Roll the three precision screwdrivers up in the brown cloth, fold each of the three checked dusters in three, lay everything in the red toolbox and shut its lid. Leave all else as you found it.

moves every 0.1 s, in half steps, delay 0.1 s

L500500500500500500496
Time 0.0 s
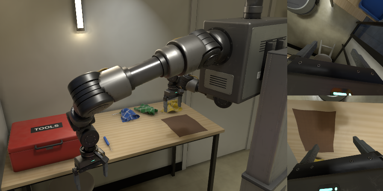C521 R545650587500600500421500438110e609616548 L446666445500600500421500438110e463554403

R512496514503500503500 L505494521501502501500
R531492538507500507500 L511484552506504503491
R546488556511500508500e534514505 L517476580509506505500
R554488563511500508500e534514502 L517474589510506507496
R552488561511500508500e530512498 L519478587509508505500
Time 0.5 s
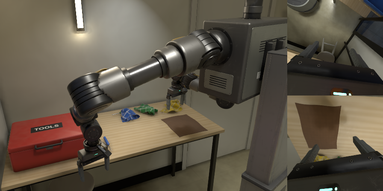C521 R552648595495600506421500438110e614618549 L449662457497600505419500441097e462556406

R551488560513500510500e528510497 L515482586510508504496
R551488554513500510500e528510494 L513486585510508504500
R552490553513500510500 L509488583511506505496
R553492551513500510500 L510490585511506505500
R553494548513500510500 L507490582509506505495
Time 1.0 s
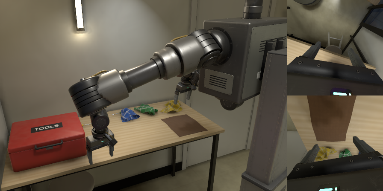C521 R563646608488598515421500438110e620620548 L451659476494599513416502445089e460560412

R555494544513500510500 L507492582509508505500
R557496541511500508500 L503494581510508504496
R559498537511502508500 L500496578511506505500
R560500533507504507500 L499498576511506505495
R560500533507506507500 L499500576507506504500
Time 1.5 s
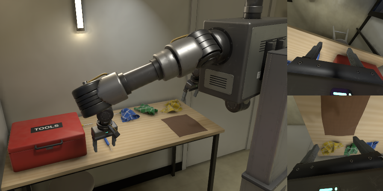C521 R576645618480595524421499438110e626622545 L452657495491597521413502450075e459565423

R559500531504508507500 L496502576503506503495
R557500533506508506500 L493504577
R557500533504506507500 L492508575500502503495
R559500531506506506500 L493512574500504503500e502514571
R559500528504506507500 L493516574499504501495
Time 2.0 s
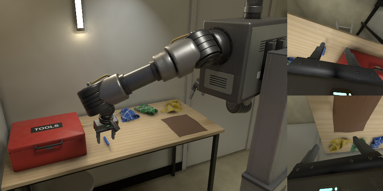C521 R592645626476592529418496443110e625623541 L451659515489597524411501454065e459572441

R560498530506506506500 L492518572500504500500
R560500530504506507500 L492522572500504500495
R560500530506506506500 L490526571
R559500528506506506500 L487528571500502503495
R559500528504508504500 L486532570500504503500
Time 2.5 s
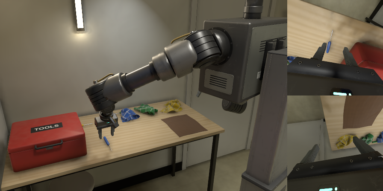C521 R606645634472589535416494447110e618621541 L448665533490597523410501457050e462576459

R557500527503508506500 L485532571500504503495
R560500527504506507500 L483534570
R560500527504506507500 L482538568499502501500
R544500520504506504500 L484530551
R523500511 L494514527501502501500
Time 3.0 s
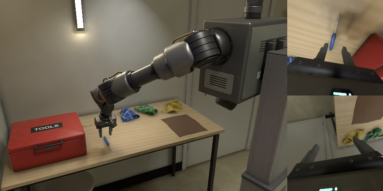C521 R620645640469587539413491451110e612617548 L444673549490597523409500459045e471579481

L497502506
hold
hold
hold
hold
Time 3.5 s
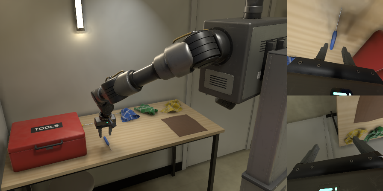C521 R620645640469587540413491451110e612617548 L444674550490597524408500460045e471579482

L501500501
R501500501
L500500500
hold
hold
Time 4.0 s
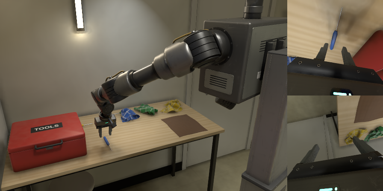C521 R621645640469587540413491451110e612617548 L444674550490597524408500460045e471579482

hold
L502510504
L504522507500500500497
L504530510
L503528511
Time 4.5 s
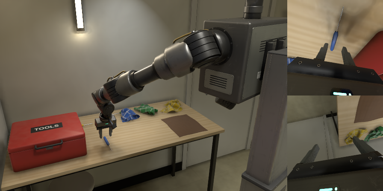C521 R621645640469587540413491451110e612617548 L444677551490597524408500460042e474580485

L503526508
L503524506499500501500
L502522504
L502522504500500500496
L500522503
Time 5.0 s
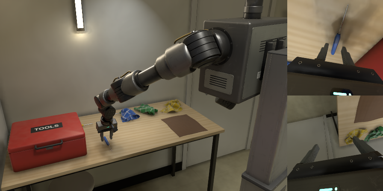C521 R621645640469587540413491451110e612617548 L445682553490597523408500460038e479582492

L500518503
L500514503
L499508501
Le519504515
L497502500499500499497
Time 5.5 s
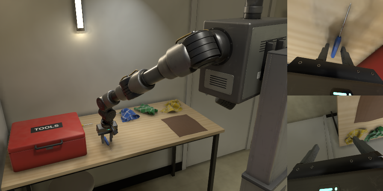C521 R621645640469587539413491451110e612618548 L444686553490597524409500460038e488583501

Re504498498
hold
L503498500499500501485
hold
hold
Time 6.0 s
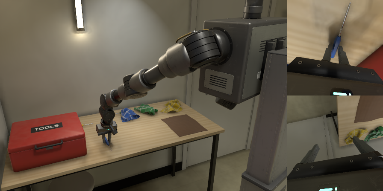C521 R621645641469587540413491452110e613617548 L445686553490597523409500460020e490583502

hold
hold
L500500500501500501480
hold
hold
hold
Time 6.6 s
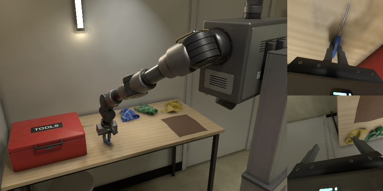C521 R621645640469587540413491451110e613617548 L444686553489597523409500460016e490583502

hold
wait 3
L500500497e489498492
Le489498492
hold
hold
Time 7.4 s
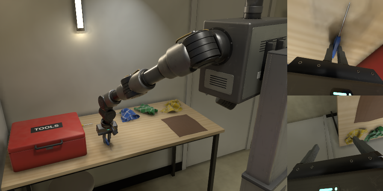C521 R621645640469587540413491451110e613618548 L445686553489597523409499460016e488583501

hold
hold
L499498501e512500511
L501498499e517500517
L507502496500500497500e493500493
L504494498499502499500e462500458
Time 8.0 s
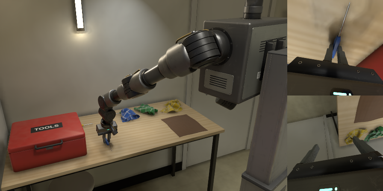C521 R621645640469587540413491451110e613617548 L444686553489597523409499460016e490583503

L499482501500508503500e442502436
L497474503503514506500e442502428
L507474498503518506500e450502430
L516470498502518504500
L523464500500516506500
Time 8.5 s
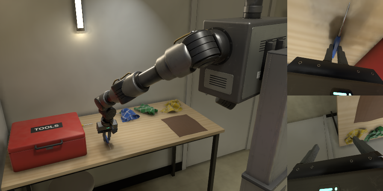C521 R620645640469587540413492451110e613617548 L445682553489596525405497468016e477583487

L528460499502516507500
L532456498502518507500
L534450496502518504500
L538442498502518504500
L544438498500518506500
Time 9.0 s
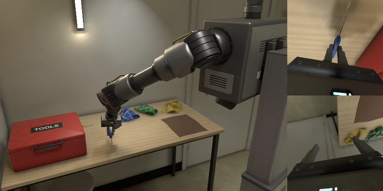C521 R621645640469587540413491451110e613617548 L453671552487595527402492482016e470581475

L549432498502518507500
L552430497500518506500
L555424497500518506500e479472488
L552426497500518506500e482470496
L535450498
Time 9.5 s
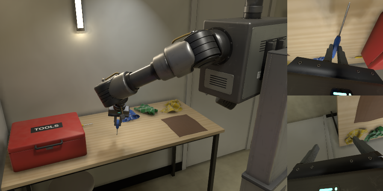C521 R621645640469587540413491451110e613617548 L465654552486594530401486497016e465575470

hold
hold
hold
hold
hold
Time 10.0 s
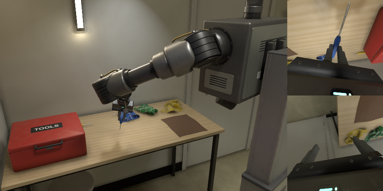C521 R621645640469587540413491451110e613617548 L468650551486594531401485500016e464574471

Re510504498
Re516508498
Re520508500
Re518508501
Re520506502
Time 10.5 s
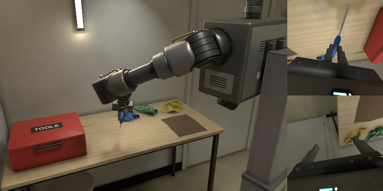C521 R621645640469587540413491451110e616619547 L468650551486594531401485500016e464575471

hold
hold
hold
hold
B506500500
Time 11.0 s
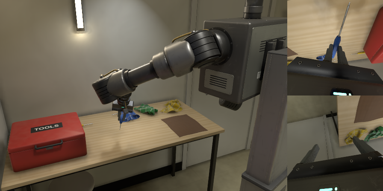C521 R621645640469587540413491451110e617619548 L468650551486594531401485500016e464575471

B517500500
B531500500
B544500500
B554500500
B560500500
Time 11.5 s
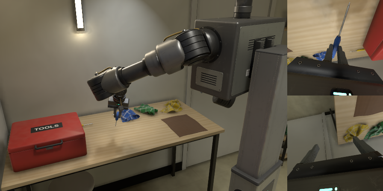C521 R612645651469586540413491451110e610619557 L459649562486594531401485500016e457575480

B563500500
B561500500
B556500500
B548500500
B536500500
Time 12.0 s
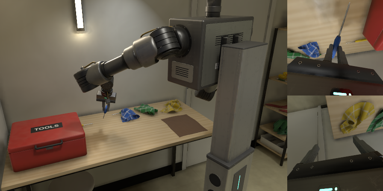C521 R591645678469587539413491451110e588619585 L438650589486594530401486500016e435574508

B522500500
B509500498
B501500487
B499500470
R506500500 L504498501 B499500452
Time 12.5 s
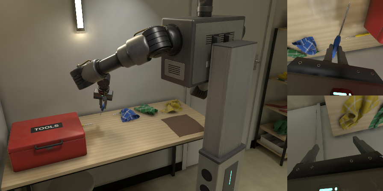C521 R592645682470587540412492453110e586619589 L437650596487594531401486502016e431574515

B500500441
L504502508500502500500 B500500438
B500500444
B500500457
L497498493 B500500475
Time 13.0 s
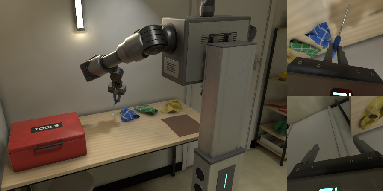C521 R626645675479587545404491472110e600619586 L457650623494594533404485523016e435575542

hold
R493498501 L492502498
R495500502
R500500500
hold
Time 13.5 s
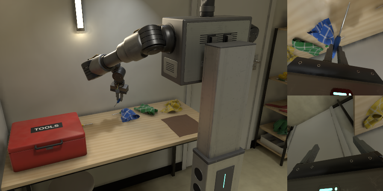C521 R629645674480587546404492475110e603619584 L459650626495594534404486525016e436575548

hold
hold
L500500500
hold
hold
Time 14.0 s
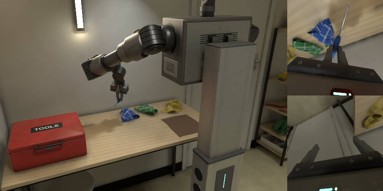C521 R630645674480587546404492475110e603619584 L459650626495594534404486525016e436575548

hold
R500504500 L500504500
R500518500e500518500 L500518500e500518500
R500536500e500536500 L500536500e500536500
R500550500e500548500 L500550500e500550500
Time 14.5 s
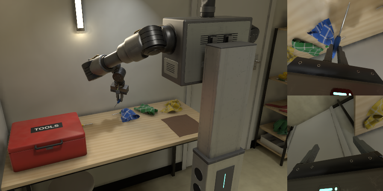C521 R630648674480587546404491475110e603622584 L460653625495594534404486525016e436578548

R500552500e497546501 L500552500e501550498
R500550500e496544500 L500550500e501548498
R501538498e503546499 L500538500e497542501
R500520500e506534501 L500520500e497526501
hold
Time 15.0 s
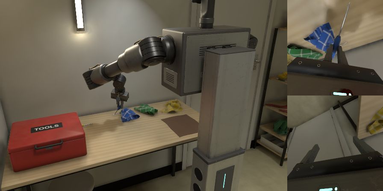C521 R630659674480587546404491475110e603631584 L459663626495594534404486525016e436587548

hold
L501500498
hold
hold
L538498498498508499500
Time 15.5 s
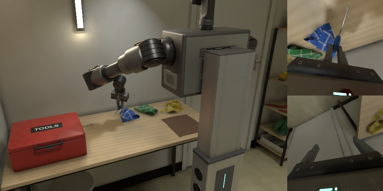C521 R630659674480587546404491475110e603633585 L460663626495594534404486525016e436588548

L574496496496516495500
L599496496494522494500
L599496496494522494500
L600496497494524494500
L598498498494524494500e537502541
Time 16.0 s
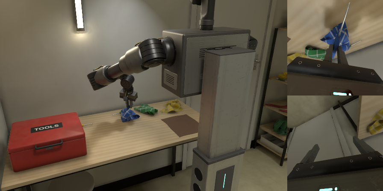C521 R630659674480587546404491475110e603633585 L480663625503595530409490541016e442591555

L595498498494522494500e534488549
L595498498494522494500e536486550
L594498500494522494500e541492546
L594498500494524494500e544490548
L593498502494522494500e546484549
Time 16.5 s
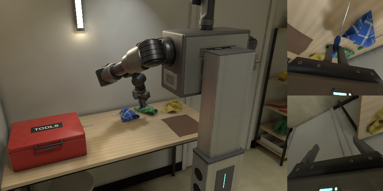C521 R630659674480587546404491475110e603633585 L504662625513596524419497558016e451589566

L591500501493522496500e550488546
L593502502495522497500e559498542
L597506504498524499500e564504541
L602512507500524500500
L606518507500524500500
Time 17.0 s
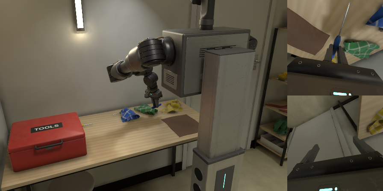C521 R630659674480587546404491475110e603633585 L524663625518597518430500571016e462587575

L609522506500522500500
L608526508501522498500
L603528509501522498500
L596530508500524500500
L586532507502522501500
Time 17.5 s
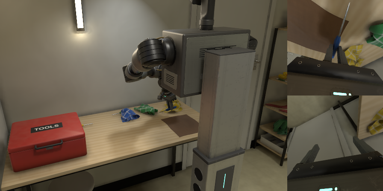C521 R630659674480587546404491475110e603633584 L552670628522597513446501584016e488591584

L574532507502522501500
L556530506501522498500
L543528506501522498500
L528530504500514500500
L519530504
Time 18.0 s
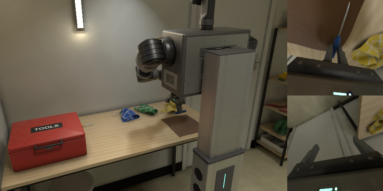C521 R630659674480587546404491475110e603633584 L565678629524597509462501592016e504592586

L511530501
L508528502
L505524503
L504520500
L503514499
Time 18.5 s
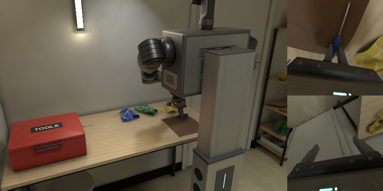C521 R630659674480587546404491475110e603633585 L567684630524597509462501592016e509594584

L500510500
hold
L500502500
hold
hold
L495500497
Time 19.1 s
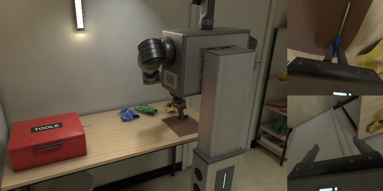C521 R630659674480587546404491475110e603633585 L568686630524597509462501592016e510595584

L491498495
L490498497
L494498499500502500510
L497500498500502500507
L498502499500500500507
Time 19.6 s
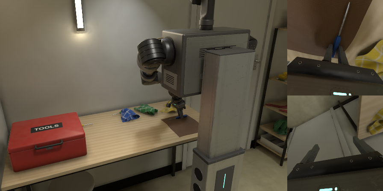C521 R630659674480587546404491475110e603633585 L566686629524597509463500593026e508595584

hold
L500500500500500500506
hold
hold
hold
L498482499
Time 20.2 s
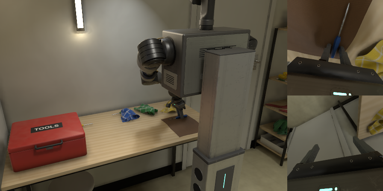C521 R630659674480587546404491475110e603633585 L566686629524597509463500593028e508595584

L497464498
L492454498
L490456497
L489460496501500498500
L487464495502500501503
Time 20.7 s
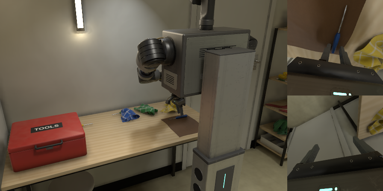C521 R630659674480587546404491475110e603633585 L565677629524597510463500593028e502592586

L481470494501500503500
L472472493499500506500
L456474493499498506500
L441474490499498506500
L424476487499498506500
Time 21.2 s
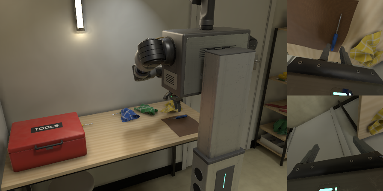C521 R630659674480587546404491475110e603633585 L559670628521597510462499593031e496590586

L414476486498500508500
L405478486498500508500e424466496
L399480484499498506503e416456494
L388480483501498507500e409446490
L382480482498498508500e410454481
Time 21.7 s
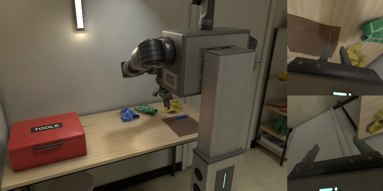C521 R630659674480587546404491475110e603633585 L536664624515598510461497592031e474581584

L377482482498500508500e413466472
L377484482498500508500e415474464
L377486482499498506500e418476458
L377488482499498506500
L379490483498498508500
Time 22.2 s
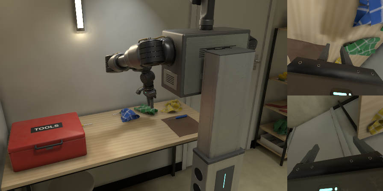C521 R630659674480587546404491475110e603633585 L506660619509599509460495592034e453574575

L384492483500500509500
L390494484500500509500
L396496485501498507500
L402498486499498506500
L404502487
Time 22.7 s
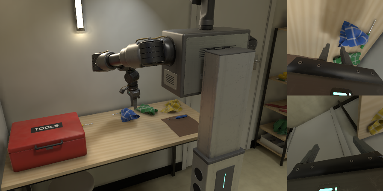C521 R630659674480587546404491475110e603633585 L481659616503600509460493591034e442571566

L404504487496500503500e466482467
L399506487495500504500
L399506487
L398508486498500503500
L399508487498498503500
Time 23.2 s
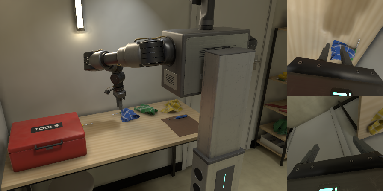C521 R630659674480587546404491475110e603633585 L455660612500600506460494591034e432567556

L398510489498500503500
L398512489497500505500
L401514488
L408514488498498503500
L413514488498498503500
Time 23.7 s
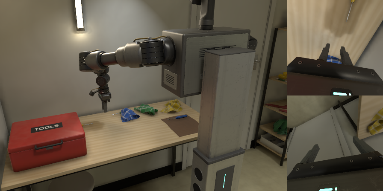C521 R630659674480587546404491475110e603633585 L433663610497600504460495591034e429567552

L417514488497500505500
L422514488
L432514490498500503500
L440516489498500503500
L449516489497500505500
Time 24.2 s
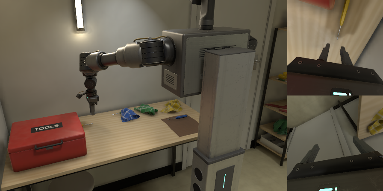C521 R630659674480587546404491475110e603633585 L412667606495600502460496591034e431569554

L458516490
L466516490498500503500
L472518489
L477520492
L479522493
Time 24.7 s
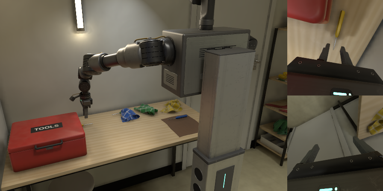C521 R630659674480587546404491475110e603633585 L403671604493600500460497591034e434572557

L484522496
L489520496
L493512496
hold
hold
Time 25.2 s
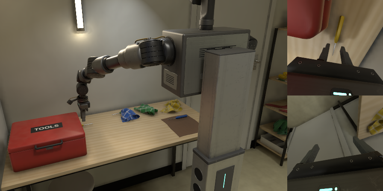C521 R630659674480587546404491475110e603633585 L400675603493600500460497591034e437576559

L494514499
L489526496500498500500e531528522
L485534494e544542527
L485528498e546544521
L488524500501500503500e538540514
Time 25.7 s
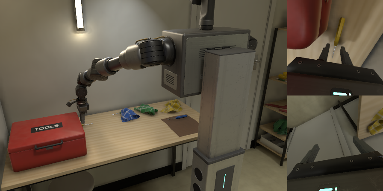C521 R630659674480587546404491475110e604633585 L397680602493600500459497591034e445583564

L491520500e523530504
R501500498 L492520498
L495520497
L496518500
L497516501500500500497
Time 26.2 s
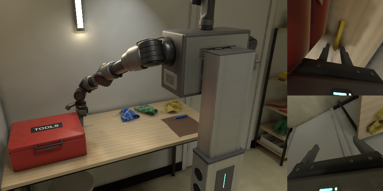C521 R630659674480587546404491475110e603633585 L396684601492600500459496591034e448588564

L498512499
L498508499
L498504499
hold
hold
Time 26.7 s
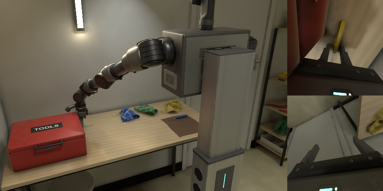C521 R630659674480587546404491475110e603633585 L395687601492600500459496591031e449591563

L500502500500500500489
hold
hold
hold
L500500500500500500480
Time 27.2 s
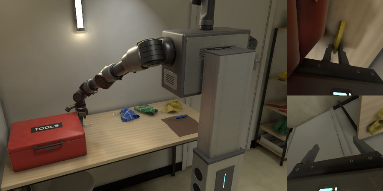C521 R630659674480587546404491475110e603633585 L395687601492600500459497591020e449591563

hold
hold
hold
hold
hold
L500494500e490484501
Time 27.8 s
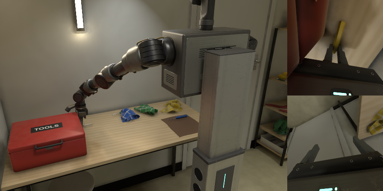C521 R630659674480587546404491475110e603633585 L395687601492600500459497591016e449591563

L503488499e484476500
L503482499503500499500e480468503
L509480500501502498500
L509476500
L512474502
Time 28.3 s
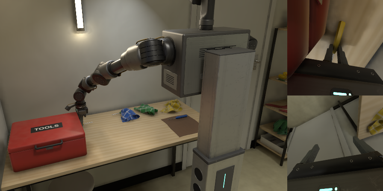C521 R630659674480587546404491475110e603633585 L396683602492600501460496591016e444584563

L519468504
L528462504
L539456508
L550452510
L562452512
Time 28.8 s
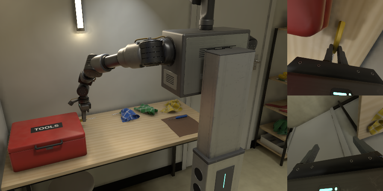C521 R630659674480587546404491475110e603633585 L404674603492600501460496591015e434570557

L569454511
L574464512
L573474509
L575484510501500498500
L578490507500500496500
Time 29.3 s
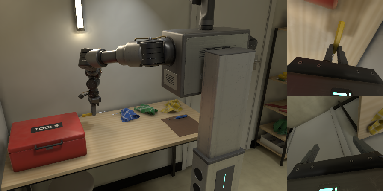C521 R630659674480587546404491475110e603633584 L421666606492600501460496591015e430563554

L586492507501500494500
L592494504501500494500
L598496502503502495500
L603496501504502493500
L608496499
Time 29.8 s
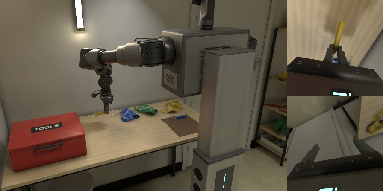C521 R630659674480587546404491475110e603633584 L443665607497600503460496592015e430564555

L610496500501500494500e519506524
L613496499501500494500e523506529
L613496499501500494500
L617498499501500494500
L615498500501500494500
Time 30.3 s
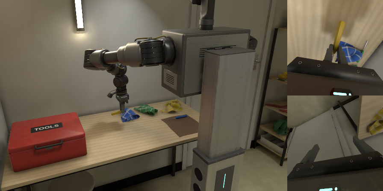C521 R630659674480587546404491475110e603633584 L470664607501600505460496591015e436567561

L614498502503500495500
L610498504503500495500
L607498505501500494500e547514543
L606500507501502494500e554510547
L604500510
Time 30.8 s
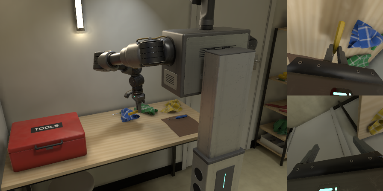C521 R630659674480587546404491475110e603633584 L497664608506600507460496592015e447571572

L608504512500502500500
L611508514498500503500
L616514517500502504500
L618518518500502504500
L615520519500502504500
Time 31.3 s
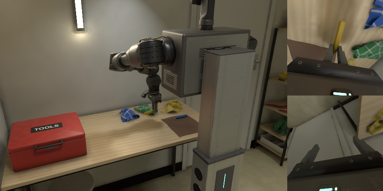C521 R630659674480587546404491475110e603633584 L524666612504600506461496592015e470576584

L612524517498500503500
L606526516498500503500e617512529
L594526516500502504500e610512521
L582526517500502504500e602512511
L565528511500502504500
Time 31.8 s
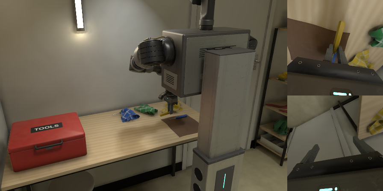C521 R630659674480587546404491475110e603633584 L548673616501600504462496593015e497580591

L547526510
L531528506499500502500
L519528506
L514530503
L510530503
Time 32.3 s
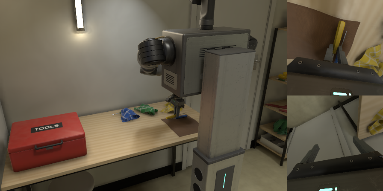C521 R630659674480587546404491475110e603633584 L556679618499600503462497593015e509584590

L508526502
L505522503
L503516499
L500512500
L500506500
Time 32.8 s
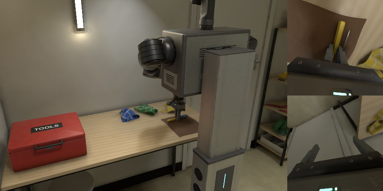C521 R630659674480587546404491475110e603633584 L558685618499600503463496593015e512587588

L500504500
hold
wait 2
L500502500
L499504502500500500510
L499504502500500500506
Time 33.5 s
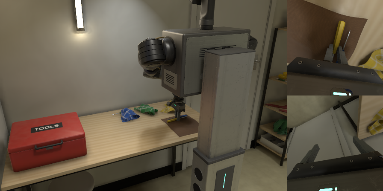C521 R630659674480587546404491475110e603633584 L558686619499600504462496593018e513587588

hold
hold
hold
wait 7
L498484499
L498468499500502500503
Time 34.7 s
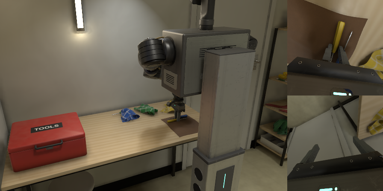C521 R630659674480587546404491475110e603633584 L558686619499600504462496593021e513587588

L496458500
L496458500
L494464499499500502500
L491466500
L486472501502498501500
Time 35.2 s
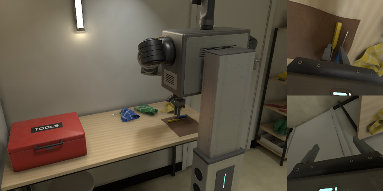C521 R630659674480587546404491475110e603633585 L556676619499600504463496593024e509582590

L478474506505498498500
L465476513505498498500
L453476517505498498503
L442478522505498498500e441476503
L433478529506498497500
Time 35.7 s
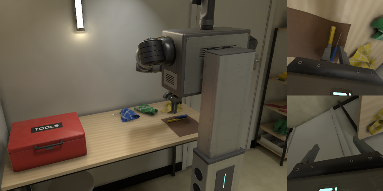C521 R630659674480587546404491475110e603633585 L549670621499600507462493592024e498578591

L424480533505498498500
L418480536505498498505
L415482537505498498500
L411482540506498497500
L410484541508498498500
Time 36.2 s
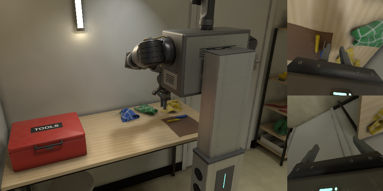C521 R630659674480587546404491475110e603633585 L532666629500599512460489591029e485574590

L410486541507498499500
L416488540505498498500
L418490539505498498503
L425492536508498498500
L431496532e466486488
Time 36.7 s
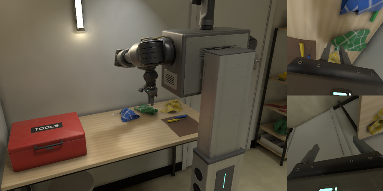C521 R630659674480587546404491475110e603633585 L511663638502599517459485590029e471570587

L437498531504498500500
L439502530504496500500
L442504529503496502500
L440508528503496502500
L440510528503498502500
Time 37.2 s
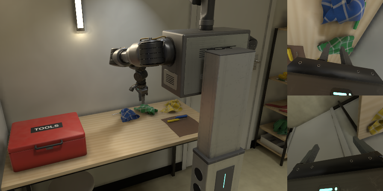C521 R630659674480587546404491475110e604633585 L494663647501598521456482588032e465568584

L442512529503498502500
L445514529505498503500
L450514527505496503500
L455516523
L460516521503496502500
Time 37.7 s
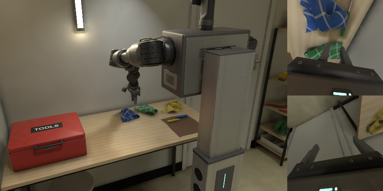C521 R630659674480587546404491475110e603633585 L481666653499597524455478586032e466571584

L468518516
L477518512503498502500
L483518509503498502500
L487520507
L493524505
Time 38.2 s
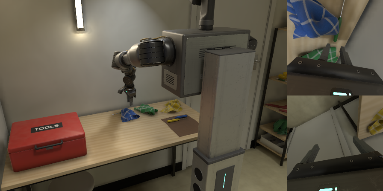C521 R630659674480587546404491475110e603633585 L474670657498596526453476585032e469574585

L496526503
L497518501
hold
hold
hold
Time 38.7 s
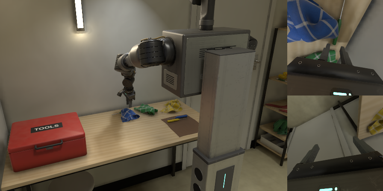C521 R630659674480587546404491475110e603633585 L473674657497596527453475585032e472577585

L499514502
L501526503
L501534503
L498530503
L497530501
L498528503e569534504
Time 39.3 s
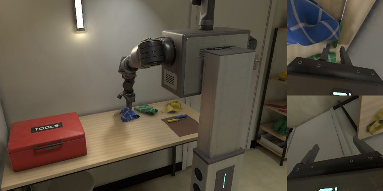C521 R630659674480587546404491475110e603633585 L473680658498596526453476585032e479582586

L496526503e566536501
L499518506e553534495
L498516503
L498512503
hold
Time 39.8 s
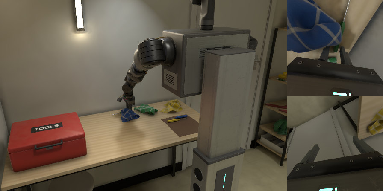C521 R630659674480587546404491475110e603633585 L472685659498596526453476585032e491589585

hold
L497508501500500500488
hold
hold
hold
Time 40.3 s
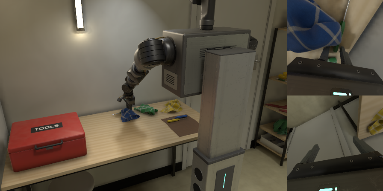C521 R630659673480586546404491475110e603633584 L473686659498597526453476585020e491590585

hold
hold
L497506501502500501479
hold
hold
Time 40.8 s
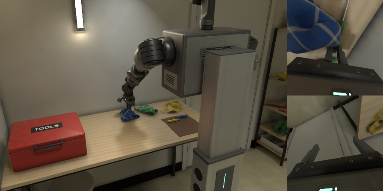C521 R630659674480587546404491475110e603633585 L472686659497596527453475585015e491590585

hold
hold
hold
L499500502498498499500
L500494504
L501486507
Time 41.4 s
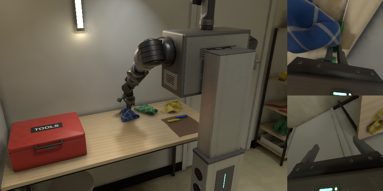C521 R630659674480587546404491475110e603633585 L472686660497596526453476585014e491590585

L500478509e492478509
L501464507
L504454505e474452518
L510442503497500501500e457440515
L513436501e444436510
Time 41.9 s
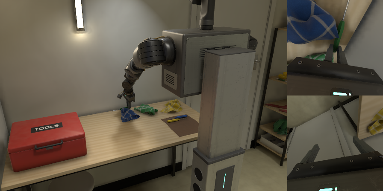C521 R630659674480587546404491475110e603633585 L473677661497597526452476585014e486581588

L514434503
L515446502
L518462496499502497500
L521472487
L529480473498504499500
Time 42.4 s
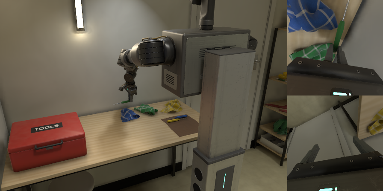C521 R630659674480587546404491475110e603633585 L476666661498597525453477585014e477571589

L533482457
L542486441498504499500
L548484431
L553486422498504499500
L556488417498504499500e459488479
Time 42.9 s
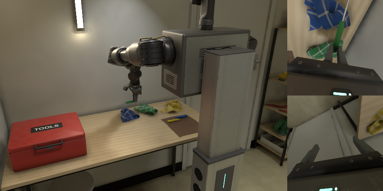C521 R630659674480587546404491475110e603633585 L487661647498597525455477586014e461566583

L558490413497504498500e467490481
L557490411497504498500e476492486
L556490412
L553492413498504499500
L550494420498504499500
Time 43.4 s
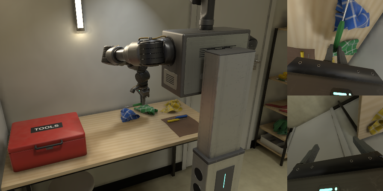C521 R630659674480587546404491475110e603633585 L501659626500597524458478588014e455565579

L545496429
L538496441496504500500
L531496453
L517496473
hold
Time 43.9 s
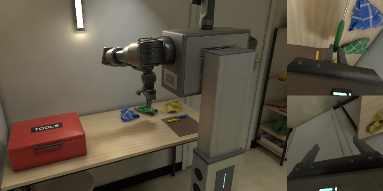C521 R630659674480587546404491475110e603633585 L509658614501597522460480589014e455566579

L501500498
hold
hold
B500500502
B500500509
B499500519
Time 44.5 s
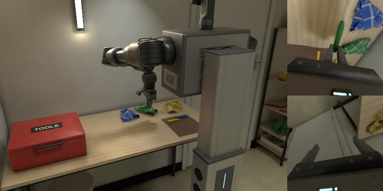C521 R629659674480587546404491474110e603633585 L509657612501598522459480589014e455566578

R496498500 B499500530
L497500498 B499500540
B499500549
R497500501 B498500558
L500498497 B498500565
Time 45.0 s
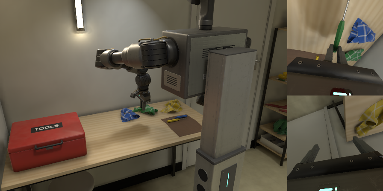C521 R603659680473587542409491460110e592633588 L494658601497598522446480582014e447566559

L500498497 B498500571
B498500575
L499500499 B498500579
B498500582
B498500584
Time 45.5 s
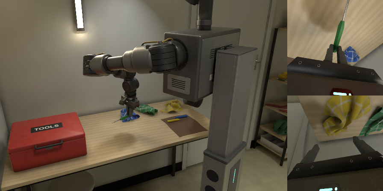C521 R561659681464587534422491438110e576633589 L476657577492598521428480566014e440566529

R499498498 B498500583
B498500581
B498500579
B498500575
B498500570
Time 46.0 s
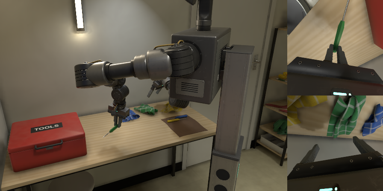C521 R513659669455587522443491418110e554633585 L461657544486598517411480542014e442566488

B498500563
R502500501 B498500556
B498500547
L500500502 B499500538
R502500502 B499500529
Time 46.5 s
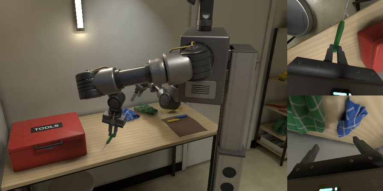C521 R481659651451587512463492408110e537633577 L458657518483598514404480522014e452566455

B500500518
L500500502 B499500508
R502500504 L500498504 B492500502
B478500500
R506498501 B462500500
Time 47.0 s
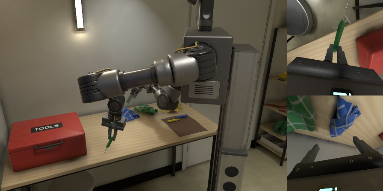C521 R478659648451587510466492406110e536633575 L459658514483598513404481518014e456566451

B451500500
B446500501
B448500501
B457500501
B472500500
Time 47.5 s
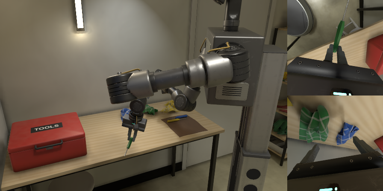C521 R504658642451586510466491406110e559633570 L485657509482597513404480518014e479566446

B488500499
B498500494
L494504501 B500500485
B500500474
R508498501 B499500464
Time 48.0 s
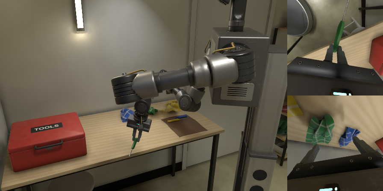C521 R513659645452587512462492408110e569633571 L489658512483598514404481522014e484566449

R508498503 L506496503 B499500455
B498500447
L498500502500502500500 B499500440
B499500433
R502500499 L501500502 B498500427
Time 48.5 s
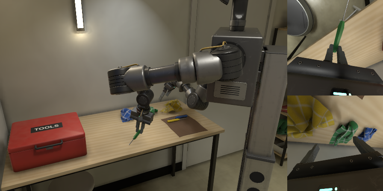C521 R544659661455587521445492417110e583633577 L494658536486598517411480541014e477566475

R504500501 B498500422
B498500418
B498500418
B498500417
B498500416
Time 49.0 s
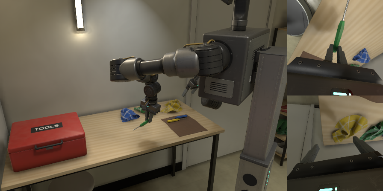C521 R589659672462587532425491434110e602633581 L508658565491598520425480563014e474566506

B498500419
B498500421
B498500425
B498500430
B498500437
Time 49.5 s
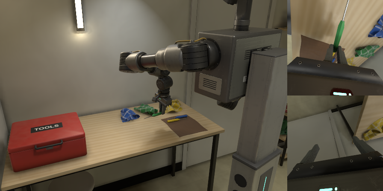C521 R639659671472587542409491458110e625633579 L531658591497598522446480582014e482566545

B498500444
B499500453
R497498501 B499500461
L497500498 B499500471
R497500501 B499500482
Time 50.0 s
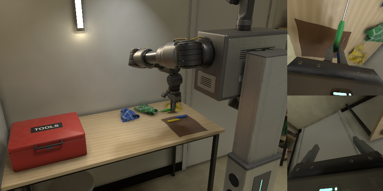C521 R670659662481587546403491476110e642633573 L549658603501598522462480590014e494566571

B500500491
R496500500
L498500499
hold
L500498500500498500500
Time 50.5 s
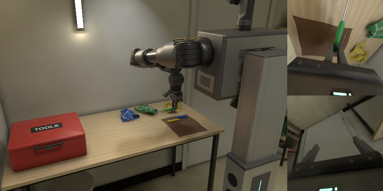C521 R672659661482587547403491478110e643633573 L550658604502598522464480591014e495566572

hold
hold
hold
L512508506502500501500
L527514514504500502500
L539522520505500503500
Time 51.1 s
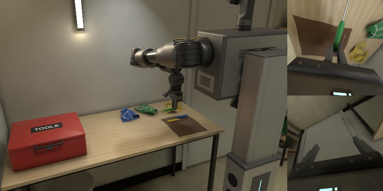C521 R672659661482587547403492478110e643633573 L551658605502597523463480591014e497568573

L545524526506500501500
L550528529506500501500
L554530530506502501500
L556532531505502503500
L556532531505500503500
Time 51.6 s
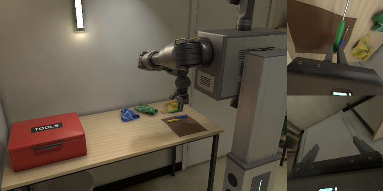C521 R672659661482587547403492478110e643633573 L563665612500596527464475590014e510574578

L552532530506500501500
L547532527508500502500e555520511
L538532522
L531532518506500501500
L523532516
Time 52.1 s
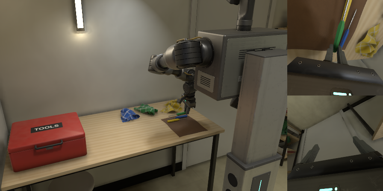C521 R672659661482587547403491478110e643633573 L574673618499595531464471589014e523580580

L518534514
L514534512
L511534510
L509528509
L506522505
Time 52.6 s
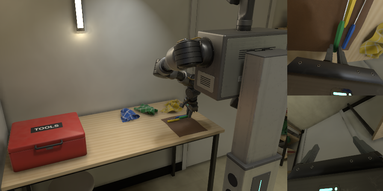C521 R672659661482587547403491478110e643633573 L578681622498595532464469588014e529585579

L503516504
L500512500
L500508500
hold
L500502500
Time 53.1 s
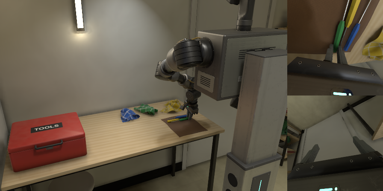C521 R672659661482587547403491478110e643633573 L579685622499595532464469588014e530587578

hold
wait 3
L500500500500500500510
L500500500500500500504
L501500498
hold
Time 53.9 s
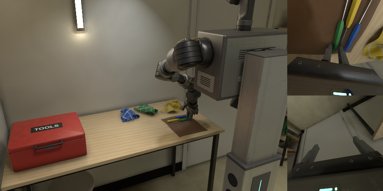C521 R672659661482587547403491478110e643633573 L579685622499595533464469588023e530587578

hold
L498500499
L498500499500500500503
hold
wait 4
R487500495498488495494 L500490496
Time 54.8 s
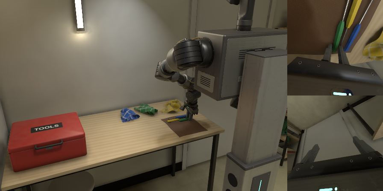C521 R672659661482587547403491478110e643633573 L579685622499595533464469588021e530587578

R471500491498476487489 L501478494
R459500488497468485500 L499468493
R453500487497468485485 L497464492
R448500487498468486500 L497468492499500502500e491476509
R445500485499468484495 L497476494499500502503
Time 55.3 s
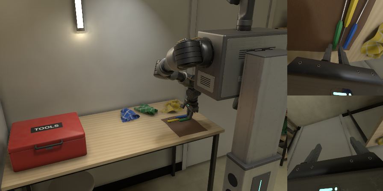C521 R664659659482589541409500458093e647635568 L578679620499595533464469588021e527583580

R440500485498468486500 L491488495496500500500
R437502483497468485494 L484496496492500498500
R433502481497468485500 L475500500490500497500
R431502480497468485494 L466500505490500497500
R431500482498468486500 L458500507489500499500
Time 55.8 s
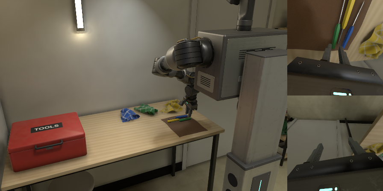C521 R649659655484593534424511436076e652638564 L575677620499596528464474590024e524581580

R431500482498468486494 L452500509489500499503
R430502484497466485500 L445500510489500499500
R430502484496468487494 L443500511490500497500
R427504484495466488500 L440500511490500497500
R422506484493462492494 L440500512490500497500
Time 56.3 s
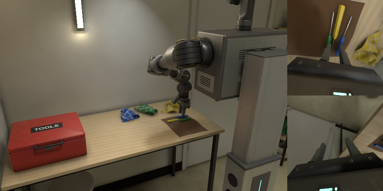C521 R632660650488595528446517418064e655638565 L562677622501598519464482592027e516579578

R417510486492460494500 L439500513490500497500
R413514486490460493494 L442500512490500497503e482484500
R408518486491460491500 L443500513489498499500
R405520487491462491494 L451500513489498499503
R404522486492462494500 L458500512490500497500
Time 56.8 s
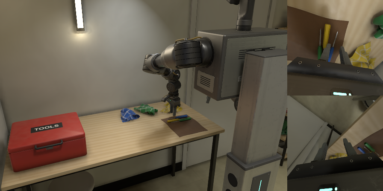C521 R611663647488598517477514404046e646634571 L548677625503599511463491592031e512576578

R404522489492462494494 L463500510490500497500
R409526489490460493500 L471502508489500499500
R412526488490460493494 L480502508489500499500
R420528490492460494500 L490502506
R424526490492460494494 L497504505
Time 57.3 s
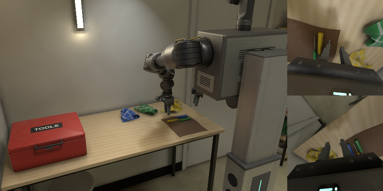C521 R591669644490599507507508401034e637630576 L541677627504600503463499593031e514576579

R438526490492460494500 L500506504
R444524491492464494500 L498510504
R457526491496476495500 L498512504
R463526492 L501514503
R471528491 L501512503
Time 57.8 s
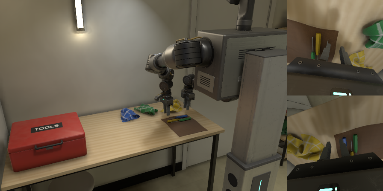C521 R575676642495600498537500407028e627622584 L540679628505600502463500593031e518577579

R471526494 L502512501
R476524494 L499510502
R481520497 L499510502
R490512497
hold
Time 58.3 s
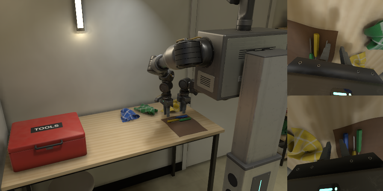C521 R569682641495600498537500407028e625620585 L540682629505600502463500593031e520579579

hold
hold
hold
hold
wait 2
R498498499
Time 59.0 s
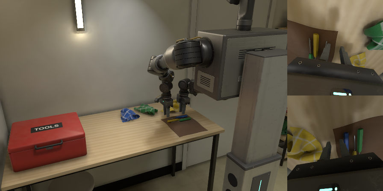C521 R569682640495600498537500407028e625620585 L540682629505600502463500593031e520579579

hold
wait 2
R500504500 L501504498
R500510500 L501510498
R502514501498500499500 L501514498
R502516501 L500514500
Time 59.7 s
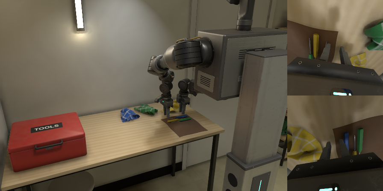C521 R569683640495600498537500407028e625620585 L540683629504600502463500593031e520580579

R500514500 L503514499
R501512498 L504510497
R502506496 L503506495
R503502495 L501502494
R503500490 L503500490
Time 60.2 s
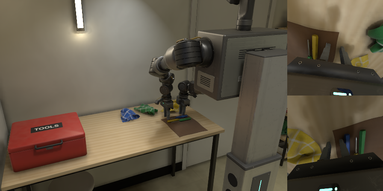C521 R569686640495600498537499407028e625620586 L541686628505600502463500593031e521582579

R504500488 L506498488
R506500485 L508498484
R508498484 L507500481499498497500
R508500484 L506500480
R506500488 L507500483
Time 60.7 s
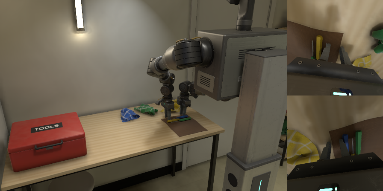C521 R571686637495600498537500407028e627623582 L542686625505600502462500593031e517582577

R504500488 L506500488
L504502493
R502500496
R500502500
R499502502 L499502502
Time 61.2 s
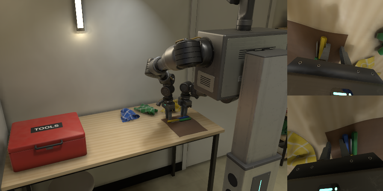C521 R571686635495600498537500407028e627624581 L543686623506600502462500593031e516582577

R498502504 L498504504
R499504502
L500504500
R500506500 L500504500
L500506500
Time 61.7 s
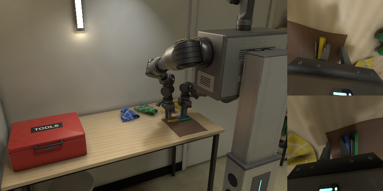C521 R571687636495600498537500407028e627623582 L543687623506600502462500593031e516583577

hold
R500506500
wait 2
R501504498500500500496 L502504496500502500496
R502504496500500500490 L503504495500502500490
R503504495498500499490 L504504493
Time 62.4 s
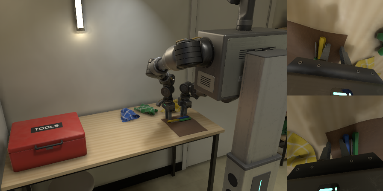C521 R571687635495600498537500407028e627623582 L543687623505600502463500593031e517583577

R503504495498500499497 L504504493498500499490
R503504495 L504504493
R504504493500500500493 L504504493498500499490
L502504492500500500490
R504504493500500500497 L503504490500500500490
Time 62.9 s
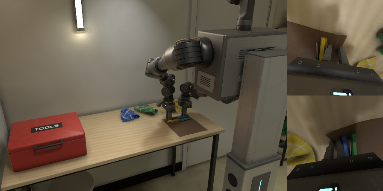C521 R571687634495600498537500407011e628624580 L544687622505600502463500593014e515583576

R504504493 L503504490500500500497
R505504491498500499495 L503504490498500499495
R504504493 L502504492498500499495
R503504495
R502504496 L499504497500498500495
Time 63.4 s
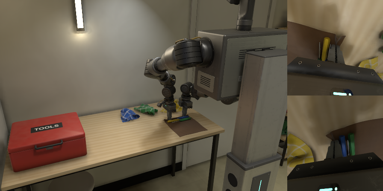C521 R572687633496600498538500407002e629625579 L545687620505600502463500593003e514583576

hold
hold
hold
hold
hold
Re505498512
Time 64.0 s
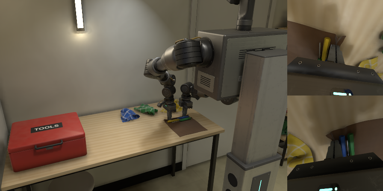C521 R572687633496600498538500407002e629625579 L545687620505600503462500593002e514583576

Re507494522
Re507490526
Re504486527
Re504484531
Re504482536
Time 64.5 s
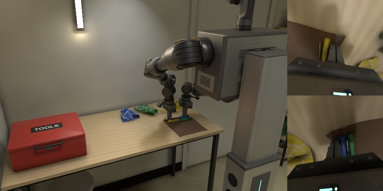C521 R572687633496600499537500407002e630624583 L545687620505600502462500593002e514583576

Re503480538
Re504476540
Re504472545
R501504498e503470547
Re503466547
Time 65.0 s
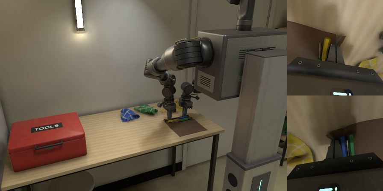C521 R572687633496600499537500407002e630617594 L545687620505600503462500593002e514583576

Re502464544
Re501464541
Re499464540
Re499466536
Re498464535
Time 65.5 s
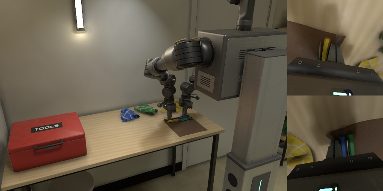C521 R572687633496600499537500407002e630609604 L545687620505600503462500593002e514583576

Re495464531
Re497466528
Re496468525
Re495468522
Re493466521
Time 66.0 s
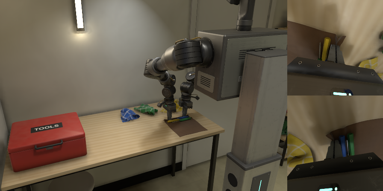C521 R572687633496600499537500407002e629601611 L545687620505600503462500593002e514583576

Re492464520
Re493466519
Re493470517
R501500498 L498500499
R501496498 L498496499497502501500
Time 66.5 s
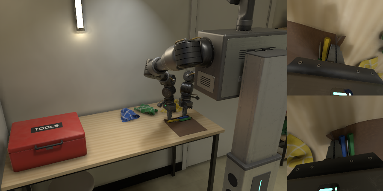C521 R572687633496600498537500407002e627594615 L545687620505600502462500593002e514583576

R501492498499502502500 L497492501
R501488498 L499488502
R502486496 L499486502
R502486496 L500486500
R502488496 L498488499
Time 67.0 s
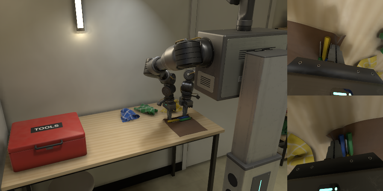C521 R573684632495600498536500407002e630593617 L544684620505600501463501593002e513581576

R500490496 L500488496
R504490493 L503488495
R505488491 L505490491
R505490491 L506492489
R504494488 L504494488
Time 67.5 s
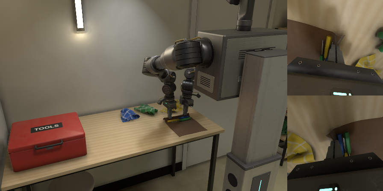C521 R573682631495600498537500407002e632593618 L545682619505600501463500593002e511580576

R505498487 L505496487e492494498
R506500485 L506498485e494494499
R507500483 L507500481
R508500480 L507500481
R510500480 L510500480
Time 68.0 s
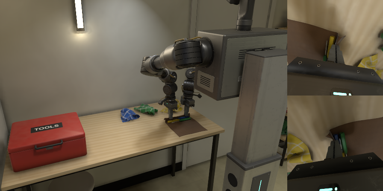C521 R575681627495600498537500407002e635594618 L546681615505600501463500593002e509579575

R509500482 L509500482
R508500484 L507500483
R505500487e506496505 L505500487
L502500492
R501500498
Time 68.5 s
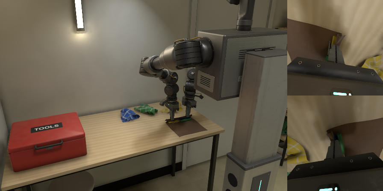C521 R576681624495600498537500407002e637595618 L548681612505600501463500593002e507580575

hold
hold
R502500496505500503500 L502500496505500503500
R504498493512500504500 L504498493511500506500
R506498488515498506500 L506498489517500507500
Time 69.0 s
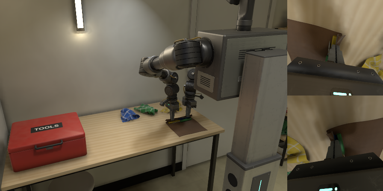C521 R576681623494600500537502407002e638595619 L548681611504600503463498593002e507580574

R507496486517498507500 L506496489517500507500
R507498486517500507500 L506498489517498507500
R506498488517500507500 L506498489517498507500
R505498487519500507500 L506498488520500508500
R505498487522500509500 L506498489523500508500
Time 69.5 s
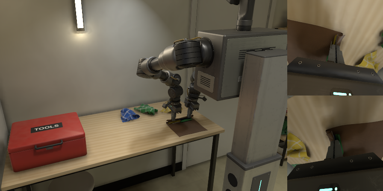C521 R578681620488598515537519409002e645599619 L550681609497598519463481591002e503581572

R506500485524500510500 L506500488525500508500
R506500485525500508500 L505500487524500510500e500510496
R506500488525500508500 L507500486524500510500e506512497
R505502487524500510500 L506500488524500510500e508514497
R506502489524500510500 L506502488524500510500
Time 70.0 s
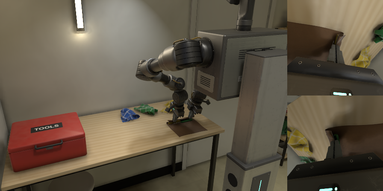C521 R579681617481592535534539415002e650603617 L551681605490592538466461585002e503584570

R504502488524500510500 L504502488524500510500
R506500489525500508500 L504500488524500510500
R505500491522500509500 L505500491522500509500
R503500495515500506500 L503500495515500506500
R501500498507500504500 L501500498508500502500
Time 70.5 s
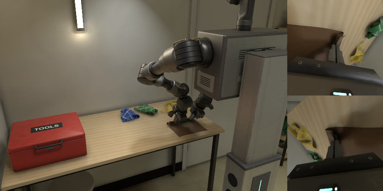C521 R580681615474582551530557423002e653604616 L552681603483583554469444577002e506590569

L500500500
hold
hold
R500498500500500500511
R500498500500500500524
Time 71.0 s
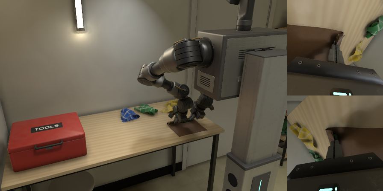C521 R580681615474582551530557424006e653604616 L552681603483582555469443576002e506590569

R500498500
R500498500500500500518
R500498500
R500498500502500501513
R500498500
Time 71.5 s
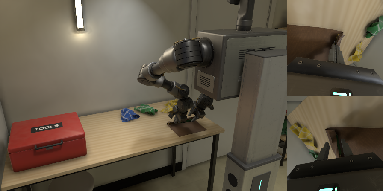C521 R580680615474582551530557424052e653604617 L552681603483582555469443576002e506590569

hold
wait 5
L500500500500500500511
hold
hold
hold
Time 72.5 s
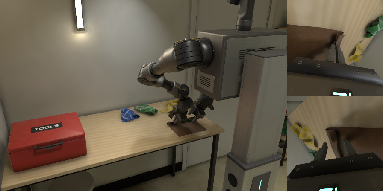C521 R580680615473581552530558424052e653604617 L552681603484582555469443576013e506590569

hold
hold
L500498500500500500513
hold
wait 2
L500500500500500500513
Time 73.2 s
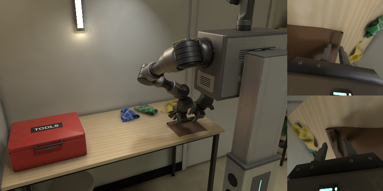C521 R580680615473581552530558424052e653604617 L552681603483582555469443576026e506589569

hold
L499498497
hold
L501500498500500500513
L500500500
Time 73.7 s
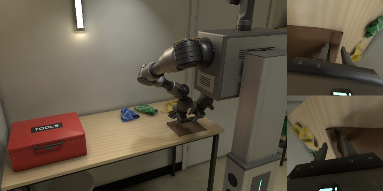C521 R580680615473581552530558424052e653604617 L552680603483582555469443576046e506590569

hold
hold
hold
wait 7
R498498499488500494497 L501500498488500496497
R498498499474500489500e499520484 L502498496475500492495
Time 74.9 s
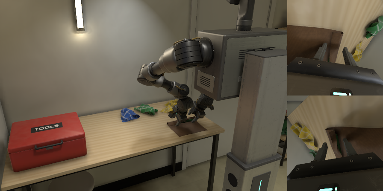C521 R580680615474583550531556423051e653605616 L552681603484583553469445577052e505589569

R502498501467500485496 L502496496467500490500
R502498501467500485496 L503498495465500489500
R501498498465500484500e468480510 L501498494464500486500
R501498498465500484500e462464521 L501496494464500486495
R500496500467500485500e460454524 L503496495466500487500
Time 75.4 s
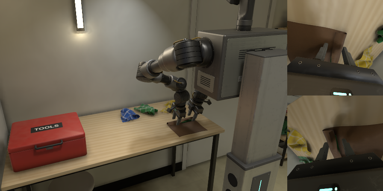C521 R580680614484595527536531412045e650605615 L552680602492595530465469588042e503586570

R500496500467502485495e461452523 L503496495465500489500
R500498500465502484500e460454520 L505498496465500489500
R500498500467500485500e460458515 L502498496468500488500
R500502500478500491500 L502502496480500492500
R500504500e486482506 L501506498490500497497
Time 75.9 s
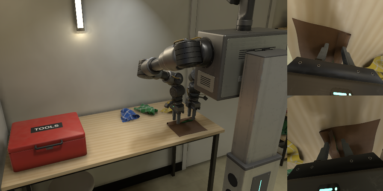C521 R580679615497600499537501407040e640593621 L553679601503600502463499593042e504582572

R502512496e494490503 L502512496498500499497
R501512498e494490503 L501512498
R501512498 L500512500
R500510500 L500512500
R502508496 L502508496
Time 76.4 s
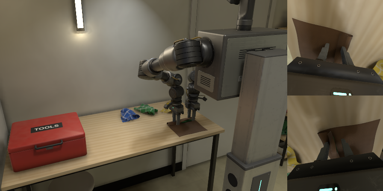C521 R580682614497600498537500407040e639592621 L553682600503600501463500593039e505583572

R505504491 L504504493
R505502487 L506500489
R506500485 L505500487
R506500485 L505502487
R507498486e502494505 L504504488
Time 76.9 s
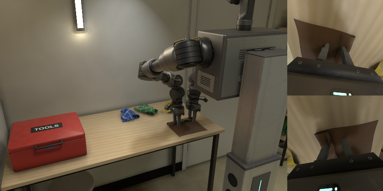C521 R581683612497600499537500407040e639593621 L554683598503600502463500593039e505584571

R507498486e499490506 L506506489
R508500484e499490506 L506506488
R507502481 L507506486
R509504482 L506506485
R508504484 L505506487
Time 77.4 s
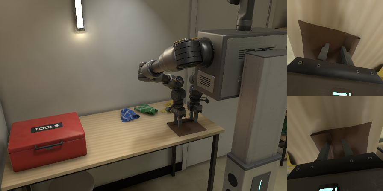C521 R583683608497600499537500407040e640592622 L555684595503600501463500593039e505586571

R507506486 L504506488
L504504493
hold
R500500500
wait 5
L502500501
hold
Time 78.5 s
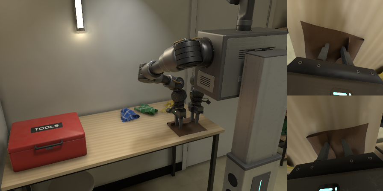C521 R584684606497600498537500407040e641593621 L556685594503600501463500593039e505587570

hold
hold
R502496492500500500497 L502494492e502492505
R505494487500500500496 L505490487500500500497
R508490480e503494504 L507486481
R510490476e501490507 L508488477
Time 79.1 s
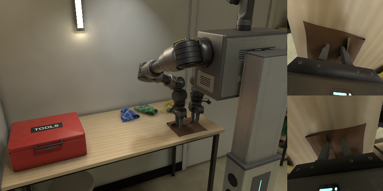C521 R585683604497600498537500407036e641593621 L557684592503600501463500593036e505586570

R511490474e499488506 L508490475
R512494472500500500495e500492504 L510492472500498500495
R511496470e497496501 L513496471
R513500466500500500497 L512500468499500502497
R513502462e495502497 L513502466
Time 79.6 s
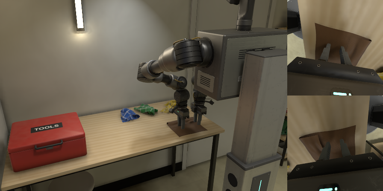C521 R588681597497600499537500407028e641591622 L560682585503600502462500593028e504587570

R513504462500500500497e489494499 L514500464500500500497
R511506461e488496498 L514502464
R510506463500500500497 L514502464498500499497
R509506466 L511502470
R507504474 L510502476
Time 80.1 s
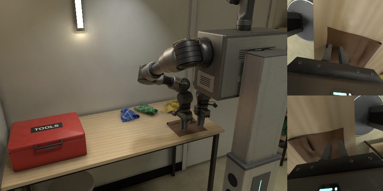C521 R590683588497600499537500407022e640591622 L563683577503600501462500593022e505589569

R506502485
L503500495
R501500498
hold
L500500500
R500502500 L498502499
R500506500 L497506496
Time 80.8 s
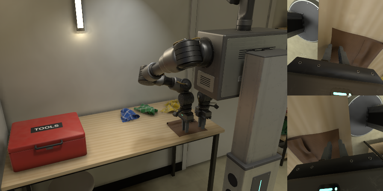C521 R591683586497600499537500407022e639593621 L564683575503600501463500593022e506590568

R503508499 L494510495
R503510499 L492512494
R503512499 L492514494502500501500
R503512499 L496512495
R503510499 L497510496
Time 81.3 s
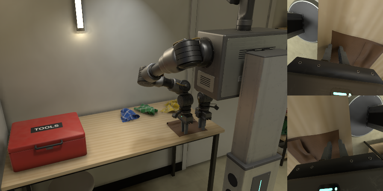C521 R592686586497600499537500407022e640595620 L562686574503600501463500593022e505592567

R500508500 L500508500501500498500
R500508500 L500508500
L500506500
R500504500
hold
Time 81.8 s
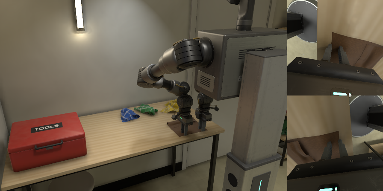C521 R592687585497600499537500407022e640595619 L562687574503600502463500593022e504593566

R499504502498500499494 L499504502500500500494
R498504504 L498504504
R497504505500500500490 L497504505500500500490
R496504507 L496504507
R496504507500500500495 L495504509500500500496
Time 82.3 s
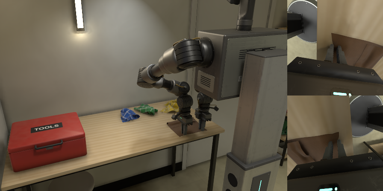C521 R592687586497600498537500407012e640595619 L562687574503600501463500593012e504593566

R495504509 L495504509
R497504510500500500495 L495504509
R498504508 L496504507
R499504506 L496504507
hold
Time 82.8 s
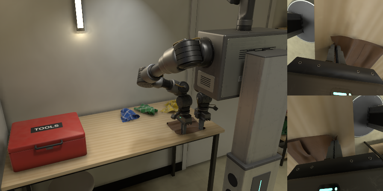C521 R591687587497600498538499407002e640595620 L561687575503600501463500593007e504592566

hold
L499504502
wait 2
L499502502
L499498502
L498494504
L499492502
L499492502500500500495
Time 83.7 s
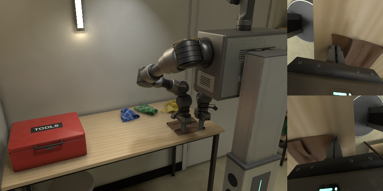C521 R591687588497600498537499407002e640595620 L561686576503600501463500593005e503591566

hold
L499496502
hold
hold
hold
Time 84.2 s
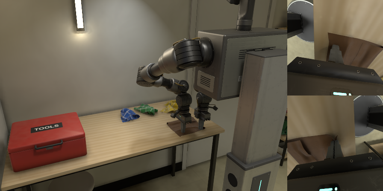C521 R591687588497600498537499407002e640595620 L561685576503600502463500593000e503591567

R500500500
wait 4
L501500498500500500510
L501500498500500500514
L502502496
L502502496500500500521
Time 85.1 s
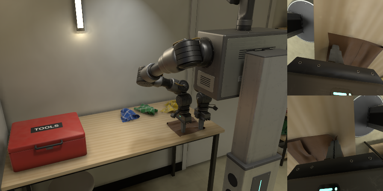C521 R591687588497600498537500407002e640594620 L561685576503600501463500593000e503591567

L502502496
L502500496500500500528
L502502496
hold
L500506500
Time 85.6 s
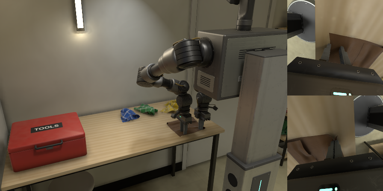C521 R591687588497600498537500407002e640594620 L561686575503600501463500593028e504592566

L500508500
L500510500
L502508501
hold
hold
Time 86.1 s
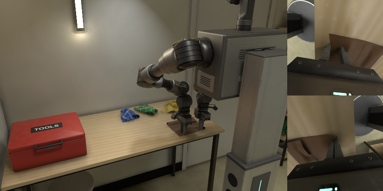C521 R591687588497600499537500407002e640594620 L561687575503600501463500593028e504592566

L500504500
L500504500500500500495
hold
hold
L499504502
L499504502500500500496
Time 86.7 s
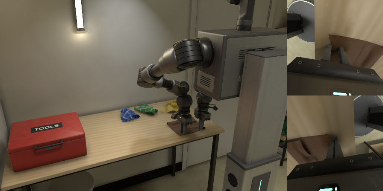C521 R591687588497600499537500407002e640595620 L561687575503600501463500593023e504592566

hold
hold
L499504502500500500496
hold
hold
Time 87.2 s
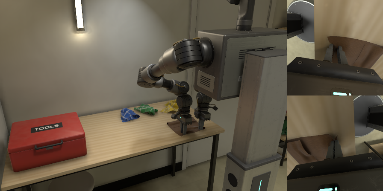C521 R591687588497600499537500407002e640595620 L561687575503600501463500593016e504592566

hold
L499504502503500499495
hold
hold
hold
L499504502500500500497
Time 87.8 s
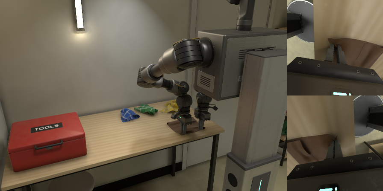C521 R591687588497600498537500407002e640595620 L561687576503600502463500593011e504592566

L499504502500500500504
L499504502500500500490
hold
L499504502
hold
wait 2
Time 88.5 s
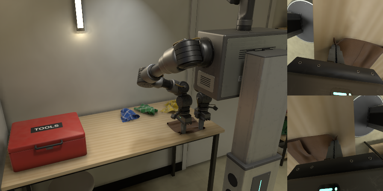C521 R591687588497600499537500407002e640595620 L561687576503600501463500593002e504592566

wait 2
R499494502 L499498502
R498486504 L498490504
R497478505 L497482505500498500500
R499474506 L497476505
R499472506 L496472507
R496470507e492468516 L496470507
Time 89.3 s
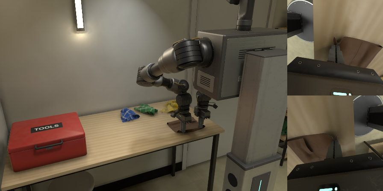C521 R591683588497600498537500407002e640592621 L561684577503600502462500593002e503590567

R496464512e487454520 L495466513
R494460515e489452521 L493464519
R490456524e494454520 L491460527
R489454530e492448520 L488460532
R486454536e491438522 L487460538
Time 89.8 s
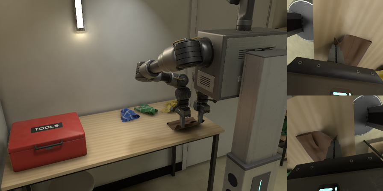C521 R589673592497600498537500407002e637580626 L559675581503600502462500593002e501583570

R487460538500500500500e493444519 L484464539
R482466543 L482468543
R481470549 L481472544
R478474556 L480476548
R478478560 L479478552
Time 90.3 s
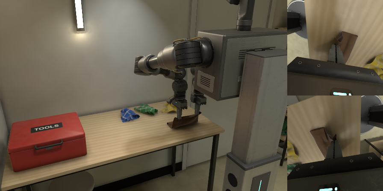C521 R585665601497600498537500407002e636571629 L555667590503600501462500593002e500577572

R475484561 L479484554
R477490558 L479488554
R478500556 L480500551
R479508554 L481508549e510492507
R479518552 L481520549e514498507
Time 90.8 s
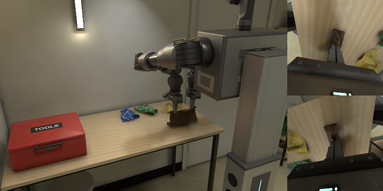C521 R580662616497600498537499407002e635567630 L550664603503600501462500593002e500572574

R481526549 L480526548e520500510
R483534545 L482532543e521512507
R484536539 L484532539
R488540532 L488536532
R490540524 L489538526
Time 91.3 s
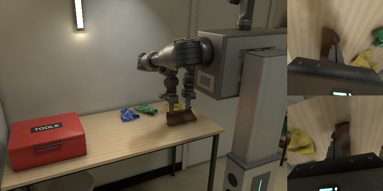C521 R575668627497600498537499407002e630570627 L546670614503600501462500593002e505573575

R492544520 L492540520
R493546519 L494538520
R493544517 L493538517
R494540515 L493534517
R496530512 L494528512
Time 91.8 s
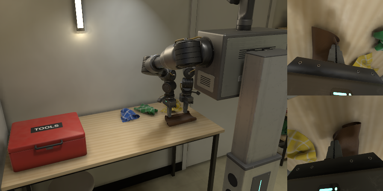C521 R573679633497600498537499407002e625577623 L544680619503600501462500593002e511579576

R497526510 L494524511
R495520509 L497518510
R496516507 L496514507
L497508505
L499504502
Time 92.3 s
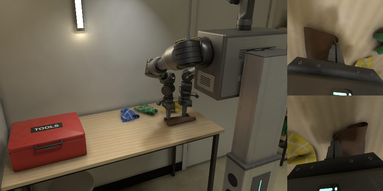C521 R572685635497600498537499407002e621581618 L542685622503600501462500593002e516582577

R500500500
hold
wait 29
R500502500500500500510 L500502500500500500510
R499502502500500500512 L499502502500500500512
R498504504 L498502504
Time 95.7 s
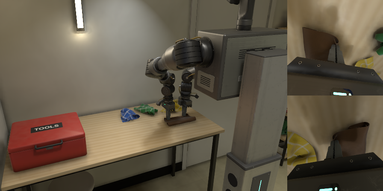C521 R572686635497600498537500407002e621581618 L542686622503600502462500593002e516583577

R497502505502500501522 L500502504500502500520
R496502507 L498500508
R496500512 L496500512
R494500515 L492500516
R493502519 L493500519
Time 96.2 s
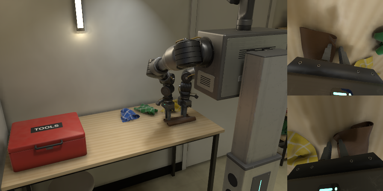C521 R571686637497600499537500407024e620582617 L542686624503600501463500593024e518583577

R490502520 L492500520
R489500521 L492500520
R491500522 L490502520
R492500520 L493500519
R494500515 L492500516
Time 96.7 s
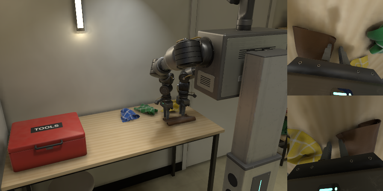C521 R569686642497600499537500407024e612584611 L540686629503600501463500593024e525583579

R496498512500500500503 L495498513
R498492504 L495494506
R498484499500500500504 L493488501
R500472496 L488478498
R501466494 L484472496
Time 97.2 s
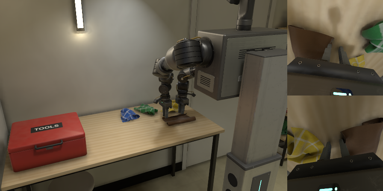C521 R568684644497600499537500407028e612582612 L538685631503600501463500593024e524582579

R502466492 L480468494
R503470490500500500507 L480468492
R501480485 L477470488
R501488480500500500505 L475472487504500502500
R501496471 L472472485505500503500
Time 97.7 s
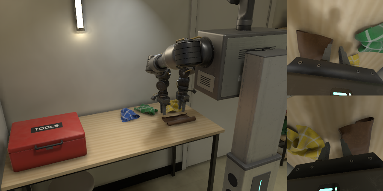C521 R568678641497600499537500407040e618577619 L533677629503600502463499593024e513576578

R501496464499500497505 L469472482506500501503
R501496455 L465472480504500500500e439472482
R501496451501500498505 L460472477504500500500
R501496446 L461472475505500503500
R499498445500500500505 L460472477505498503500
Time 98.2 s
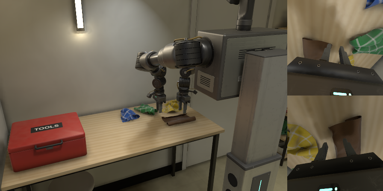C521 R568677633498600499537500407050e621577620 L526672625502600506463495593027e501572574

R499498445499500497500 L463474476505500503500
R498498447499500497505 L462476478
R498498452 L466478478506500501503
R501500455501500498504 L468480479505500503500
R502498462 L473482483505500503500
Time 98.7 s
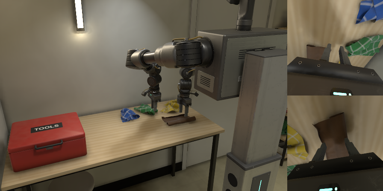C521 R568676619499600500537500407064e622579620 L516665619500599512463489592030e486567566

R500498470 L480486487504500502500
R499498484 L489492492
L496496498
hold
hold
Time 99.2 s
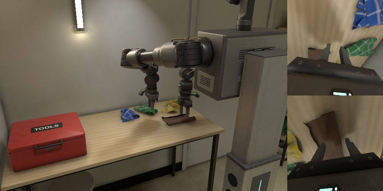C521 R568676614500600500537500407064e622579620 L512662617498599514463487592030e483565563

hold
R500508500
R500516500
R498524499
R498526499501500498500
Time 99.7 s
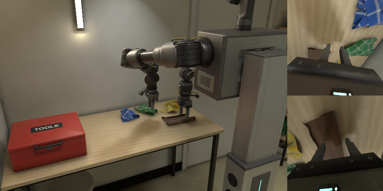C521 R568677614500600500537500407064e622580619 L512662617498599514463487592030e483565563

R500528500
R500526500
R500524500
R498520499
R500516500
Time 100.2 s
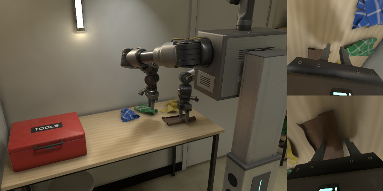C521 R568684614501600500537500407064e620584616 L512662617498599514463487592030e483565563

R500514500
hold
hold
hold
R500500500500500500496
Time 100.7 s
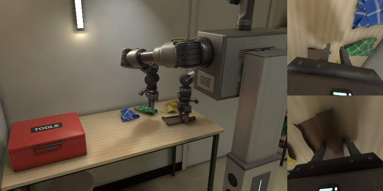C521 R568687614500600500537500407064e619586615 L512662617498599514463487592030e483565563

hold
hold
R500500500500500500496
hold
hold
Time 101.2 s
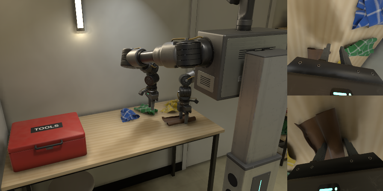C521 R568687614500600500537500407056e619586615 L512662617498599514463487592030e483565563

R501500498500500500496
hold
R502500501500500500497
hold
R500498500500500500496
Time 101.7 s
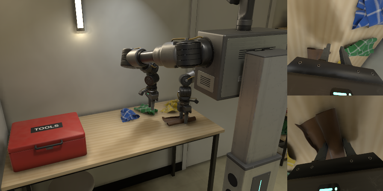C521 R568687614500600500537500407049e619586615 L512662617498599514463487592030e483565563

hold
R500500500500500500497
hold
hold
hold
R500500500500500500496
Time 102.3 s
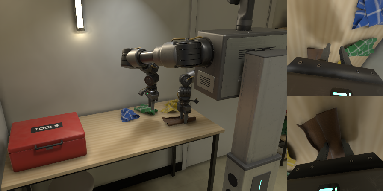C521 R568687614500600500537500407042e619586615 L512662617498599514463487592030e483565563

hold
R501500498500500500496
hold
hold
R500500500
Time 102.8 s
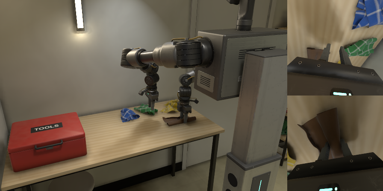C521 R568687614500600500537500407035e619586615 L512662617498599514463487592030e483565563

R500500500500500500496
hold
hold
hold
hold
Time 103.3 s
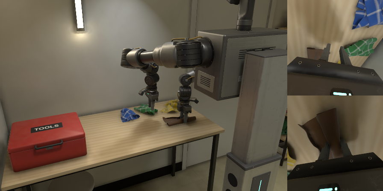C521 R568686614500600500537500407034e619585615 L512662617498599514463487592030e483565563

hold
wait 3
R500502500500500500506
hold
hold
R500502500500500500506
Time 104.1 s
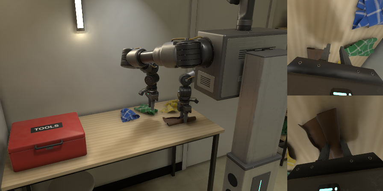C521 R568686614500600500537500407030e619586615 L512662617498599514463487592030e483565563

R500500500
R500498500500500500496
hold
R500500500500500500496
hold
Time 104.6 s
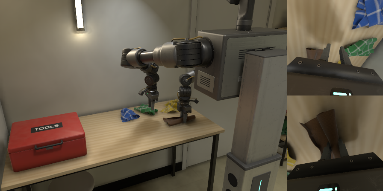C521 R568686614501600500537500407024e619586615 L512662617498599514463487592030e483565563

hold
hold
hold
hold
hold
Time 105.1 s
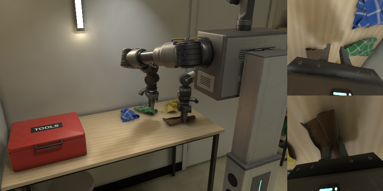C521 R568686614500600500537500407022e619585615 L512662617498599514463487592030e483565563

R502500501499500502496
R500498500
R500494500 L500500500
R501488498500500500506
R502480496
R503474495
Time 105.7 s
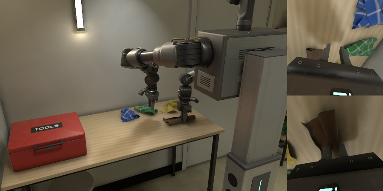C521 R568685614500600500537500407021e621584617 L512663617498599514463487592030e483565563

R503470495
R503468495
R504468493
R505470491498500499500e501476512
R505470491e503478511
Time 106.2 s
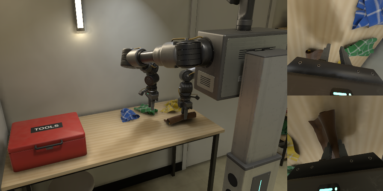C521 R568678613500600500537500407021e622581619 L512662617498599514463487592030e483565563

R506470489e503480511
R507470483
R507468481
R507468481
R509472482e506480510
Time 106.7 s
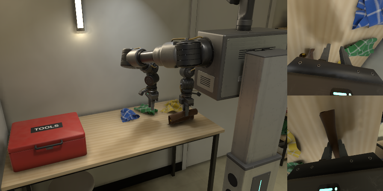C521 R570671610500600500537500407021e623577622 L512663617498599514463487592030e483565563

R508476484e500474509
R506480488e498474508
R505488491e500486504
Re499492502
hold
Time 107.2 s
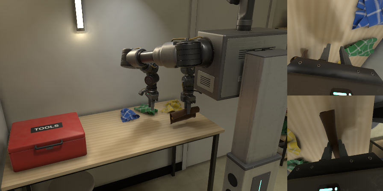C521 R572666606500600500537500407021e624572624 L512662617498599514463487592030e483565563

hold
hold
hold
hold
hold
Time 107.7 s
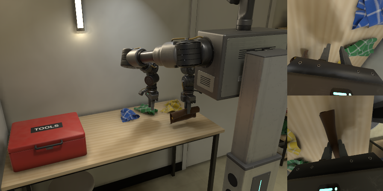C521 R572666606500600499537499407021e624572624 L512663617498599514463487592030e483565563

R504496488
R508494477
R513492466e499494502
R515492463e492480503
R516490461e494480503
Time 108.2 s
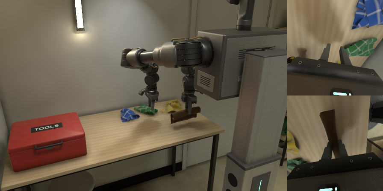C521 R573665602500600500537500407021e623570624 L512663617498599514463487592030e483565563

R515490463
R513492471500500500500
R508496480
R506502489
R502508496
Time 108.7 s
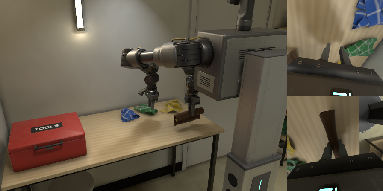C521 R576663595500600500537500407021e623570624 L512662617498599514463487592030e483565563

R500514500
R500516500
R498518504
R495518509
R493518514
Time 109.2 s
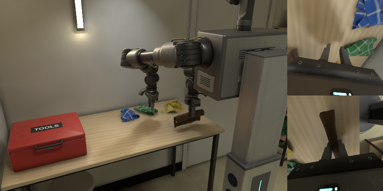C521 R576667595500600500537500407021e623572623 L512662617498599514463487592030e483565563

R492518520
R489518526
R487518529
R487518529
R488518528
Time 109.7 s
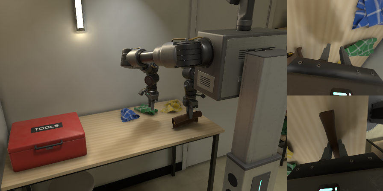C521 R573672601500600500537500407021e622574622 L512662617498599514463487592030e483565563

R489518526
R490520524
R491520522
R491520522
R490520524
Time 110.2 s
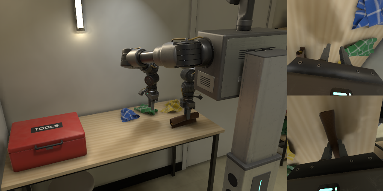C521 R571677607500600500537500407021e621577620 L512662617498599514463487592030e483565563

R491518522
R492518520
R491516518
R493516519
R493514519
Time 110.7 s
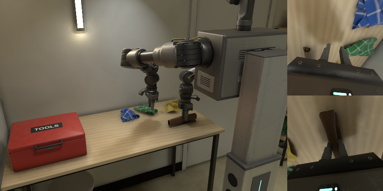C521 R568682612500600500537500407021e619579618 L512662617498599514463487592030e483565563

R493512519502500501500
R491512518
R493510514
R496508512
R497506510
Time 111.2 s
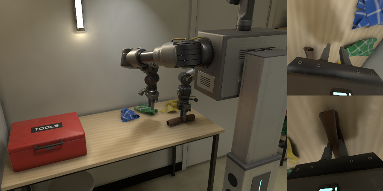C521 R567685616500600500537500407021e617581616 L512662617498599514463487592030e483565563

R498506508
R497506505
R498504504
hold
hold
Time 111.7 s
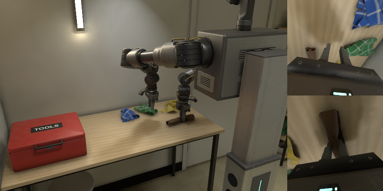C521 R566686618500600500537500407021e616581616 L512662617498599514463487592030e483565563

R501502498500500500510
R502502496500500500519
R504502493
R506500489500500500519
R508498484
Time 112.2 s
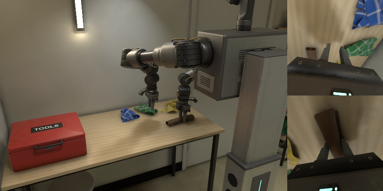C521 R567686617500600500537500407047e617582616 L512663617498599514463487592030e483565563

R509498482500500500514
R508498484
R506498488
R504494493
R502490496
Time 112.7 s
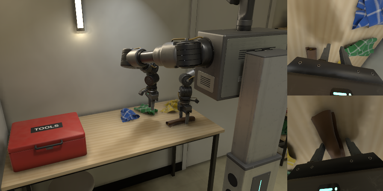C521 R568686613500600500537500407066e619582617 L512662617498599514463487592030e483565563

R500486500
R500484500
R501488498
R503492495
R505496491
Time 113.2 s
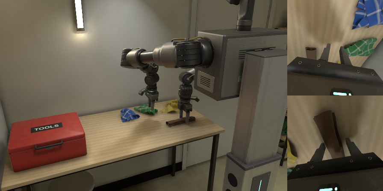C521 R568683613500600500537500407066e619580618 L512662617498599514463487592030e483565563

R505496487
R506496485
R506498485
R507498486
R507498486
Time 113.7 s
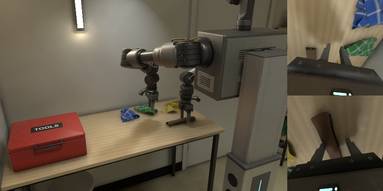C521 R569682610500600500537500407066e620580619 L512662617498599514463487592030e483565563

R506498488
R504498488
R505498491
R504496493
R502490496
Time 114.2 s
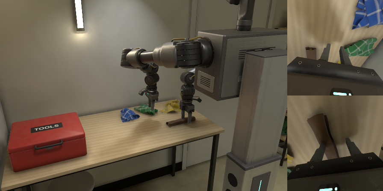C521 R571681607500600500537500407066e622580619 L512662617498599514463487592030e483565563

R502484501
R502476505
R501470507
R499464511
R498464508
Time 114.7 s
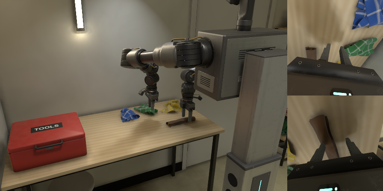C521 R571676608500600500537500407066e622577621 L512662617498599514463487592030e483565563

R500468509
R499474506
R501484503
hold
hold
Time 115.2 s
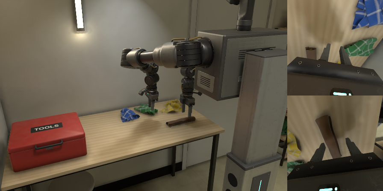C521 R571670609500600500537500407066e623573623 L512662617498599514463487592030e483565563

hold
B504500496
B515500486
B527499476
L500504509500500500500 B531499473
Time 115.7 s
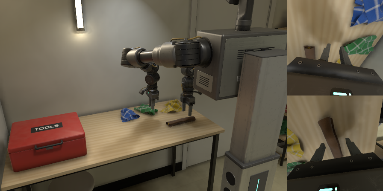C521 R573669615500600501534501406066e625573628 L515662625499599514466486593030e483565573

B523500480
hold
hold
hold
hold
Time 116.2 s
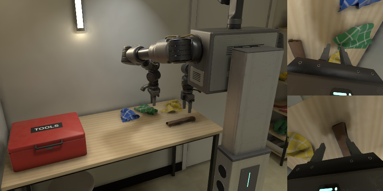C521 R575670624500600500531500405066e628573633 L517663636500599514470487594030e482565583

hold
hold
hold
R496506509
hold
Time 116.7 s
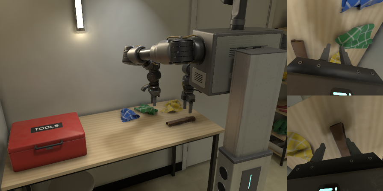C521 R575671624500600500531500405066e628573633 L517663636499599514470487594030e483565583

hold
hold
R500496515501484498496 L506498507499508502500
R498494530503470497492 L509498515496516505500
R497486538503460497500 L514494517495522507500
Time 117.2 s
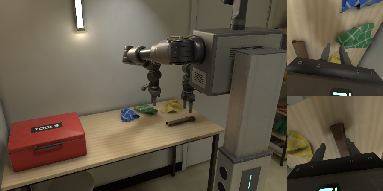C521 R575669625501600501539501408058e627571633 L518662636499599513474487596030e485565584

R499482539503458497497 L520490515495524507500
R500478546503458497500 L523488517497524507500
R497480551505460498496 L525488522497524507500
R497480558505460498500 L526488525496522505500
R496478559503460497496 L526488525496522505500
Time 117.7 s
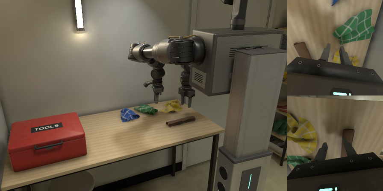C521 R574665637502600505568502427051e625565633 L523659640496599510494489599030e494562591

R498476560503458497500 L525488524495522507500
R496476559503460497497 L527486523497522507500
R498474560505460498500 L528484525497522507500
R498476560505460498496 L529486523497524507500
R496476559505458498500 L525488524495524507500
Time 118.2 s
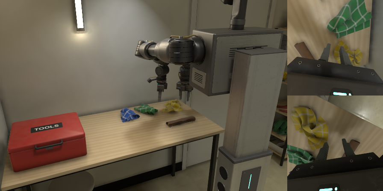C521 R573659651502600509589502455040e623558634 L530656646492599508514493599030e505559596

R496480555503458497496 L524488521496522505500
R497480551503460497500e489476495 L521488522496522505500
R498482545503460497497e486478496 L521490518498522506500
R498482540505460498500 L519492517497522507500
R498486534505460498500 L518492514497522507503
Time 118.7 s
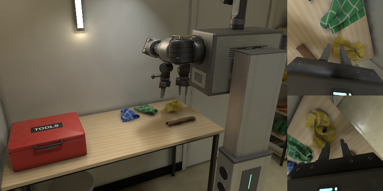C521 R573655663501599512599501484033e620554633 L534654651490599507531497595030e513557600

R500490524503470499500e504496502 L510494511498518506500
R501494513503480499500e507504503 L507496505498512504500
hold
R498500499500496500500
hold
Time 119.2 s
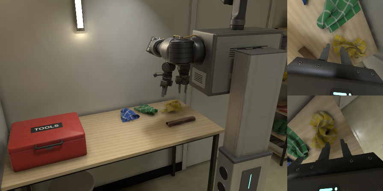C521 R573653667499599514600500503033e621553633 L537653653487599506541500591033e519557601

hold
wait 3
R500504500 L500504500
R500516500e500516500 L500516500e502514501
R500534500e500534500 L500534500e502532501
R500552500e498550499 L500552500e502548501
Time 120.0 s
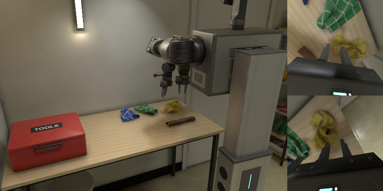C521 R572654667499599514600500504033e620554633 L536654653487599506541500591033e519557602

R499558502e498556499 L502558501e504554500
R500556500e498554499 L500556500e504554500
R500544500e500544500 L500544500e502544501
R501536498e502538501 L500536500e498538499
R501528498e503532503 L501528498e497532501
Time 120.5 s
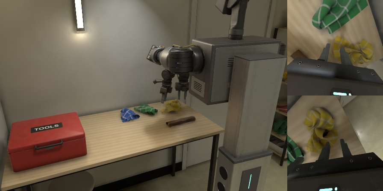C521 R572668667499599514600500504033e620568633 L536668653487599506541500591033e520571602

Re503518503 L500516500e496520500
hold
hold
R500500500 L501498498
hold
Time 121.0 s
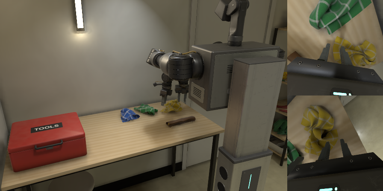C521 R573670667499599514600500504033e621570633 L536671653487599506541500591033e519573602

R500502500500500500497 L501500498498500499497
R499506502 L499506502498502499500
R498512504 L499512506500504500500
R497518507 L500520511502506501500
R497524512 L499522513502508501500
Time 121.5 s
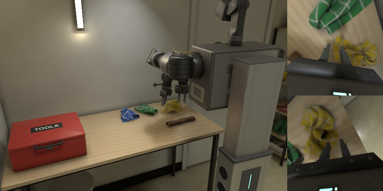C521 R572672667499599514600500504030e620571633 L536672653487599506542500591030e520574602

R498520510 L498520510e512522498
L499512506500504500500e505526498
R500502500 Le501524498
R499504502e496516498 L500506500
R497516507498500499500e490532487 L499514506500504500500
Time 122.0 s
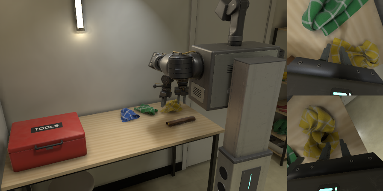C521 R572675669499599514600500504030e618575631 L536675655487599507546500589030e522580601

R496522509e486536483 L500520511
L499516508500504500500e513524499
R498504504 Le502520496
R500504500 L500504500
R498514504 L500512504501504503500
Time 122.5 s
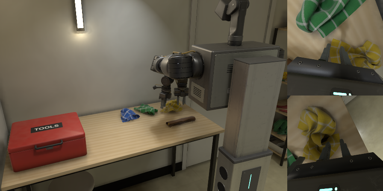C521 R571678670500599513600500504030e616580629 L536678657487599507548500588030e525585601

R499522508500500500497 L500520509501506503497
R499526508 L500526509500508500500
R499524506 L499524506500506500500
R498518504500500500500 L499520502
R498516499 L500516500
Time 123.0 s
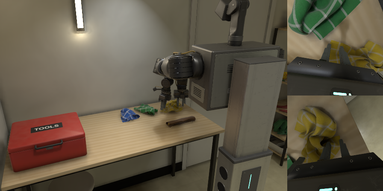C521 R571683672500599513600500504027e612585626 L536683658487599507552500586027e529588601

R498514499 L500514500
R500512500 L500512500
R502512501 L499510502
R500510500 L500508500
R501508498 L500508500e507514494
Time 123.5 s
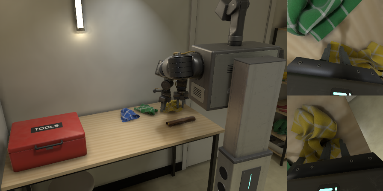C521 R571686672500599512600500504027e610589623 L536686658487599508552500585027e532590600

R501506498 Le504514495
L500506500
L500506500
hold
hold
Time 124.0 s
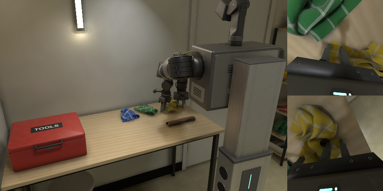C521 R571687672499599513600500504027e610590623 L536687658487599508552500585027e533592600

R500506500498500499496 L500506500500500500496
hold
hold
hold
hold
hold
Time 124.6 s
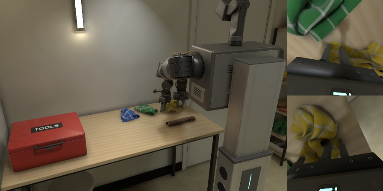C521 R571687672499599512600500504024e609590622 L536687658487599508552500586027e533592600

hold
hold
R503506499500500500496 L500506500500500500496
hold
hold
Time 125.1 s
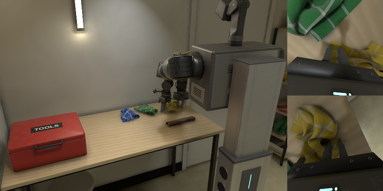C521 R571687672499599513600501504020e610590623 L536687658486599508552500586020e533592600

hold
R501506498499500497495 L500506500500500500495
hold
hold
R502506501500500500500
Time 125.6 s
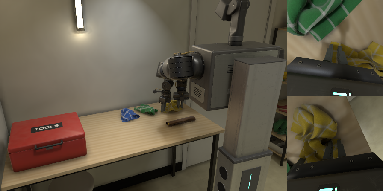C521 R571687672500599512600500504015e609590622 L536687658486599508552500586015e533592600

R502506501500500500497 L499506502499500497496
R503506499500500500497
L499506502500500500500
hold
R502506501
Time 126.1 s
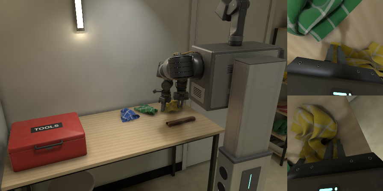C521 R571687672499599513600500504012e610590623 L536687658487599508552500586012e533592600

hold
R502506501498500499495 L499504502500500500496
hold
hold
hold
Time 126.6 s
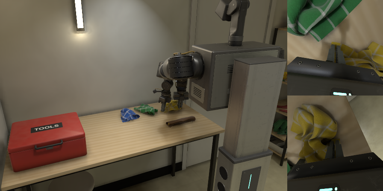C521 R571687672499599512600500504006e609590622 L536687658487599507552500586006e533592600

L500506500500500500495
hold
hold
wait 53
R501502498 L499500502500502500510
R501498498 L499496502500502500508
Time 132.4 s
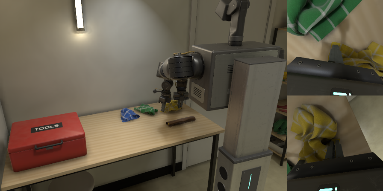C521 R571687672499599512600500504006e610590622 L536687658487599508552500586000e533592600

R503494499501500498495 L499492502
R501490498 L502490501500500500505
R501484498 L502490501
R501484498 L504492502499500497519
R503484499 L505494504
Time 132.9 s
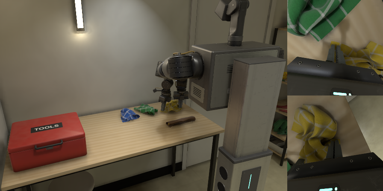C521 R571684671500599513600499504001e611587624 L536685659487599508552500585006e532591600

R502486501 L504496506499500497529
R501486498500502500500 L504498506497500497500
R500488496 L504498506497500497530
R501488498 L505498504497500497500
R502490501 L503498503499500497500
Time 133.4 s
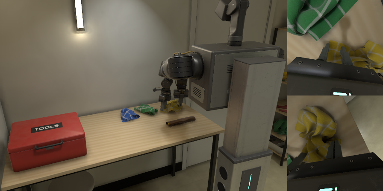C521 R571681671500599513600499503001e613584627 L537684660490599506553500585044e541592600

hold
L499500502
hold
hold
hold
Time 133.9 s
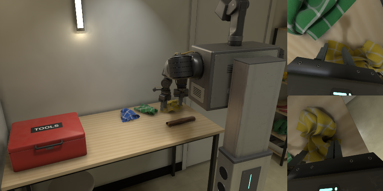C521 R571680671500599513600499503001e613583627 L537684661491599505552500585044e543592600

R504500500498500506500 L500502500499500497500
R509498500495500511500 L500502500498500495500
R513498501494500513500 L502502501496500494500
R514498502494498513500 L504502502496500494500
R511498500494498515500 L503504499496500494500
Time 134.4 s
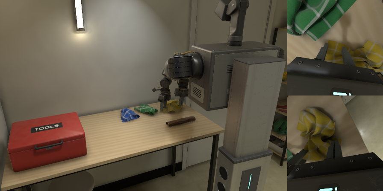C521 R573680671494599510600506503001e622581632 L537684661494600504553500585044e544592600

R509498500494500513500 L498504499498500495500
R503498499496500509500 L498504499497500497500
L498506499e493498501
L500506500e491496500
L498506499e490496502
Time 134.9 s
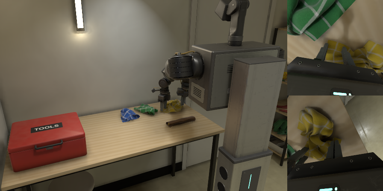C521 R574680671487599507599513503001e628581635 L537685661497600501552500585044e542592600

L500506500e493498501
L500506500
L502506501
hold
L500504500
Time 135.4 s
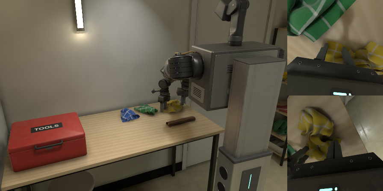C521 R574680671487599507599513503001e628581635 L537687661497600502552500585044e542593600

hold
hold
hold
L500502500500500500495
hold
hold
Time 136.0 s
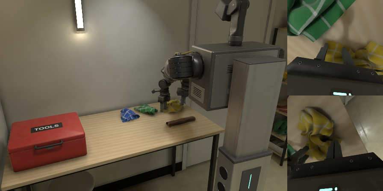C521 R574680671487599507599513503001e628581635 L537687661497600502552500585042e542593600

hold
hold
hold
L501502498500500500496
hold
hold
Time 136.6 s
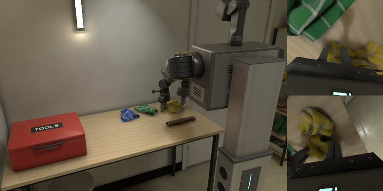C521 R574680671487599507599513503001e628581635 L537687661497600502552500585036e542593600

hold
L498502499500500500496
hold
L498502499500500500496
hold
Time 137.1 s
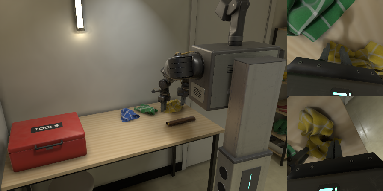C521 R574680671487599507599513503001e628581635 L537687661497600502552500585028e542593600

L500502500500500500495
hold
hold
hold
L501502498500500500497
hold
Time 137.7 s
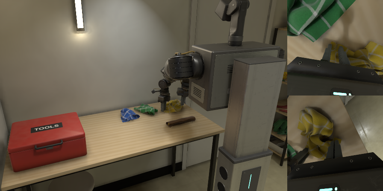C521 R574680671487599507599513503001e628581635 L537687661497600502552500585020e542593600

hold
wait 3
L500502500500500500495
hold
hold
hold
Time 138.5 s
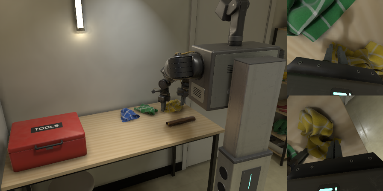C521 R574680671487599507599513503001e628581635 L537687661497600502552500585015e542593600

L499502497500500500496
hold
hold
L500502500
L500502500500500500496
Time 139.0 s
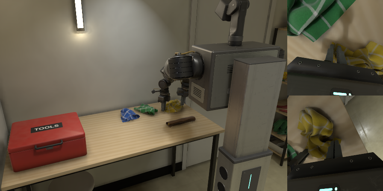C521 R574680671487599507599513503001e628581635 L537687661497600502552500585011e541593600

hold
hold
L499504497499500502503
L499504497499500502495
hold
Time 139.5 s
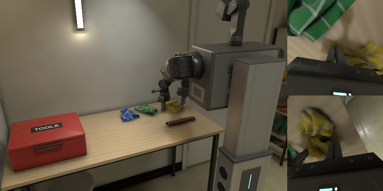C521 R574680671487599507599513503001e628581635 L537687661497600502552500585007e542593600

L501502498
hold
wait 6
R502498501 L499498497
R502496501 L500492496
R502492501 L500484496
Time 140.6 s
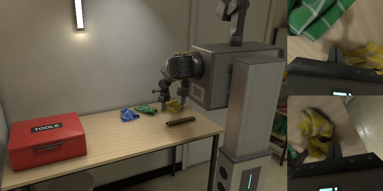C521 R574680671487599507599513503001e628581635 L537687660497600502552500585003e541592600

R500490500 L500478496
R503488499 L498476495
R503488497498502499500 L498474495501498498500
R503486497497514497500 L497474492499490497500
R503484497495528496500 L496474489499482497500
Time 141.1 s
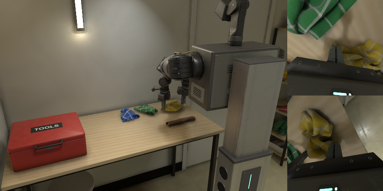C521 R575677671487599506599513502001e629579636 L537681659497600502552500586003e532585602

R503482493494538493500 L496474485499476497500
R508480491494538493500 L494472480499474497500
R507478488494538493500 L495470476499474497500
R511476490493540495500 L494472473499474497500
R510476487492540494500 L494470473499474497500
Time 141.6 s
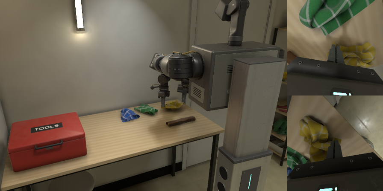C521 R576672669494600505596507472001e627577636 L536675655498600501534499594003e520579601

R512474488492538492500 L494470473499474497500
R511474485492538492500 L495470472498474499500
R509474484494538493500 L497470472499474497500
R510474482496534498500 L501468472501474498500e456478485
R512472481499530502500e536478518 L504466471503474497500e455470487
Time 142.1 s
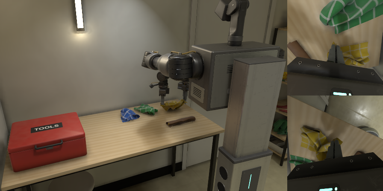C521 R579666666500600500582500443001e628575636 L535668649500600501512499599003e508575598

R516468479500526504500e550470521 L505464469503474497500e457470488
R516466474502526505500e550468520 L506462466503474497500e456468485
R515464471502526505500e549468517 L507462464503474497500e461468485
R515464471502526505500e544468515 L508462462503474497500e463470486
R515464471500526504500e541470511 L509464465503474497500e470476485
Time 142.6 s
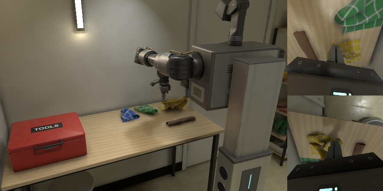C521 R582658660496600502567504426001e640567641 L536659641501600505490495599003e498567594

R516466472500526504500e537470510 L510464467503474497500e473474486
R516468474500526504500 L507466468503474497500
R515472476500526504500 L506470470503474497500
R511476479500526504500e524480504 L507474475503474499500e486476492
R508480482500524504500e522484505 L507480479504476500500e495466496
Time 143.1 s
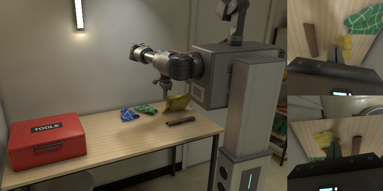C521 R586651654493600504549507413001e648562643 L538651633502600509469492595003e492562591

R505488489501516503500 L504488486503484499500
hold
hold
R499500502
hold
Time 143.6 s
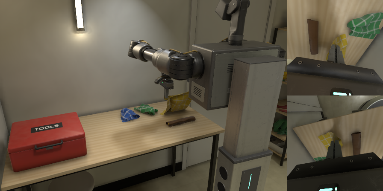C521 R586649652492599506540509409001e649561643 L539649631501599510460491591003e492559591

hold
hold
R503498499
hold
hold
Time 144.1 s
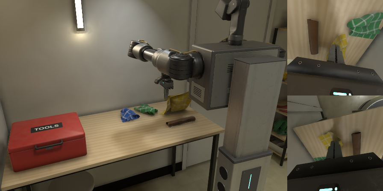C521 R587649652492599506541509409001e649560643 L539649631502599510460491591003e492559591

hold
R500498500 L500498500
R500490500 L500490500
R500476500e500476500 L500476500e502476501
R501460498e500458500 L500460500e502458501
R501446498e500446500 L500444500e502444501
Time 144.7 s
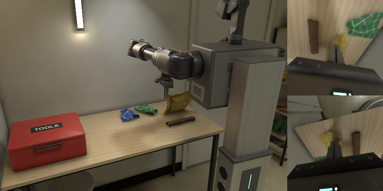C521 R587646653492599505541508409001e650559643 L539646631502599510460491591003e492557591

R501438498e500442500 L501436498e500442500
R500440500e500444500 L501440498e498444499
R500444500e500446500 L498444499500498500500e500446500
R500450500e500450500 L498450499e500448500
R500450500e500450500 L500450500e500450500
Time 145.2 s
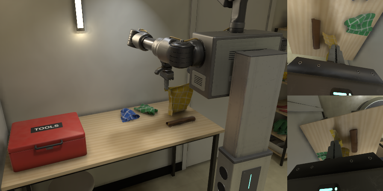C521 R587631652492599506541509409001e650545643 L539632631501599510460491591002e492543591

R500452500e500452500 L500452500e502452501
R500452500e500452500 L500452500e500454500
R500454500e500454500 L500454500e500454500
R500460500e500458500 L500460500e500460500
R500472500e498468499 L500472500e499466502
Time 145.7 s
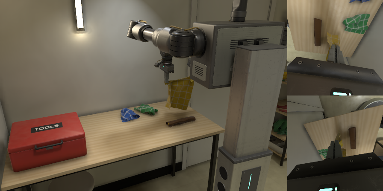C521 R587619652492599506541509409001e650531643 L539619631501599510460491591002e492530591

R500484500e498478499 L500484500
Re500492500 Le499492502
R501500498e500502500 Le500500500
hold
hold
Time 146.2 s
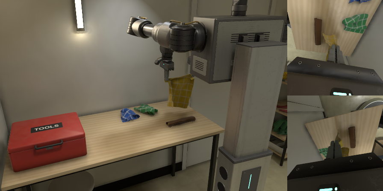C521 R587617652492599506540509409001e649529643 L538617631501599510460491591002e492527591

hold
hold
hold
hold
hold
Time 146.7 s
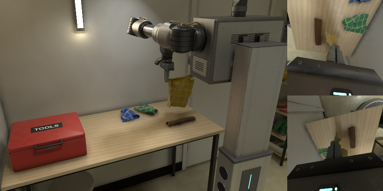C521 R587617652492599506541509409001e650529643 L539617631501599510460491591002e492527591

hold
hold
hold
hold
hold
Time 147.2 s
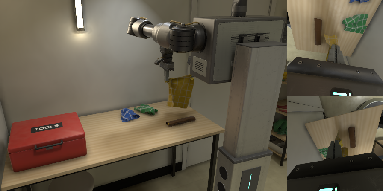C521 R587617652492599506541508409001e650529643 L539617631501599510460491591002e492527591

hold
hold
hold
hold
hold
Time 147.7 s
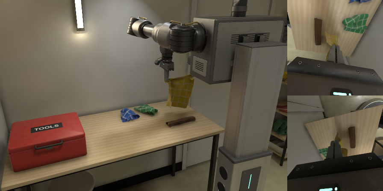C521 R587617652492599506541508409001e650529643 L539617631501599510460491591002e492527591

hold
hold
hold
hold
hold
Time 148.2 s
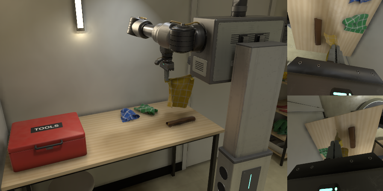C521 R587617652492599506541508409001e650529643 L539617631501599510460491591002e492527591

hold
hold
hold
hold
hold
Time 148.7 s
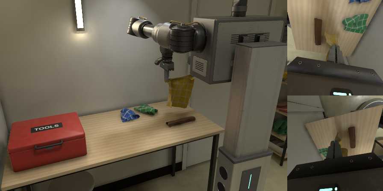C521 R587617652492599506541508409001e650529643 L539617631501599510460491591002e492527591

hold
hold
hold
hold
hold
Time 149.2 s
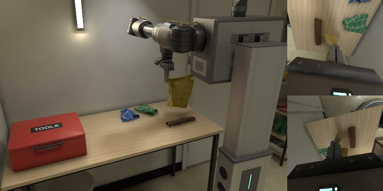C521 R587617652492599506541508409001e650529643 L539617631501599510460491591002e492527591

hold
hold
hold
R503500493500502500500 L503500493502506501500
R507498483502504501500 L506500485502512501500
R511498474502504501500 L509498480502514501500
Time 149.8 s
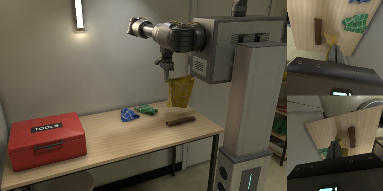C521 R587617652492599506540509409001e650529643 L539617630501599511462491592002e491527591

R515498470502504501500 L510496476502514501500
R514498467502504501500e513484501 L514496473502514501500
R515498465502504501500e509474500 L515498471502516501500
R516496463 L514498469500516500500
R517496460500504500500 L514496467500516500500
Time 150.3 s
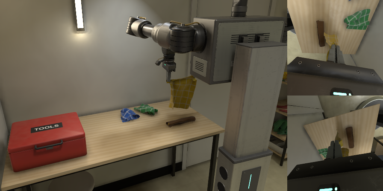C521 R590617644491599508537511408001e653526643 L542617624502599512474489596002e490527590

R517496460502504501500 L514496467500514500500
R520498459502504501500 L517498466502514501500
R520498459502504501500 L514498467502514501500
R517498460 L514498467502516501500
R517498461500504500500e496482498 L514498469502516501500
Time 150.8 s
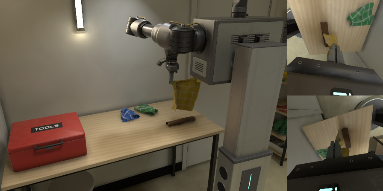C521 R595616634491599510534512407001e656526643 L545616617503599513486488598002e490527589

R515498465503504499500e488470497 L513498471502516501500
R514496467e488472497 L512498472500516500500
R514498469502504501500e494488498 L511498474501516498500
R511498474 L509498480503514499500
R508498482500504500500 L509498484502514501500
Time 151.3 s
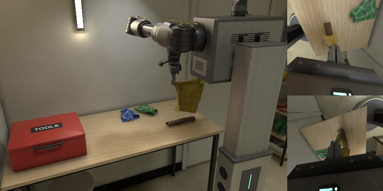C521 R598616626491599512531514406001e654522643 L548616610505599513499487599002e489526589

R505498489
hold
hold
hold
hold
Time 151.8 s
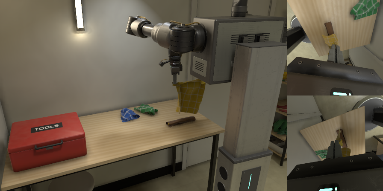C521 R599615624491599512530514406001e653522643 L549616608505599514504486599002e490526590

hold
hold
R500500500502500501500
hold
hold
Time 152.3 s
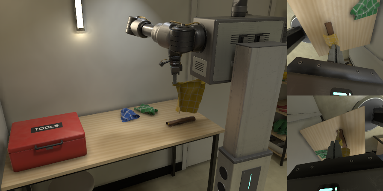C521 R599615624491599512530514406001e653522643 L549616608505599514504486599002e490526590

hold
hold
hold
hold
hold
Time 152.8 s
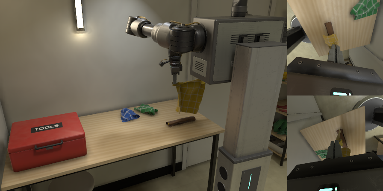C521 R599616624491599512530514406001e653522643 L549616608505599514504486599002e490526590

hold
hold
hold
B500500499
B500500495
B501500489
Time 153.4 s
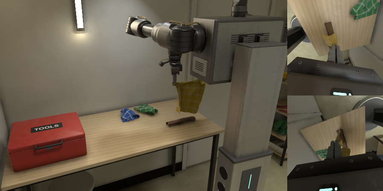C521 R599616624491599512530514406001e654522643 L549616609505599514504486599002e490526590

B501500481
B500500474
R504500501 B499500467
B500500460
B500500454
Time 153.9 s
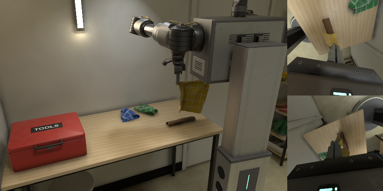C521 R607616625492599513523514404001e663522639 L556616613507599513511486598002e496526598

R503500499 L503500499500502500500 B500500448
L502500501 B500500443
B501500437
B501500432
B501500427
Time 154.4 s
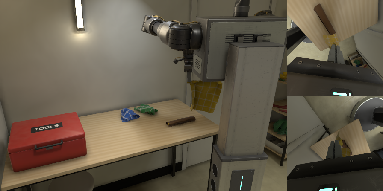C521 R629616622494599514504514401001e687522626 L577616620509599512531486594002e515526618

B501500424
R502498498 B501500420
B500500417
B500500416
L502498498 B501500415
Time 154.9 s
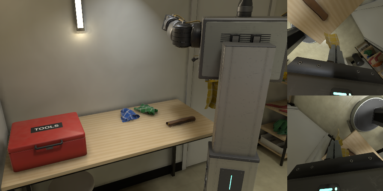C521 R663616610499599515473514405001e720522592 L612616625512599508559486580002e556526643

R500500498500502500500 B501500412
R500500500 B501500412
B501500413
B501500413
B500500415
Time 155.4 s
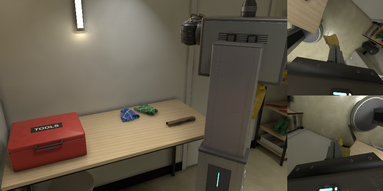C521 R691616588504599515444514419001e740522553 L647616618514599504581486558002e600526653

B500500417
B501500420
B501501423
B501501427
R499500501 B500501431
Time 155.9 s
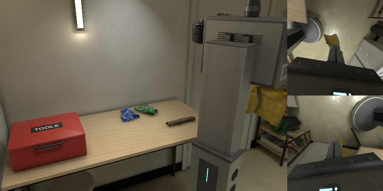C521 R709615560508599513422514439001e746522513 L676616601515599500594486531002e640526649

B500501437
L497500500 B501501441
B501501448
B501501453
L499500502 B500501460
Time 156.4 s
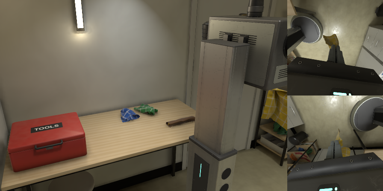C521 R717615537511599511411514457001e743522484 L694616584514599497599486510002e668526640

R499500502 B500501466
B500501473
L497498501 B501501480
B501501487
R500500504500498500500 L500500504
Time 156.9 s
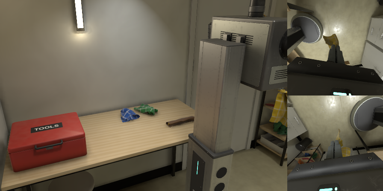C521 R719615526512599510407514466001e740522472 L700615575514599495599486500002e679526634

B494501499
B483501501
L495498497501500498500 B469501505
B456500511
B446499512
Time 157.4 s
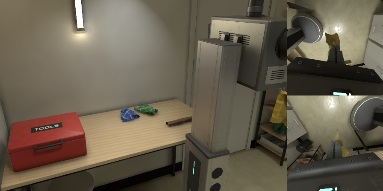C521 R712616521511599510406514468001e728522466 L695616570513599495599487498002e670526628

B440499511
B436499510
B437498508
B440498508
B447498505
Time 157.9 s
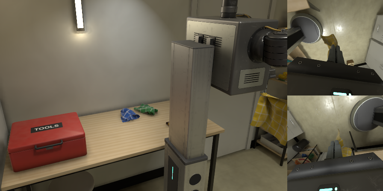C521 R680615512512599510407515466001e698522457 L662615561515599495599485499002e638526619

B455498503
R502500501 B468498502
B481498501
L508504502499500502500
hold
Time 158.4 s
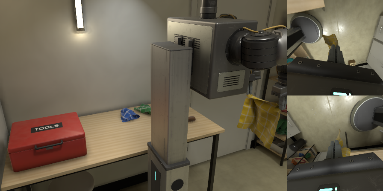C521 R662615506512599510407515465001e685522454 L644615556515599495599485500002e624526615

B500498497
L500500500 B498498498
B496498498
B495498499
B494498499
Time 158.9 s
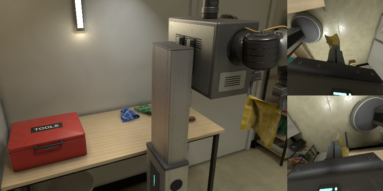C521 R663615506512599510407514466001e683522453 L644616555514599495599486500002e622526614

B494498499
B493498499
B492498499
B492498498
B491498498
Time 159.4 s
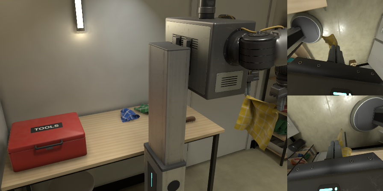C521 R660616505511599510407514465001e680522452 L641616554514599495599486501002e619526613

B490498498
B490498498
B490498497
B489498498
B489498497
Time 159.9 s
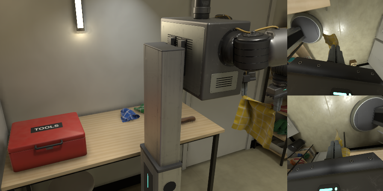C521 R654616504511599510407514465001e675522450 L636616553514599495599486501002e613526611

B489498496
B489498496
B489499496
B489499496
B489499497
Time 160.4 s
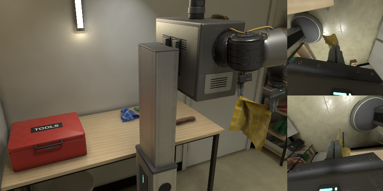C521 R649615501512599510407514465001e669522448 L630616551514599495599486501002e608526609

B489499497
B490499497
B491499497
B491499498
B491499498
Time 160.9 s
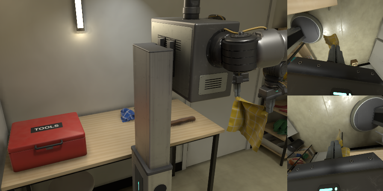C521 R644615500512599510407514465001e665522446 L626616549514599495599486501002e604526607

B492499498
B493499498
B494499499
B495499499
B495499500
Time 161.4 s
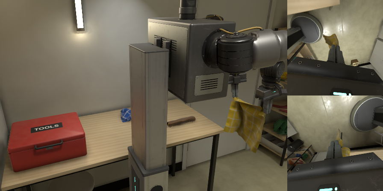C521 R640615498512599510407514466001e662522444 L622616547514599495599486500002e601526606

B496499501
B497499500
hold
hold
hold
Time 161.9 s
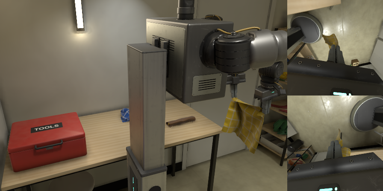C521 R639615497512599510407514466001e660522443 L620616546514599495599486500002e599526605

hold
hold
hold
hold
hold
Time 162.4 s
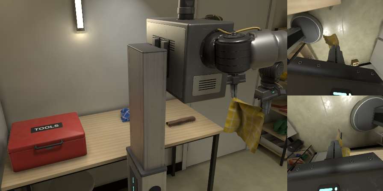C521 R639615497512599510407514466001e660522444 L621616546514599495599486500002e599526605

hold
B500500500
hold
hold
hold
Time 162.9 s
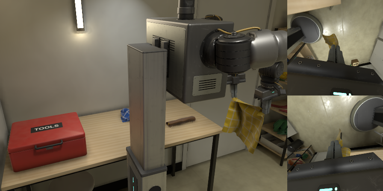C521 R639616497512599510407514466001e660522444 L621616546514599495599486500002e599526605

hold
hold
hold
hold
hold
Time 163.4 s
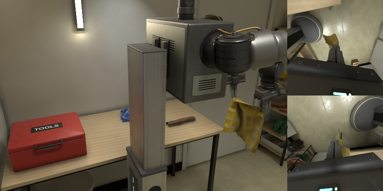C521 R639616497512599510407514466001e660522444 L621616546514599495599486500002e599526605

hold
hold
hold
hold
hold
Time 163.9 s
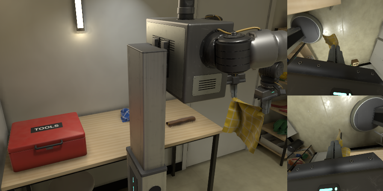C521 R639616497512599510407514466001e660522444 L621616546514599495599486500002e599526605

hold
hold
hold
hold
B500500502
B500500507
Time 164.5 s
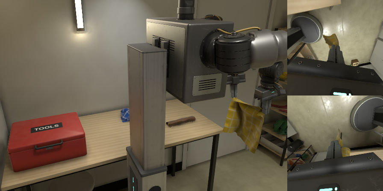C521 R639616497512599510407514466001e660522444 L620616546514599495599486500002e599526605

B500500514
B500500520
B500500526
B500500533
R499500502 L499500502 B500500539
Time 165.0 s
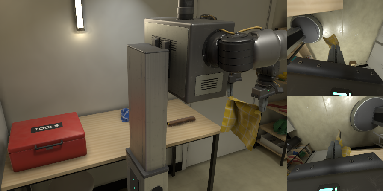C521 R637616506511599511410514458001e663522454 L615616553514599496599486508002e589526610

B500500545
B500500550
L497500501 B500500555
R499498502 B501500561
B501500565
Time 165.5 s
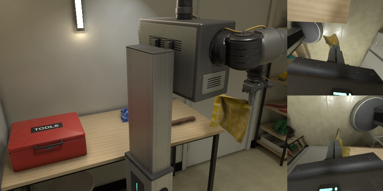C521 R632616524509599513418514444001e665522474 L602616567515599499596486524002e570526618

L499500501 B500500569
R499500501 B500500573
L497498500500498500500 B501500577
L497498500 B501500580
R499500498500498500500 B500500583
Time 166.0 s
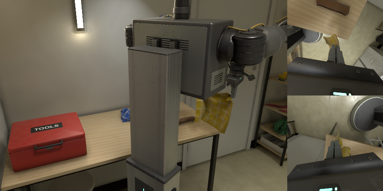C521 R618615550505599514436514425001e663522510 L578616584515599503586486549002e535526624

B500500584
B501500586
B501500588
B500500588
R500500500 B500500589
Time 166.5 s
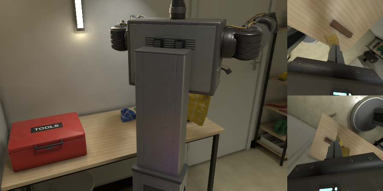C521 R593616575500599515463514408001e649522550 L544616594513599507567486573002e491526620

B501500588
B501500588
B500500587
B500500585
B501500581
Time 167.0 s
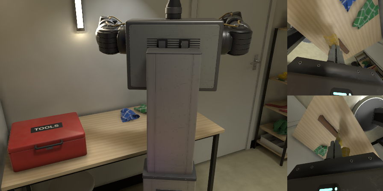C521 R561616591495599514494514401001e621522585 L508616594510599511540486591002e449526601

B501500580
B500500577
B500500574
B500500568
B501499565
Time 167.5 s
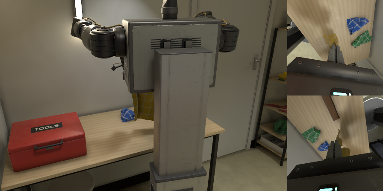C521 R527616596491599513524514404001e582522610 L476616583507599513511486598002e415526568

B501499560
B500499555
L502500501 B500499551
B500499544
R503498499 B500499538
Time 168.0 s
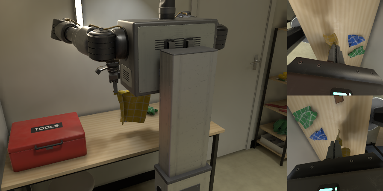C521 R505616593489599511542514411001e556522618 L457616571504599514491486599002e401526544

L502500501 B500499532
B501499526
B501499520
B500499514
R502500501 L502500501 B500499507
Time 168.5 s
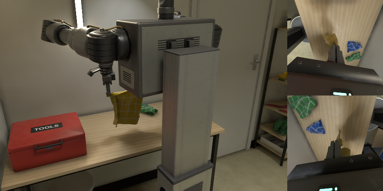C521 R496615591488599510550514414001e546522620 L450616565503599515483486598002e396526534

hold
R503500500
hold
hold
hold
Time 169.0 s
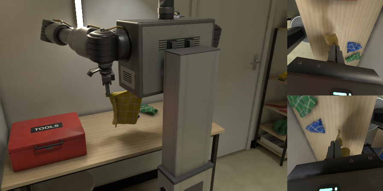C521 R495616591488599510550514415001e544522621 L450616564502599515482486597002e396526533

hold
hold
hold
B500500500
hold
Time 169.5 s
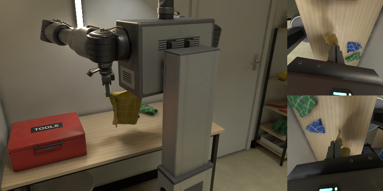C521 R495616591488599510550514415001e544522621 L450616564502599515482486597002e396526533

hold
hold
hold
hold
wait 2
R499502484500502500500 L499502487500496500500e504488501
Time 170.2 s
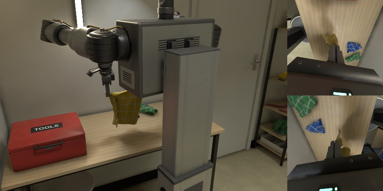C521 R495616591488599510550514415001e544522621 L450616564502599515482486597002e396526533

R499502467500504500500 L498506472502492501500e506478502
R500504448503504500500 L497508456500490503500e498482499
R500502438503504500500e440486474 L495508449500490503500e497496498
R501506431503506500500e428478463 L494512441500490503500e494506498
R499506427e423480456 L493512438500490503500
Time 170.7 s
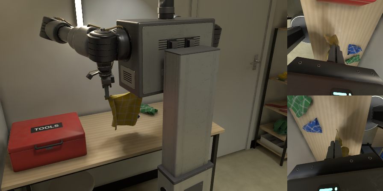C521 R495616581488599511548515413001e536521618 L449617556500599515476485596002e396524533

R500508426501506498500 L494512436500490503500
R501508424 L496514438499490502500e506500505
R500506428500506500500e424498448 L496516438499490502500e513490509
R499508433500504500500e426494441 L497516443500490503500e520488517
R500508446502504501500 L500514453500492503500e541462532
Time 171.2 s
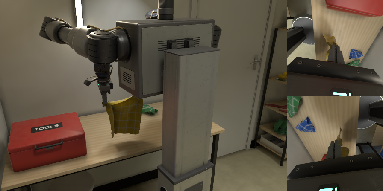C521 R495618562489599513543516411001e514519603 L448621540496599516468484593002e397524534

R501508458500504500500 L505516462500494500500e580418550
R501508468500504500500 L500514473499492502500e620384563
R503510475500504500500 L495514484499490502500e602422547
R504512481502504501500 L494516491499490502500e550482524
R500516490 L496520492500494500500e504528508
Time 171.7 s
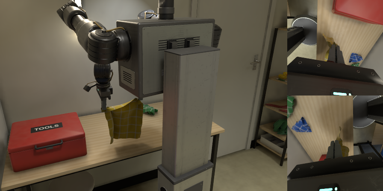C521 R495620554489598514540517410001e507520596 L448625533494599515462483591002e416508544

R494522495 L494526495e486542502
R492530504501500498500 L494530501e475550497
R497534508 L497534508e469558492
R501538513 L499536512e462564487
R499538512 L498536513e459566482
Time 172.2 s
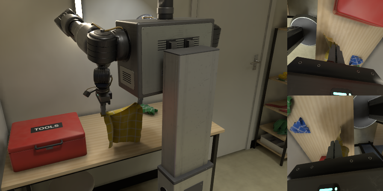C521 R494628555490598515540517410001e505527595 L446633534493599515461483591002e410520544

R494540515 L495538514e458566479
R490540517498500499500 L491540516e456566473
R487542525 L488540523e455564467
R486542532497500500500 L486542529498498499500e455560463
R485544538 L487542535e461558465
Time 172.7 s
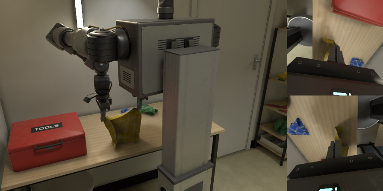C521 R492638560491599513540516410001e509536600 L444642538494599515461484590002e400535537

R484542543 L486542537e467560464
R483542544498500499500 L485542538500500500500e470558466
R480540545 L482540539498500499500e477556466
R481538546498500499500 L481538540e484550471
R480536545 L483534540498500499500e490538480
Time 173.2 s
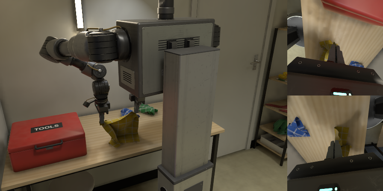C521 R487648570491599512540515409001e517544606 L440652548494599513460486591002e394549529

R481534543497500500500 L483532540498500499500
R482532541497500500500 L485530538
R484530543497500500500 L483528540498500499500
R482528541497500500500 L485526541498500499500
R481528543498500499500 L482526541498500499500
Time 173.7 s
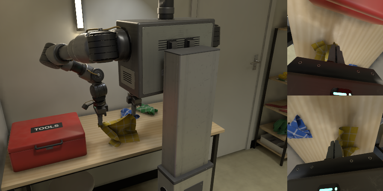C521 R483656581492599510540512409001e522548609 L436660558495599511460488591002e394554528

R481526543497500498500 L482524541498500499500
R481524543e518526506 L482522541498500499500
R483522544497500500500e516526505 L482520541496500499500
R484522543497500500500e513524502 L483518540
R482518541497500500500e500512497 L483516540
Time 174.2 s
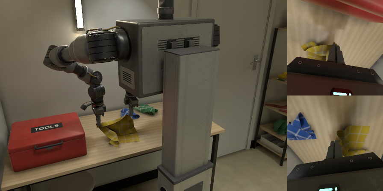C521 R478662591493599507540510409001e525554609 L432665568496600508461491591002e398557531

R482516539e498512496 L485514538498498499500
R482514539e502518497 L482512539
R481512540 L482512539500500500500
R484512543 L482512541
R482510541 L483510540
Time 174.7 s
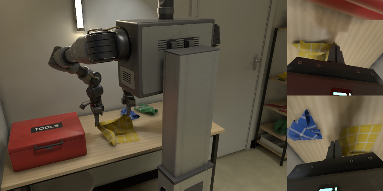C521 R474666601493600506540509409001e525557608 L427669577496600508460492591002e402559534

R482510541 L485508541
R482510539 L485508538
R483510537e495520489 L483508537
R485508534e495520489 L485508534
R486506532 L486506529
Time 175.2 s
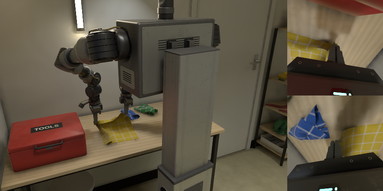C521 R470668611493600506540508409001e523561606 L423671586497600508460492591002e408561538

R490506527 L490506525
R491504523 L490504520
hold
L499500504
R500500500 L500500500
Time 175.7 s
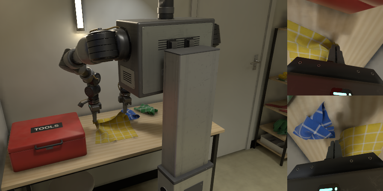C521 R468669615493600506540509409001e521562604 L422672591496600508460491591002e411562540

hold
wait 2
R498502503 L498502503
R497502508498500499500 L496506505498500499500
R495504511 L494510508
R494504515498500499500 L495510511498500499500
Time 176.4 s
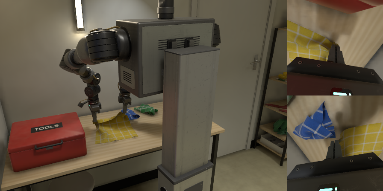C521 R467669616493600506540508409001e520563603 L421673591497600507460492591002e413563541

R493504517498500499500 L493510513498500499500
R491504519498500499500 L495510511
R491504516497500498500 L493512510497500500500
R492504514 L494512508497500500500
R493506513 L494510508
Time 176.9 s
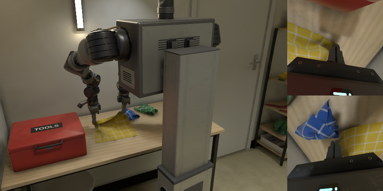C521 R465671620495600504540505409001e515565598 L420675594497600506461494592002e419567543

R496508512 L496508509
R496508509 L499506509
R497504508 L498506506
R498502503
hold
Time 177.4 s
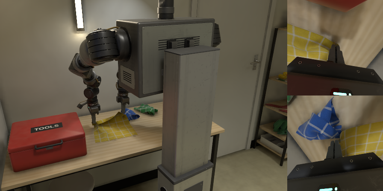C521 R464672622495600503540505408001e513568594 L419677596497600505460494592002e422569544

hold
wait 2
R500502500
hold
R500502500
L500500500498500499500
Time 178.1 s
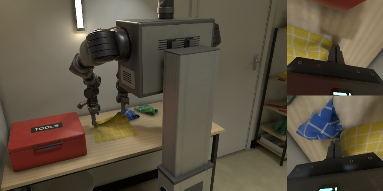C521 R464673622495600504540505408001e513568594 L419677596497600505460494592002e422569544

hold
hold
R505498494498500499500 L501498498499498502500
R508496486496500499500 L500498497496498502500
R510496480496500499500 L499498494493500503500
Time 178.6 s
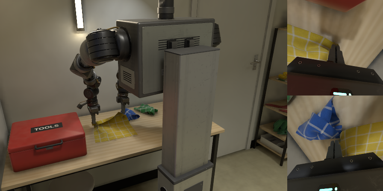C521 R465673622495600503540505408001e513568594 L419677596498600504460495592002e423569544

R512496477496500499500 L497500493492500504500
R514496473494500498500 L499500492491500506500
R514496473e519500521 L499500492494498505500
R512498469 L503500490495498504500
R514504468498500499500 L501500488
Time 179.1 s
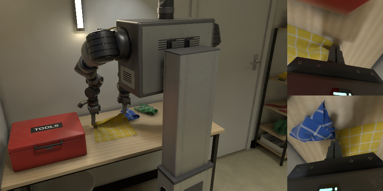C521 R468672616496600499540501408001e518566600 L418677594494600498460499592002e428570546

R514508468 L503502485499500502500
R515512466 L503504485
R515514466 L505504484499500502500
R515516469 L506504485
R513516472 L506506485
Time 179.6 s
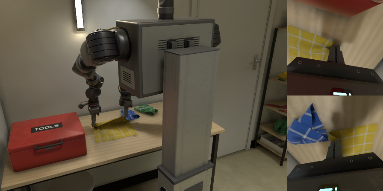C521 R471674609497600499540500408001e522568602 L419678591493600497460499591002e425570545

R510516475 L505508486
R510518480 L505508486
R510520480 L505508486
R510520480 L505508486
R509518481 L505510486
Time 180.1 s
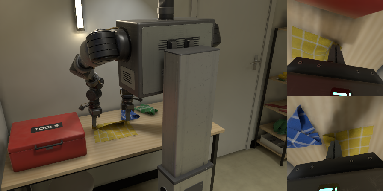C521 R473678603497600499540500408001e524571602 L420680588493600497460500591002e422570543

R508514486 L504508488
R505512489 L503506490
hold
hold
L500500500
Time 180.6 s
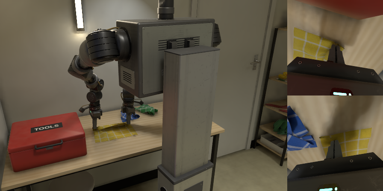C521 R474682600496600499540500408001e525573601 L421682585493600497460500591002e421571542

hold
R503500500
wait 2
R502500497500500500510 L501500496499502502510
R503502492501500498517 L503500492499502502516
R505502489 L504502488
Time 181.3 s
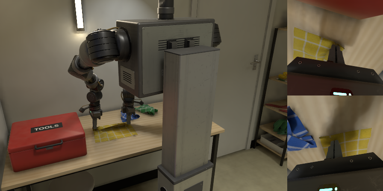C521 R475682599496600499540500408005e525574601 L422682585492600497460500592002e421571542

R505502486500500500518 L505502486500500500527
R505502486 L506502485
R505502484500500500510 L508500486500500500538
R505500484 L508500486
R505500484 L507502483
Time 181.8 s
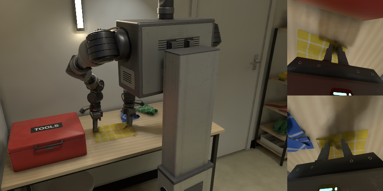C521 R476682596497600499540500408040e526574601 L423682582492600497460500592031e418570541

R506502485 L507502480
R506502482 L510502480
R506502482 L511502478
R503502482501500498500 L512502477501500498500
R504502481 L512504474
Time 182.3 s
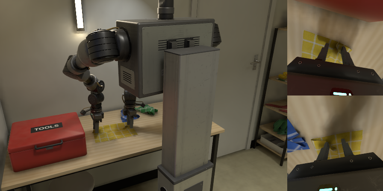C521 R477683592497600499540500408040e527575601 L425683577492600497460500592040e414570538

R502502480 L513504472
R504502478e492498497 L513502472
R504502478500500497500e494496495 L514500473500500497500
R505498476 L516500475
R504496474 L517498473
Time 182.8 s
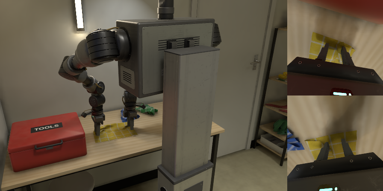C521 R478683587498600499540500408040e525575600 L428683571493600497461500592040e410571535

R504494471 L517494473
R504494471500500500497 L520492472501500498497
R503494472 L520492475
R503496475 L519494477
R502498480 L516498482500500497500
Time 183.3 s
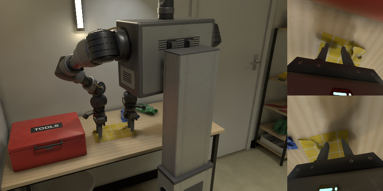C521 R479682581499600499540500408037e525576600 L432682565494600498460499592038e407570533

R503500485 L512500484
R504502488 L511502485
R503504490 L511504485501500498500
R503504490 L508504489
R500502493 L506502492501500498500
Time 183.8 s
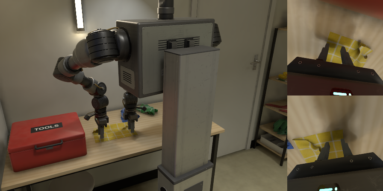C521 R480682577499600499540500408037e525577599 L436682561496600498460500592037e405571531

L504500495
hold
hold
R501500498 L497494510498500503500
L495488521496500505497
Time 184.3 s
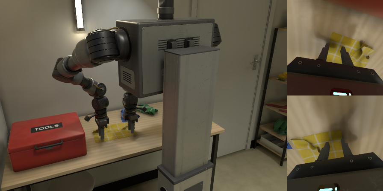C521 R480682576499600499540500408037e525577599 L436682560496600499460500592037e405571530

L492482531497500508500
L488482533496500509500
L487484538496500509500
L483488540496498509497
L482492541496500509500
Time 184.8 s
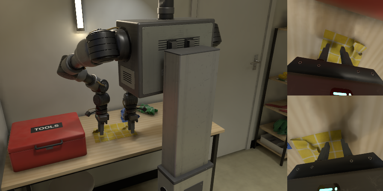C521 R480682576499600499540500408037e525577599 L434679568490599495460500592031e411569537

L480496545497500508500
L476500550497500508500
L474502553497500508495
L475502551497500508500
L478502548499500509500
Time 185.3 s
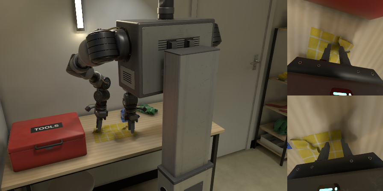C521 R480682576499600499540500408037e525577599 L428678579483598492460501592026e423570544

L481502536499500509500
L487504525497500508500
L492508511
L496516505500500503497e524524498
L497522500
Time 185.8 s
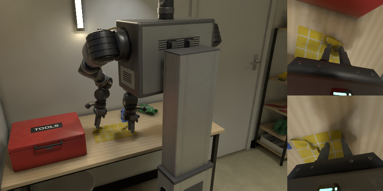C521 R480682576499600499540500408037e525577599 L425679586479597490460501592026e433572547

L498528499
L497528500
L500524500
L500514500
L498508499
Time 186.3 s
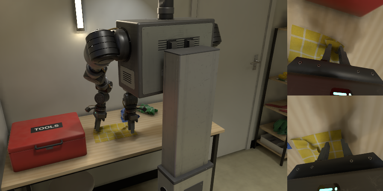C521 R480682576499600499540500408037e525577599 L424685586478597490460500592023e439579545

L494504498
L494502495
L490502493
L487502491
L485502489
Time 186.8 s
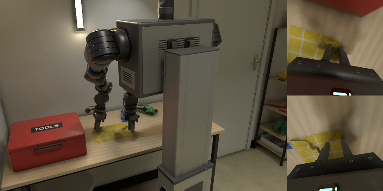C521 R480682576499600499540500408037e525577599 L423686585478597490460500592023e439579545

L485502487
L486502485
L486502485
L491502489
L494502491500500500503
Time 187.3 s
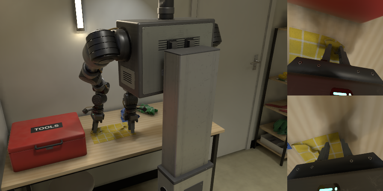C521 R480682576499600499540500408037e525577599 L420686582478597491460500592023e431578543

L499496492
L503488492498500499505
L503478492
L506472495500500500500
L509472494
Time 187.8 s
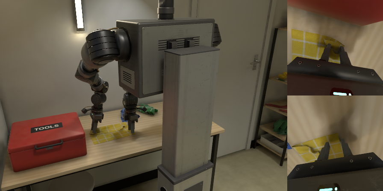C521 R480682576499600499540500408037e525577599 L420683581478597490460500592028e426575543

L509478494500500500503
L511488488501500496500
L515496483503500492500
L519502474504500491500
L524504468504500491503
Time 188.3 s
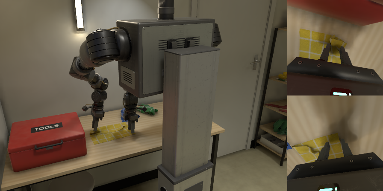C521 R480682576499600499540500408037e525577599 L422680579480598491460500592031e420572541

L528504461504500491500
L531504458504500491500
L532506456503500490500
L532506456503500490500
L529506457503500490500
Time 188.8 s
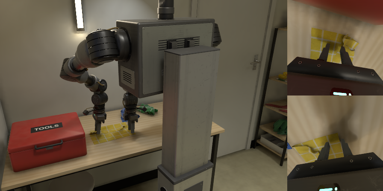C521 R480682576499600499540500408037e525577599 L430681569489599495460500592034e409573533

L527506460504500491504
L522504466504500491500
L519504474504500491500e478500479
L511502485503500492500
hold
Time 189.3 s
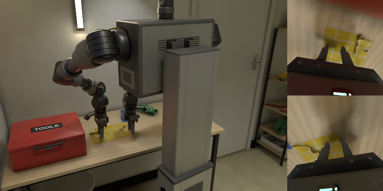C521 R480682576499600499540500408037e525577599 L435682561496600498460500592038e404575528

hold
hold
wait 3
R494502501500498500500 L501504496500498500500
R489506502500496500500 L501508491
R484510501 L501510486499496502500
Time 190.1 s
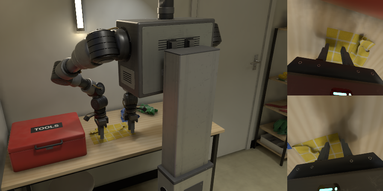C521 R479683576499600499541500409037e524577598 L436682560497600499459500591038e403575527

R483510503501496498500 L499512484
R486510502 L499512487500496500500
R489510502501496498500 L500512490500496500500
R496508499 L499508494
R498506499 L500508497
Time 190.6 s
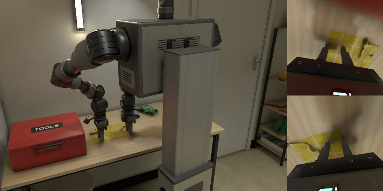C521 R476685576500600500544500410037e521579595 L436685557497600498457500590038e403577525

R502506501 L500506500
R500506500 L501506498
R500504500 L500504500
R498504499 L500504500
R500504500 L500504500
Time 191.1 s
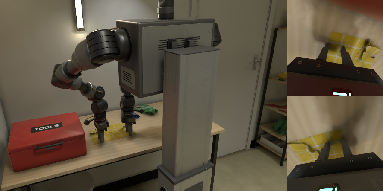C521 R476687576500600500544500410037e521579594 L436687557497600498457500590038e404578525

R500504500
hold
hold
R500502500500500500496 L500502500500500500494
hold
hold
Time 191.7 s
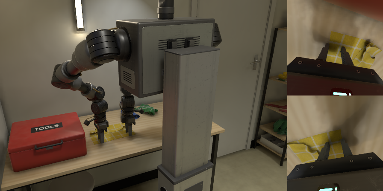C521 R476687576500600500544500410034e521580594 L436687557497600498457500590037e404578525

hold
R499502502500500500496 L500502500500500500496
hold
hold
hold
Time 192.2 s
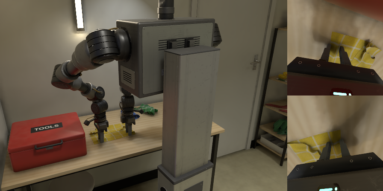C521 R476687576500600500544500410029e521580594 L436687557497600498457500590028e404578525

R502502501502500501495 L500502500500500500496
hold
hold
hold
R500502500500500500496 L499502502500500500495
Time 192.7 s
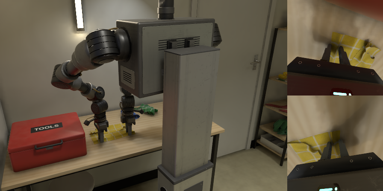C521 R476687576499600500544501410024e521580594 L436687556497600498457500590025e404578525

hold
R500502500500500500495 L499502502500500500496
hold
R500502503500500500496 L500502500500500500495
hold
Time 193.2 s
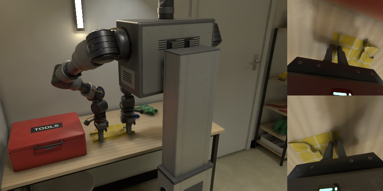C521 R476687576499600500544500410011e521580594 L436687557497600498457500590011e404578525

R500502503500500500496 L500502500500500500497
hold
R500502500500500500495 L500502500500500500495
hold
hold
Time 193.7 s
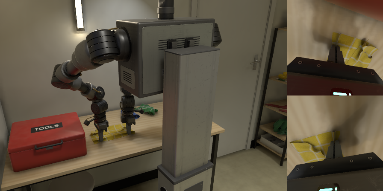C521 R476687576499600500544500410002e521580594 L436687557497600498457500590002e404578525

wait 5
R500496500 L500496500
R500490500 L500490500
R502484501 L500484500
R500478503 L499480502
R499476504 L498476503
R497474508 L497474508
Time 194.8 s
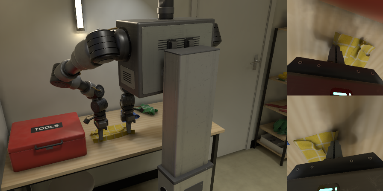C521 R476684577499600500544500410002e522578596 L436684557497600498457500590002e403576525

R493474512 L495472514
R493474517e490476510 L493474520
R491478519498500499500 L492478521497500500500
R491482523497500498500 L491482523496500499500
R488486526495500496500 L490486525496500499500
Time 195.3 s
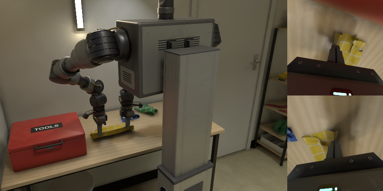C521 R474677581500600499544499410002e521572599 L434677561497600497457502590002e402572528

R488488526 L488488526497500498500
R487490528496500499500 L487492528497500498500
R488492526496500499500 L489494529495500496500
R488498526494500498500 L490498527494500498500
R490504525 L488502526496500499500
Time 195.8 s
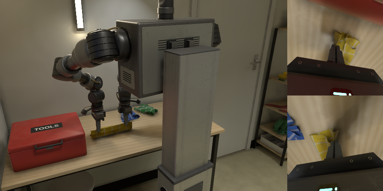C521 R471675587502600495544495410002e519570598 L431676568499600493457506590002e405570531

R490508527497500498500 L490508525496500499500
R490510525497500498500 L488510523497500498500
R489512522495500496500 L492512521497500498500
R493514520 L490512520497500498500
R493514517496500499500 L493514517496500499500
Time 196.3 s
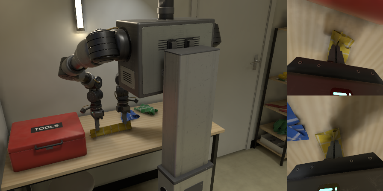C521 R469678593504600491544490411002e514572593 L428678573501599490457510590002e411571536

R494514515 L494514515496500499500
R495516514497500498500 L496516512
R496516512497500498500 L495516511498500499500
R496514509 L496516509497500498500
R495512506498500499500 L495512506
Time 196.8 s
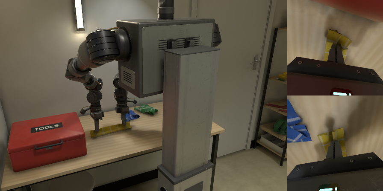C521 R467682596505599488543487411002e510576586 L427682576503599487457513589002e418574539

L499506504
L500502503
hold
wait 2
R500500500500502500510 L500500500500500500510
R500500500502502501512 L498498499502500501512
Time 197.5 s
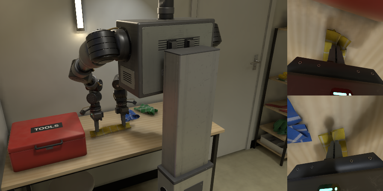C521 R467682597506599488543487411002e508577582 L427683577503599486457514589002e421575540

R500500500504502501500 L498498499503500502500
R502500501504500501514 L499498502506500502513
R502500501506500502500 L500498500506500502500
R500498500505500504513 L500498500506500502514
R498498499505500504500 L500498500505500504500
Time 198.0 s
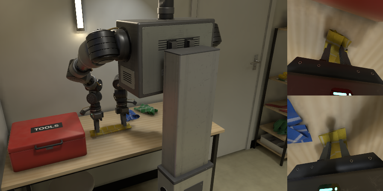C521 R467683597504600491543490410034e511576586 L426682577501599489457510590034e417574538

R500498500505500504513 L500498500508500503513
R500498500508500503500 L500498500508500503500
R500498500508500503500 L500498500506500502500
L500500500503500502500
hold
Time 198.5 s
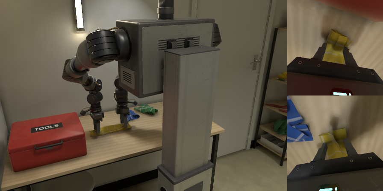C521 R467682597502600496543496410053e513575590 L427682577499600494457505590054e414574536

hold
hold
R500502500508500503500 L501500498508500503500
R500504500513500507500 L500502500514500505500e476494485
R498506499519500509500 L500504500519500509500
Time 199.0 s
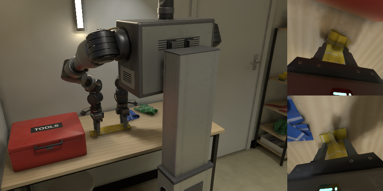C521 R467683597500600501543501410053e515575592 L426682577496600499457499590054e411574534

R497506498519500509500 L502504501519500509500
R498508499519500509500 L503506500519500509500
R497506500517500510500 L499504502519500509500
R498504503513500507500 L498504503
R495502506 L497502508506502502500
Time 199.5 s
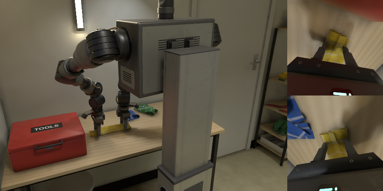C521 R466684597493599515542517411054e518576594 L426683578490599513457484589054e406574530

R495500514 L495502514
R493500517 L493502517
R491500519 L491500519
R491500519 L493500520
R491500519 L493500520
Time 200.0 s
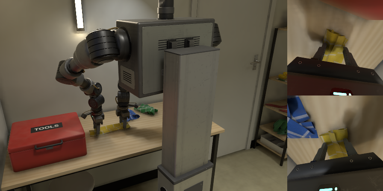C521 R465684600493599515542517411054e517576593 L425684581490599514458483589054e408574531

R491500519 L493500520
R491500519 L493500517
R491500519 L491498519
R492498521 L490498520
R490498520 L492498521
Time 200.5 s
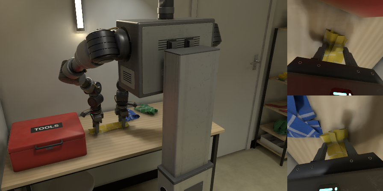C521 R462684605493599515542517411054e515577591 L423684586490599514458483589054e411575534

R490500525 L491500523
R490500525 L490500525
R490500527 L488500526
R488498526 L488498526
R490498525 L490498525
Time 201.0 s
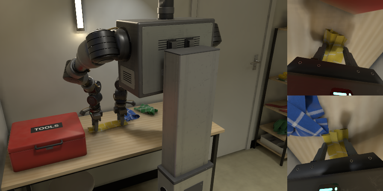C521 R460684612493599515542517411054e511578585 L420684592490599514458483589054e416575537

R491496519 L492498521
R494492515 L494494515
R496486509 L496488512
R497480508 L495480511
R498476506 L496476509
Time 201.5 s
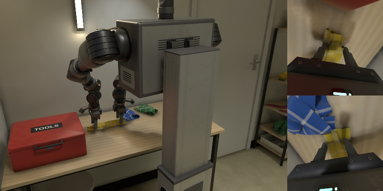C521 R458682615493599515542517411053e509578582 L419682596490599514458483589054e419575539

R499476504 L497476508
R499478502 L498478506
R500484503
hold
hold
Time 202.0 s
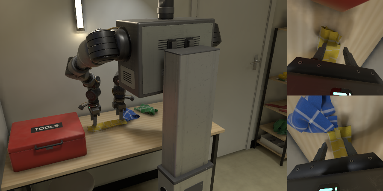C521 R458677616493598516542517411053e511573588 L418678597490598514458483589054e417571539

hold
R499502492498500499492 L505500496500500500492
R498502486497500500484 L510500493498498499483
R496502478 L515500486
R496502478499498502489 L518500486498500499476
R497502473 L520502482
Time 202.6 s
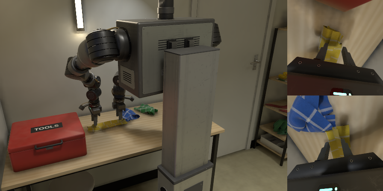C521 R457678613492599514542516411031e511573588 L420678596490599513457484589031e416572539

R497502473498500499492 L520504482500500497491e491496499
R497504473498500499500 L520504482e491494499
R496504475497500500492 L518502486500500497492e494500498
R499506482497500500500 L514504488498500499500
R501506486497500500497 L511506488
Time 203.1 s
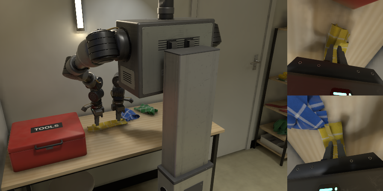C521 R457679607492599513543515411012e511574588 L424678592492599513457485589012e414571538

R503510490 L507508493
R501512491 L504512495500500500496
R502518494 L504518495
R501520496500500500491 L502522494500500500494
R501520498 L501522496
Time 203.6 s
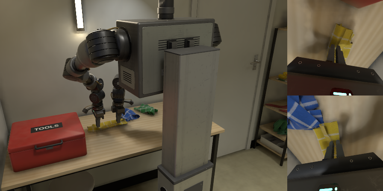C521 R457682605492599512543514411002e511577586 L426681590492599512457485589000e415574537

R501518498 L501518498
R501516498 L500514500
R500512500 L501512498
R500508500 L500508500
R500506500 L500506500
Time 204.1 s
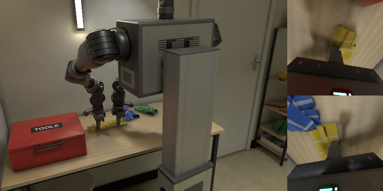C521 R457685604492599512543514411000e509579582 L426685590492599512457485589000e417576537

hold
R500502500500500500512 L501502498500500500512
R502500497 L502498494
R504500491500500500520 L504498491498500499520
R505500489497500498500 L503498490497500498500
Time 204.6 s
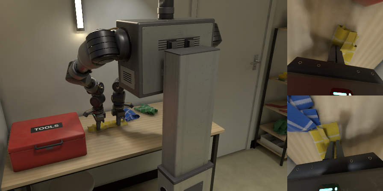C521 R457686604492599512543514411018e510580582 L426686589492599512457486589016e417577536

R505500489494500498508 L504500491494500498508
R504500488492500497500 L504500491492500497500
R505500489492500497508 L506500492492500497508
R505500489 L504500491
R506500492497500498508 L504498491497500498508
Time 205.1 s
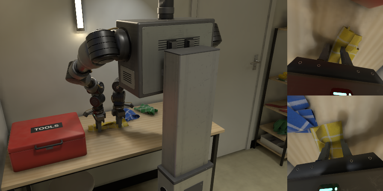C521 R458686601494600507543509410036e509580581 L427686587494600507457491590036e418577537

R506500492497500498500 L505498489497500498500
R504500491497500498508 L504498491497500498508
R504500491 L504500491
R504500491498500499508 L504500491498500499508
R504498491 L504500491498500499500
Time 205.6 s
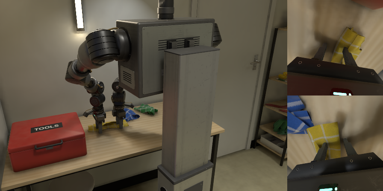C521 R459686599496600505543506410058e509580582 L428686585496600505457493590059e417576536

R504498491498500499506 L504500491498500499506
R504500491 L504500491498500499500
R503500492497500500500 L504500491
R502500494
hold
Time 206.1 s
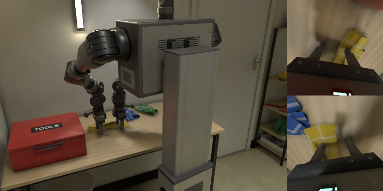C521 R460686597496600504543505410066e511579583 L429686582497600504457495590066e415576536

hold
hold
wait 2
Re505512496
Re509520494
Re512524494
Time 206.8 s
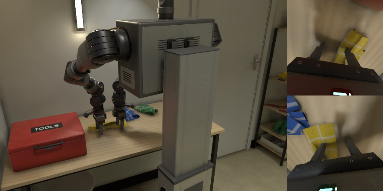C521 R460686597496600503543505410066e512581583 L429686582497600504457495590066e415576536

Re512520497
Re512520497
Re514520498
Re518522499
Re520524500
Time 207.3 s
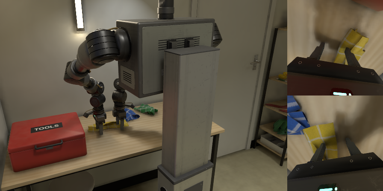C521 R460686597496600503543505410066e515586582 L429686582497600504457495590066e416576536

Re521526498
Re522526496
Re524530495
Re526532492
Re527534487
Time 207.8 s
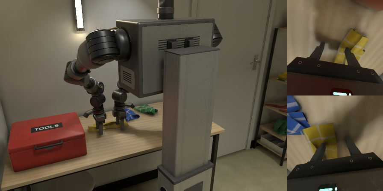C521 R460686597496600503543505410066e520592581 L429686582497600504457495590066e415577536

Re525536483
Re524536478
Re523536475
Re520534473
R500500500498500499500 L500500497
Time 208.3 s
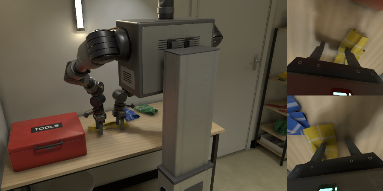C521 R460686597496600503543504410066e526601576 L429686582497600504457495590066e416576536

R500500500495500496500 L497498498499500502500
R499500502494500495500 L495496496
R498500499491500496500 L494496495
R500500500491500496500 L494496495
R500498500491500496500 L494496495
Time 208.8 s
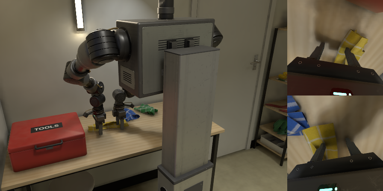C521 R461686597499600499543499410066e523598576 L429685582496600504457495590066e415576535

R501500498 L493496500
L490498503
L490500507
L490500510
L491498513
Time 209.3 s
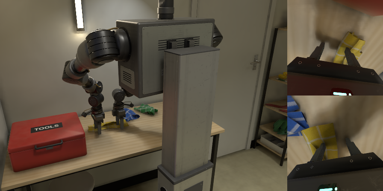C521 R460686597501600495543495410066e520595577 L426685582496600504457495590066e414576535

L491498516
L491498516
L493498517
L491498516
L491498519
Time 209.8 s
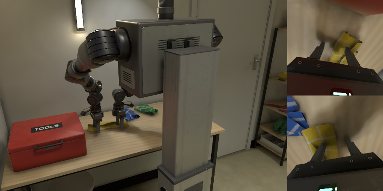C521 R461686597501600495543495410066e520595577 L424684586496600503457495590066e418575538

L491498519
L493500520
L493502517
L493502517
L491502519
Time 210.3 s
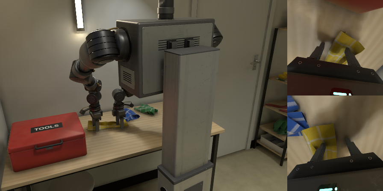C521 R461686597501600495543495410066e520595577 L422684590496600503457495590066e423576540

L491502519
L493502517
L493500517
L494500515
L495500514
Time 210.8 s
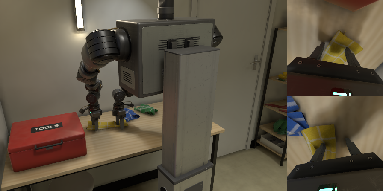C521 R461686597501600495543495410066e520595577 L420685595496600503457495590066e433579543

hold
L499498504
hold
hold
hold
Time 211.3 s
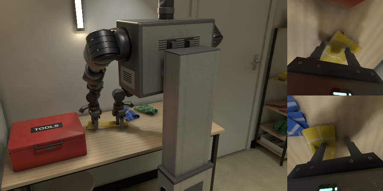C521 R461686597501600495543495410066e520595577 L420684596496600504457495590066e437580544

R500500500 L500508497498500499500e517510500
L501508498497500498500
R498500499 L503506502495500496500
L503502500495500496500e504502501
L503506492494500498500e489492502
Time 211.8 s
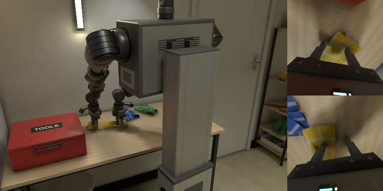C521 R460686597501600495543495410066e519595577 L420685596497600502457497590066e441582544

L501506488e479488502
R501500498 L503504482e474488498
L505502479e466490495
R502500497 L507502473e458490489
Re504504495 L509502474e455492487
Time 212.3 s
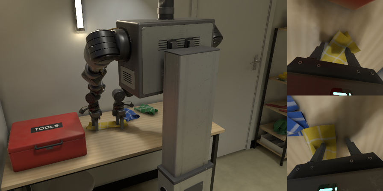C521 R461686597501600495543495410066e520596577 L421686593498600500456499590066e434579544

R501500496 L509500474e452492485
R502500494 L512500474e455494484
R504500491 L511500471e457494484
R507500488 L511500471
R509502484 L512500469
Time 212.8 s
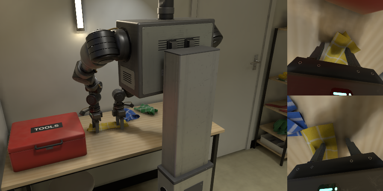C521 R461686595501600495543495410066e522598576 L423686587498600500457499590066e422577540

R507500483 L512500469
R509500481 L512500469
R507500480 L511500468
R509500481500502500500 L514500468
R507500480 L512502469
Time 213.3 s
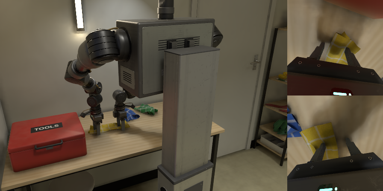C521 R463686591501600495543495410066e526602573 L426686580498600500456499590066e414576535

R509500481502500501500 L513502472
R507500483 L510500475
R508502486 L508500479
R505500486 L507500480
R504500491 L506500485
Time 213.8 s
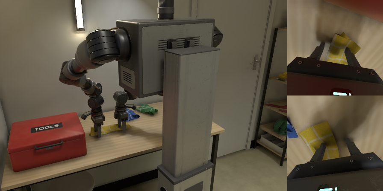C521 R465686587500600496543496410066e529605571 L428686574498600500456499590066e411576532

R502500494500500500497 L504500491500500500497
R501492498503500502500 L504494495500500500497
R503484500506500505496 L502486497
R505474504509500504500 L503474500
R506468505509500504500 L506466499499500502497
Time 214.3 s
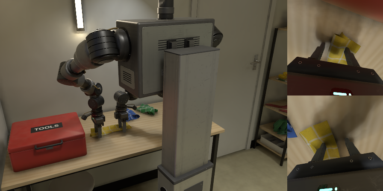C521 R465685586499600498543498410062e531608570 L429685572498600500457499590063e408575531

R506466505509500504500 L506466499
R508472503509500504500 L503470500
R503484502 L500482500
R502494501502500501497
R500500500500500500497
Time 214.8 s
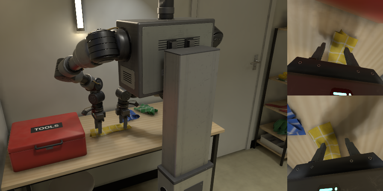C521 R467678587495600505543507410062e536611567 L430678572497600499457499590060e406571531

R500500500500500500497
hold
hold
hold
R505496514503500500500 L506496509500500500497e507492510
R513492529504500501497 L510490517503500500495
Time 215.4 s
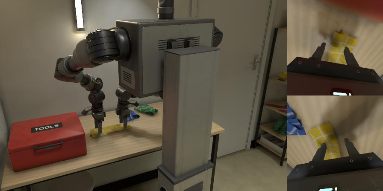C521 R467678588495600506543507410059e536611568 L430678572497600499456500590060e406571532

R520486544506500502500 L514486528
R524486552506500502500 L519484531503502500500
R525484558506500502500 L521482535503502500500
R527482564506500502500 L523480536504500498496
R529480568506500502500 L523480539504500498500
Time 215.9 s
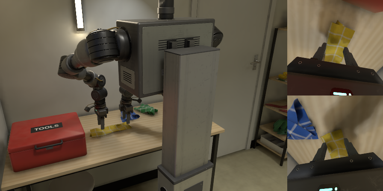C521 R472674600494599510543512410056e540611573 L434674580498600502457497590051e410569536

R531478570506500502496 L524478542504500498500
R533480571506500502500 L524476542
R531480572506500502495 L525476543503500500496
R531478572508500503500 L525478543506500499500
R531478572 L524478542506500499497
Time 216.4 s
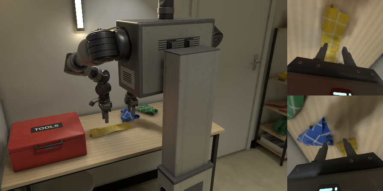C521 R480669618492598516542518411050e546608581 L440669590499600505457495590047e416566542

R529480568506500502500 L522478541504500498500
R526482563506500502497 L522480538503500500500
R526484556508500503500 L520482534503500500500
R524484552508500503500 L518484530504500498496
R520486544506500502500 L516486526504500498500
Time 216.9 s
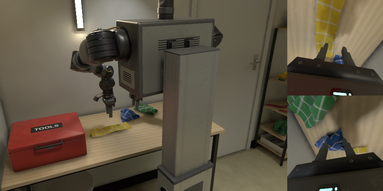C521 R486665633490597521542523412047e552605589 L445664599500600508457493590040e423564546

R514490535506500502500 L513490519504500498500
R508494520 L506494512
R503496507502500501497 L502498504
R500498500500500500497
R500498500500500500497
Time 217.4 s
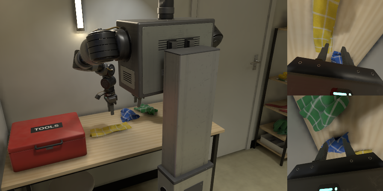C521 R488663638489597523542526413045e554603591 L447663602501600509457492590040e424564547

hold
R500500500
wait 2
B500500495
B500500481
L502498501 B500500463
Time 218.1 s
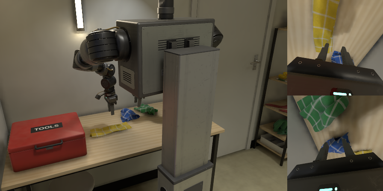C521 R491663638490597524540526412044e556603591 L449663603501600509459492591040e425564549

R506500502 B500500450
L508498503 B500500449
B500500459
L498500499 B500500478
R493498496
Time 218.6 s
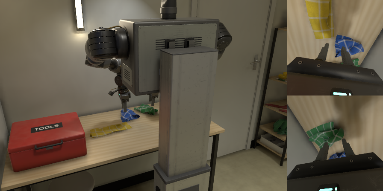C521 R516664642493597525526526407044e572604585 L469662614502600509473492596040e437564564

R490498497 L490500497
L495500497
hold
hold
hold
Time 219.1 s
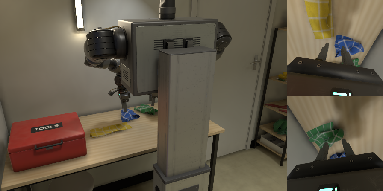C521 R515663642493597525527526407044e572603585 L468662614502600509473492596040e436564563

hold
hold
hold
hold
hold
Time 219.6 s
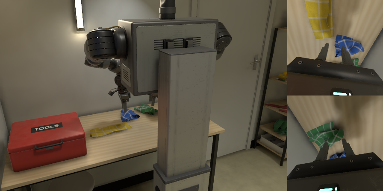C521 R514663642493597525527526407044e572603585 L468663614502600509473492596040e436563563

Re496508500 Le496502500
hold
Re493516501 Le493506501
Re491514500 Le493506501
Re488518501 Le492508503
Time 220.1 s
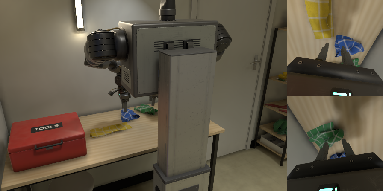C521 R514663642493597525527526407044e571605585 L468663614502600509473492596040e435564563

R500498500e488516501 Le492506503
Re487518500 L500498500e492506503
Re487518500 Le492508503
Re484518501 Le492508503
Re481518502 Le492508503
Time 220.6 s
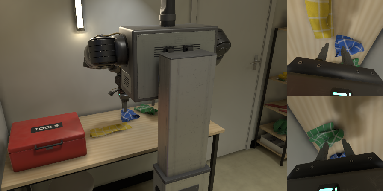C521 R515663642493597525527526407044e568609585 L468662614502600509473492596040e433566564

Re478522496 Le493508501
Re468530480 Le493508501
Re461534470 Le495508502
Re463532471 Le495506502
Re470524479
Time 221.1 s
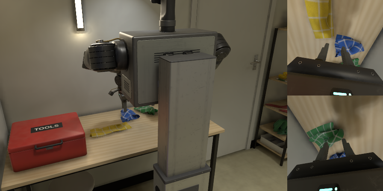C521 R514663642493597525527526407044e562616582 L468662614502600509473492596040e432568564

Re477520484
Re484514488
hold
R500500500e494506495
Re496504498
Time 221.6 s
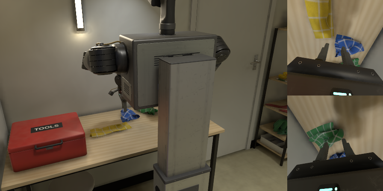C521 R514663642493597525527526407044e556620578 L468662614502600509473492596040e431569564

hold
L500500500
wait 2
R491502500496502504500 L497504501500498500500
R479506501490504511500 L495508502498498499500
R470508503488504514500e497494505 L493512505496496498500
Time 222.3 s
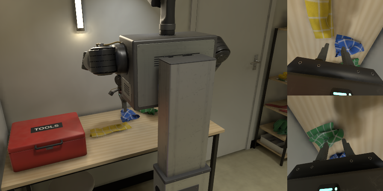C521 R513664642491597523526525406044e556620579 L468663614502600509472492596040e431569564

R467510504488504514500e496498503 L492512507
R461512503488504514500e493498501 L490512506497496501500
R458512504488506514500e491494504 L490514506497496501497
R454514504488506514500 L489516508497496501500
R453514506488504514497 L487516509498496499500
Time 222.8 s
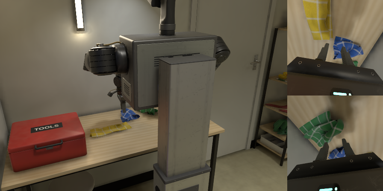C521 R505666643482597514520518404044e554619580 L466665615503600507469495595040e433571565

R453514506488504514497 L487516509496496498500
R454512504488506514500 L487516507496496498500
R454512504490506515500 L489516508497496501500
R456512503489504517500 L490514506497496501500
R461510503488504516500 L490512506498496499500
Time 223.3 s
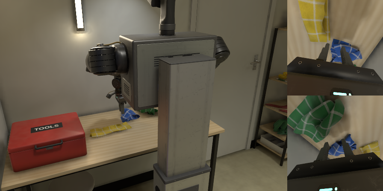C521 R494670644471596506514510401041e552614584 L463670617503600504466497594037e437573565

R465510503488504514500 L492512507498496499500
R470508503488506514500 L492510507498496499500
R475506501489506513500 L494508504497496501500
R486502502493504510500
L500502500
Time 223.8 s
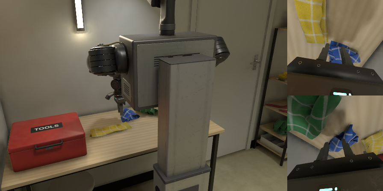C521 R485672645459591497509501400041e549607589 L460672619503600502463500593037e442575566

hold
hold
hold
R498508499 L502508501
R496514500 L503516504
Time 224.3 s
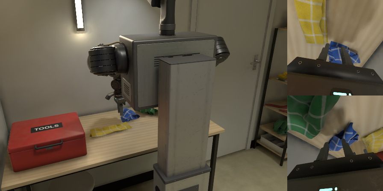C521 R485672645458591497509500400041e549607589 L460673619503600502463499593037e442576566

R494522499 L506526505498500499500
R493524501500500500497 L505530507
R491526500 L508534506
R491526500 L506534505
R491524500 L505532503
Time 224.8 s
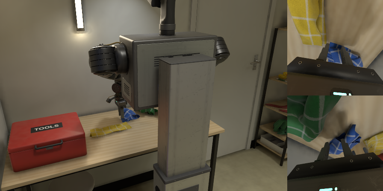C521 R483678645458591496509500400038e548605590 L462679620504600501463501593037e451580566

R492520498 L503526504
R494516499 L503520504
R494512499 L503516504
R496510500 L501514503
R494510499 L500514500
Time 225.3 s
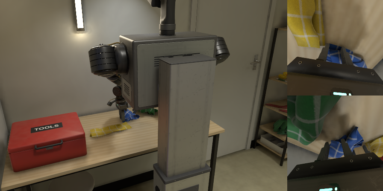C521 R482682645458591497509500400038e546602592 L463685621503600501463501593037e463586564

R496510500 L498510499e492502498
R496508500499498497497e488490501 L501508498e489496499
R497506501e490496497 Le488496501
R496506498500500500500e493500496 L500504500
Re499502497 L500504500501500498497e496500500
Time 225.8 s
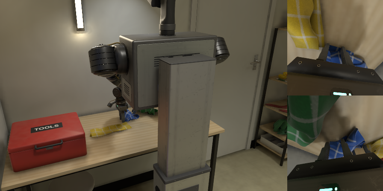C521 R481684645459591496510500400035e543600592 L463687621503600501463500593037e462587563

Le496500500
hold
L500502500500500500490
hold
L500502496497500501510
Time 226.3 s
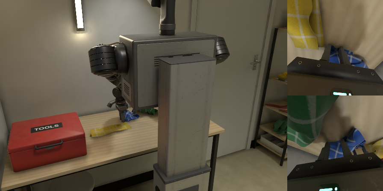C521 R480685645458591496509500400035e543600592 L462687621504600502462500593026e461587563

hold
hold
L500504500500500500500
hold
hold
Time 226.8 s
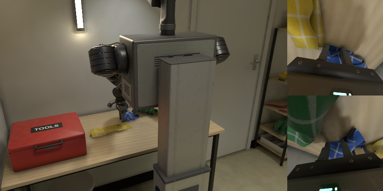C521 R480684645458591496509500400035e543600592 L462687621504600501462500593036e462587563

hold
hold
R499500502
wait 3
R499500502500500500497 L499502497500500500495
hold
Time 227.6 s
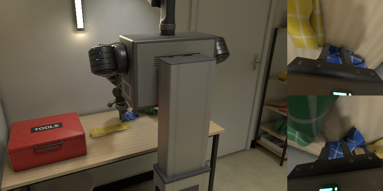C521 R480684645458591496509500400035e543600592 L462687621504600501462500593036e462587563

hold
hold
hold
R498500499500500500496 L501502498498500499496
hold
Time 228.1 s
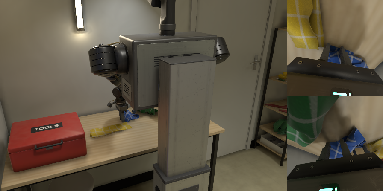C521 R480684645458591496509500400028e543599592 L462687621504600501462500593027e462587563

hold
L501504498500500500500
R502500501500500500496 L501504498500500500496
hold
R500502500500500500496 L500502496500500500496
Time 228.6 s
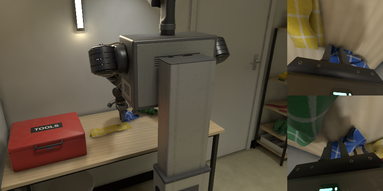C521 R480684645458591496509500400024e543599592 L462687621504600502462500593024e462587563

Le495498502
Le496498503
hold
hold
hold
R500500500500500500496 L501502498498500499495
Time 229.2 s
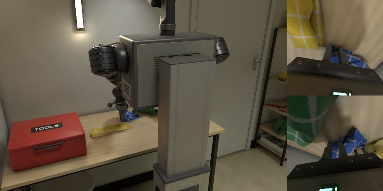C521 R480685645458591496509500400020e543599592 L462687621504600502462500593020e461587563

hold
hold
hold
R500500500500500500496 L501502498499500502496
hold
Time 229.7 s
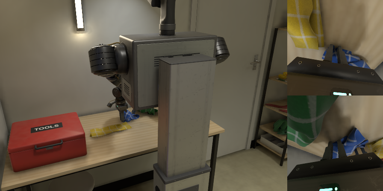C521 R480685645458591496509500400012e543600592 L462687621504600501462500593011e462587563

hold
hold
R500500500500500500496 L499504497500500500496
hold
L500502496500500500504
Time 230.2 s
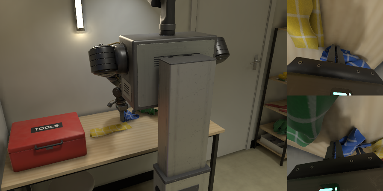C521 R480685645458591496509500400006e543600592 L462687621503600501462500593004e463587563

hold
hold
L500502500498500499497
R500500500500500500494 Le498500499
hold
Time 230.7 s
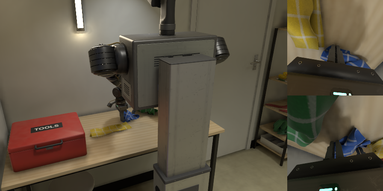C521 R480685645458591496509500400006e543600592 L462687621504600501462501593000e462587563

hold
hold
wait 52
R504496502 L499500497
R505494503 L497496496
R510494503 L497490496
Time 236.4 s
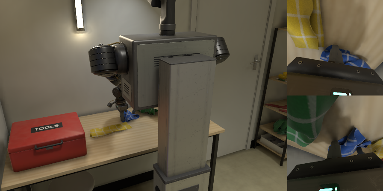C521 R481684645458591496509500400000e544600592 L462687621504600501462501593000e461586564

R508492502 L496484498
R511490501 L496484498
R511490501 L496484498
R510492503 L498486499
R509494504 L498488499
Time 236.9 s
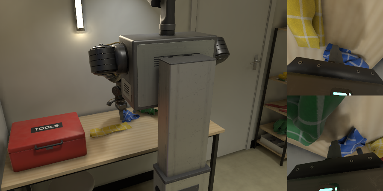C521 R483682645458591497509500400000e546603591 L462684620504600501462501593000e455582565

hold
L500496500
hold
hold
hold
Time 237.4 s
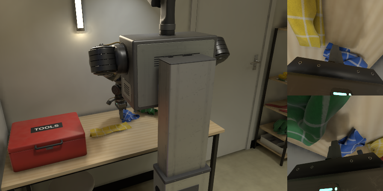C521 R484682646458591496509500400000e547603591 L461682620504600501462501593000e454581566

hold
hold
R499498497 L499502497
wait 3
R505492498498500499510 L497490496500500500508
R513484497498500499513 L494478495502502501513
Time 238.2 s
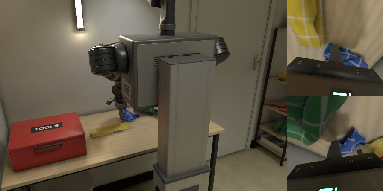C521 R484681646458591496509500400000e547604591 L461683620504600501462501593000e453580566

R520476496500500500500 L490466493
R521474495500500500518 L492460489502500501512
R520476492 L491458487500500500500
R518482491500500500507 L489462486500500500505
R514492485501500494500 L485468481503500499500
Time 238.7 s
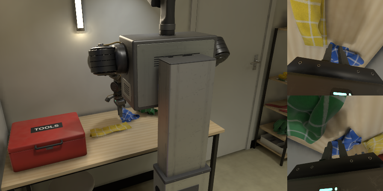C521 R488676644458591496509500400026e550610587 L459674618503600502463499593025e440571567

R509498482500500487508 L483472476506500496504
R505502476501498480500 L475470470508500497500
R507502472501498480507 L470472461508500497504
R508500470501498480500 L467470454508498497500
R510502471501500480507 L465472449509498496504
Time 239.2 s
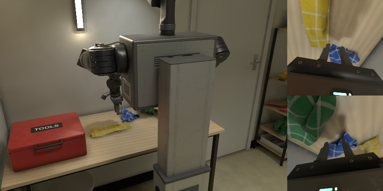C521 R490676640468595497510500400042e549613584 L455668612504600507463495593033e424566563

R506504474504498479500 L464474446509500496500
R504504475504498479507 L462476446508500497505
R501504480501498480500 L464478446508500497500
R499506484500500482500 L465480449508500497504
R498516490502500487500 L469482454508500497500
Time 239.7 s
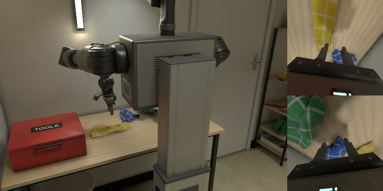C521 R491677634486599498511500401056e546614580 L445661598507599515462488592046e401561550

R493526492 L474484458508500497504
R494536495 L479486465509498496500
R493538496 L484490474508498497500
R495532497 L489492481505500498500
R496522498 L494494486
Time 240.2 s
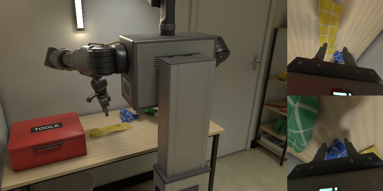C521 R490684632490599499511500401056e546613581 L440658589509597523461483590050e391560540

R498514499 L496496491
R500510500 L498496495
L500498496
hold
hold
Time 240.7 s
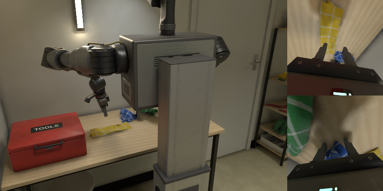C521 R490687632490599499511500401056e546613582 L439657588509597523461482590050e390559539

hold
R500500500500500500491
hold
hold
hold
R501500498500500500492
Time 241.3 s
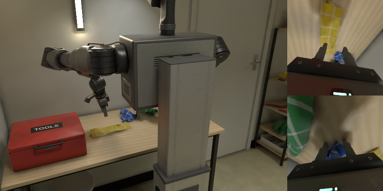C521 R489687632490599499511500401047e546613582 L439657587509597523461482590050e390559539

hold
hold
hold
R500500500500500500491
hold
hold
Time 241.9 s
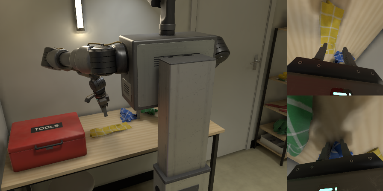C521 R490687632490599499511500401030e546613582 L439657587509597523461482590050e390559539

hold
R500498500500500500491
hold
hold
hold
R500500500500500500490
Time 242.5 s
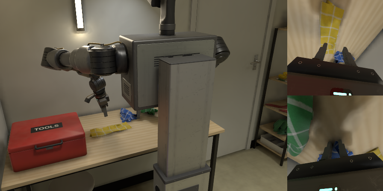C521 R490687632490599499511500401021e546613582 L439657587509597523461482590050e390559539

hold
hold
hold
R500500500500500500497
R500500500500500500497
hold
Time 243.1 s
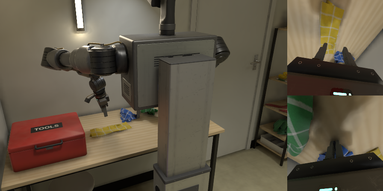C521 R489687632490599499511500401006e546613582 L439657587509597523461482590050e390559539

hold
R500500500500500500495
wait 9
R501496498 L500496500
R501482498e500482500 L500482500e500484500
R500466500e499462502 L500464500e500466500
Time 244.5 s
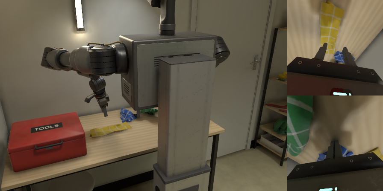C521 R489686632490599499511500401002e546613582 L439657587509597523461482590050e390559539

R500448500e499450502 L500448500e500452500
R501440498e501454498 L501442498e498446499
R501444498e501456498 L501444498e498448499
R500452500e498454499 L500450500e500452500
R500456500e500454500 L500458500e500456500
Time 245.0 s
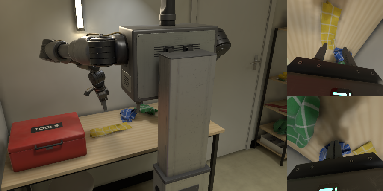C521 R489674632490599499511500401002e546601582 L439644587509597523461482590050e389546539

R500462500e499452502 L500464500e502460501
R500478500e499462502 L500478500e502474501
hold
L500500500
hold
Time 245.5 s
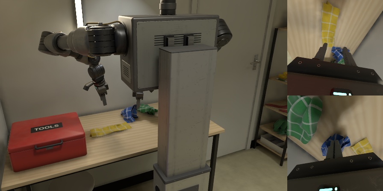C521 R489668632490599499511500401002e546594582 L439638587509597523461482590050e390541539

hold
hold
hold
Re501492512
Re502480523
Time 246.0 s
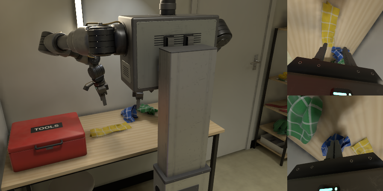C521 R489668632490599499511500401002e546594582 L439638587509597523461482590050e389541539

Re502468532
Re498464535
Re495462533
Re492462530
Re488460525
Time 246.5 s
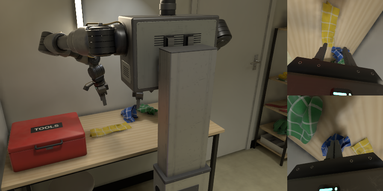C521 R489668632490599499511500401002e546587588 L439638588509597523461482590050e389541539

Re485460522
Re482462518
Re479464514
Re477466511
Re474468507
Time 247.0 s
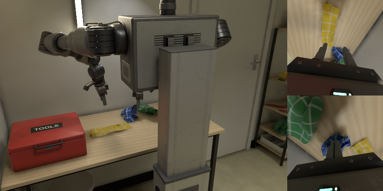C521 R489668632490599499511500401002e542578593 L439638588509597523461482590050e389541539

Re472470502
Re470472498
Re467474495
Re467480490
Re462482486
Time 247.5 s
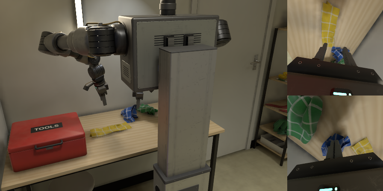C521 R489668632490599499511500401002e534571593 L439638587509597523461482590050e389541539

Re466486483
R501498498
hold
hold
hold
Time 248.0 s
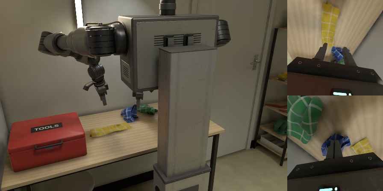C521 R489668632490599499511500401002e529569591 L439638587509597523461482590050e389541539

R500500500
R500500500500498500500e521506512
R495488493501490503500e567506540
R489466495505478507500e594506558
R489448481504470509500
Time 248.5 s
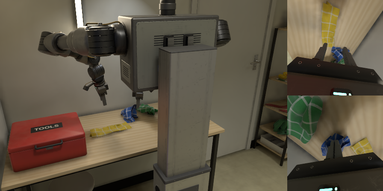C521 R487666633488599501514503401002e538570596 L439638587509597523461482590050e389541539

R487438482506468510500
R479428489508468511500
R479426489508470511500
R481424488503480513500
R488420488498490513500
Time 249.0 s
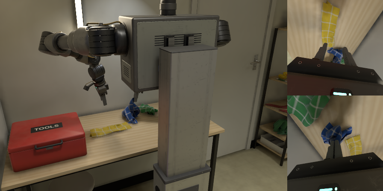C521 R484650629480598503538510408002e553565605 L439638587509597523461482590050e389541539

R496416485496496512500
R500412482496498512500e540462527
R500410478496498513500e541448529
R502408474494498513500e544440528
R506410470494498513500e543444526
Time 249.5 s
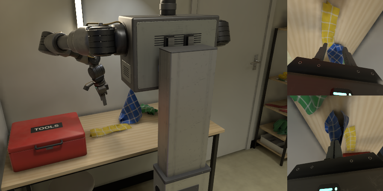C521 R483632625471596500540512409002e561558611 L439638588509597523461482590050e389541539

R509412469494498513500e547442523
R513414464495498511500e546438520
R519414458493498510500e545436518
R526416448492498507500e545444513
R529414441491498509500e546440511
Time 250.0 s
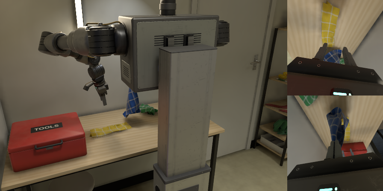C521 R486609616461592495540512409002e574541617 L439638588509597523461482590050e389541539

R529416436491498509500e547442508
R529422436491498509500
R527434442491498509500
R523448453492498507500
R512468472
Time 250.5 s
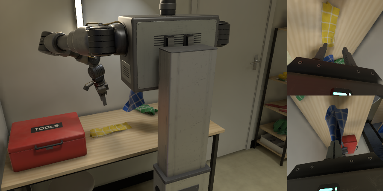C521 R493590602455589490540510409002e585532618 L439638587509597523461482590050e389541539

R504486488 L500500500
hold
hold
hold
hold
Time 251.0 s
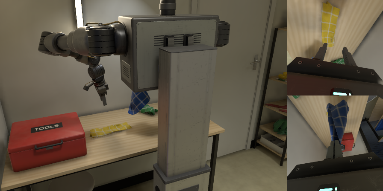C521 R494588599454588488540508409002e586531618 L439638587509597523461482590050e389541539

hold
hold
hold
hold
hold
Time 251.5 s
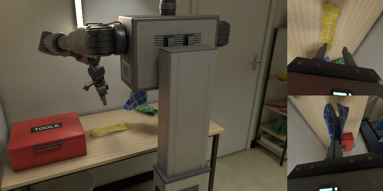C521 R494588599454588488540508409002e585531618 L439638587509597523461482590050e389541539

hold
hold
hold
hold
hold
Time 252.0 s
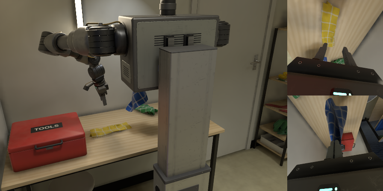C521 R494588599454588488540508409002e585531618 L439638587509597523461482590050e389541539

hold
hold
hold
hold
hold
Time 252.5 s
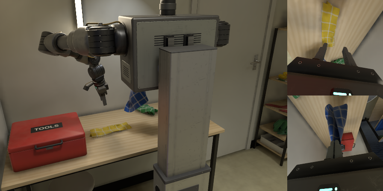C521 R494588599454588488540508409002e585531618 L439638587509597523461482590050e389541539

hold
hold
hold
hold
hold
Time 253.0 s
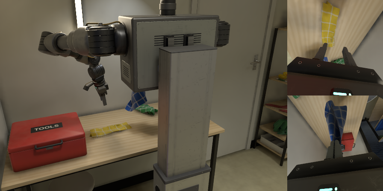C521 R494588599454588488540508409002e585531618 L439638587509597523461482590050e389541539

hold
hold
hold
hold
hold
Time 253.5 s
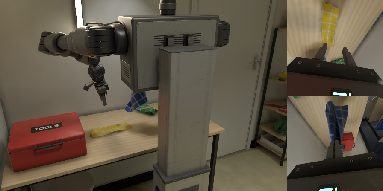C521 R494588599454588488540508409002e585531618 L439638587509597523461482590050e389541539

hold
hold
hold
hold
hold
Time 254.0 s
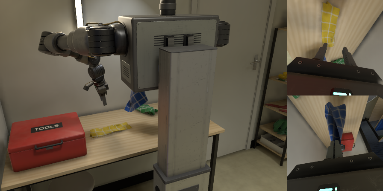C521 R494588599454588488540508409002e585531618 L439638587509597523461482590050e389541539

hold
hold
hold
hold
hold
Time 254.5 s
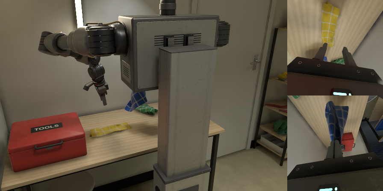C521 R494588599454588488540508409002e585531618 L439638587509597523461482590050e389541539

hold
hold
hold
hold
hold
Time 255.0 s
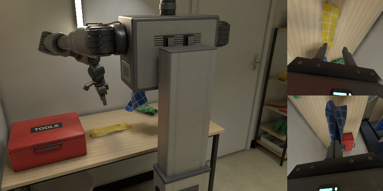C521 R494588599454588488540508409002e585531618 L439638587509597523461482590050e389541539

hold
hold
hold
hold
hold
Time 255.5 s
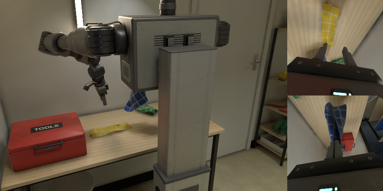C521 R494588599454588488540508409002e585531618 L439638587509597523461482590050e389541539

hold
hold
hold
hold
hold
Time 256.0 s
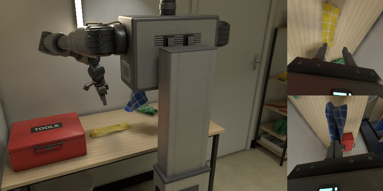C521 R494588599454588488540508409002e585531618 L439638587509597523461482590050e389541539

hold
hold
hold
hold
hold
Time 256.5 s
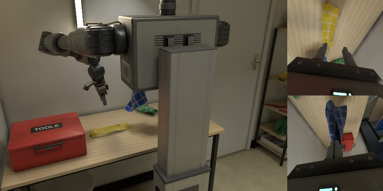C521 R494588599454588488540508409002e585531618 L439638587509597523461482590050e389541539

hold
hold
hold
hold
hold
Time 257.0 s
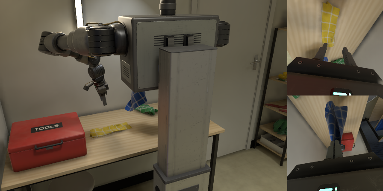C521 R494588599454588488540508409002e585531618 L439638587509597523461482590050e389541539

hold
hold
hold
hold
hold
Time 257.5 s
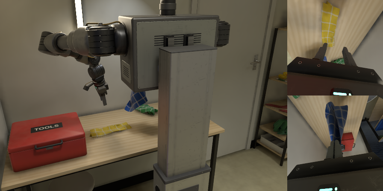C521 R494588599454588488540508409002e585531618 L439638587509597523461482590050e389541539

hold
hold
hold
hold
hold
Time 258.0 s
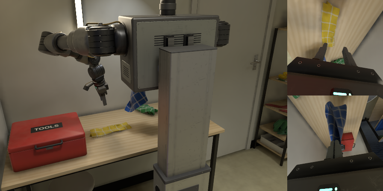C521 R494588599454588488540508409002e585531618 L439638587509597523461482590050e389541539

hold
hold
R500500500505490498500e495482502 L503500499500500496500
R502498501513480493500e482460500 L504498497503500490500
R501498503516476490500 L504498497503500486500
R500498500515476487500e471458499 L503498495503500486500
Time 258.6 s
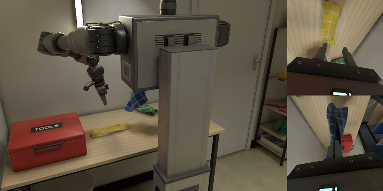C521 R495587600457590489548512413002e584528618 L439638587513596524460483590050e388541537

R500498500514474489500e470456497 L504498496503502486500
R503498504517474488500e469450496 L507498495502502487503
R504498504516474490500 L509498496502502487500
R505500503516476490500e468468493 L509500496502500487500
R504498502516476490500e473456491 L507500495502500487500
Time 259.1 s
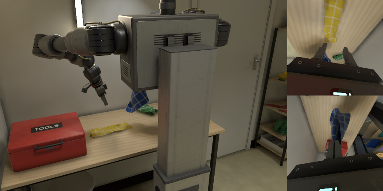C521 R495587600469595493568517428002e576516617 L441638586525594525459486590053e384543531

R501498503517474488500e470450489 L509498496501502485500
R503498504517474488500 L507496495501502485500
R503498504514474489500 L507496495503502486500
R504498504514476489500e470474489 L510498494502500487500
R504498504514476489500e469466487 L510498494502500487500
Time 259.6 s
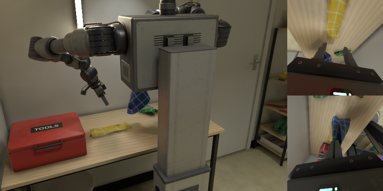C521 R496587601478598500583519447002e569508614 L443637585536590526459490591053e381546526

R504498504516474490500 L510498494502500487500
R504498502516474490500 L509498496503502486500
R502498501517474488500e469462482 L509498495503502486500
R501498503517476488500e467450477 L509498496503502486500
R503496504517476488500 L508498493502502487500
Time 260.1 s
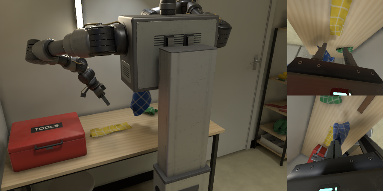C521 R496587602485598509592517466002e563502612 L445637584545585527459493591053e379548523

R503498504516474490500 L507498495502500487500
R504498502516474490500 L507498495502500487500
R504500504516474490500 L509498496503500486503
R503498504516476490500 L508498497503502486500
R503498504514476489500 L506498496501502485500
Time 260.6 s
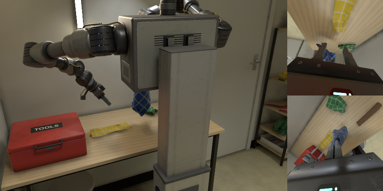C521 R497586603491597521599511490002e555494607 L447636583555579528459496591056e378551518

R502498501515474487500e470472479 L504500496500502487500
R502500501517474488500e466460470 L504500496502500487500
R502498501516474490500 L505498498502500487500
R502498501514478489500 L504498496502500487500
R502498501510484494500
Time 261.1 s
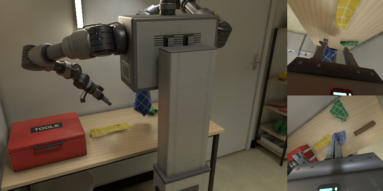C521 R497586603494595532599502512002e548488602 L448636582564572528460500591056e377553515

L503500499502500496500
L502500501
hold
hold
hold
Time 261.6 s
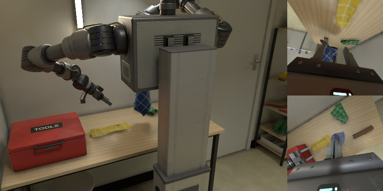C521 R497586604494594534599501515002e548488601 L448636582565571529460500591056e377554514

hold
hold
hold
hold
hold
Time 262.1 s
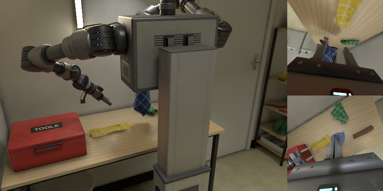C521 R497586604494594534599501515002e548488601 L448636582565571529460500591056e377554514

hold
hold
L500500500
hold
hold
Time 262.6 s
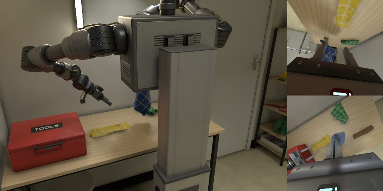C521 R497586603494594534599501515002e548488601 L448636582565571529460500591056e377554514

hold
hold
hold
hold
L509492509499504497497
L519484521500510496494
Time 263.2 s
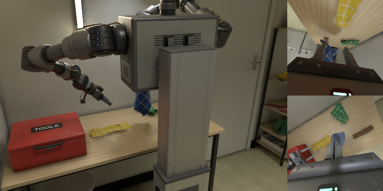C521 R497586603494594534599501515002e548488601 L448636582565571529460500591056e377554514

L526476533502512496500
L531474537502512496496
L531470540502512496500e522484546
L536470540501512494497e523482547
L538470541501512494500e527486549
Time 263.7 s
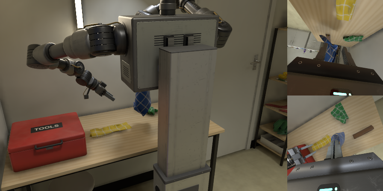C521 R497586604494594534599501515002e548488601 L455630590570568523469500595043e382551525

L541474543501512494497
L542478541502512496500
L544486537502510496497
L546494534502510496500
L548498533501510494500
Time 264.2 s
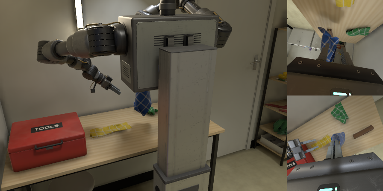C521 R497586604494594534599501515002e548488601 L465625600575564517478500598037e390551537

L553502533501510494500
L556504535501510494495
L559506534502510496500
L559506534502510496500
L556504532500510496500
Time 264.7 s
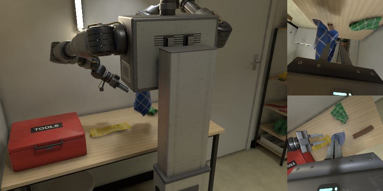C521 R497586604494594534599501515002e548488601 L478626608579561510487500599032e402554548

L551504528501510494496
L544504524501510494500
L533504519502508496500
L520502510501506498500
L507500504
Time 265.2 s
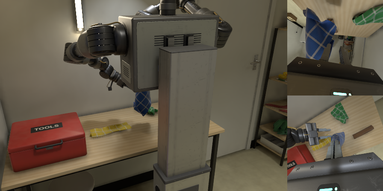C521 R497586604494594534599501515002e548488601 L488627614582558504494500600028e413556554

hold
L500498500
hold
hold
hold
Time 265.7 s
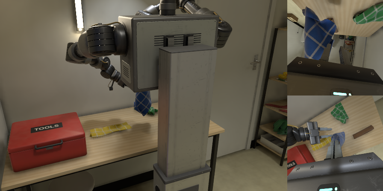C521 R497586604494594534599501515002e548488601 L489627614582557503496500600028e414556555

hold
L507506499
L513512497
L517516497
L519516498
L522518500
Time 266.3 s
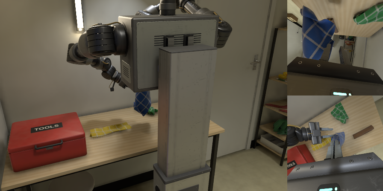C521 R497586603494594534599501515002e548488601 L491629614582557503496500600028e415557556

L527518500
L529520501
L530520502
L530520502500498500500
L529518501
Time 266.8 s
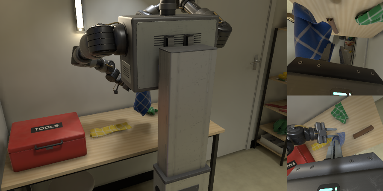C521 R497586603494594534599501515002e548488601 L498634614582557503496500600028e422562557

L518512500
hold
hold
L500500500500500500492
hold
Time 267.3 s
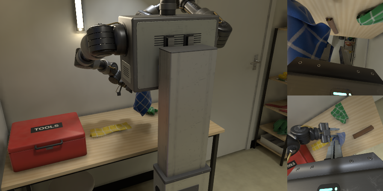C521 R497586603494594534599501515002e548488601 L501636615582557504495500600028e423563557

hold
hold
L501500498500500500490
hold
L499500497500500500490
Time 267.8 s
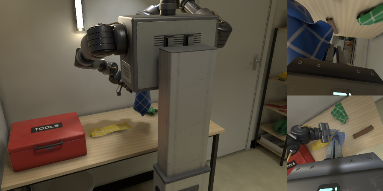C521 R497586604494594534599501515002e548488601 L501636614582557504495500600010e424563557

hold
L499500497
hold
hold
hold
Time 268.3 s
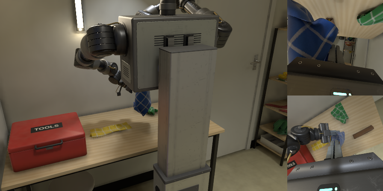C521 R497586604494594534599501515002e548488601 L501636614582557504495500600002e423563557

hold
hold
hold
hold
hold
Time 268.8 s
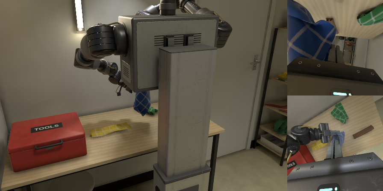C521 R497586604494594534599501515002e548488601 L501636614582557504495500600002e423563557

R501500498499484497500 L498498499
R504502497497468496500 L497498496501498503500
R505502498496460498500 L495498497
R508502497496458498500 L496498496500496504500e487490498
R506502496498458499500 L495498497e487488498
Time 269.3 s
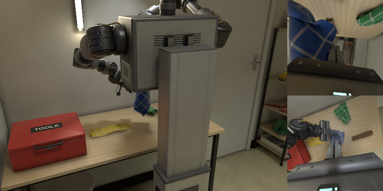C521 R498586603488595530593500538002e553489604 L500636614581559505494500600002e421562557

R506502496498458499500 L494496495500496504500
R506502496496458498500e535502511 L491496496
R507502495497458496500 L491496496501496503500
R507502495497458496500 L493498496
R507504495496458498500 L494498495498496504500
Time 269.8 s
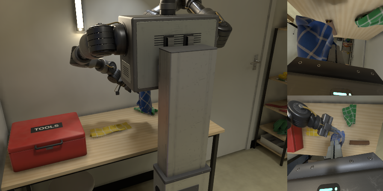C521 R499587602481595523576499565002e560489606 L499635613579561507491500600002e419561556

R509504496496458498500 L491496496
R509504496496458498500 L489496495500498504500
R507504495498458499500 L490496493501498503500
R505502494498458499500 L488496492500496504500
R506504492497456496500 L488494492
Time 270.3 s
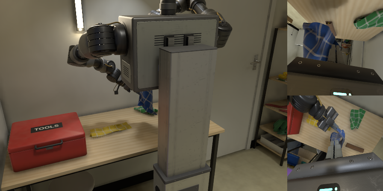C521 R501588601476596514549499587002e568492609 L496634611577563509489500599002e416559555

R508504493497458496500 L487494494500496504500
R508506493498458499500e522504504 L488494492499496506500
R508504493498458504500 L485494490499496511500
R509504491498458504500 L484492488498496513500
R510506489498458504500 L481490484498496513500
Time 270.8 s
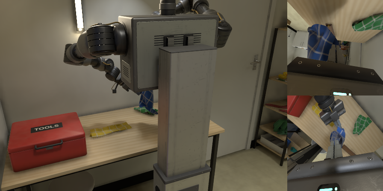C521 R503589599474596503515501599002e574494610 L493633609573567511486500599002e412557553

R510508489498458504500 L481490479498496513500
R508508488498458504500 L478490478498496513500
R509508491498458504500 L478488478496496512500
R510508489498458504500 L477488475496496513500
R509508487500458504500 L477486475496496513500
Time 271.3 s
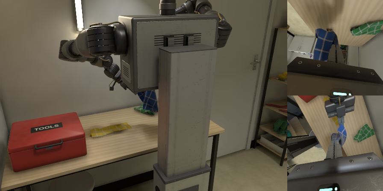C521 R506591597472596491477502597002e581498612 L488630604565575512482500598002e406551551

R510508485500458504500e506504501 L476484472497498514500
R510508485499458502500 L477484471498498513500
R509508487498458504500 L475484470498496513500
R509510487498458504500 L474486467496496512500
R509512487498458504500 L476484468496496512500
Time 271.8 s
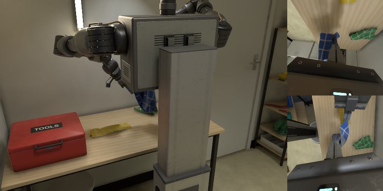C521 R508593594474595481444501583002e582499613 L482626597556582512479500598002e401545549

R508510484499458502500 L478484469497496514500
R508510484498458504500 L478484469497496514500
R506510483498460504500 L477482466495496515500
R507512481496464503500 L476482463491494513500
R505514480497466501500 L478480460490494515500e494460499
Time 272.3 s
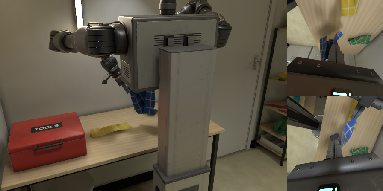C521 R509596590479594472422500562002e581501614 L477623590546588511476500597002e398540547

R508514479497466501500e477498497 L476480454490494515500
R507516477497464501500e476498499 L477476451492494516500
R506514474497464501500 L477476448490494515500
R504516473496466500500 L477476448489494517500
R505516476496466500500 L477476448489494517500
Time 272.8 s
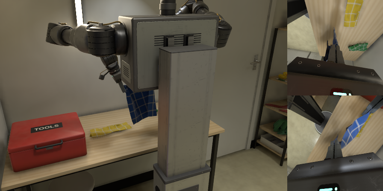C521 R511600584488593464406501534002e574502613 L470617577533594506470504595002e396529547

R504516478495466502500 L480476450490492515500
R504516478496464503500 L482478451490492515500
R504514479497464501500 L482480455490494515500
R505512480497466501500 L485482459489494517500
R504510484497466501500 L486484464489494517500
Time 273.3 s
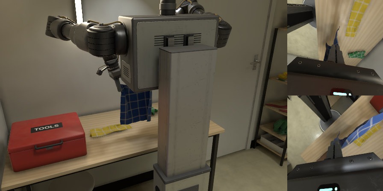C521 R512604579498591459400501505002e566503613 L465612566520598500463507593002e398522548

R502508487496468500500 L490486471490494515500
R503506495497478501500 L495492484
hold
L498500499499500502500
hold
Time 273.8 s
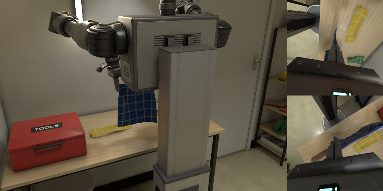C521 R513605577504591458400500490002e562504612 L464610562513599496460509591002e400518550

hold
hold
hold
hold
hold
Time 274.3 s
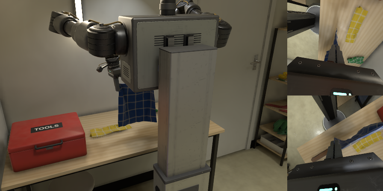C521 R513605577504591458400500490002e562504612 L464610562513599496460508591002e401518550

hold
hold
hold
hold
hold
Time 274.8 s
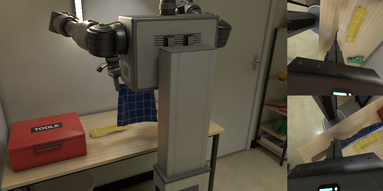C521 R513605577504591458400500490002e562504612 L464610562513599496460508591002e401518550

hold
hold
hold
hold
hold
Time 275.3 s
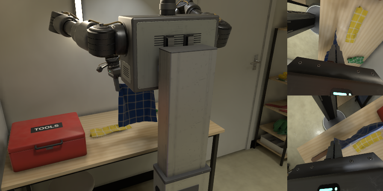C521 R513605577504591458400500490002e562504612 L464610562513599496460508591002e401518550

hold
hold
hold
hold
hold
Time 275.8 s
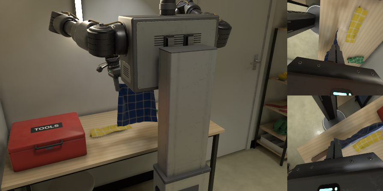C521 R513605577504591458400500490002e562504612 L464610562513599496460508591002e401518550

hold
hold
hold
hold
R504506487500498500500 L507506486496500498500
R512512472 L512512470490500497500
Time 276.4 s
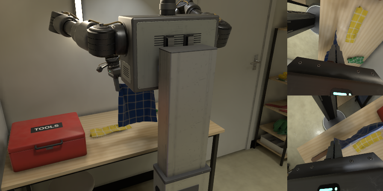C521 R513605577504591458400500490002e562504612 L464610562513599496460509591002e401519550

R518516460498498499500 L520518456487500496500
R520518456498498499500 L521522448487498496500e512520508
R522522451 L524524443487500496500e513524509
R524524447500496500500 L525526441486500497500
R527526446e492522503 L526526439486500497500
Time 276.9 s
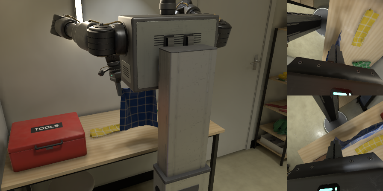C521 R517609567505590457401501489002e561508613 L469615551516598486461519590002e403524552

R525524445e488524501 L526528439487500496500
R523526449497498501500e488526501 L524526443487500496500
R521524453 L522526446487500496500
R520524456498498499500 L522524451487500496500
R520522456500498500500 L521522453488500496500
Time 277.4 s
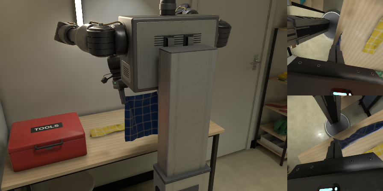C521 R523616555506590457401500487002e559515614 L475621537519595475461530587002e405534554

R519522458500498500500 L520520456489500495500
R518522460500498500500 L517522457491500496500
R513522469500498500500 L514522467491500496500
R509524478 L509522478491500496500
R503524495502498501500 L504522493
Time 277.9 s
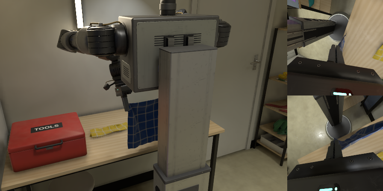C521 R527621546506590457401500485002e555522614 L479627527522592468463538585002e407543554

R497524510504500500500 L496522507500500500500
R491522522506500501500 L491522522
R488522530508502502500 L487522531504500502500
R485524535508502502500 L485522535504500502500
R484526537509502500500 L484524537504500502500
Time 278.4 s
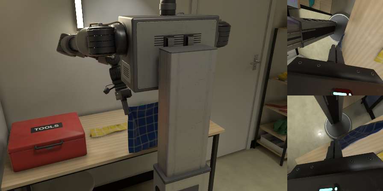C521 R525626549506591460401500486002e554525613 L478632530522592467463539584002e406545553

R484528537509504500500 L484528537505500503500
R484530537508504502500e494508499 L483532539507500504500e500504500
R483532539508506502500e496512498 L483534539507500504500e502502501
R482534540509506500500e504526502 L482534540507500504500e501508498
R482538540509506500500e512540504 L481536542507500504500e500516496
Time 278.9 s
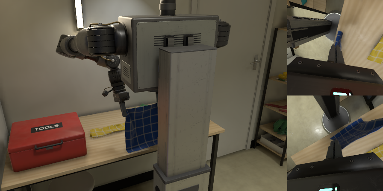C521 R521633558504594466401500489002e553527613 L474639539520594471462534586002e406547552

R481540542508506502500e510540503 L480538544509498504500e501514498
R481540542508506502500 L480540546509498504500
R480538544511506501500 L480538544510500503500
R482538540511506501500 L481538542508500502500
R482538540509506500500 L480538539507500504500
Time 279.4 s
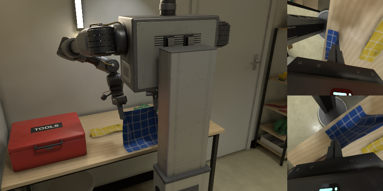C521 R516644569502596473400500495002e554536613 L469649551517596478461527588002e406551552

R483538539506506501500 L482538540509500504500
R482540540506506501500 L483538543509500504500
R481540542508506502500 L483540543509500504500
R482542540509506500500 L480540544509500504500
R482542540507506499500 L481540542510500503500
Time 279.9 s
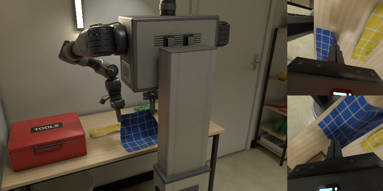C521 R512653579500598479400500500002e552543612 L464658561514598484461521590002e409556552

R483540539507506499500 L481540542508500502500
R483536539506506501500 L483538539507500504500
R485534535506508501500 L485534535509500504500e515512505
R488530530506508501500 L488528530509500504500
R491522522506506501500 L488522523509500504500
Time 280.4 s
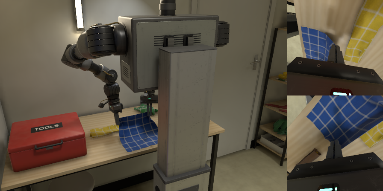C521 R508663588500599484400501505002e549549610 L460668570512599490460514591002e412560553

R494512513 L493512514
hold
L499500502
hold
R502500501
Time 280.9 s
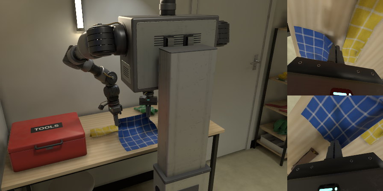C521 R507665590499599486400500507002e548550609 L459670573510599493460510591002e413560553

hold
hold
hold
hold
R504504496505500498500 L503502495505500503500
R507506490508500497500 L504504491512500504500
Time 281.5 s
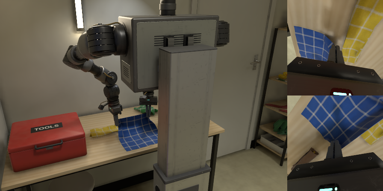C521 R507665590499599487400500507002e548550609 L459670573510599494460509591002e412561553

R508508484510498498500 L507506486513500504500
R509508482510498498500 L506508483513500504500
R510510480511496496500 L507508481513500506500
R510510480511496496500e491516491 L507510481513500504500
R510512480510496498500e501522494 L508510484515500505500
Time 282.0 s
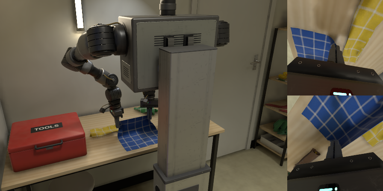C521 R509667586502600495400502505002e546552607 L461672569506600505460498592002e411563550

R511514483510496503500e509526496 L507510486515500505500
R511518483512496504500 L508512484514500507500
R512518481511496505500 L507512486516500508500
R510520480511494505500 L508514484516500508500
R509520482511494505500 L507514486517500506500e501532485
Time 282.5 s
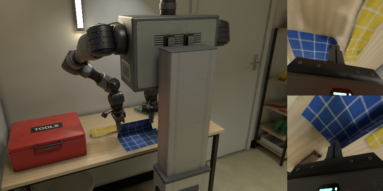C521 R512672582499600504400499501002e547558606 L462675565500598518460484590002e412568548

R508522484512494504500 L507516486515500505500e499536479
R510520485510496503500 L504516487515500505500e498536477
R507520486509496504500 L504516487514500507500e503532481
R507520486507498504500e511532492 L504518487514500507500
R509520487507498504500e515534492 L506518487514500507500
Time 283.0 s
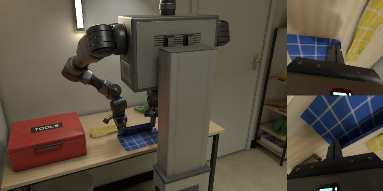C521 R513676578496599511400496497002e546562604 L463678562496596528461472588002e412574545

R509520487507498504500e516536490 L505518489515500505500e504532479
R508520488507496504500e510530489 L505518489513500504500e500534473
R507520490508496502500 L504518488513500504500e500534473
R504516491508498502500 L503514490513500506500e504526479
R504514491507498504500 L502512492513500506500e505520485
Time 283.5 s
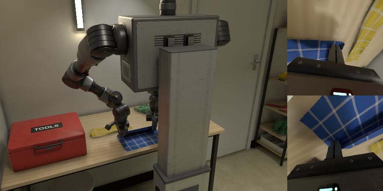C521 R515681575493598518400494494002e548570601 L465683559491591540463460584002e413583539

L502506496509500504500e504512491
hold
hold
hold
hold
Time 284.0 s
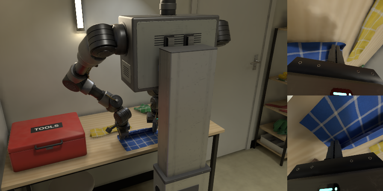C521 R516682575492598519400493494002e548572601 L465684559489590543464456582002e414585538

hold
R504500500500500500510
R507500499500500500512 L501500498
R512500499
R512500499500498500519 L502500496
R513500500498500499500 L502500496
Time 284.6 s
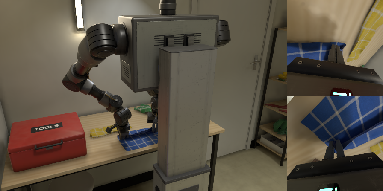C521 R517682575492598519400493493020e549572601 L465684559489590543464456582002e414585538

R516500499498502499506 L503500495500500500510
R520500501496504498500 L503498495496500498507
R521498502496504498507 L504498493491500496512
R521498502 L504496491489500495500
R522498500496504500500 L504496491487500494513
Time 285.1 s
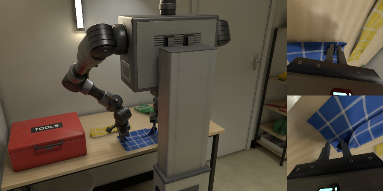C521 R521682575493598518400494495034e552571602 L466684558490591541463459583008e413585537

R522498500496506500500e530502511 L505496489487500494500
R524496501494510499504e538504510 L504496488485500495507
R523496498494514499500 L507496486485500495500
R524494496492514498500 L507494486485500495503
R521494493492514498500 L507496481487500496500
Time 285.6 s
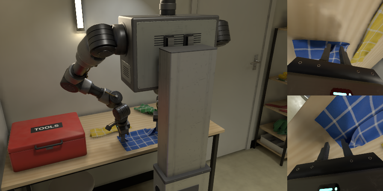C521 R527681575495599514400494503038e560571605 L467683555495596529462471588031e411585536

R517492493494514499504 L507494481488500496500
R509490491493522501500e528508503 L509494478488500496500
R505488489493528501500e536516500 L509494478488498496505
R505484489494532499500e530516499 L510494476488498496500
R505482489496534500503e516506499 L512492477488500496504
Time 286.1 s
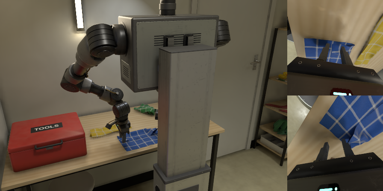C521 R530679573497600508402495521042e567573606 L469682550498598519460482590036e411585536

R502480487496534500500 L512488477490500497500
R503480486496534500500 L511484479489500499503
R502482487496534500500 L512480477489500499500
R502484487496534500500 L512478479491500500503
R501486485496536500500 L514476480491500500500
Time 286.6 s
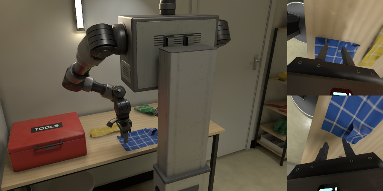C521 R531675570499600505411496546045e568573606 L471678544500599511460490591043e413585537

R500486482496538500500 L516476481491500500500
R496488480497540501500 L512478484491500500500
R492488480498540499500 L512480484493500501500
R490490479498540499500 L512482486493500501500
R490490479498542499500 L512484486
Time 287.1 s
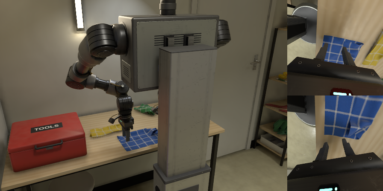C521 R530671565500600502433498574045e567574605 L475672540500600504460496592046e417583542

R494492481497542501500 L510486489494500499500e512490517
R494494486497538501500 L509488491e513486520
R497496492498526499500 L504492496496500500500e508486515
hold
R498500499
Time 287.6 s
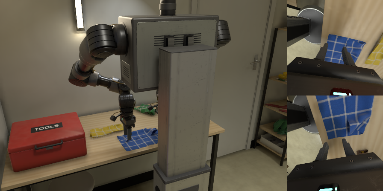C521 R529670562500600500457500590045e566576604 L477670538500600500460500592046e419581545

hold
hold
hold
R499498502500514500500 L501500503
R497498505500528500500 L499500506
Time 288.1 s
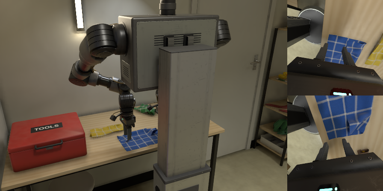C521 R529670562501600500457500590045e566576604 L477670538500600500460500592046e419581545

R494498508500538500500 L497498510501500498500
R493498510500538500500 L494498513
R493498510500538500500 L494498513
R493496510500538500500 L493498514500500500497
R493496510500538500500 L495496515
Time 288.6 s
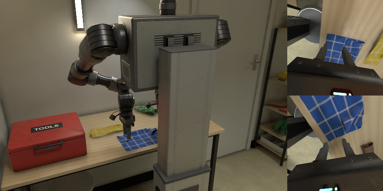C521 R527669564501600500487500599045e567577604 L476669540501600500460500592046e417580545

R493496510500538500500 L495496515501498498500
R492498512500538500500 L495498515
R491498513502538501500 L493498514499500497500
R490496515502538501500 L492498516
R488496514500538500500 L492498516
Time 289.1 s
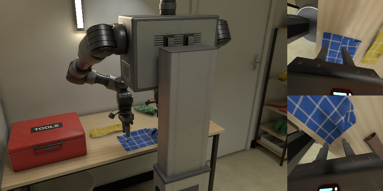C521 R525669567500600500519500598045e568577603 L474669544502600500460501591043e415578544

R489498513500538500500 L493498519
R489498513499538502500 L493496519
R489498513500538500500 L493496519501500498500
R491498513500538500500e496496503 L492498516
R488498510500538500500e488488505 L492498516
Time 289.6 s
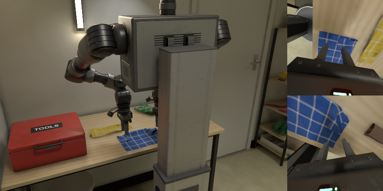C521 R522668570500600500549500587045e568577603 L472668548503600500460501591043e413576544

R488498512502538501500e487482509 L492498516500500500497
R488500512500540500500e488488505 L495498515
R490502511500540500500 L496500513499500497500
R488500512500542500500 L496498513
R486500511500542500497 L493498514
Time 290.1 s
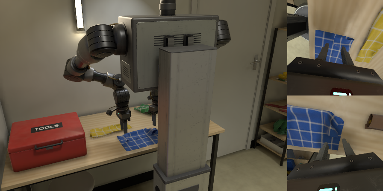C521 R520668573500600500575500566045e566576604 L471668552504600500460502591040e412575544

R486502511500542500500 L494500513
R486504511500540500500 L494502513
R486506511500540500500 L496504513
R484506510500542500500 L496504513
R484506510500542500500 L496506513
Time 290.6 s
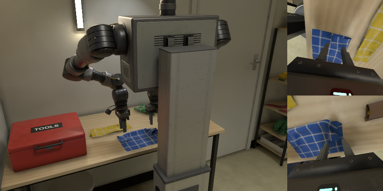C521 R516669576500600500593500536042e566578603 L469668555504600500460502591040e411574545

R484504510502542501500 L496506512
R484506510502542501500 L496508512
R485506508500542500500 L496508513
R484506510500542500500e488500496 L496510513
R484506510500540500500e481488502 L496510513
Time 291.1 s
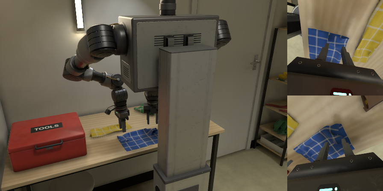C521 R512670578500600500600500501042e564580601 L468670558504600500460502592040e412575545

R484506510500540500500e481490502 L496510512
R485506508500540500497 L495510511
R486506506500542500500 L495512511
R486506506500540500500 L496512512
R486508506497538501500 L496512512
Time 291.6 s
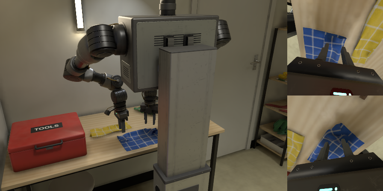C521 R508672580500600500594500467039e561580600 L467673561504600500460502591040e413575545

R486510506497538501500 L497512510
R486512506497538501500 L497512510
R484512505500538500500 L497510510e506498505
R483512507500538500500 L497510510
R484512505497538501500 L497510510
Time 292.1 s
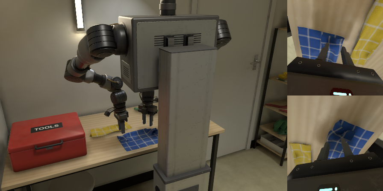C521 R505674582499600498579500439039e559583598 L466676564504600500460502591040e414576545

R487514505497538501500 L498510508
R487512505497538501500 L498508508
R488510505498538499500 L498506508498500499500
R489508504498536499500 L497506505
R492508503499534502500 L497504505
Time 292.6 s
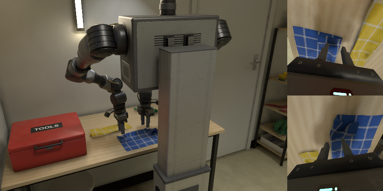C521 R501677583499600497555498417039e558586595 L466678566504600499460503591040e415576545

R494506504499530502500 L498504504
R498504504500518500500
R500500500500508500500
hold
R500500500
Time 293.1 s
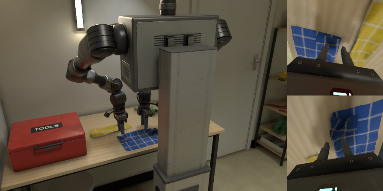C521 R500678583498600496540498408039e559588594 L466679567505600499460503591040e415577545

hold
hold
R498514499 L497514501
R494528499 L494528504
R494536499 L494536504
R492532503 L494532504
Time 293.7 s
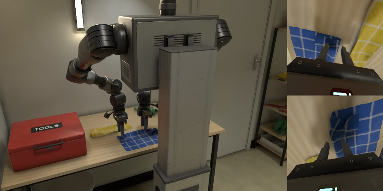C521 R500681583498600496540498409039e558589593 L465681567505600499460503591040e416578545

R496522500 L497522501
R498514499 L500512500
R500506500500500500500 L503506499
R502504501 L503504499
R500504500 L500504500
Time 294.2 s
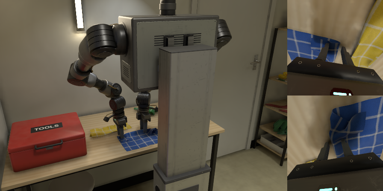C521 R499686584498600496540497409039e556590590 L464686567505600499460503591040e417581544

R500504500 L500504500
R500504500 L500504500
hold
L500502500
hold
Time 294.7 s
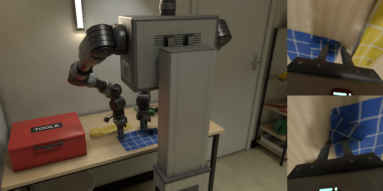C521 R499687584498600496540497409039e556591590 L464687567505600499460503591040e418581544

hold
R501502498500500500496 L501502498501500503496
R502500496500500500492 L502502496501500503491
R503500495 L503502495
R502502496500500500495 L501502494500500500489
R502502496 L500502496
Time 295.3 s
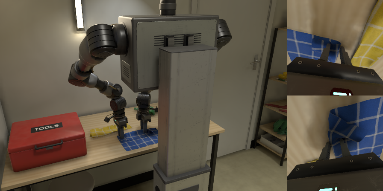C521 R499687583498600496540497409031e556591590 L465687567504600499460502591031e418581544

R502502496500500500494 L500502496500500500494
R503500495 L501502494
R503500495500500500496 L501502494500500500495
R504502493 L504502493
R503502495500500500495 L504502493500500500495
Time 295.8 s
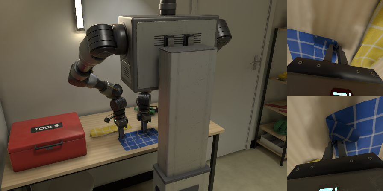C521 R500687582498600496540497409016e557591590 L465687566504600499460502591016e418582543

R503500495 L504502493
R503502495500500500496 L501502494500500500496
R503502495 L501502494
R503502495500500500495 L502502492500500500495
R504502493 L502502492
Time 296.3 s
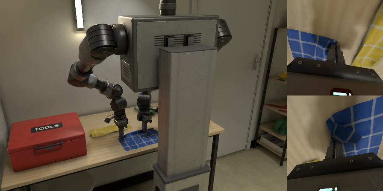C521 R500687581498600496540497409005e557592590 L466687565504600499460502591005e417582543

R504502493 L501502494
L500502496
hold
hold
hold
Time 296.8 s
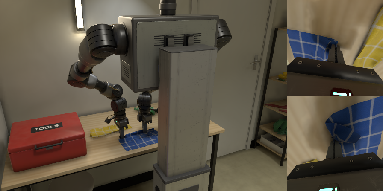C521 R501687580498600496540497409002e558592590 L466687564504600499459502591003e417582543

hold
R501494498 L498496499502500501500
R501488498502500501500 L498488499
R500480500504500502500e504490511 L498482499504500502500
R500478500504500502500 L499478497504500502500
R500476500504500502500 L501476498
R501476498 L501476498502500501500e494482508
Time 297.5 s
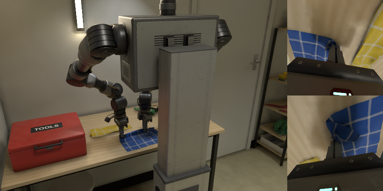C521 R501684579497600498540499409002e559591591 L466684563503600501459500591003e416581543

R501474498502500501500 L501474498502500501500
R504474497 L502474496
R504474497503500499500 L502474496502500501500
R502474496 L502474496
R500474496502500501500e498486513 L502474496502500501500
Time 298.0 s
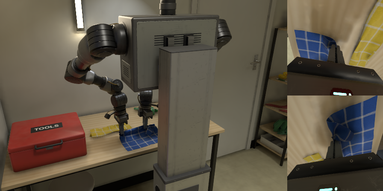C521 R501677579496600500540502409002e560588594 L467677563503600503459498591003e413577544

R502476496502500501500e497482514 L502476496502500501500
R502480496502500501500e497480514 L501480498
R501484498e496484512 L501484498502500501500
Re496490507
hold
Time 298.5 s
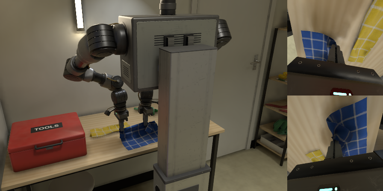C521 R502672578496600501540503408002e559585596 L467672562502600504460497591003e412575545

hold
hold
hold
R501506503502500501500 L499506502
R500514504 L497514505
R498520508 L496520507
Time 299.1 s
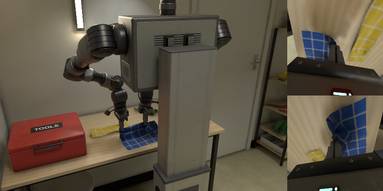C521 R502673579496600502540503409002e559584596 L467672562502600504460497591003e412575545

R497524510 L496524509
R497524510 L496526509
R498524508 L496526509502502501500
R496524507502500501500 L496524509
R498524508504500502500 L496524509504500502500
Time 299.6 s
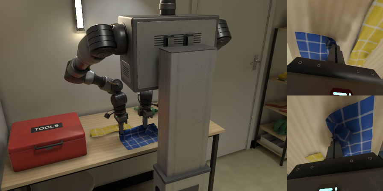C521 R501679581496600502540504409002e559587595 L465679565502600505460496592003e414578544

R496524507 L496524509
R497524510504500502500 L496524509
R496522507 L495522511502500501500
R498520508 L496520509504500502500
R496514507502500501500 L497514505
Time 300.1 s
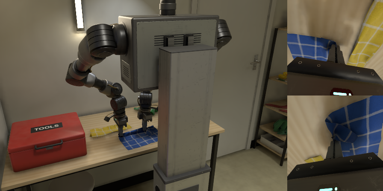C521 R500684583494600504540506409002e559589593 L464684567501600506460495591003e415580543

R496510507504500502510 L499510502504500502500
R496506507500500500508 L499506502
R498502508498500499516
R496500509
R496498509498500499511
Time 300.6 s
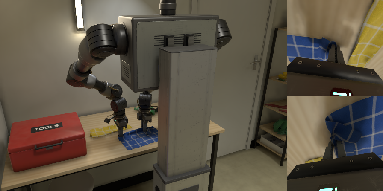C521 R499686585494600504540506409018e558589592 L464686568500600508460492591003e416582542

R496498512
R496498512498500499508
R498498508
R499496506498500499500
R504494504498500499500
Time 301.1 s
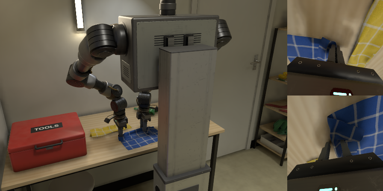C521 R499685587495600503540504409033e556588593 L464686568500600508460493591003e416582542

R507490504
R513484502498500499500
R513480502496500498504
R515474501
R514466498498500499503
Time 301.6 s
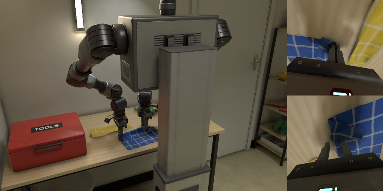C521 R501682588496600501540502409037e559586595 L464686568500600508460493591003e416582542

R516460495498500499500
R517456493
R516460495498500499500e514478521
R512466495498500499500
R506480496
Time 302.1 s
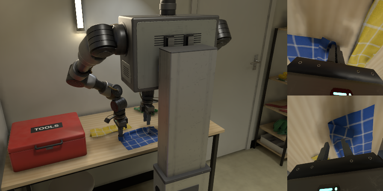C521 R505672586496600500540501409039e563582599 L464686568500600508460492591003e416582542

hold
hold
hold
R502502492500514500500
R504504482500528500503
R505506476499538497500e499510493
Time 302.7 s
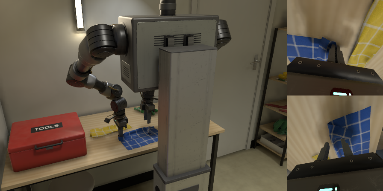C521 R505671585497600499535501406039e563583599 L464686568500600508460493591003e416582542

R505506476499538497500e493500496
R504506478501538498500e492500498
R504506478501536498500e495502497
R505506476500536500500e496508494
R505506476498536499500e494502495
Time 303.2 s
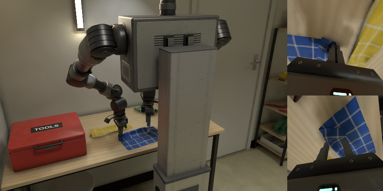C521 R506673580498600500505501400042e562584598 L464686568500600508460493591003e416582542

R505506476499538497500e490498497
R503506477501538498500e485494499
R503506477501538498500e490502497
R504506478501536498500e496510494
R506506479498536499500e495508493
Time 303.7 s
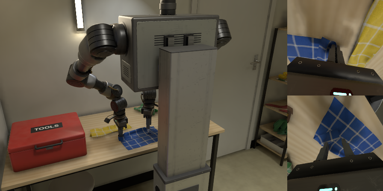C521 R507674574499600501473501404042e560584597 L464686567500600508460493591003e416582542

R505504476498536499503e491502496
R504504478501538498500e492504494
R504508478501534498500e494512490
R503516486500524500500
R501524494
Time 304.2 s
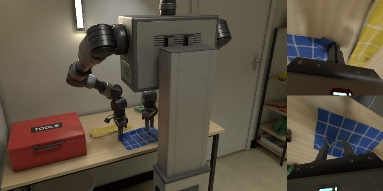C521 R509676569501600501446501416045e559586595 L464686567500600508460493591003e416582542

R501528498
R502530501
R500530500
R500528500
R499522497
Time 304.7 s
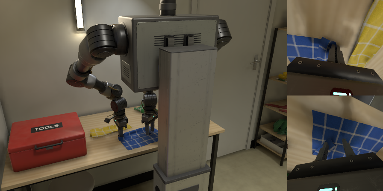C521 R509683568500600501444501417045e559590592 L464686568500600508460493591003e416582542

R500514500
R500510500
R502508501
R501508498
R502506501500500500505
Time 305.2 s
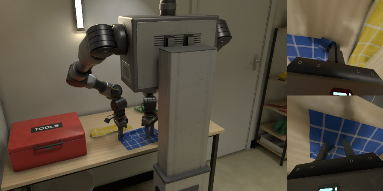C521 R509686568500600501444501417045e559591591 L464686568500600508460493591003e416582542

R502504501
R503502504500500500510
R504502506
R505500507500500500506
R505500507
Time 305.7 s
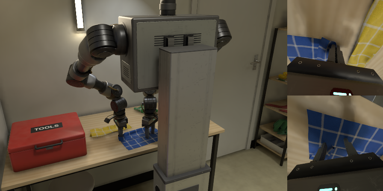C521 R509687569500600501444501417055e560591591 L464686568500600508460492591003e416582542

R504500506500502500506
R504500506
R504500504500500500505
R504500504
R504502506498500499506
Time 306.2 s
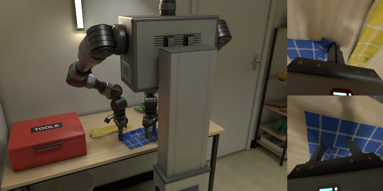C521 R510687571500600501444501417072e561591592 L464686568500600508460493591003e416582542

R505500507
R505500507500500500506
R505500507
R504502506500500500505
R504500506
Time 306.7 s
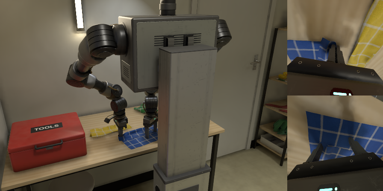C521 R511687572501600501444501417088e562590593 L464686568500600508460493591003e416582542

R504500504
hold
hold
R500494500
R500488500
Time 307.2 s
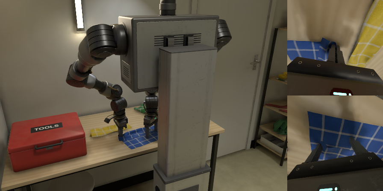C521 R512687573501600500443501418088e563590593 L464686568500600508460493591003e416582542

R499482502
R500480500
R500474500
R500470500e500482513
R498466499e497480514
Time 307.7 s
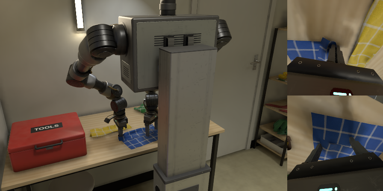C521 R512682573501600500443501418088e563588595 L464686568500600508460493591003e416582542

R500464500500500500500e497480514
R500464500e498482513
R500468500e495476515
R500478500e494480513
Re495490506
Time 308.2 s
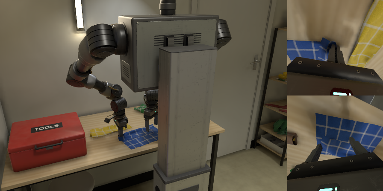C521 R512674573500600501443501418088e562582599 L464686568500600508460493591003e416581542

hold
hold
R500502500499500502500 L499500502498500499510
R500502500496500503500 L497500505495500497515
R501502498 L496500509
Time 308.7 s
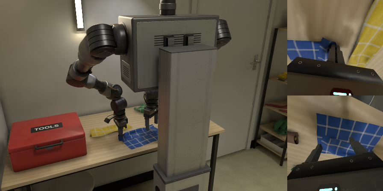C521 R512673573500600500443500418088e562582599 L464686568500600508460493591009e416582542

R501502498496500503500 L497498510496500498508
R499502497496500503500 L496498507
R498502499496500503500 L496498507498500499508
R498502499496500503500 L496498507
R501502498 L496498507
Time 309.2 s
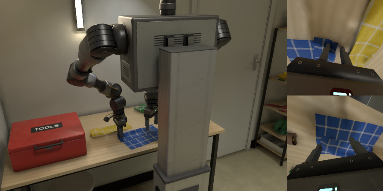C521 R512674573498600497443496418088e565583599 L463686570502600505460496592034e416581543

R501502498496500503500 L498492504498500499500
R499502497 L500484500498500499504
R499502497496500503500 L504478497498500499500
R499502497496500503500 L505478494498500499500e497484510
R501502498496500503500 L512480484497498501500
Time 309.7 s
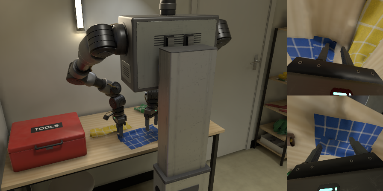C521 R511674572496600494443493418088e567583599 L463683570502600504460497592038e415578544

R501502498496500503500 L520482472497494501504
R501502498496500503500 L527482464497492501500
R498502499 L528482462497492501500
R498506499 L528480462497492501500
R499508497 L528484462497492501500
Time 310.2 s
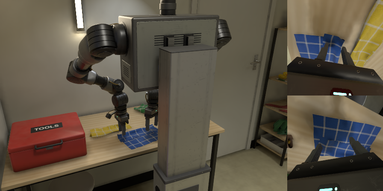C521 R511675572494599492444490418088e568584599 L468678563502600502455499589042e416578545

R499510497 L528494462497494501500
R499510497 L528508462498494499503
R499512497 L528514462
R499512497 L525516463500496500500
R499512497 L525516463500496500500
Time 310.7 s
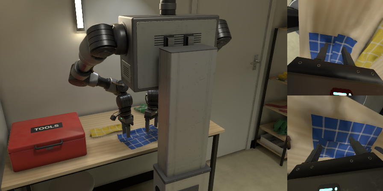C521 R511677571494599492444490418088e568585598 L475678554502600501451500587045e419583543

R501510498 L525516463500494500500e519520494
R501510498 L526516461500494500500
R499510497 L526516466500494500500
R499512497 L517518475
R499512497 L508518488
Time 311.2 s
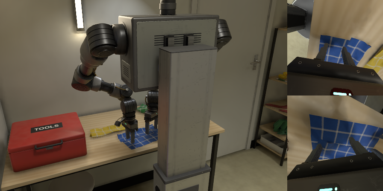C521 R511680571494599492444490418088e568587597 L481682546501600501447500585045e423588541

R499510497 L503518495
R499510497 L502518496
R501512498 L501514498
R501512498 L500510500
R500512500 L500508500
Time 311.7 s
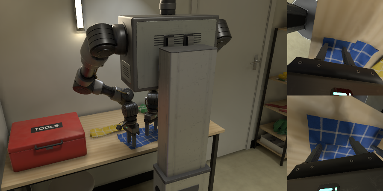C521 R511683570494600492444490418088e567588596 L482686544502600501447500585045e424590540

R500512500 L500508500
R500510500
R500506500
hold
R499502502
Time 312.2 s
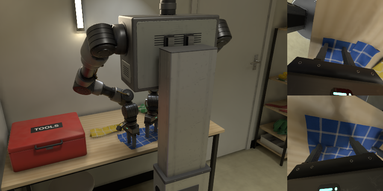C521 R511685570494599492444490418088e567589595 L482687545501600501447500585045e424591539

R503502504498496499500
R505502507497494501500
R506502510499492502500
R508502511500492500500
R509502509500492500500
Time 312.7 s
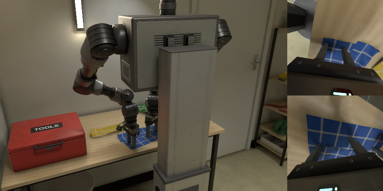C521 R512685572494599491448490415088e568588596 L482687545501600501447500585045e424591539

R509502509500490500500
R509502509500490500500
R509502509500492500500
R509502509500492500500e502490510
R509502509498492499500
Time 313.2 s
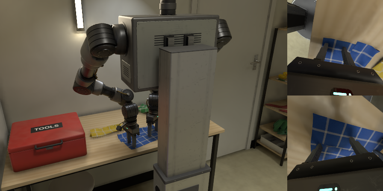C521 R514685574495599491454490412088e569587597 L482687545501600501447500585045e424591539

R508502511498492499500
R508502511498492499500
R509502509500492500500
R509502509499492502500
R509502509499492502500
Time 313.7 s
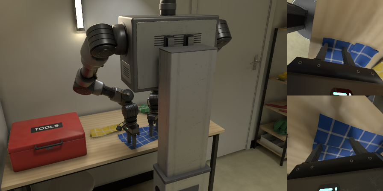C521 R516685575496599491459490409088e569585598 L482687545501600501447500585045e424591539

R508502511500492500500
R505502507500494500500
R503498504
R502488501
R502480501498498499500
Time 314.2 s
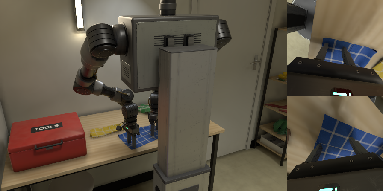C521 R517685577496599490464490407088e570584599 L482687545501600501447500585045e424591539

R501474498
R501474498500494500494
R506480496502484501500
R513490497504470502492
R516496495504464502500
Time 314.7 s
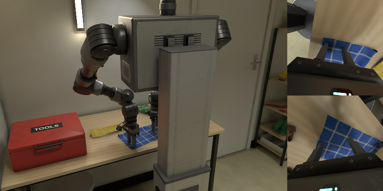C521 R518680576497600491474490404076e571581601 L482687545501600501447500585045e424591539

R516496495504462500494
R516496495504460500500
R516496495504460500494e496484509
R518496495504462502500
R515496496504462502494
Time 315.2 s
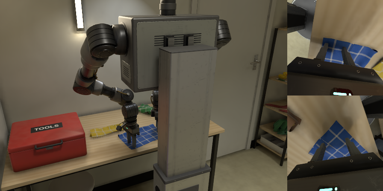C521 R522679575498600494506494400064e571578603 L482687545501600501447500585045e424591539

R516496495504462502500
R516496495504462500494
R516494495504462500500
R516496495504462500494
R516496495505462503500
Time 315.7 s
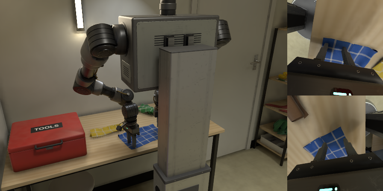C521 R526677574499600497538497408046e572576604 L482687545501600501447500585045e424591539

R515496496504464502500
R510498498502476501500
hold
R500500500500498500500
hold
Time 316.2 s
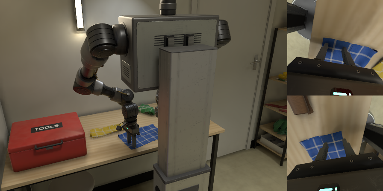C521 R528677573499600499553500415046e573575605 L482687545501600501447500585045e424591539

hold
R499510502500498500500e494500499 L500498500500496500500
R496520503 L501494498500492500500
R496528504500496500500 L500494496
R496530504500496500497 L501496494
R496530503500496500500 L502498492
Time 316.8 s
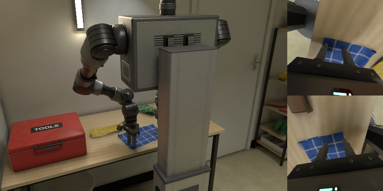C521 R528681574499600499555499416046e571576604 L482686544501600501444500583045e424591539

R497528501500496500500 L503498490
R499522502 L503502495
R499516502 L501504498
R500510500 L500506500
R498508499
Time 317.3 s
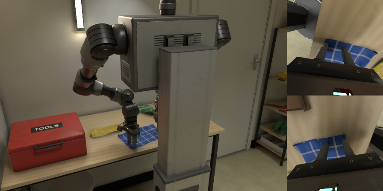C521 R527687574499600498557499418043e571580602 L482686543501600501444500583045e424591539

L500504500
R499504497 L500504500500498500497
L500504500500498500509
hold
hold
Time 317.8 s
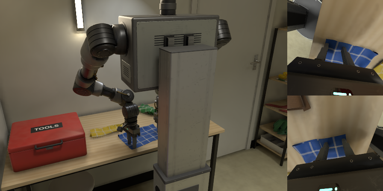C521 R527687574499600499557500418043e571580602 L482687543501600501443500582044e424592538

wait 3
R499504502500500500496 L499502502500500500495
R499504502500500500490 L498502504500500500490
R498504504 L497502505500500500490
R498504504499500502497 L496502504500500500490
R496504503 L496502504
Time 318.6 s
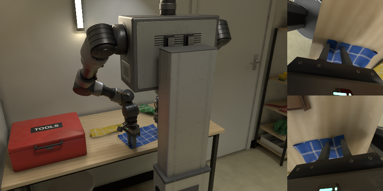C521 R527687575499600499557500418031e570580602 L482687543501600501443500582034e424592538

R496504504500500500497 L496502504500500500493
L497502505
R496504507500500500495 L496502504500500500496
R497504505 L495502506
R496504507500502500497 L495502506500500500496
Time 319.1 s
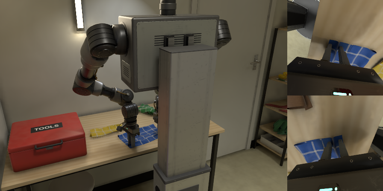C521 R526687575499600499557500418023e570580602 L481687544501600501443500582023e424591539

L496502507
R496504507500500500495 L496502504500500500496
L496502504
R496504507500500500496 L496502504500500500496
R497504505 L496502507
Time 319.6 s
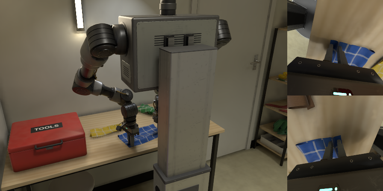C521 R525687576499600499557500418015e570580602 L481687545501600501443500582015e423591539

R497504505500500500496 L496502504500500500496
R497504505 L495502506
R496504507499500502495 L496502504500500500495
R496504507 L495502506
R496504507
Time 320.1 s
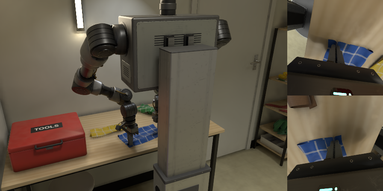C521 R525687577499600499557500418002e569580602 L480687546501600501443500582002e423590539

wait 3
L499502502
hold
hold
R501498503498500499500 L498496504498500499500
R500492504497500496500 L498490504
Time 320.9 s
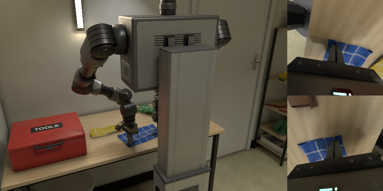C521 R524687578499600498557499418002e569579602 L479687547502600500443501582002e422590539

R498484504 L497484505496500498500e495484511
R496480504496502496500 L498480504495500497500
R496478504493500496500 L497480505492500494500
R496480509490500493500 L495480506490500493500
R495482511487500491500 L492482512488500492500
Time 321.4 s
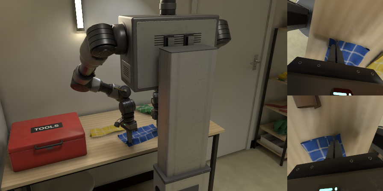C521 R524682579502600493557493418002e567576604 L479682548505600495443507582002e420586541

R491484513487500491500 L490484515487500491500
R488486516485500490500 L488486514485500490500
R488488516484500488500 L489486517484500488500
R489490517482500487500 L489490517484500488500
R487492518484500488500 L487494518482500487500
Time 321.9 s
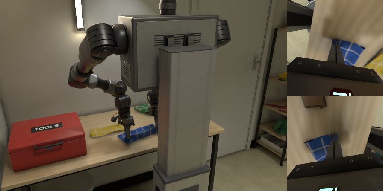C521 R521679583511597481555478420002e560573604 L476679552514598483445522580002e417582542

R486496520482500487500 L487498518481500488500
R487500518482500487500 L486500520481500488500
R488504519480500486500 L488504519480500486500
R491508518482500487500 L488506519480500486500
R493514514482500487500 L489510517481500488500
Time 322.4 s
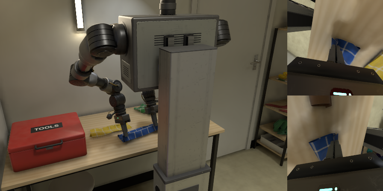C521 R518679587521592467552461424002e549574600 L473679556523592469448539576002e418581544

R492516512484500488500e409524428 L488512514485500490500
R496514509487500489500e413532419 L492514512485500490500
R489504513492500494500e431530423 L493512510487500491500
R490500506e461522447 L496506507
R494498504499500502516 L499502502496500498516
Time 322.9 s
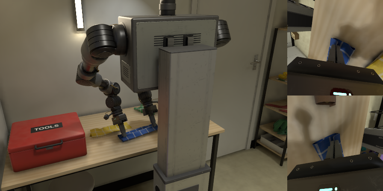C521 R516682590528586457549449429002e528581581 L471682559531585458452553570002e427582548

L500498500502500501500
R502498501504500502529e515490523 L500496500504500502532
R502494501504500502500e524482537 L500492500505500503500
R500490500505500503518e535478546 L500490500505500503518
R504490497506500505500e547484550 L500490500506500505500
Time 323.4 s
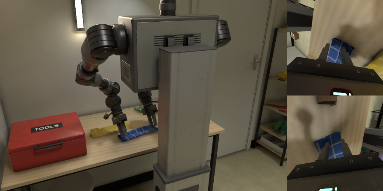C521 R516681590526587459549451428050e532578587 L471681559530586460451550571050e425582548

R500488500510500507514 L500490500510500507514
R499486502512500508500 L499488502512500508500
R496482503513500509500 L499484502513500509500
R496480503514500512500 L499482502513500509500
R499478502514500512500 L500478500515500510500
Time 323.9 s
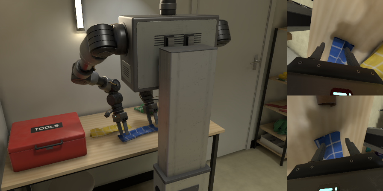C521 R516678590521592467552461424064e543575596 L471678559524591467448541575064e420580546

R500474500514500512500 L500474500515500510500
R501470498515500510500 L500470500515500510500
R501468498515500510500 L500470500513500509500
R501470498513500509500 L500470500514500512500
R500474500513500511500 L500474500514500512500e492482507
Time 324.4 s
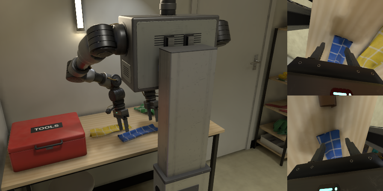C521 R516670590512597480555477420064e558569605 L471671560516597480445525580064e414576545

R501480498513500511500 L500480500513500509500
R501490498510500507500 L501488498508500506500
hold
hold
R500500500
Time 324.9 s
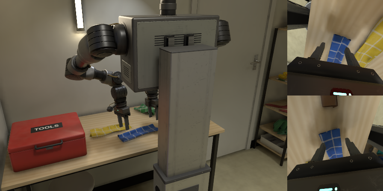C521 R516668590507599487556485419064e562568607 L471668559511598486444517581064e413574546

hold
R492500494503502504500 L502504501501500498500
R478504480507502508500 L501510503504502497500
R461508465513502513500 L501518503504502497500
R448510456514502516500 L499524502505502498500
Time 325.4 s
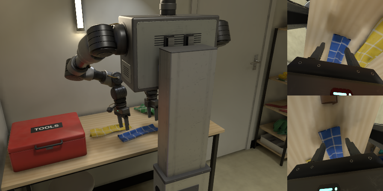C521 R512669587503600491556491417064e562570606 L471670560512599488445517582064e413575545

R441512453516504517500 L498530504506502496500
R443512454514504516500 L500530504506502496500
R450514457514502516500 L500530504504502496500
R462514468514502516500 L502530505504500496500
R478514480516502517500 L500530504506500496500
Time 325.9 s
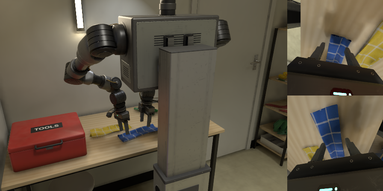C521 R500672577489599503554509416064e557577601 L471677561515599491447515583064e413579542

R491512491517502515500 L501528503506502496500
R499512497518500513500 L500524500
R500512500517500511500 L500520500
R501514498517500511500 L500518500
R500514500517500511500 L503518499
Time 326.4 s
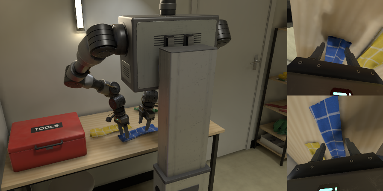C521 R499675576479596517551526418064e560581599 L471683561516598494448514584064e413583540

R500512500519500512500 L500514500
R500514500519500512500 L500510500
R501514498515500510500 L498508499
R500516500512500508500 L500506500
R499516502510500507500 L500504500
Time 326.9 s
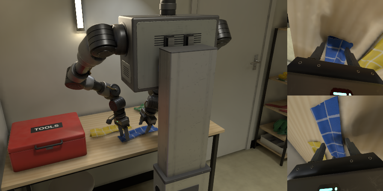C521 R499678576471591529549540423064e562584597 L471685561516598494448514584064e414584539

R498516504510500507500
R497510505
R496504507504500502500
R494500508
R494500508
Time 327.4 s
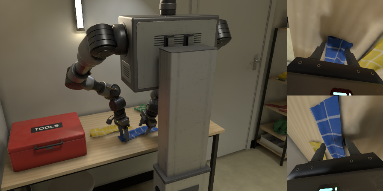C521 R498680577468588534547546425064e561585597 L471685561516599494448513584064e414584539

R494500508
R495500511
R493498510
R493496510
R494494508
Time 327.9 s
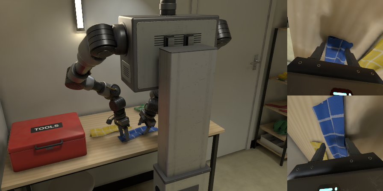C521 R496680579468588534547546425064e561585597 L471685561516599494448513584064e414584539

R496492509
R496492509
R495492511e495490506
R493492510
R493492510
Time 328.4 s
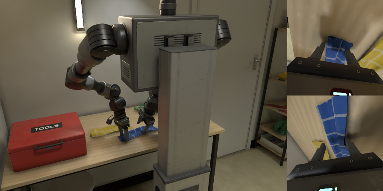C521 R495678581468588534547546425064e560583598 L471685561516599494448513584064e414584539

R493494510
R494494513
R495494511
R495496511
hold
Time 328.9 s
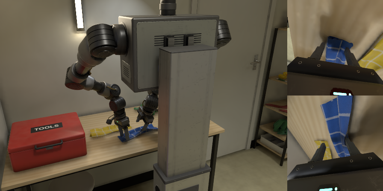C521 R494677583468588534547546425064e560582599 L471685561516599494448513584064e414584539

hold
hold
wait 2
R499500502
hold
R499502502496500498496
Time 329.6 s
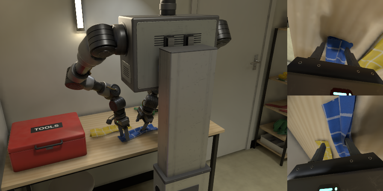C521 R493677584468588534547546425064e560582599 L471685561516599494448513584064e414584539

R500506500489500495500
R500512500485500490493
R500514500481500488500
R498514499479500488496
R500514500479500488500
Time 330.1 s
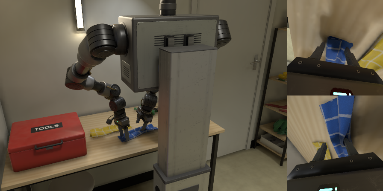C521 R493679584474593525550535421053e559582598 L471685561516599494448513584064e414584539

R498512499481500488497
R500510500480500486500
R501510498480500486497e470490497
R500508500480500486500
R500508500480500486497
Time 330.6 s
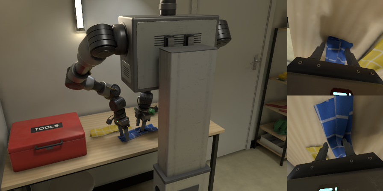C521 R493682584484598509553516417047e553580597 L471685561516599494448513584064e414584539

R500508500478500485500
R501508498478500485500
R501508498481500484500
R500508500481500484500
R500506500480500486500
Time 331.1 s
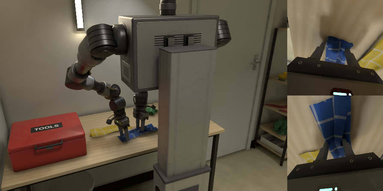C521 R493684584496600494553497415044e547580595 L471685561516599494448513584064e414584539

R500506500480500486500
R500506500480500486500
R499504502484500488495
R498502504488500492500
R498502504492500494490
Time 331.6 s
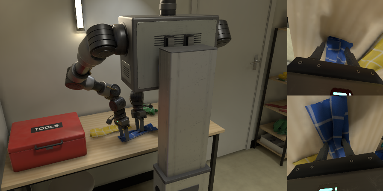C521 R493685584507597478552477418043e535580588 L471685561516599494448513584064e414584539

R500502504494500495500
R497502505494498495497
R497502505
R498502504498500499497
R500504504498500499500
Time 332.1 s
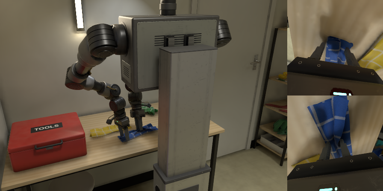C521 R493685585511595472551470419027e525580579 L471685561516599494448513584064e414584539

R499504506498500499495e480502477
R497504505500500500500e488500488
R497502505502500501497e504498506
R497504505504500502500e505498507
R497504505502500501497e503498504
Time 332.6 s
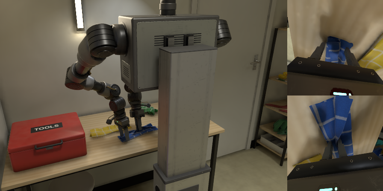C521 R492685586511595471551470419018e523580576 L471685561516599494448513584064e414584539

R498504504502500501500e497500496
R498502504500500500497e496502494
R498502504
hold
R499502502
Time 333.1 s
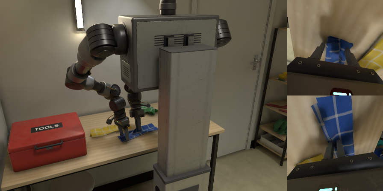C521 R492686587511595472551471419012e522580576 L471685561516599494448513584064e414584539

hold
hold
R500502500500500500503 L499502502496500498497
R500502500500500500503 L499502502495500497495
R500502500500500500503 L498502504496500496500
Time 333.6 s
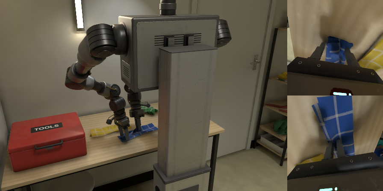C521 R491686587511595472551471419012e522580575 L471685561516598494448514584064e415584539

L499502502496500496497
L498502504495500497500
L498502504493500496497
L498502504493500496500
L498502504494500495497
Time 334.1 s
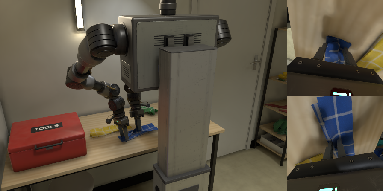C521 R491686587511595472551471419014e522580575 L471685562519598490448519583052e415583540

L498504504496500496500
L498504504495500497497
L497504505493498496500
L498504504493498496497
L498504504494500495500
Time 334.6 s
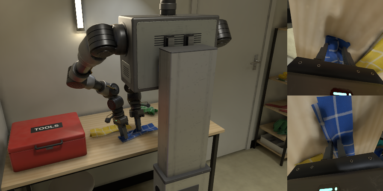C521 R491686587511596472551471419014e522580575 L470685563522597486448524582042e416583541

L496504503494500495497
L496504504493500496500
L496504503493500496497
L497506505493500496500
L498504504493500496497
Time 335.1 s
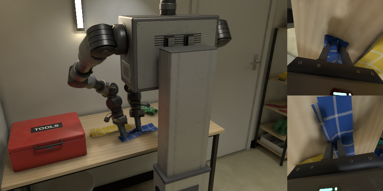C521 R491686587511595472551471419014e522580575 L469685564525595481449529581035e417583542

L497506505495500497490
L498506504496500498497
L498504504498500499507
L498506504500500500503
L496508504499500502500
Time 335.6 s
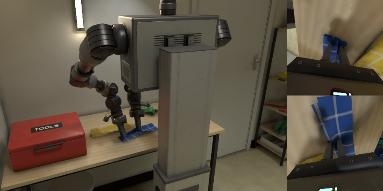C521 R491686587511596472551471419014e522580575 L469685565526594478450532580031e419582543

L496508504497500501492
L496508504
L498506504
L498508504
R500502500500500500497 L496508503499502502497
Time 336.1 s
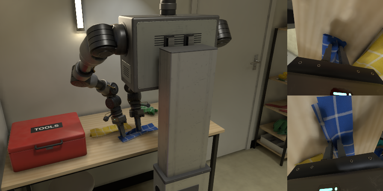C521 R491686587511596472551471419014e522580575 L468685565525594477449533580022e420582544

L496508503
L496508503499502502497
hold
R500502500 L496506503
L496506503503500504500
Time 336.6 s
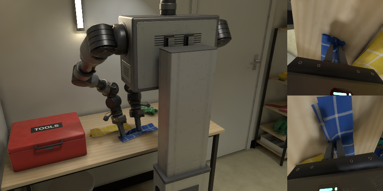C521 R491686587511596473551471419011e522580575 L468685566524594477450533580014e421582545

L496506504510500507503
L496506504520500514500e480496490
L497502505529500519500
L497500505536500522500
L497496505539498521503
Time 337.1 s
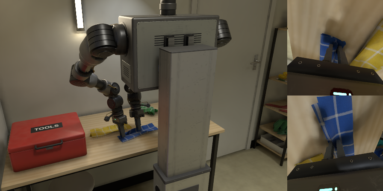C521 R491686587511596473551471419011e522580575 L467686567514598490448516584017e417582543

L498494504539498521500
R502502501500500500503 L498496504534500521500
R503502499502500501500 L498498504529500519500
R502502501505500503504 L497498505521500512503e506504501
R502500501508500506500 L496498507513500509500
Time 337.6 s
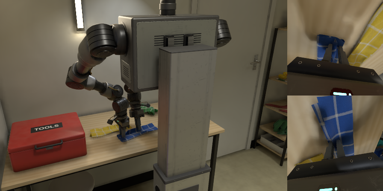C521 R491686587511596473551471419015e523580578 L467685568497598518447483583023e416584540

R498498504510500507503 L497498510508500506500
R497494505512500508500 L499498506505500503500
R496494504512500508500 L497498505505500503503
R496494503510500507500 L495498502505500503500
R497494501510500507504 L496498503505500503500
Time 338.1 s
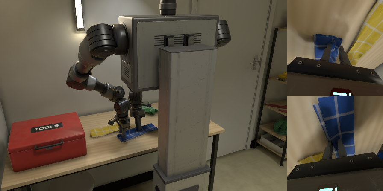C521 R491685588506598482553482417018e534578588 L466684570493597524448476582026e416584541

R499492502510502507500 L496496503502500501500
R501490503508502506500 L498492504498500499500
R501490503507500504500 L498490504495500497500
R498490504507500504504 L499490502495500497504
R497490501507500504500 L499490502495500497500
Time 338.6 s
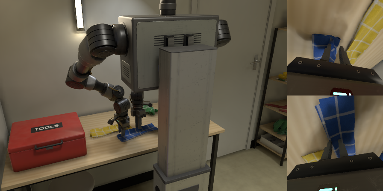C521 R491683588501599489553490416026e539577593 L465683570494597524448476582026e415583541

R499488502506500505500 L500490500495500497500
R504488502506500505500 L499490502495500497500
R503488504506500505503 L499490502495500497500
R505488503505500503500 L502488501496500496500
R505486503504500502500 L501486498496500496500
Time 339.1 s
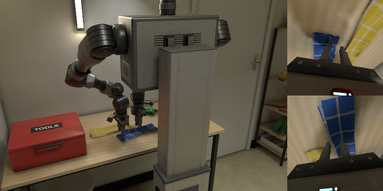C521 R491680589497600494553497415029e543576595 L465680570496598520448481583030e415581542

R507484504504500502500 L499484497495500497503
R507482504504500502500 L501484498495500497500
R509484504504500502500 L503486499495500497500
R509484504504500502504 L503486499495500497500
R510484503504500502500 L500486500495500497500
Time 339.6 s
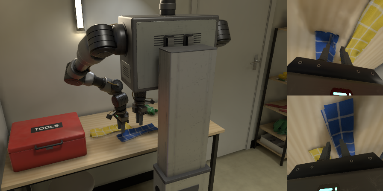C521 R493676590495600498553501415029e548574599 L465677570499599516447486584033e413579543

R507484504504500502500 L498486499
R508484502503500504500 L499486497495500497500
R507484504503500504500 L501484498495500497500
R509482504504500502500 L503484499495500497500
R507482504504500502503 L503486499496500496503
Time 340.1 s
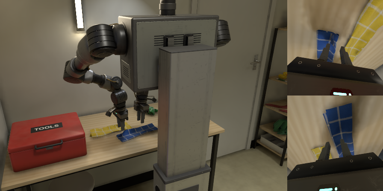C521 R495672591493600501553504415033e552572602 L465673570501599512447491584033e412576543

R507484504504500502500 L501486498
R507484504504500502500 L499486497495500497500
R505488503 L501490498
L502494501
hold
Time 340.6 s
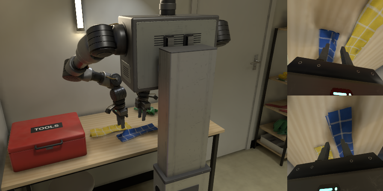C521 R496669591492600503553507415036e554570604 L465670570503600508447495584036e411575544

hold
hold
hold
hold
L503506490502500501494
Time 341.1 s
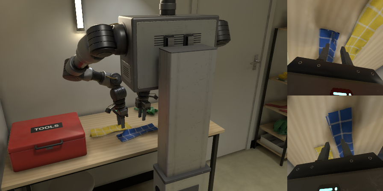C521 R496669591492600503553507415036e554570604 L466670570503600508447495584036e411575544

L504512482504500502489
L504518475504500504500
R501498498 L503518477506500505487
L504518478506500505500e506512496
L505516476504500504495
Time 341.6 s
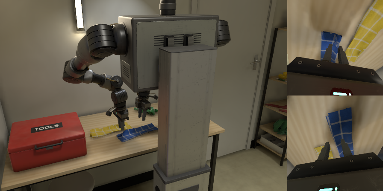C521 R496669591492600503553507415036e554570604 L466673566501599511447491584019e412577542

L507516477504500504500
L504518478504500504500
L503520486504500504500
L502522492505500503500
L502522496507500504500
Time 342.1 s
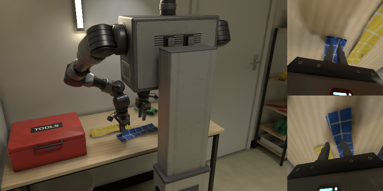C521 R496668591492600503553507415036e554570604 L467678561497599515447485584014e414582541

L500522496507500504500
L503522495505500503500
L503522495504500504500
L504518497506500505500
L503514499509500504500
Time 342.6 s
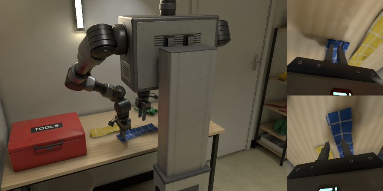C521 R496668591492600503553507415036e554570604 L468683560493598520448479583014e416586539

L503512499509500504500
L501512498507500504507
L499508502502500501500
L498504504496500498513
L496504507493500496500
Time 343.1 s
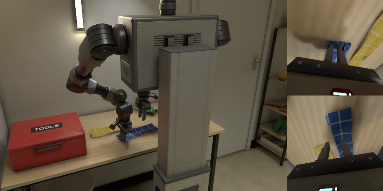C521 R496668591492600503553507415036e554570604 L468685560491596525449474582014e417587538

L496506504492500494508
L495506506492500494500
L496508504490500493507
L495506506488500492500
L495508506488500492507
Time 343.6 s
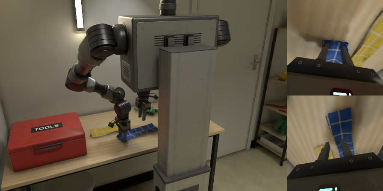C521 R497668591492600503553507415036e554570604 L467685562496598518448483583040e415585539

L494506508489500495500
L495506506489500495507
L493506510492500494500
L494506508492500494504
L492506507493500496500
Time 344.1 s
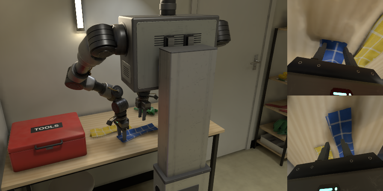C521 R497668591492600503553507415036e554570604 L466685563501600509447493585058e414584539

L496504504495500497500
L496496504e499490506
L496488503
L496482503
L497478501
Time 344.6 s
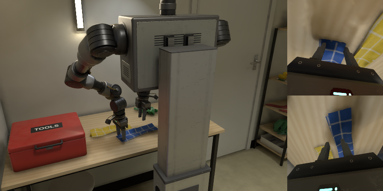C521 R496668591492600503553507415036e554570604 L465684564503600505447497585058e414582541

L498470504502500501500
L497464505
L496460507502500501500
L496460507503500499497
L496460507
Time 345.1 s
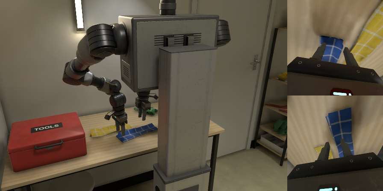C521 R496668591492600503553507415036e554570604 L464676565503600507447496585058e411577542

L495460506
L495460506
R500500500 L497462505502500501500
L498476504
L499490502e497490505
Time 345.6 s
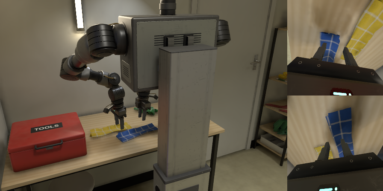C521 R496668591492600503553507415036e554570604 L463667567503600508447494585055e408572543

Le500494504
hold
hold
B504500500
B516500500
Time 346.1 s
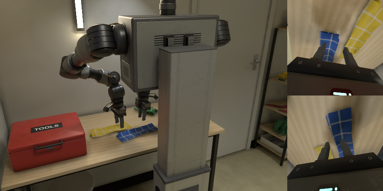C521 R496668591492600503553507415036e554570604 L463666567503600509447494585055e408571544

B532500500
B545500500
B551500500
B550500500
B541500500
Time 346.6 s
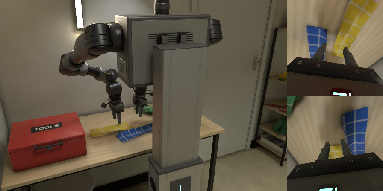C521 R489669610492600503553507415036e546570624 L456667586503600508447495585055e400571565

B527500500
hold
hold
hold
hold
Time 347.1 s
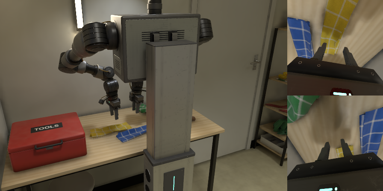C521 R486668618492600503553507415036e544570631 L453666594503600508447494585055e398571571

hold
hold
hold
hold
R510490498502504501503
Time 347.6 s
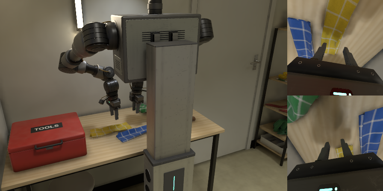C521 R486669619492600503553507415036e544570631 L453667594503600508447495585055e398571571

R518484504501508503504
R525480512501510503500
R529478514501512503504
R532476512502512501500
R535476511501510503500
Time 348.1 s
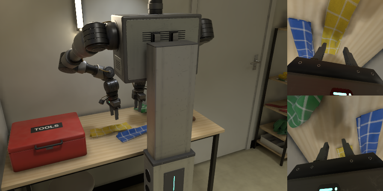C521 R490665620491599505548509412042e549569633 L453667594503600508447494585055e398571571

R537480512501510503500
R538486514503510504504
R539492517
R542498519
R547500521502502501500
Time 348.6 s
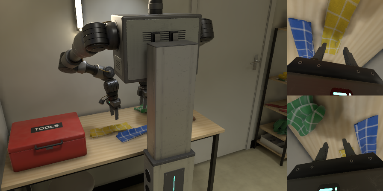C521 R499661623489599507540511409046e560566636 L453667594503600508447494585055e398571571

R552500521502500501505
R554500522503500499500e552488508
R554500522e550486507
R550500520502500501500e549488504
R547500519502500501505
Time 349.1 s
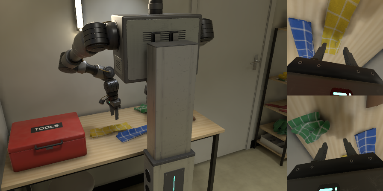C521 R512661629489599509540513409051e574564638 L453667594503600508447494585055e398572571

R539500517502500501500
R531500513502500501500
R519500507
R508500502
hold
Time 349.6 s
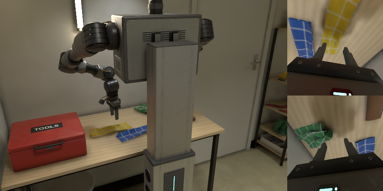C521 R520661633488599510540514409056e582563638 L453666594503600508447494585055e398572571

hold
R502500505502486496500
R504498511504472496497
R504498515505462494500
R503496517505462494500
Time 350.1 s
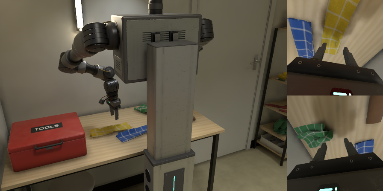C521 R520661634489599510550515415054e581562639 L453667594503600508447494585055e398572571

R502496519506462492500
R504496520506462492500
R505496521505462494500
R506494523505462494500e494476508
R505496525505462494497
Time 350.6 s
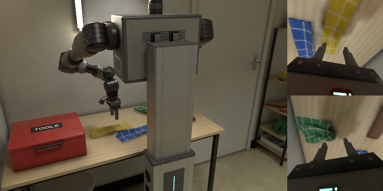C521 R521660638491599512573515434053e579559640 L453667594503600508447494585055e398572571

R504496524505462494500
R504496524505464494500
R504496524505464494500
R503498526506462492500
R503498526506462492500
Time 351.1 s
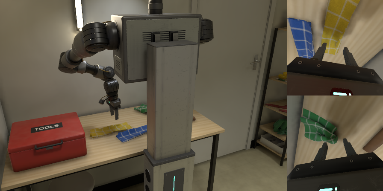C521 R522659644492599513591512460050e578555641 L453667594503600508447494585055e398571571

R500498522505462494500
R497498523507462495500
R496498522507462495497
R496500522508460493500
R496502522506460492500
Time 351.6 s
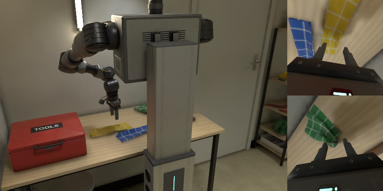C521 R522659650493598517600508496050e575551642 L453667594503600508447494585055e398571571

R492502525506460492500
R492502525506460492500e480486504
R492504525508458493500
R494506526508458493500e494502499
R492506525507460495500e499510497
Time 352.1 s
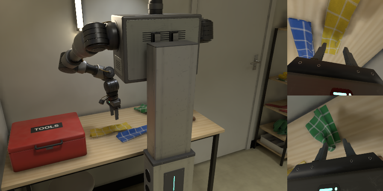C521 R520659656493598520596501527047e571549643 L453667594503600508447494585055e398572571

R492506525505460494500
R491506527506460492497
R491508527508458493500e492508498
R492508525508460493500e499512497
R493510523508460493500
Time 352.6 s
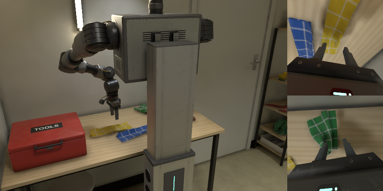C521 R518661663492597523579492561044e569552642 L453667594503600508447494585055e398571571

R492508525507460495500e492506498
R491508522505460494500e492506498
R491508522506460492500e495510497
R490508520506462492500e493516496
R490510520506464492500
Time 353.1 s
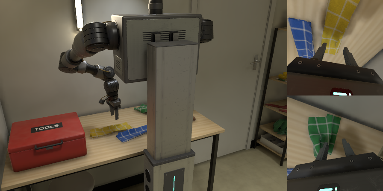C521 R516663668490596525557485581044e567553642 L453667594503600508447494585055e398572571

R492510521508466493500
R489512521509466491500e482510496
R489512521507466490500e485516495
R489514521506466492500e485518495
R491516522506468492500e486518493
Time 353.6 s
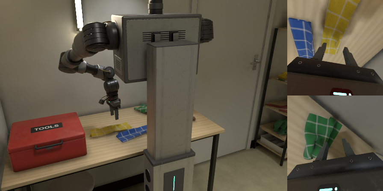C521 R514666674489596527526476593044e563557640 L453667594503600508447494585055e398572571

R491516522507468490500e485518490
R490516520507466490500e482518491
R491516518507466490500e487518491
R492516516506466492500e488520492
R492518516506466492500e489522490
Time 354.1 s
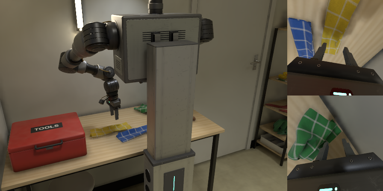C521 R511670679489595529497470595044e559561638 L453667594503600508447494585055e398571571

R493520514506466492500e492524489
R495520511506468492500
R496518509507468490500
R497518505507468490500e494518490
R498520504505478494500
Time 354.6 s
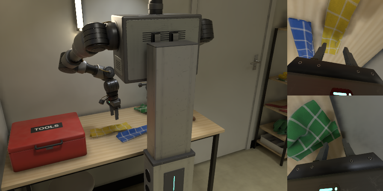C521 R510675682487594531472467590044e557565637 L453667594503600508447494585055e398572571

R502522501
R500524500
R500524500
R500524500
R500520500
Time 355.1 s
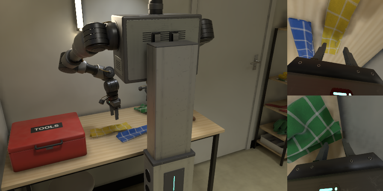C521 R510681682487594531462466586044e554571633 L453667594503600508447494585055e398572571

R500516500
R500514500
R500512500
R500508500
R501504498498500499500
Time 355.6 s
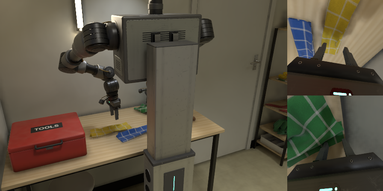C521 R510684682487594531462466586044e552574631 L453666594503600508447494585055e398572571

R504506496496500500500
R508506493494500499500
R512506488495500497500
R516506486493500496500
R519506485493500496500
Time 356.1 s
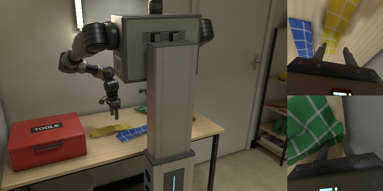C521 R511684681488595528462469587044e553574632 L453667594503600509447494585055e398572571

R519506485493500496500
R517506484495500497500
R517506484493500496500
R518506482491500496500
R518506482491500496500
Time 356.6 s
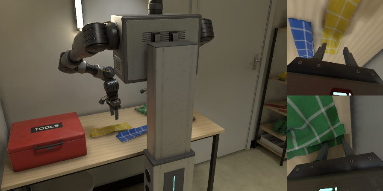C521 R514685678490597524461474589044e554573632 L453667594503600508447494585055e398572571

R521506481491500496500
R521506479489500495500
R521506479489500495500
R519506480489500495500
R518506482490500497500
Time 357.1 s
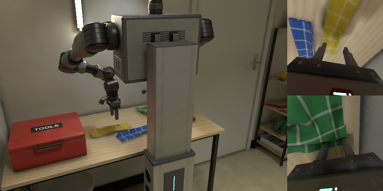C521 R519686673494599515460484590044e555572633 L453667594503600508447494585055e398572571

R514506485491500496500
R512504488491500496500
R506504492493500496500
hold
hold
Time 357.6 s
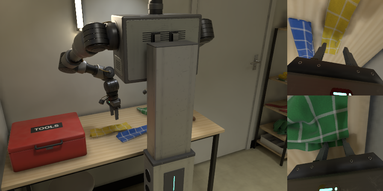C521 R522686670497600508460491591044e554573632 L453667594503600508447494585055e398572571

hold
hold
R503502499498502499500
R503504499495502497500
R502504501493504496500
R500504500493504496500
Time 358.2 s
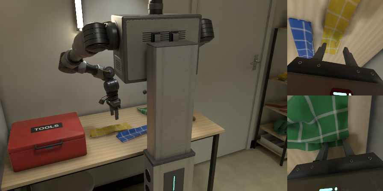C521 R522686670497600506461493592044e553573632 L453666594503600508447494585055e398572571

R500504500495504497500
R500504500496504498500
R502504501496504498500
R500504500496504498500
R500502500
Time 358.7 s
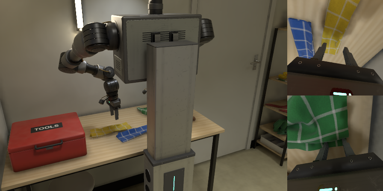C521 R522687670500600501464499593044e546576628 L453666594503600509447494585055e398572571

hold
hold
R500502500500500500495
hold
hold
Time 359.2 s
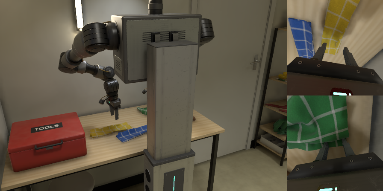C521 R522687670500600500465500594040e545577628 L453666594503600508447494585055e398572571

hold
R500502500500500500496
hold
R501502498500500500495
hold
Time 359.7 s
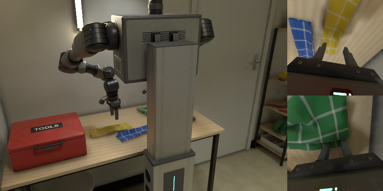C521 R522687670500600500465500594036e545577628 L453666594503600509447494585055e398572571

hold
R500502500
R500502500500500500497
hold
hold
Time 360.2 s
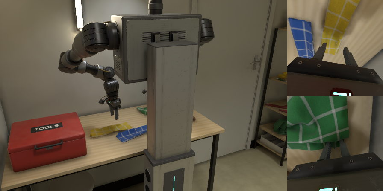C521 R522687670500600500465500594028e545577628 L453666594503600509447494585055e398572571

hold
R500502500500498500495
hold
hold
hold
R501502498500500500496
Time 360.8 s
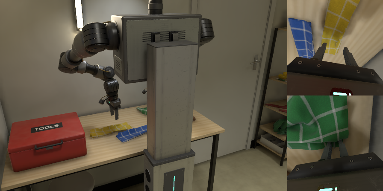C521 R522687670500600500465500594023e545577628 L453666594503600509447494585055e398572571

hold
hold
R500502500
R500502500500500500496
hold
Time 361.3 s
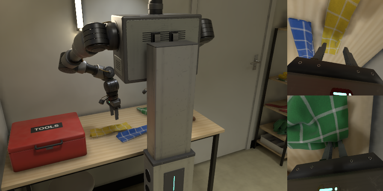C521 R522687670500600500465500594015e545577628 L453666594503600508447494585055e398572571

hold
hold
R500502500500500500496
hold
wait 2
R501502498500500500496
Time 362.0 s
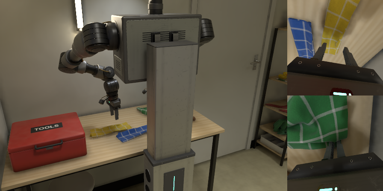C521 R522687670500600500465500594011e545577628 L453666594503600509447494585055e398572571

hold
R500502500
hold
R500502500500500500495
hold
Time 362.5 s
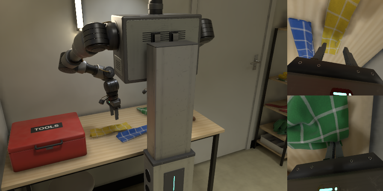C521 R522687670500600500465500594002e545577628 L453666594503600509447494585055e398572571

hold
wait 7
R500494500 L497500505500502500500
R500484500 L496500512
R501472498 L493498519500504500500
R499462497 L494498521
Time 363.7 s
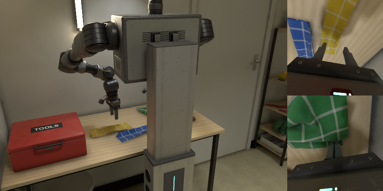C521 R522684670500600501465500594002e548573631 L452667596503600508448494585055e398571571

R496450494 L491498522500504500500
R495438488501502503500 L491498522501504498500
R495424484502504501500 L490498524
R490416479502504501500 L489500526500504500500
R487412476502504501500 L490500529500504500500
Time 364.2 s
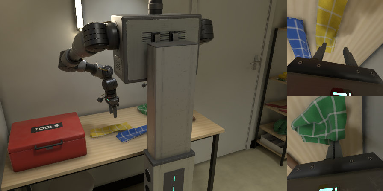C521 R521669667500600502467498594002e560559639 L450666602504600508451495587055e398570572

R488410474502504501500 L488498530500504500500
R489410472502506501500 L488498530
R487412471501510503500 L488498530500504500500
R486414471501512503500 L488498530
R485412468502514501500 L487498531500504500500
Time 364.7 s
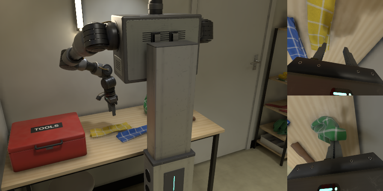C521 R518647661498600505473495596002e569545644 L447666609504600508454495588055e399568574

R486414466500514500500 L490498529501504498500
R484416465500512500500 L490498529
R485420468502512501500 L491498527502504501500
R485424468502514501500 L491498527502504501500
R487428469501522503500e497446501 L492498525500504500500e508488511
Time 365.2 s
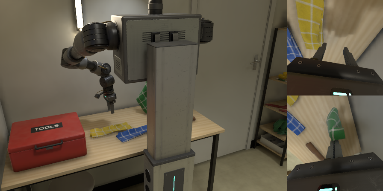C521 R514627653497600507484493598002e571534645 L445666616505600508457495590055e400567576

R487430467498530504500e493440501 L490496524e506488510
R487432467498536504500e487430498 L492496521500504500500e507490508
R486434466499536502500e487436496 L492498516e504494504
R485436468501536503500e489436495 L496498513501504498500
R487438467501536503500e488436492 L497498510501504498500
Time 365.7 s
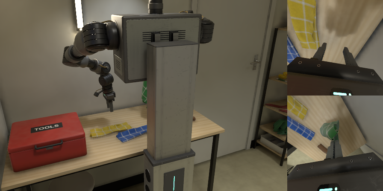C521 R511611645496600508511492599002e569518644 L443665621506600508459495591055e402565578

R490444471500536504500e489442490 L498496508502502496500
R489450472500536504500e487444489 L498496508504502493500
R490460475500536504500e486452488 L499496506505500489500
R491468478499536502500e485460490 L499494506504500487500
R492478480498540504500 L499492506504500488500
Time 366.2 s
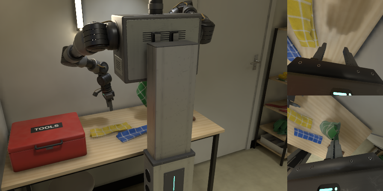C521 R508599639496599510541493591002e566506642 L443664623512599511460495591055e399564576

R493484483498542504500 L501490507504500488500
R495488487498542504500 L501490507504500488500
R499488488498540504500 L502488505504500488500
R497488487498542504500 L502486505504500488500
R495490487498542504500e496482496 L500486504505500489497
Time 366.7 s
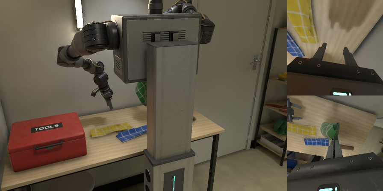C521 R507596635496599510567496574002e565504641 L443662624521597513460496591055e395564573

R495492487498542504500e494480495 L500486504506500487500
R495492488498542504500 L500486504504500487500
R496492489498542504500 L500484504504500488500
R497492492498542504500 L502482505504502488500
R500494491498542504500 L502482505505502489500
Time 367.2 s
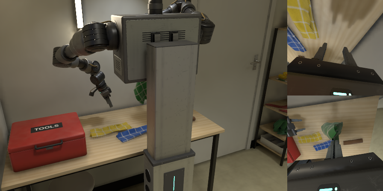C521 R506594632496599509590499543002e563502640 L443658625531594517459497591052e390564569

R498494490500542504500 L502482505504500488500
R497494492500542504500e492482494 L502484505504500488500
R497496492498542504500e491474491 L500482504504500488500
R497496492497540505500 L501482503505500489500
R497498492497540505500 L503482504504500487500
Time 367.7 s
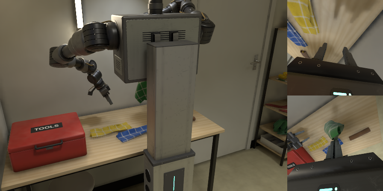C521 R506593630496599510600503509002e561499639 L443654627539590520459497591052e387563566

R498498495498542504500 L503484504504500487500
R500498496498542504500 L502484505504500488500
R498498495498540504500 L503484504504500488500
R499498493498540504500 L501482503504500488500
R499500493498540504500e494500499 L501484503505500489500
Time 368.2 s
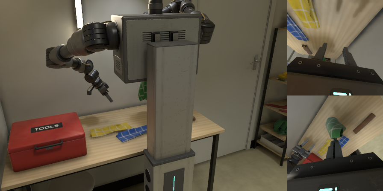C521 R505593629496599509597506475002e561499639 L444650628548584523459499591052e384563562

R499500493498540504500 L501484503505502489500
R498498495496540503500 L501486503504502488500
R500498496496540503500 L501486503504500488500
R500500496498540504500 L503488504504500488500
R500500496498540504500 L504488502504500488500
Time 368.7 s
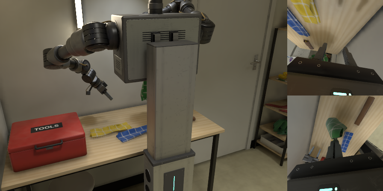C521 R505592628496600509585508447002e560499640 L444646628555579525460499591052e382564560

R498500495498540504500 L501488503504500487500
R497498496498540504500 L501490503504500487500
R499498497498542504500e496498498 L499492502505500489500
R501498498496538503500 L502492501505500489500
R501500498497526501500
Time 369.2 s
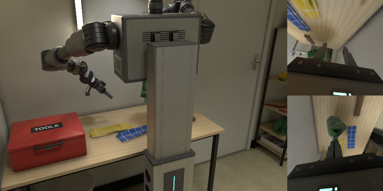C521 R505592627496600508559509420002e560500640 L444644629564572528460499592052e380565556

hold
hold
hold
hold
L500500500
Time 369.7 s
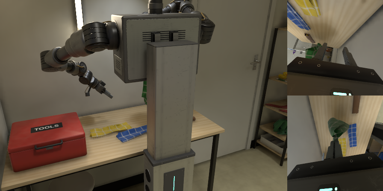C521 R505592627497600508555508417002e560500640 L444644629565571529460500592052e380566556

hold
hold
hold
hold
hold
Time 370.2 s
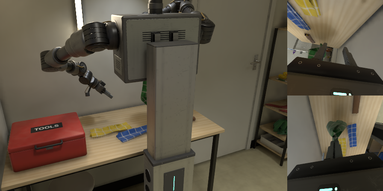C521 R505592627497600508555508417002e560500640 L444644629564571529460500592052e380566556

hold
hold
hold
hold
hold
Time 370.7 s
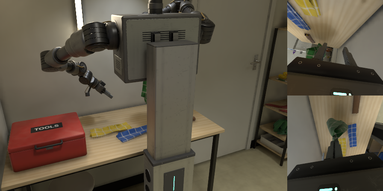C521 R505592627497600508555508417002e560500640 L444644629564571529460500592052e380566556

hold
hold
hold
hold
hold
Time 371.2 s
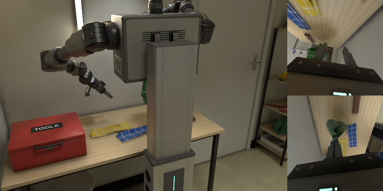C521 R505592627497600508555508417002e560500640 L444644629564571529460500592052e380566556

hold
hold
hold
hold
hold
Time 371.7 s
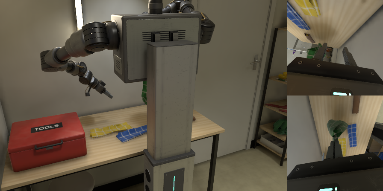C521 R505592627497600508555508417002e560500640 L444644629564571529460500592052e380566556

hold
hold
hold
hold
hold
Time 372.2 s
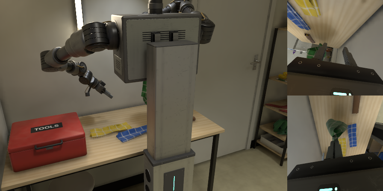C521 R505592627497600508555508417002e560500640 L444644629564571529460500592052e380566556

hold
hold
hold
hold
hold
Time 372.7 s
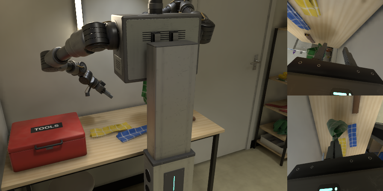C521 R505592627497600508555508417002e560500640 L444644629564571529460500592052e380566556

hold
hold
hold
hold
R500500500500490500500 L507498495
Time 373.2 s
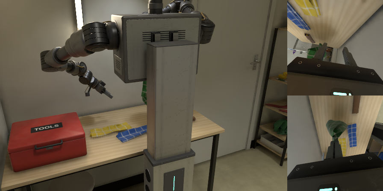C521 R505592627497600508555508417002e560500640 L444644629564571529460500592052e380566556

R502498501501480498500 L517498488501500498500
R503498499503476499500 L524498483
R503498499503476499500 L528498480
R501500498501474498500 L531496478501500498500
R502500501501474498500 L534496477
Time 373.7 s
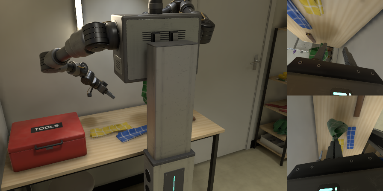C521 R505592627496600508570508429002e560500640 L450643625565570529460499592052e379567554

R502500501501474498500 L535496475499500497500e496504494
R502498501501474498500 L537496474e498504495
R502498501502474496500 L538496472501500498500e497506492
R503498499502474496500 L539496470501500498503
R503500499501474498500 L539496470
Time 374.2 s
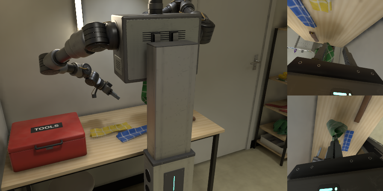C521 R505592627497600509584507446002e560500639 L459642619566569529459500591052e379569552

R503498499501474498500 L538494472501500498500
R502498501501474498500e501492498 L537496474501502498500
R502498501501474498500 L534496477
R500498500501474498500 L530496479501500498500
R502500501501474498500 L528498480502500496500
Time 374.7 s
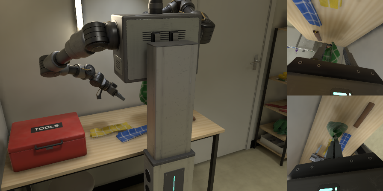C521 R506592627496600508593506463002e561498639 L466641613567568529460500592055e379571551

R502500501501474498500 L525498481
R502500501501476498500 L521498486499500497500
R500498500501484498500 L513498493
hold
R500500500500498500500
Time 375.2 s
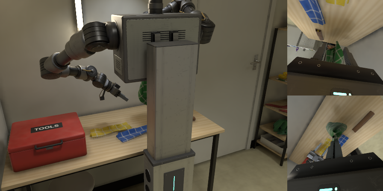C521 R506592627496600508598505480002e561498639 L471641610568567529460501592055e380573550

hold
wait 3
L510496503504500493497
L519494507507500486493
L525494508509500482500
L530494511509500482496
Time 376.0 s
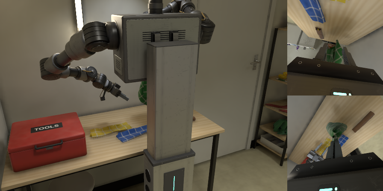C521 R506592627496600508598505481002e561498639 L473641611571563531460501592048e381575549

L534494512508500484500
L535492515509500482496
L535494515509500482500
L533496514509500482497
L534498512508500484500
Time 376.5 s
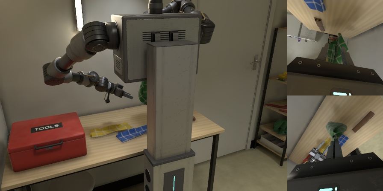C521 R506592627496600508598505481002e561498639 L481639614580548535460500592037e385583548

L534498512506500483496
L536500513506500483500
L535500515508500484497
L534502512508500484500e527526504
L532502512508500484496e527524504
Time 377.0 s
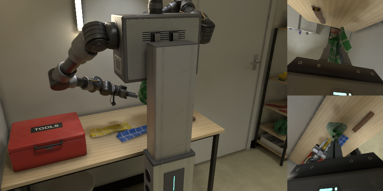C521 R506592627496600508598505481002e561498639 L489639617586536537460500592030e391588548

L527502509507500481500e527526500
L521500508506498483500
L513500504
L506500501502500496500
hold
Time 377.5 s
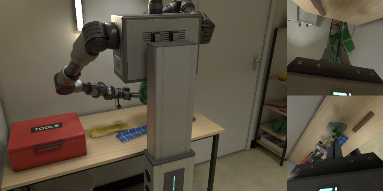C521 R506592627496600508598505481002e561499639 L495639620589523539460500592026e397594548

hold
hold
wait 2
L504500504
L509502509
L513504511
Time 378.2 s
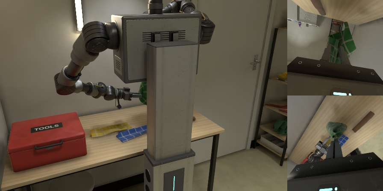C521 R506592627496600508598505481002e561499639 L495639620589523539460500592026e397594548

L514504512
L521506512
L527506513
L531508513500498500500
L531508513
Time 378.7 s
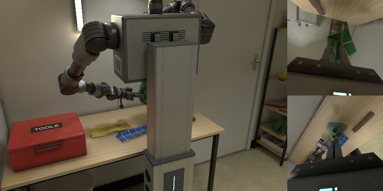C521 R506592627496600508598505481002e561499639 L500641623589522539460500592026e403596552

L533508514
L530506512500500500500
L521504508
hold
hold
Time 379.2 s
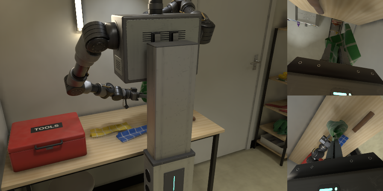C521 R506592627496600508598505481002e561499639 L506642626589522539460500592026e408597554

L500500500500500500492
hold
hold
hold
L500500500500500500492
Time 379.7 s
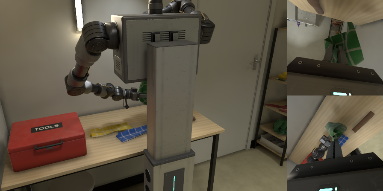C521 R506592627496600508598505481002e561499639 L507642626589522539460500592018e408597555

hold
L498500499500500500495
L500500500500500500495
hold
L500498500
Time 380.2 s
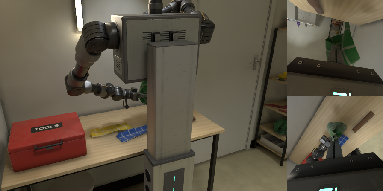C521 R506592627496600508598505481002e561499639 L507642626589522539460500592002e408597555

hold
hold
L500500500
hold
hold
hold
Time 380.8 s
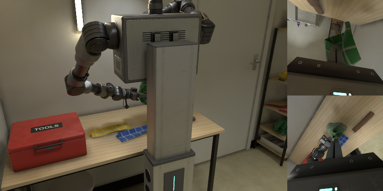C521 R506592627496600508598505481002e561499639 L506642626589522539460500592002e408597555

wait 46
R503500499496494498500 L496498496497500505500
R506502501495490497500 L490496493495500511500
R511504501493488496500 L487492491495500515500
R513506502490488497500 L485492490495500515500
R514506503490488497500 L482494487493500514500
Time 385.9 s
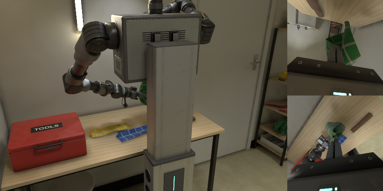C521 R508593627498600503599502488002e563499640 L504641625587531538460500592002e404594555

R514506503491488496500 L483492485493500514500
R515508501491486496500 L481492484493500514500
R515508501491486496500 L479490483495500515500e473470509
R514508503490486497500 L477490484494502517500e472468511
R516508504493488496500 L478488485492502516500e475468510
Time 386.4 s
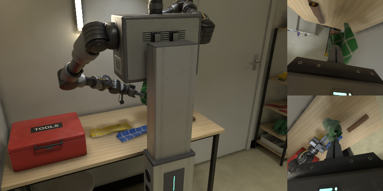C521 R511594628501600496600499497002e566501640 L500639621583542537459500591002e399590556

R517510502491488496500 L481490484493500514500e479474507
R517508502491488496500 L481490484493500514500e480472508
R515510501490488497500 L479490483493500514500
R513510502492488498500 L480486486492502516500
R512512499490488497500 L483486485490502520500
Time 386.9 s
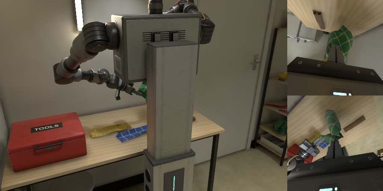C521 R515596629504599489600497508002e568503641 L495637618577554534460500592002e393583558

R512512499490488497500 L485484486488502523500
R514516498490490497500 L486484484486502524500
R514518498491490500500 L484482483483502525500
R514520498491490500500e505510503 L485482481483502525500
R513520497489490499500 L485480481485502526500
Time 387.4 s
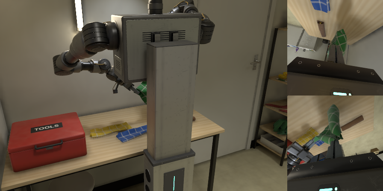C521 R518601628507598481598496518002e569506642 L491632613564573525461503592002e392571567

R513522495490490497500 L485478481485504526500
R513522495490490497500 L484476483483504525500
R513524495491490500500 L487476482482502527500
R513524497491490500500 L487478482482502527500
R513524495489490499500 L488478483484502528500
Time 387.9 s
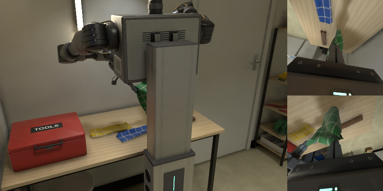C521 R521606628510596474596497526002e569511643 L487627609547587513461507592002e398558578

R513522495489490499500 L488478483483502525500
R511520496489490499500 L488478483483502525500
R509520496492490498500 L487480485483502525500e547440541
R508520497492490498500 L489480486485504526500e551430541
R508518497489490499500 L491482487485504526500e556426539
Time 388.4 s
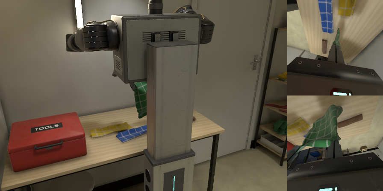C521 R523611627514594467594498533002e568514644 L484623606530596502461511591002e406547586

R508514497489488499500 L495484488483502525500e561432535
R506512496492490498500 L493488492483502525500e564440532
R503506499494494499500 L496492496489502517500e546460520
Le521482508
hold
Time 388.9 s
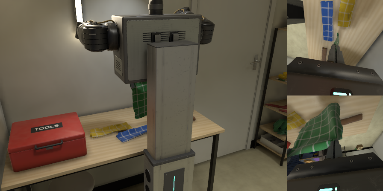C521 R525614627517591461592500540002e565517644 L483620604512599490460514591002e419532594

hold
hold
hold
hold
L502502501
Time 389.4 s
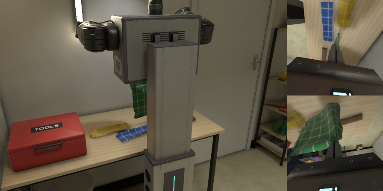C521 R525614626517591461592500540002e565517644 L482620604512599490461514591002e419532594

hold
L500500500
hold
R501500498
hold
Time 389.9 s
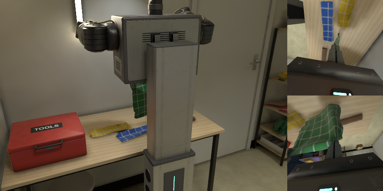C521 R525614626517591461592500540002e565517644 L483620604512599490461514591002e419532594

hold
hold
hold
hold
hold
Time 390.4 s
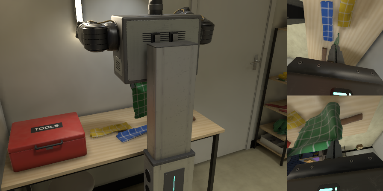C521 R525614626517591461592500540002e565517644 L483620604512599490461514591002e419532594

hold
hold
hold
hold
hold
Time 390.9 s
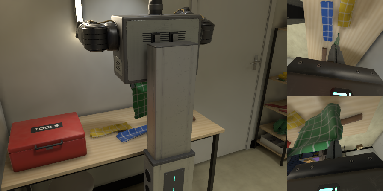C521 R525614626517591461592500540002e565517644 L483620604512599490461514591002e419532594

hold
hold
R504504491 L504504493498500499500
R509510482498500499500 L508508484496500498500
R513516473496498498500 L512512477495500497500
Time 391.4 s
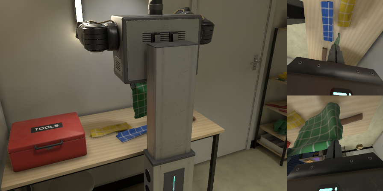C521 R525614625517591461592500540002e565517644 L483620603512599490461514591002e419532594

R515518470496500498500 L513514473495500497500
R516520468496500498500 L513516473495500497500
R515520470496500498500 L512518472495500497500
R512522475496500498500 L511518479
R508522484496500498500 L507518486496498498500
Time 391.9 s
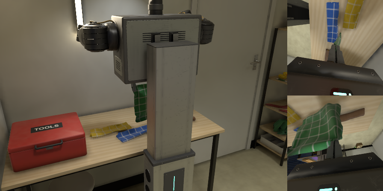C521 R529620618518589458592500540002e568523645 L486624597514598485461519590002e420538594

R503522495498500499500e493512501 L502518496
R496522507502498501500 L496520509498500499500
R492522521505500503500 L490522520
R488524528505500503500 L487524527
R486522533505500503500 L485524530
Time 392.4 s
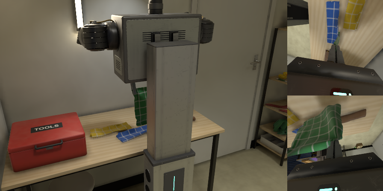C521 R528625620518590460592500540002e566526645 L485629599515598484461521590002e420541593

R485524535505500503500 L485526535
R485526535507500504500 L485528535502500501500
R485530535510500503500 L485530535504500502500
R485532535510498503500 L484532537505500503500
R483532539512500504500 L483534539507500504500
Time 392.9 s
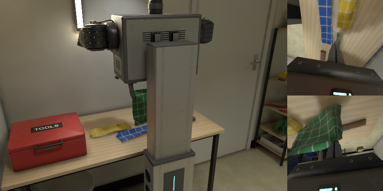C521 R525632629516592465591500540002e562529644 L481637607514598485461519590002e422544593

R481534542511500505500 L481536542507500504500e511508501
R481534542511500505500 L481536542505500503500
R481536542509500504500 L480536544505500503500
R481536542511500505500 L481538542508500502500
R482536540511500505500e487534498 L481538542508500502500
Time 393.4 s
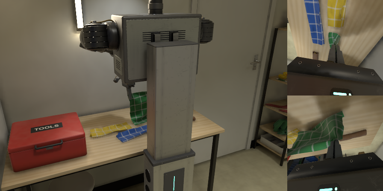C521 R521640638513595471592500540002e558533644 L477645617512599489460514591002e424546594

R482534540512500504500e487534496 L481536542507498504500
R482534540512500504500 L481536542507498504500
R482536540511498505500 L484536541507500504500
R482540540511498505500 L481540542507500504500
R481540542513500506500 L480540544509500504500
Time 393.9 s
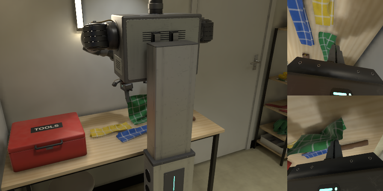C521 R516649649509598481591500541002e553542642 L472655628509599496460508591002e430553594

R481538542513500506500 L480540544510500503500
R482536540513500506500e488540492 L480538544510500503500
R483536539513500504500 L482536540508500502500
R486534533513500504500 L485534535509500504500
R488528530513500506500 L488528530509500504500
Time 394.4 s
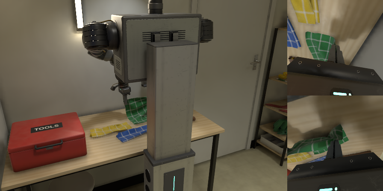C521 R512658658505599490591500540002e549550640 L468664638507600502460501591002e437559593

R490520524511500505500 L490524524509500504500
R495512515 L492512516
hold
R498500499502500501500
hold
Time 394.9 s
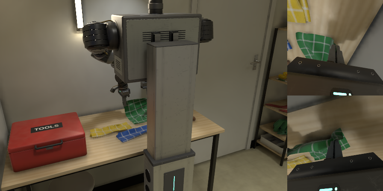C521 R510661662502600495592500540002e549552639 L466667641505600506460497591002e440562593

hold
hold
R501498503500510500500 L499498502502500501500
R500496504502522501500 L498498504
R502496505504528502500 L496496507502500501500
R502494505504528502500 L498494508502500501500
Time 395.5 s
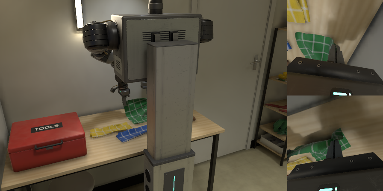C521 R510661662501600496595500532002e551553640 L466667642505600507460496591002e440561593

R501494507504528502500 L497492510504500502500
R500494509502530501500 L497492510
R500494509502530501500 L495492511
R500492509504530502500 L495492511502500501500
R500492509504530502500 L496492512504500502500
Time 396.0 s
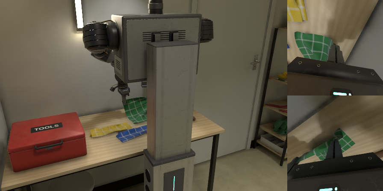C521 R510659664500600499600501508002e554553640 L465665645504600508460494591002e440560593

R503492508504530502500 L497492510
R502492510504530500500 L497492510504500502500
R503492508504528500500 L495492511
R500494509504528502500 L495494511
R501494507502530501500 L494494508502500501500
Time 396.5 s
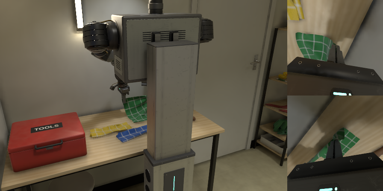C521 R510658666498600502599502484002e556554640 L465663647503599511460491591002e441559593

R501494507502530501500 L496494507504500502500
R502496505504528500500
R503498504503518499500 L496498503
hold
R504500502500502500500
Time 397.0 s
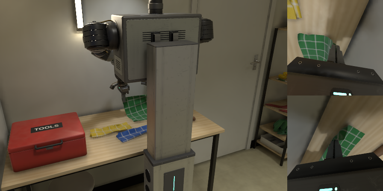C521 R510657667498600504593503464002e557554640 L464662649502599512460490591002e441559594

hold
hold
R503500499
hold
R504504502499494497500 L496504498500496500500
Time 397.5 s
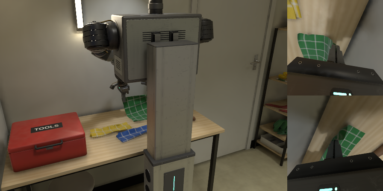C521 R510657667497600504593504464002e558554640 L464662649502599512460490591002e441559594

R503512504497486496500 L498508499500492500500
R504518504497480496500 L498514499500490500500
R504522506497478496500 L500518500502490501500
R506524505497476496500 L500520500502490501500
R506524505497476496500 L503520499499490502500
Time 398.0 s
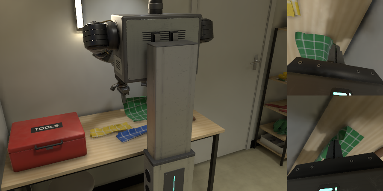C521 R510660668499600502597501476002e554556639 L464665649502599513454489588002e442561593

R508522502499474497500 L503520499501492503500
R510520498499472497500 L506520496504496504500
R514520494501468498500 L509518491509500504500
R514518489500468500500 L512516488511500505500
R515518487500468500500 L514516485511500505500
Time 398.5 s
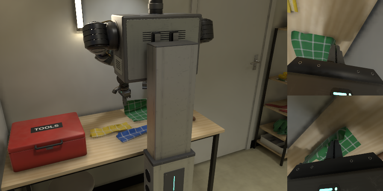C521 R512665668500600501600500499002e551558638 L466670648499599517451485586002e445565592

R518518487500468500500 L515516483508500506500
R516522486500468500500 L515518483511500505500
R516524486500470500500 L514520485511500505500
R514524485500472500500 L514522485513500506500
R514524485501472498500 L515522483513500506500
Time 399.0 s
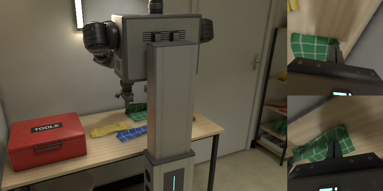C521 R516670664500600500597500524002e554560638 L470674645494597525452475584002e443568590

R513522487501472498500 L516522481513500506500
R513524487500472500500 L513520482512500508500e500528487
R512522486500478500500 L510520485512500508500e499532484
R510524485500484500500 L508520484511500505500
R507520486500488500500 L506516487509500504500
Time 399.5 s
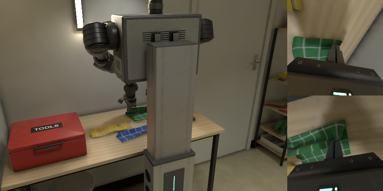C521 R519676661500600500590500544002e556562638 L473679641488593534454464581002e443573588

R508518488500488500500 L505514489509500504500
R505510494 L504508493507500504500
hold
hold
L498500499
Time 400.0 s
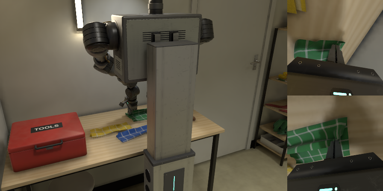C521 R520679659500600500587500549002e556564637 L474682639486591539455459579002e444577586

hold
R501502498 L499500497
R503508495 L504504493
R505512489 L505506489502498501500e497514492
R506514487498498499500 L507508486e495520488
R506516487 L504508487e495518488
R502516487 L505506489502500501500e497512492
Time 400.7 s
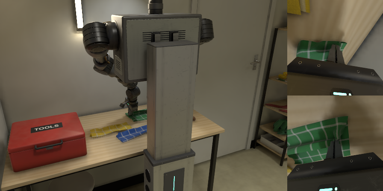C521 R521681657500600500587500550002e556566636 L475683637485591540455458579002e443579584

R501516485e505518494 L505506489
R500516487e508520493 L505504489
R502516487e508520493 L503504490502500501500
R502512492e505516494 L503504490
R500510496e504512493 L503506490502500501500
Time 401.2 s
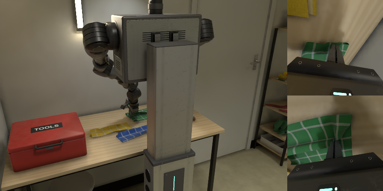C521 R521685654500600499587500550002e558570635 L476684634484590541455457578002e442581583

R500508496
R500508496500500500510
R502504501500500500507
R505502503500500500509
R509502504
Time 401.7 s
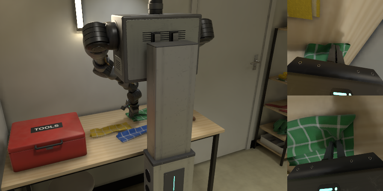C521 R521687654500600499587500550012e558571634 L476685633484590541455456578002e443581583

R509502504500500500508
R508502506
R506502505500500500507
R507502504
R507502504500500500506
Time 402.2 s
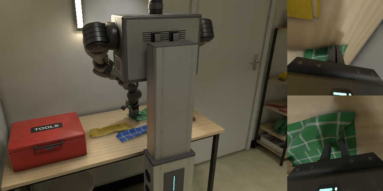C521 R523687655500600500587500550027e559571634 L476685633484590541455456578002e443581583

R509502504
R508502506
hold
L501500498498500499506
R504502502 L503498495495500497500
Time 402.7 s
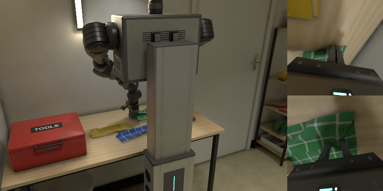C521 R524687655500600500587500550033e560571634 L476685633484590541455456578002e443581583

R504500502 L504496493491500496512
R502494501 L504494491489500495500
R499488502 L505496489487500494507
R499482502 L505496489488500492500
R499482502500504500503 L506494487487500491507
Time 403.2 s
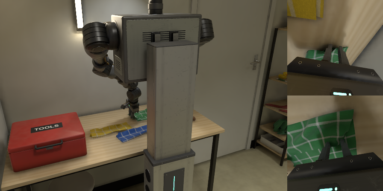C521 R525685656501600500587500550033e561569635 L478684631488593534453465581021e441580583

R497480505500514500500 L506494487487500491500
R495480511500524500500 L509492487486500493504
R495478515500530500500 L508492484487500494500
R496480516500530500500 L511490483487500494504
R497480514500530500500 L512490481489500495500
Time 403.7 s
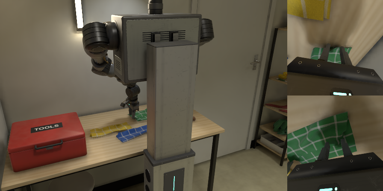C521 R524680658500600500594500535036e562567636 L479682628494597524451477584036e440579584

R496480513500530500500 L510488485489500495500
R497480514500530500500 L504482496491500496500
R497480514500530500503 L497476505491500496500
R497480514500530500500 L496472512493500496500
R496480513500530500500 L495472511493500496503
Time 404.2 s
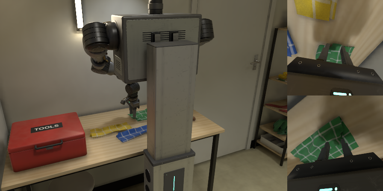C521 R523676661500600500599500513036e563566637 L481679626498599517451485586036e439577585

R496480513501530498500 L495472511492500498500
R496478513501530498500 L495470511492500498504
R494478513500530500500 L496470512492500498500
R496482512500526500500 L497476510493500496500
R498490508500516500500 L500486504
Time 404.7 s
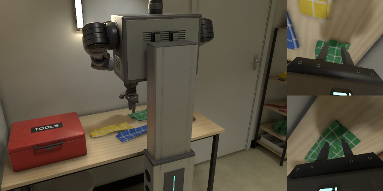C521 R522671665500600500599500485039e563564638 L479671629500600510450492586040e439572588

hold
hold
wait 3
R500498500
Re504500504 L500498500e497496505
Re508502506 Le494500508
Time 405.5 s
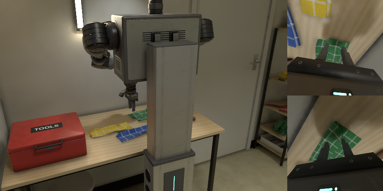C521 R522670666500600500598499481039e563564638 L479670630501600508450493587040e439571589

Re512506508 Le489506508
Re513508509 Le488512505
Re515512510 Le486514506
Re515514510 Le486516506
Re515516510 Le485518508
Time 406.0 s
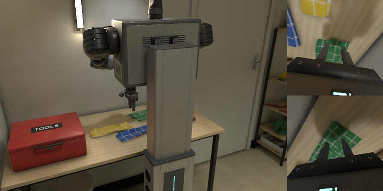C521 R522670666500600500598500481039e566566640 L479670630501600508450493587040e436574590

Re515516510 Le485518508
R500498500e515516510 Le487520509
Re513516509 Le487520507
Re512516508 Le490520506
Re511516505 Le490518506
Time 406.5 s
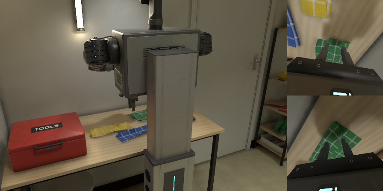C521 R522670666500600500598500481039e569570642 L479670630501600508450493587040e432578592

Re509516504 Le493516505
R501502498e507514504 Le493514505
Re505510503 L500500500e496510504
R500502500e504508502 Le498510504
L500502500
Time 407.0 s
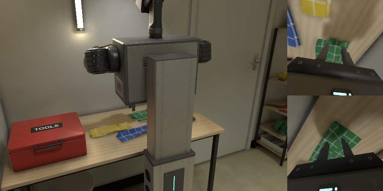C521 R522670665501600500598499481039e571573643 L479670630501600508450493587040e431581593

hold
hold
hold
R501502498500502500503
R501504494500516500500 L504504500500504500500
R501508489500530500504 L511508501499508502503e513494504
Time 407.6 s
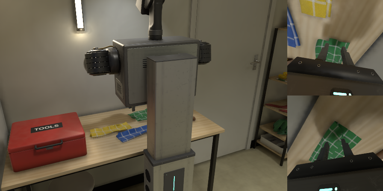C521 R522670665500600500598499480039e571574643 L479670630501600508450493587040e431582593

R501510485500540500500 L513510502497512501500e519492507
R504510484502540501500 L512508504497512501505
R503510486502540501500 L512508504497510501500
R501510485500540500504 L513510502498510499500
R501510485500540500500 L513510502498512499500
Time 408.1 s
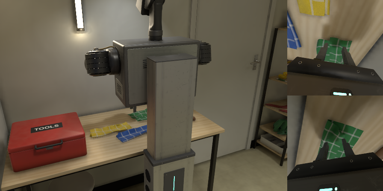C521 R522672662500600501586500450048e574578642 L482672630501600506458495591045e435581594

R501510485500540500500 L510510503497512501504
R501510485502540501500 L513510502497512501500
R503510486500540500503 L513510502499510502500
R503510486500540500500 L512510504500510500500
R501510485499542502500 L512508504498512499503
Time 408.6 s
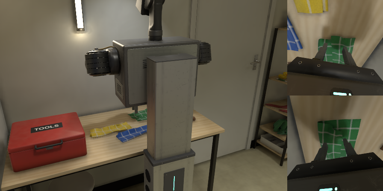C521 R523674659500600501565500424050e576582641 L485675631501600505467496594049e440582595

R502510483502540501500 L512508504497512501500
R501508485502540501504e505504498 L513508502497512501500
R501510485500540500500e503502499 L513510502499510502500
R503510486500540500500e504506497 L513510502498510499503
R502512487500536500500 L510512503498510499500
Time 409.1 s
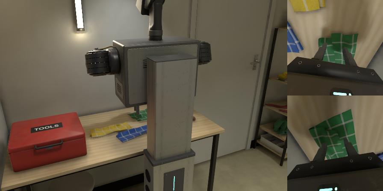C521 R523677655500600501535501406054e577585641 L488677632501600503476498597055e445583595

R501512489500528500500 L508512502498508499500
R501516494500516500500 L504518500
R499520497 L503520499
R500522500 L500522500
R498522499 L500522500
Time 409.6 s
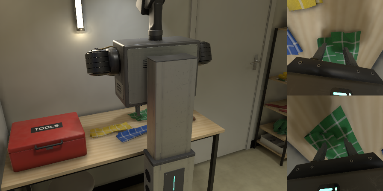C521 R523681653500600501519501402054e577588639 L490681632502600501481499598055e448585594

R500522500 L498522499
R500520500 L501520498
R500518500 L500516500
R499514497 L500514500
R501510498 L498510499
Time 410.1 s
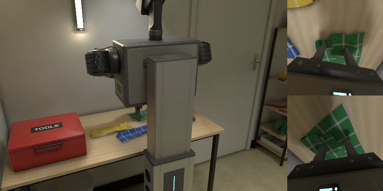C521 R523686653500600501519501402054e576591638 L490686632502600501481499598055e450588594

R500506500 L500508500
R500504500 L500506500
R500504500
R500506500 L500506500
R500506500500500500505 L500506500500500500504
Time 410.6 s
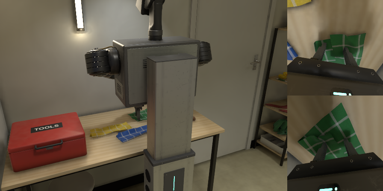C521 R523687653500600501519501402055e576591638 L489687632502600502481499598055e451589593

R499506497 L499506497
R496506496500500500505 L496506494500502500506
R495506493 L493506492
R494506490500500500505 L491504491500500500505
R493506487 L492504489
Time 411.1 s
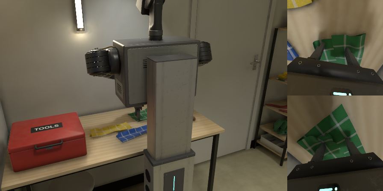C521 R523687652500600501519501402068e575591638 L489687631502600501482499598069e449589593

R492506489500502500505 L492506489500500500505
R494506490 L492506489
R494506490500500500505 L491504491500500500505
R493506487500500500500 L491504491
R493506487500500500506 L492504489502502501505
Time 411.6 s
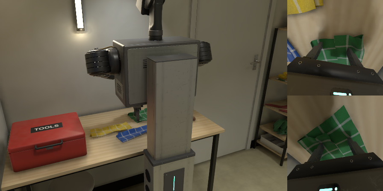C521 R521687650500600501518501402077e574592638 L487687629502600501481499598078e445589593

R493506487 L492504489
R494506490500500500505 L492506489499500502505
R492506489 L491506491
R492506489500502500505 L491506491500500500505
R492506489 L491504491
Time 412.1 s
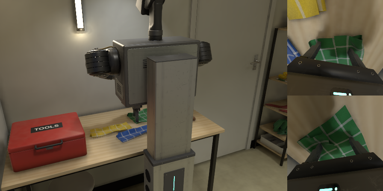C521 R520687648500600501518501402092e573592638 L486687627501600501482500598092e443589593

R492506489500500500505 L492504489500500500505
R493506487 L492504489
R495506488500500500506 L492504489500500500505
R495506488 L491504491
R494506490500500500505 L492504489500502500506
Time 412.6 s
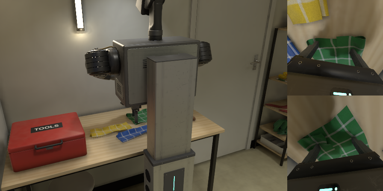C521 R518687646500600501518501402102e572593638 L485687625502600501482500598102e440589592

R492506489 L492504489
R494506490 L492504489
R496506491
hold
hold
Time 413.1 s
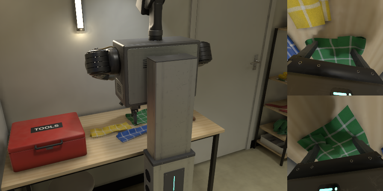C521 R517687644500600501518501402106e572593637 L483687623502600501483500598107e438590592

R501504498
R501500498 L498500499
R501496498 L498494499
R500490500 L498488499
R500484500 L500482500
R500480500e503480508 L500480500
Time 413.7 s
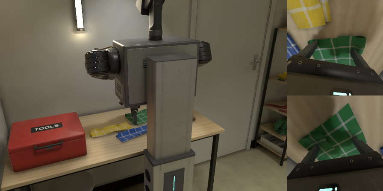C521 R517685644500600501518501402107e572593638 L483685623502600501483500598108e437588592

R500478500e499474511 L500480500
R500476500e499470511 L500478500
R500476500e500474509 L500476500
R498476499e500472509 L500476500
R500476500e500472509 L500476500
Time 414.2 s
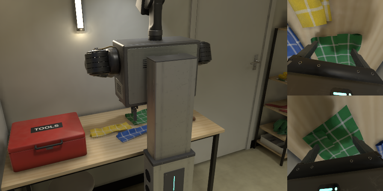C521 R517680644500600501518501402107e572586640 L483680623502600501483499598108e435585593

R500474500e500470509 L500476500
R501476498e503472508 L500476500
R500480500e499478506 L498480499
R500484500 L501482498
R500490500
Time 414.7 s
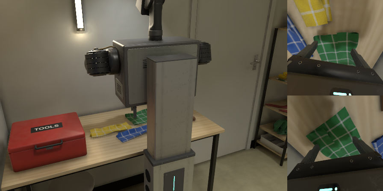C521 R517675644500600501518501402107e572581642 L483675623502600501483500598108e434583594

hold
L500500500
hold
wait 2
R500502509500496500490 L496502507500494500489
R499502520499490502479 L491504513500488500479
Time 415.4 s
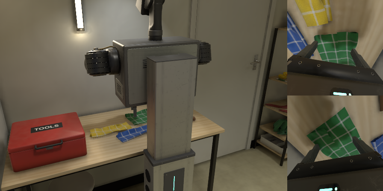C521 R517674644500600501519501402107e572580642 L483674623502600501482500598102e434582594

R499504529497484501500 L488504521498484499500
R499506533497484501476 L486504524498484499488
R499506538498484499500 L484506528498484499500
R499506542498484499489 L483508530498484499490
R498506544498484499500 L482508531498484499500
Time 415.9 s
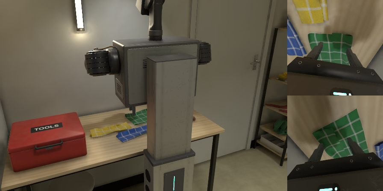C521 R517675653500600499531499405065e570579642 L479675629502600499469501595066e435583594

R497506543497484501490 L482508531498484499489
R497506541497484501500 L481508529500484500500
R498508539499484502489 L481508529500484500490
R498510535500484500500 L485508526498484499500
R500510531498486499490 L487510522498484499489
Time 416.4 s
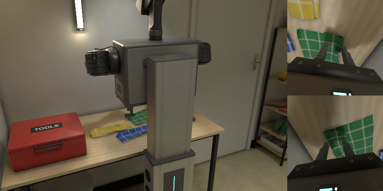C521 R516677662500600497544497410044e565579642 L475677636503600498456503590045e438583594

R498510526498486499500 L489512517498484499500
R497510519500486500500 L491512513500486500500
R496512512500490500500 L495512511500490500500
R499516506 L498514508
R498520504 L500518504
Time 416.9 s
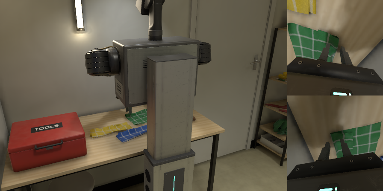C521 R516680667501600495552496415034e559580641 L473680640504600498447504585034e443585594

R498520504500500500497 L499520502
R499520502 L499520502
R500518500 L499518502
R500514500 L499514502
R500510500 L500510500
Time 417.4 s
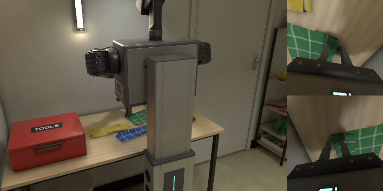C521 R516685667501600495552496415031e557584640 L473685640504600498447504585034e446588593

R500508500 L501508498
R500506500 L500508500
R500506500 L500506500
R500506500 L500506500
hold
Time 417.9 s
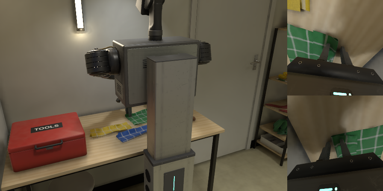C521 R516687667501600495552496415031e556584639 L473686640504600498447504585034e447589593

R498502499 L500504500
hold
hold
R500502500
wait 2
R501502498500500500497 L501502498500500500495
R502502496500500500493 L502502496500500500490
hold
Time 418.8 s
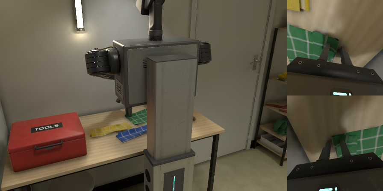C521 R516687667501600495552496415031e556585639 L473687640504600498448504585034e448590593

R502502496500500500495 L501500498500500500492
R502502496 L502502496
R502502496500500500494 L502502496500500500495
R503502495 L503502495
R504502496500500500496 L503502495500500500496
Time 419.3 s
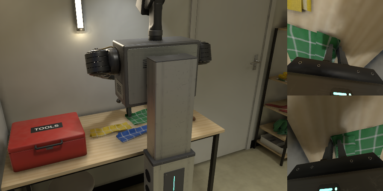C521 R516687666501600495552496415015e557585639 L474687639504600498447504585016e447590593

R504502496 L503502495
R504502496500500500496 L504502496500500500495
R504502496 L504502496
R506504496 L504502496
R504504496500500500495 L503502495500500500495
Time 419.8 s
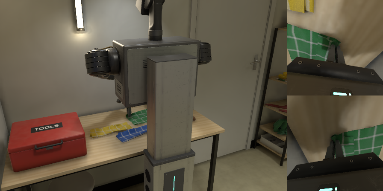C521 R517687665501600496552496415006e559585640 L474687638503600498447503585005e445590593

R504502496 L503502495
hold
hold
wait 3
R503496499502500501500 L501496498502500501500
R501490498505500503500 L501488498504500502500
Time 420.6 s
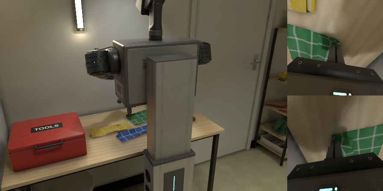C521 R517687665501600496552496415002e560584640 L475687638503600498447503585003e444590593

R500482500504500504500 L500482500504500504500e486480506
R498478499504500504500 L500478500504500504500e487478507
R501476498505500503500 L501478498505500503500e484486505
R503478495505500503500 L502476496505500503500
R503478495505500503500 L504478493
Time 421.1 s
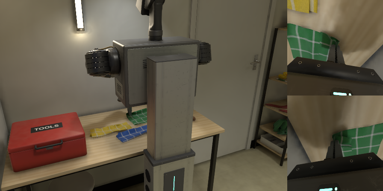C521 R517682664498600500552501415002e566581641 L475682637501600502447498585003e439586594

R506476492 L504476491504500502500
R507476490504500502500e524480505 L506478492505500503500
R508478488504500504500e526480506 L505478489
R506480487504500504500e527484504 L506480487503500504500
R509482487505500503500 L507480486503500504500
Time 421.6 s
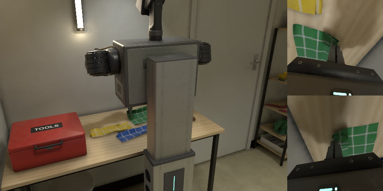C521 R518677662495600504552506415002e573577643 L476677635499600506447494585003e436584594

R509482487504500502500 L510482485505500503500
R509482487504500502500 L510484485505500503500
R507484486504500502500 L509486487505500503500e496488503
R506488487505500503500 L506488487e500484504
hold
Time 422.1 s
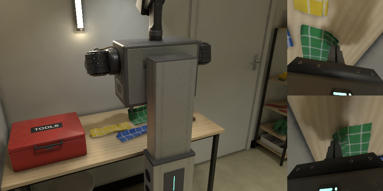C521 R520673659494600507552509415002e578575643 L478673632496599510447490584003e434581594

hold
L500500500502500501500
hold
hold
hold
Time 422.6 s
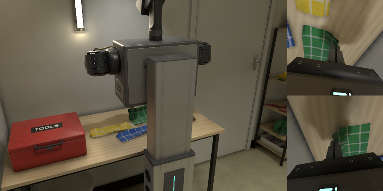C521 R521672658493599508552511415002e579575643 L479672631496599511447489584003e434581594

R501500498
R501500498502500501500
R502498496506500505500 L502500496507502504500
R504496493513500511500 L504498493515502505500
R507494490518500513500 L507494490521502506500
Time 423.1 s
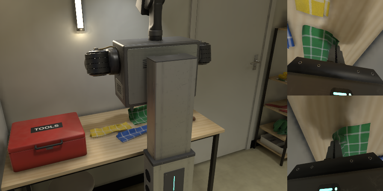C521 R521672658491599511552514415002e582576642 L479672631495599513448486584003e434581594

R508494488520498514500 L508492488523502507500
R508494488519498516500 L509494487523502507500
R509494487519498516500 L507496486523502507500
R507496486517500515500 L508496488521502506500e513492504
R507498486518500513500 L509496487521502506500e522482509
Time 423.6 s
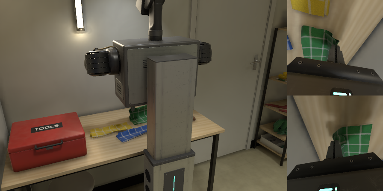C521 R523671655479594526550533420002e595578640 L481671628490594532451467581003e434581594

R508500484520500514500 L509498487522502509500e534488508
R510500485521498512500 L508500484521500511500e542500505
R510500485521500512500 L510502485521500512500e555500505
R510500485521500512500 L509502482520500514500e568494507
R509502482520500514500 L508502484520500514500e570500503
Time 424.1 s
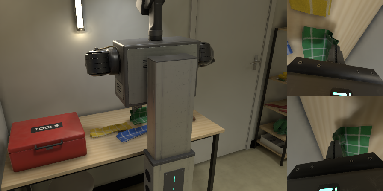C521 R525671651469586540545550426002e605583635 L483671625483586548455450574003e445579596

R509502482520500514500 L508502484519500512500e563510498
R507502486521500512500 L509502487519500512500e570512494
R505500489519500512500 L508500488519500512500e580498495
R504498496513500509500 L504498496513500509500e562492497
L501498498
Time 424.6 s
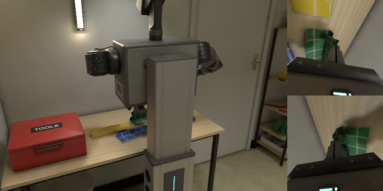C521 R527671648461576553540565435002e615591627 L485671621475575561461435565003e461580596

hold
hold
hold
hold
hold
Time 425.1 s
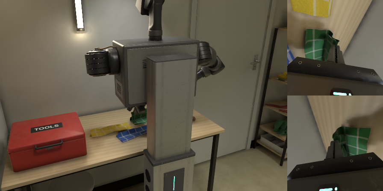C521 R527671648460574554539567436002e616591627 L485671621474574562461433564003e461579595

hold
hold
hold
R499502497501500498500 L501504498
R500506496499500497500 L502506496
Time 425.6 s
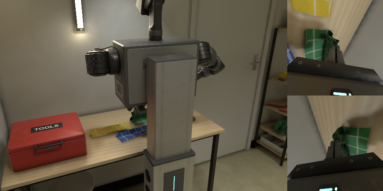C521 R527671648460574554539567436002e616591627 L485671621474574562461433564003e461579595

R501510494 L503510495498500499500
R503510495498500499500 L500510496
R504512493497500496500 L501512494497498496500
R504512491497500496500 L504512491
R506512487496500498500 L508512488496500498500
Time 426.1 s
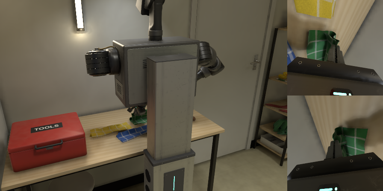C521 R528673647462576553540565436002e615592627 L485673620475575561460435564003e461581595

R509512487495500497500 L509512487496500498500
R510512485495500497500 L509512487495500497500
R509510487495500497500 L507512486495500497500
R506510487495500497500 L506510487495500497500
R504508491 L505508489
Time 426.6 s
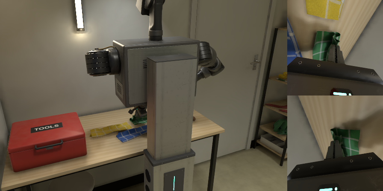C521 R530676644463579550541562433002e615593626 L487677617476578558459438567003e461583594

R503504495 L503504495499500497500
R504502497498500499500
hold
L500500500
R498500499
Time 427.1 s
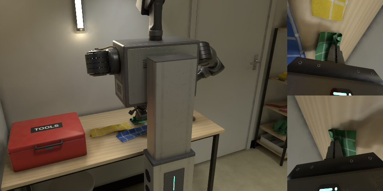C521 R530677643464580548542560432002e615592627 L488677616477579557458439568003e461584594

hold
L501500498498500499500
R503504495499500497500 L503504495496500498500
R507510490496500496500 L505508489493500496500
R509516487492500494500 L507514486491500496500
R510516485491500496500 L510516485489502495500
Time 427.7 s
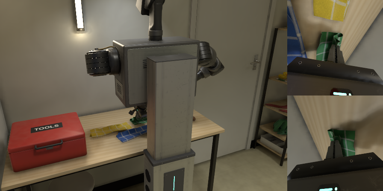C521 R531678642465581547543559431002e615593627 L489678615478581555457441569003e460584594

R509516487491500496500 L510516485489502495500
R509516487491500496500 L509514487491500496500
R508514488492500494500 L506514487494500495500e482518496
R505514489492500494500 L505514489494500495500e477524493
R504512491494500495500 L504512491492500494500
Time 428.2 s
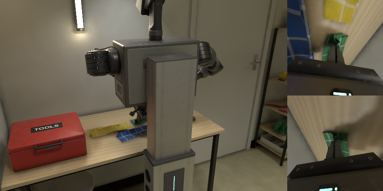C521 R533682638468585541545552427002e613593627 L491682612482585549455449573003e457586594

R504510493493500496500 L504510493493500496500
R504506496495500497500 L502506496495500497500
hold
hold
hold
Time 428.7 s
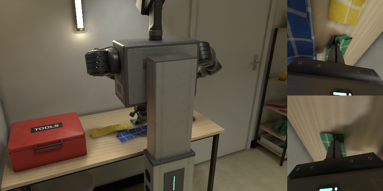C521 R534684637471588537546547425002e612592628 L492684611484588545454453576003e453588593

hold
hold
hold
L498500499
hold
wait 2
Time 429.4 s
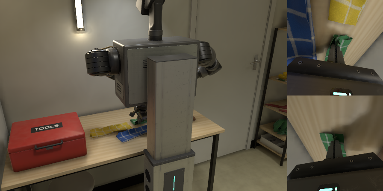C521 R534684637471588537547547425002e612592628 L491684611484588545454453576003e453588593

R499500497495500497510 L499500497495500497510
R500502496487500494508 L502500496488500492508
R500500496485500490500 L503502495485500490500
R503500495483500489504 L503502495483500489503
R504500493483500489500e466478523 L503502495483500489500
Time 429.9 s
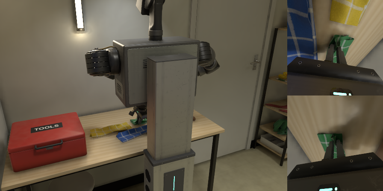C521 R534684636475592529549538421010e607590631 L492684610489592537452463579011e448587594

R505500494483502489500e467480522 L504500496485500490500
R506500492487500491500 L506500492488500492500
R507500490488500492500 L506500492492500494500
R508502488492500494500 L505500489494500495500
R506502487492500494500 L506500487493500496500
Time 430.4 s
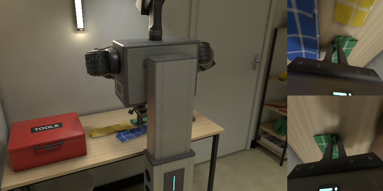C521 R535684634482596520551526418016e603587634 L493684608495596528450473582016e444587594

R509502487492500494500 L506500487493500496500
R507500486491500496500 L508502488493500496500
R507500486491500496500 L508502488496500496500
R506500487491500496500 L506500487495500497500
R507502490494500495500 L506500487493500496500
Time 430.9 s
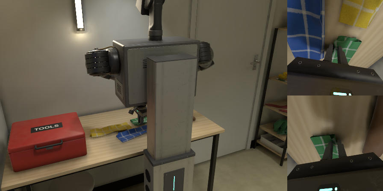C521 R537685631486598513552519416016e601587635 L495685605498597524449479583016e443587593

R507500490494500495500 L505500489493500496500
R504494491496500498500 L504496493499500497500
R502488492500500500500 L504488493502500501503
R503480495504500502500 L503478495504500502500
R504472497505500503506 L504472497505500503506
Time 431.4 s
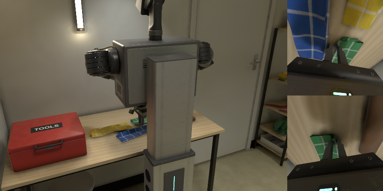C521 R538683629488599511552516416016e601585636 L496683603499598522449481584019e442587594

R501464503504500504500 L500466500505500503500
R499460506504500506510 L496460503506500501504
R499454511503498508500 L491454504506500501500e496460512
R497450514503498508504 L487450507508500502504
R497452514503498508500 L488452505508502502500
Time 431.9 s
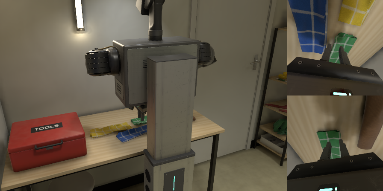C521 R539674630483598514551521417030e605581636 L495674604498596526449476583030e442582595

R499462511503500508500 L491462504506502501500e500460509
R499476506502500505500 L494476504504500500500e504468506
L497490501
hold
hold
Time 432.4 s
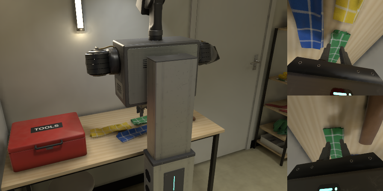C521 R538667632478597515551524417030e609577635 L493667605498595530449473582030e443573597

hold
L480494495500502500500
L461488489498504499500
L441482484498506499500
L433480482498506499500
L425478481498506499500
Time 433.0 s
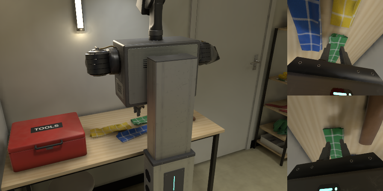C521 R538667632478597515551524417030e609577635 L487665603499596530451474583030e436572597

L419476478496506498497
L414474475e405468475
L410472475497506501500
L408472474497506501500
L404472473496506498500
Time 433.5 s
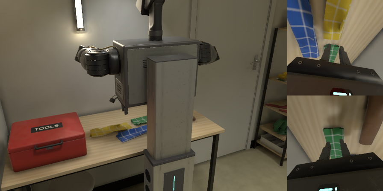C521 R538667632479597515551524417030e609577635 L465659597501596528455475586027e409564589

L403472470496504498500
L404474468496506498500
L406474469
L409476468498506499500
L412478465e409476404
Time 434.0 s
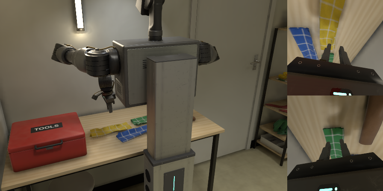C521 R538667632479597515551524417030e609577635 L444653590503597526459478588027e387560574

L414480462498504499500
L414480457
L410480451500500500500
L408478443
L409478437501500503500
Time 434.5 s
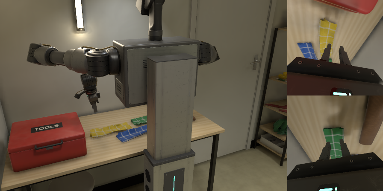C521 R538668632479597515551524417030e609577635 L421647579505597525461479589027e363555541

L407480431
L410480429502500501500
L411482427
L415482424502500501497
L420484422
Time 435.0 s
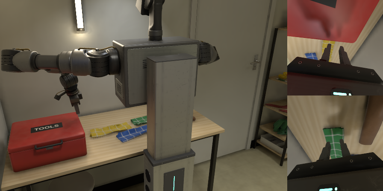C521 R538667632479597515551524417030e609577635 L399642562504596526461477589027e356556499

L428484424
L437486429
L446490433502500501500
L458494437
L467496441e537522416
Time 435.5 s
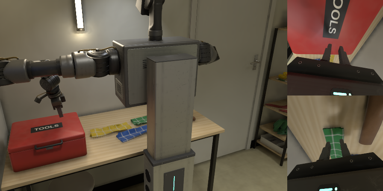C521 R538667632479597515551524417030e609577635 L383639545504596527461476589024e363560467

L478498445503500504500e539526421
L490500448505500503500e544528426
L497502447507500504500
L499502444509498504500
L502506438509498504500
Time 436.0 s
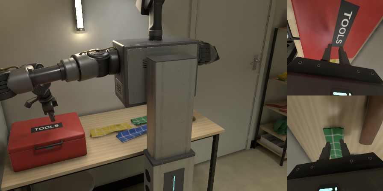C521 R538667632479597515551524417030e609577635 L380639533502595530462473588024e371565452

L505506436509500504500
L508508435509500504500
L509508433509500504500
L511510434507500504500
L511508434507500504500
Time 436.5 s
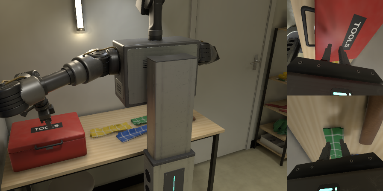C521 R538667632479597515551524417030e609577635 L381640516498592538463464585024e395571428

L511508436509500504500
L513510437510500503500
L513510442509500504500e592488454
L514508445507500504500e577464462
L511508450507500504500e563444469
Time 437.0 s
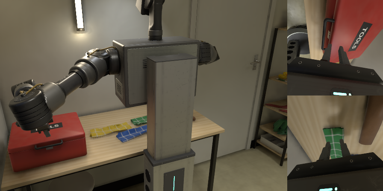C521 R538667632479597515551524417030e609577635 L384643501495589545464456583024e418569416

L511508456510500503500e539412479
L507506463510500503500e517396488
L504504469507500504500e504408497
L501502480e499448502
Le500478500
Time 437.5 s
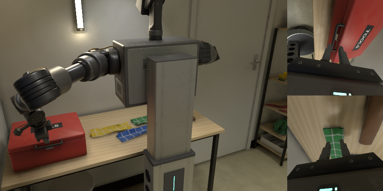C521 R538667632479597515551524417030e609577635 L386644491493586550466451580024e422550414

hold
hold
hold
L501510507e490504502
L501522512502498501497e481508506
L500532518e468510511
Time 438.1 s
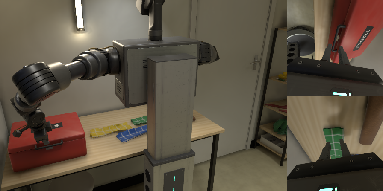C521 R538667632479597515551524417030e609577635 L386645491493586551466450579024e420551414

L497536519e459510515
L497536519e452510521
L498534517e455504518
L501530516
L499526515
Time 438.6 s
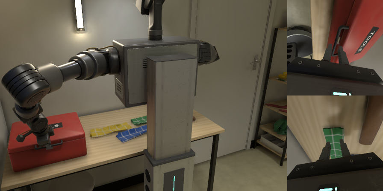C521 R538668632479597515551524417030e609577635 L386654496492585551465449579021e411553418

L499522515
L498520513
R500500500 L499518511
L498514508
L500508504
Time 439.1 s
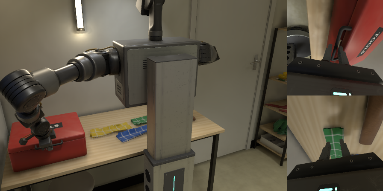C521 R538667632479597515551524417030e609577635 L385659499492585551465449579021e408557419

hold
L500500500
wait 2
L500500500500500500497
hold
L500500500500500500497
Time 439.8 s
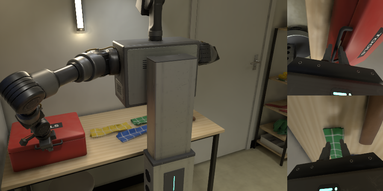C521 R538667632479597515551524417030e609577635 L385660499492585551465449579020e407559419

L501500498498500499497
hold
L500502500500502500497
hold
L501502498500500500497
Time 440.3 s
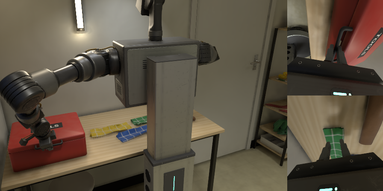C521 R538667632479597515551524417030e609577635 L385660499493586551466450579012e407559420

hold
L500502496498500499497
hold
hold
L500498496
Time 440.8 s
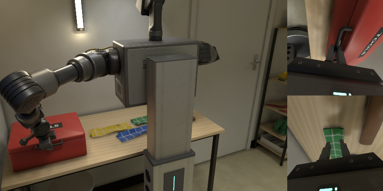C521 R538668633479597515551524417030e609577635 L385660500493586551466450579010e407558420

L500494496
L499490497
L499486497
L499482497
L499478497
L498468499498498499500
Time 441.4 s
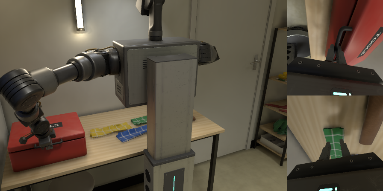C521 R538667633479597515551524417030e609577635 L385657500493586551465450580010e406555420

L497458501
L496448503498500499500
L495442506498500499500
L494442508498500499507
L495444511
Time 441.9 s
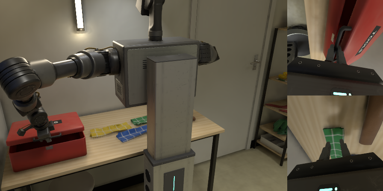C521 R538667633479597515551524417030e609577635 L384646501494587549465453581010e405544422

L494446513e504462504
L493446514500498500500e504466506
L492446516e499462511
L491448518e497462514
L488450519500498500500e496462513
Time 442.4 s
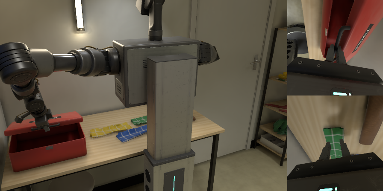C521 R538667632479597515551524417030e609577635 L383635504495588548464454581010e405536423

L488452521e495464515
L487452522500498500500e494466517
L486452524500498500500e493468519
L485454526e493470519
L484454528499498502500e490470520
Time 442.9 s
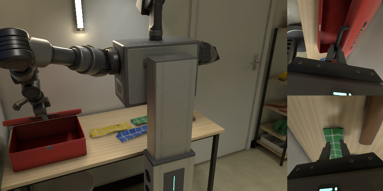C521 R538667632479597515551524417030e609577635 L381623509496588547464455582010e403527427

L482454531499498502500e487472522
L480454535500498500500e486470524
L480458535500498500500e484476523
L482464531500498500500
L487480522
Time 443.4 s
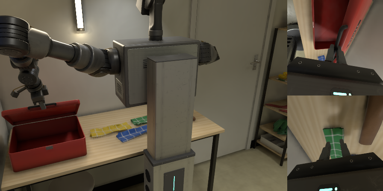C521 R538667632478597515551524417030e609577635 L378610516496589545464457583010e399518434

L490494511
hold
L494502504
hold
L491498509
L487488518
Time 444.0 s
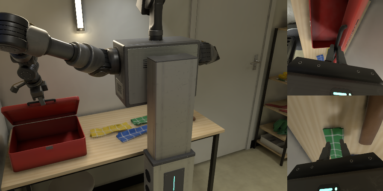C521 R538667632478597515551524417030e609577635 L377608518496589545464457583010e399517435

L481478529
L477472538
L474470543499496502500
L473470545
L472470547
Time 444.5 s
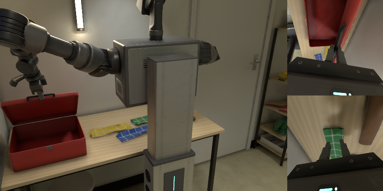C521 R539667632478596515551524417030e609577635 L374601524495589544464457583010e395513440

L472472548500498500500
L471472550498498499500
L471474550
L471476550
L471478550
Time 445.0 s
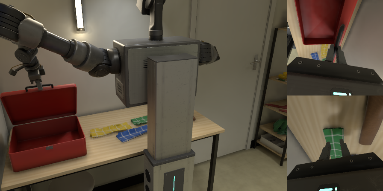C521 R539667632478596515551524417030e609577635 L370593535496590543464458583010e389510449

L471480550498498499500
L469482549
L468484551
L468486551498496499500
L468488551
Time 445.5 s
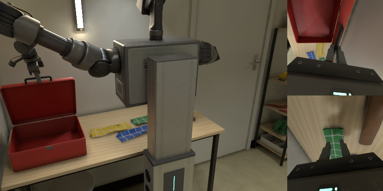C521 R539667632478596515551524417030e609577635 L365587547496591542464459584010e382508460

L467490553498498499500
L467492553498498499500
L467494553
L465496552498496499500
L465498552
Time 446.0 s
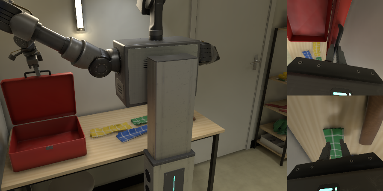C521 R539667632478596515551524417030e609577635 L359583560497591541464461585010e377505473

L465500552
L466502550498498499500
L467504548
L469506545
L471508539
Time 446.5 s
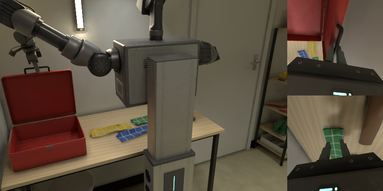C521 R539667632478596515551524417030e609577635 L354581571498592539463463585010e374503485

L473508536498496499500
L475508532
L476510530
L476510526
L479510521
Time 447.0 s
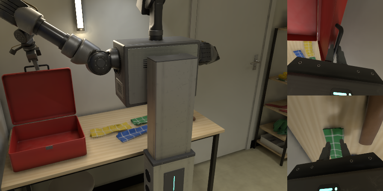C521 R539668633478597515551524417030e609577635 L349582582499592539463463585010e373502497

L482510513497498501500
hold
hold
hold
hold
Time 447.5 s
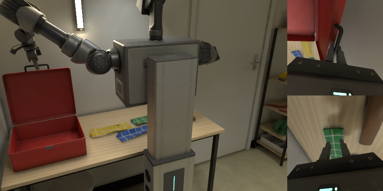C521 R539668633478597515551524417030e609577635 L348582585499592538463464586010e373501501

L490506493500496500508
L491504491498496499510
L492504489498496499507
L496500491498498499506
L499498493
L500498496498498499511
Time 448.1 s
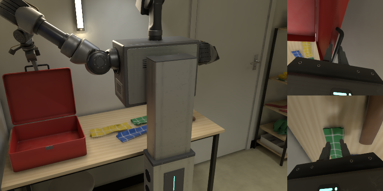C521 R538667632479597515551524417030e609577635 L347583583499593537461465585019e373501500

L500500500
L497502505496500498500
L496504509
L494506513496500498504
L492508516496500498500
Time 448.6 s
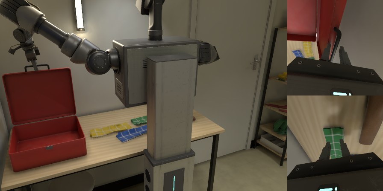C521 R538667632479597515551524417030e609577635 L346582584499594535461467586032e373501503

L491510518495500497500
L491510518
L492510516496500498504
L493510514496500498500
L495510511496500498500
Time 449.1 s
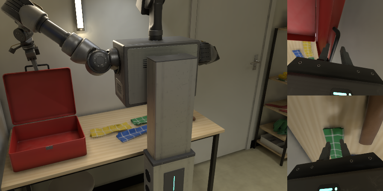C521 R538667632479597515551524417030e609577635 L345583588501595532460471587035e374500510

hold
L499508502498500499500
hold
hold
L501506498498500499500
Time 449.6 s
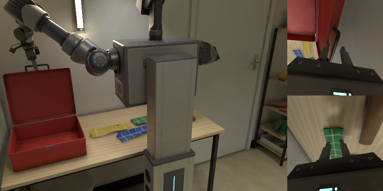C521 R538667632479597515551524417030e609577635 L344583589501595530460472588035e374500513

L501504498495500497500
L503502499493500496500
L504500500494500495503
L504498500494502495500
L506496501493502496500
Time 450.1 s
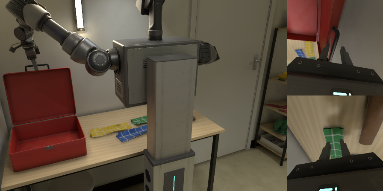C521 R538667632479597515551524417030e609577635 L344583589503596527460477589035e375499515

L506494501493502496500
L504494500495500497500
L502496501496500498500
hold
hold
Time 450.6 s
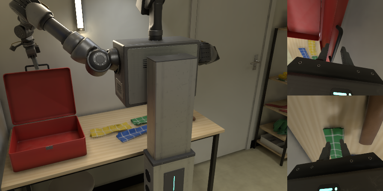C521 R538667632479597515551524417030e609577635 L345582590506597522460482590038e377498520

hold
L501500498
R500500500501498498500 L501492498
R500498500502496496500 L501480498
R498498499502494496500 L502468496
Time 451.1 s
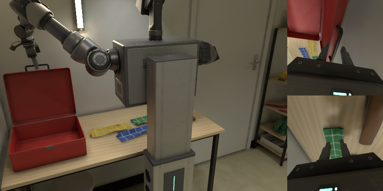C521 R538667632479597515552524418030e609577635 L345581589506597522460482590038e377498520

R496496498500492496500 L503460495
R496496498501492494500 L503460495
R497496501501492494500 L504466493
R497498501503492495503 L505480485
R496496500503492495500 L511490474
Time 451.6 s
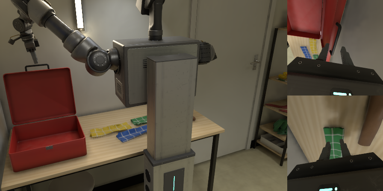C521 R538667633483597515558522422030e605575637 L346573588506597522460482590038e380494517

R495494497501492494500 L518496455502500501500
R496494498501492494500 L524498438504500502500
R496496498501492494500 L528500427504500502503
R496496498503492495500 L527500424504500502500
R496496500503492495500e477486511 L525504432
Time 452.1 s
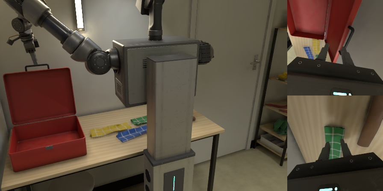C521 R536666632486598515564521426033e601574639 L351572575505597524461480590041e380493504

R496496500501492494500 L520512441
R493494501501492494500 L518524446500500500500
R496496500501492494500 L515538447502500501500
R496494500503492495503 L514550449
R495496497501492494500 L514560449
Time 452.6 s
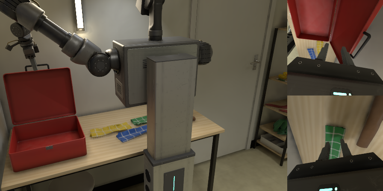C521 R535664632490598516570518431033e595572641 L356579560503597526461477589041e379498484

R494496499501492494500 L512568453500500500503
R493498501501492494500 L511572456502500501500
R493496501503490495500 L511574461
R492496498502484496500 L512572463502500501500
R492496498499480497500 L512568466
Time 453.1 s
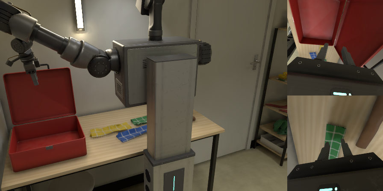C521 R534663632493598516577516438036e590571642 L359596550503596527461476589044e374509473

R491498500499478497500 L514568471
R489498499499478497500 L517570475
R487498498502478496500 L516574477
R486496497502478496500 L516578477
R484496496500478496500 L519578480
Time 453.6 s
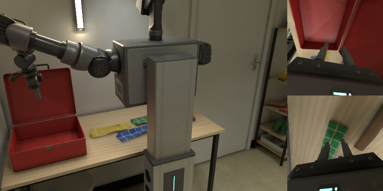C521 R531663632493599515586514451036e588570643 L362612544503596527461476589044e371517469

R484498496499478497500 L520574483
R483498498499478497500 L520570487
R483498498501478498503 L520562492
R481498497501478498500 L520552496
R481498497500478496500 L521540504499506502500
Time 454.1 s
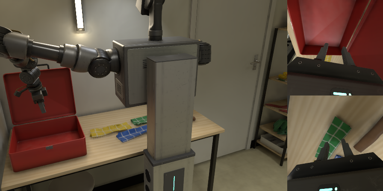C521 R527662631492599514595511470039e583570643 L367630541503596527461476589044e366529470

R479498496500478496500 L525532512497514505500
R479496496499478497500 L535526524494520508500
R479498496499478497500 L546522534491524509500
R481498497501482498500 L547516535492522507500
R486500497501486498500 L535510529495514506500
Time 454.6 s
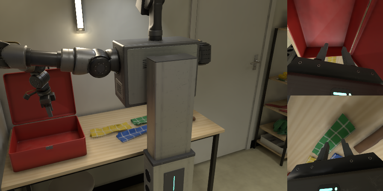C521 R522662630493599512599508488039e577569644 L376636546502597522477479595044e360547476

R490498497501490498500 L526508520497508505500
R495498497501492498500 L522506518498508504500e495600524
R494498499500492500500 L524506519498508504500e497578538
R494500499500492500500 L523504521496508503500e494544544
R493500501498494499500 L524504523496508503500e491516545
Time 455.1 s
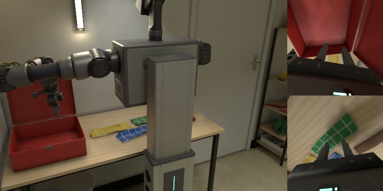C521 R520661630493599512600508495039e575569644 L381638551500598521483480596044e359566480

R492500498499492497500 L527504522496510503500e491502549
R492498498501492498500 L529506523498510504500e492492556
R492498498500492500500 L529506523497510505500e491492558
R492498498500492500500 L529504523498508504500e495488560
R489500499500490500500 L537506529496510503500e496492572
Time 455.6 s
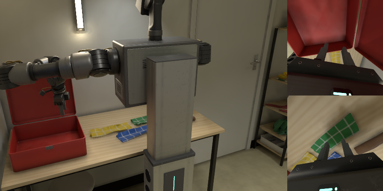C521 R518661629493599511600507502039e573568644 L388639557499598518492482598044e356566496

R486500497501486498500 L552508544495516506500e496484607
R481498497499482497500 L565512554494522508500e506480641
R479498496500478496500 L569512559493524510500e517476656
R479498498500478496500 L568514556491524509500e525482647
R479498496501478498500 L568514552495526506500e533482630
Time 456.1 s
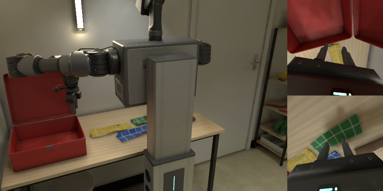C521 R513661629494599510598504517039e568568644 L403642569495599513510487599044e358562527

R480498495501478498503 L567516549496530504500e536480616
R480498495499478497500 L567516549496532503500e543470611
R479498496500478496500 L570516553496532503500e552470611
R481498497500478496500 L571516555496532503500e561468606
R481498497501478498500 L571516555497532501500e564470596
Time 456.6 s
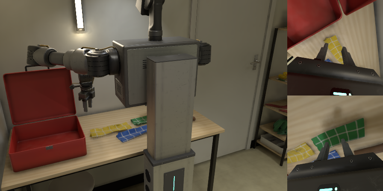C521 R508660628495599510594501535039e562567644 L419646582495599511535491593044e370556555

R484498496499478497500 L568516552497532501500e563486585
R484496496501478498500 L565514550497530501500e558502571
R484498496502478496500 L564514547497532501500e557510564
R486500497502478496500 L558516545496532503500
R487498498499478497500 L556512541496532503500
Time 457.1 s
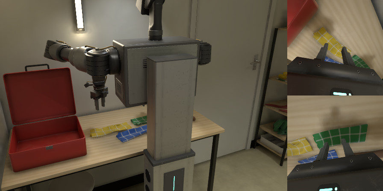C521 R505660627496599509587499550042e558566643 L433650593496599510556494582044e382555570

R489498499499478497500 L550512538496530503500
R490498497499478497500 L542510532497530501500
R492498498501480498500 L533508523499528502500
R495498497501488498500 L518504513500518500500
L506500505
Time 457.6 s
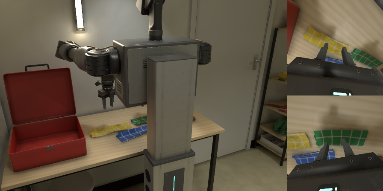C521 R502660627496600508576497565042e555565643 L444652601497600508576497565044e394557580

hold
R500500500
hold
B497500493
B488500478
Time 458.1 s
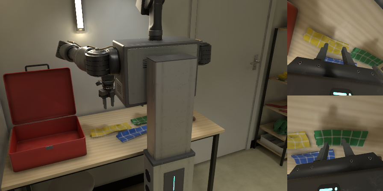C521 R503660627497600508576497565042e555565642 L444652602497600508576497565044e394557581

B478501460
R507496494 L507496494 B470501445
R509496495 B465502438
L505496498 B465502439
R500500500 L500500500 B470502447
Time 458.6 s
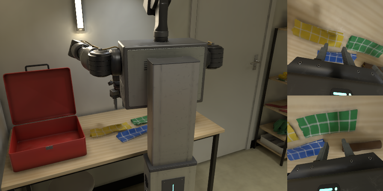C521 R530660612498600509587497549042e584565618 L468652599498600509587497549044e414557588

B479501463
B490500483
R493502505 L493504505
hold
hold
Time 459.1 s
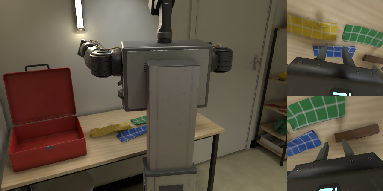C521 R538660607499600509590497543042e593565608 L475652597499600509590497543044e421557590

hold
hold
hold
hold
hold
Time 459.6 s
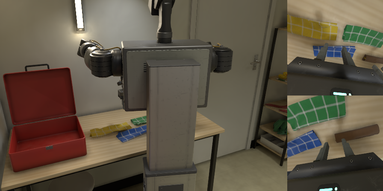C521 R538660606499600509590497543042e593565608 L475652597499600509590497543044e421557590

hold
hold
R499506514498500500500 L509510508498500500500
R498512532496500499500 L516520520496500499497
R496520550494500499500 L525532529494500499500
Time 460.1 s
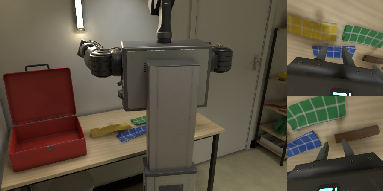C521 R538661609499600508590497543042e592566608 L476654598499600507590497543043e422559590

R496524560494500499497 L530536535496500499496
R497526565 L533540537496500499500
R497526567496500501500 L535542538496500499500
R498528563496500501500 L532544535496500499500
R496528560496500499497 L530544535496500501497
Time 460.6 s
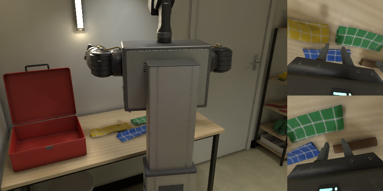C521 R537667624499600503590499543039e589569608 L484664607500600503590499543039e432566593

R496528552496500499500 L525542529496500499500
R498528542496500499500 L520540524496500499500
R498528530 L511536516
R498528522 L508534512
R499528516500500500500 L509534508
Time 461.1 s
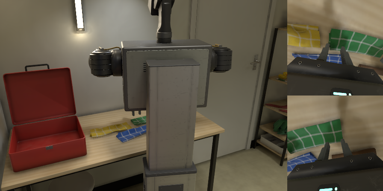C521 R536674633500600500590500543036e582573608 L488673613500600500590500543036e439572593

R499532514 L507536507
R499530514 L505534505
R500528512 L503530505
R500524510 L503526505
R499520506 L503520505
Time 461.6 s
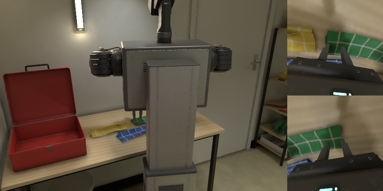C521 R536681637500600500590500543036e577579606 L489681614500600500590500543036e443579593

L502510502
R500504502
hold
hold
hold
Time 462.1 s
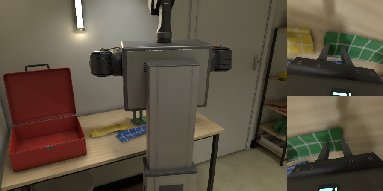C521 R536683638500600500590500543036e576580606 L489683615500600500590500543036e443580593

R498504498 L498506498
R496510497 L499510496
R495514497 L497514495498498500500
R492512498 L496514497
R494510499 L496512497
R498506500 L498508500
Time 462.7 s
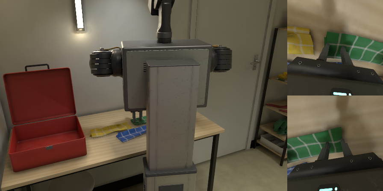C521 R534685637500600500590500543036e574582605 L489685614500600499590500544036e443582592

R502506500 L500504500
R502504500 L500504500
R500504500 L500504498
R500504500 L500504500
L500504500
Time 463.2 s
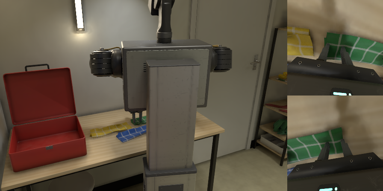C521 R535686637500600500590500543036e574583605 L489686614500600500590500544036e444582592

R500504500
hold
hold
R500504498500498500495 L502504500500500500495
R498504498500498500490 L502504500500500500490
R496504497500500500490 L504504501500500500490
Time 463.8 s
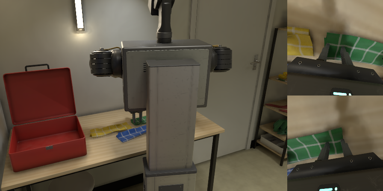C521 R534686637500600500590500544031e574583604 L489686614500600500590500544027e444582592

R495504497500500500490 L506504501500500498496
R495504497500500500497 L506504501
R495504497500500500492 L505504503500500500492
R495504497 L505504503500500500500
R495504497498500502492 L507504504500500500497
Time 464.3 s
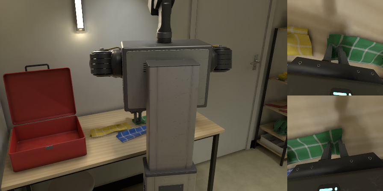C521 R533686637501600501590499544024e573583604 L490686614500600500590500544019e445583592

R495504497
R493504496500500500497 L505504503500500498495
R493504496500500500500 L505504503
R493504496500500500495 L505504503500500500496
R495504497 L508504502500500500500
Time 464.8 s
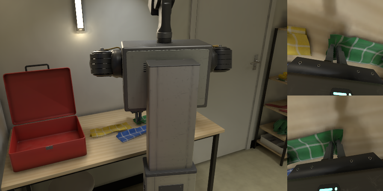C521 R532686636500600501590499544006e572583604 L491686615500600500590500544006e446583592

R493504496500500502495 L508504502500500500495
R493504496 L507504504
R493504496 L505504503
hold
hold
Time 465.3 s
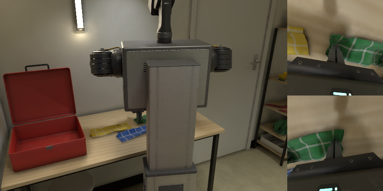C521 R531686636500600501590500544002e572583604 L492686615500600500590500544002e448583592

R498504500498500500500 L502504500
hold
hold
hold
R498500500 L502500500
R498494500 L502496500
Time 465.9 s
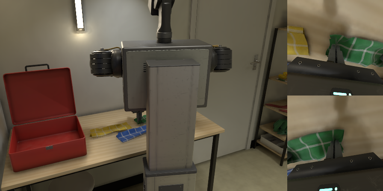C521 R531686636500600500590500544002e571583604 L492686615500600500590500544002e448583592

R500490500 L502490500e499484504
R500484500 L500484500e495484503
R500482498 L500480500e495484503
R500480498 L500482498e492488500
R500482500 L500482500e495486503
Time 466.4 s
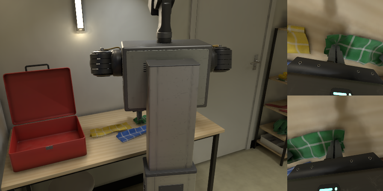C521 R531683635500600500590500544002e573581605 L492683615500600500590500544002e447580593

R500482500 L500484500500502498500
R500486500 L500486500
R500488500 L500488500
hold
hold
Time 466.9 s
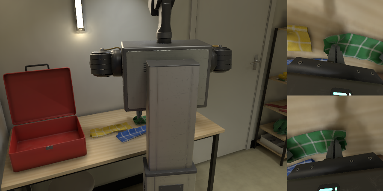C521 R531680635500600500590500544002e574579606 L492680615501600500590499543002e445577593

L500500500
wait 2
R500504500 L500506500
R500510500 L500512500
R500516500 L500516498
R500516500 L500514500500500502500
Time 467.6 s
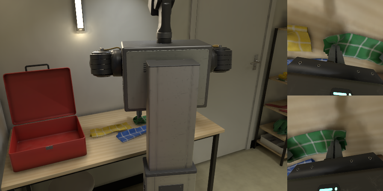C521 R531681635500600500590500544002e573579606 L492681615501600500590499543002e446578593

R500516500 L500514500
R498516500 L502514500
R498516500 L502516500500498500500
R498514500 L500516500
R500510500 L498512500
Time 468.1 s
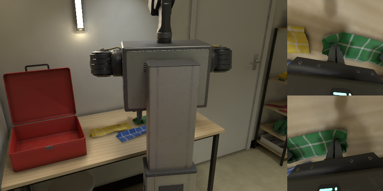C521 R531685636500600500590500544002e571582604 L492685616500600500590500544002e448581593

R500508498 L500508500
L500504500
R500504500500500502510 L500504498500500500510
R502504502 L498502498
R504502503500500500515 L496502497500500500514
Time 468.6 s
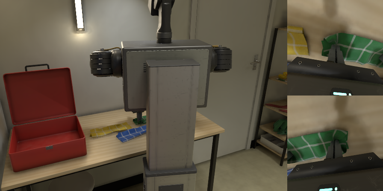C521 R531686635500600500590500544002e571583604 L492686615500600500590500544002e448582592

R508502502 L493502496
R509502504500500500504 L493502496500500500505
R507502504 L493502496
R505502503500500500505 L495502497500500500505
R505502503 L493502496
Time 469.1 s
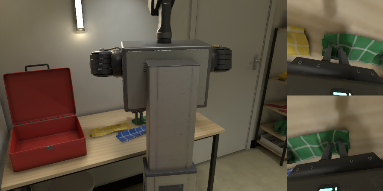C521 R532686636499600500590501544025e573583604 L491686615500600500590500544026e446582592

R507502504500500500505 L492502498500500500505
R507502504 L492502498
R507502504500500500505 L492502498500500500505
R507502504 L493502496
R507502504500500500505 L495504497498500500505
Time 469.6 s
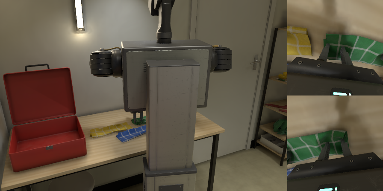C521 R533686637499600500590501544035e573583604 L490686614500600500590500544035e444582592

R507502504 L495504497
R507502504 L494502499
R507502504 L493502496
hold
hold
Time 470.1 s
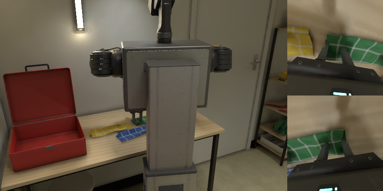C521 R534686637499600500590501544040e574583605 L489686613500600499590500544040e443582592

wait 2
R504504501 L498504500
R504506501500500498500 L498506500500500502500
hold
R502506500 L498508500
R502508500
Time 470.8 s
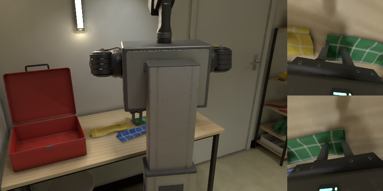C521 R535686637500600500590500544040e574583605 L489686613500600499590501544040e444582592

L498508500
hold
R502508500500500500496 L498510500500500500496
L500510500
L500508500500500500496
hold
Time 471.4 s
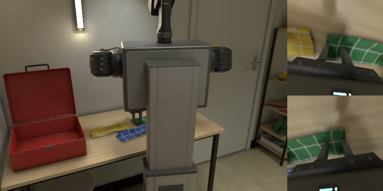C521 R535687637500600501590500544036e574583604 L488687613499600500590501544036e444582592

R500508500498500500496 L502510502500500500495
R498508500 L504510503
R496508497500500500496 L504508503500500500490
R495508497 L504510503498500500496
R495508497500500500496 L505510503498500500497
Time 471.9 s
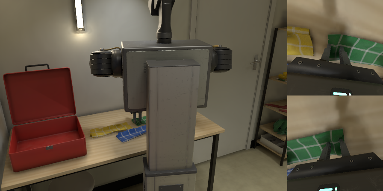C521 R535687637500600501590499544029e573583604 L489687614499600500590501544027e445582592

R495508497 L505508503
R495508497498500502496 L505510503500500498492
R493508496 L505510503
R495508497498500500495 L505510503500500500496
R493508496 L507510504
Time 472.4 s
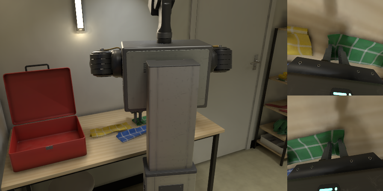C521 R533687637500600501590500544017e573583604 L490687614499600499590501544018e446582592

R495508497500500500496 L507510504500500500495
R493508496
L506510501
R494508499 L506510501
hold
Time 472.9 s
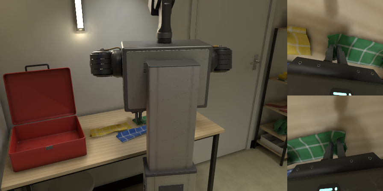C521 R532687636501600501590499544013e572583604 L491687615498600500590502544013e448582592

hold
hold
R495508497498498502493 L505510503500502498493
R493508496 L507510504
R493508496 L507510504
R495508497 L505510503
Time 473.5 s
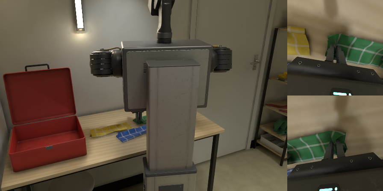C521 R531687636500600501590500544004e571584604 L492687615499600500590501544004e448582592

L506510501
hold
hold
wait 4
R498506500 L502508500498500498500
R498504500 L502506500
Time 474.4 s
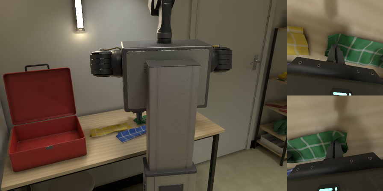C521 R531687636500600501590500544004e571584604 L492687615499600500590501544004e449582592

R498502500 L502504500
R498502500500500502508 L502502500500500498508
R500502500 L500502500
R504502503500500500512 L498502500500500498513
R505502503 L496502497
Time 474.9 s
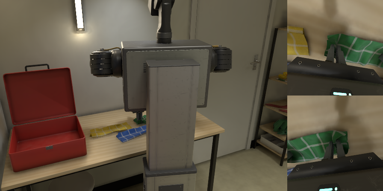C521 R531686636499600500590500544016e572583604 L492686615500600500590500544017e448582592

R505502503500500500505 L493502496500500500505
R505502503 L493502496
R507502504500500500505 L493502496500500500505
R507502504 L495502497
R505502503500500500505 L495502497500500500504
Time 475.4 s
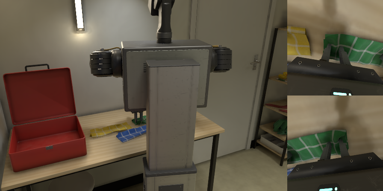C521 R533686636500600500590500544026e573583604 L491686615500600500590500543026e446582592

R505502503 L494502499
R505502503500500500505 L494502499500500500505
R507502504 L494502499
R507502504500502500505 L495502497500500500505
R507502504 L495502497
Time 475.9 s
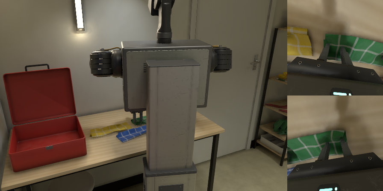C521 R534686637500600500590500544040e574583605 L489686614500600500590500544040e444582592

R505502503 L495502497
R506502501 L495502497
hold
hold
hold
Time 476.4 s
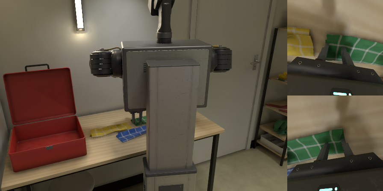C521 R535686637499600500590500544040e575583605 L489686613500600500590500544040e443582592

R502496502 L498496500
R502490502 L496490499
R502486502498498500500 L498486500498498500500
R500482500498502500500 L500482498498496500500
R500482498498514500500 L500482498500484500500
R500484498500528500500 L500484498500470500500
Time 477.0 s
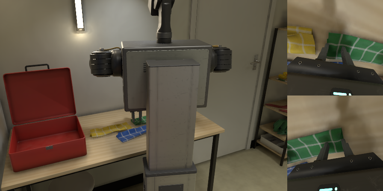C521 R535683638500600499591500541040e576581605 L488683613500600499588500547040e442580592

R503486496500538498500 L501486496500460500500
R503486495500540498497 L503486495500458500497e494498499
R504486493500540500500 L503486495500460500500e494498499
R502486490500540500500 L503486495500460500500e494500499
R504488491500540500500 L504488493500458500500e496502499
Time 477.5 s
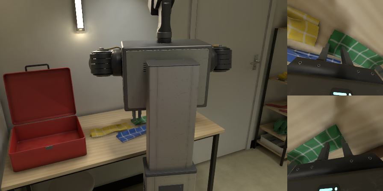C521 R536680637500600500599500513037e578581606 L488680612500600500570500571037e440580592

R504488491500538500500 L504488491500458500500
R504490491500538500500 L504490493500460500500
R502492488500540500500 L504492493500460500500
R502494488500540500500 L505494493500458502500
R502496490500540500497 L506496491500458502500
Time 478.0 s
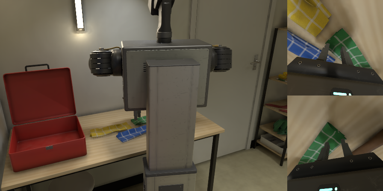C521 R536677634500600500598500480037e582581606 L489677611500600500541500591037e439581591

R502500490498538500497e506502499 L506498491500460500500
R502502492498538500500 L504500493500462498497
R500502492498538502500 L503502495498462498500
R500502492500538502500 L505504495498464498500
R500504490500538502500 L505506493500462498500
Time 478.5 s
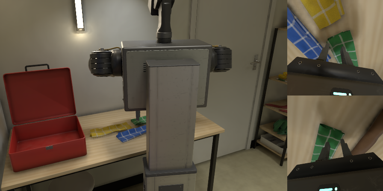C521 R537678632499600499584500446034e585583605 L491677609501600499506501600034e438584590

R502506490498540500500 L507506493500462498500
R500506490498538500500 L505506493500462498500e502500500
R498506491498538502500 L505506493500462500500e505492503
R498506491500538502500 L505504493500464500500e504494503
R500506492500538502497 L507504493500464498497e500508498
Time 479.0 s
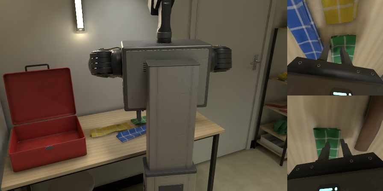C521 R537679630498600498565500424034e586586604 L492679607502600500477500597034e438585590

R500504492500538502500 L505504495500462498497e497512495
R501502494498536500500e507502497 L503504496500464498500
R501502496498524500500 L500502498500476498500
hold
R500500500500502500500 L500500500
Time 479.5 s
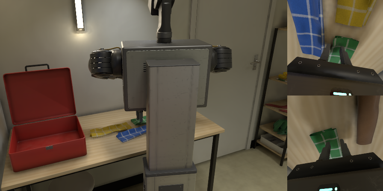C521 R537680629497600498543500410031e588588603 L493680606503600501453501588031e437587589

hold
hold
hold
hold
R495502505500500500510 L498502508500500502510
R487504512500500498519 L498504518498500502519
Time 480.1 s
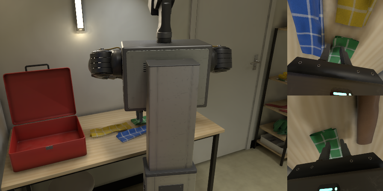C521 R536680629497600498542500409031e588588603 L493680607503600501453501588031e438587589

R482506521 L499506526498500502500
R477506524500498498528 L500508531500500502526
R477508524502498498500 L500508531499500504500
R477508522503498496509 L500508529499500504509
R484510517 L499510524
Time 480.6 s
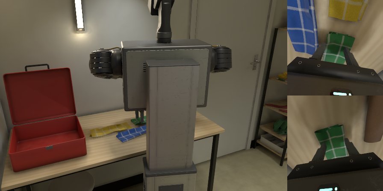C521 R531682634499600499543499410068e577588603 L493682614501600499453501588068e443587590

R487510512 L499512516500502502500
R495512507500500498500 L498512508
R496514501 L501512504
R500514500 L500514500
R500514498 L500514500
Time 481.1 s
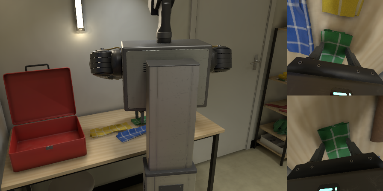C521 R530685636500600499543499410068e572589602 L493685616500600499453501589068e446589590

R500510500 L500510500
R500508500 L500508500
R500504500
R500504500 L500504498
R500504500 L500504500
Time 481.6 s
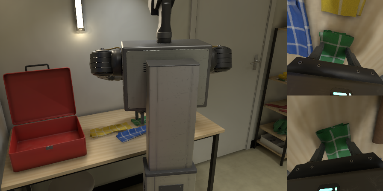C521 R530687636500600499544499410068e571590602 L493686616500600499454501589068e446590590

R500506500 L500506500
L500506500
R500506500
L500506500
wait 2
R500506500500500500494 L500506500500500500493
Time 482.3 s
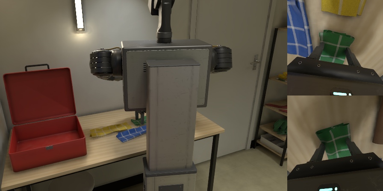C521 R530687636501600499544499410068e570591601 L493687616500600499454501589068e446590590

hold
R500506500500500500494
hold
R500506500500500500494 L498506502500498500496
hold
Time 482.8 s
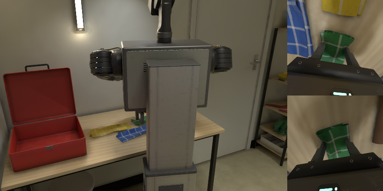C521 R530687636501600499544499410062e570591601 L493687616500600499454501589058e446590590

hold
hold
hold
hold
R500506502502500502496 L498506500500500502494
hold
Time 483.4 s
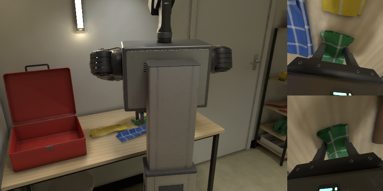C521 R530687635501600499544499410053e570591601 L493687616501600499453501588058e446590590

hold
R500506502500500500500
hold
hold
hold
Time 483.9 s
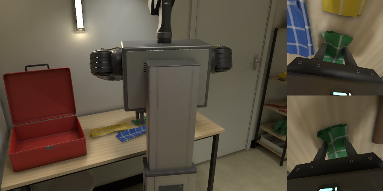C521 R530687635500600499544499410053e570591601 L493687616500600498453502588052e447590590

R500506502500500500494 L498506502502500500495
hold
hold
hold
R502506502502500500495 L498506502500500500495
hold
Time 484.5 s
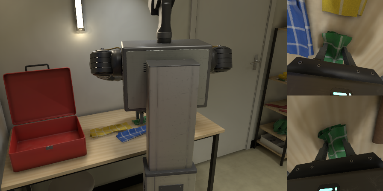C521 R530687635501600499544499410042e570591601 L493687616500600499453501588043e446590590

hold
hold
R502506502500500500494 L498506502500500502494
hold
hold
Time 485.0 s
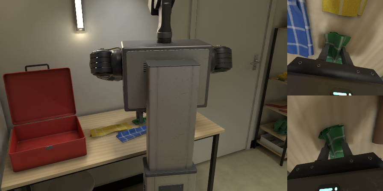C521 R530687635501600499544499410037e570591601 L493687616500600498453502589037e446590590

hold
R500506502502500500495 L498506502502500500495
hold
hold
hold
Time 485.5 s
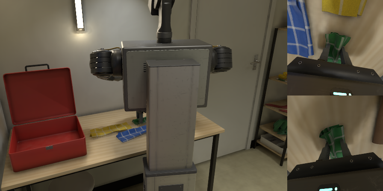C521 R530687635500600499544499410032e571591601 L493687616500600499454501589032e446590590

R502508502500500500495 L498508502500500500495
hold
hold
R500506502500500500494 L498508502500498502494
hold
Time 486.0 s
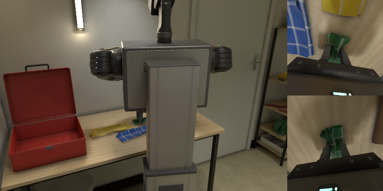C521 R530687635501600499544499410023e571591601 L493687616501600499454501589023e446590590

hold
hold
R502508502500500500494 L498508502500500500494
hold
hold
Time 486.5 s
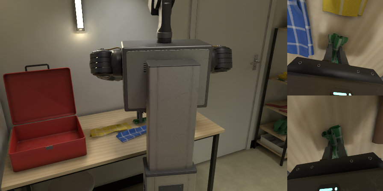C521 R530687635500600499544499410018e570591601 L493687616501600498453502588018e446590590

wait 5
R502508502502500500493 L497508504502500502493
hold
hold
L498508502500500500500
hold
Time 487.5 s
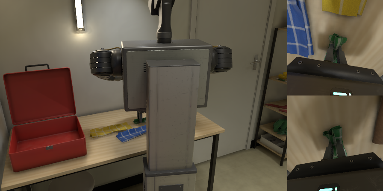C521 R530687635500600500544500410013e571591601 L493687616500600499453501588013e447590590

hold
R502508502500502500495 L498508502500500500495
R502508502500502500504 L498508502500500500504
hold
R502508502500500500504
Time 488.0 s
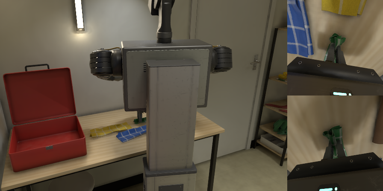C521 R530687635500600499543500410011e571591601 L493687616500600499453501588008e446590590

R502508502500500500490 L496508499500500502490
hold
hold
L498508500498500500500
hold
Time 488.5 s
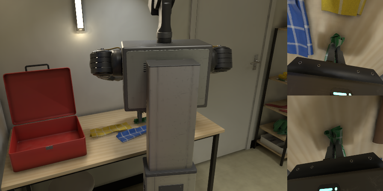C521 R530687636500600499543500410006e571591601 L493687616500600499453501588005e446590590

R502506500
hold
L496506497
hold
hold
R504500501 L498502500
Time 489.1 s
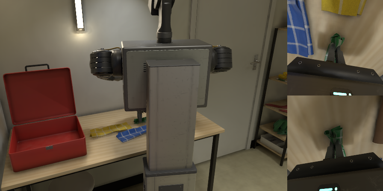C521 R529687636500600499543500410006e571591601 L493686616500600499453501588005e446590590

R504496501 L498496500
R504490501 L498490498
R502486500 L498486498
R502480500500498498500 L498482498
R502480500 L498480500
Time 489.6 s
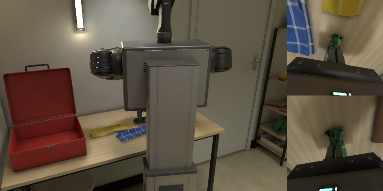C521 R530684636500600499544499410005e573589602 L493684616500600499453501588005e445588590

R502480500 L498480500
R502480500 L498480500
R502480500 L500480498
R502480500498500500500 L500482498
R502484498 L498486498
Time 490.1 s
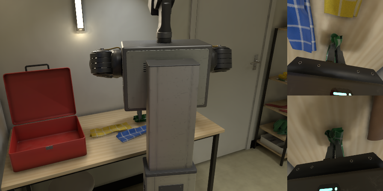C521 R530679636500600499544499410005e574586603 L493679616500600499453501588005e444586591

R500488498 L498488500
R500494500
hold
hold
hold
R499490496502504498500 L498490498500502500500
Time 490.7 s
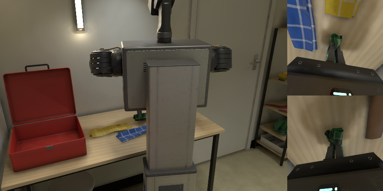C521 R530677636501600498544498410005e574585604 L493678616500600499453501588005e443585591

R497478493502506500500 L496478499500506500500e496478507
R496468491502508500500e515476509 L492466498502508500500e492462511
R496464489502508500500e514464511 L493464496502508502500e492454511
R493462484502508500500e510460512 L493462496502508500500e492458511
R493462482500510500500e510460510 L490462498500508500500
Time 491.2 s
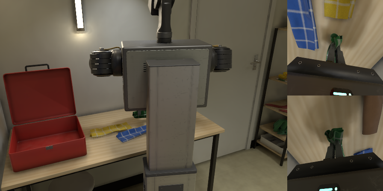C521 R529670633500600501538500408005e578580606 L491671615500600500458500591005e441577593

R490462478500514500500e506462509 L488460498500514500500e485460505
R489464475500518500500e505462507 L484462497500518500500e483452505
R488464469500520500500e503462507 L480462496500522500500e481452504
R487464465500522500500e501462506 L476464495498522500500
R485466462500522500500e497464505 L475466495498522500500
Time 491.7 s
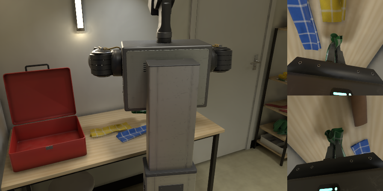C521 R527662628500600501526501404005e579572607 L488662615500600500470500595005e438568594

R483468462498522500500e495462503 L473468494500522500500
R482472460498524500500e491466502 L475472495500524500500
R480472457500526500500e487462502 L475474495500526500500
R478476455500526500500e484466501 L476476495500528500500
R476478454500528500500e482468498 L474476497500528500500
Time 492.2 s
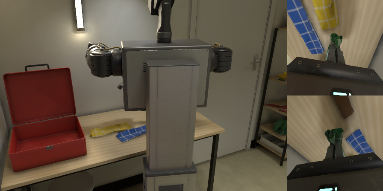C521 R522654617501600501504501400005e576561608 L481654614500600500492500600005e430560593

R475482454498528500500e478478498 L475480495500528502500
R475480454500528500500 L476480495500528502500
R475484454500526500500e472476498 L479484494500528500500
R475486454500526502500 L479486494500526500500
R472486456500526500500 L479486494500526500500
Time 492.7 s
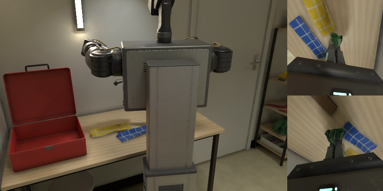C521 R516650606500600501481501402004e571556608 L475650612500600500515500599005e425556591

R471488453498528500500e468488496 L479488494500526500500
R472490458500528500500e463476493 L482488496498528500500
R473492462500526500500e467484493 L485492495498526500500
R476494465500522500500e473494494 L489494496500522500500
R480496469498518500500 L491496496500518500500
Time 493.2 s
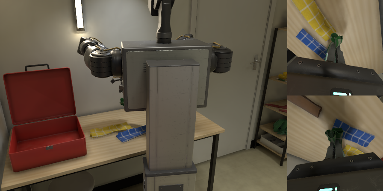C521 R509648596501600501460501408004e563553606 L471648611500600500535501593005e421553590

R481498472500516500500 L491498496500516500500
R480498476500514500500 L491498496500516500500
R484498478500514500500 L493498496500516500500
R487500483500514500500 L495498497500514500500
R494500491 L496500497500510500500
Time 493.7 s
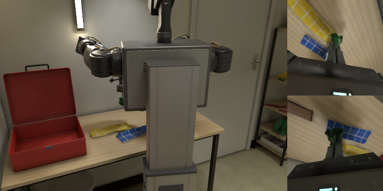C521 R505648591501600500450501413004e559554605 L469647610500600500546501589005e419552589

hold
hold
hold
R500500500500502500500 B500500502
B500500509
B500500519
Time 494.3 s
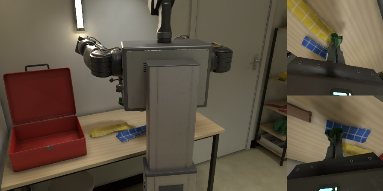C521 R505648590501600500448501415004e557555605 L468647610500600500549501587005e418552588

B500500529
R496500499500500500500 L496500499 B500500538
B500500547
B500500555
R499498497 L499498497 B500500562
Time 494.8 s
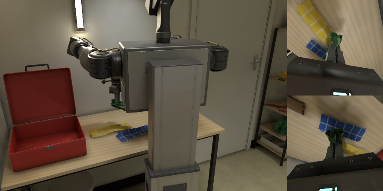C521 R493648587500600500458501409004e544555608 L455647603500600500539501592005e408552576

B500500568
L499498497500498500500 B500500574
R499500497 B500500578
R498500499500498500500 B500500581
B501500583
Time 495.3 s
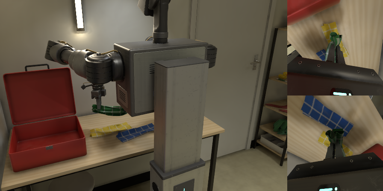C521 R467648575500600500485500401004e507555609 L426647580500600499511501599005e387552536

B501500584
L500500500 B500500584
B500500581
B500500578
B500500575
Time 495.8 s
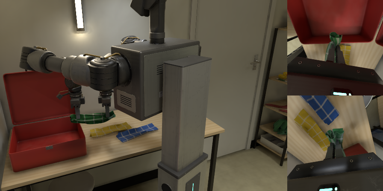C521 R446648557500600500513500401004e478555602 L405647550500600499484501599005e380552502

R503500500 B500500570
B501500562
B501500555
B500500548
B500500538
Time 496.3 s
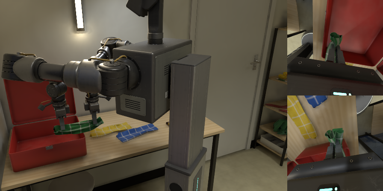C521 R432648536500600501536501407004e452555588 L394647520500600500460500592005e381552467

L503498503 B500500529
B500500520
R501500504 L501500504 B500500510
L500500504 B506500500
B519500492
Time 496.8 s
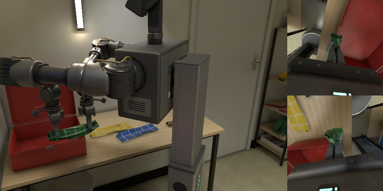C521 R428648528500600501545501411004e443555581 L392647508500600500451500587005e383552455

B535499486
R492504507 B546499483
B548499483
B542499486
B531500489
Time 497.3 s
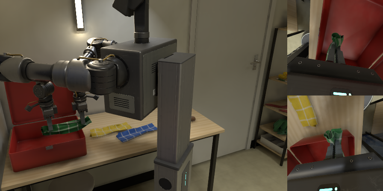C521 R412648543501600500540500408004e430555596 L375648526501600499456501590005e363552474

B515500496
hold
hold
R506496495501500502500
hold
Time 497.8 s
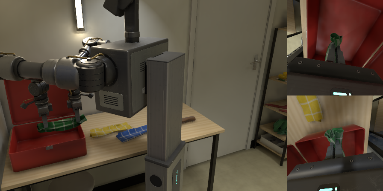C521 R409648546500600501539501408004e427555598 L371647529500600500457500590005e359552476

hold
hold
hold
hold
hold
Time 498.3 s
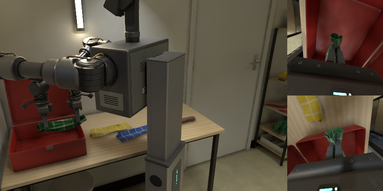C521 R408648547500600500539500408004e427555599 L371648530500600499458501591005e359552476

hold
R496502502 L496502502
R489500501 L489502501
R482498499 L482500499
R473498499500502500500 L471500500500502500500
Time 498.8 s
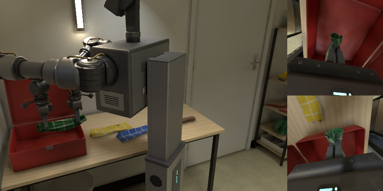C521 R407648547500600500539500408004e427555598 L370647530500600499458501591005e359552476

R467500500 L465500501
R462502500 L460502503
R461502502 L460502503
R464500503498502501500 L462502504501502502500
R468500506 L467502504
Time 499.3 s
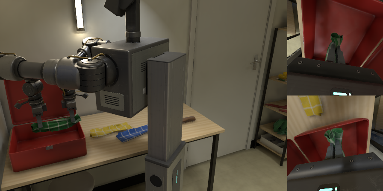C521 R400648547500600500538500407004e426555595 L362648530501600499459501591005e359552476

R470502507 L471502509
R472504511 L473504512
R473504512 L472506515
R474504516 L472506515500500500500
R474506516 L473506517
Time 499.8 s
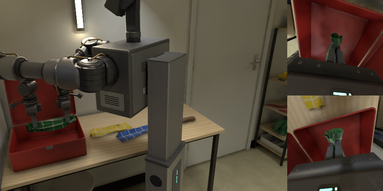C521 R392649549500600500537500407004e426556593 L354649532500600500460500592005e360553479

R475506518 L475504518
R477506517 L478506519
R479506516 L479504516
R483506512 L482504515500502500500
R487504510500498500500 L485502511
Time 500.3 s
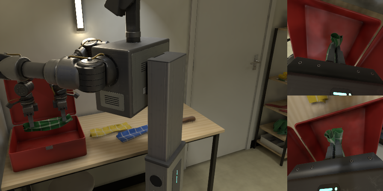C521 R387650553500600500537500407004e426557593 L349650536500600500460501592005e361555483

R492500506 L492502506
hold
hold
R502500499
hold
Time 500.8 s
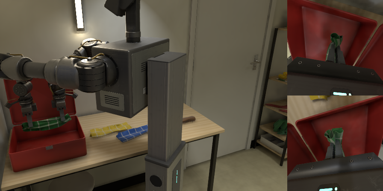C521 R385650554500600500538500407004e426557592 L347651538500600500461500592005e362555485

hold
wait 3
R503504501 L500504500
R503518501e499512498 L500518500e500512500
R500536500e498530496 L500536500e500530500
R500552500e498546496 L500550500e499548498
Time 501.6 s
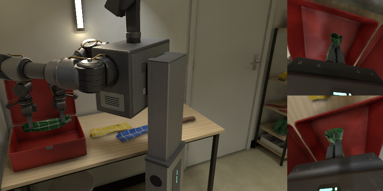C521 R385653554500600500538500407004e426558592 L347653538500600500461501592005e362556485

R498556501e499554498 L498556501e499554498
R500556500e499556498 L500556500e499554498
R500548500e500550500 L500550500e500550500
R502534499e500538500 L500534500e498538496
L500516500
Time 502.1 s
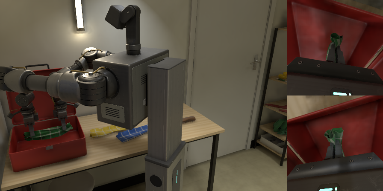C521 R385666554500600500538500407004e425570592 L346666538500600500461500592005e362568485

hold
hold
hold
hold
R500502500 L500502500
R499508503 L501508502
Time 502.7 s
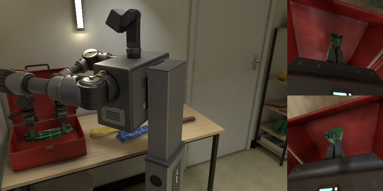C521 R385667554500600500538500407004e426572592 L346667538500600500461500592005e362571485

R498514505 L500514504
R497520508502498499500 L499520507
R497524508 L495524509
R497528508 L495528509
R496528511501498502500 L496528511503500501500
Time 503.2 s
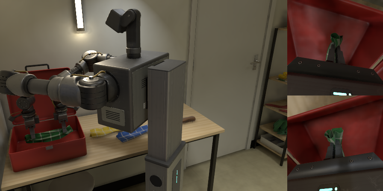C521 R384671555501600500538500408004e425576591 L346671539500600499461501592005e363575488

R496526511 L497526512
R495524513 L497522512
R495522513 L495522513
R494520516 L494518516
R492518517 L493518519
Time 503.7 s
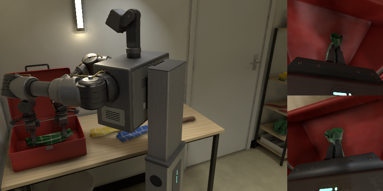C521 R383677558500600501539500408004e426580591 L345677542500600501461499592005e364579491

R493516519 L493518519
R493516519 L493518519
R493516519 L493514519
R492514517 L494512516
R495510513 L495510513
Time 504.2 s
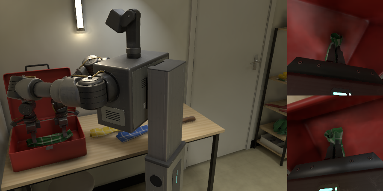C521 R381681563500600500539500408004e426583592 L343681547500600501461499592005e368583498

R497504508 L497506508
hold
hold
hold
R500504500 L498502501
R499506503 L497506503
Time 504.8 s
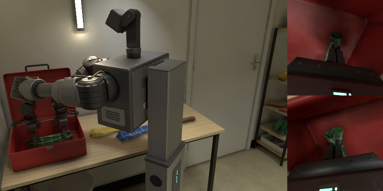C521 R380682564500600501539501408004e426583592 L343682548500600501461499592005e368584499

R498510505 L496510506498500501500
R498510505 L498510505
R500510504497498499500 L498510505
R500510504 L499514503499498498500
R500512504 L498516501
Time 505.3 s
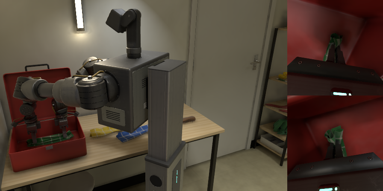C521 R380684565500600499540500408004e426585592 L342683549499600500461500592005e370585502

R499514503 L500518500
R502514504 L503520501
R503514503 L506520499
R504514505 L504516500
R506514504
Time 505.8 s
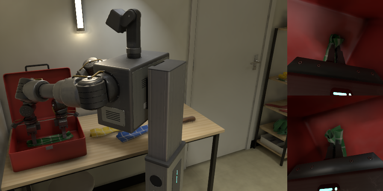C521 R379685565499600499540499408004e426585592 L341685549500600500460500592005e371587503

L503510501497500499500
hold
hold
hold
R505512506 L504508500
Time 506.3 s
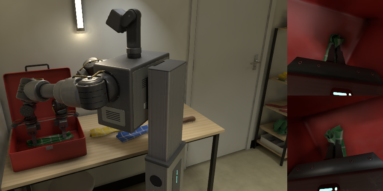C521 R379685565499600499540499408004e426585592 L341685549499600499460501592005e372587504

R508510507502502495500 L504506500501502497500
R508508507 L504504500
R508508507504502494510 L504502500501502497510
R507508506502500495508 L504502500501500497507
hold
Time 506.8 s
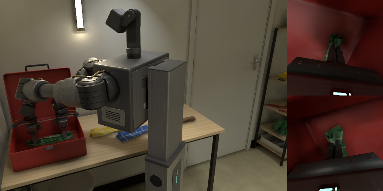C521 R380685565501600500539499408009e426585592 L342685549501600500461500592012e371587503

R503508503 L500502500500500500500
R501504502502500499503 L500502500500500500503
hold
R501504502502500499506 L500502500500500500505
hold
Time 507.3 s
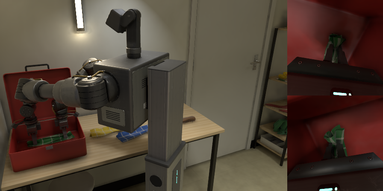C521 R380685566502600500539500408018e426586591 L342685549501600500461500592018e371587503

R502502499500500500503 L500500500500500500503
hold
R502502499500500500503 L500500500500500500503
hold
hold
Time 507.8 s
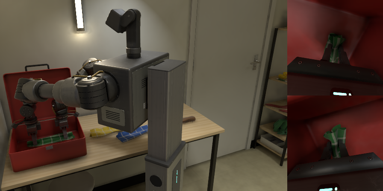C521 R380685566502600500539500408024e426586591 L342685549501600500461500592024e371587502

hold
R501500497498500501504 L500500500500500500504
R500500496499498503510 L500498500501500502510
R500498496
R501500497501500502505 L500500500501500502505
L500500500
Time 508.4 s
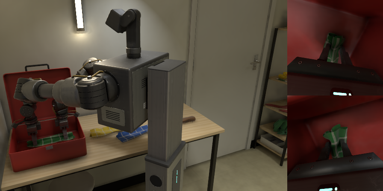C521 R380685565500600500540500408039e426585592 L342685549500600500461500592039e370586502

R500500500500500500506 L500500500500500500506
hold
R500500500500500500505 L500500500500500500505
hold
R500500500500500500505 L500500500500500500506
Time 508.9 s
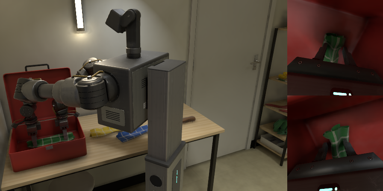C521 R380685565500600500539500408050e426585592 L342685549500600500461500592050e370586502

hold
R500500500500500500506 L500500500500500500505
hold
R502500499500500500505 L502500499500500500505
hold
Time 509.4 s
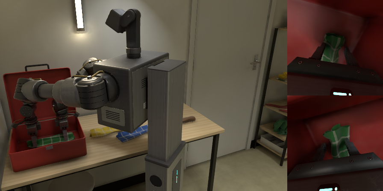C521 R380685565500600500539500408066e426585592 L342685549500600500461500592066e370586502

L500498500
hold
hold
hold
R500490500 L500492500
R501482502 L500484500
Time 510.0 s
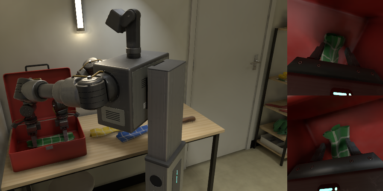C521 R381685565500600500539500408066e426585592 L342685549500600500461500592066e370586502

R501474502 L499476498
R503474501 L499476498
R503476501e501476506 L499478498
R503482501500500500492 L497484499499498498492
R503490501 L499490498
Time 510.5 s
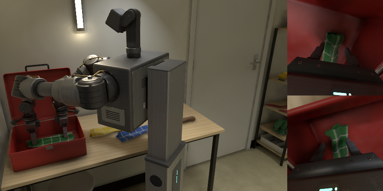C521 R381679566500600500539500408066e426581594 L342680549500600500461500592066e369583500

R502496499500500500483 L499498498500500500484
R504500498 L499500498
R505500498500500500489 L498500496500500500491
R507500497 L499500494
R507500497500500500492 L499500494500500500492
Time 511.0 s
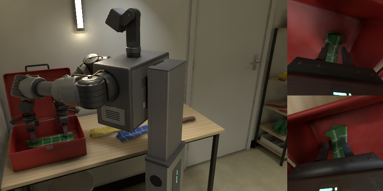C521 R382679565500600500539500408041e427580595 L341679548500600500460500592041e369582500

R506500495 L499500494
R505500496500500500491 L500500496500500500491
L500500496
R504502498
R502506499 L499504498
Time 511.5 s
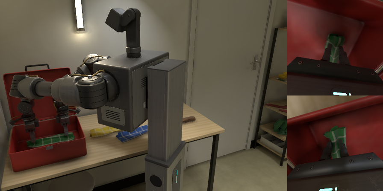C521 R383679564500600500539500408024e427580595 L341679547500600500460500592024e368582499

R502508499 L500508500
R500512500 L500514500
R500514500 L500514500
R500516500 L500514500
R500514500 L500512500
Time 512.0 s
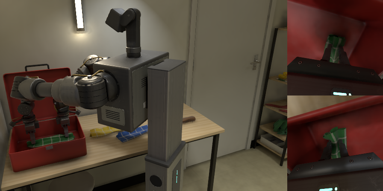C521 R383681564500600500539500408024e427582595 L341682547500600500460500592024e369583499

R500512500 L500514500
R500510500 L500512500
R500510500 L500512500
R500510500 L501508502
R501510502 L501508502
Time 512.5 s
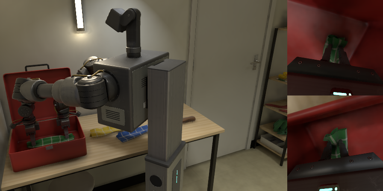C521 R383684564500600500539500408024e427584594 L341685547500600500460500592024e369586500

R501510502497500499503 L501508502497500499503
R501510502 L500508500
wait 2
R500506500
L500506500
hold
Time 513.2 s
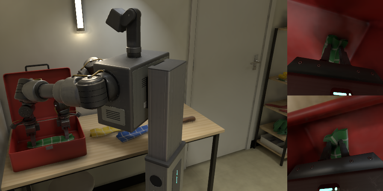C521 R383685564500600499539499408026e427585594 L341685547501600499460501592026e371587502

R501506502499500498497
hold
R500506500
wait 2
R500506500500500500505 L498506501
R499506503500500500508 L499506503500500500506
L499506503
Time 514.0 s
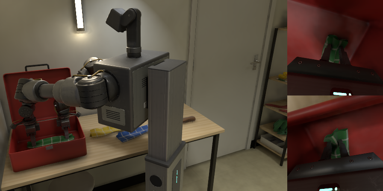C521 R383685565500600499539499408024e427585594 L341685547501600499460501592026e371587502

hold
R499506503
hold
hold
R499504503499500498504 L499506503499500498504
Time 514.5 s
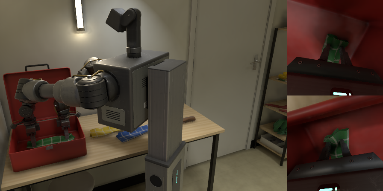C521 R383685565500600499539499408032e427585594 L341685547500600499460501592032e371587502

hold
R499504503500500500503 L499506503500500500507
hold
R499504503500500500504 L498506501500500500504
hold
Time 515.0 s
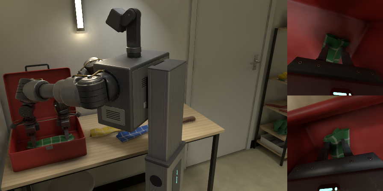C521 R383685565500600499539499408042e427585594 L341685547500600499460501592042e371587503

R499504503500500500503 L499506503500500500503
hold
R499504503500500500504 L498504501500500500504
hold
R499504503500500500503 L500504500499500498503
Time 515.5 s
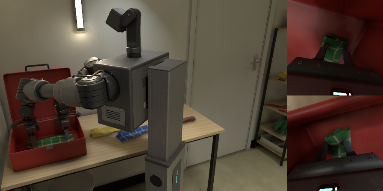C521 R382685566500600498539498408049e427585595 L340685548500600499461501592048e372588504

hold
R499504503502500499503 L500504500500500500504
L498506501
R501504502 L498504501
hold
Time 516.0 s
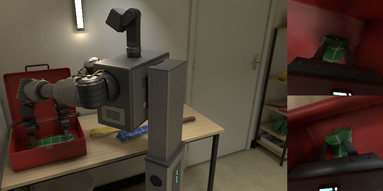C521 R382685566501600499539498408055e427585594 L340685548500600499461501592055e372588504

hold
hold
R501498502 L500498500
R501490502 L500492500
R501484502 L500486500
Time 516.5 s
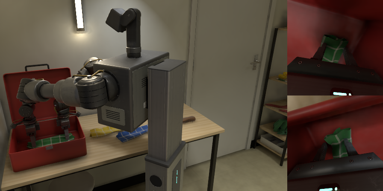C521 R382685566501600499539498408055e427585595 L340685548500600499461501592055e372588504

R501480502 L499480498
R503480501 L499480498
R503484501498500501491 L500484500499500498493
R503490501 L502490499
R504494500497500499483 L502494499499500498486
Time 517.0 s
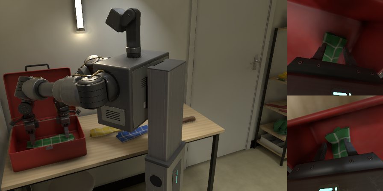C521 R383681566500600498539498408054e427582596 L340681548501600498461502592055e371585503

R505496498 L501496497498500501500
R506496495499500498491 L502496495498500501494
R507498492
R506498495500500500491 L502498495499500498493
R506498495 L503498497
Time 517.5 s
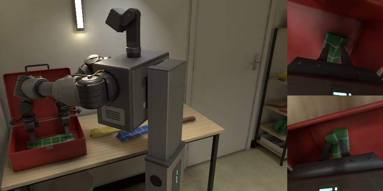C521 R384680565501600498539497408020e428582598 L341680547501600497461503592028e370584503

R504500498497500499500
R503504497 L502502499
R502508499 L500508500
R500512500 L500512500
R500514500 L500514500
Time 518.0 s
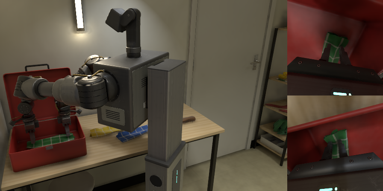C521 R385681565502600496539496408020e428583598 L341681547502600497461503592028e371584503

R500514500 L500514500
R500512500 L500512500
R500510500 L500510500
R500510500 L500510500
R500508500 L500510500
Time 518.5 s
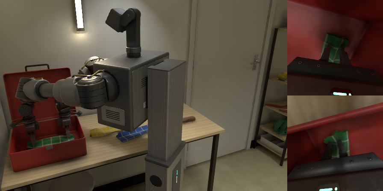C521 R385684565502600496539496408020e428585597 L341684547502600497461503592028e372587504

R500508500 L500508500
R500508500 L500508500
R500510500 L500508500
R500508500 L500508500
R500510500 L500510500
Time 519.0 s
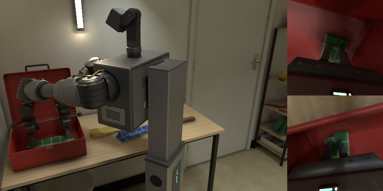C521 R385685565501600497539496408020e428586597 L341685547501600497461503592028e372588504

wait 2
R501510502500500500504 L500510500500500500503
R499510503500500500508e499496498 L501510502500500500506
Re499498498 L499510503
R498510505500500500505 L499510503499500498508
hold
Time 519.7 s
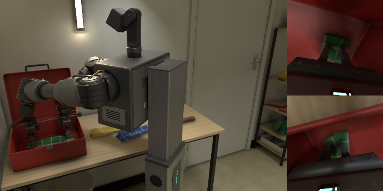C521 R385685565501600497540497408027e428585596 L341685547501600498460503592034e372588504

R497508508500502500504 L498510505500500500504
hold
R497508508502500499505 L498510505500500500504
R497508508
R499508507500500500505 L498508505499500498504
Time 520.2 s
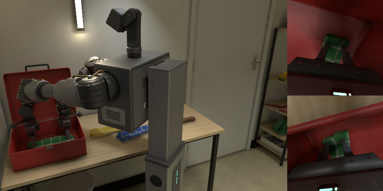C521 R385685565501600498539498408039e428585596 L341685547501600498460502592043e372588504

R497508508
R498508505500500500504 L500508504500500500504
L500508504
R500506504 L500508504
L500508504
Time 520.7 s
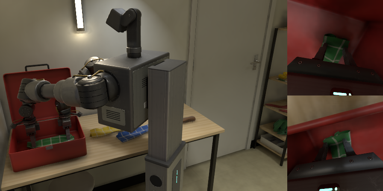C521 R384685566501600498539498408047e428585597 L340685548500600498460502592050e372588505

hold
hold
hold
R500502504 L499502503
R500494504 L499496503502502499500
R499488503502500499500 L499488503
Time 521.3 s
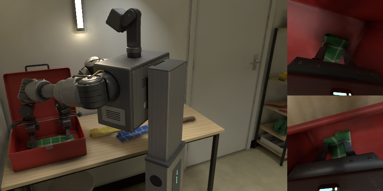C521 R384685566501600498539498408048e428585597 L340685548501600498460502592050e373588505

R498482501 L501482502
R499480498503500501500 L502480499
R500484500503500501497 L501484497501498502495
R500492496 L503492497503500501496
R502498490500500500494 L504498494502500499493
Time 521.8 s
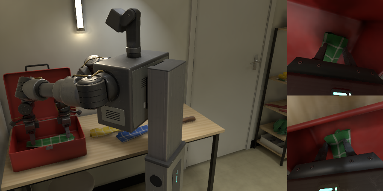C521 R384682566500600500539499408048e427582597 L340682548500600499460501592050e370585502

R504500480 L507500486
R508500474500500500497 L509500481500500500494
R508500470 L512498477
R510498469500500500497 L513498474500500500497
R508500470 L513498474e485484467
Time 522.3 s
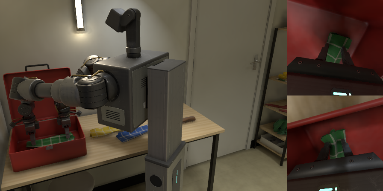C521 R385681562500600499539499408039e427582595 L342682545500600500461500592040e367584497

R509500472500500500497 L512500477500500500496
R505500478 L508500483
R504500485 L508502488
R503504492 L504504494
R501508497 L501510497
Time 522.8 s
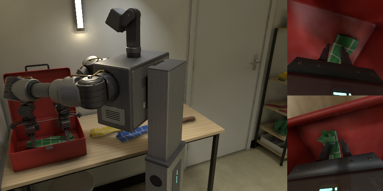C521 R387681556500600500539499408033e426583592 L344681540500600500461500592033e364581491

R500514500 L500514500
R500516500 L500516500
R502514499 L500512500
R502512499 L500510500
R502510499 L501508502
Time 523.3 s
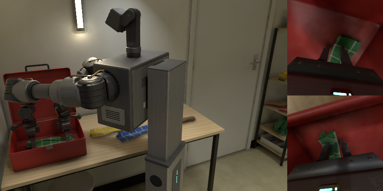C521 R387684555500600500539499408033e426585591 L344685540500600500461500592033e365584491

R502508499 L500508500
R501508502 L500506500
R501510502500500500500 L500508500
hold
hold
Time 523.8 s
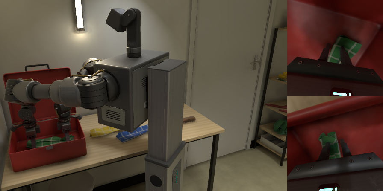C521 R387685555500600500539500408033e426586591 L344685540500600500461500592033e365584491

hold
R499508503499500498496 L501506502499500498496
R500508504499500498492 L499506503499500498492
R500508504
R501508502499500498495 L501506502500500500495
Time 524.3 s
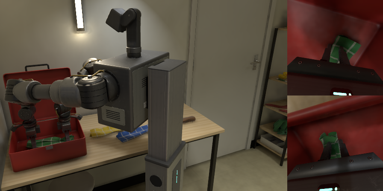C521 R387685556499600500539501408025e426586591 L344685540500600500461500592024e365584492

R500508504 L499506503
R499508503499500498494 L499506503499500498496
R498508505 L498506505
R500508504497500499495 L498506505497500499495
R499508507 L498506505
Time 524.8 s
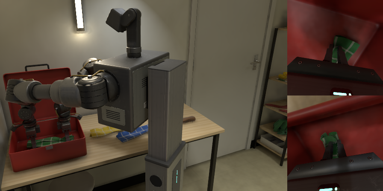C521 R386685557499600501539501408012e426586591 L344685541500600501461499592011e365585492

R498508505499500498496 L497506503500500500496
R499508507 L498506505500500500500
R499508507 L498506505500500500495
L496508506
R498510510 L496508506
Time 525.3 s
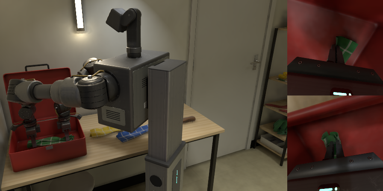C521 R386685557500600500539500408008e426586592 L344685542500600500460500592002e366585494

L496508506
hold
L496508506500500500500
hold
hold
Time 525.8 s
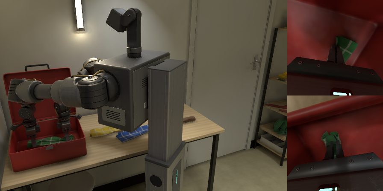C521 R386685558500600500539500408008e426586592 L344685542500600500460500592002e367585495

hold
R498508505500500500505
R500508504500500500509
R501508502
R501506502502500499505
R500506500
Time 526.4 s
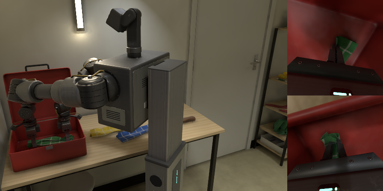C521 R386685557499600500539500408021e426586592 L343685542500600500461500592002e367585495

R501506502499500498504
R500506500
R500506500500500500505
hold
R500506500500502500504
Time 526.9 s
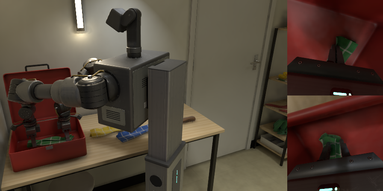C521 R386685557499600500540500408030e426586592 L343685543500600500461500592002e367585495

R500506500
R500506500499500498504
hold
R501506502
hold
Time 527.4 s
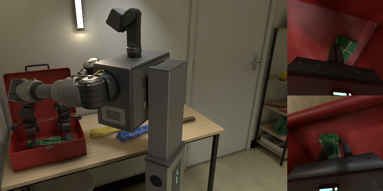C521 R387685556500600500539500408038e426586591 L343685543500600500460500592002e367585495

R501504502
R498500501e499492498
R498494501
R498488501
R499486503
R499486503
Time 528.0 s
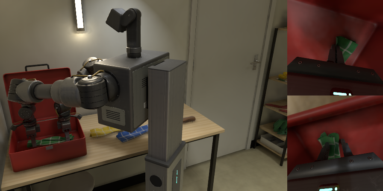C521 R387683556500600500539500408038e426584592 L343685543500600500460500592002e367585495

R498486501
R499484498
R501484497
R500484496
R500484496
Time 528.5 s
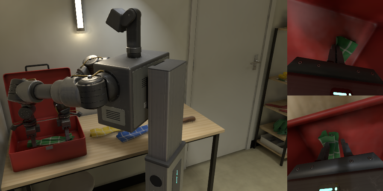C521 R387680556500600500539500408038e426581592 L343685543500600500460500592002e367585495

R500484496
R501484497
hold
hold
R498502501
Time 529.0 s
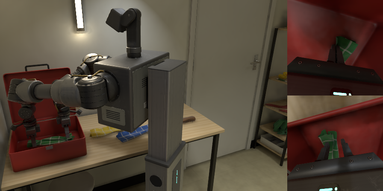C521 R387676555500600500539500408038e426579593 L343685543500600500460500592002e367585495

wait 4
R496502502
hold
hold
hold
R499506503506500504493
R498508505513500505487
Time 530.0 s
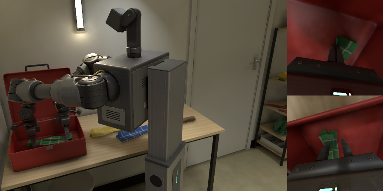C521 R387676555499600501539501408038e426579592 L343685543500600500460500592002e367585495

R498510505516500506500
R496508506519500507485
R499510507519500507500
R498508505517500508494
R496510506517500508500
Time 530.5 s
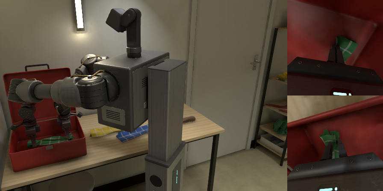C521 R387678556493599515539517409013e424579586 L343685543500600500460500592002e367585495

R496510506516500506500
R497512503512500503500
R499512503508500503500
R499514503
R499514503503500501500
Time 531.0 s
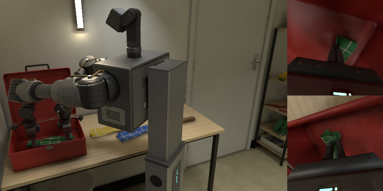C521 R387681557490597524538526411013e424581581 L343685543500600500460500592002e367585495

R498514501503500501500
R500514500503500501500
R498514501
R498512501
R499514503
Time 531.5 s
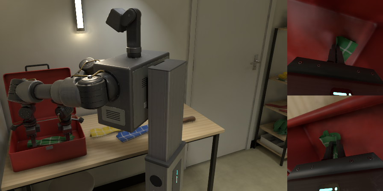C521 R387683556489596525538528412012e424583579 L343685543500600500460500592002e367585495

R500514504
R500514504497500499500
R499510503497500499504e501496502
R498508505495500498500e500498509
R496506506492500497508
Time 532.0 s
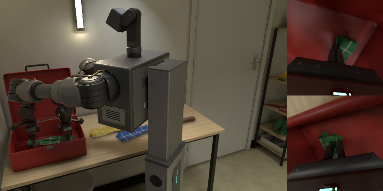C521 R387684557489596524538526411016e424583580 L343685543500600500460500592002e367585495

R498508505489500494500
R497508503489500494505
R498508505489500494500e507512525
R497508503489500494505
R498508505489500494500
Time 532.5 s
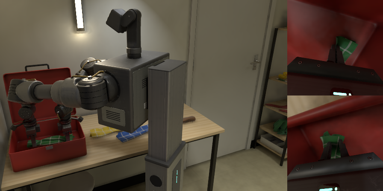C521 R386684558493598517538518409028e424584585 L343685543500600500460500592002e366585495

R498508505489500496505
R496506506492500497500
R498506505495500498505
R496506506495500498500
R498506505497500499504
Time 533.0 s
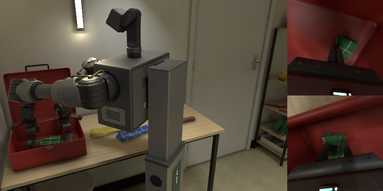C521 R386685559496599509539510408038e426585589 L343685543500600500460500592002e367585495

R497506508497500499500
R496506506497500499505
R497506508
R498506505497500499500
R498506505
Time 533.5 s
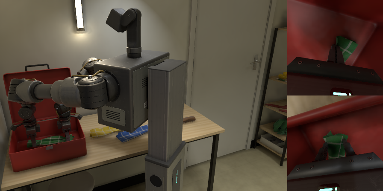C521 R385685560497600507539508408047e426585591 L343685543500600500460500592002e367585495

hold
hold
R498504505508500503500
R497502503516500506503
R497500503522500510500
R497500503524500509496
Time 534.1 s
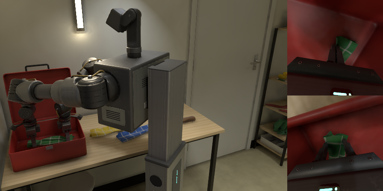C521 R385685560495599511539512408047e426585589 L343685543500600500460500592002e367585495

R500502500519498507500
R501504497513500505490
R501506497509500505500
R501506497508500503493
R502506495508500503500
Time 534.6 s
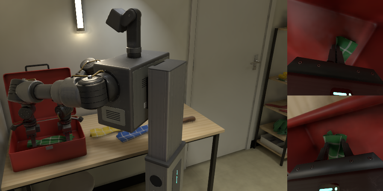C521 R386684560490597523538526411039e424584583 L343685543500600500460500592002e367585495

R501506497
R501508497497500497500
R499512498486500493500
R499514498478500490500
R499514498476500491500
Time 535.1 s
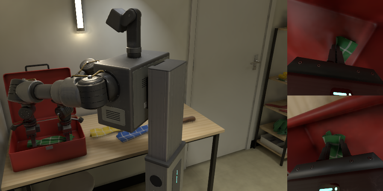C521 R386684559491597522538524410032e425585584 L343685543500600500460500592002e367585495

R499514498475500489500
R499514498476498491500
R499512498484500494500
R499510498492500497504
hold
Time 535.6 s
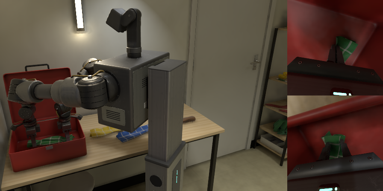C521 R386685559497600506539506408032e426586591 L343685543500600500460500592002e367585495

R501510497497500499508
hold
R501510497497500499505
hold
R499508498497500499504
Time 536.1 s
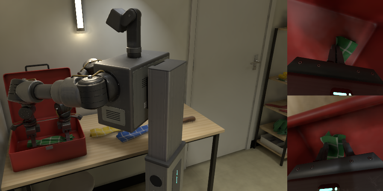C521 R386685559498600505539505408044e426586591 L343685543500600500460500592002e367585495

hold
R500508500497500499505
hold
R499508498499500498504
hold
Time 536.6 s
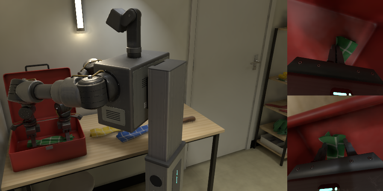C521 R386685559498600504539504408052e426586592 L343685543500600500460500592002e367585495

R501508497497498499505
hold
R501508497498500501504
hold
R500508496499500498505
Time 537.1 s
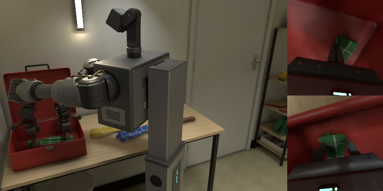C521 R386685559498600503539503408063e427586592 L343685543500600500460500592002e367585495

hold
hold
hold
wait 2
R500500496497500499500
R500494496
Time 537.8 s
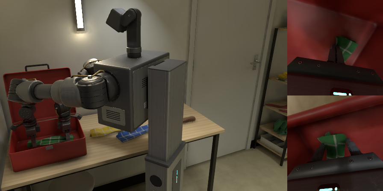C521 R386685559500600502539502408068e427587592 L343685543500600500460500592002e367585495

R499486498497500499497
R498480501497500499500
R499476503e499474507
R498476501e501476506
R500478500e501482506
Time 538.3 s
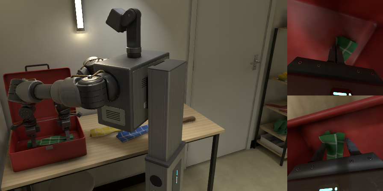C521 R386681558500600500539500408065e427584593 L343685543500600500460500592002e367585495

R499482498500500500491e499486503
R500488496
R502494490500500500491
R505498487
R506500484500500500492
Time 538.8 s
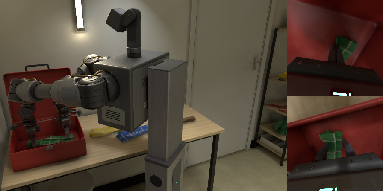C521 R387678557500600501539501408047e426580593 L343685543500600500460500592002e367585495

R506500484
R508502483500500500491
R505502487
R505502491
R501506497
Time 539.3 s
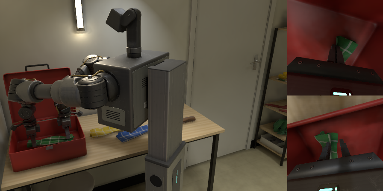C521 R389677553500600501539501408030e426581592 L343685543500600500460500592002e367585495

R500512500
R498518501
R498522501
R498522501
R498520501
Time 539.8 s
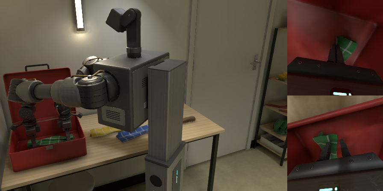C521 R389681553500600501539501408030e426584591 L343685543500600500460500592002e367585495

R498516501
R497516503
R497514503
R499512503
R498510501
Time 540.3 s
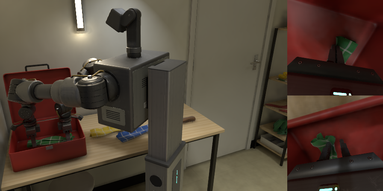C521 R389684553500600501539501408030e426586591 L343685543500600500460500592002e367585495

R498510501
R498510501
hold
R498508501
R498508501497500499500
hold
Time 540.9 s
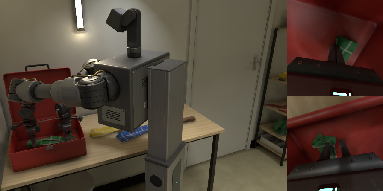C521 R389685553499600501539501408030e426587590 L343685543500600500460500592002e367585495

hold
hold
R499508503499500498496
R498508505499500498491
R496508506
R496508506498500501487
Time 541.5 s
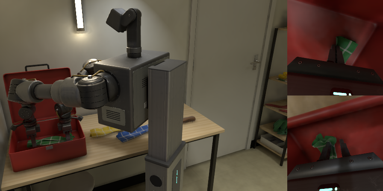C521 R388685553500600501539501408029e426587590 L343685543500600500460500592002e367585495

R497508508
R495508509498500501483
R494508511
R497508503497500499493
R497508503
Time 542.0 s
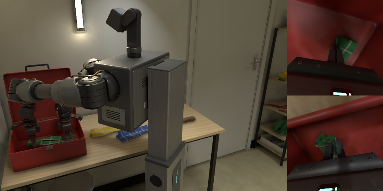C521 R388685555499600501539501408006e426587591 L343685543500600500460500592002e367585495

R498508505
R497508508
hold
hold
hold
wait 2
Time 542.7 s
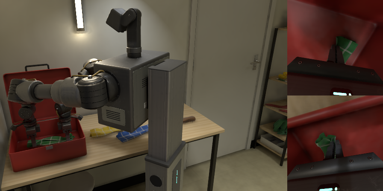C521 R388685555500600500539500408005e427587592 L343685543500600500460500592002e367585495

hold
R497502508503500501500 L499502503503500501500
R497498508505500502500 L499498503505500502500
R496492506508500503495 L498492501505500502500
R497486503508500503500 L500486500505500502500
R497480503508498503500 L502480499508500503500
R499480503508500503500 L502478499508500503500
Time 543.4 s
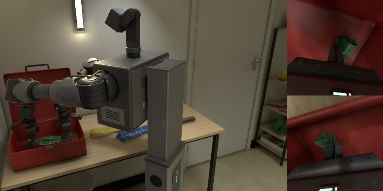C521 R387683557498600504539505408002e426584591 L343683543499600504461496592002e364583490

R499480503508500503500 L499478498509500505500
R497478503511500504500 L500478500511500504500
R496476506513500505500 L500478500513500505500
R498474505514500507500 L499474503513500505500
R499474507514500507500 L499472503514500507500
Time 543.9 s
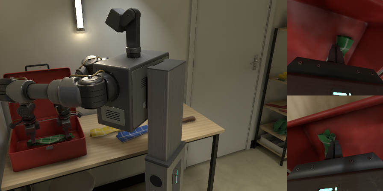C521 R386678558495599513539514409002e425580588 L343678543495599512461487591002e361580481

R497472508514500507500e494474483 L499472503514500507500
R497474508513500505500e495472480 L499474503513500505500
R498476505513500505500 L499476503513500505500
R498478505513500505500 L499480503513500505500
R498484505513500505500 L499486503513500505500
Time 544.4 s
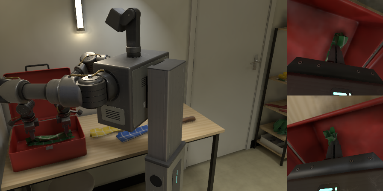C521 R386672559490597522538525411002e424575585 L343672544490597522462476589002e359577474

R499490503511500504500 L499490503
R501496502505500502500 L500496500505500502500
R501500502
hold
L501500502
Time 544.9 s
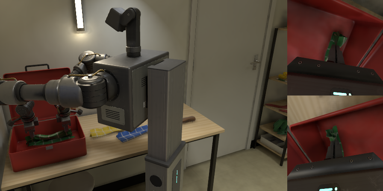C521 R385670560488595529537531413002e423574582 L343670544488595529462469587002e358577469

hold
hold
R502500499
hold
R502498499
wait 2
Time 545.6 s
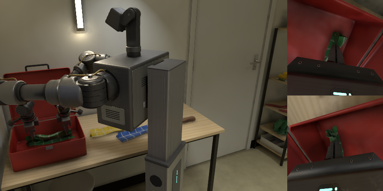C521 R386670560488595529537531413002e423574582 L343670544488595528462469587002e358577469

hold
R501494502497500499500 L500492500497500499500
R500486504 L499484503
R498478505497500499500 L499476503497502499500
R498474505497500499500 L500474504497502499500
R498472505497500497500e503472512 L499470503497500499500
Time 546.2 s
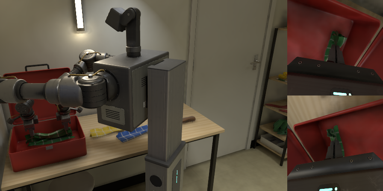C521 R385666560488596527538529412002e424571584 L343666544489596527463471588002e358574470

R497470508497500497500e503466512 L499470503495500498500e502476510
R497470508495500498500e504466509 L499470503e501474513
R497468508e504464509 L498468505
R501472506497500499500e505472511 L499472503497500499500
R499472503497500497500e505476511 L499472503496500500500
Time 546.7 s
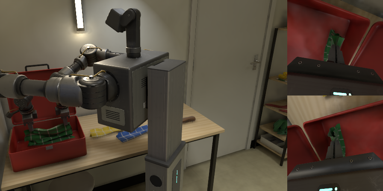C521 R385660562490597524538526411002e425565587 L342660545490596524462474589002e358570472

R497472503497500497500e505472506 L500472500495500498500
R496470506497500497500e506470508 L501470502
R498470505497500499500e507466506 L501470502497500497500
R499472503496500500500e507468506 L501472502
R501478502 L498476501496500500500
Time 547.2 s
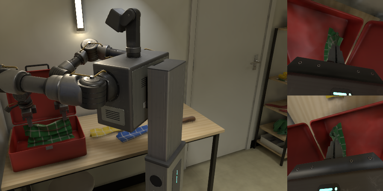C521 R384652563491597521538522410002e426556588 L342652545491597521462477590002e359564474

R499482503497500497500 L500482500496500500500
R500488500 L500488500497500499500
hold
hold
R500500500 L500500500
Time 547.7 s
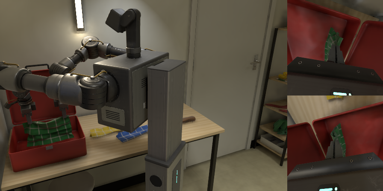C521 R384650563492598519539520410002e427554589 L342650545492598519462479590002e360562475

hold
hold
hold
hold
hold
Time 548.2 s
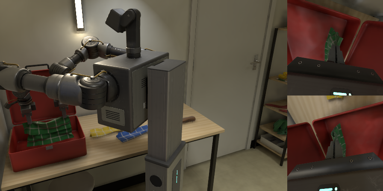C521 R384650563492598519539521410002e427554589 L342650545492598519462479590002e360562475

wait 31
R502494499 L502496499
R502490499501502502500 L501490497
R504486498 L500486496
R505486498 L500484496
R507486497 L499488494
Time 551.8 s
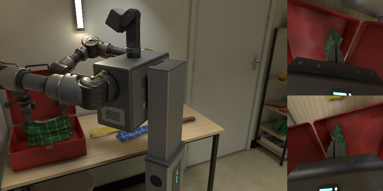C521 R384648563492598519538521410002e427553589 L342648545492598519462479590002e360561475

R506490495 L501490493
R506494493 L502496490
R505498491 L502498490
R506500489 L503500488
R508502488 L505500487
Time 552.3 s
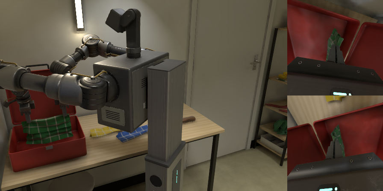C521 R386646561492598519538521410002e427552589 L342647542492598519462479590002e359560472

R506502489 L504502489
R505502491 L503502492
R503506497 L502508495
R502512499 L501512497
R501518502 L501516502
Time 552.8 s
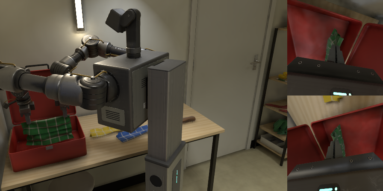C521 R387647560492598519538521410002e427552588 L343648541492598519462479590002e359560470

R499520503 L499518503
R499520503 L498520505
R498518505 L496518506
R495516509501500502500 L496516511
R495516513 L495516513
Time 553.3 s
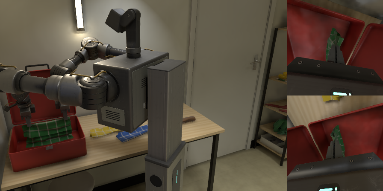C521 R386652561492598520538521410002e426556588 L342652542492598519462479590002e359564472

R495516518 L494516516502500499500
R494514520 L493514519
R492514521 L492514521503500501500
R491514519501500502500 L492516521
R491516519 L493516519
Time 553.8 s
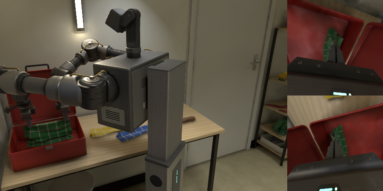C521 R385656565491598520538522410002e426558590 L341656546492598520462478590002e359566475

R491516519503500501500 L493516519
R493516519e499502498 L492514517
R493514519503500501500e499502498 L493516519503500501500
R493514519 L493516519
R493516519 L493518519503498503500
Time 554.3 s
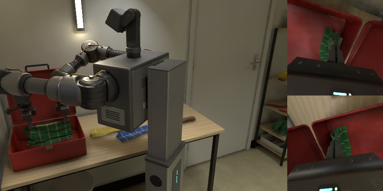C521 R383660569490597521537523410002e426560591 L339660550492597521462477590002e360569480

R493518519503500501500 L491516519
R493518519 L491516519503500501500
R492516517503500501500 L492514517
R494514516 L493514514503500501500
R495512513503500501500 L495512513
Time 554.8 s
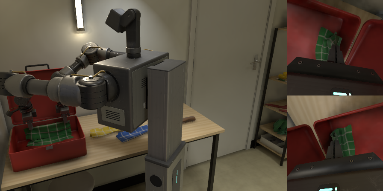C521 R381664574490597523537525411002e426563592 L337664555491597523462476589002e362573484

R496508511 L497510512
R496504506 L499504507501500502500
R499502503
hold
hold
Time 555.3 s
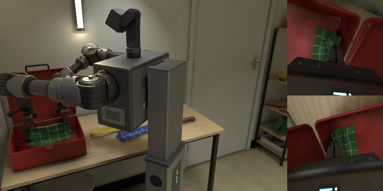C521 R380665576490597524537526411002e426565592 L336665557490597523462475589002e362575487

R501496502503500501500 L499496503503500501500
R500492504505498502500 L497492503505500502500
R498490505505498502500 L496490506505500502500
R498492505505500502500 L496492506505500502500
R496494506505500502500 L495496509505500502500
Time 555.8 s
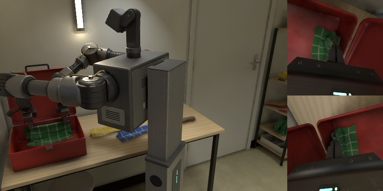C521 R380664576489596526538528412002e426564592 L336664557489596526462472588002e362574485

R497498508505500502500 L495500509505500502500
R497500508505500502500 L497502508505500502500
R499504507505500502500 L498504505505500502500
R500506504 L499506503
R500510500e499518503 L500510500
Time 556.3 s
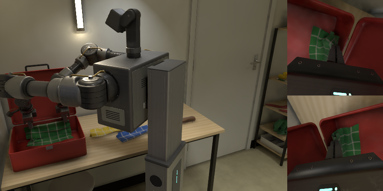C521 R379664578487595530537533413002e426564590 L335664559488595530463468587002e361575484

R501514497e500520504 L502512499
R501516497e500522504 L503514497
R503514497e500520504 L502514495
R503514492e498514496 L503514492
R506516489e498510496 L504516489
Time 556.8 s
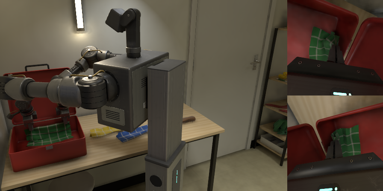C521 R380668577487594530537533413002e425569591 L335668558488595530463467587002e361577483

R507516486 L507516486
R509514485 L506514484
R508514483 L508514483
R507514481 L508514483
R508514483 L508514483
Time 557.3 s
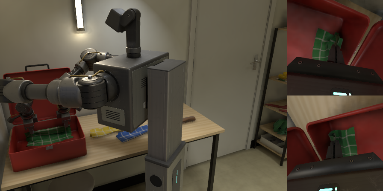C521 R381671574487594530537533413002e425571589 L337671555488595530463467587002e361579480

R506514484 L508516483
R507516486 L509516485
R507516486 L506516484e497504488
R509516485 L506516484e498502486
R506516484 L507514486
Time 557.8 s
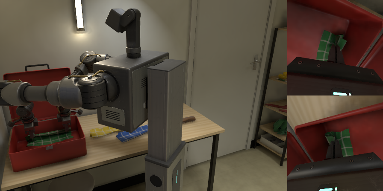C521 R383675570487594530537533413002e424575586 L338675551487594530463467587002e360581476

R506514484 L507514486
R506512489 L506512489
R505510491 L503510492
L502506495
hold
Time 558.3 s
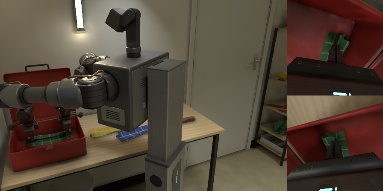C521 R384678567487594530537533413002e424577584 L339678548488595530463467587002e359583474

hold
hold
R501502497 L501502497
R503506492498500501500 L504504494
R504508489 L504508489498500501500
R505508487497500499500 L505510487
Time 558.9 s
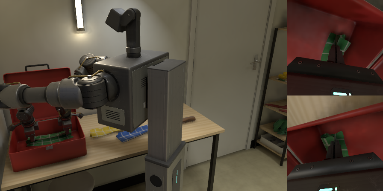C521 R384679566487595529537532413002e424578584 L340679547487595530463468587002e359583473

R506508489 L506510489497502499500
R506510489 L506508489
R504510489497500499500 L505508491497500499500
R505508491 L505508491
R505506491497500499500 L504508494497500499500
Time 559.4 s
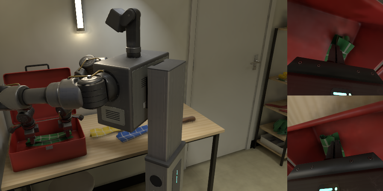C521 R385681563488595528537530412002e424580583 L341681544488595528463470588002e359584472

R505506491497500499500 L504506494497500499500
R503506492495500498500 L502506495496500500500
R502506495 L502504495
L501502497497500499500
hold
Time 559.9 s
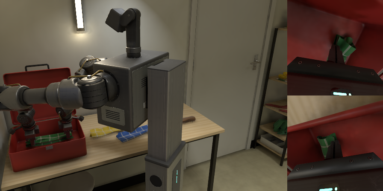C521 R386683562489596525538528412002e424581583 L342683543489596526463472588002e359585473

hold
hold
R501500497497500499510 L502500499497500499510
R503500497495500498508 L501500497495500498509
R505500496494500496500 L503500497495500498500
R504500494494500496514 L502500495495500498506
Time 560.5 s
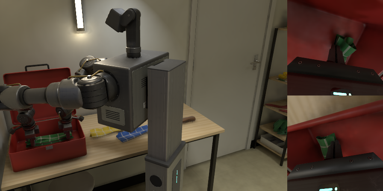C521 R386683561490597523538525411009e424581584 L342683543490597523462475589011e360584475

R503500492494500496500 L504500494494500496500
R503500492494500496500 L503500492494500496500
R504500494495500498500 L505500491494500496500
R506500493493500499500 L505500491492500497500
R507500490492500497500 L507500490492500497500
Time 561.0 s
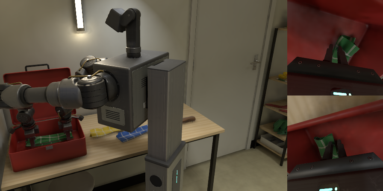C521 R387683559492598519539520410016e425581586 L343683541492598519462480590016e360584477

R504500489494500496500 L506500489493500499500
R504500489494500496500 L503500488495500498500
R504500489495500498500 L502500490495500498500
R503494492 L503496492
R504490494 L504488494497500499500
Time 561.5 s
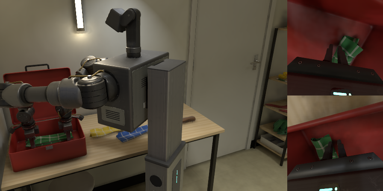C521 R388683557495599513539514409016e425582587 L343683539494599514461485591016e360583478

R503482497 L504482494
R503478497 L503476497500500500503
R500474500 L500476500
R498474505497500499503 L498474505499500498500
R496474511 L498476510497500499500
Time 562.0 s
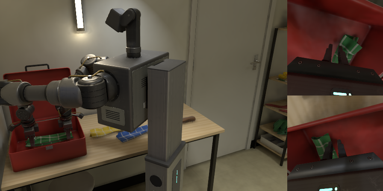C521 R388678556494599513539514409016e425578588 L344678538494599513461486591019e360580476

R494474516497502499504 L494472516497500499500
R492472517497500499500 L493472519
R491472519 L493472519497500499504
R493474519 L493474519497500499500
R493476519497500499504 L491474519497500499505
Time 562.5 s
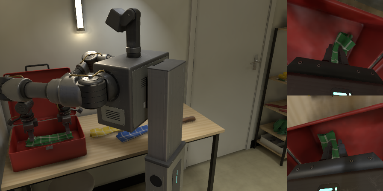C521 R387672560495599511539512409020e425575592 L343673541495599511461488591020e360576480

R494480516 L494478516
R495484513 L497484512
R497490508 L496490506
hold
hold
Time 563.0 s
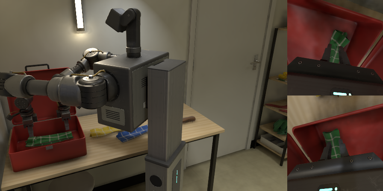C521 R386668563496599510539511409024e426571595 L341668545496599510461489591025e361574484

hold
R496508500497500499511 L503502501497500499508
R491516500495500498522 L502506504495500498517
R487524501492500497500 L503510507492500497500
R485528500492500497524 L501510508492500497509
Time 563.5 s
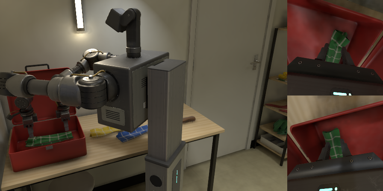C521 R384670563497600507539508408046e426574595 L341669545497600507461492592042e363574487

R485530500492500497500 L504512509495500498500
R487530500494500496511 L503512507495500498509
R488530499494500496500 L504514505495500498500
R488530499494500496500 L502514505493500499508
R493528499495502498500 L502514505493500499500
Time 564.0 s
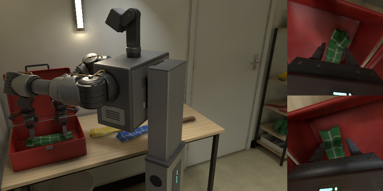C521 R381677563500600502539502408068e426579593 L342671546499600503461497592066e365576493

R496526500 L500514504495500498500
R499522498 L500514500497500497500
R499522498 L499516498
R499518498 L499516498
R500518500 L497518499
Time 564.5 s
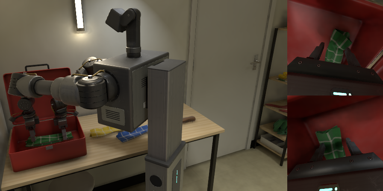C521 R380683563501600500539500408068e426585590 L342676547500600499461501592068e368580498

R501514502 L495516498
R501512502 L495518498
L493518499
L493518499
L491516500
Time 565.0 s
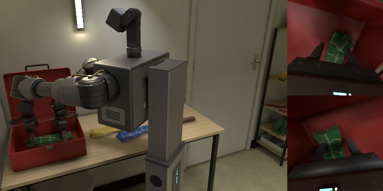C521 R380684562500600501539501408067e426586590 L341680546500600500461500592068e368583499

L493516499
L493516499
L493514499
L495514498
L495514498
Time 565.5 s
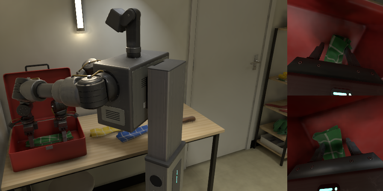C521 R380685562500600500539500408067e426586590 L339683546500600500461500592068e369586500

L495512498
L495510498
L492506497
R502504504 L491502495
L489502496
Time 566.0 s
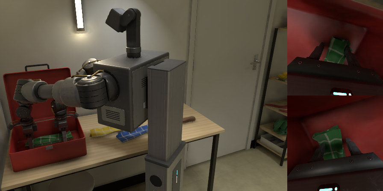C521 R380685563500600500539500408067e426586590 L338685545500600500461500592068e370588501

L489502496
L491502495
L491502495
L491502495
L492502497
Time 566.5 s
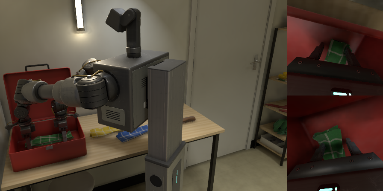C521 R380685563500600500539500408067e426586590 L335685544500600500461500592068e370588501

hold
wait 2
R502500504 L500498500
R502486504e500480500 L500484500e501478502
R502468504e500462500 L500466500e502460504
R500448500e500446500 L501448502e502444504
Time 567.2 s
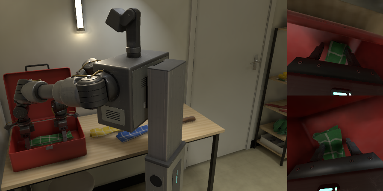C521 R380684563500600500539500408068e426585590 L335684544500600500461500592068e370587501

R502442499e501444502 L502442499e500444500
R502440499e499444503 L502440499e497442499
R500450500e500450500 L500448500e500450500
R500466500e499462498 L498464501e503464503
R500484500
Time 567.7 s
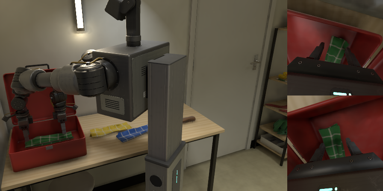C521 R380670563500600500539500408068e426570590 L335670544500600500461500592068e370572502

hold
hold
hold
hold
R500496500500500500497 L503494501500500500497
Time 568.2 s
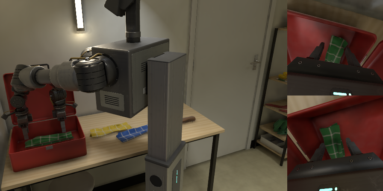C521 R380669563501600500539500408068e426569590 L335669544500600500461501592068e371572502

R504476500 L504478500
R506454499501498502500 L509458500
R511438499501498502497 L513440499501500502497
R514434502500498500492 L518436501500500500492
R523442507500496500500 L526444504500498500500
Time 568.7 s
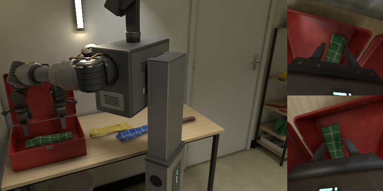C521 R381661563500600500539501408057e426562594 L336661544499600500461500592057e367563497

R532458512500494500496 L539458509500496500496
R550472523500492500500 L562468516500494500500
R570478532499492498495 L581472523500494500495
R586480540499492498500e537474580 L598478528499494498500
R597484544499490498497e542476582 L609482532499494498497e507488515
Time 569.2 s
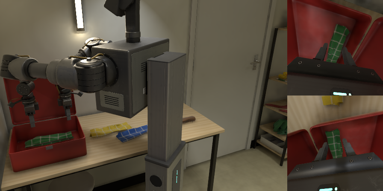C521 R390652567499600500544501410048e430556605 L347652547499600500458500591048e365558494

R595490545500490500500e545484579 L608488534499494498500e513494525
R591494544497488499500e547488573 L603494534500492500500e517492532
R587500546497488499500e549496570 L600502536499492498500e524490544
R587502551499486498496e554498570 L598502537499492498496e530492550
R587504555499486498500e558500570 L601502538497492499500e532502556
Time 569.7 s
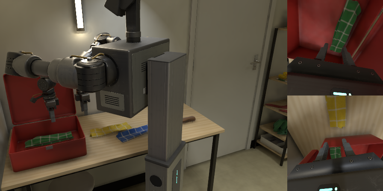C521 R415650579499600499553500415041e444553627 L375650556500600500452500588041e370555503

R587504557497486497500e564500568 L602502537497492499500e535506557
R583504557497486497500e567500566 L598504537497492499500e543498560
R575504554497486499496e567500560 L591504535497490499496e544494559
R566504549499486498500 L580504532497490499500e542500553
R556502540499486498500 L566502525497492499500e537502543
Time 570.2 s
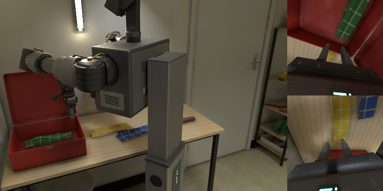C521 R433651591500600498561498421037e456553640 L396651564500600498446502584037e377555514

R537502527499490498500 L544502515499494498500
R519500513499494498500 L523500507
L507500501
R502500499500498500500
R499500498
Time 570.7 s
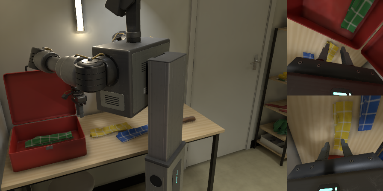C521 R441651597501600497567497426037e465553646 L406651568501600497442503582037e383556520

hold
hold
L500500500
hold
hold
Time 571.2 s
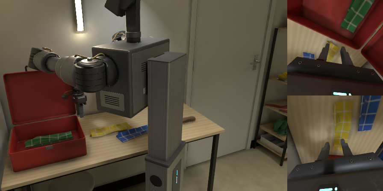C521 R441651597501600497568497426037e465553646 L406651568501600497443503582037e383556520

hold
hold
B500500495
B500500481
L501500502 B500500462
B500500447
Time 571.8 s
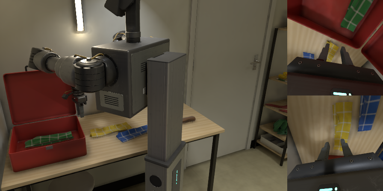C521 R442651598501600497566497425037e468553647 L407651569501600497444503583037e383556522

R505500504 B500500443
B500500447
B500500460
B500500480
hold
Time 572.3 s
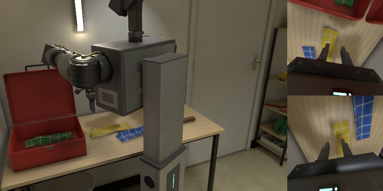C521 R462651608500600496551497414037e497553651 L422651586500600496461503592037e389556545

R495500496 L495500496
hold
hold
hold
R502542499 L502542499
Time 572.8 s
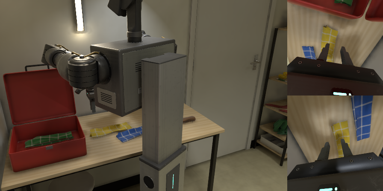C521 R462651607500600497551497414037e496553650 L422651586500600497461503592037e389556544

R499586498 L499586498
R500616500500500497500 L498618497500500497500
R500612503e488584487 L498612501
R502576499 L500576500
R500534497 L502534499
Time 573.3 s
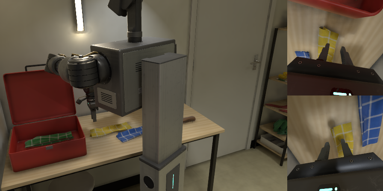C521 R462670607502600496551496414037e494568649 L421670586502600496461504592037e391570544

hold
R502500499
hold
hold
hold
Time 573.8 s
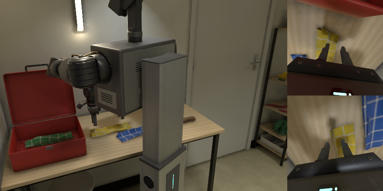C521 R462674607501600497551497414037e494571648 L422674586501600497461503592037e392573544

R501544502500502500500 L506544495500498500500
R505584504 L511582492
R505580504 L511580492
R501540504 L502540499e511540494
R500510500 L500512500
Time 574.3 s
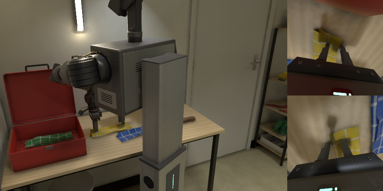C521 R462686608501600497550496413037e494580647 L423686585502600497460504592037e396583544

hold
hold
hold
R501502502496500498500 L499504498494500499500
R500502500492500496496 L499504498492500496496
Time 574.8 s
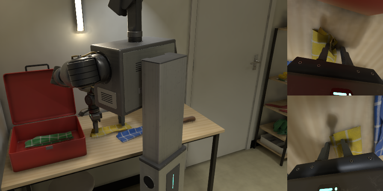C521 R462687608501600496550496413037e495580647 L423687585501600497460504592037e396584544

L499504498493500498500
R502502499496500498492 L500502497497500500496
R502502499 L500502497500500500500
R503502498500500500495 L502502496500500500495
R504502495 L501502494
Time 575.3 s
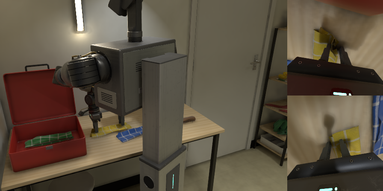C521 R463687607503600492550492414024e495580647 L423687584503600493460508591025e397584545

R504502495500500500496 L502502493500500500495
R504502495
R504502495500500500495 L502502496500500500496
R504502495 L502502493
R504502495500500500496 L502502493500500500496
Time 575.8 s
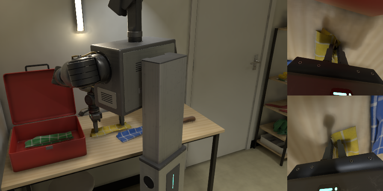C521 R463687606503600493550492414015e495581647 L424687583503600493460508591016e397584544

R504502495 L502502493
R504502495500500500496 L501504494500500500496
R505502494 L502504493
R505502494500500500495 L501502492
Re493498498 L501502492
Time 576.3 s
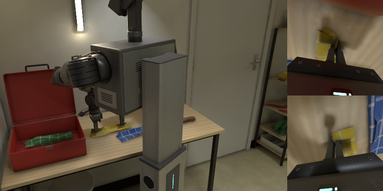C521 R464687605503600493550492414003e495581647 L424687582503600493460508592007e396584544

R505502496 L501502494
hold
R503502498 L500502497
hold
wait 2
R502496499 L500496497502498499500
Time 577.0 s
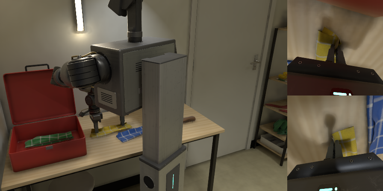C521 R464687605503600493550492414003e495580647 L425687581503600493460508591007e396584543

R502488499503500500500 L500488497503498500500
R502480499504500502500 L499480498504498502495
R500476497504500502500 L500476500504498502500
R502474496504500502500 L500472497504496502500
R502470493506500501500 L502470493504496502500
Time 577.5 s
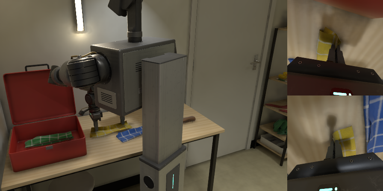C521 R465682604501600495550495413003e494578647 L425682581502600496458505591004e392581542

R504466489506500501500 L503466490504496502500
R505464486506500501500 L503464488504494502500
R506464485 L503462488504494502500
R505460486504500502500 L506462488504494502500
R506458488 L504458489
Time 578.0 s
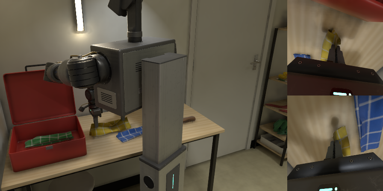C521 R466673601500600499550499413003e492573647 L426673578500600500454500589004e388576541

R504454489 L506456491500496500500
R504454489e484456499 L502452493500496500500
R503452490500502500500e486456498 L502452493500496500500e491460502
R502458493 L502458493e498452507
R502464493 L501466494500498500500e502452509
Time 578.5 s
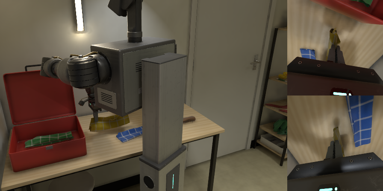C521 R467662599499600500549500413003e489563647 L427662577500600500452500588004e385568541

R502480496499502498500 L502478496e502468506
L502490499500498500500
R500500500
hold
hold
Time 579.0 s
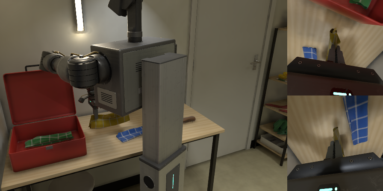C521 R467660598500600499548499412003e489561647 L427660576500600500451500587004e385564541

hold
hold
hold
hold
R499488498 L497488500
R498474497503502500500 L496474498500502500500
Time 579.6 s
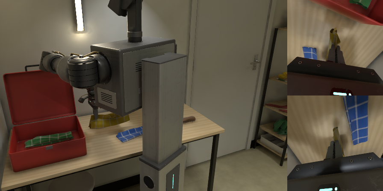C521 R467659598500600499548499412003e489561647 L427659576500600500451500587004e385563541

R497460492 L494462495
R496456491 L495456494500504500500
R494452489500502500500 L494452492
R493452490 L492452493e494446495
R493454490500504500500 L491456494500502500500e492440493
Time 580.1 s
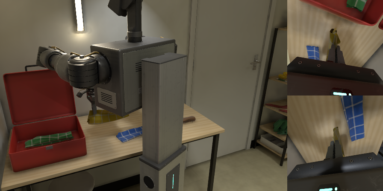C521 R466649596500600500547500412003e486552646 L425649575500600500453500588004e383555540

R490460487 L487460492500504500500e493446490
R483466480502504499500 L477468489499506498500
R471470474502506499500 L466470485499508498500
R455474466500508500500 L450474480500508500500
R444478462500510500500 L438478474500508500500
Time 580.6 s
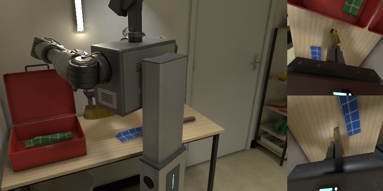C521 R460640592500600501543501410003e479544641 L419641572500600500458500591004e378546535

R438482456500510500500 L430482470500508500500
R435486456500510500500 L427486469500508500500
R431494454498508501500e447494455 L426494468498508501500
R428498456498508501500e446496448 L423498470498510501500
R421500454500510500500 L417500469500510500500
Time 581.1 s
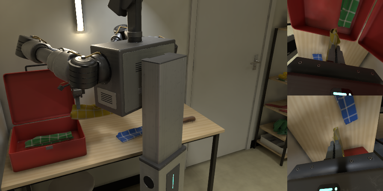C521 R444638581500600501536501407003e466541630 L401638565500600499464501593004e367542522

R415500453500510500500 L410500470500510500500e459492438
R410500450500510500500 L403500467501510502500e464488437
R409500451500510503500 L403500467501510502500e468488439
R411500451500510503500 L406500468500510500500e468496437
R414498454500510503500 L409498471500510500500e470504440
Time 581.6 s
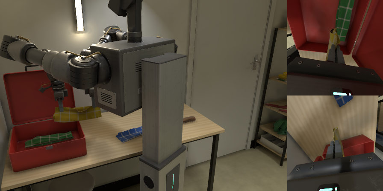C521 R425638570500600501529501404003e455542618 L381638558500600500471500596004e360541510

R421500457500510500500 L414500474500510500500
R426500460500510500500 L422500476501510502500
R435500466501510502500 L435500479501510502500
R450500473501510502500 L448498484500508503500
R472500486 L468498491498506501500
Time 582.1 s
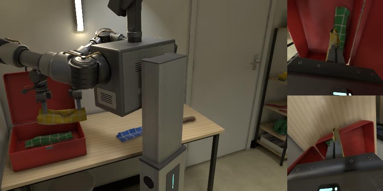C521 R405638560500600501520501402003e444544600 L361638551500600500480500598004e354541497

hold
hold
R501498502
hold
hold
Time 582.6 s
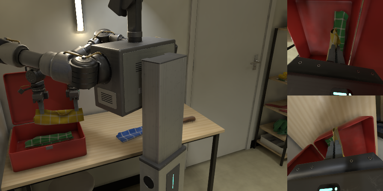C521 R404638559500600501519501402003e444545599 L359638551500600499481500598004e354541497

hold
B500500507
B500500522
R500500497 B500500541
L498500494502500499500 B500500554
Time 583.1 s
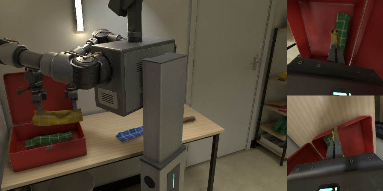C521 R401638554500600500525500403003e438545595 L357638543500600499476501597004e355541488

B500500558
L499500494 B500500553
B500500539
L503498505 B500500519
R503500507
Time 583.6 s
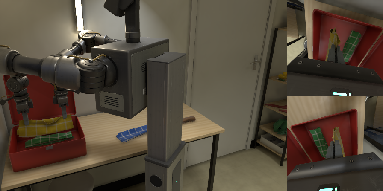C521 R394638536500600501540501408003e424545584 L352638518500600500460500592004e359541464

R501500508 L501498508
hold
L500500500
R500500496500500500500
hold
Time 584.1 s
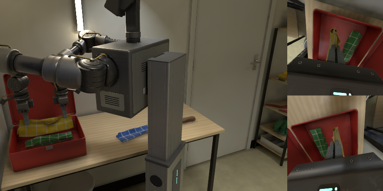C521 R394638537500600501540501408003e424545585 L352638519500600500461500592004e359541465

hold
hold
hold
hold
R501514497 L501514497
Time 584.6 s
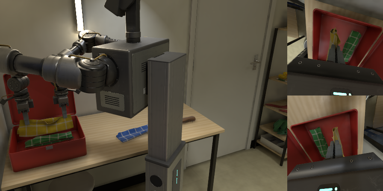C521 R394638537500600501539501408003e424545585 L352638520500600500461500592004e359541465

R501528497 L501528497
R503544497 L503544497
R501548497 L503548497
R503554497 L503554497
R502556495 L502556495
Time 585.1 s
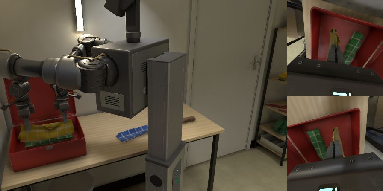C521 R394646537500600501539501408003e423550583 L353646519501600500461500592004e358546466

R503556497 L503554497
R501552497 L501552497
R500546500 L500548500
R500544500 L500544500
R501540502e503524497 L501540502
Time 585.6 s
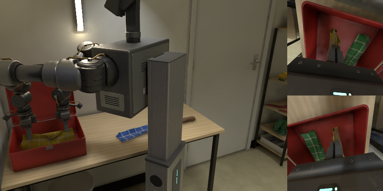C521 R395660536500600501539501408003e423562581 L353660518500600500461500592004e358557468

R501538502e502522495 L500538500
R501536502e503520497 L501536502
R499536503499500498500 L499534503
R498532505497500497500 L499532507498500501500
R498530510495500498500 L496530511496500500500
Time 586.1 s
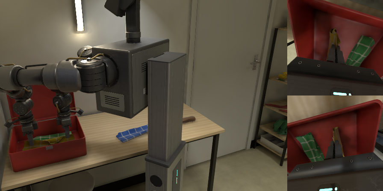C521 R394669537501600500539499408003e423568580 L352669519500600499461501592004e359563470

R494526516493500499500 L496528515493500499500
R493526519492500497500 L493524519492500497500e512514547
R492524521492500497500 L493524519492500497500
R494526520492500497500 L491524519494500496500
R492526521492500497500 L492524521494500496500
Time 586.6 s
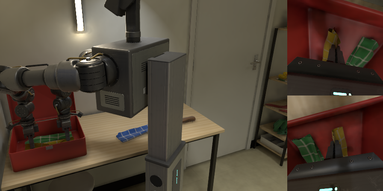C521 R393676541503600494539493408003e425573584 L351676523503600494461507592004e361568481

R490522522492500497500 L490522522493500499500
R490520522492500497500 L490522522493500499500
R492518521493500499500 L490520522493500499500
R492516521493500499500 L490518522492500497500e528534549
R492514521493500499500 L492516521492500497500e531536550
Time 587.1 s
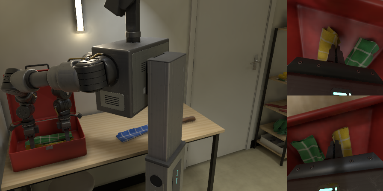C521 R391680546505599488539487409003e426576587 L349680528505599488461513591004e366573490

R492514521494502496500 L492514521495500498500
R492514521 L492512521496500500500
R493512519497500499500 L493510519
R493508514e504516505 L496508515497500499500
R496504511
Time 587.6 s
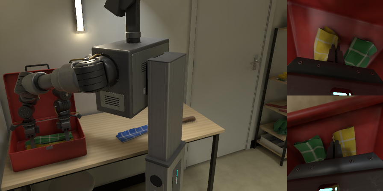C521 R389683551506599484539483409003e427580589 L347683533506599484461517591004e374581503

L500502504
hold
R500502496499500498500
L499500498
hold
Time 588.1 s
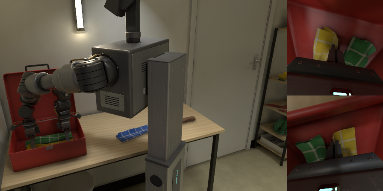C521 R388684551507598484539483409003e428581589 L347684533507598484461517591004e375581504

hold
hold
R499500503503500503510 L498502501503500501510
R498500505508500503511 L497502503508502503500
R497500508513500505500 L496502506513502505500
R495498509516500506514 L495498509517500508509
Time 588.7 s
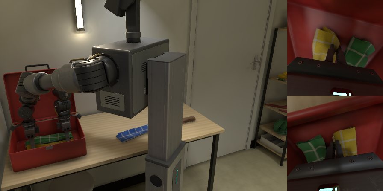C521 R388684552506599487539486409012e427580589 L346684534506599487462514591014e373581502

R495496509517500508500 L495496509519500507500
R497494508517500508505 L496492511519500507505
R497492508517500508500 L498492510517500508500
R497490508517500508503 L498490510517500508503e479496448
R497488508514500507500e496498491 L497488508513500505500
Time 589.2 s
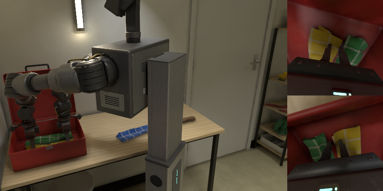C521 R387683554499600501539501408027e426578586 L345683536499600501461499592027e367578490

R497486508511500504503e498502496 L497486508511500504503
R497486508508500503500e501504502 L497484508508500503500
R499486507507500501500e503502501 L499486507508500503500
R500492504e502502499
R501496502503500501500e499500498
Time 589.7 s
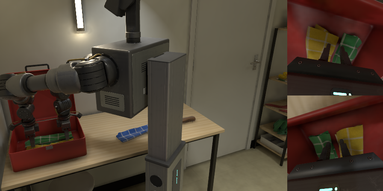C521 R387679556496600509539510408030e426578585 L344680538496599509462490592030e364576483

L500500500
R500500500
hold
hold
hold
hold
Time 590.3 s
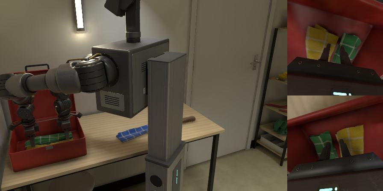C521 R386679556496599510539511408030e426578585 L344679538496599510462489592030e363576483

R502500499
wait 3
R499502503503500501500
R499504507505500502500
R497506508508500503500
R498506510511500504500
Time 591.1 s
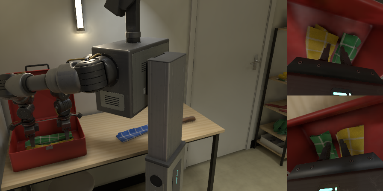C521 R386680556495599511539512409030e426578585 L344679538496599510462489592030e363576483

R497508508509500505500e504518494
R498510510508500503500e505520498
R498512510505500502500
R497510508
R498510505503500501500 L500498500500498500500
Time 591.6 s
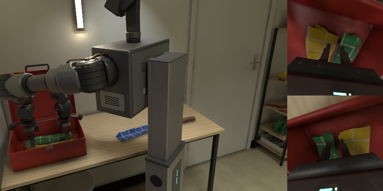C521 R386682559492598518539520410030e427582583 L344680538496599510462490592030e363576483

R499510503
R501510502
R502510499 L500500500
hold
L500498500
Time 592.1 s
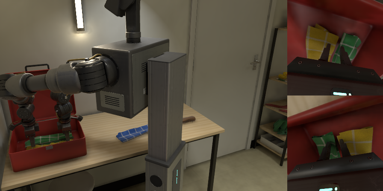C521 R385684559492598519538521410030e427583582 L344679538496599510461490591030e363576483

R502494499497500499500 L500496500499500498500
R500488500 L500492500
R499478503495500498500 L500488500497500499500
R500472500495500498500 L501482502497500499500
R502460499492500497500 L503474501495500498500
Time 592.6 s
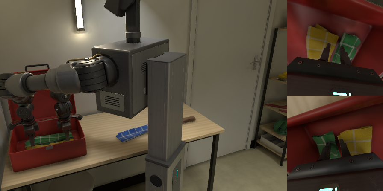C521 R385681559493598516539518410030e427581585 L344678538496600508461491591030e363575483

R504452494489500496503 L504468498495500498503
R503450492486500493500 L504464498492500497500
R503456492486500493500 L504466498492500497500
R502472495 L504478500
R501486497495500498500
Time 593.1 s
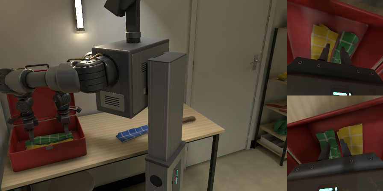C521 R386671558497600508539509408033e426575590 L345671538498600504461496592033e363570485

R501498497 L500498500
hold
hold
hold
hold
hold
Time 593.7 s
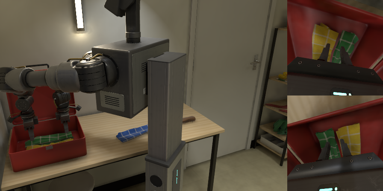C521 R386670558498600506539506408033e427574591 L345670538499600503461497592033e363569485

R503470501497498499500 L504474498499498498500
R507442501495496498503 L508446499497496499500
R511422504492496497500e503440536 L511426500496496500500
R517428503492496497500e503430531 L520430500495496498503
R525444513495490498500e507436536 L532444503497490497500
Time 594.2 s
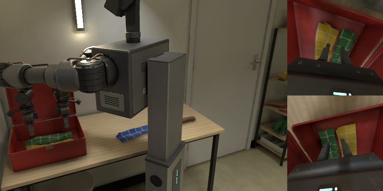C521 R388658558499600502542502409036e427565597 L347658538499600501458499591035e362562484

R541462519497484497500e513448543 L548460505499484498500
R560476530499480498500 L569474508500480500500
R574480539499480498500 L587478513500480500500e501484506
R581484545500478500500 L597484516499480498500e505476520
R581490545500478500500 L600488517499480498500
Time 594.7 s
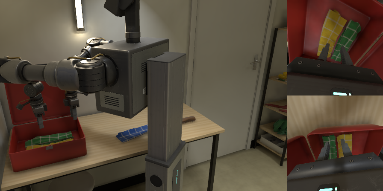C521 R402651566499600500555501417036e433555611 L364651540500600501445499583036e362557484

R577498540499480498500 L596494514499480498500
R572500538499480498500 L592498514500480500500
R567500536501480497500 L592502514500480500500e516496541
R569502537502480499500 L596504514499480498500e520486550
R570502539500480500500 L601502514499480498500e524490553
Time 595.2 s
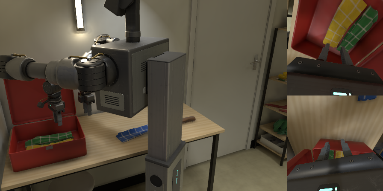C521 R419651575500600501569501427036e441554624 L387651543500600500432499573036e365556493

R573504540500480500500 L601502514499480498500
R567504538499480498500 L600502512500480500500
R564504535501480497500 L595504512500480500500e537494562
R561504534499480498500 L591504512500480500500e540488565
R560504532500480500500 L586504512499480498500
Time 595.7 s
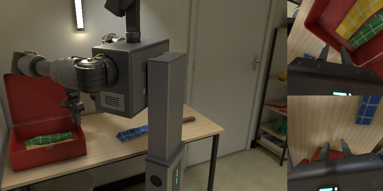C521 R435651584500600500580500440036e451555636 L410651547499600501420499560036e373555507

R555504530500480500500 L583504509499480498500
R549504526502480499500 L572504509500480500500
R538502522500480500500 L561502508500480500500
R532502517500482500500 L549502507500482500500
R520500511 L529500502500488500500
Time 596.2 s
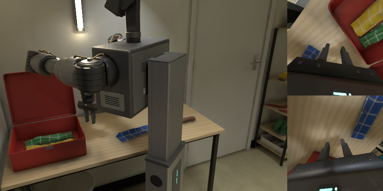C521 R447652590499600500589501454036e460556643 L427652549500600500411500546036e381559518

hold
L500500500
hold
hold
hold
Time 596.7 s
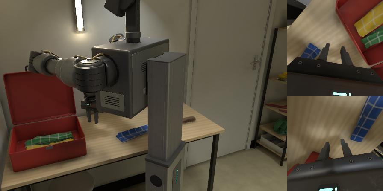C521 R448652591499600500590501456036e460557644 L428652549500600500410500544036e382559519

R500500500500498500500
R500500500 L503500501
hold
hold
hold
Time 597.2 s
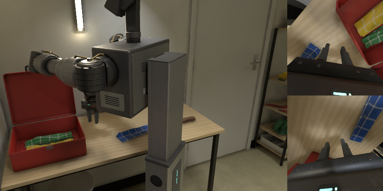C521 R448652591499600500590501456036e460557644 L429652549500600500410500544036e382559519

B500500497
B500500487
B500500473
R503500501 B500500458
R504500503500502500500 B500500446
L504498503 B500500436
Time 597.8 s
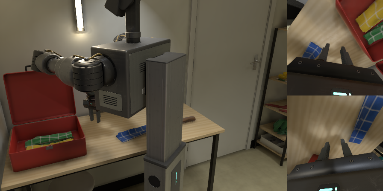C521 R454652594500600500587500450036e470557646 L432652554500600500414500550036e384559527

R503500501 B500500428
B500500424
B500500424
R502500499 L500500500 B500500425
B500500429
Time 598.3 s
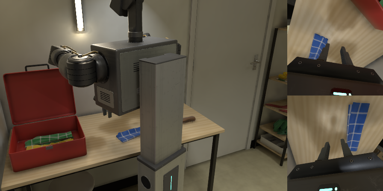C521 R482652603500600500569500427036e516557648 L450652571500600500431500573036e397559562

B500500437
B500500448
B500500460
B500500474
R496500499 L497500498 B500500488
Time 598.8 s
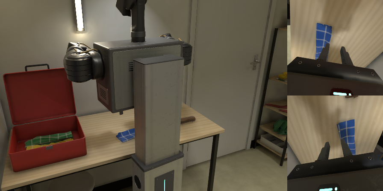C521 R502652605500600500553501415036e541557643 L464652580500600500447500585036e409559579

hold
hold
hold
R500498500
R500498500500498500500
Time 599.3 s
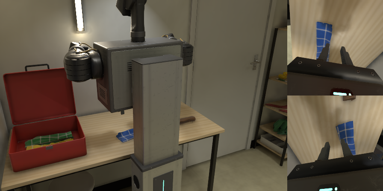C521 R503652605500600500552500415036e542557643 L465652580500600500448500585036e410559579

L500500500
hold
hold
R502516497498498499500 L502516494498498499500
R503532492497496498500 L504532486
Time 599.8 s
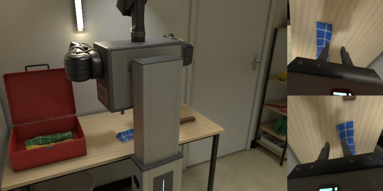C521 R503652605500600500553500415036e541557643 L465652580500600500448500585036e409559579

R506550487497496498500 L506550480497496498500
R506556487496496499500 L507556478497496498500
R506562484496496499500 L508562477496496499500
R504562486496496499500 L507562478496498499500
R505558489498496499500 L506558480497496498500
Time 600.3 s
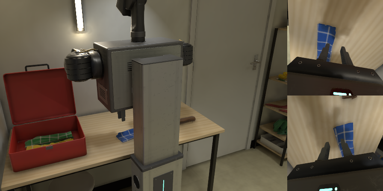C521 R504665602502600497556497417036e542570642 L466665575501600497445503583036e411572578

R506554492498496499500 L504554483497496498500
R502548494498496499500 L501548488
R501542496 L500542493
R499536497e501524496 L501536496
R501528498e502518497 L499530497
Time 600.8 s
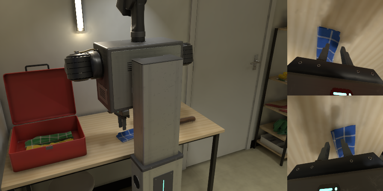C521 R505677600503600495558495419036e542579640 L467677572502600495444505582036e411582576

R501518498e503510499 L501518498
hold
hold
hold
R500506500 L498506499
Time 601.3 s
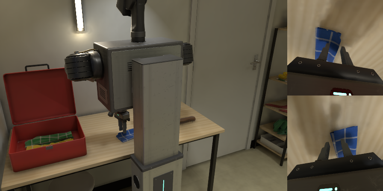C521 R505680600502600495558495419036e542581640 L467680572502600495444505582036e412584576

R499514502497500501500 L498514499498500499500e501504498
R500522500 L498520499
R500522500497502501500 L499520502497500498500
R501518498 L500518500
R500512500498500499500 L498514499
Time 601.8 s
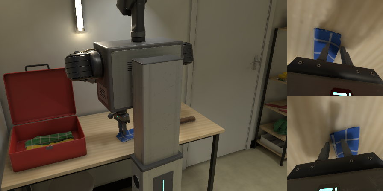C521 R505685600502600494557494418036e543584639 L467684572503600494444507582036e411586575

R500510500 L499512497
R500510500 L500510500
R500508500 L500508500
R500506500 L500504500497500501500
L500502500
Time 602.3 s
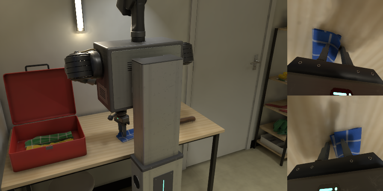C521 R505687600503600493558493419036e543585638 L467687572503600493444508582036e412588574

L500502500500500500500
hold
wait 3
R500502500500500500497 L500500500500500500497
L501500498
R501502498500500500493 L501500498500500500493
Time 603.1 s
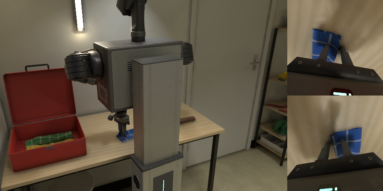C521 R505687600503600493558493419036e543585638 L467687572503600493444507582036e412588574

R502502497 L502500497
R503500495499500502496 L502500497500500500495
L503500495
R503502495500500500494 L503500495500500500495
R503502495 L503500495
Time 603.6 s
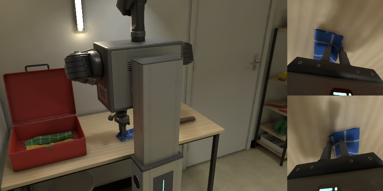C521 R506687600502600493558493419020e544586638 L467687571503600493444507582019e412588574

R504502493500500500496 L503500495500500500496
L503500495
R503502495500500500495 L503500495500500500496
R503502495 L503500495
R503502495500500500496 L503502495498500499496
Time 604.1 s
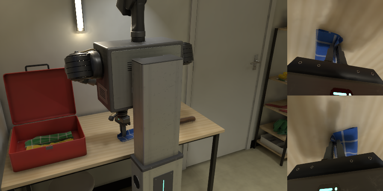C521 R506687598503600493558493419011e544586638 L468687570503600493444507582012e413588574

R503502495 L503502495
R506502494 L503500495500500500495
R506502494500500500495 L503500495
L502500497
hold
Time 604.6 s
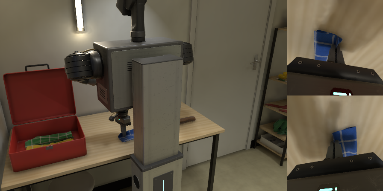C521 R507687597502600493558493419003e544586638 L469687569503600493444508582003e413589574

hold
R501502498
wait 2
R501494498 L501494498
R501488498503500499500 L501486498503498499500
R500480500504500501500 L501480498504498501500
R500476500506500499500 L498476499504498501500
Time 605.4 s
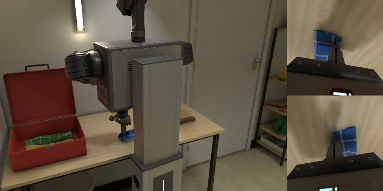C521 R507685597503600494558494419003e544585639 L469685569504600494443507582003e413588575

R498472499504498501500 L501472498504500501500
R499470497503498502500 L501470498505500503500
R502466494505498503500 L502466497
R504462493505500503500e488472507 L502462494504498505500
R504460493505498503500e486468507 L502460494505498503500e513464513
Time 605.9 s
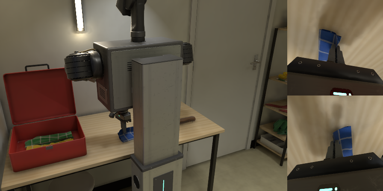C521 R507678596501600498559498419003e542580640 L469678568502600497443503582003e414582577

R501458496503500502500 L501458496505500503500
R493456496502502501500 L491456499
R488454497500504500500 L483452501499502502500
R477450494500506500500 L472450503500504500500
R472448491501506498500 L465450503500506500500e470442502
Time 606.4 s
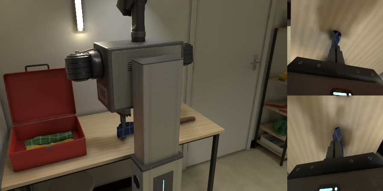C521 R506667595499600500558500418003e537571641 L467667568500600500443500582003e412573578

R471454490501508498500 L464456500500506500500e474432502
R474462492500506500500 L468464501500506500500e478442500
R486478496500504500500 L483478501e487468498
hold
hold
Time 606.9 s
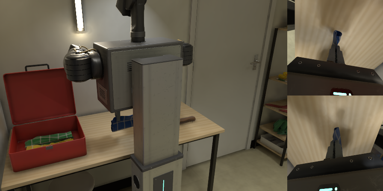C521 R501658593500600500554500416003e529564641 L461658568500600500446500584003e408562578

hold
hold
hold
hold
hold
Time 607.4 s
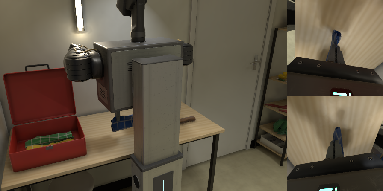C521 R501658594500600500554500416003e529564641 L461658568500600500446500584003e408562579

hold
R486490496500506500500 L483490501500506500500
R473478490500512500500 L466478504500512500500
R458468484500516500500 L448468506500514500500
R452464482500516500500 L439464505500514500500
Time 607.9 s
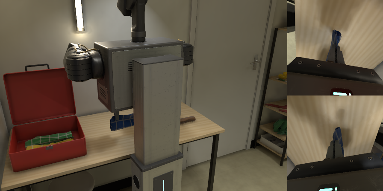C521 R498656593500600500549500413003e524561640 L457656569500600500451500587003e402558577

R447460482500516500500 L435460505500516500500
R444458482500516500500 L433458506500516500500
R446462481500516500500 L435462507501516503500
R446466481500516500500 L435468507501516503500
R445472478500516500500e451466480 L433472506500516500500
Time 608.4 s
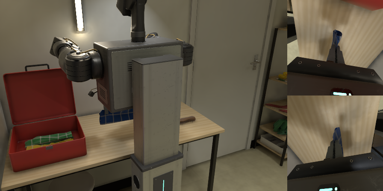C521 R485647588500600500537500407003e511552635 L441647570500600500462500593003e386549569

R444474480500516500500 L433474506500516500500
R441476477500516500500 L432476505500516500500
R440478475499516502500 L432480505499516502500e446472455
R442480476499516502500e452470468 L433480506500516500500e451474451
R445482478500516500500e452458463 L439482505500516500500
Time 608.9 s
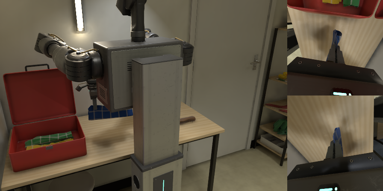C521 R471641583499600500524500403003e499546628 L425641571500600500475500597003e372542558

R453484481500516500500e461464469 L447484503500516500500
R461488483500516500500e473482480 L458488501500516500500
R478494490e485496490 L474492502
R492498497e493498496
hold
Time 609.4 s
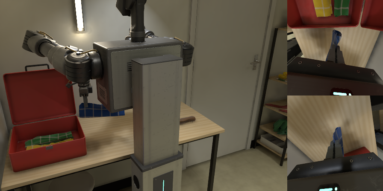C521 R461638579500600500514500401003e493541623 L415638572500600500486500599003e365540551

hold
hold
B500500501
B500500509
B500500522
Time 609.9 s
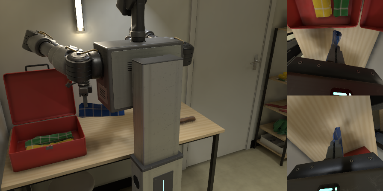C521 R462638579500600500514500401003e493541623 L415638572500600500486500599003e365540551

B500500537
L498500496 B500500550
R495500496 B500500560
B500500568
L499500499 B500500573
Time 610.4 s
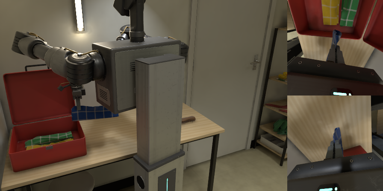C521 R449638571500600500530500405003e470541619 L404638557500600500469500595003e358540524

B500500577
B500500577
B500500575
B500500570
B500500562
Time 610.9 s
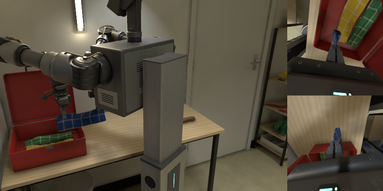C521 R432638555500600500555500416003e439541607 L393638529500600500445500583003e358540485

B500500551
B500500538
B500500525
L502500504 B500500512
R503500503
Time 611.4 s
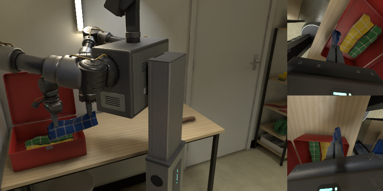C521 R425638544500600500567500425003e426541598 L390638512500600500433500574003e361540467

L502500504
hold
hold
hold
R489500489499506498500 L483500496499506498500
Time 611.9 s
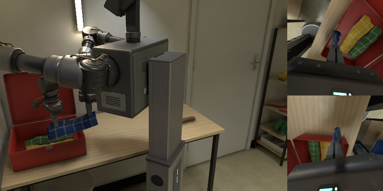C521 R425638544500600500567500426003e426541599 L390638513500600500433500574003e361540468

R476500479497512497500 L466500490497512497500
R463500468497514497500 L449500486495516498500
R458500461497514497500 L441500483495516498500
R455500460497514497500 L439498484497516497500
R457500464495516498500 L441498483497514497500
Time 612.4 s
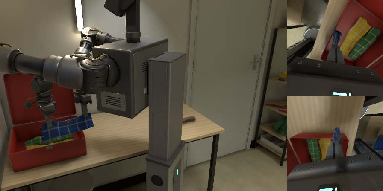C521 R419638539502600498560497420003e425542595 L382638511502600497440503580003e361540463

R460500465495516498500 L443500487496514500500
R460500465493514499500 L445500488493514499500
R460502465493512499500 L445502488493514499500
R456504466495512498500 L445504488495512498500
R458506467494514496500 L450506488495512498500
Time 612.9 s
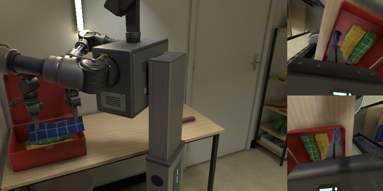C521 R408638530504600493549492413003e422546587 L366638507504600492451509587003e360540459

R466508469494514496500e494512474 L454506489495512498500
R475510476493512499500e497508486 L466508492495514498500
R484512483493512499500e498510490 L477510497495512498500
R494520490493508499500e499524503 L490520498492508497500e501504523
R501530491492504497500 L497532497492504497500
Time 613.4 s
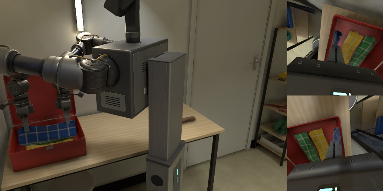C521 R401641523505599487539486409003e421549584 L358640505505599488461513591003e360541462

R502546495492500497500 L500548496490502498500
R502556495492500497500 L502558495492500497500
R502562495492500497500 L504560494492500497500
R502560495492500497500 L503560492492500497500
R504556494493502499500 L503556492
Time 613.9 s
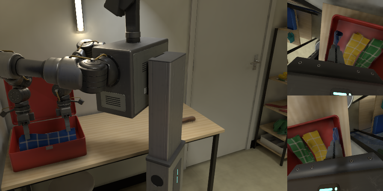C521 R402651522508598482539480410003e421559585 L358651504508598481462520590003e360548467

R504552494496502500500 L503552492496500500500
R505548491496500500500 L505546491497500499500
R502544490e502528490 L505544491497500499500
R503538492497500499500 L503540492497500499500
R502530495497500499500 L502530495496500500500
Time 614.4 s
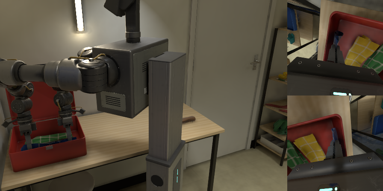C521 R403664520509597478538476411003e422569584 L359664502509597478462524589003e360557471

R503518497497500499500 L501518497
L502506499
hold
hold
hold
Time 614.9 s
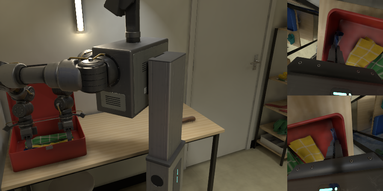C521 R403668519510597476538475411003e422572583 L359668501510597476462526589003e361561472

hold
R498508505 L498508505502500499500
R498518510 L498516510
R497526514502502499500 L496526512502500499500e503534503
R495528515 L493528516503500501500
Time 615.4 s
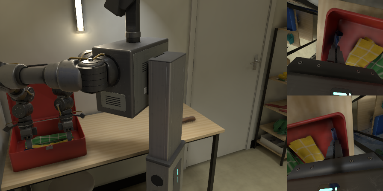C521 R402670520510597477538475411003e423574584 L359670502510597477462525589003e361563473

R492528518 L493528516503500501500
R492526518503500501500 L493526520
R491526521 L493526520503500501500
R493524520503500501500 L491524521
R493522520503500501500 L491522521503500503500
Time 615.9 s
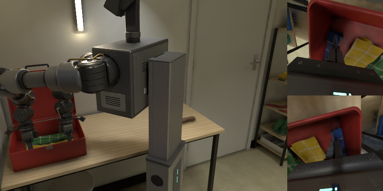C521 R401677525509597479537477410003e423578584 L357677506510597479462523590003e362570477

R493520520503500503500 L493520520505500502500
R491518521505500502500 L492518518505500502500
R493516520505500502500 L492516518505500502500
R494514518505500502500 L492514518505502502500
R494512518505500502500 L492512518505500502500
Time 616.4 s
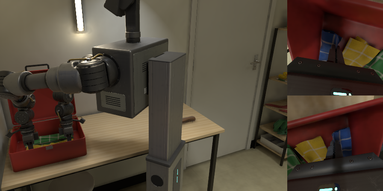C521 R399681529508598482538480410003e424579584 L355681511508598482462520590003e364573479

R493510516505500502500 L493510516505500502500
R495508513 L495508515505500502500
R497504508503500501500
hold
hold
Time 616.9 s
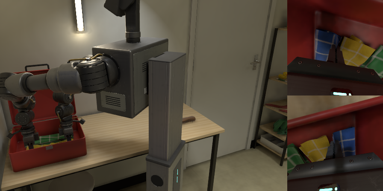C521 R397683533507599485538484409003e424580583 L354683514507599486462516591003e364575480

hold
hold
hold
L499498498
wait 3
R500500500505500502510 L499500503505500502510
R498500501513500505511 L498498505511500506511
R497496503522500511500e494500470 L498496505522500511500
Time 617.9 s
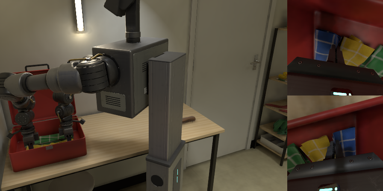C521 R397683533505599489538488409014e424579582 L353683515505599489462512591014e363574477

R498492505529500512505e496502465 L497492508527500513505
R498492510526500511500e497506467 L497492508526500511500
R498492510523500508505e500508470 L496490512523500508505
R496494512518502508500 L498492512518500508500
R497494510516500507503 L497494510516500507503
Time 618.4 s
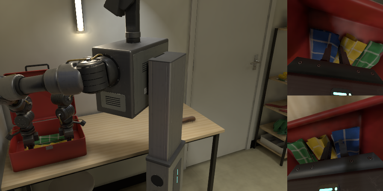C521 R396682535497600507539507408024e423580576 L352681516497600507461493592024e361573466

R496494510513500505500 L497494508513500505500
R495492509508500503503 L497492508510500502503
R497492508506500504500 L497492508505500502500
R497494508505500502500 L497494508505500502500
hold
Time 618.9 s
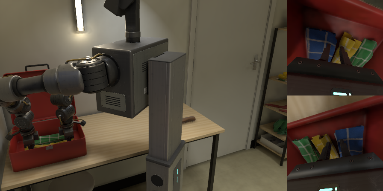C521 R395680537493599515538517409030e423579572 L351680519493599515462483591030e360572460

hold
hold
L500500500
hold
R501498502 L501498502
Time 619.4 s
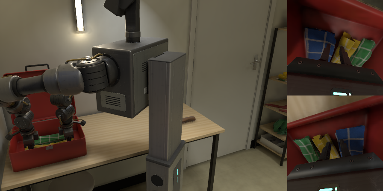C521 R395680537494599516538517409030e423579571 L351680519493598516462483591030e360572459

R500492500 L503492501497500499500
R497482499497500499503 L503484501497500499503
R497476499496500500503 L503476501495500498500
R496472502495500498505 L503474501495500498505
R496476506493500499500 L500476506493500499500
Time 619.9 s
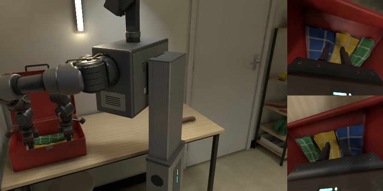C521 R395676537494599514538515409035e422577574 L352676519494599513462486591035e360570461

R493478514492500497500 L497480514492500497500
R492486523490500496500 L490484524491500495500
R487488531490500496500 L487488531490500496503
R485496537490500496500 L486496538490500496500
R485502537490500496503 L484502541490500496500
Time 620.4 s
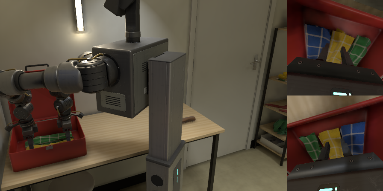C521 R393672542497600507538508408035e422574581 L350672523497600507461493592038e360567468

R486508534490500496500 L486508538490500498500
R489512531492500497500 L488512533490500498500
R492518518495500498500 L491518521
R498524510497500499500 L495524509497500499500
R498528501 L498528501
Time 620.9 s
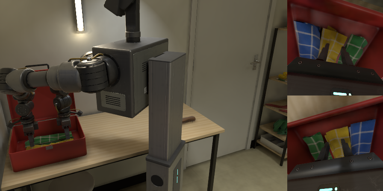C521 R390675549500600500539500408038e424575588 L347675531500600500461500592038e365570483

R499530498 L500530500
R500528500 L500528500
R501522502 L500522500
R501518502 L501518502
R500516500 L500516500e504506509
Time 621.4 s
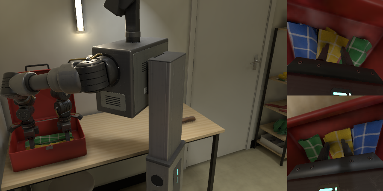C521 R390682549500600500539500408038e425580587 L347682531500600500461500592038e366575485

R500514500 L500514500
R500512500 L500512500
R500510500500500500497 L501512502
R500510500500500500509 L500510500
hold
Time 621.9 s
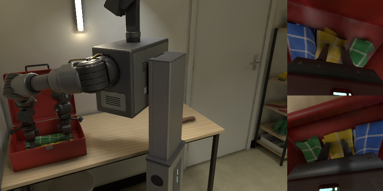C521 R390685549500600500539500408035e425583586 L347685531500600500461500592038e367577487

hold
hold
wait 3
R500498500 L500498500
R500492500 L500492500
R500486500 L500486500
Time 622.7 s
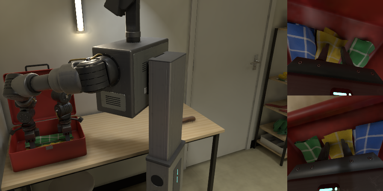C521 R390685549500600500539500408037e425583586 L347685531500600500461500592038e367577487

R500480500 L500478500
R502472499 L500470500
R502464499 L500464500
R500454500 L500456500
R500450500 L500450500
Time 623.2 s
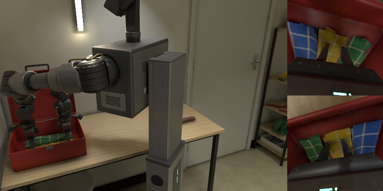C521 R390678549500600500539500408037e425578588 L347679531500600500461500592038e365572485

R500454500 L500454500
R500462500 L500462500
R500478500e497478503 L500478500
R500490500
L502498499
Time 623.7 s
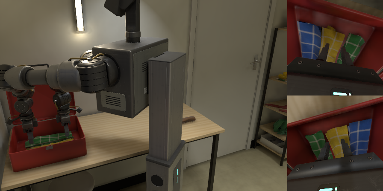C521 R390670549500600500539500408037e424573590 L347670531500600500461500592038e364566483

hold
hold
R503486501500500500503 L510502492
R503470503 L520504485
R503454503 L528504478
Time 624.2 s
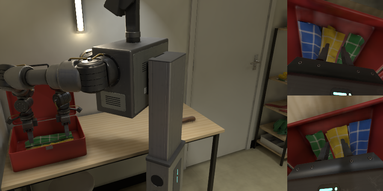C521 R390669549500600500539500408037e424572590 L347670531500600500461500592038e364566482

R505448502500500500505 L529506475
R504448505 L528512473
R505452507500500500503 L526518474
R509460511500498500500e502456516 L523524477
R518466517499496498500e501452519 L518528482
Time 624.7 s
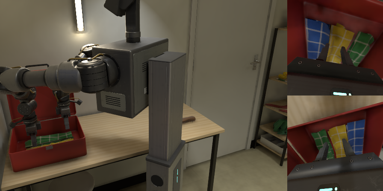C521 R391656550499600500539500408045e424562595 L354673525500600500461500592038e362568475

R528470525499494498500e507456532 L512530487
R533474534500494500505 L505530491
R537480537500494500500 L501528497
R538486539 L502526499
R538492539499494498500 L500522500
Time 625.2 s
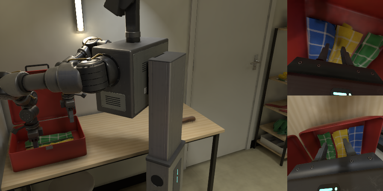C521 R397650556499600500543500410050e426555603 L356679522500600500461500592038e362572474

R536494539500492500504 L500520500e503508507
R536496539500490500500 L500518500
R536498541502492499500 L500514500
R537498543501492497500 L501510502
R537500543499492498504 L500508500
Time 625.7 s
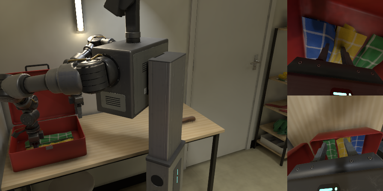C521 R406649565499600500548500412054e432554614 L356684522500600500461500592038e363575476

R537498543500490500500e528492542
R540500544500490500500e531490544
R538498545500490500500e531490544 L500492500
R538498545500492500504e535492548 L500484500
R538498545500492500500 L501472502
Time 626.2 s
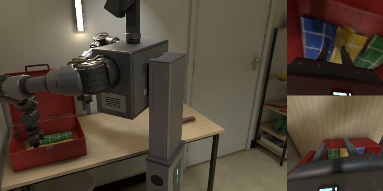C521 R415649576500600500555500416058e439552625 L356685522500600500461500592038e363576475

R542504545500492500500 L502468499
R541500546500492500500 L500454500
R541498546500490500500 L500446500
R541500546502488499500 L503440501
R541502548501484497503 L504434500
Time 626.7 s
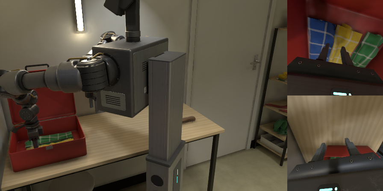C521 R425649588499600500561500421062e451552638 L356674522500600500461500592038e361567473

R544504549499482498500 L508430499500498500500
R547506550500482500500e554496543 L510426498499496498500
R549508551500482500500 L514428498499496498500
R549510551500482500500 L521434493499494498500e496448484
R550510553500482500500 L531444487500490500500e496454480
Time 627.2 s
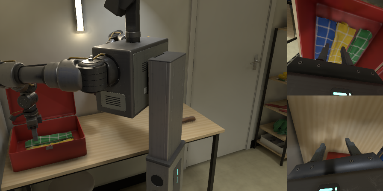C521 R436650600500600500572500431065e464552648 L359657522500600500459500591038e360555469

R551512555500482500500 L541456479500486500500e496466476
R550514553500482500500 L557466470500486500500e498480475
R549514551500482500500 L566472462498486501500e497484471
R546514548500482500500 L573476457499486498500
R544512549502480499500 L577480455499484498500
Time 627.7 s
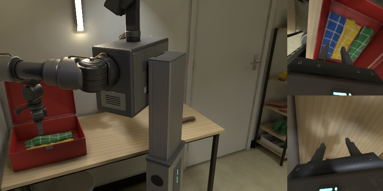C521 R448653613500600500582500443065e481554657 L371648515499600500449500586038e359550462

R542512545502482499500 L574488454499484498500
R542512543500482500500 L576494454499486498500
R538512539500482500500 L576496454499486498500
R534510536500482500500 L577496455500486500500e500496504
R527508530500482500500 L568498461500486500500
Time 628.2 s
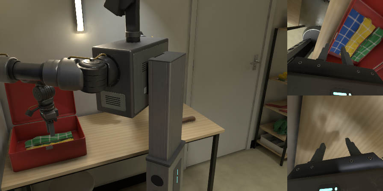C521 R458656624500600500590500457065e496556661 L389645505500600500439500579038e359550459

R523506525500482500500 L554498467499488498500
R514504514 L530500479497492499500
R505502507 L511500491
hold
L500500500
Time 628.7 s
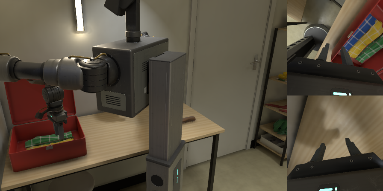C521 R462657628500600500594500466065e501556662 L399645499500600500433500574038e359550462

hold
hold
hold
B500500495
B500500485
B500500472
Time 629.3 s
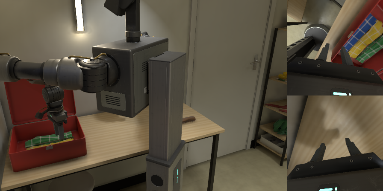C521 R462657628500600500594500465065e502556662 L399645499500600500433500575038e359550462

R503500501 B500500461
R505500502 L502500504 B500500451
L502500504 B500500442
B500500434
B500500428
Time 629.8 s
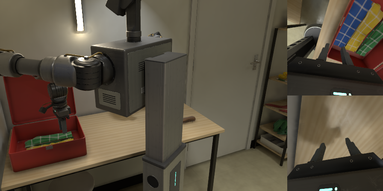C521 R485657633500600500586500449065e534556658 L399645517500600500447500585038e354550491

B500500424
R503500500 B500500421
B500500419
B500500419
B500500421
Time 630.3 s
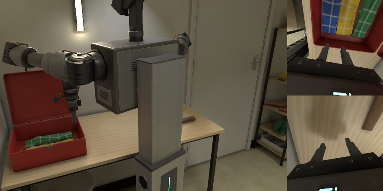C521 R519657632500600500571500429065e569556646 L407645542500600500471500596038e355550525

B500500425
B500500431
B500500437
R498500499 B500500445
B500500454
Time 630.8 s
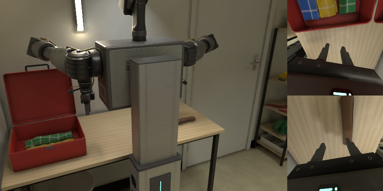C521 R552657623500600500549500413065e604556623 L421645565500600500497500600038e366550562

B500500465
R497498501 B500500476
R496498500 B500500487
L497500497
hold
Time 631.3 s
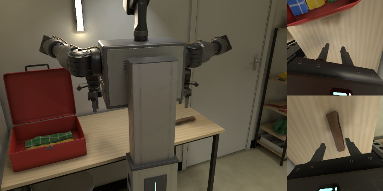C521 R566657616500600500539500408065e618556610 L429645574500600500509500600038e374550577

hold
R500500500
hold
hold
hold
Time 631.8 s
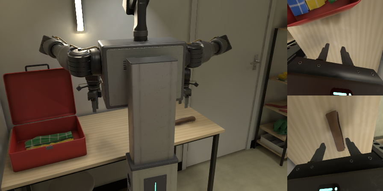C521 R566657616500600500539500408065e617556610 L428645574500600500509500600038e374550577

R499516497500498500500
R500534496
R500552496500496500500
R500558496500496500500
R498562495500496500500
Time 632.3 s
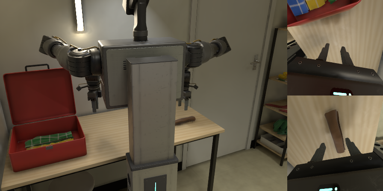C521 R565663615500600500540500408065e616560611 L428645574500600500509500600038e374550577

R498558495500496500500e494550498
R498552495
R500548496
R501542498502500501500
R500536500
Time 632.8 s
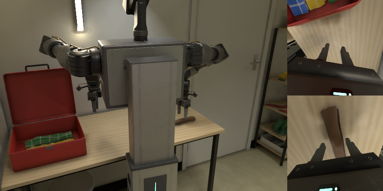C521 R565677614500600499543499410065e614570611 L428645574500600500509500600038e374550577

R500530500
R498524499
R498520499
R498518499
R500516500
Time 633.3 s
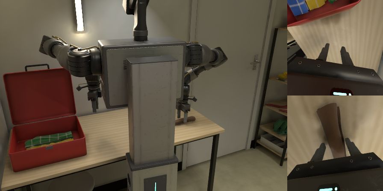C521 R565684614500600500543500410065e612576611 L428645574500600500509500600038e374550577

R500510500
R500506500
hold
hold
hold
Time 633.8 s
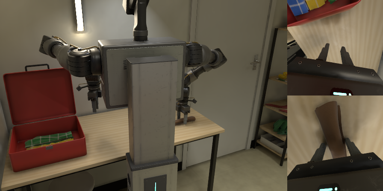C521 R565687614500600500543500410065e612577611 L428645574500600500509500600038e374550577

R501498498500500500496
hold
R500500500
R500500500500500500497
hold
R500500500500500500496
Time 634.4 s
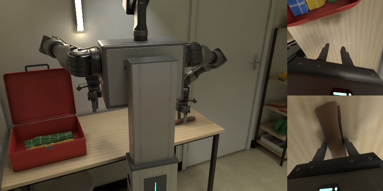C521 R565686614500600500543500410058e612577611 L428645574500600500509500600038e374550577

hold
hold
R500500500500500500496
hold
R500500500500500500496
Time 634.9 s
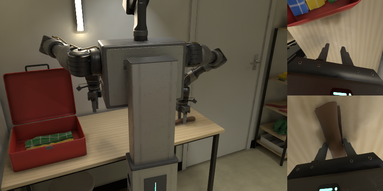C521 R565686614500600500543500410050e612577611 L428645574500600500509500600038e374550577

hold
R500500500500500500496
hold
R500500500500500500497
hold
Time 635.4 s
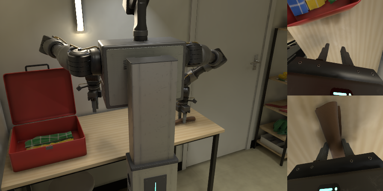C521 R565686614500600500543500410040e612577611 L428645574500600500509500600038e374550577

R500500500500500500496
hold
R500500500500500500497
hold
R500500500500500500496
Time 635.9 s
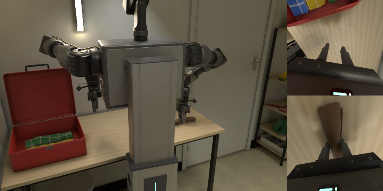C521 R565686614500600500543500410034e612577611 L428645574500600500509500600038e374550577

hold
R500500500500500500496
hold
R500500500500500500496
hold
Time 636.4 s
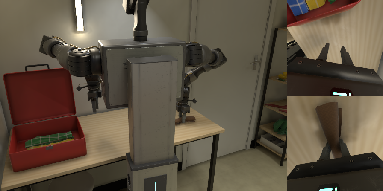C521 R565686614500600500543500410025e612577611 L428645574500600500509500600038e374550577

R501500498500500500497
hold
R500500500500500500496
hold
R500500500500500500496
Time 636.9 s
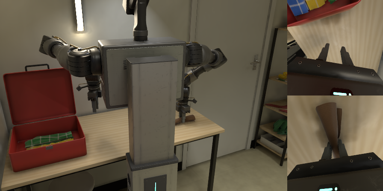C521 R565686614500600500543500410021e612577611 L428645574500600500509500600038e374550577

hold
hold
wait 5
R500498500
R500494500
R500490500
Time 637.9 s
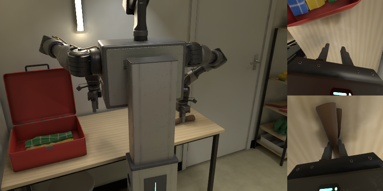C521 R565686614500600500543500410020e612576611 L428645574500600500509500600038e374550577

R498486499
R498480499
R500474500
R499468502
R500466500
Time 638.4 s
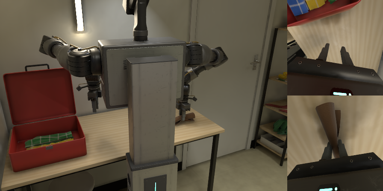C521 R565681614500600500543500410020e614574611 L428645574500600500509500600038e374550577

R499468502
R500474500e503478503
hold
hold
R498498499
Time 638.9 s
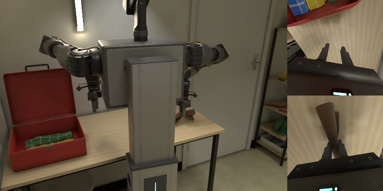C521 R565676614500600500543500410020e614570611 L428645574500600500509500600038e374550577

hold
R500498500
hold
R500496500
R500488500
R499480502
R499472502
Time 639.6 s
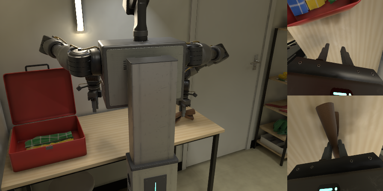C521 R565674614500600500543500409020e615569611 L428645574500600500509500600038e374550577

R498468499
R498464499
R500462500
R499462502
R497462501
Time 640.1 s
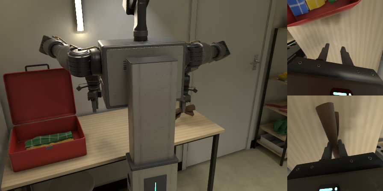C521 R565666615500600500543500409020e616564610 L428645574500600500509500600038e374550577

R495462502500504500500
R492460503500508500500
R488458504500510500500
R483458504500510500500
R479458505500510500500
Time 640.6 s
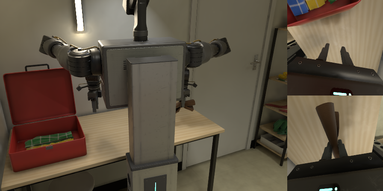C521 R562656615500600500537500407020e616559611 L428645574500600500509500600038e374550577

R474458505500510500500e478470518
R472458506500508500500
R471460508500508500500
R472466506500510500500
R469468508500512500500
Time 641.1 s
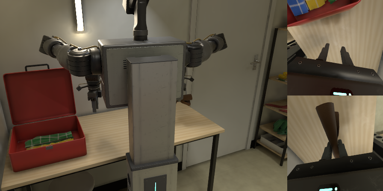C521 R556647617500600500530501405020e611552615 L428645574500600500509500600038e374550577

R466472506500512500500
R460474509500514500500
R455478506500514500500
R448478508500516500500
R445478509500516500500
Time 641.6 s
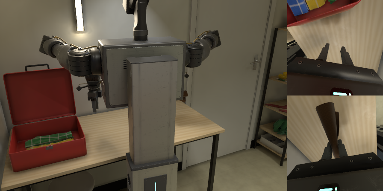C521 R546641619500600500518501402020e602548620 L428645574500600500509500600038e374550577

R443480509500516500500e441472525
R443482509500514500500e436464523
R444482507500514500500e437462519
R448482506500516500500e445474516
R455486506499516502500e455484511
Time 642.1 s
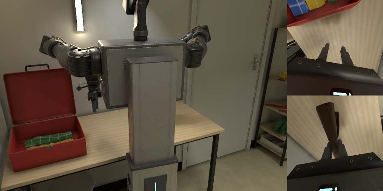C521 R533636621500600501505501400020e587541625 L428645574500600500509500600038e374550577

R462488505499516502500
R473492503500514500500
R485494501
hold
hold
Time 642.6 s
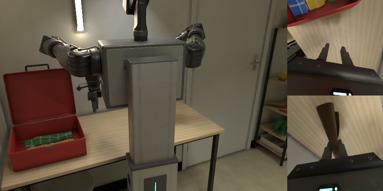C521 R527635622500600500496500400020e581540627 L428645574500600500509500600038e374550577

hold
hold
hold
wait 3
B500500501
B500500503
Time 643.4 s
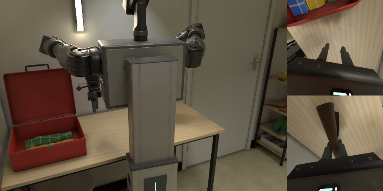C521 R527635622500600500497500400020e581540627 L428645574500600500509500600038e374550577

B500500507
B500500510
B500500512
B500500513
B500500514
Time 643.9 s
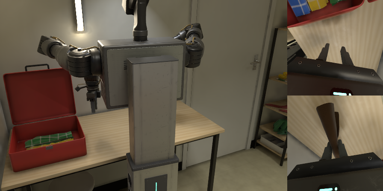C521 R523635622500600500500500400020e577540629 L426645572500600500506500600038e371550573

B500500516
B500500517
B500500518
B500500517
B500500517
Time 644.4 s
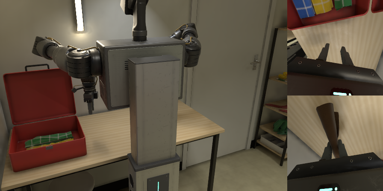C521 R516635624500600500506500400020e569540634 L422645567500600500500500600038e367550565

B500500516
B500500516
B500500514
B500500513
B500500511
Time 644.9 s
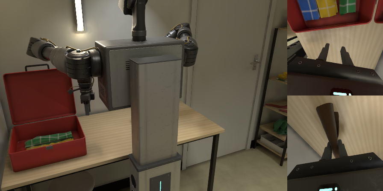C521 R509635624500600500511500401020e562540638 L418645563500600500494500600038e364550557

B500500508
B500500505
B500500503
hold
B500500502
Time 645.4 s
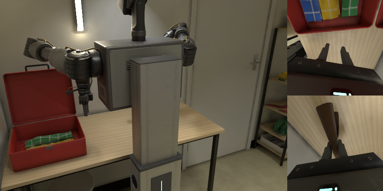C521 R506635624500600500513500401020e559540639 L417645561500600500492500600038e363550555

B500500504
B500500508
B500500510
B500500512
B500500514
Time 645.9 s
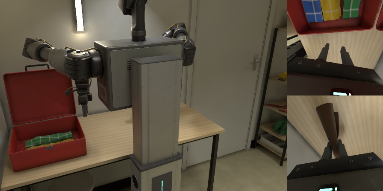C521 R503635625500600500516500401020e555540640 L416645559500600500489500599038e362550551

B500500516
B500500516
B500500517
B500500517
B500500518
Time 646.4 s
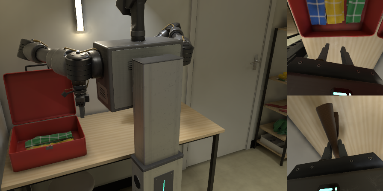C521 R496635625500600500522500402020e547540643 L413645554500600500484500599038e359550543

B500500517
B500500516
B500500515
B500500514
B500500512
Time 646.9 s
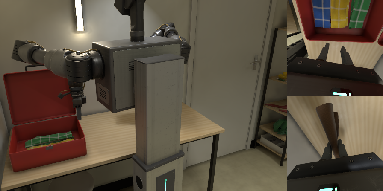C521 R489635624500600500527500404020e539540646 L410645548500600500478500598038e357550534

B500500509
B500500507
hold
B500500502
B500500502
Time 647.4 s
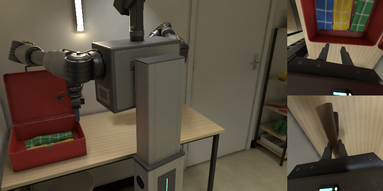C521 R486635624500600500530500405020e535540647 L408645546500600500475500597038e356550531

B500500503
B500500506
B500500509
B500500511
B500500513
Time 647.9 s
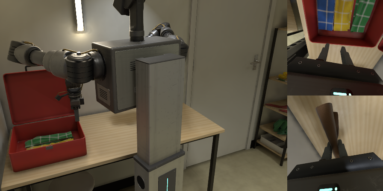C521 R484635624500600500531500405020e533540647 L408645545500600500474500596038e356550529

B500500515
B500500516
B500500517
B500500517
B500500517
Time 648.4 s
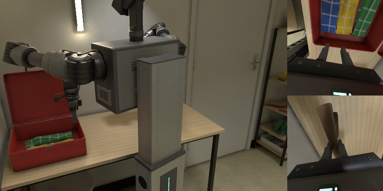C521 R477635623500600500537500407020e525540649 L406645540500600500468500595038e355550521

B500500517
B500500517
B500500515
B500500513
B500500512
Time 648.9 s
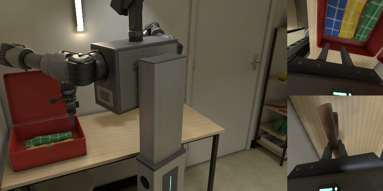C521 R469635621500600500543500409020e515540650 L403645533500600500462500593038e354550511

B500500510
B500500507
B500500504
hold
B500500502
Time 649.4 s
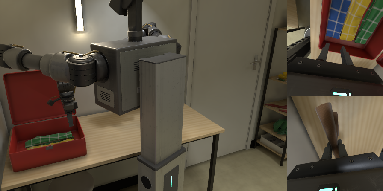C521 R466635620500600500545500411020e511540651 L403645531500600500460500592038e353550508

B500500504
B500500506
B500500508
B500500511
B500500513
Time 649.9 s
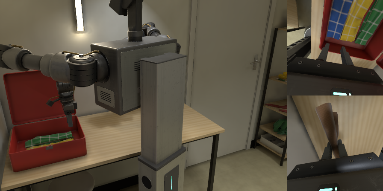C521 R464635619500600500547500412020e508540651 L402645529500600500458500591038e353550504

B500500515
B500500516
B500500517
B500500517
B500500517
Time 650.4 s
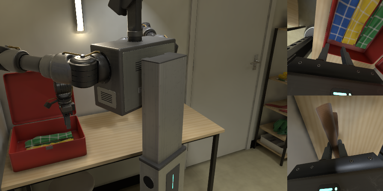C521 R457635617500600500552500414020e499540651 L401645523500600500453500588038e354550495

B500500517
B500500516
B500500515
B500500514
B500500512
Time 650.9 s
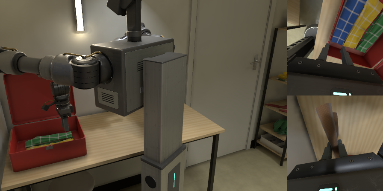C521 R450635614500600500557500418020e490540651 L400645517500600500448500585038e354550487

B500500510
B500500507
B500500505
hold
B500500502
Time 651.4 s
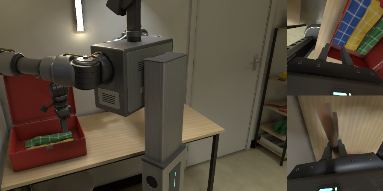C521 R447635613500600500559500419020e487540651 L399645514500600500445500584038e355550483

B500500503
B500500505
B500500508
B500500511
B500500513
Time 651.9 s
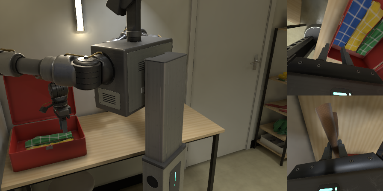C521 R445635612500600500561500420020e484540650 L399645513500600500444500583038e355550480

B500500514
B500500516
B500500517
B500500517
B500500517
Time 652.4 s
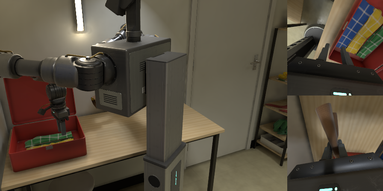C521 R439635609500600500565500424020e475540649 L399645507500600500439500579038e357550472

B500500517
B500500517
B500500516
B500500514
B500500512
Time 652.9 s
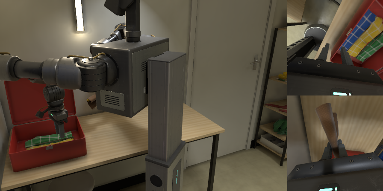C521 R433635605500600500569500428020e468540648 L399645501500600500435500576038e358550465

B500500510
B500500508
B500500506
hold
B500500502
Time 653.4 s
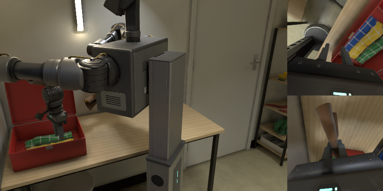C521 R430635603500600500572500430020e463540646 L399645498500600500432500574038e360550460

B500500503
B500500505
B500500508
B500500511
B500500514
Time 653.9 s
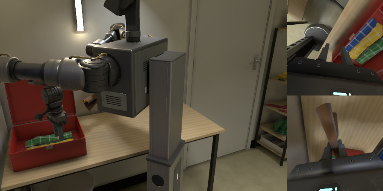C521 R428635601500600500573500431020e459540646 L399645496500600500431500572038e361550457

B500500515
B500500516
B500500517
B500500517
B500500517
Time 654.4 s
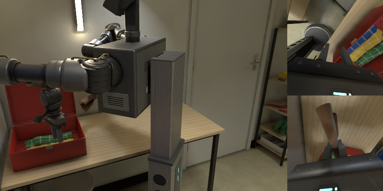C521 R422635597500600500577500436020e451540643 L399645490500600500427500568038e364550448

B500500516
B500500515
B500500513
B500500510
B500500507
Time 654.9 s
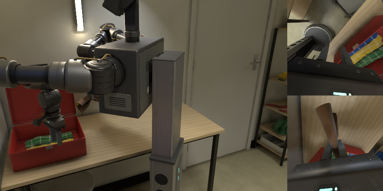C521 R417635593500600500580500440020e444540640 L400645485500600500423500564038e367550442

B500500504
hold
hold
R500500498
R492500485500506500500
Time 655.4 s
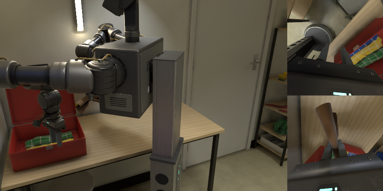C521 R416635592500600500581500441020e443540640 L400645484500600500423500563038e367550441

R485500471500510500500
R475500457500514500500
R471500447500514500500
R468500442500514500500
R465500441500514500500
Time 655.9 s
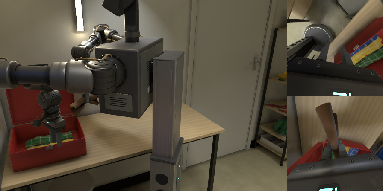C521 R411635582500600500574500433020e434541631 L400645484500600500423500563038e367550441

R463500441498512500500
R461502440498514500500
R459502440500514500500e459500442
R457504440500514500500e460500438
R452504438500514502500
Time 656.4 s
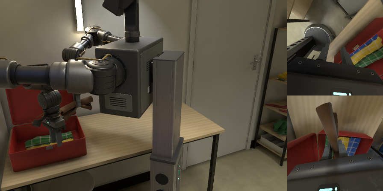C521 R401636568500600500566500425020e424541618 L400645484500600500423500563038e367550441

R451506434500516502500
R449508434500516502500
R448510437500516500500
R448512438498516500500
R449514442498516500500
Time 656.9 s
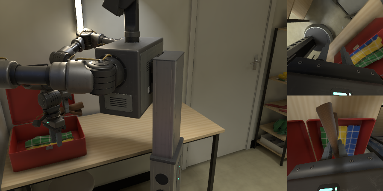C521 R390638553501600500556500417020e417544604 L400645484500600500423500563038e367550441

R454516447500516502500
R458518453500514502500
R463524457500512502500e484518444
R464532463500510502500e487522448
R468544469500510500500e489532447
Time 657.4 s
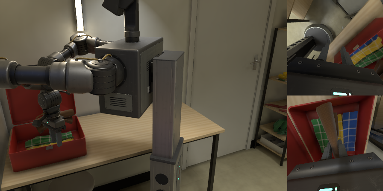C521 R379642541500600500546500411020e412549589 L400645484500600500423500563038e367550441

R471554472500508500500
R476556477500508500500
R483558481500508502500
R489554488
R495554495
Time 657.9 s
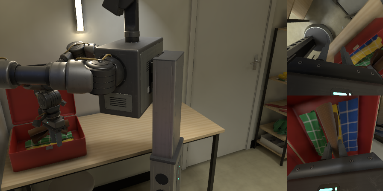C521 R373656535500600500539500408020e410559577 L400645483500600500423500563038e367550441

R498552499
R500552498
R500544498
R500534498
R500520498
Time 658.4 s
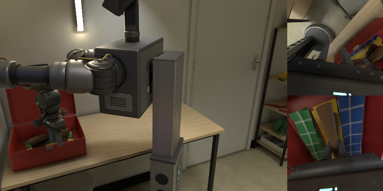C521 R373669535500600500539500408020e411570572 L400645484500600500423500563038e367550441

hold
hold
hold
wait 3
R500506502
R499514504
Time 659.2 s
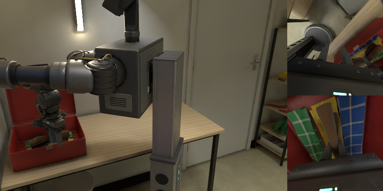C521 R373670535500600500539500408020e411571572 L400645484500600500423500563038e367550441

R499522506
R498524507
R498522507
R498518507
R498516507
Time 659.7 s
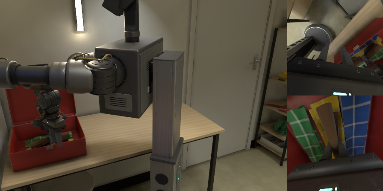C521 R372675536500600500539500408020e412575571 L400645484500600500423500563038e367550441

R496516509
R496516509
R498514509
R498512507
R498512507
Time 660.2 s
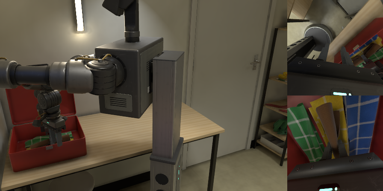C521 R371679538500600500539500408020e412578571 L400645484500600500423500563038e367550441

R498512507e501504498
R498512507e501504498
R498510507e501504498
R497508505e501506496
Re502502500
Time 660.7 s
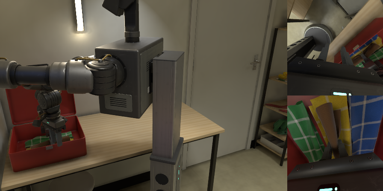C521 R370682540500600500539500408020e412579570 L400645484500600500423500563038e367550441

R500502502
hold
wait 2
R501502498498502499500
R501504498498502499510
R501504498500500498504
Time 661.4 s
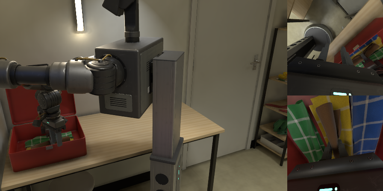C521 R370683540500600500539500408020e413580570 L400645484500600500423500563038e367550441

R501502498500500500500
R501500498500500500496
R500500500500500500490
R500498500500500500490
R500498500500500500503
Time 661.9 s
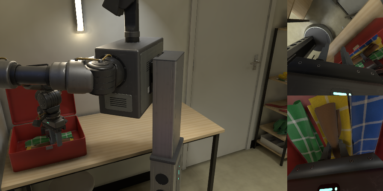C521 R371683540501600499539499408026e413580569 L400645484500600500423500563038e367550441

hold
R501498498500500500508
hold
R503498495500500500505
hold
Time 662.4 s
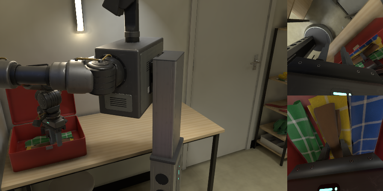C521 R371683539501600499539499408039e413580570 L400645484500600500423500563038e367550441

R503496495500500500505
R501496496
R501496496500500500504
R501494498
R502490500
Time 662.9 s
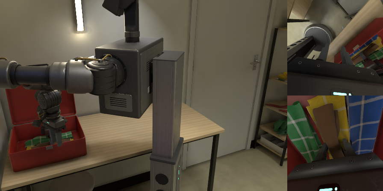C521 R371682538501600499539499408048e412579569 L400645484500600500423500563038e367550441

R500484502
R500478500500500500503
R500474500
R500472500
R500474502
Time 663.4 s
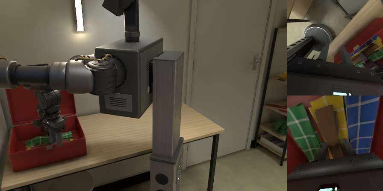C521 R371678538501600499539499408051e412577571 L400645484500600500423500563038e367550441

R500474502
R500466500
R502458500
R502452501e496462515
R502454501e495458512
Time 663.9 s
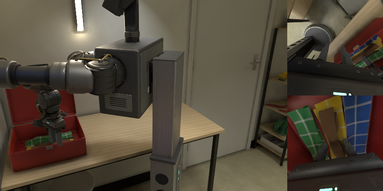C521 R371669538500600499539499408051e411569575 L400645484500600500423500563038e367550441

R502470501e498474509
hold
R500498500
hold
hold
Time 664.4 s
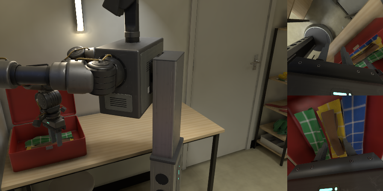C521 R371664538501600499539499408051e410566576 L400645484500600500423500563038e367550441

R504476501 L497496503502502501500
R507454502 L494494508504504501500
R510436506500500502500 L490492511505506503500
R516436506502498501503 L489490513505508503500
R524446513502494500500 L486484518507510504500
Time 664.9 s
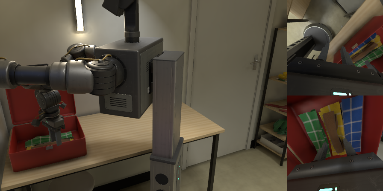C521 R373656539500600500539500408051e410559581 L399644485499600502425498566038e367549439

R534460521500492500506 L483480523507512504500
R551472533500490500500e511468561 L480476529510514506500
R569476545500488500500 L476470537510516506497
R579480553500488498500 L473464543510516506500
R584484558500488498504 L470458548510514506500
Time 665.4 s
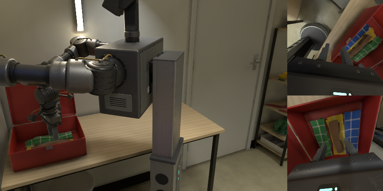C521 R384647546499600500546501411057e413551596 L394638492495599510433490573035e368545438

R584488558500486498500 L469456551510514508500
R584490558500484498500 L468454553512516507500
R584492560500484498500e535484576 L469456553511514510500
R590494565500484498504 L471454552511512512500
R593494568502484500500 L470448555511512518500
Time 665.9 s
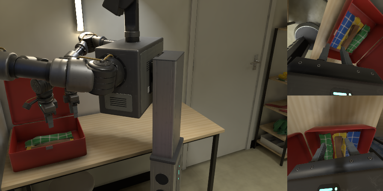C521 R404644560500600500556500417065e421548615 L386627504491598519443479580035e369538440

R595496570502484500500 L469442559511510520500
R591494571500484500500 L467438561510510522500e510454535
R588496567500484498504 L467436561510510522497e512454534
R581496563500484498500 L469438559510510522500e513456530
R573496554500484498500 L473444552511508522500e512466524
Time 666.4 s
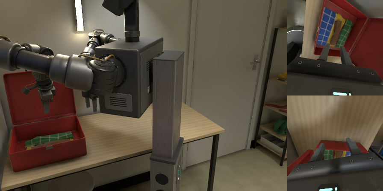C521 R426643577499600500567500426069e434548633 L379613518476593528455464582035e371528448

R557496542500486498500 L479456540511508520500
R542498531502486500500 L483468531509508519500
R525500517 L490482517
L495494505503502505500
hold
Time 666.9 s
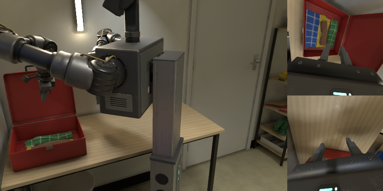C521 R437642585499600500574501433069e441548640 L375605526466587535465454582032e372524451

hold
hold
hold
L494486518507498502500
L486470536512498507500
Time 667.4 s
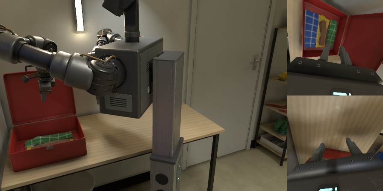C521 R437642585500600501574501433069e441548640 L374605526466587536466453581032e372524451

L478456555517498510500
L476450563517498510497
L474446570519496510500
L473442574519496512500
L473442574519498512500
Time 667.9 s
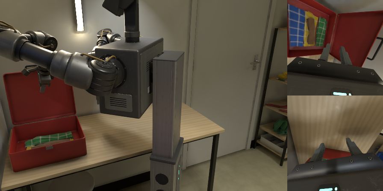C521 R437642585500600501574501433069e441548640 L369594540458578547468439573029e374522456

L473442574517498512500e510484535
L475442576519498510500e512482534
L478438577519498510500e513484536
L480438579519498510500
L480440581519498510496
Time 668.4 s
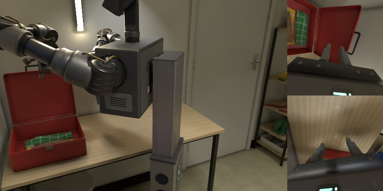C521 R437642585500600501574501433069e441548640 L363579559451566557473427562029e376518465

L479452575519498510500
L480466569521500509500
L477486557516500508500
L472502546514500507500
L472514536512500505500
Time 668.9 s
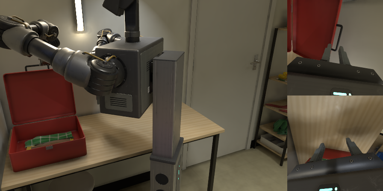C521 R437642585500600501574501433069e441548640 L357571576446554565478417551025e377522473

L476516526509500504500
L485510514507500502500
L493504506
hold
hold
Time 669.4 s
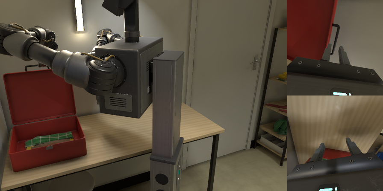C521 R437642585500600500574501433069e441548640 L353573581445549568480414546025e375527474

hold
L492506510
L486514520
L482520527
L480518527e503512522
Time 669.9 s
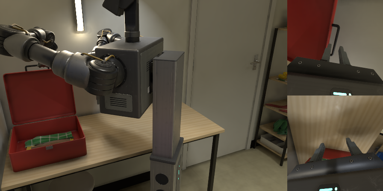C521 R437642585500600501574501433069e441548640 L351575583445549568480414546025e375529476

L479518526500500502500
L481516523
L486516520
L487510515
L489508513
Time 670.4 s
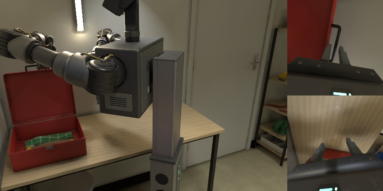C521 R437642585500600501574501433069e441548640 L347579589445549568480413546025e376532481

L492508510
L496504507
hold
hold
L500500500500500500497
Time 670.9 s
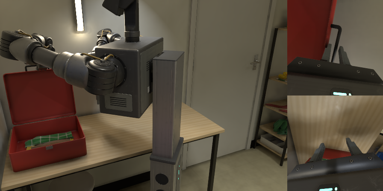C521 R437642585500600501574501433069e441548640 L345580591444548568480413546025e376534482

hold
hold
L500500498500500500497
L500500498500500500497
hold
L502498500500500500497
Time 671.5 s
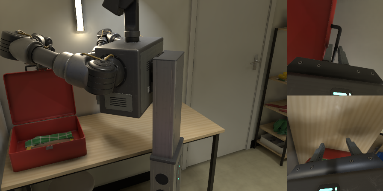C521 R437642585500600501574501433069e441548640 L345580591445548568480413546019e376534482

hold
hold
L500500500
L500500500500500500497
hold
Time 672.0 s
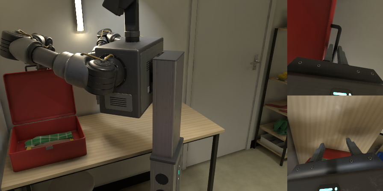C521 R437642585500600500574501433069e441548640 L345580591444548568480413546013e376533482

L500500500500500500497
hold
L500502498500502500497
hold
hold
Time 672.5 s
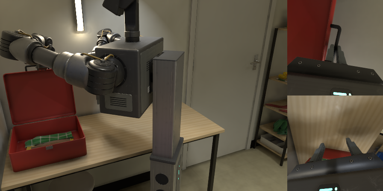C521 R437642585500600500574501433069e441548640 L345580591445548568481413546010e376534482

hold
hold
L500502500
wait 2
L504500491498500499500
L508498482
L513496468493500498500
L518496456491500496500
L523496443488500495500
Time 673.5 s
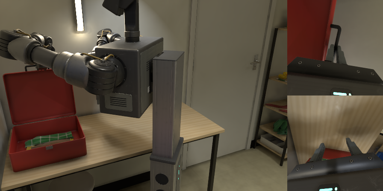C521 R437642585500600500574501433069e441548640 L347579587445550567481415548010e376531478

L527498434486500493500e498468466
L530502427486500491500e499464461
L533506424484500492500
L533512422484500492500
L533516424484500492500
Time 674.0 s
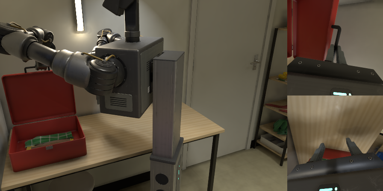C521 R437642585500600500574501433069e441548640 L353578573447558562477420555010e375525470

L531520425484500492500
L532524427482500492500
L532528427482500492500
L532532427481500490500
L530536429481500490500e504484472
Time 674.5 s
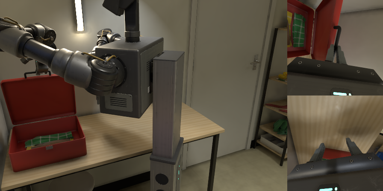C521 R437642585500600501574501433069e441548640 L361582552451569553473430566010e375519459

L529538433482500492500
L529542433482500492500
L528544436484500492500
L528548436484500492500
L526550438484500492500
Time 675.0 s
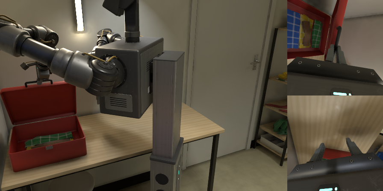C521 R437642585500600501574501433069e441548640 L368591535455578543469441574010e375518453

L527554440484500492500e498502490
L525554442484500494500e503490497
L524556447484500494500e502492500
L523554451486500493500e498506500
L522556454486500493500
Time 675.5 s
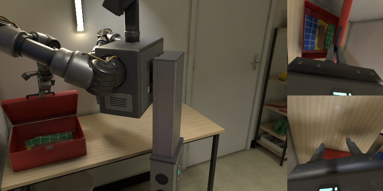C521 R437642585500600501574501433069e441548640 L375604521459585533466452581010e375518452

L520556456488500495500
L519556458488500495500
L518556463491500496500
L516554465491500496500
L513550470491502496500
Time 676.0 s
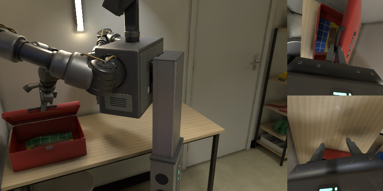C521 R437642585500600501574501433069e441548640 L379617511462589525464461585010e372526453

L511544477
L510536481493500498500
L506520490
L503508497
hold
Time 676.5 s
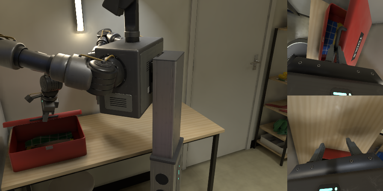C521 R437642585500600501574501433069e441548640 L381626506464591521463466586010e370532454

hold
hold
L505514495498502499500
L507530486496502499500
L509548479493500498500e491536506
L509556479493500498500e493542512
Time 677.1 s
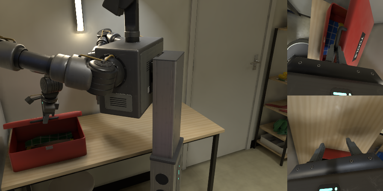C521 R437642585500600501574501433069e441548640 L381628505465591520463467587010e369534454

L509560479493500498500
L510562481
L508560484496500499500
L507558486493500498500
L505554488
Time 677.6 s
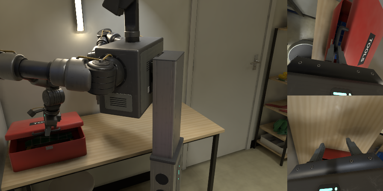C521 R437642585500600501574501433069e441548640 L383643500466593517462471588010e367547455

L504550491496502499500
L504546493496502499500
L503540495
L501532496498500499500
L501526498498500499500
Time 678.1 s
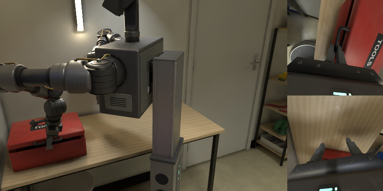C521 R437642585500600501574501433069e441548640 L384656498468594513462474589010e367560454

L501520498
L501516498e501506506
L502512500e504504509
L502510500
hold
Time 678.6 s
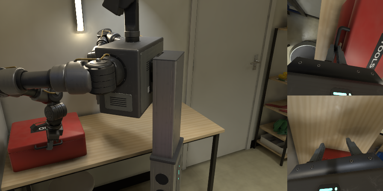C521 R437642585500600501574501433069e441548640 L384659498468594513462475589010e367561454

hold
L501506498498500499495
L500502498498500499510
L501500498498502499506
L501500496500502500510
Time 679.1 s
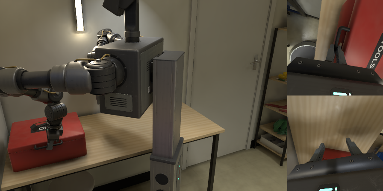C521 R437642586500600500574501433069e441548640 L384659498468594512462476589014e367561455

L501500496500500500500
L501498498
L503490497
L507480496
L511468495
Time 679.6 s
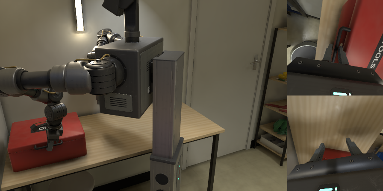C521 R437642585500600501574501433069e441548640 L385659497468594512462476589020e367561455

L516460496500500500510
L515454492
L517452492500500500520
L516450490
L519450495500500500514e509436529
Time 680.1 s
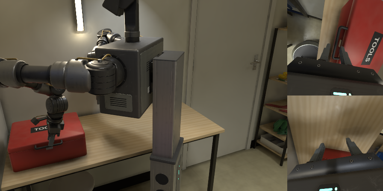C521 R437642585500600501574501433069e441548640 L388648495468594512462476589040e368550458

L521454503497500497500e512432534
L526456512497500495513
L530458522496502493500
L531460527496502493513
L532464531496502493500
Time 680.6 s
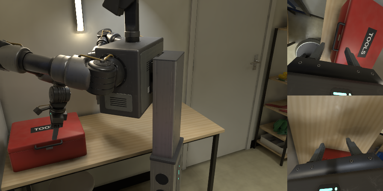C521 R437642585500600501574501433069e441548640 L393638497471595511462478590065e370538465

L532468531498500492512
L529472528498500492500
L524478523
L513486513499502496500
hold
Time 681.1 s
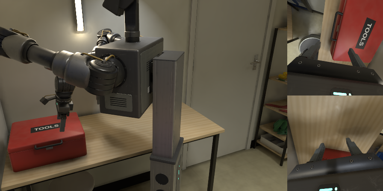C521 R437642585500600501574501433069e441548640 L400630504476597509461482590090e374529472

L500500500500500498500
hold
hold
hold
hold
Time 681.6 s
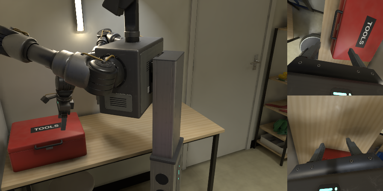C521 R437642585500600501574501433069e441548640 L401630505477597509461483591090e374528472

hold
hold
hold
hold
hold
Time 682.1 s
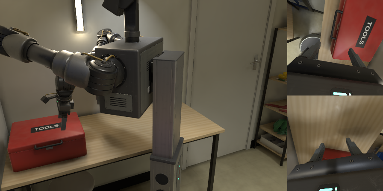C521 R437642585500600501574501433069e441548640 L401630505477597509461483591090e374528472

hold
hold
hold
hold
hold
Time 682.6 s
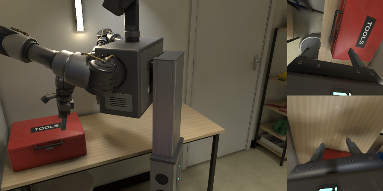C521 R437642585500600500574501433069e441548640 L401630505477597509461483591090e374528472

done
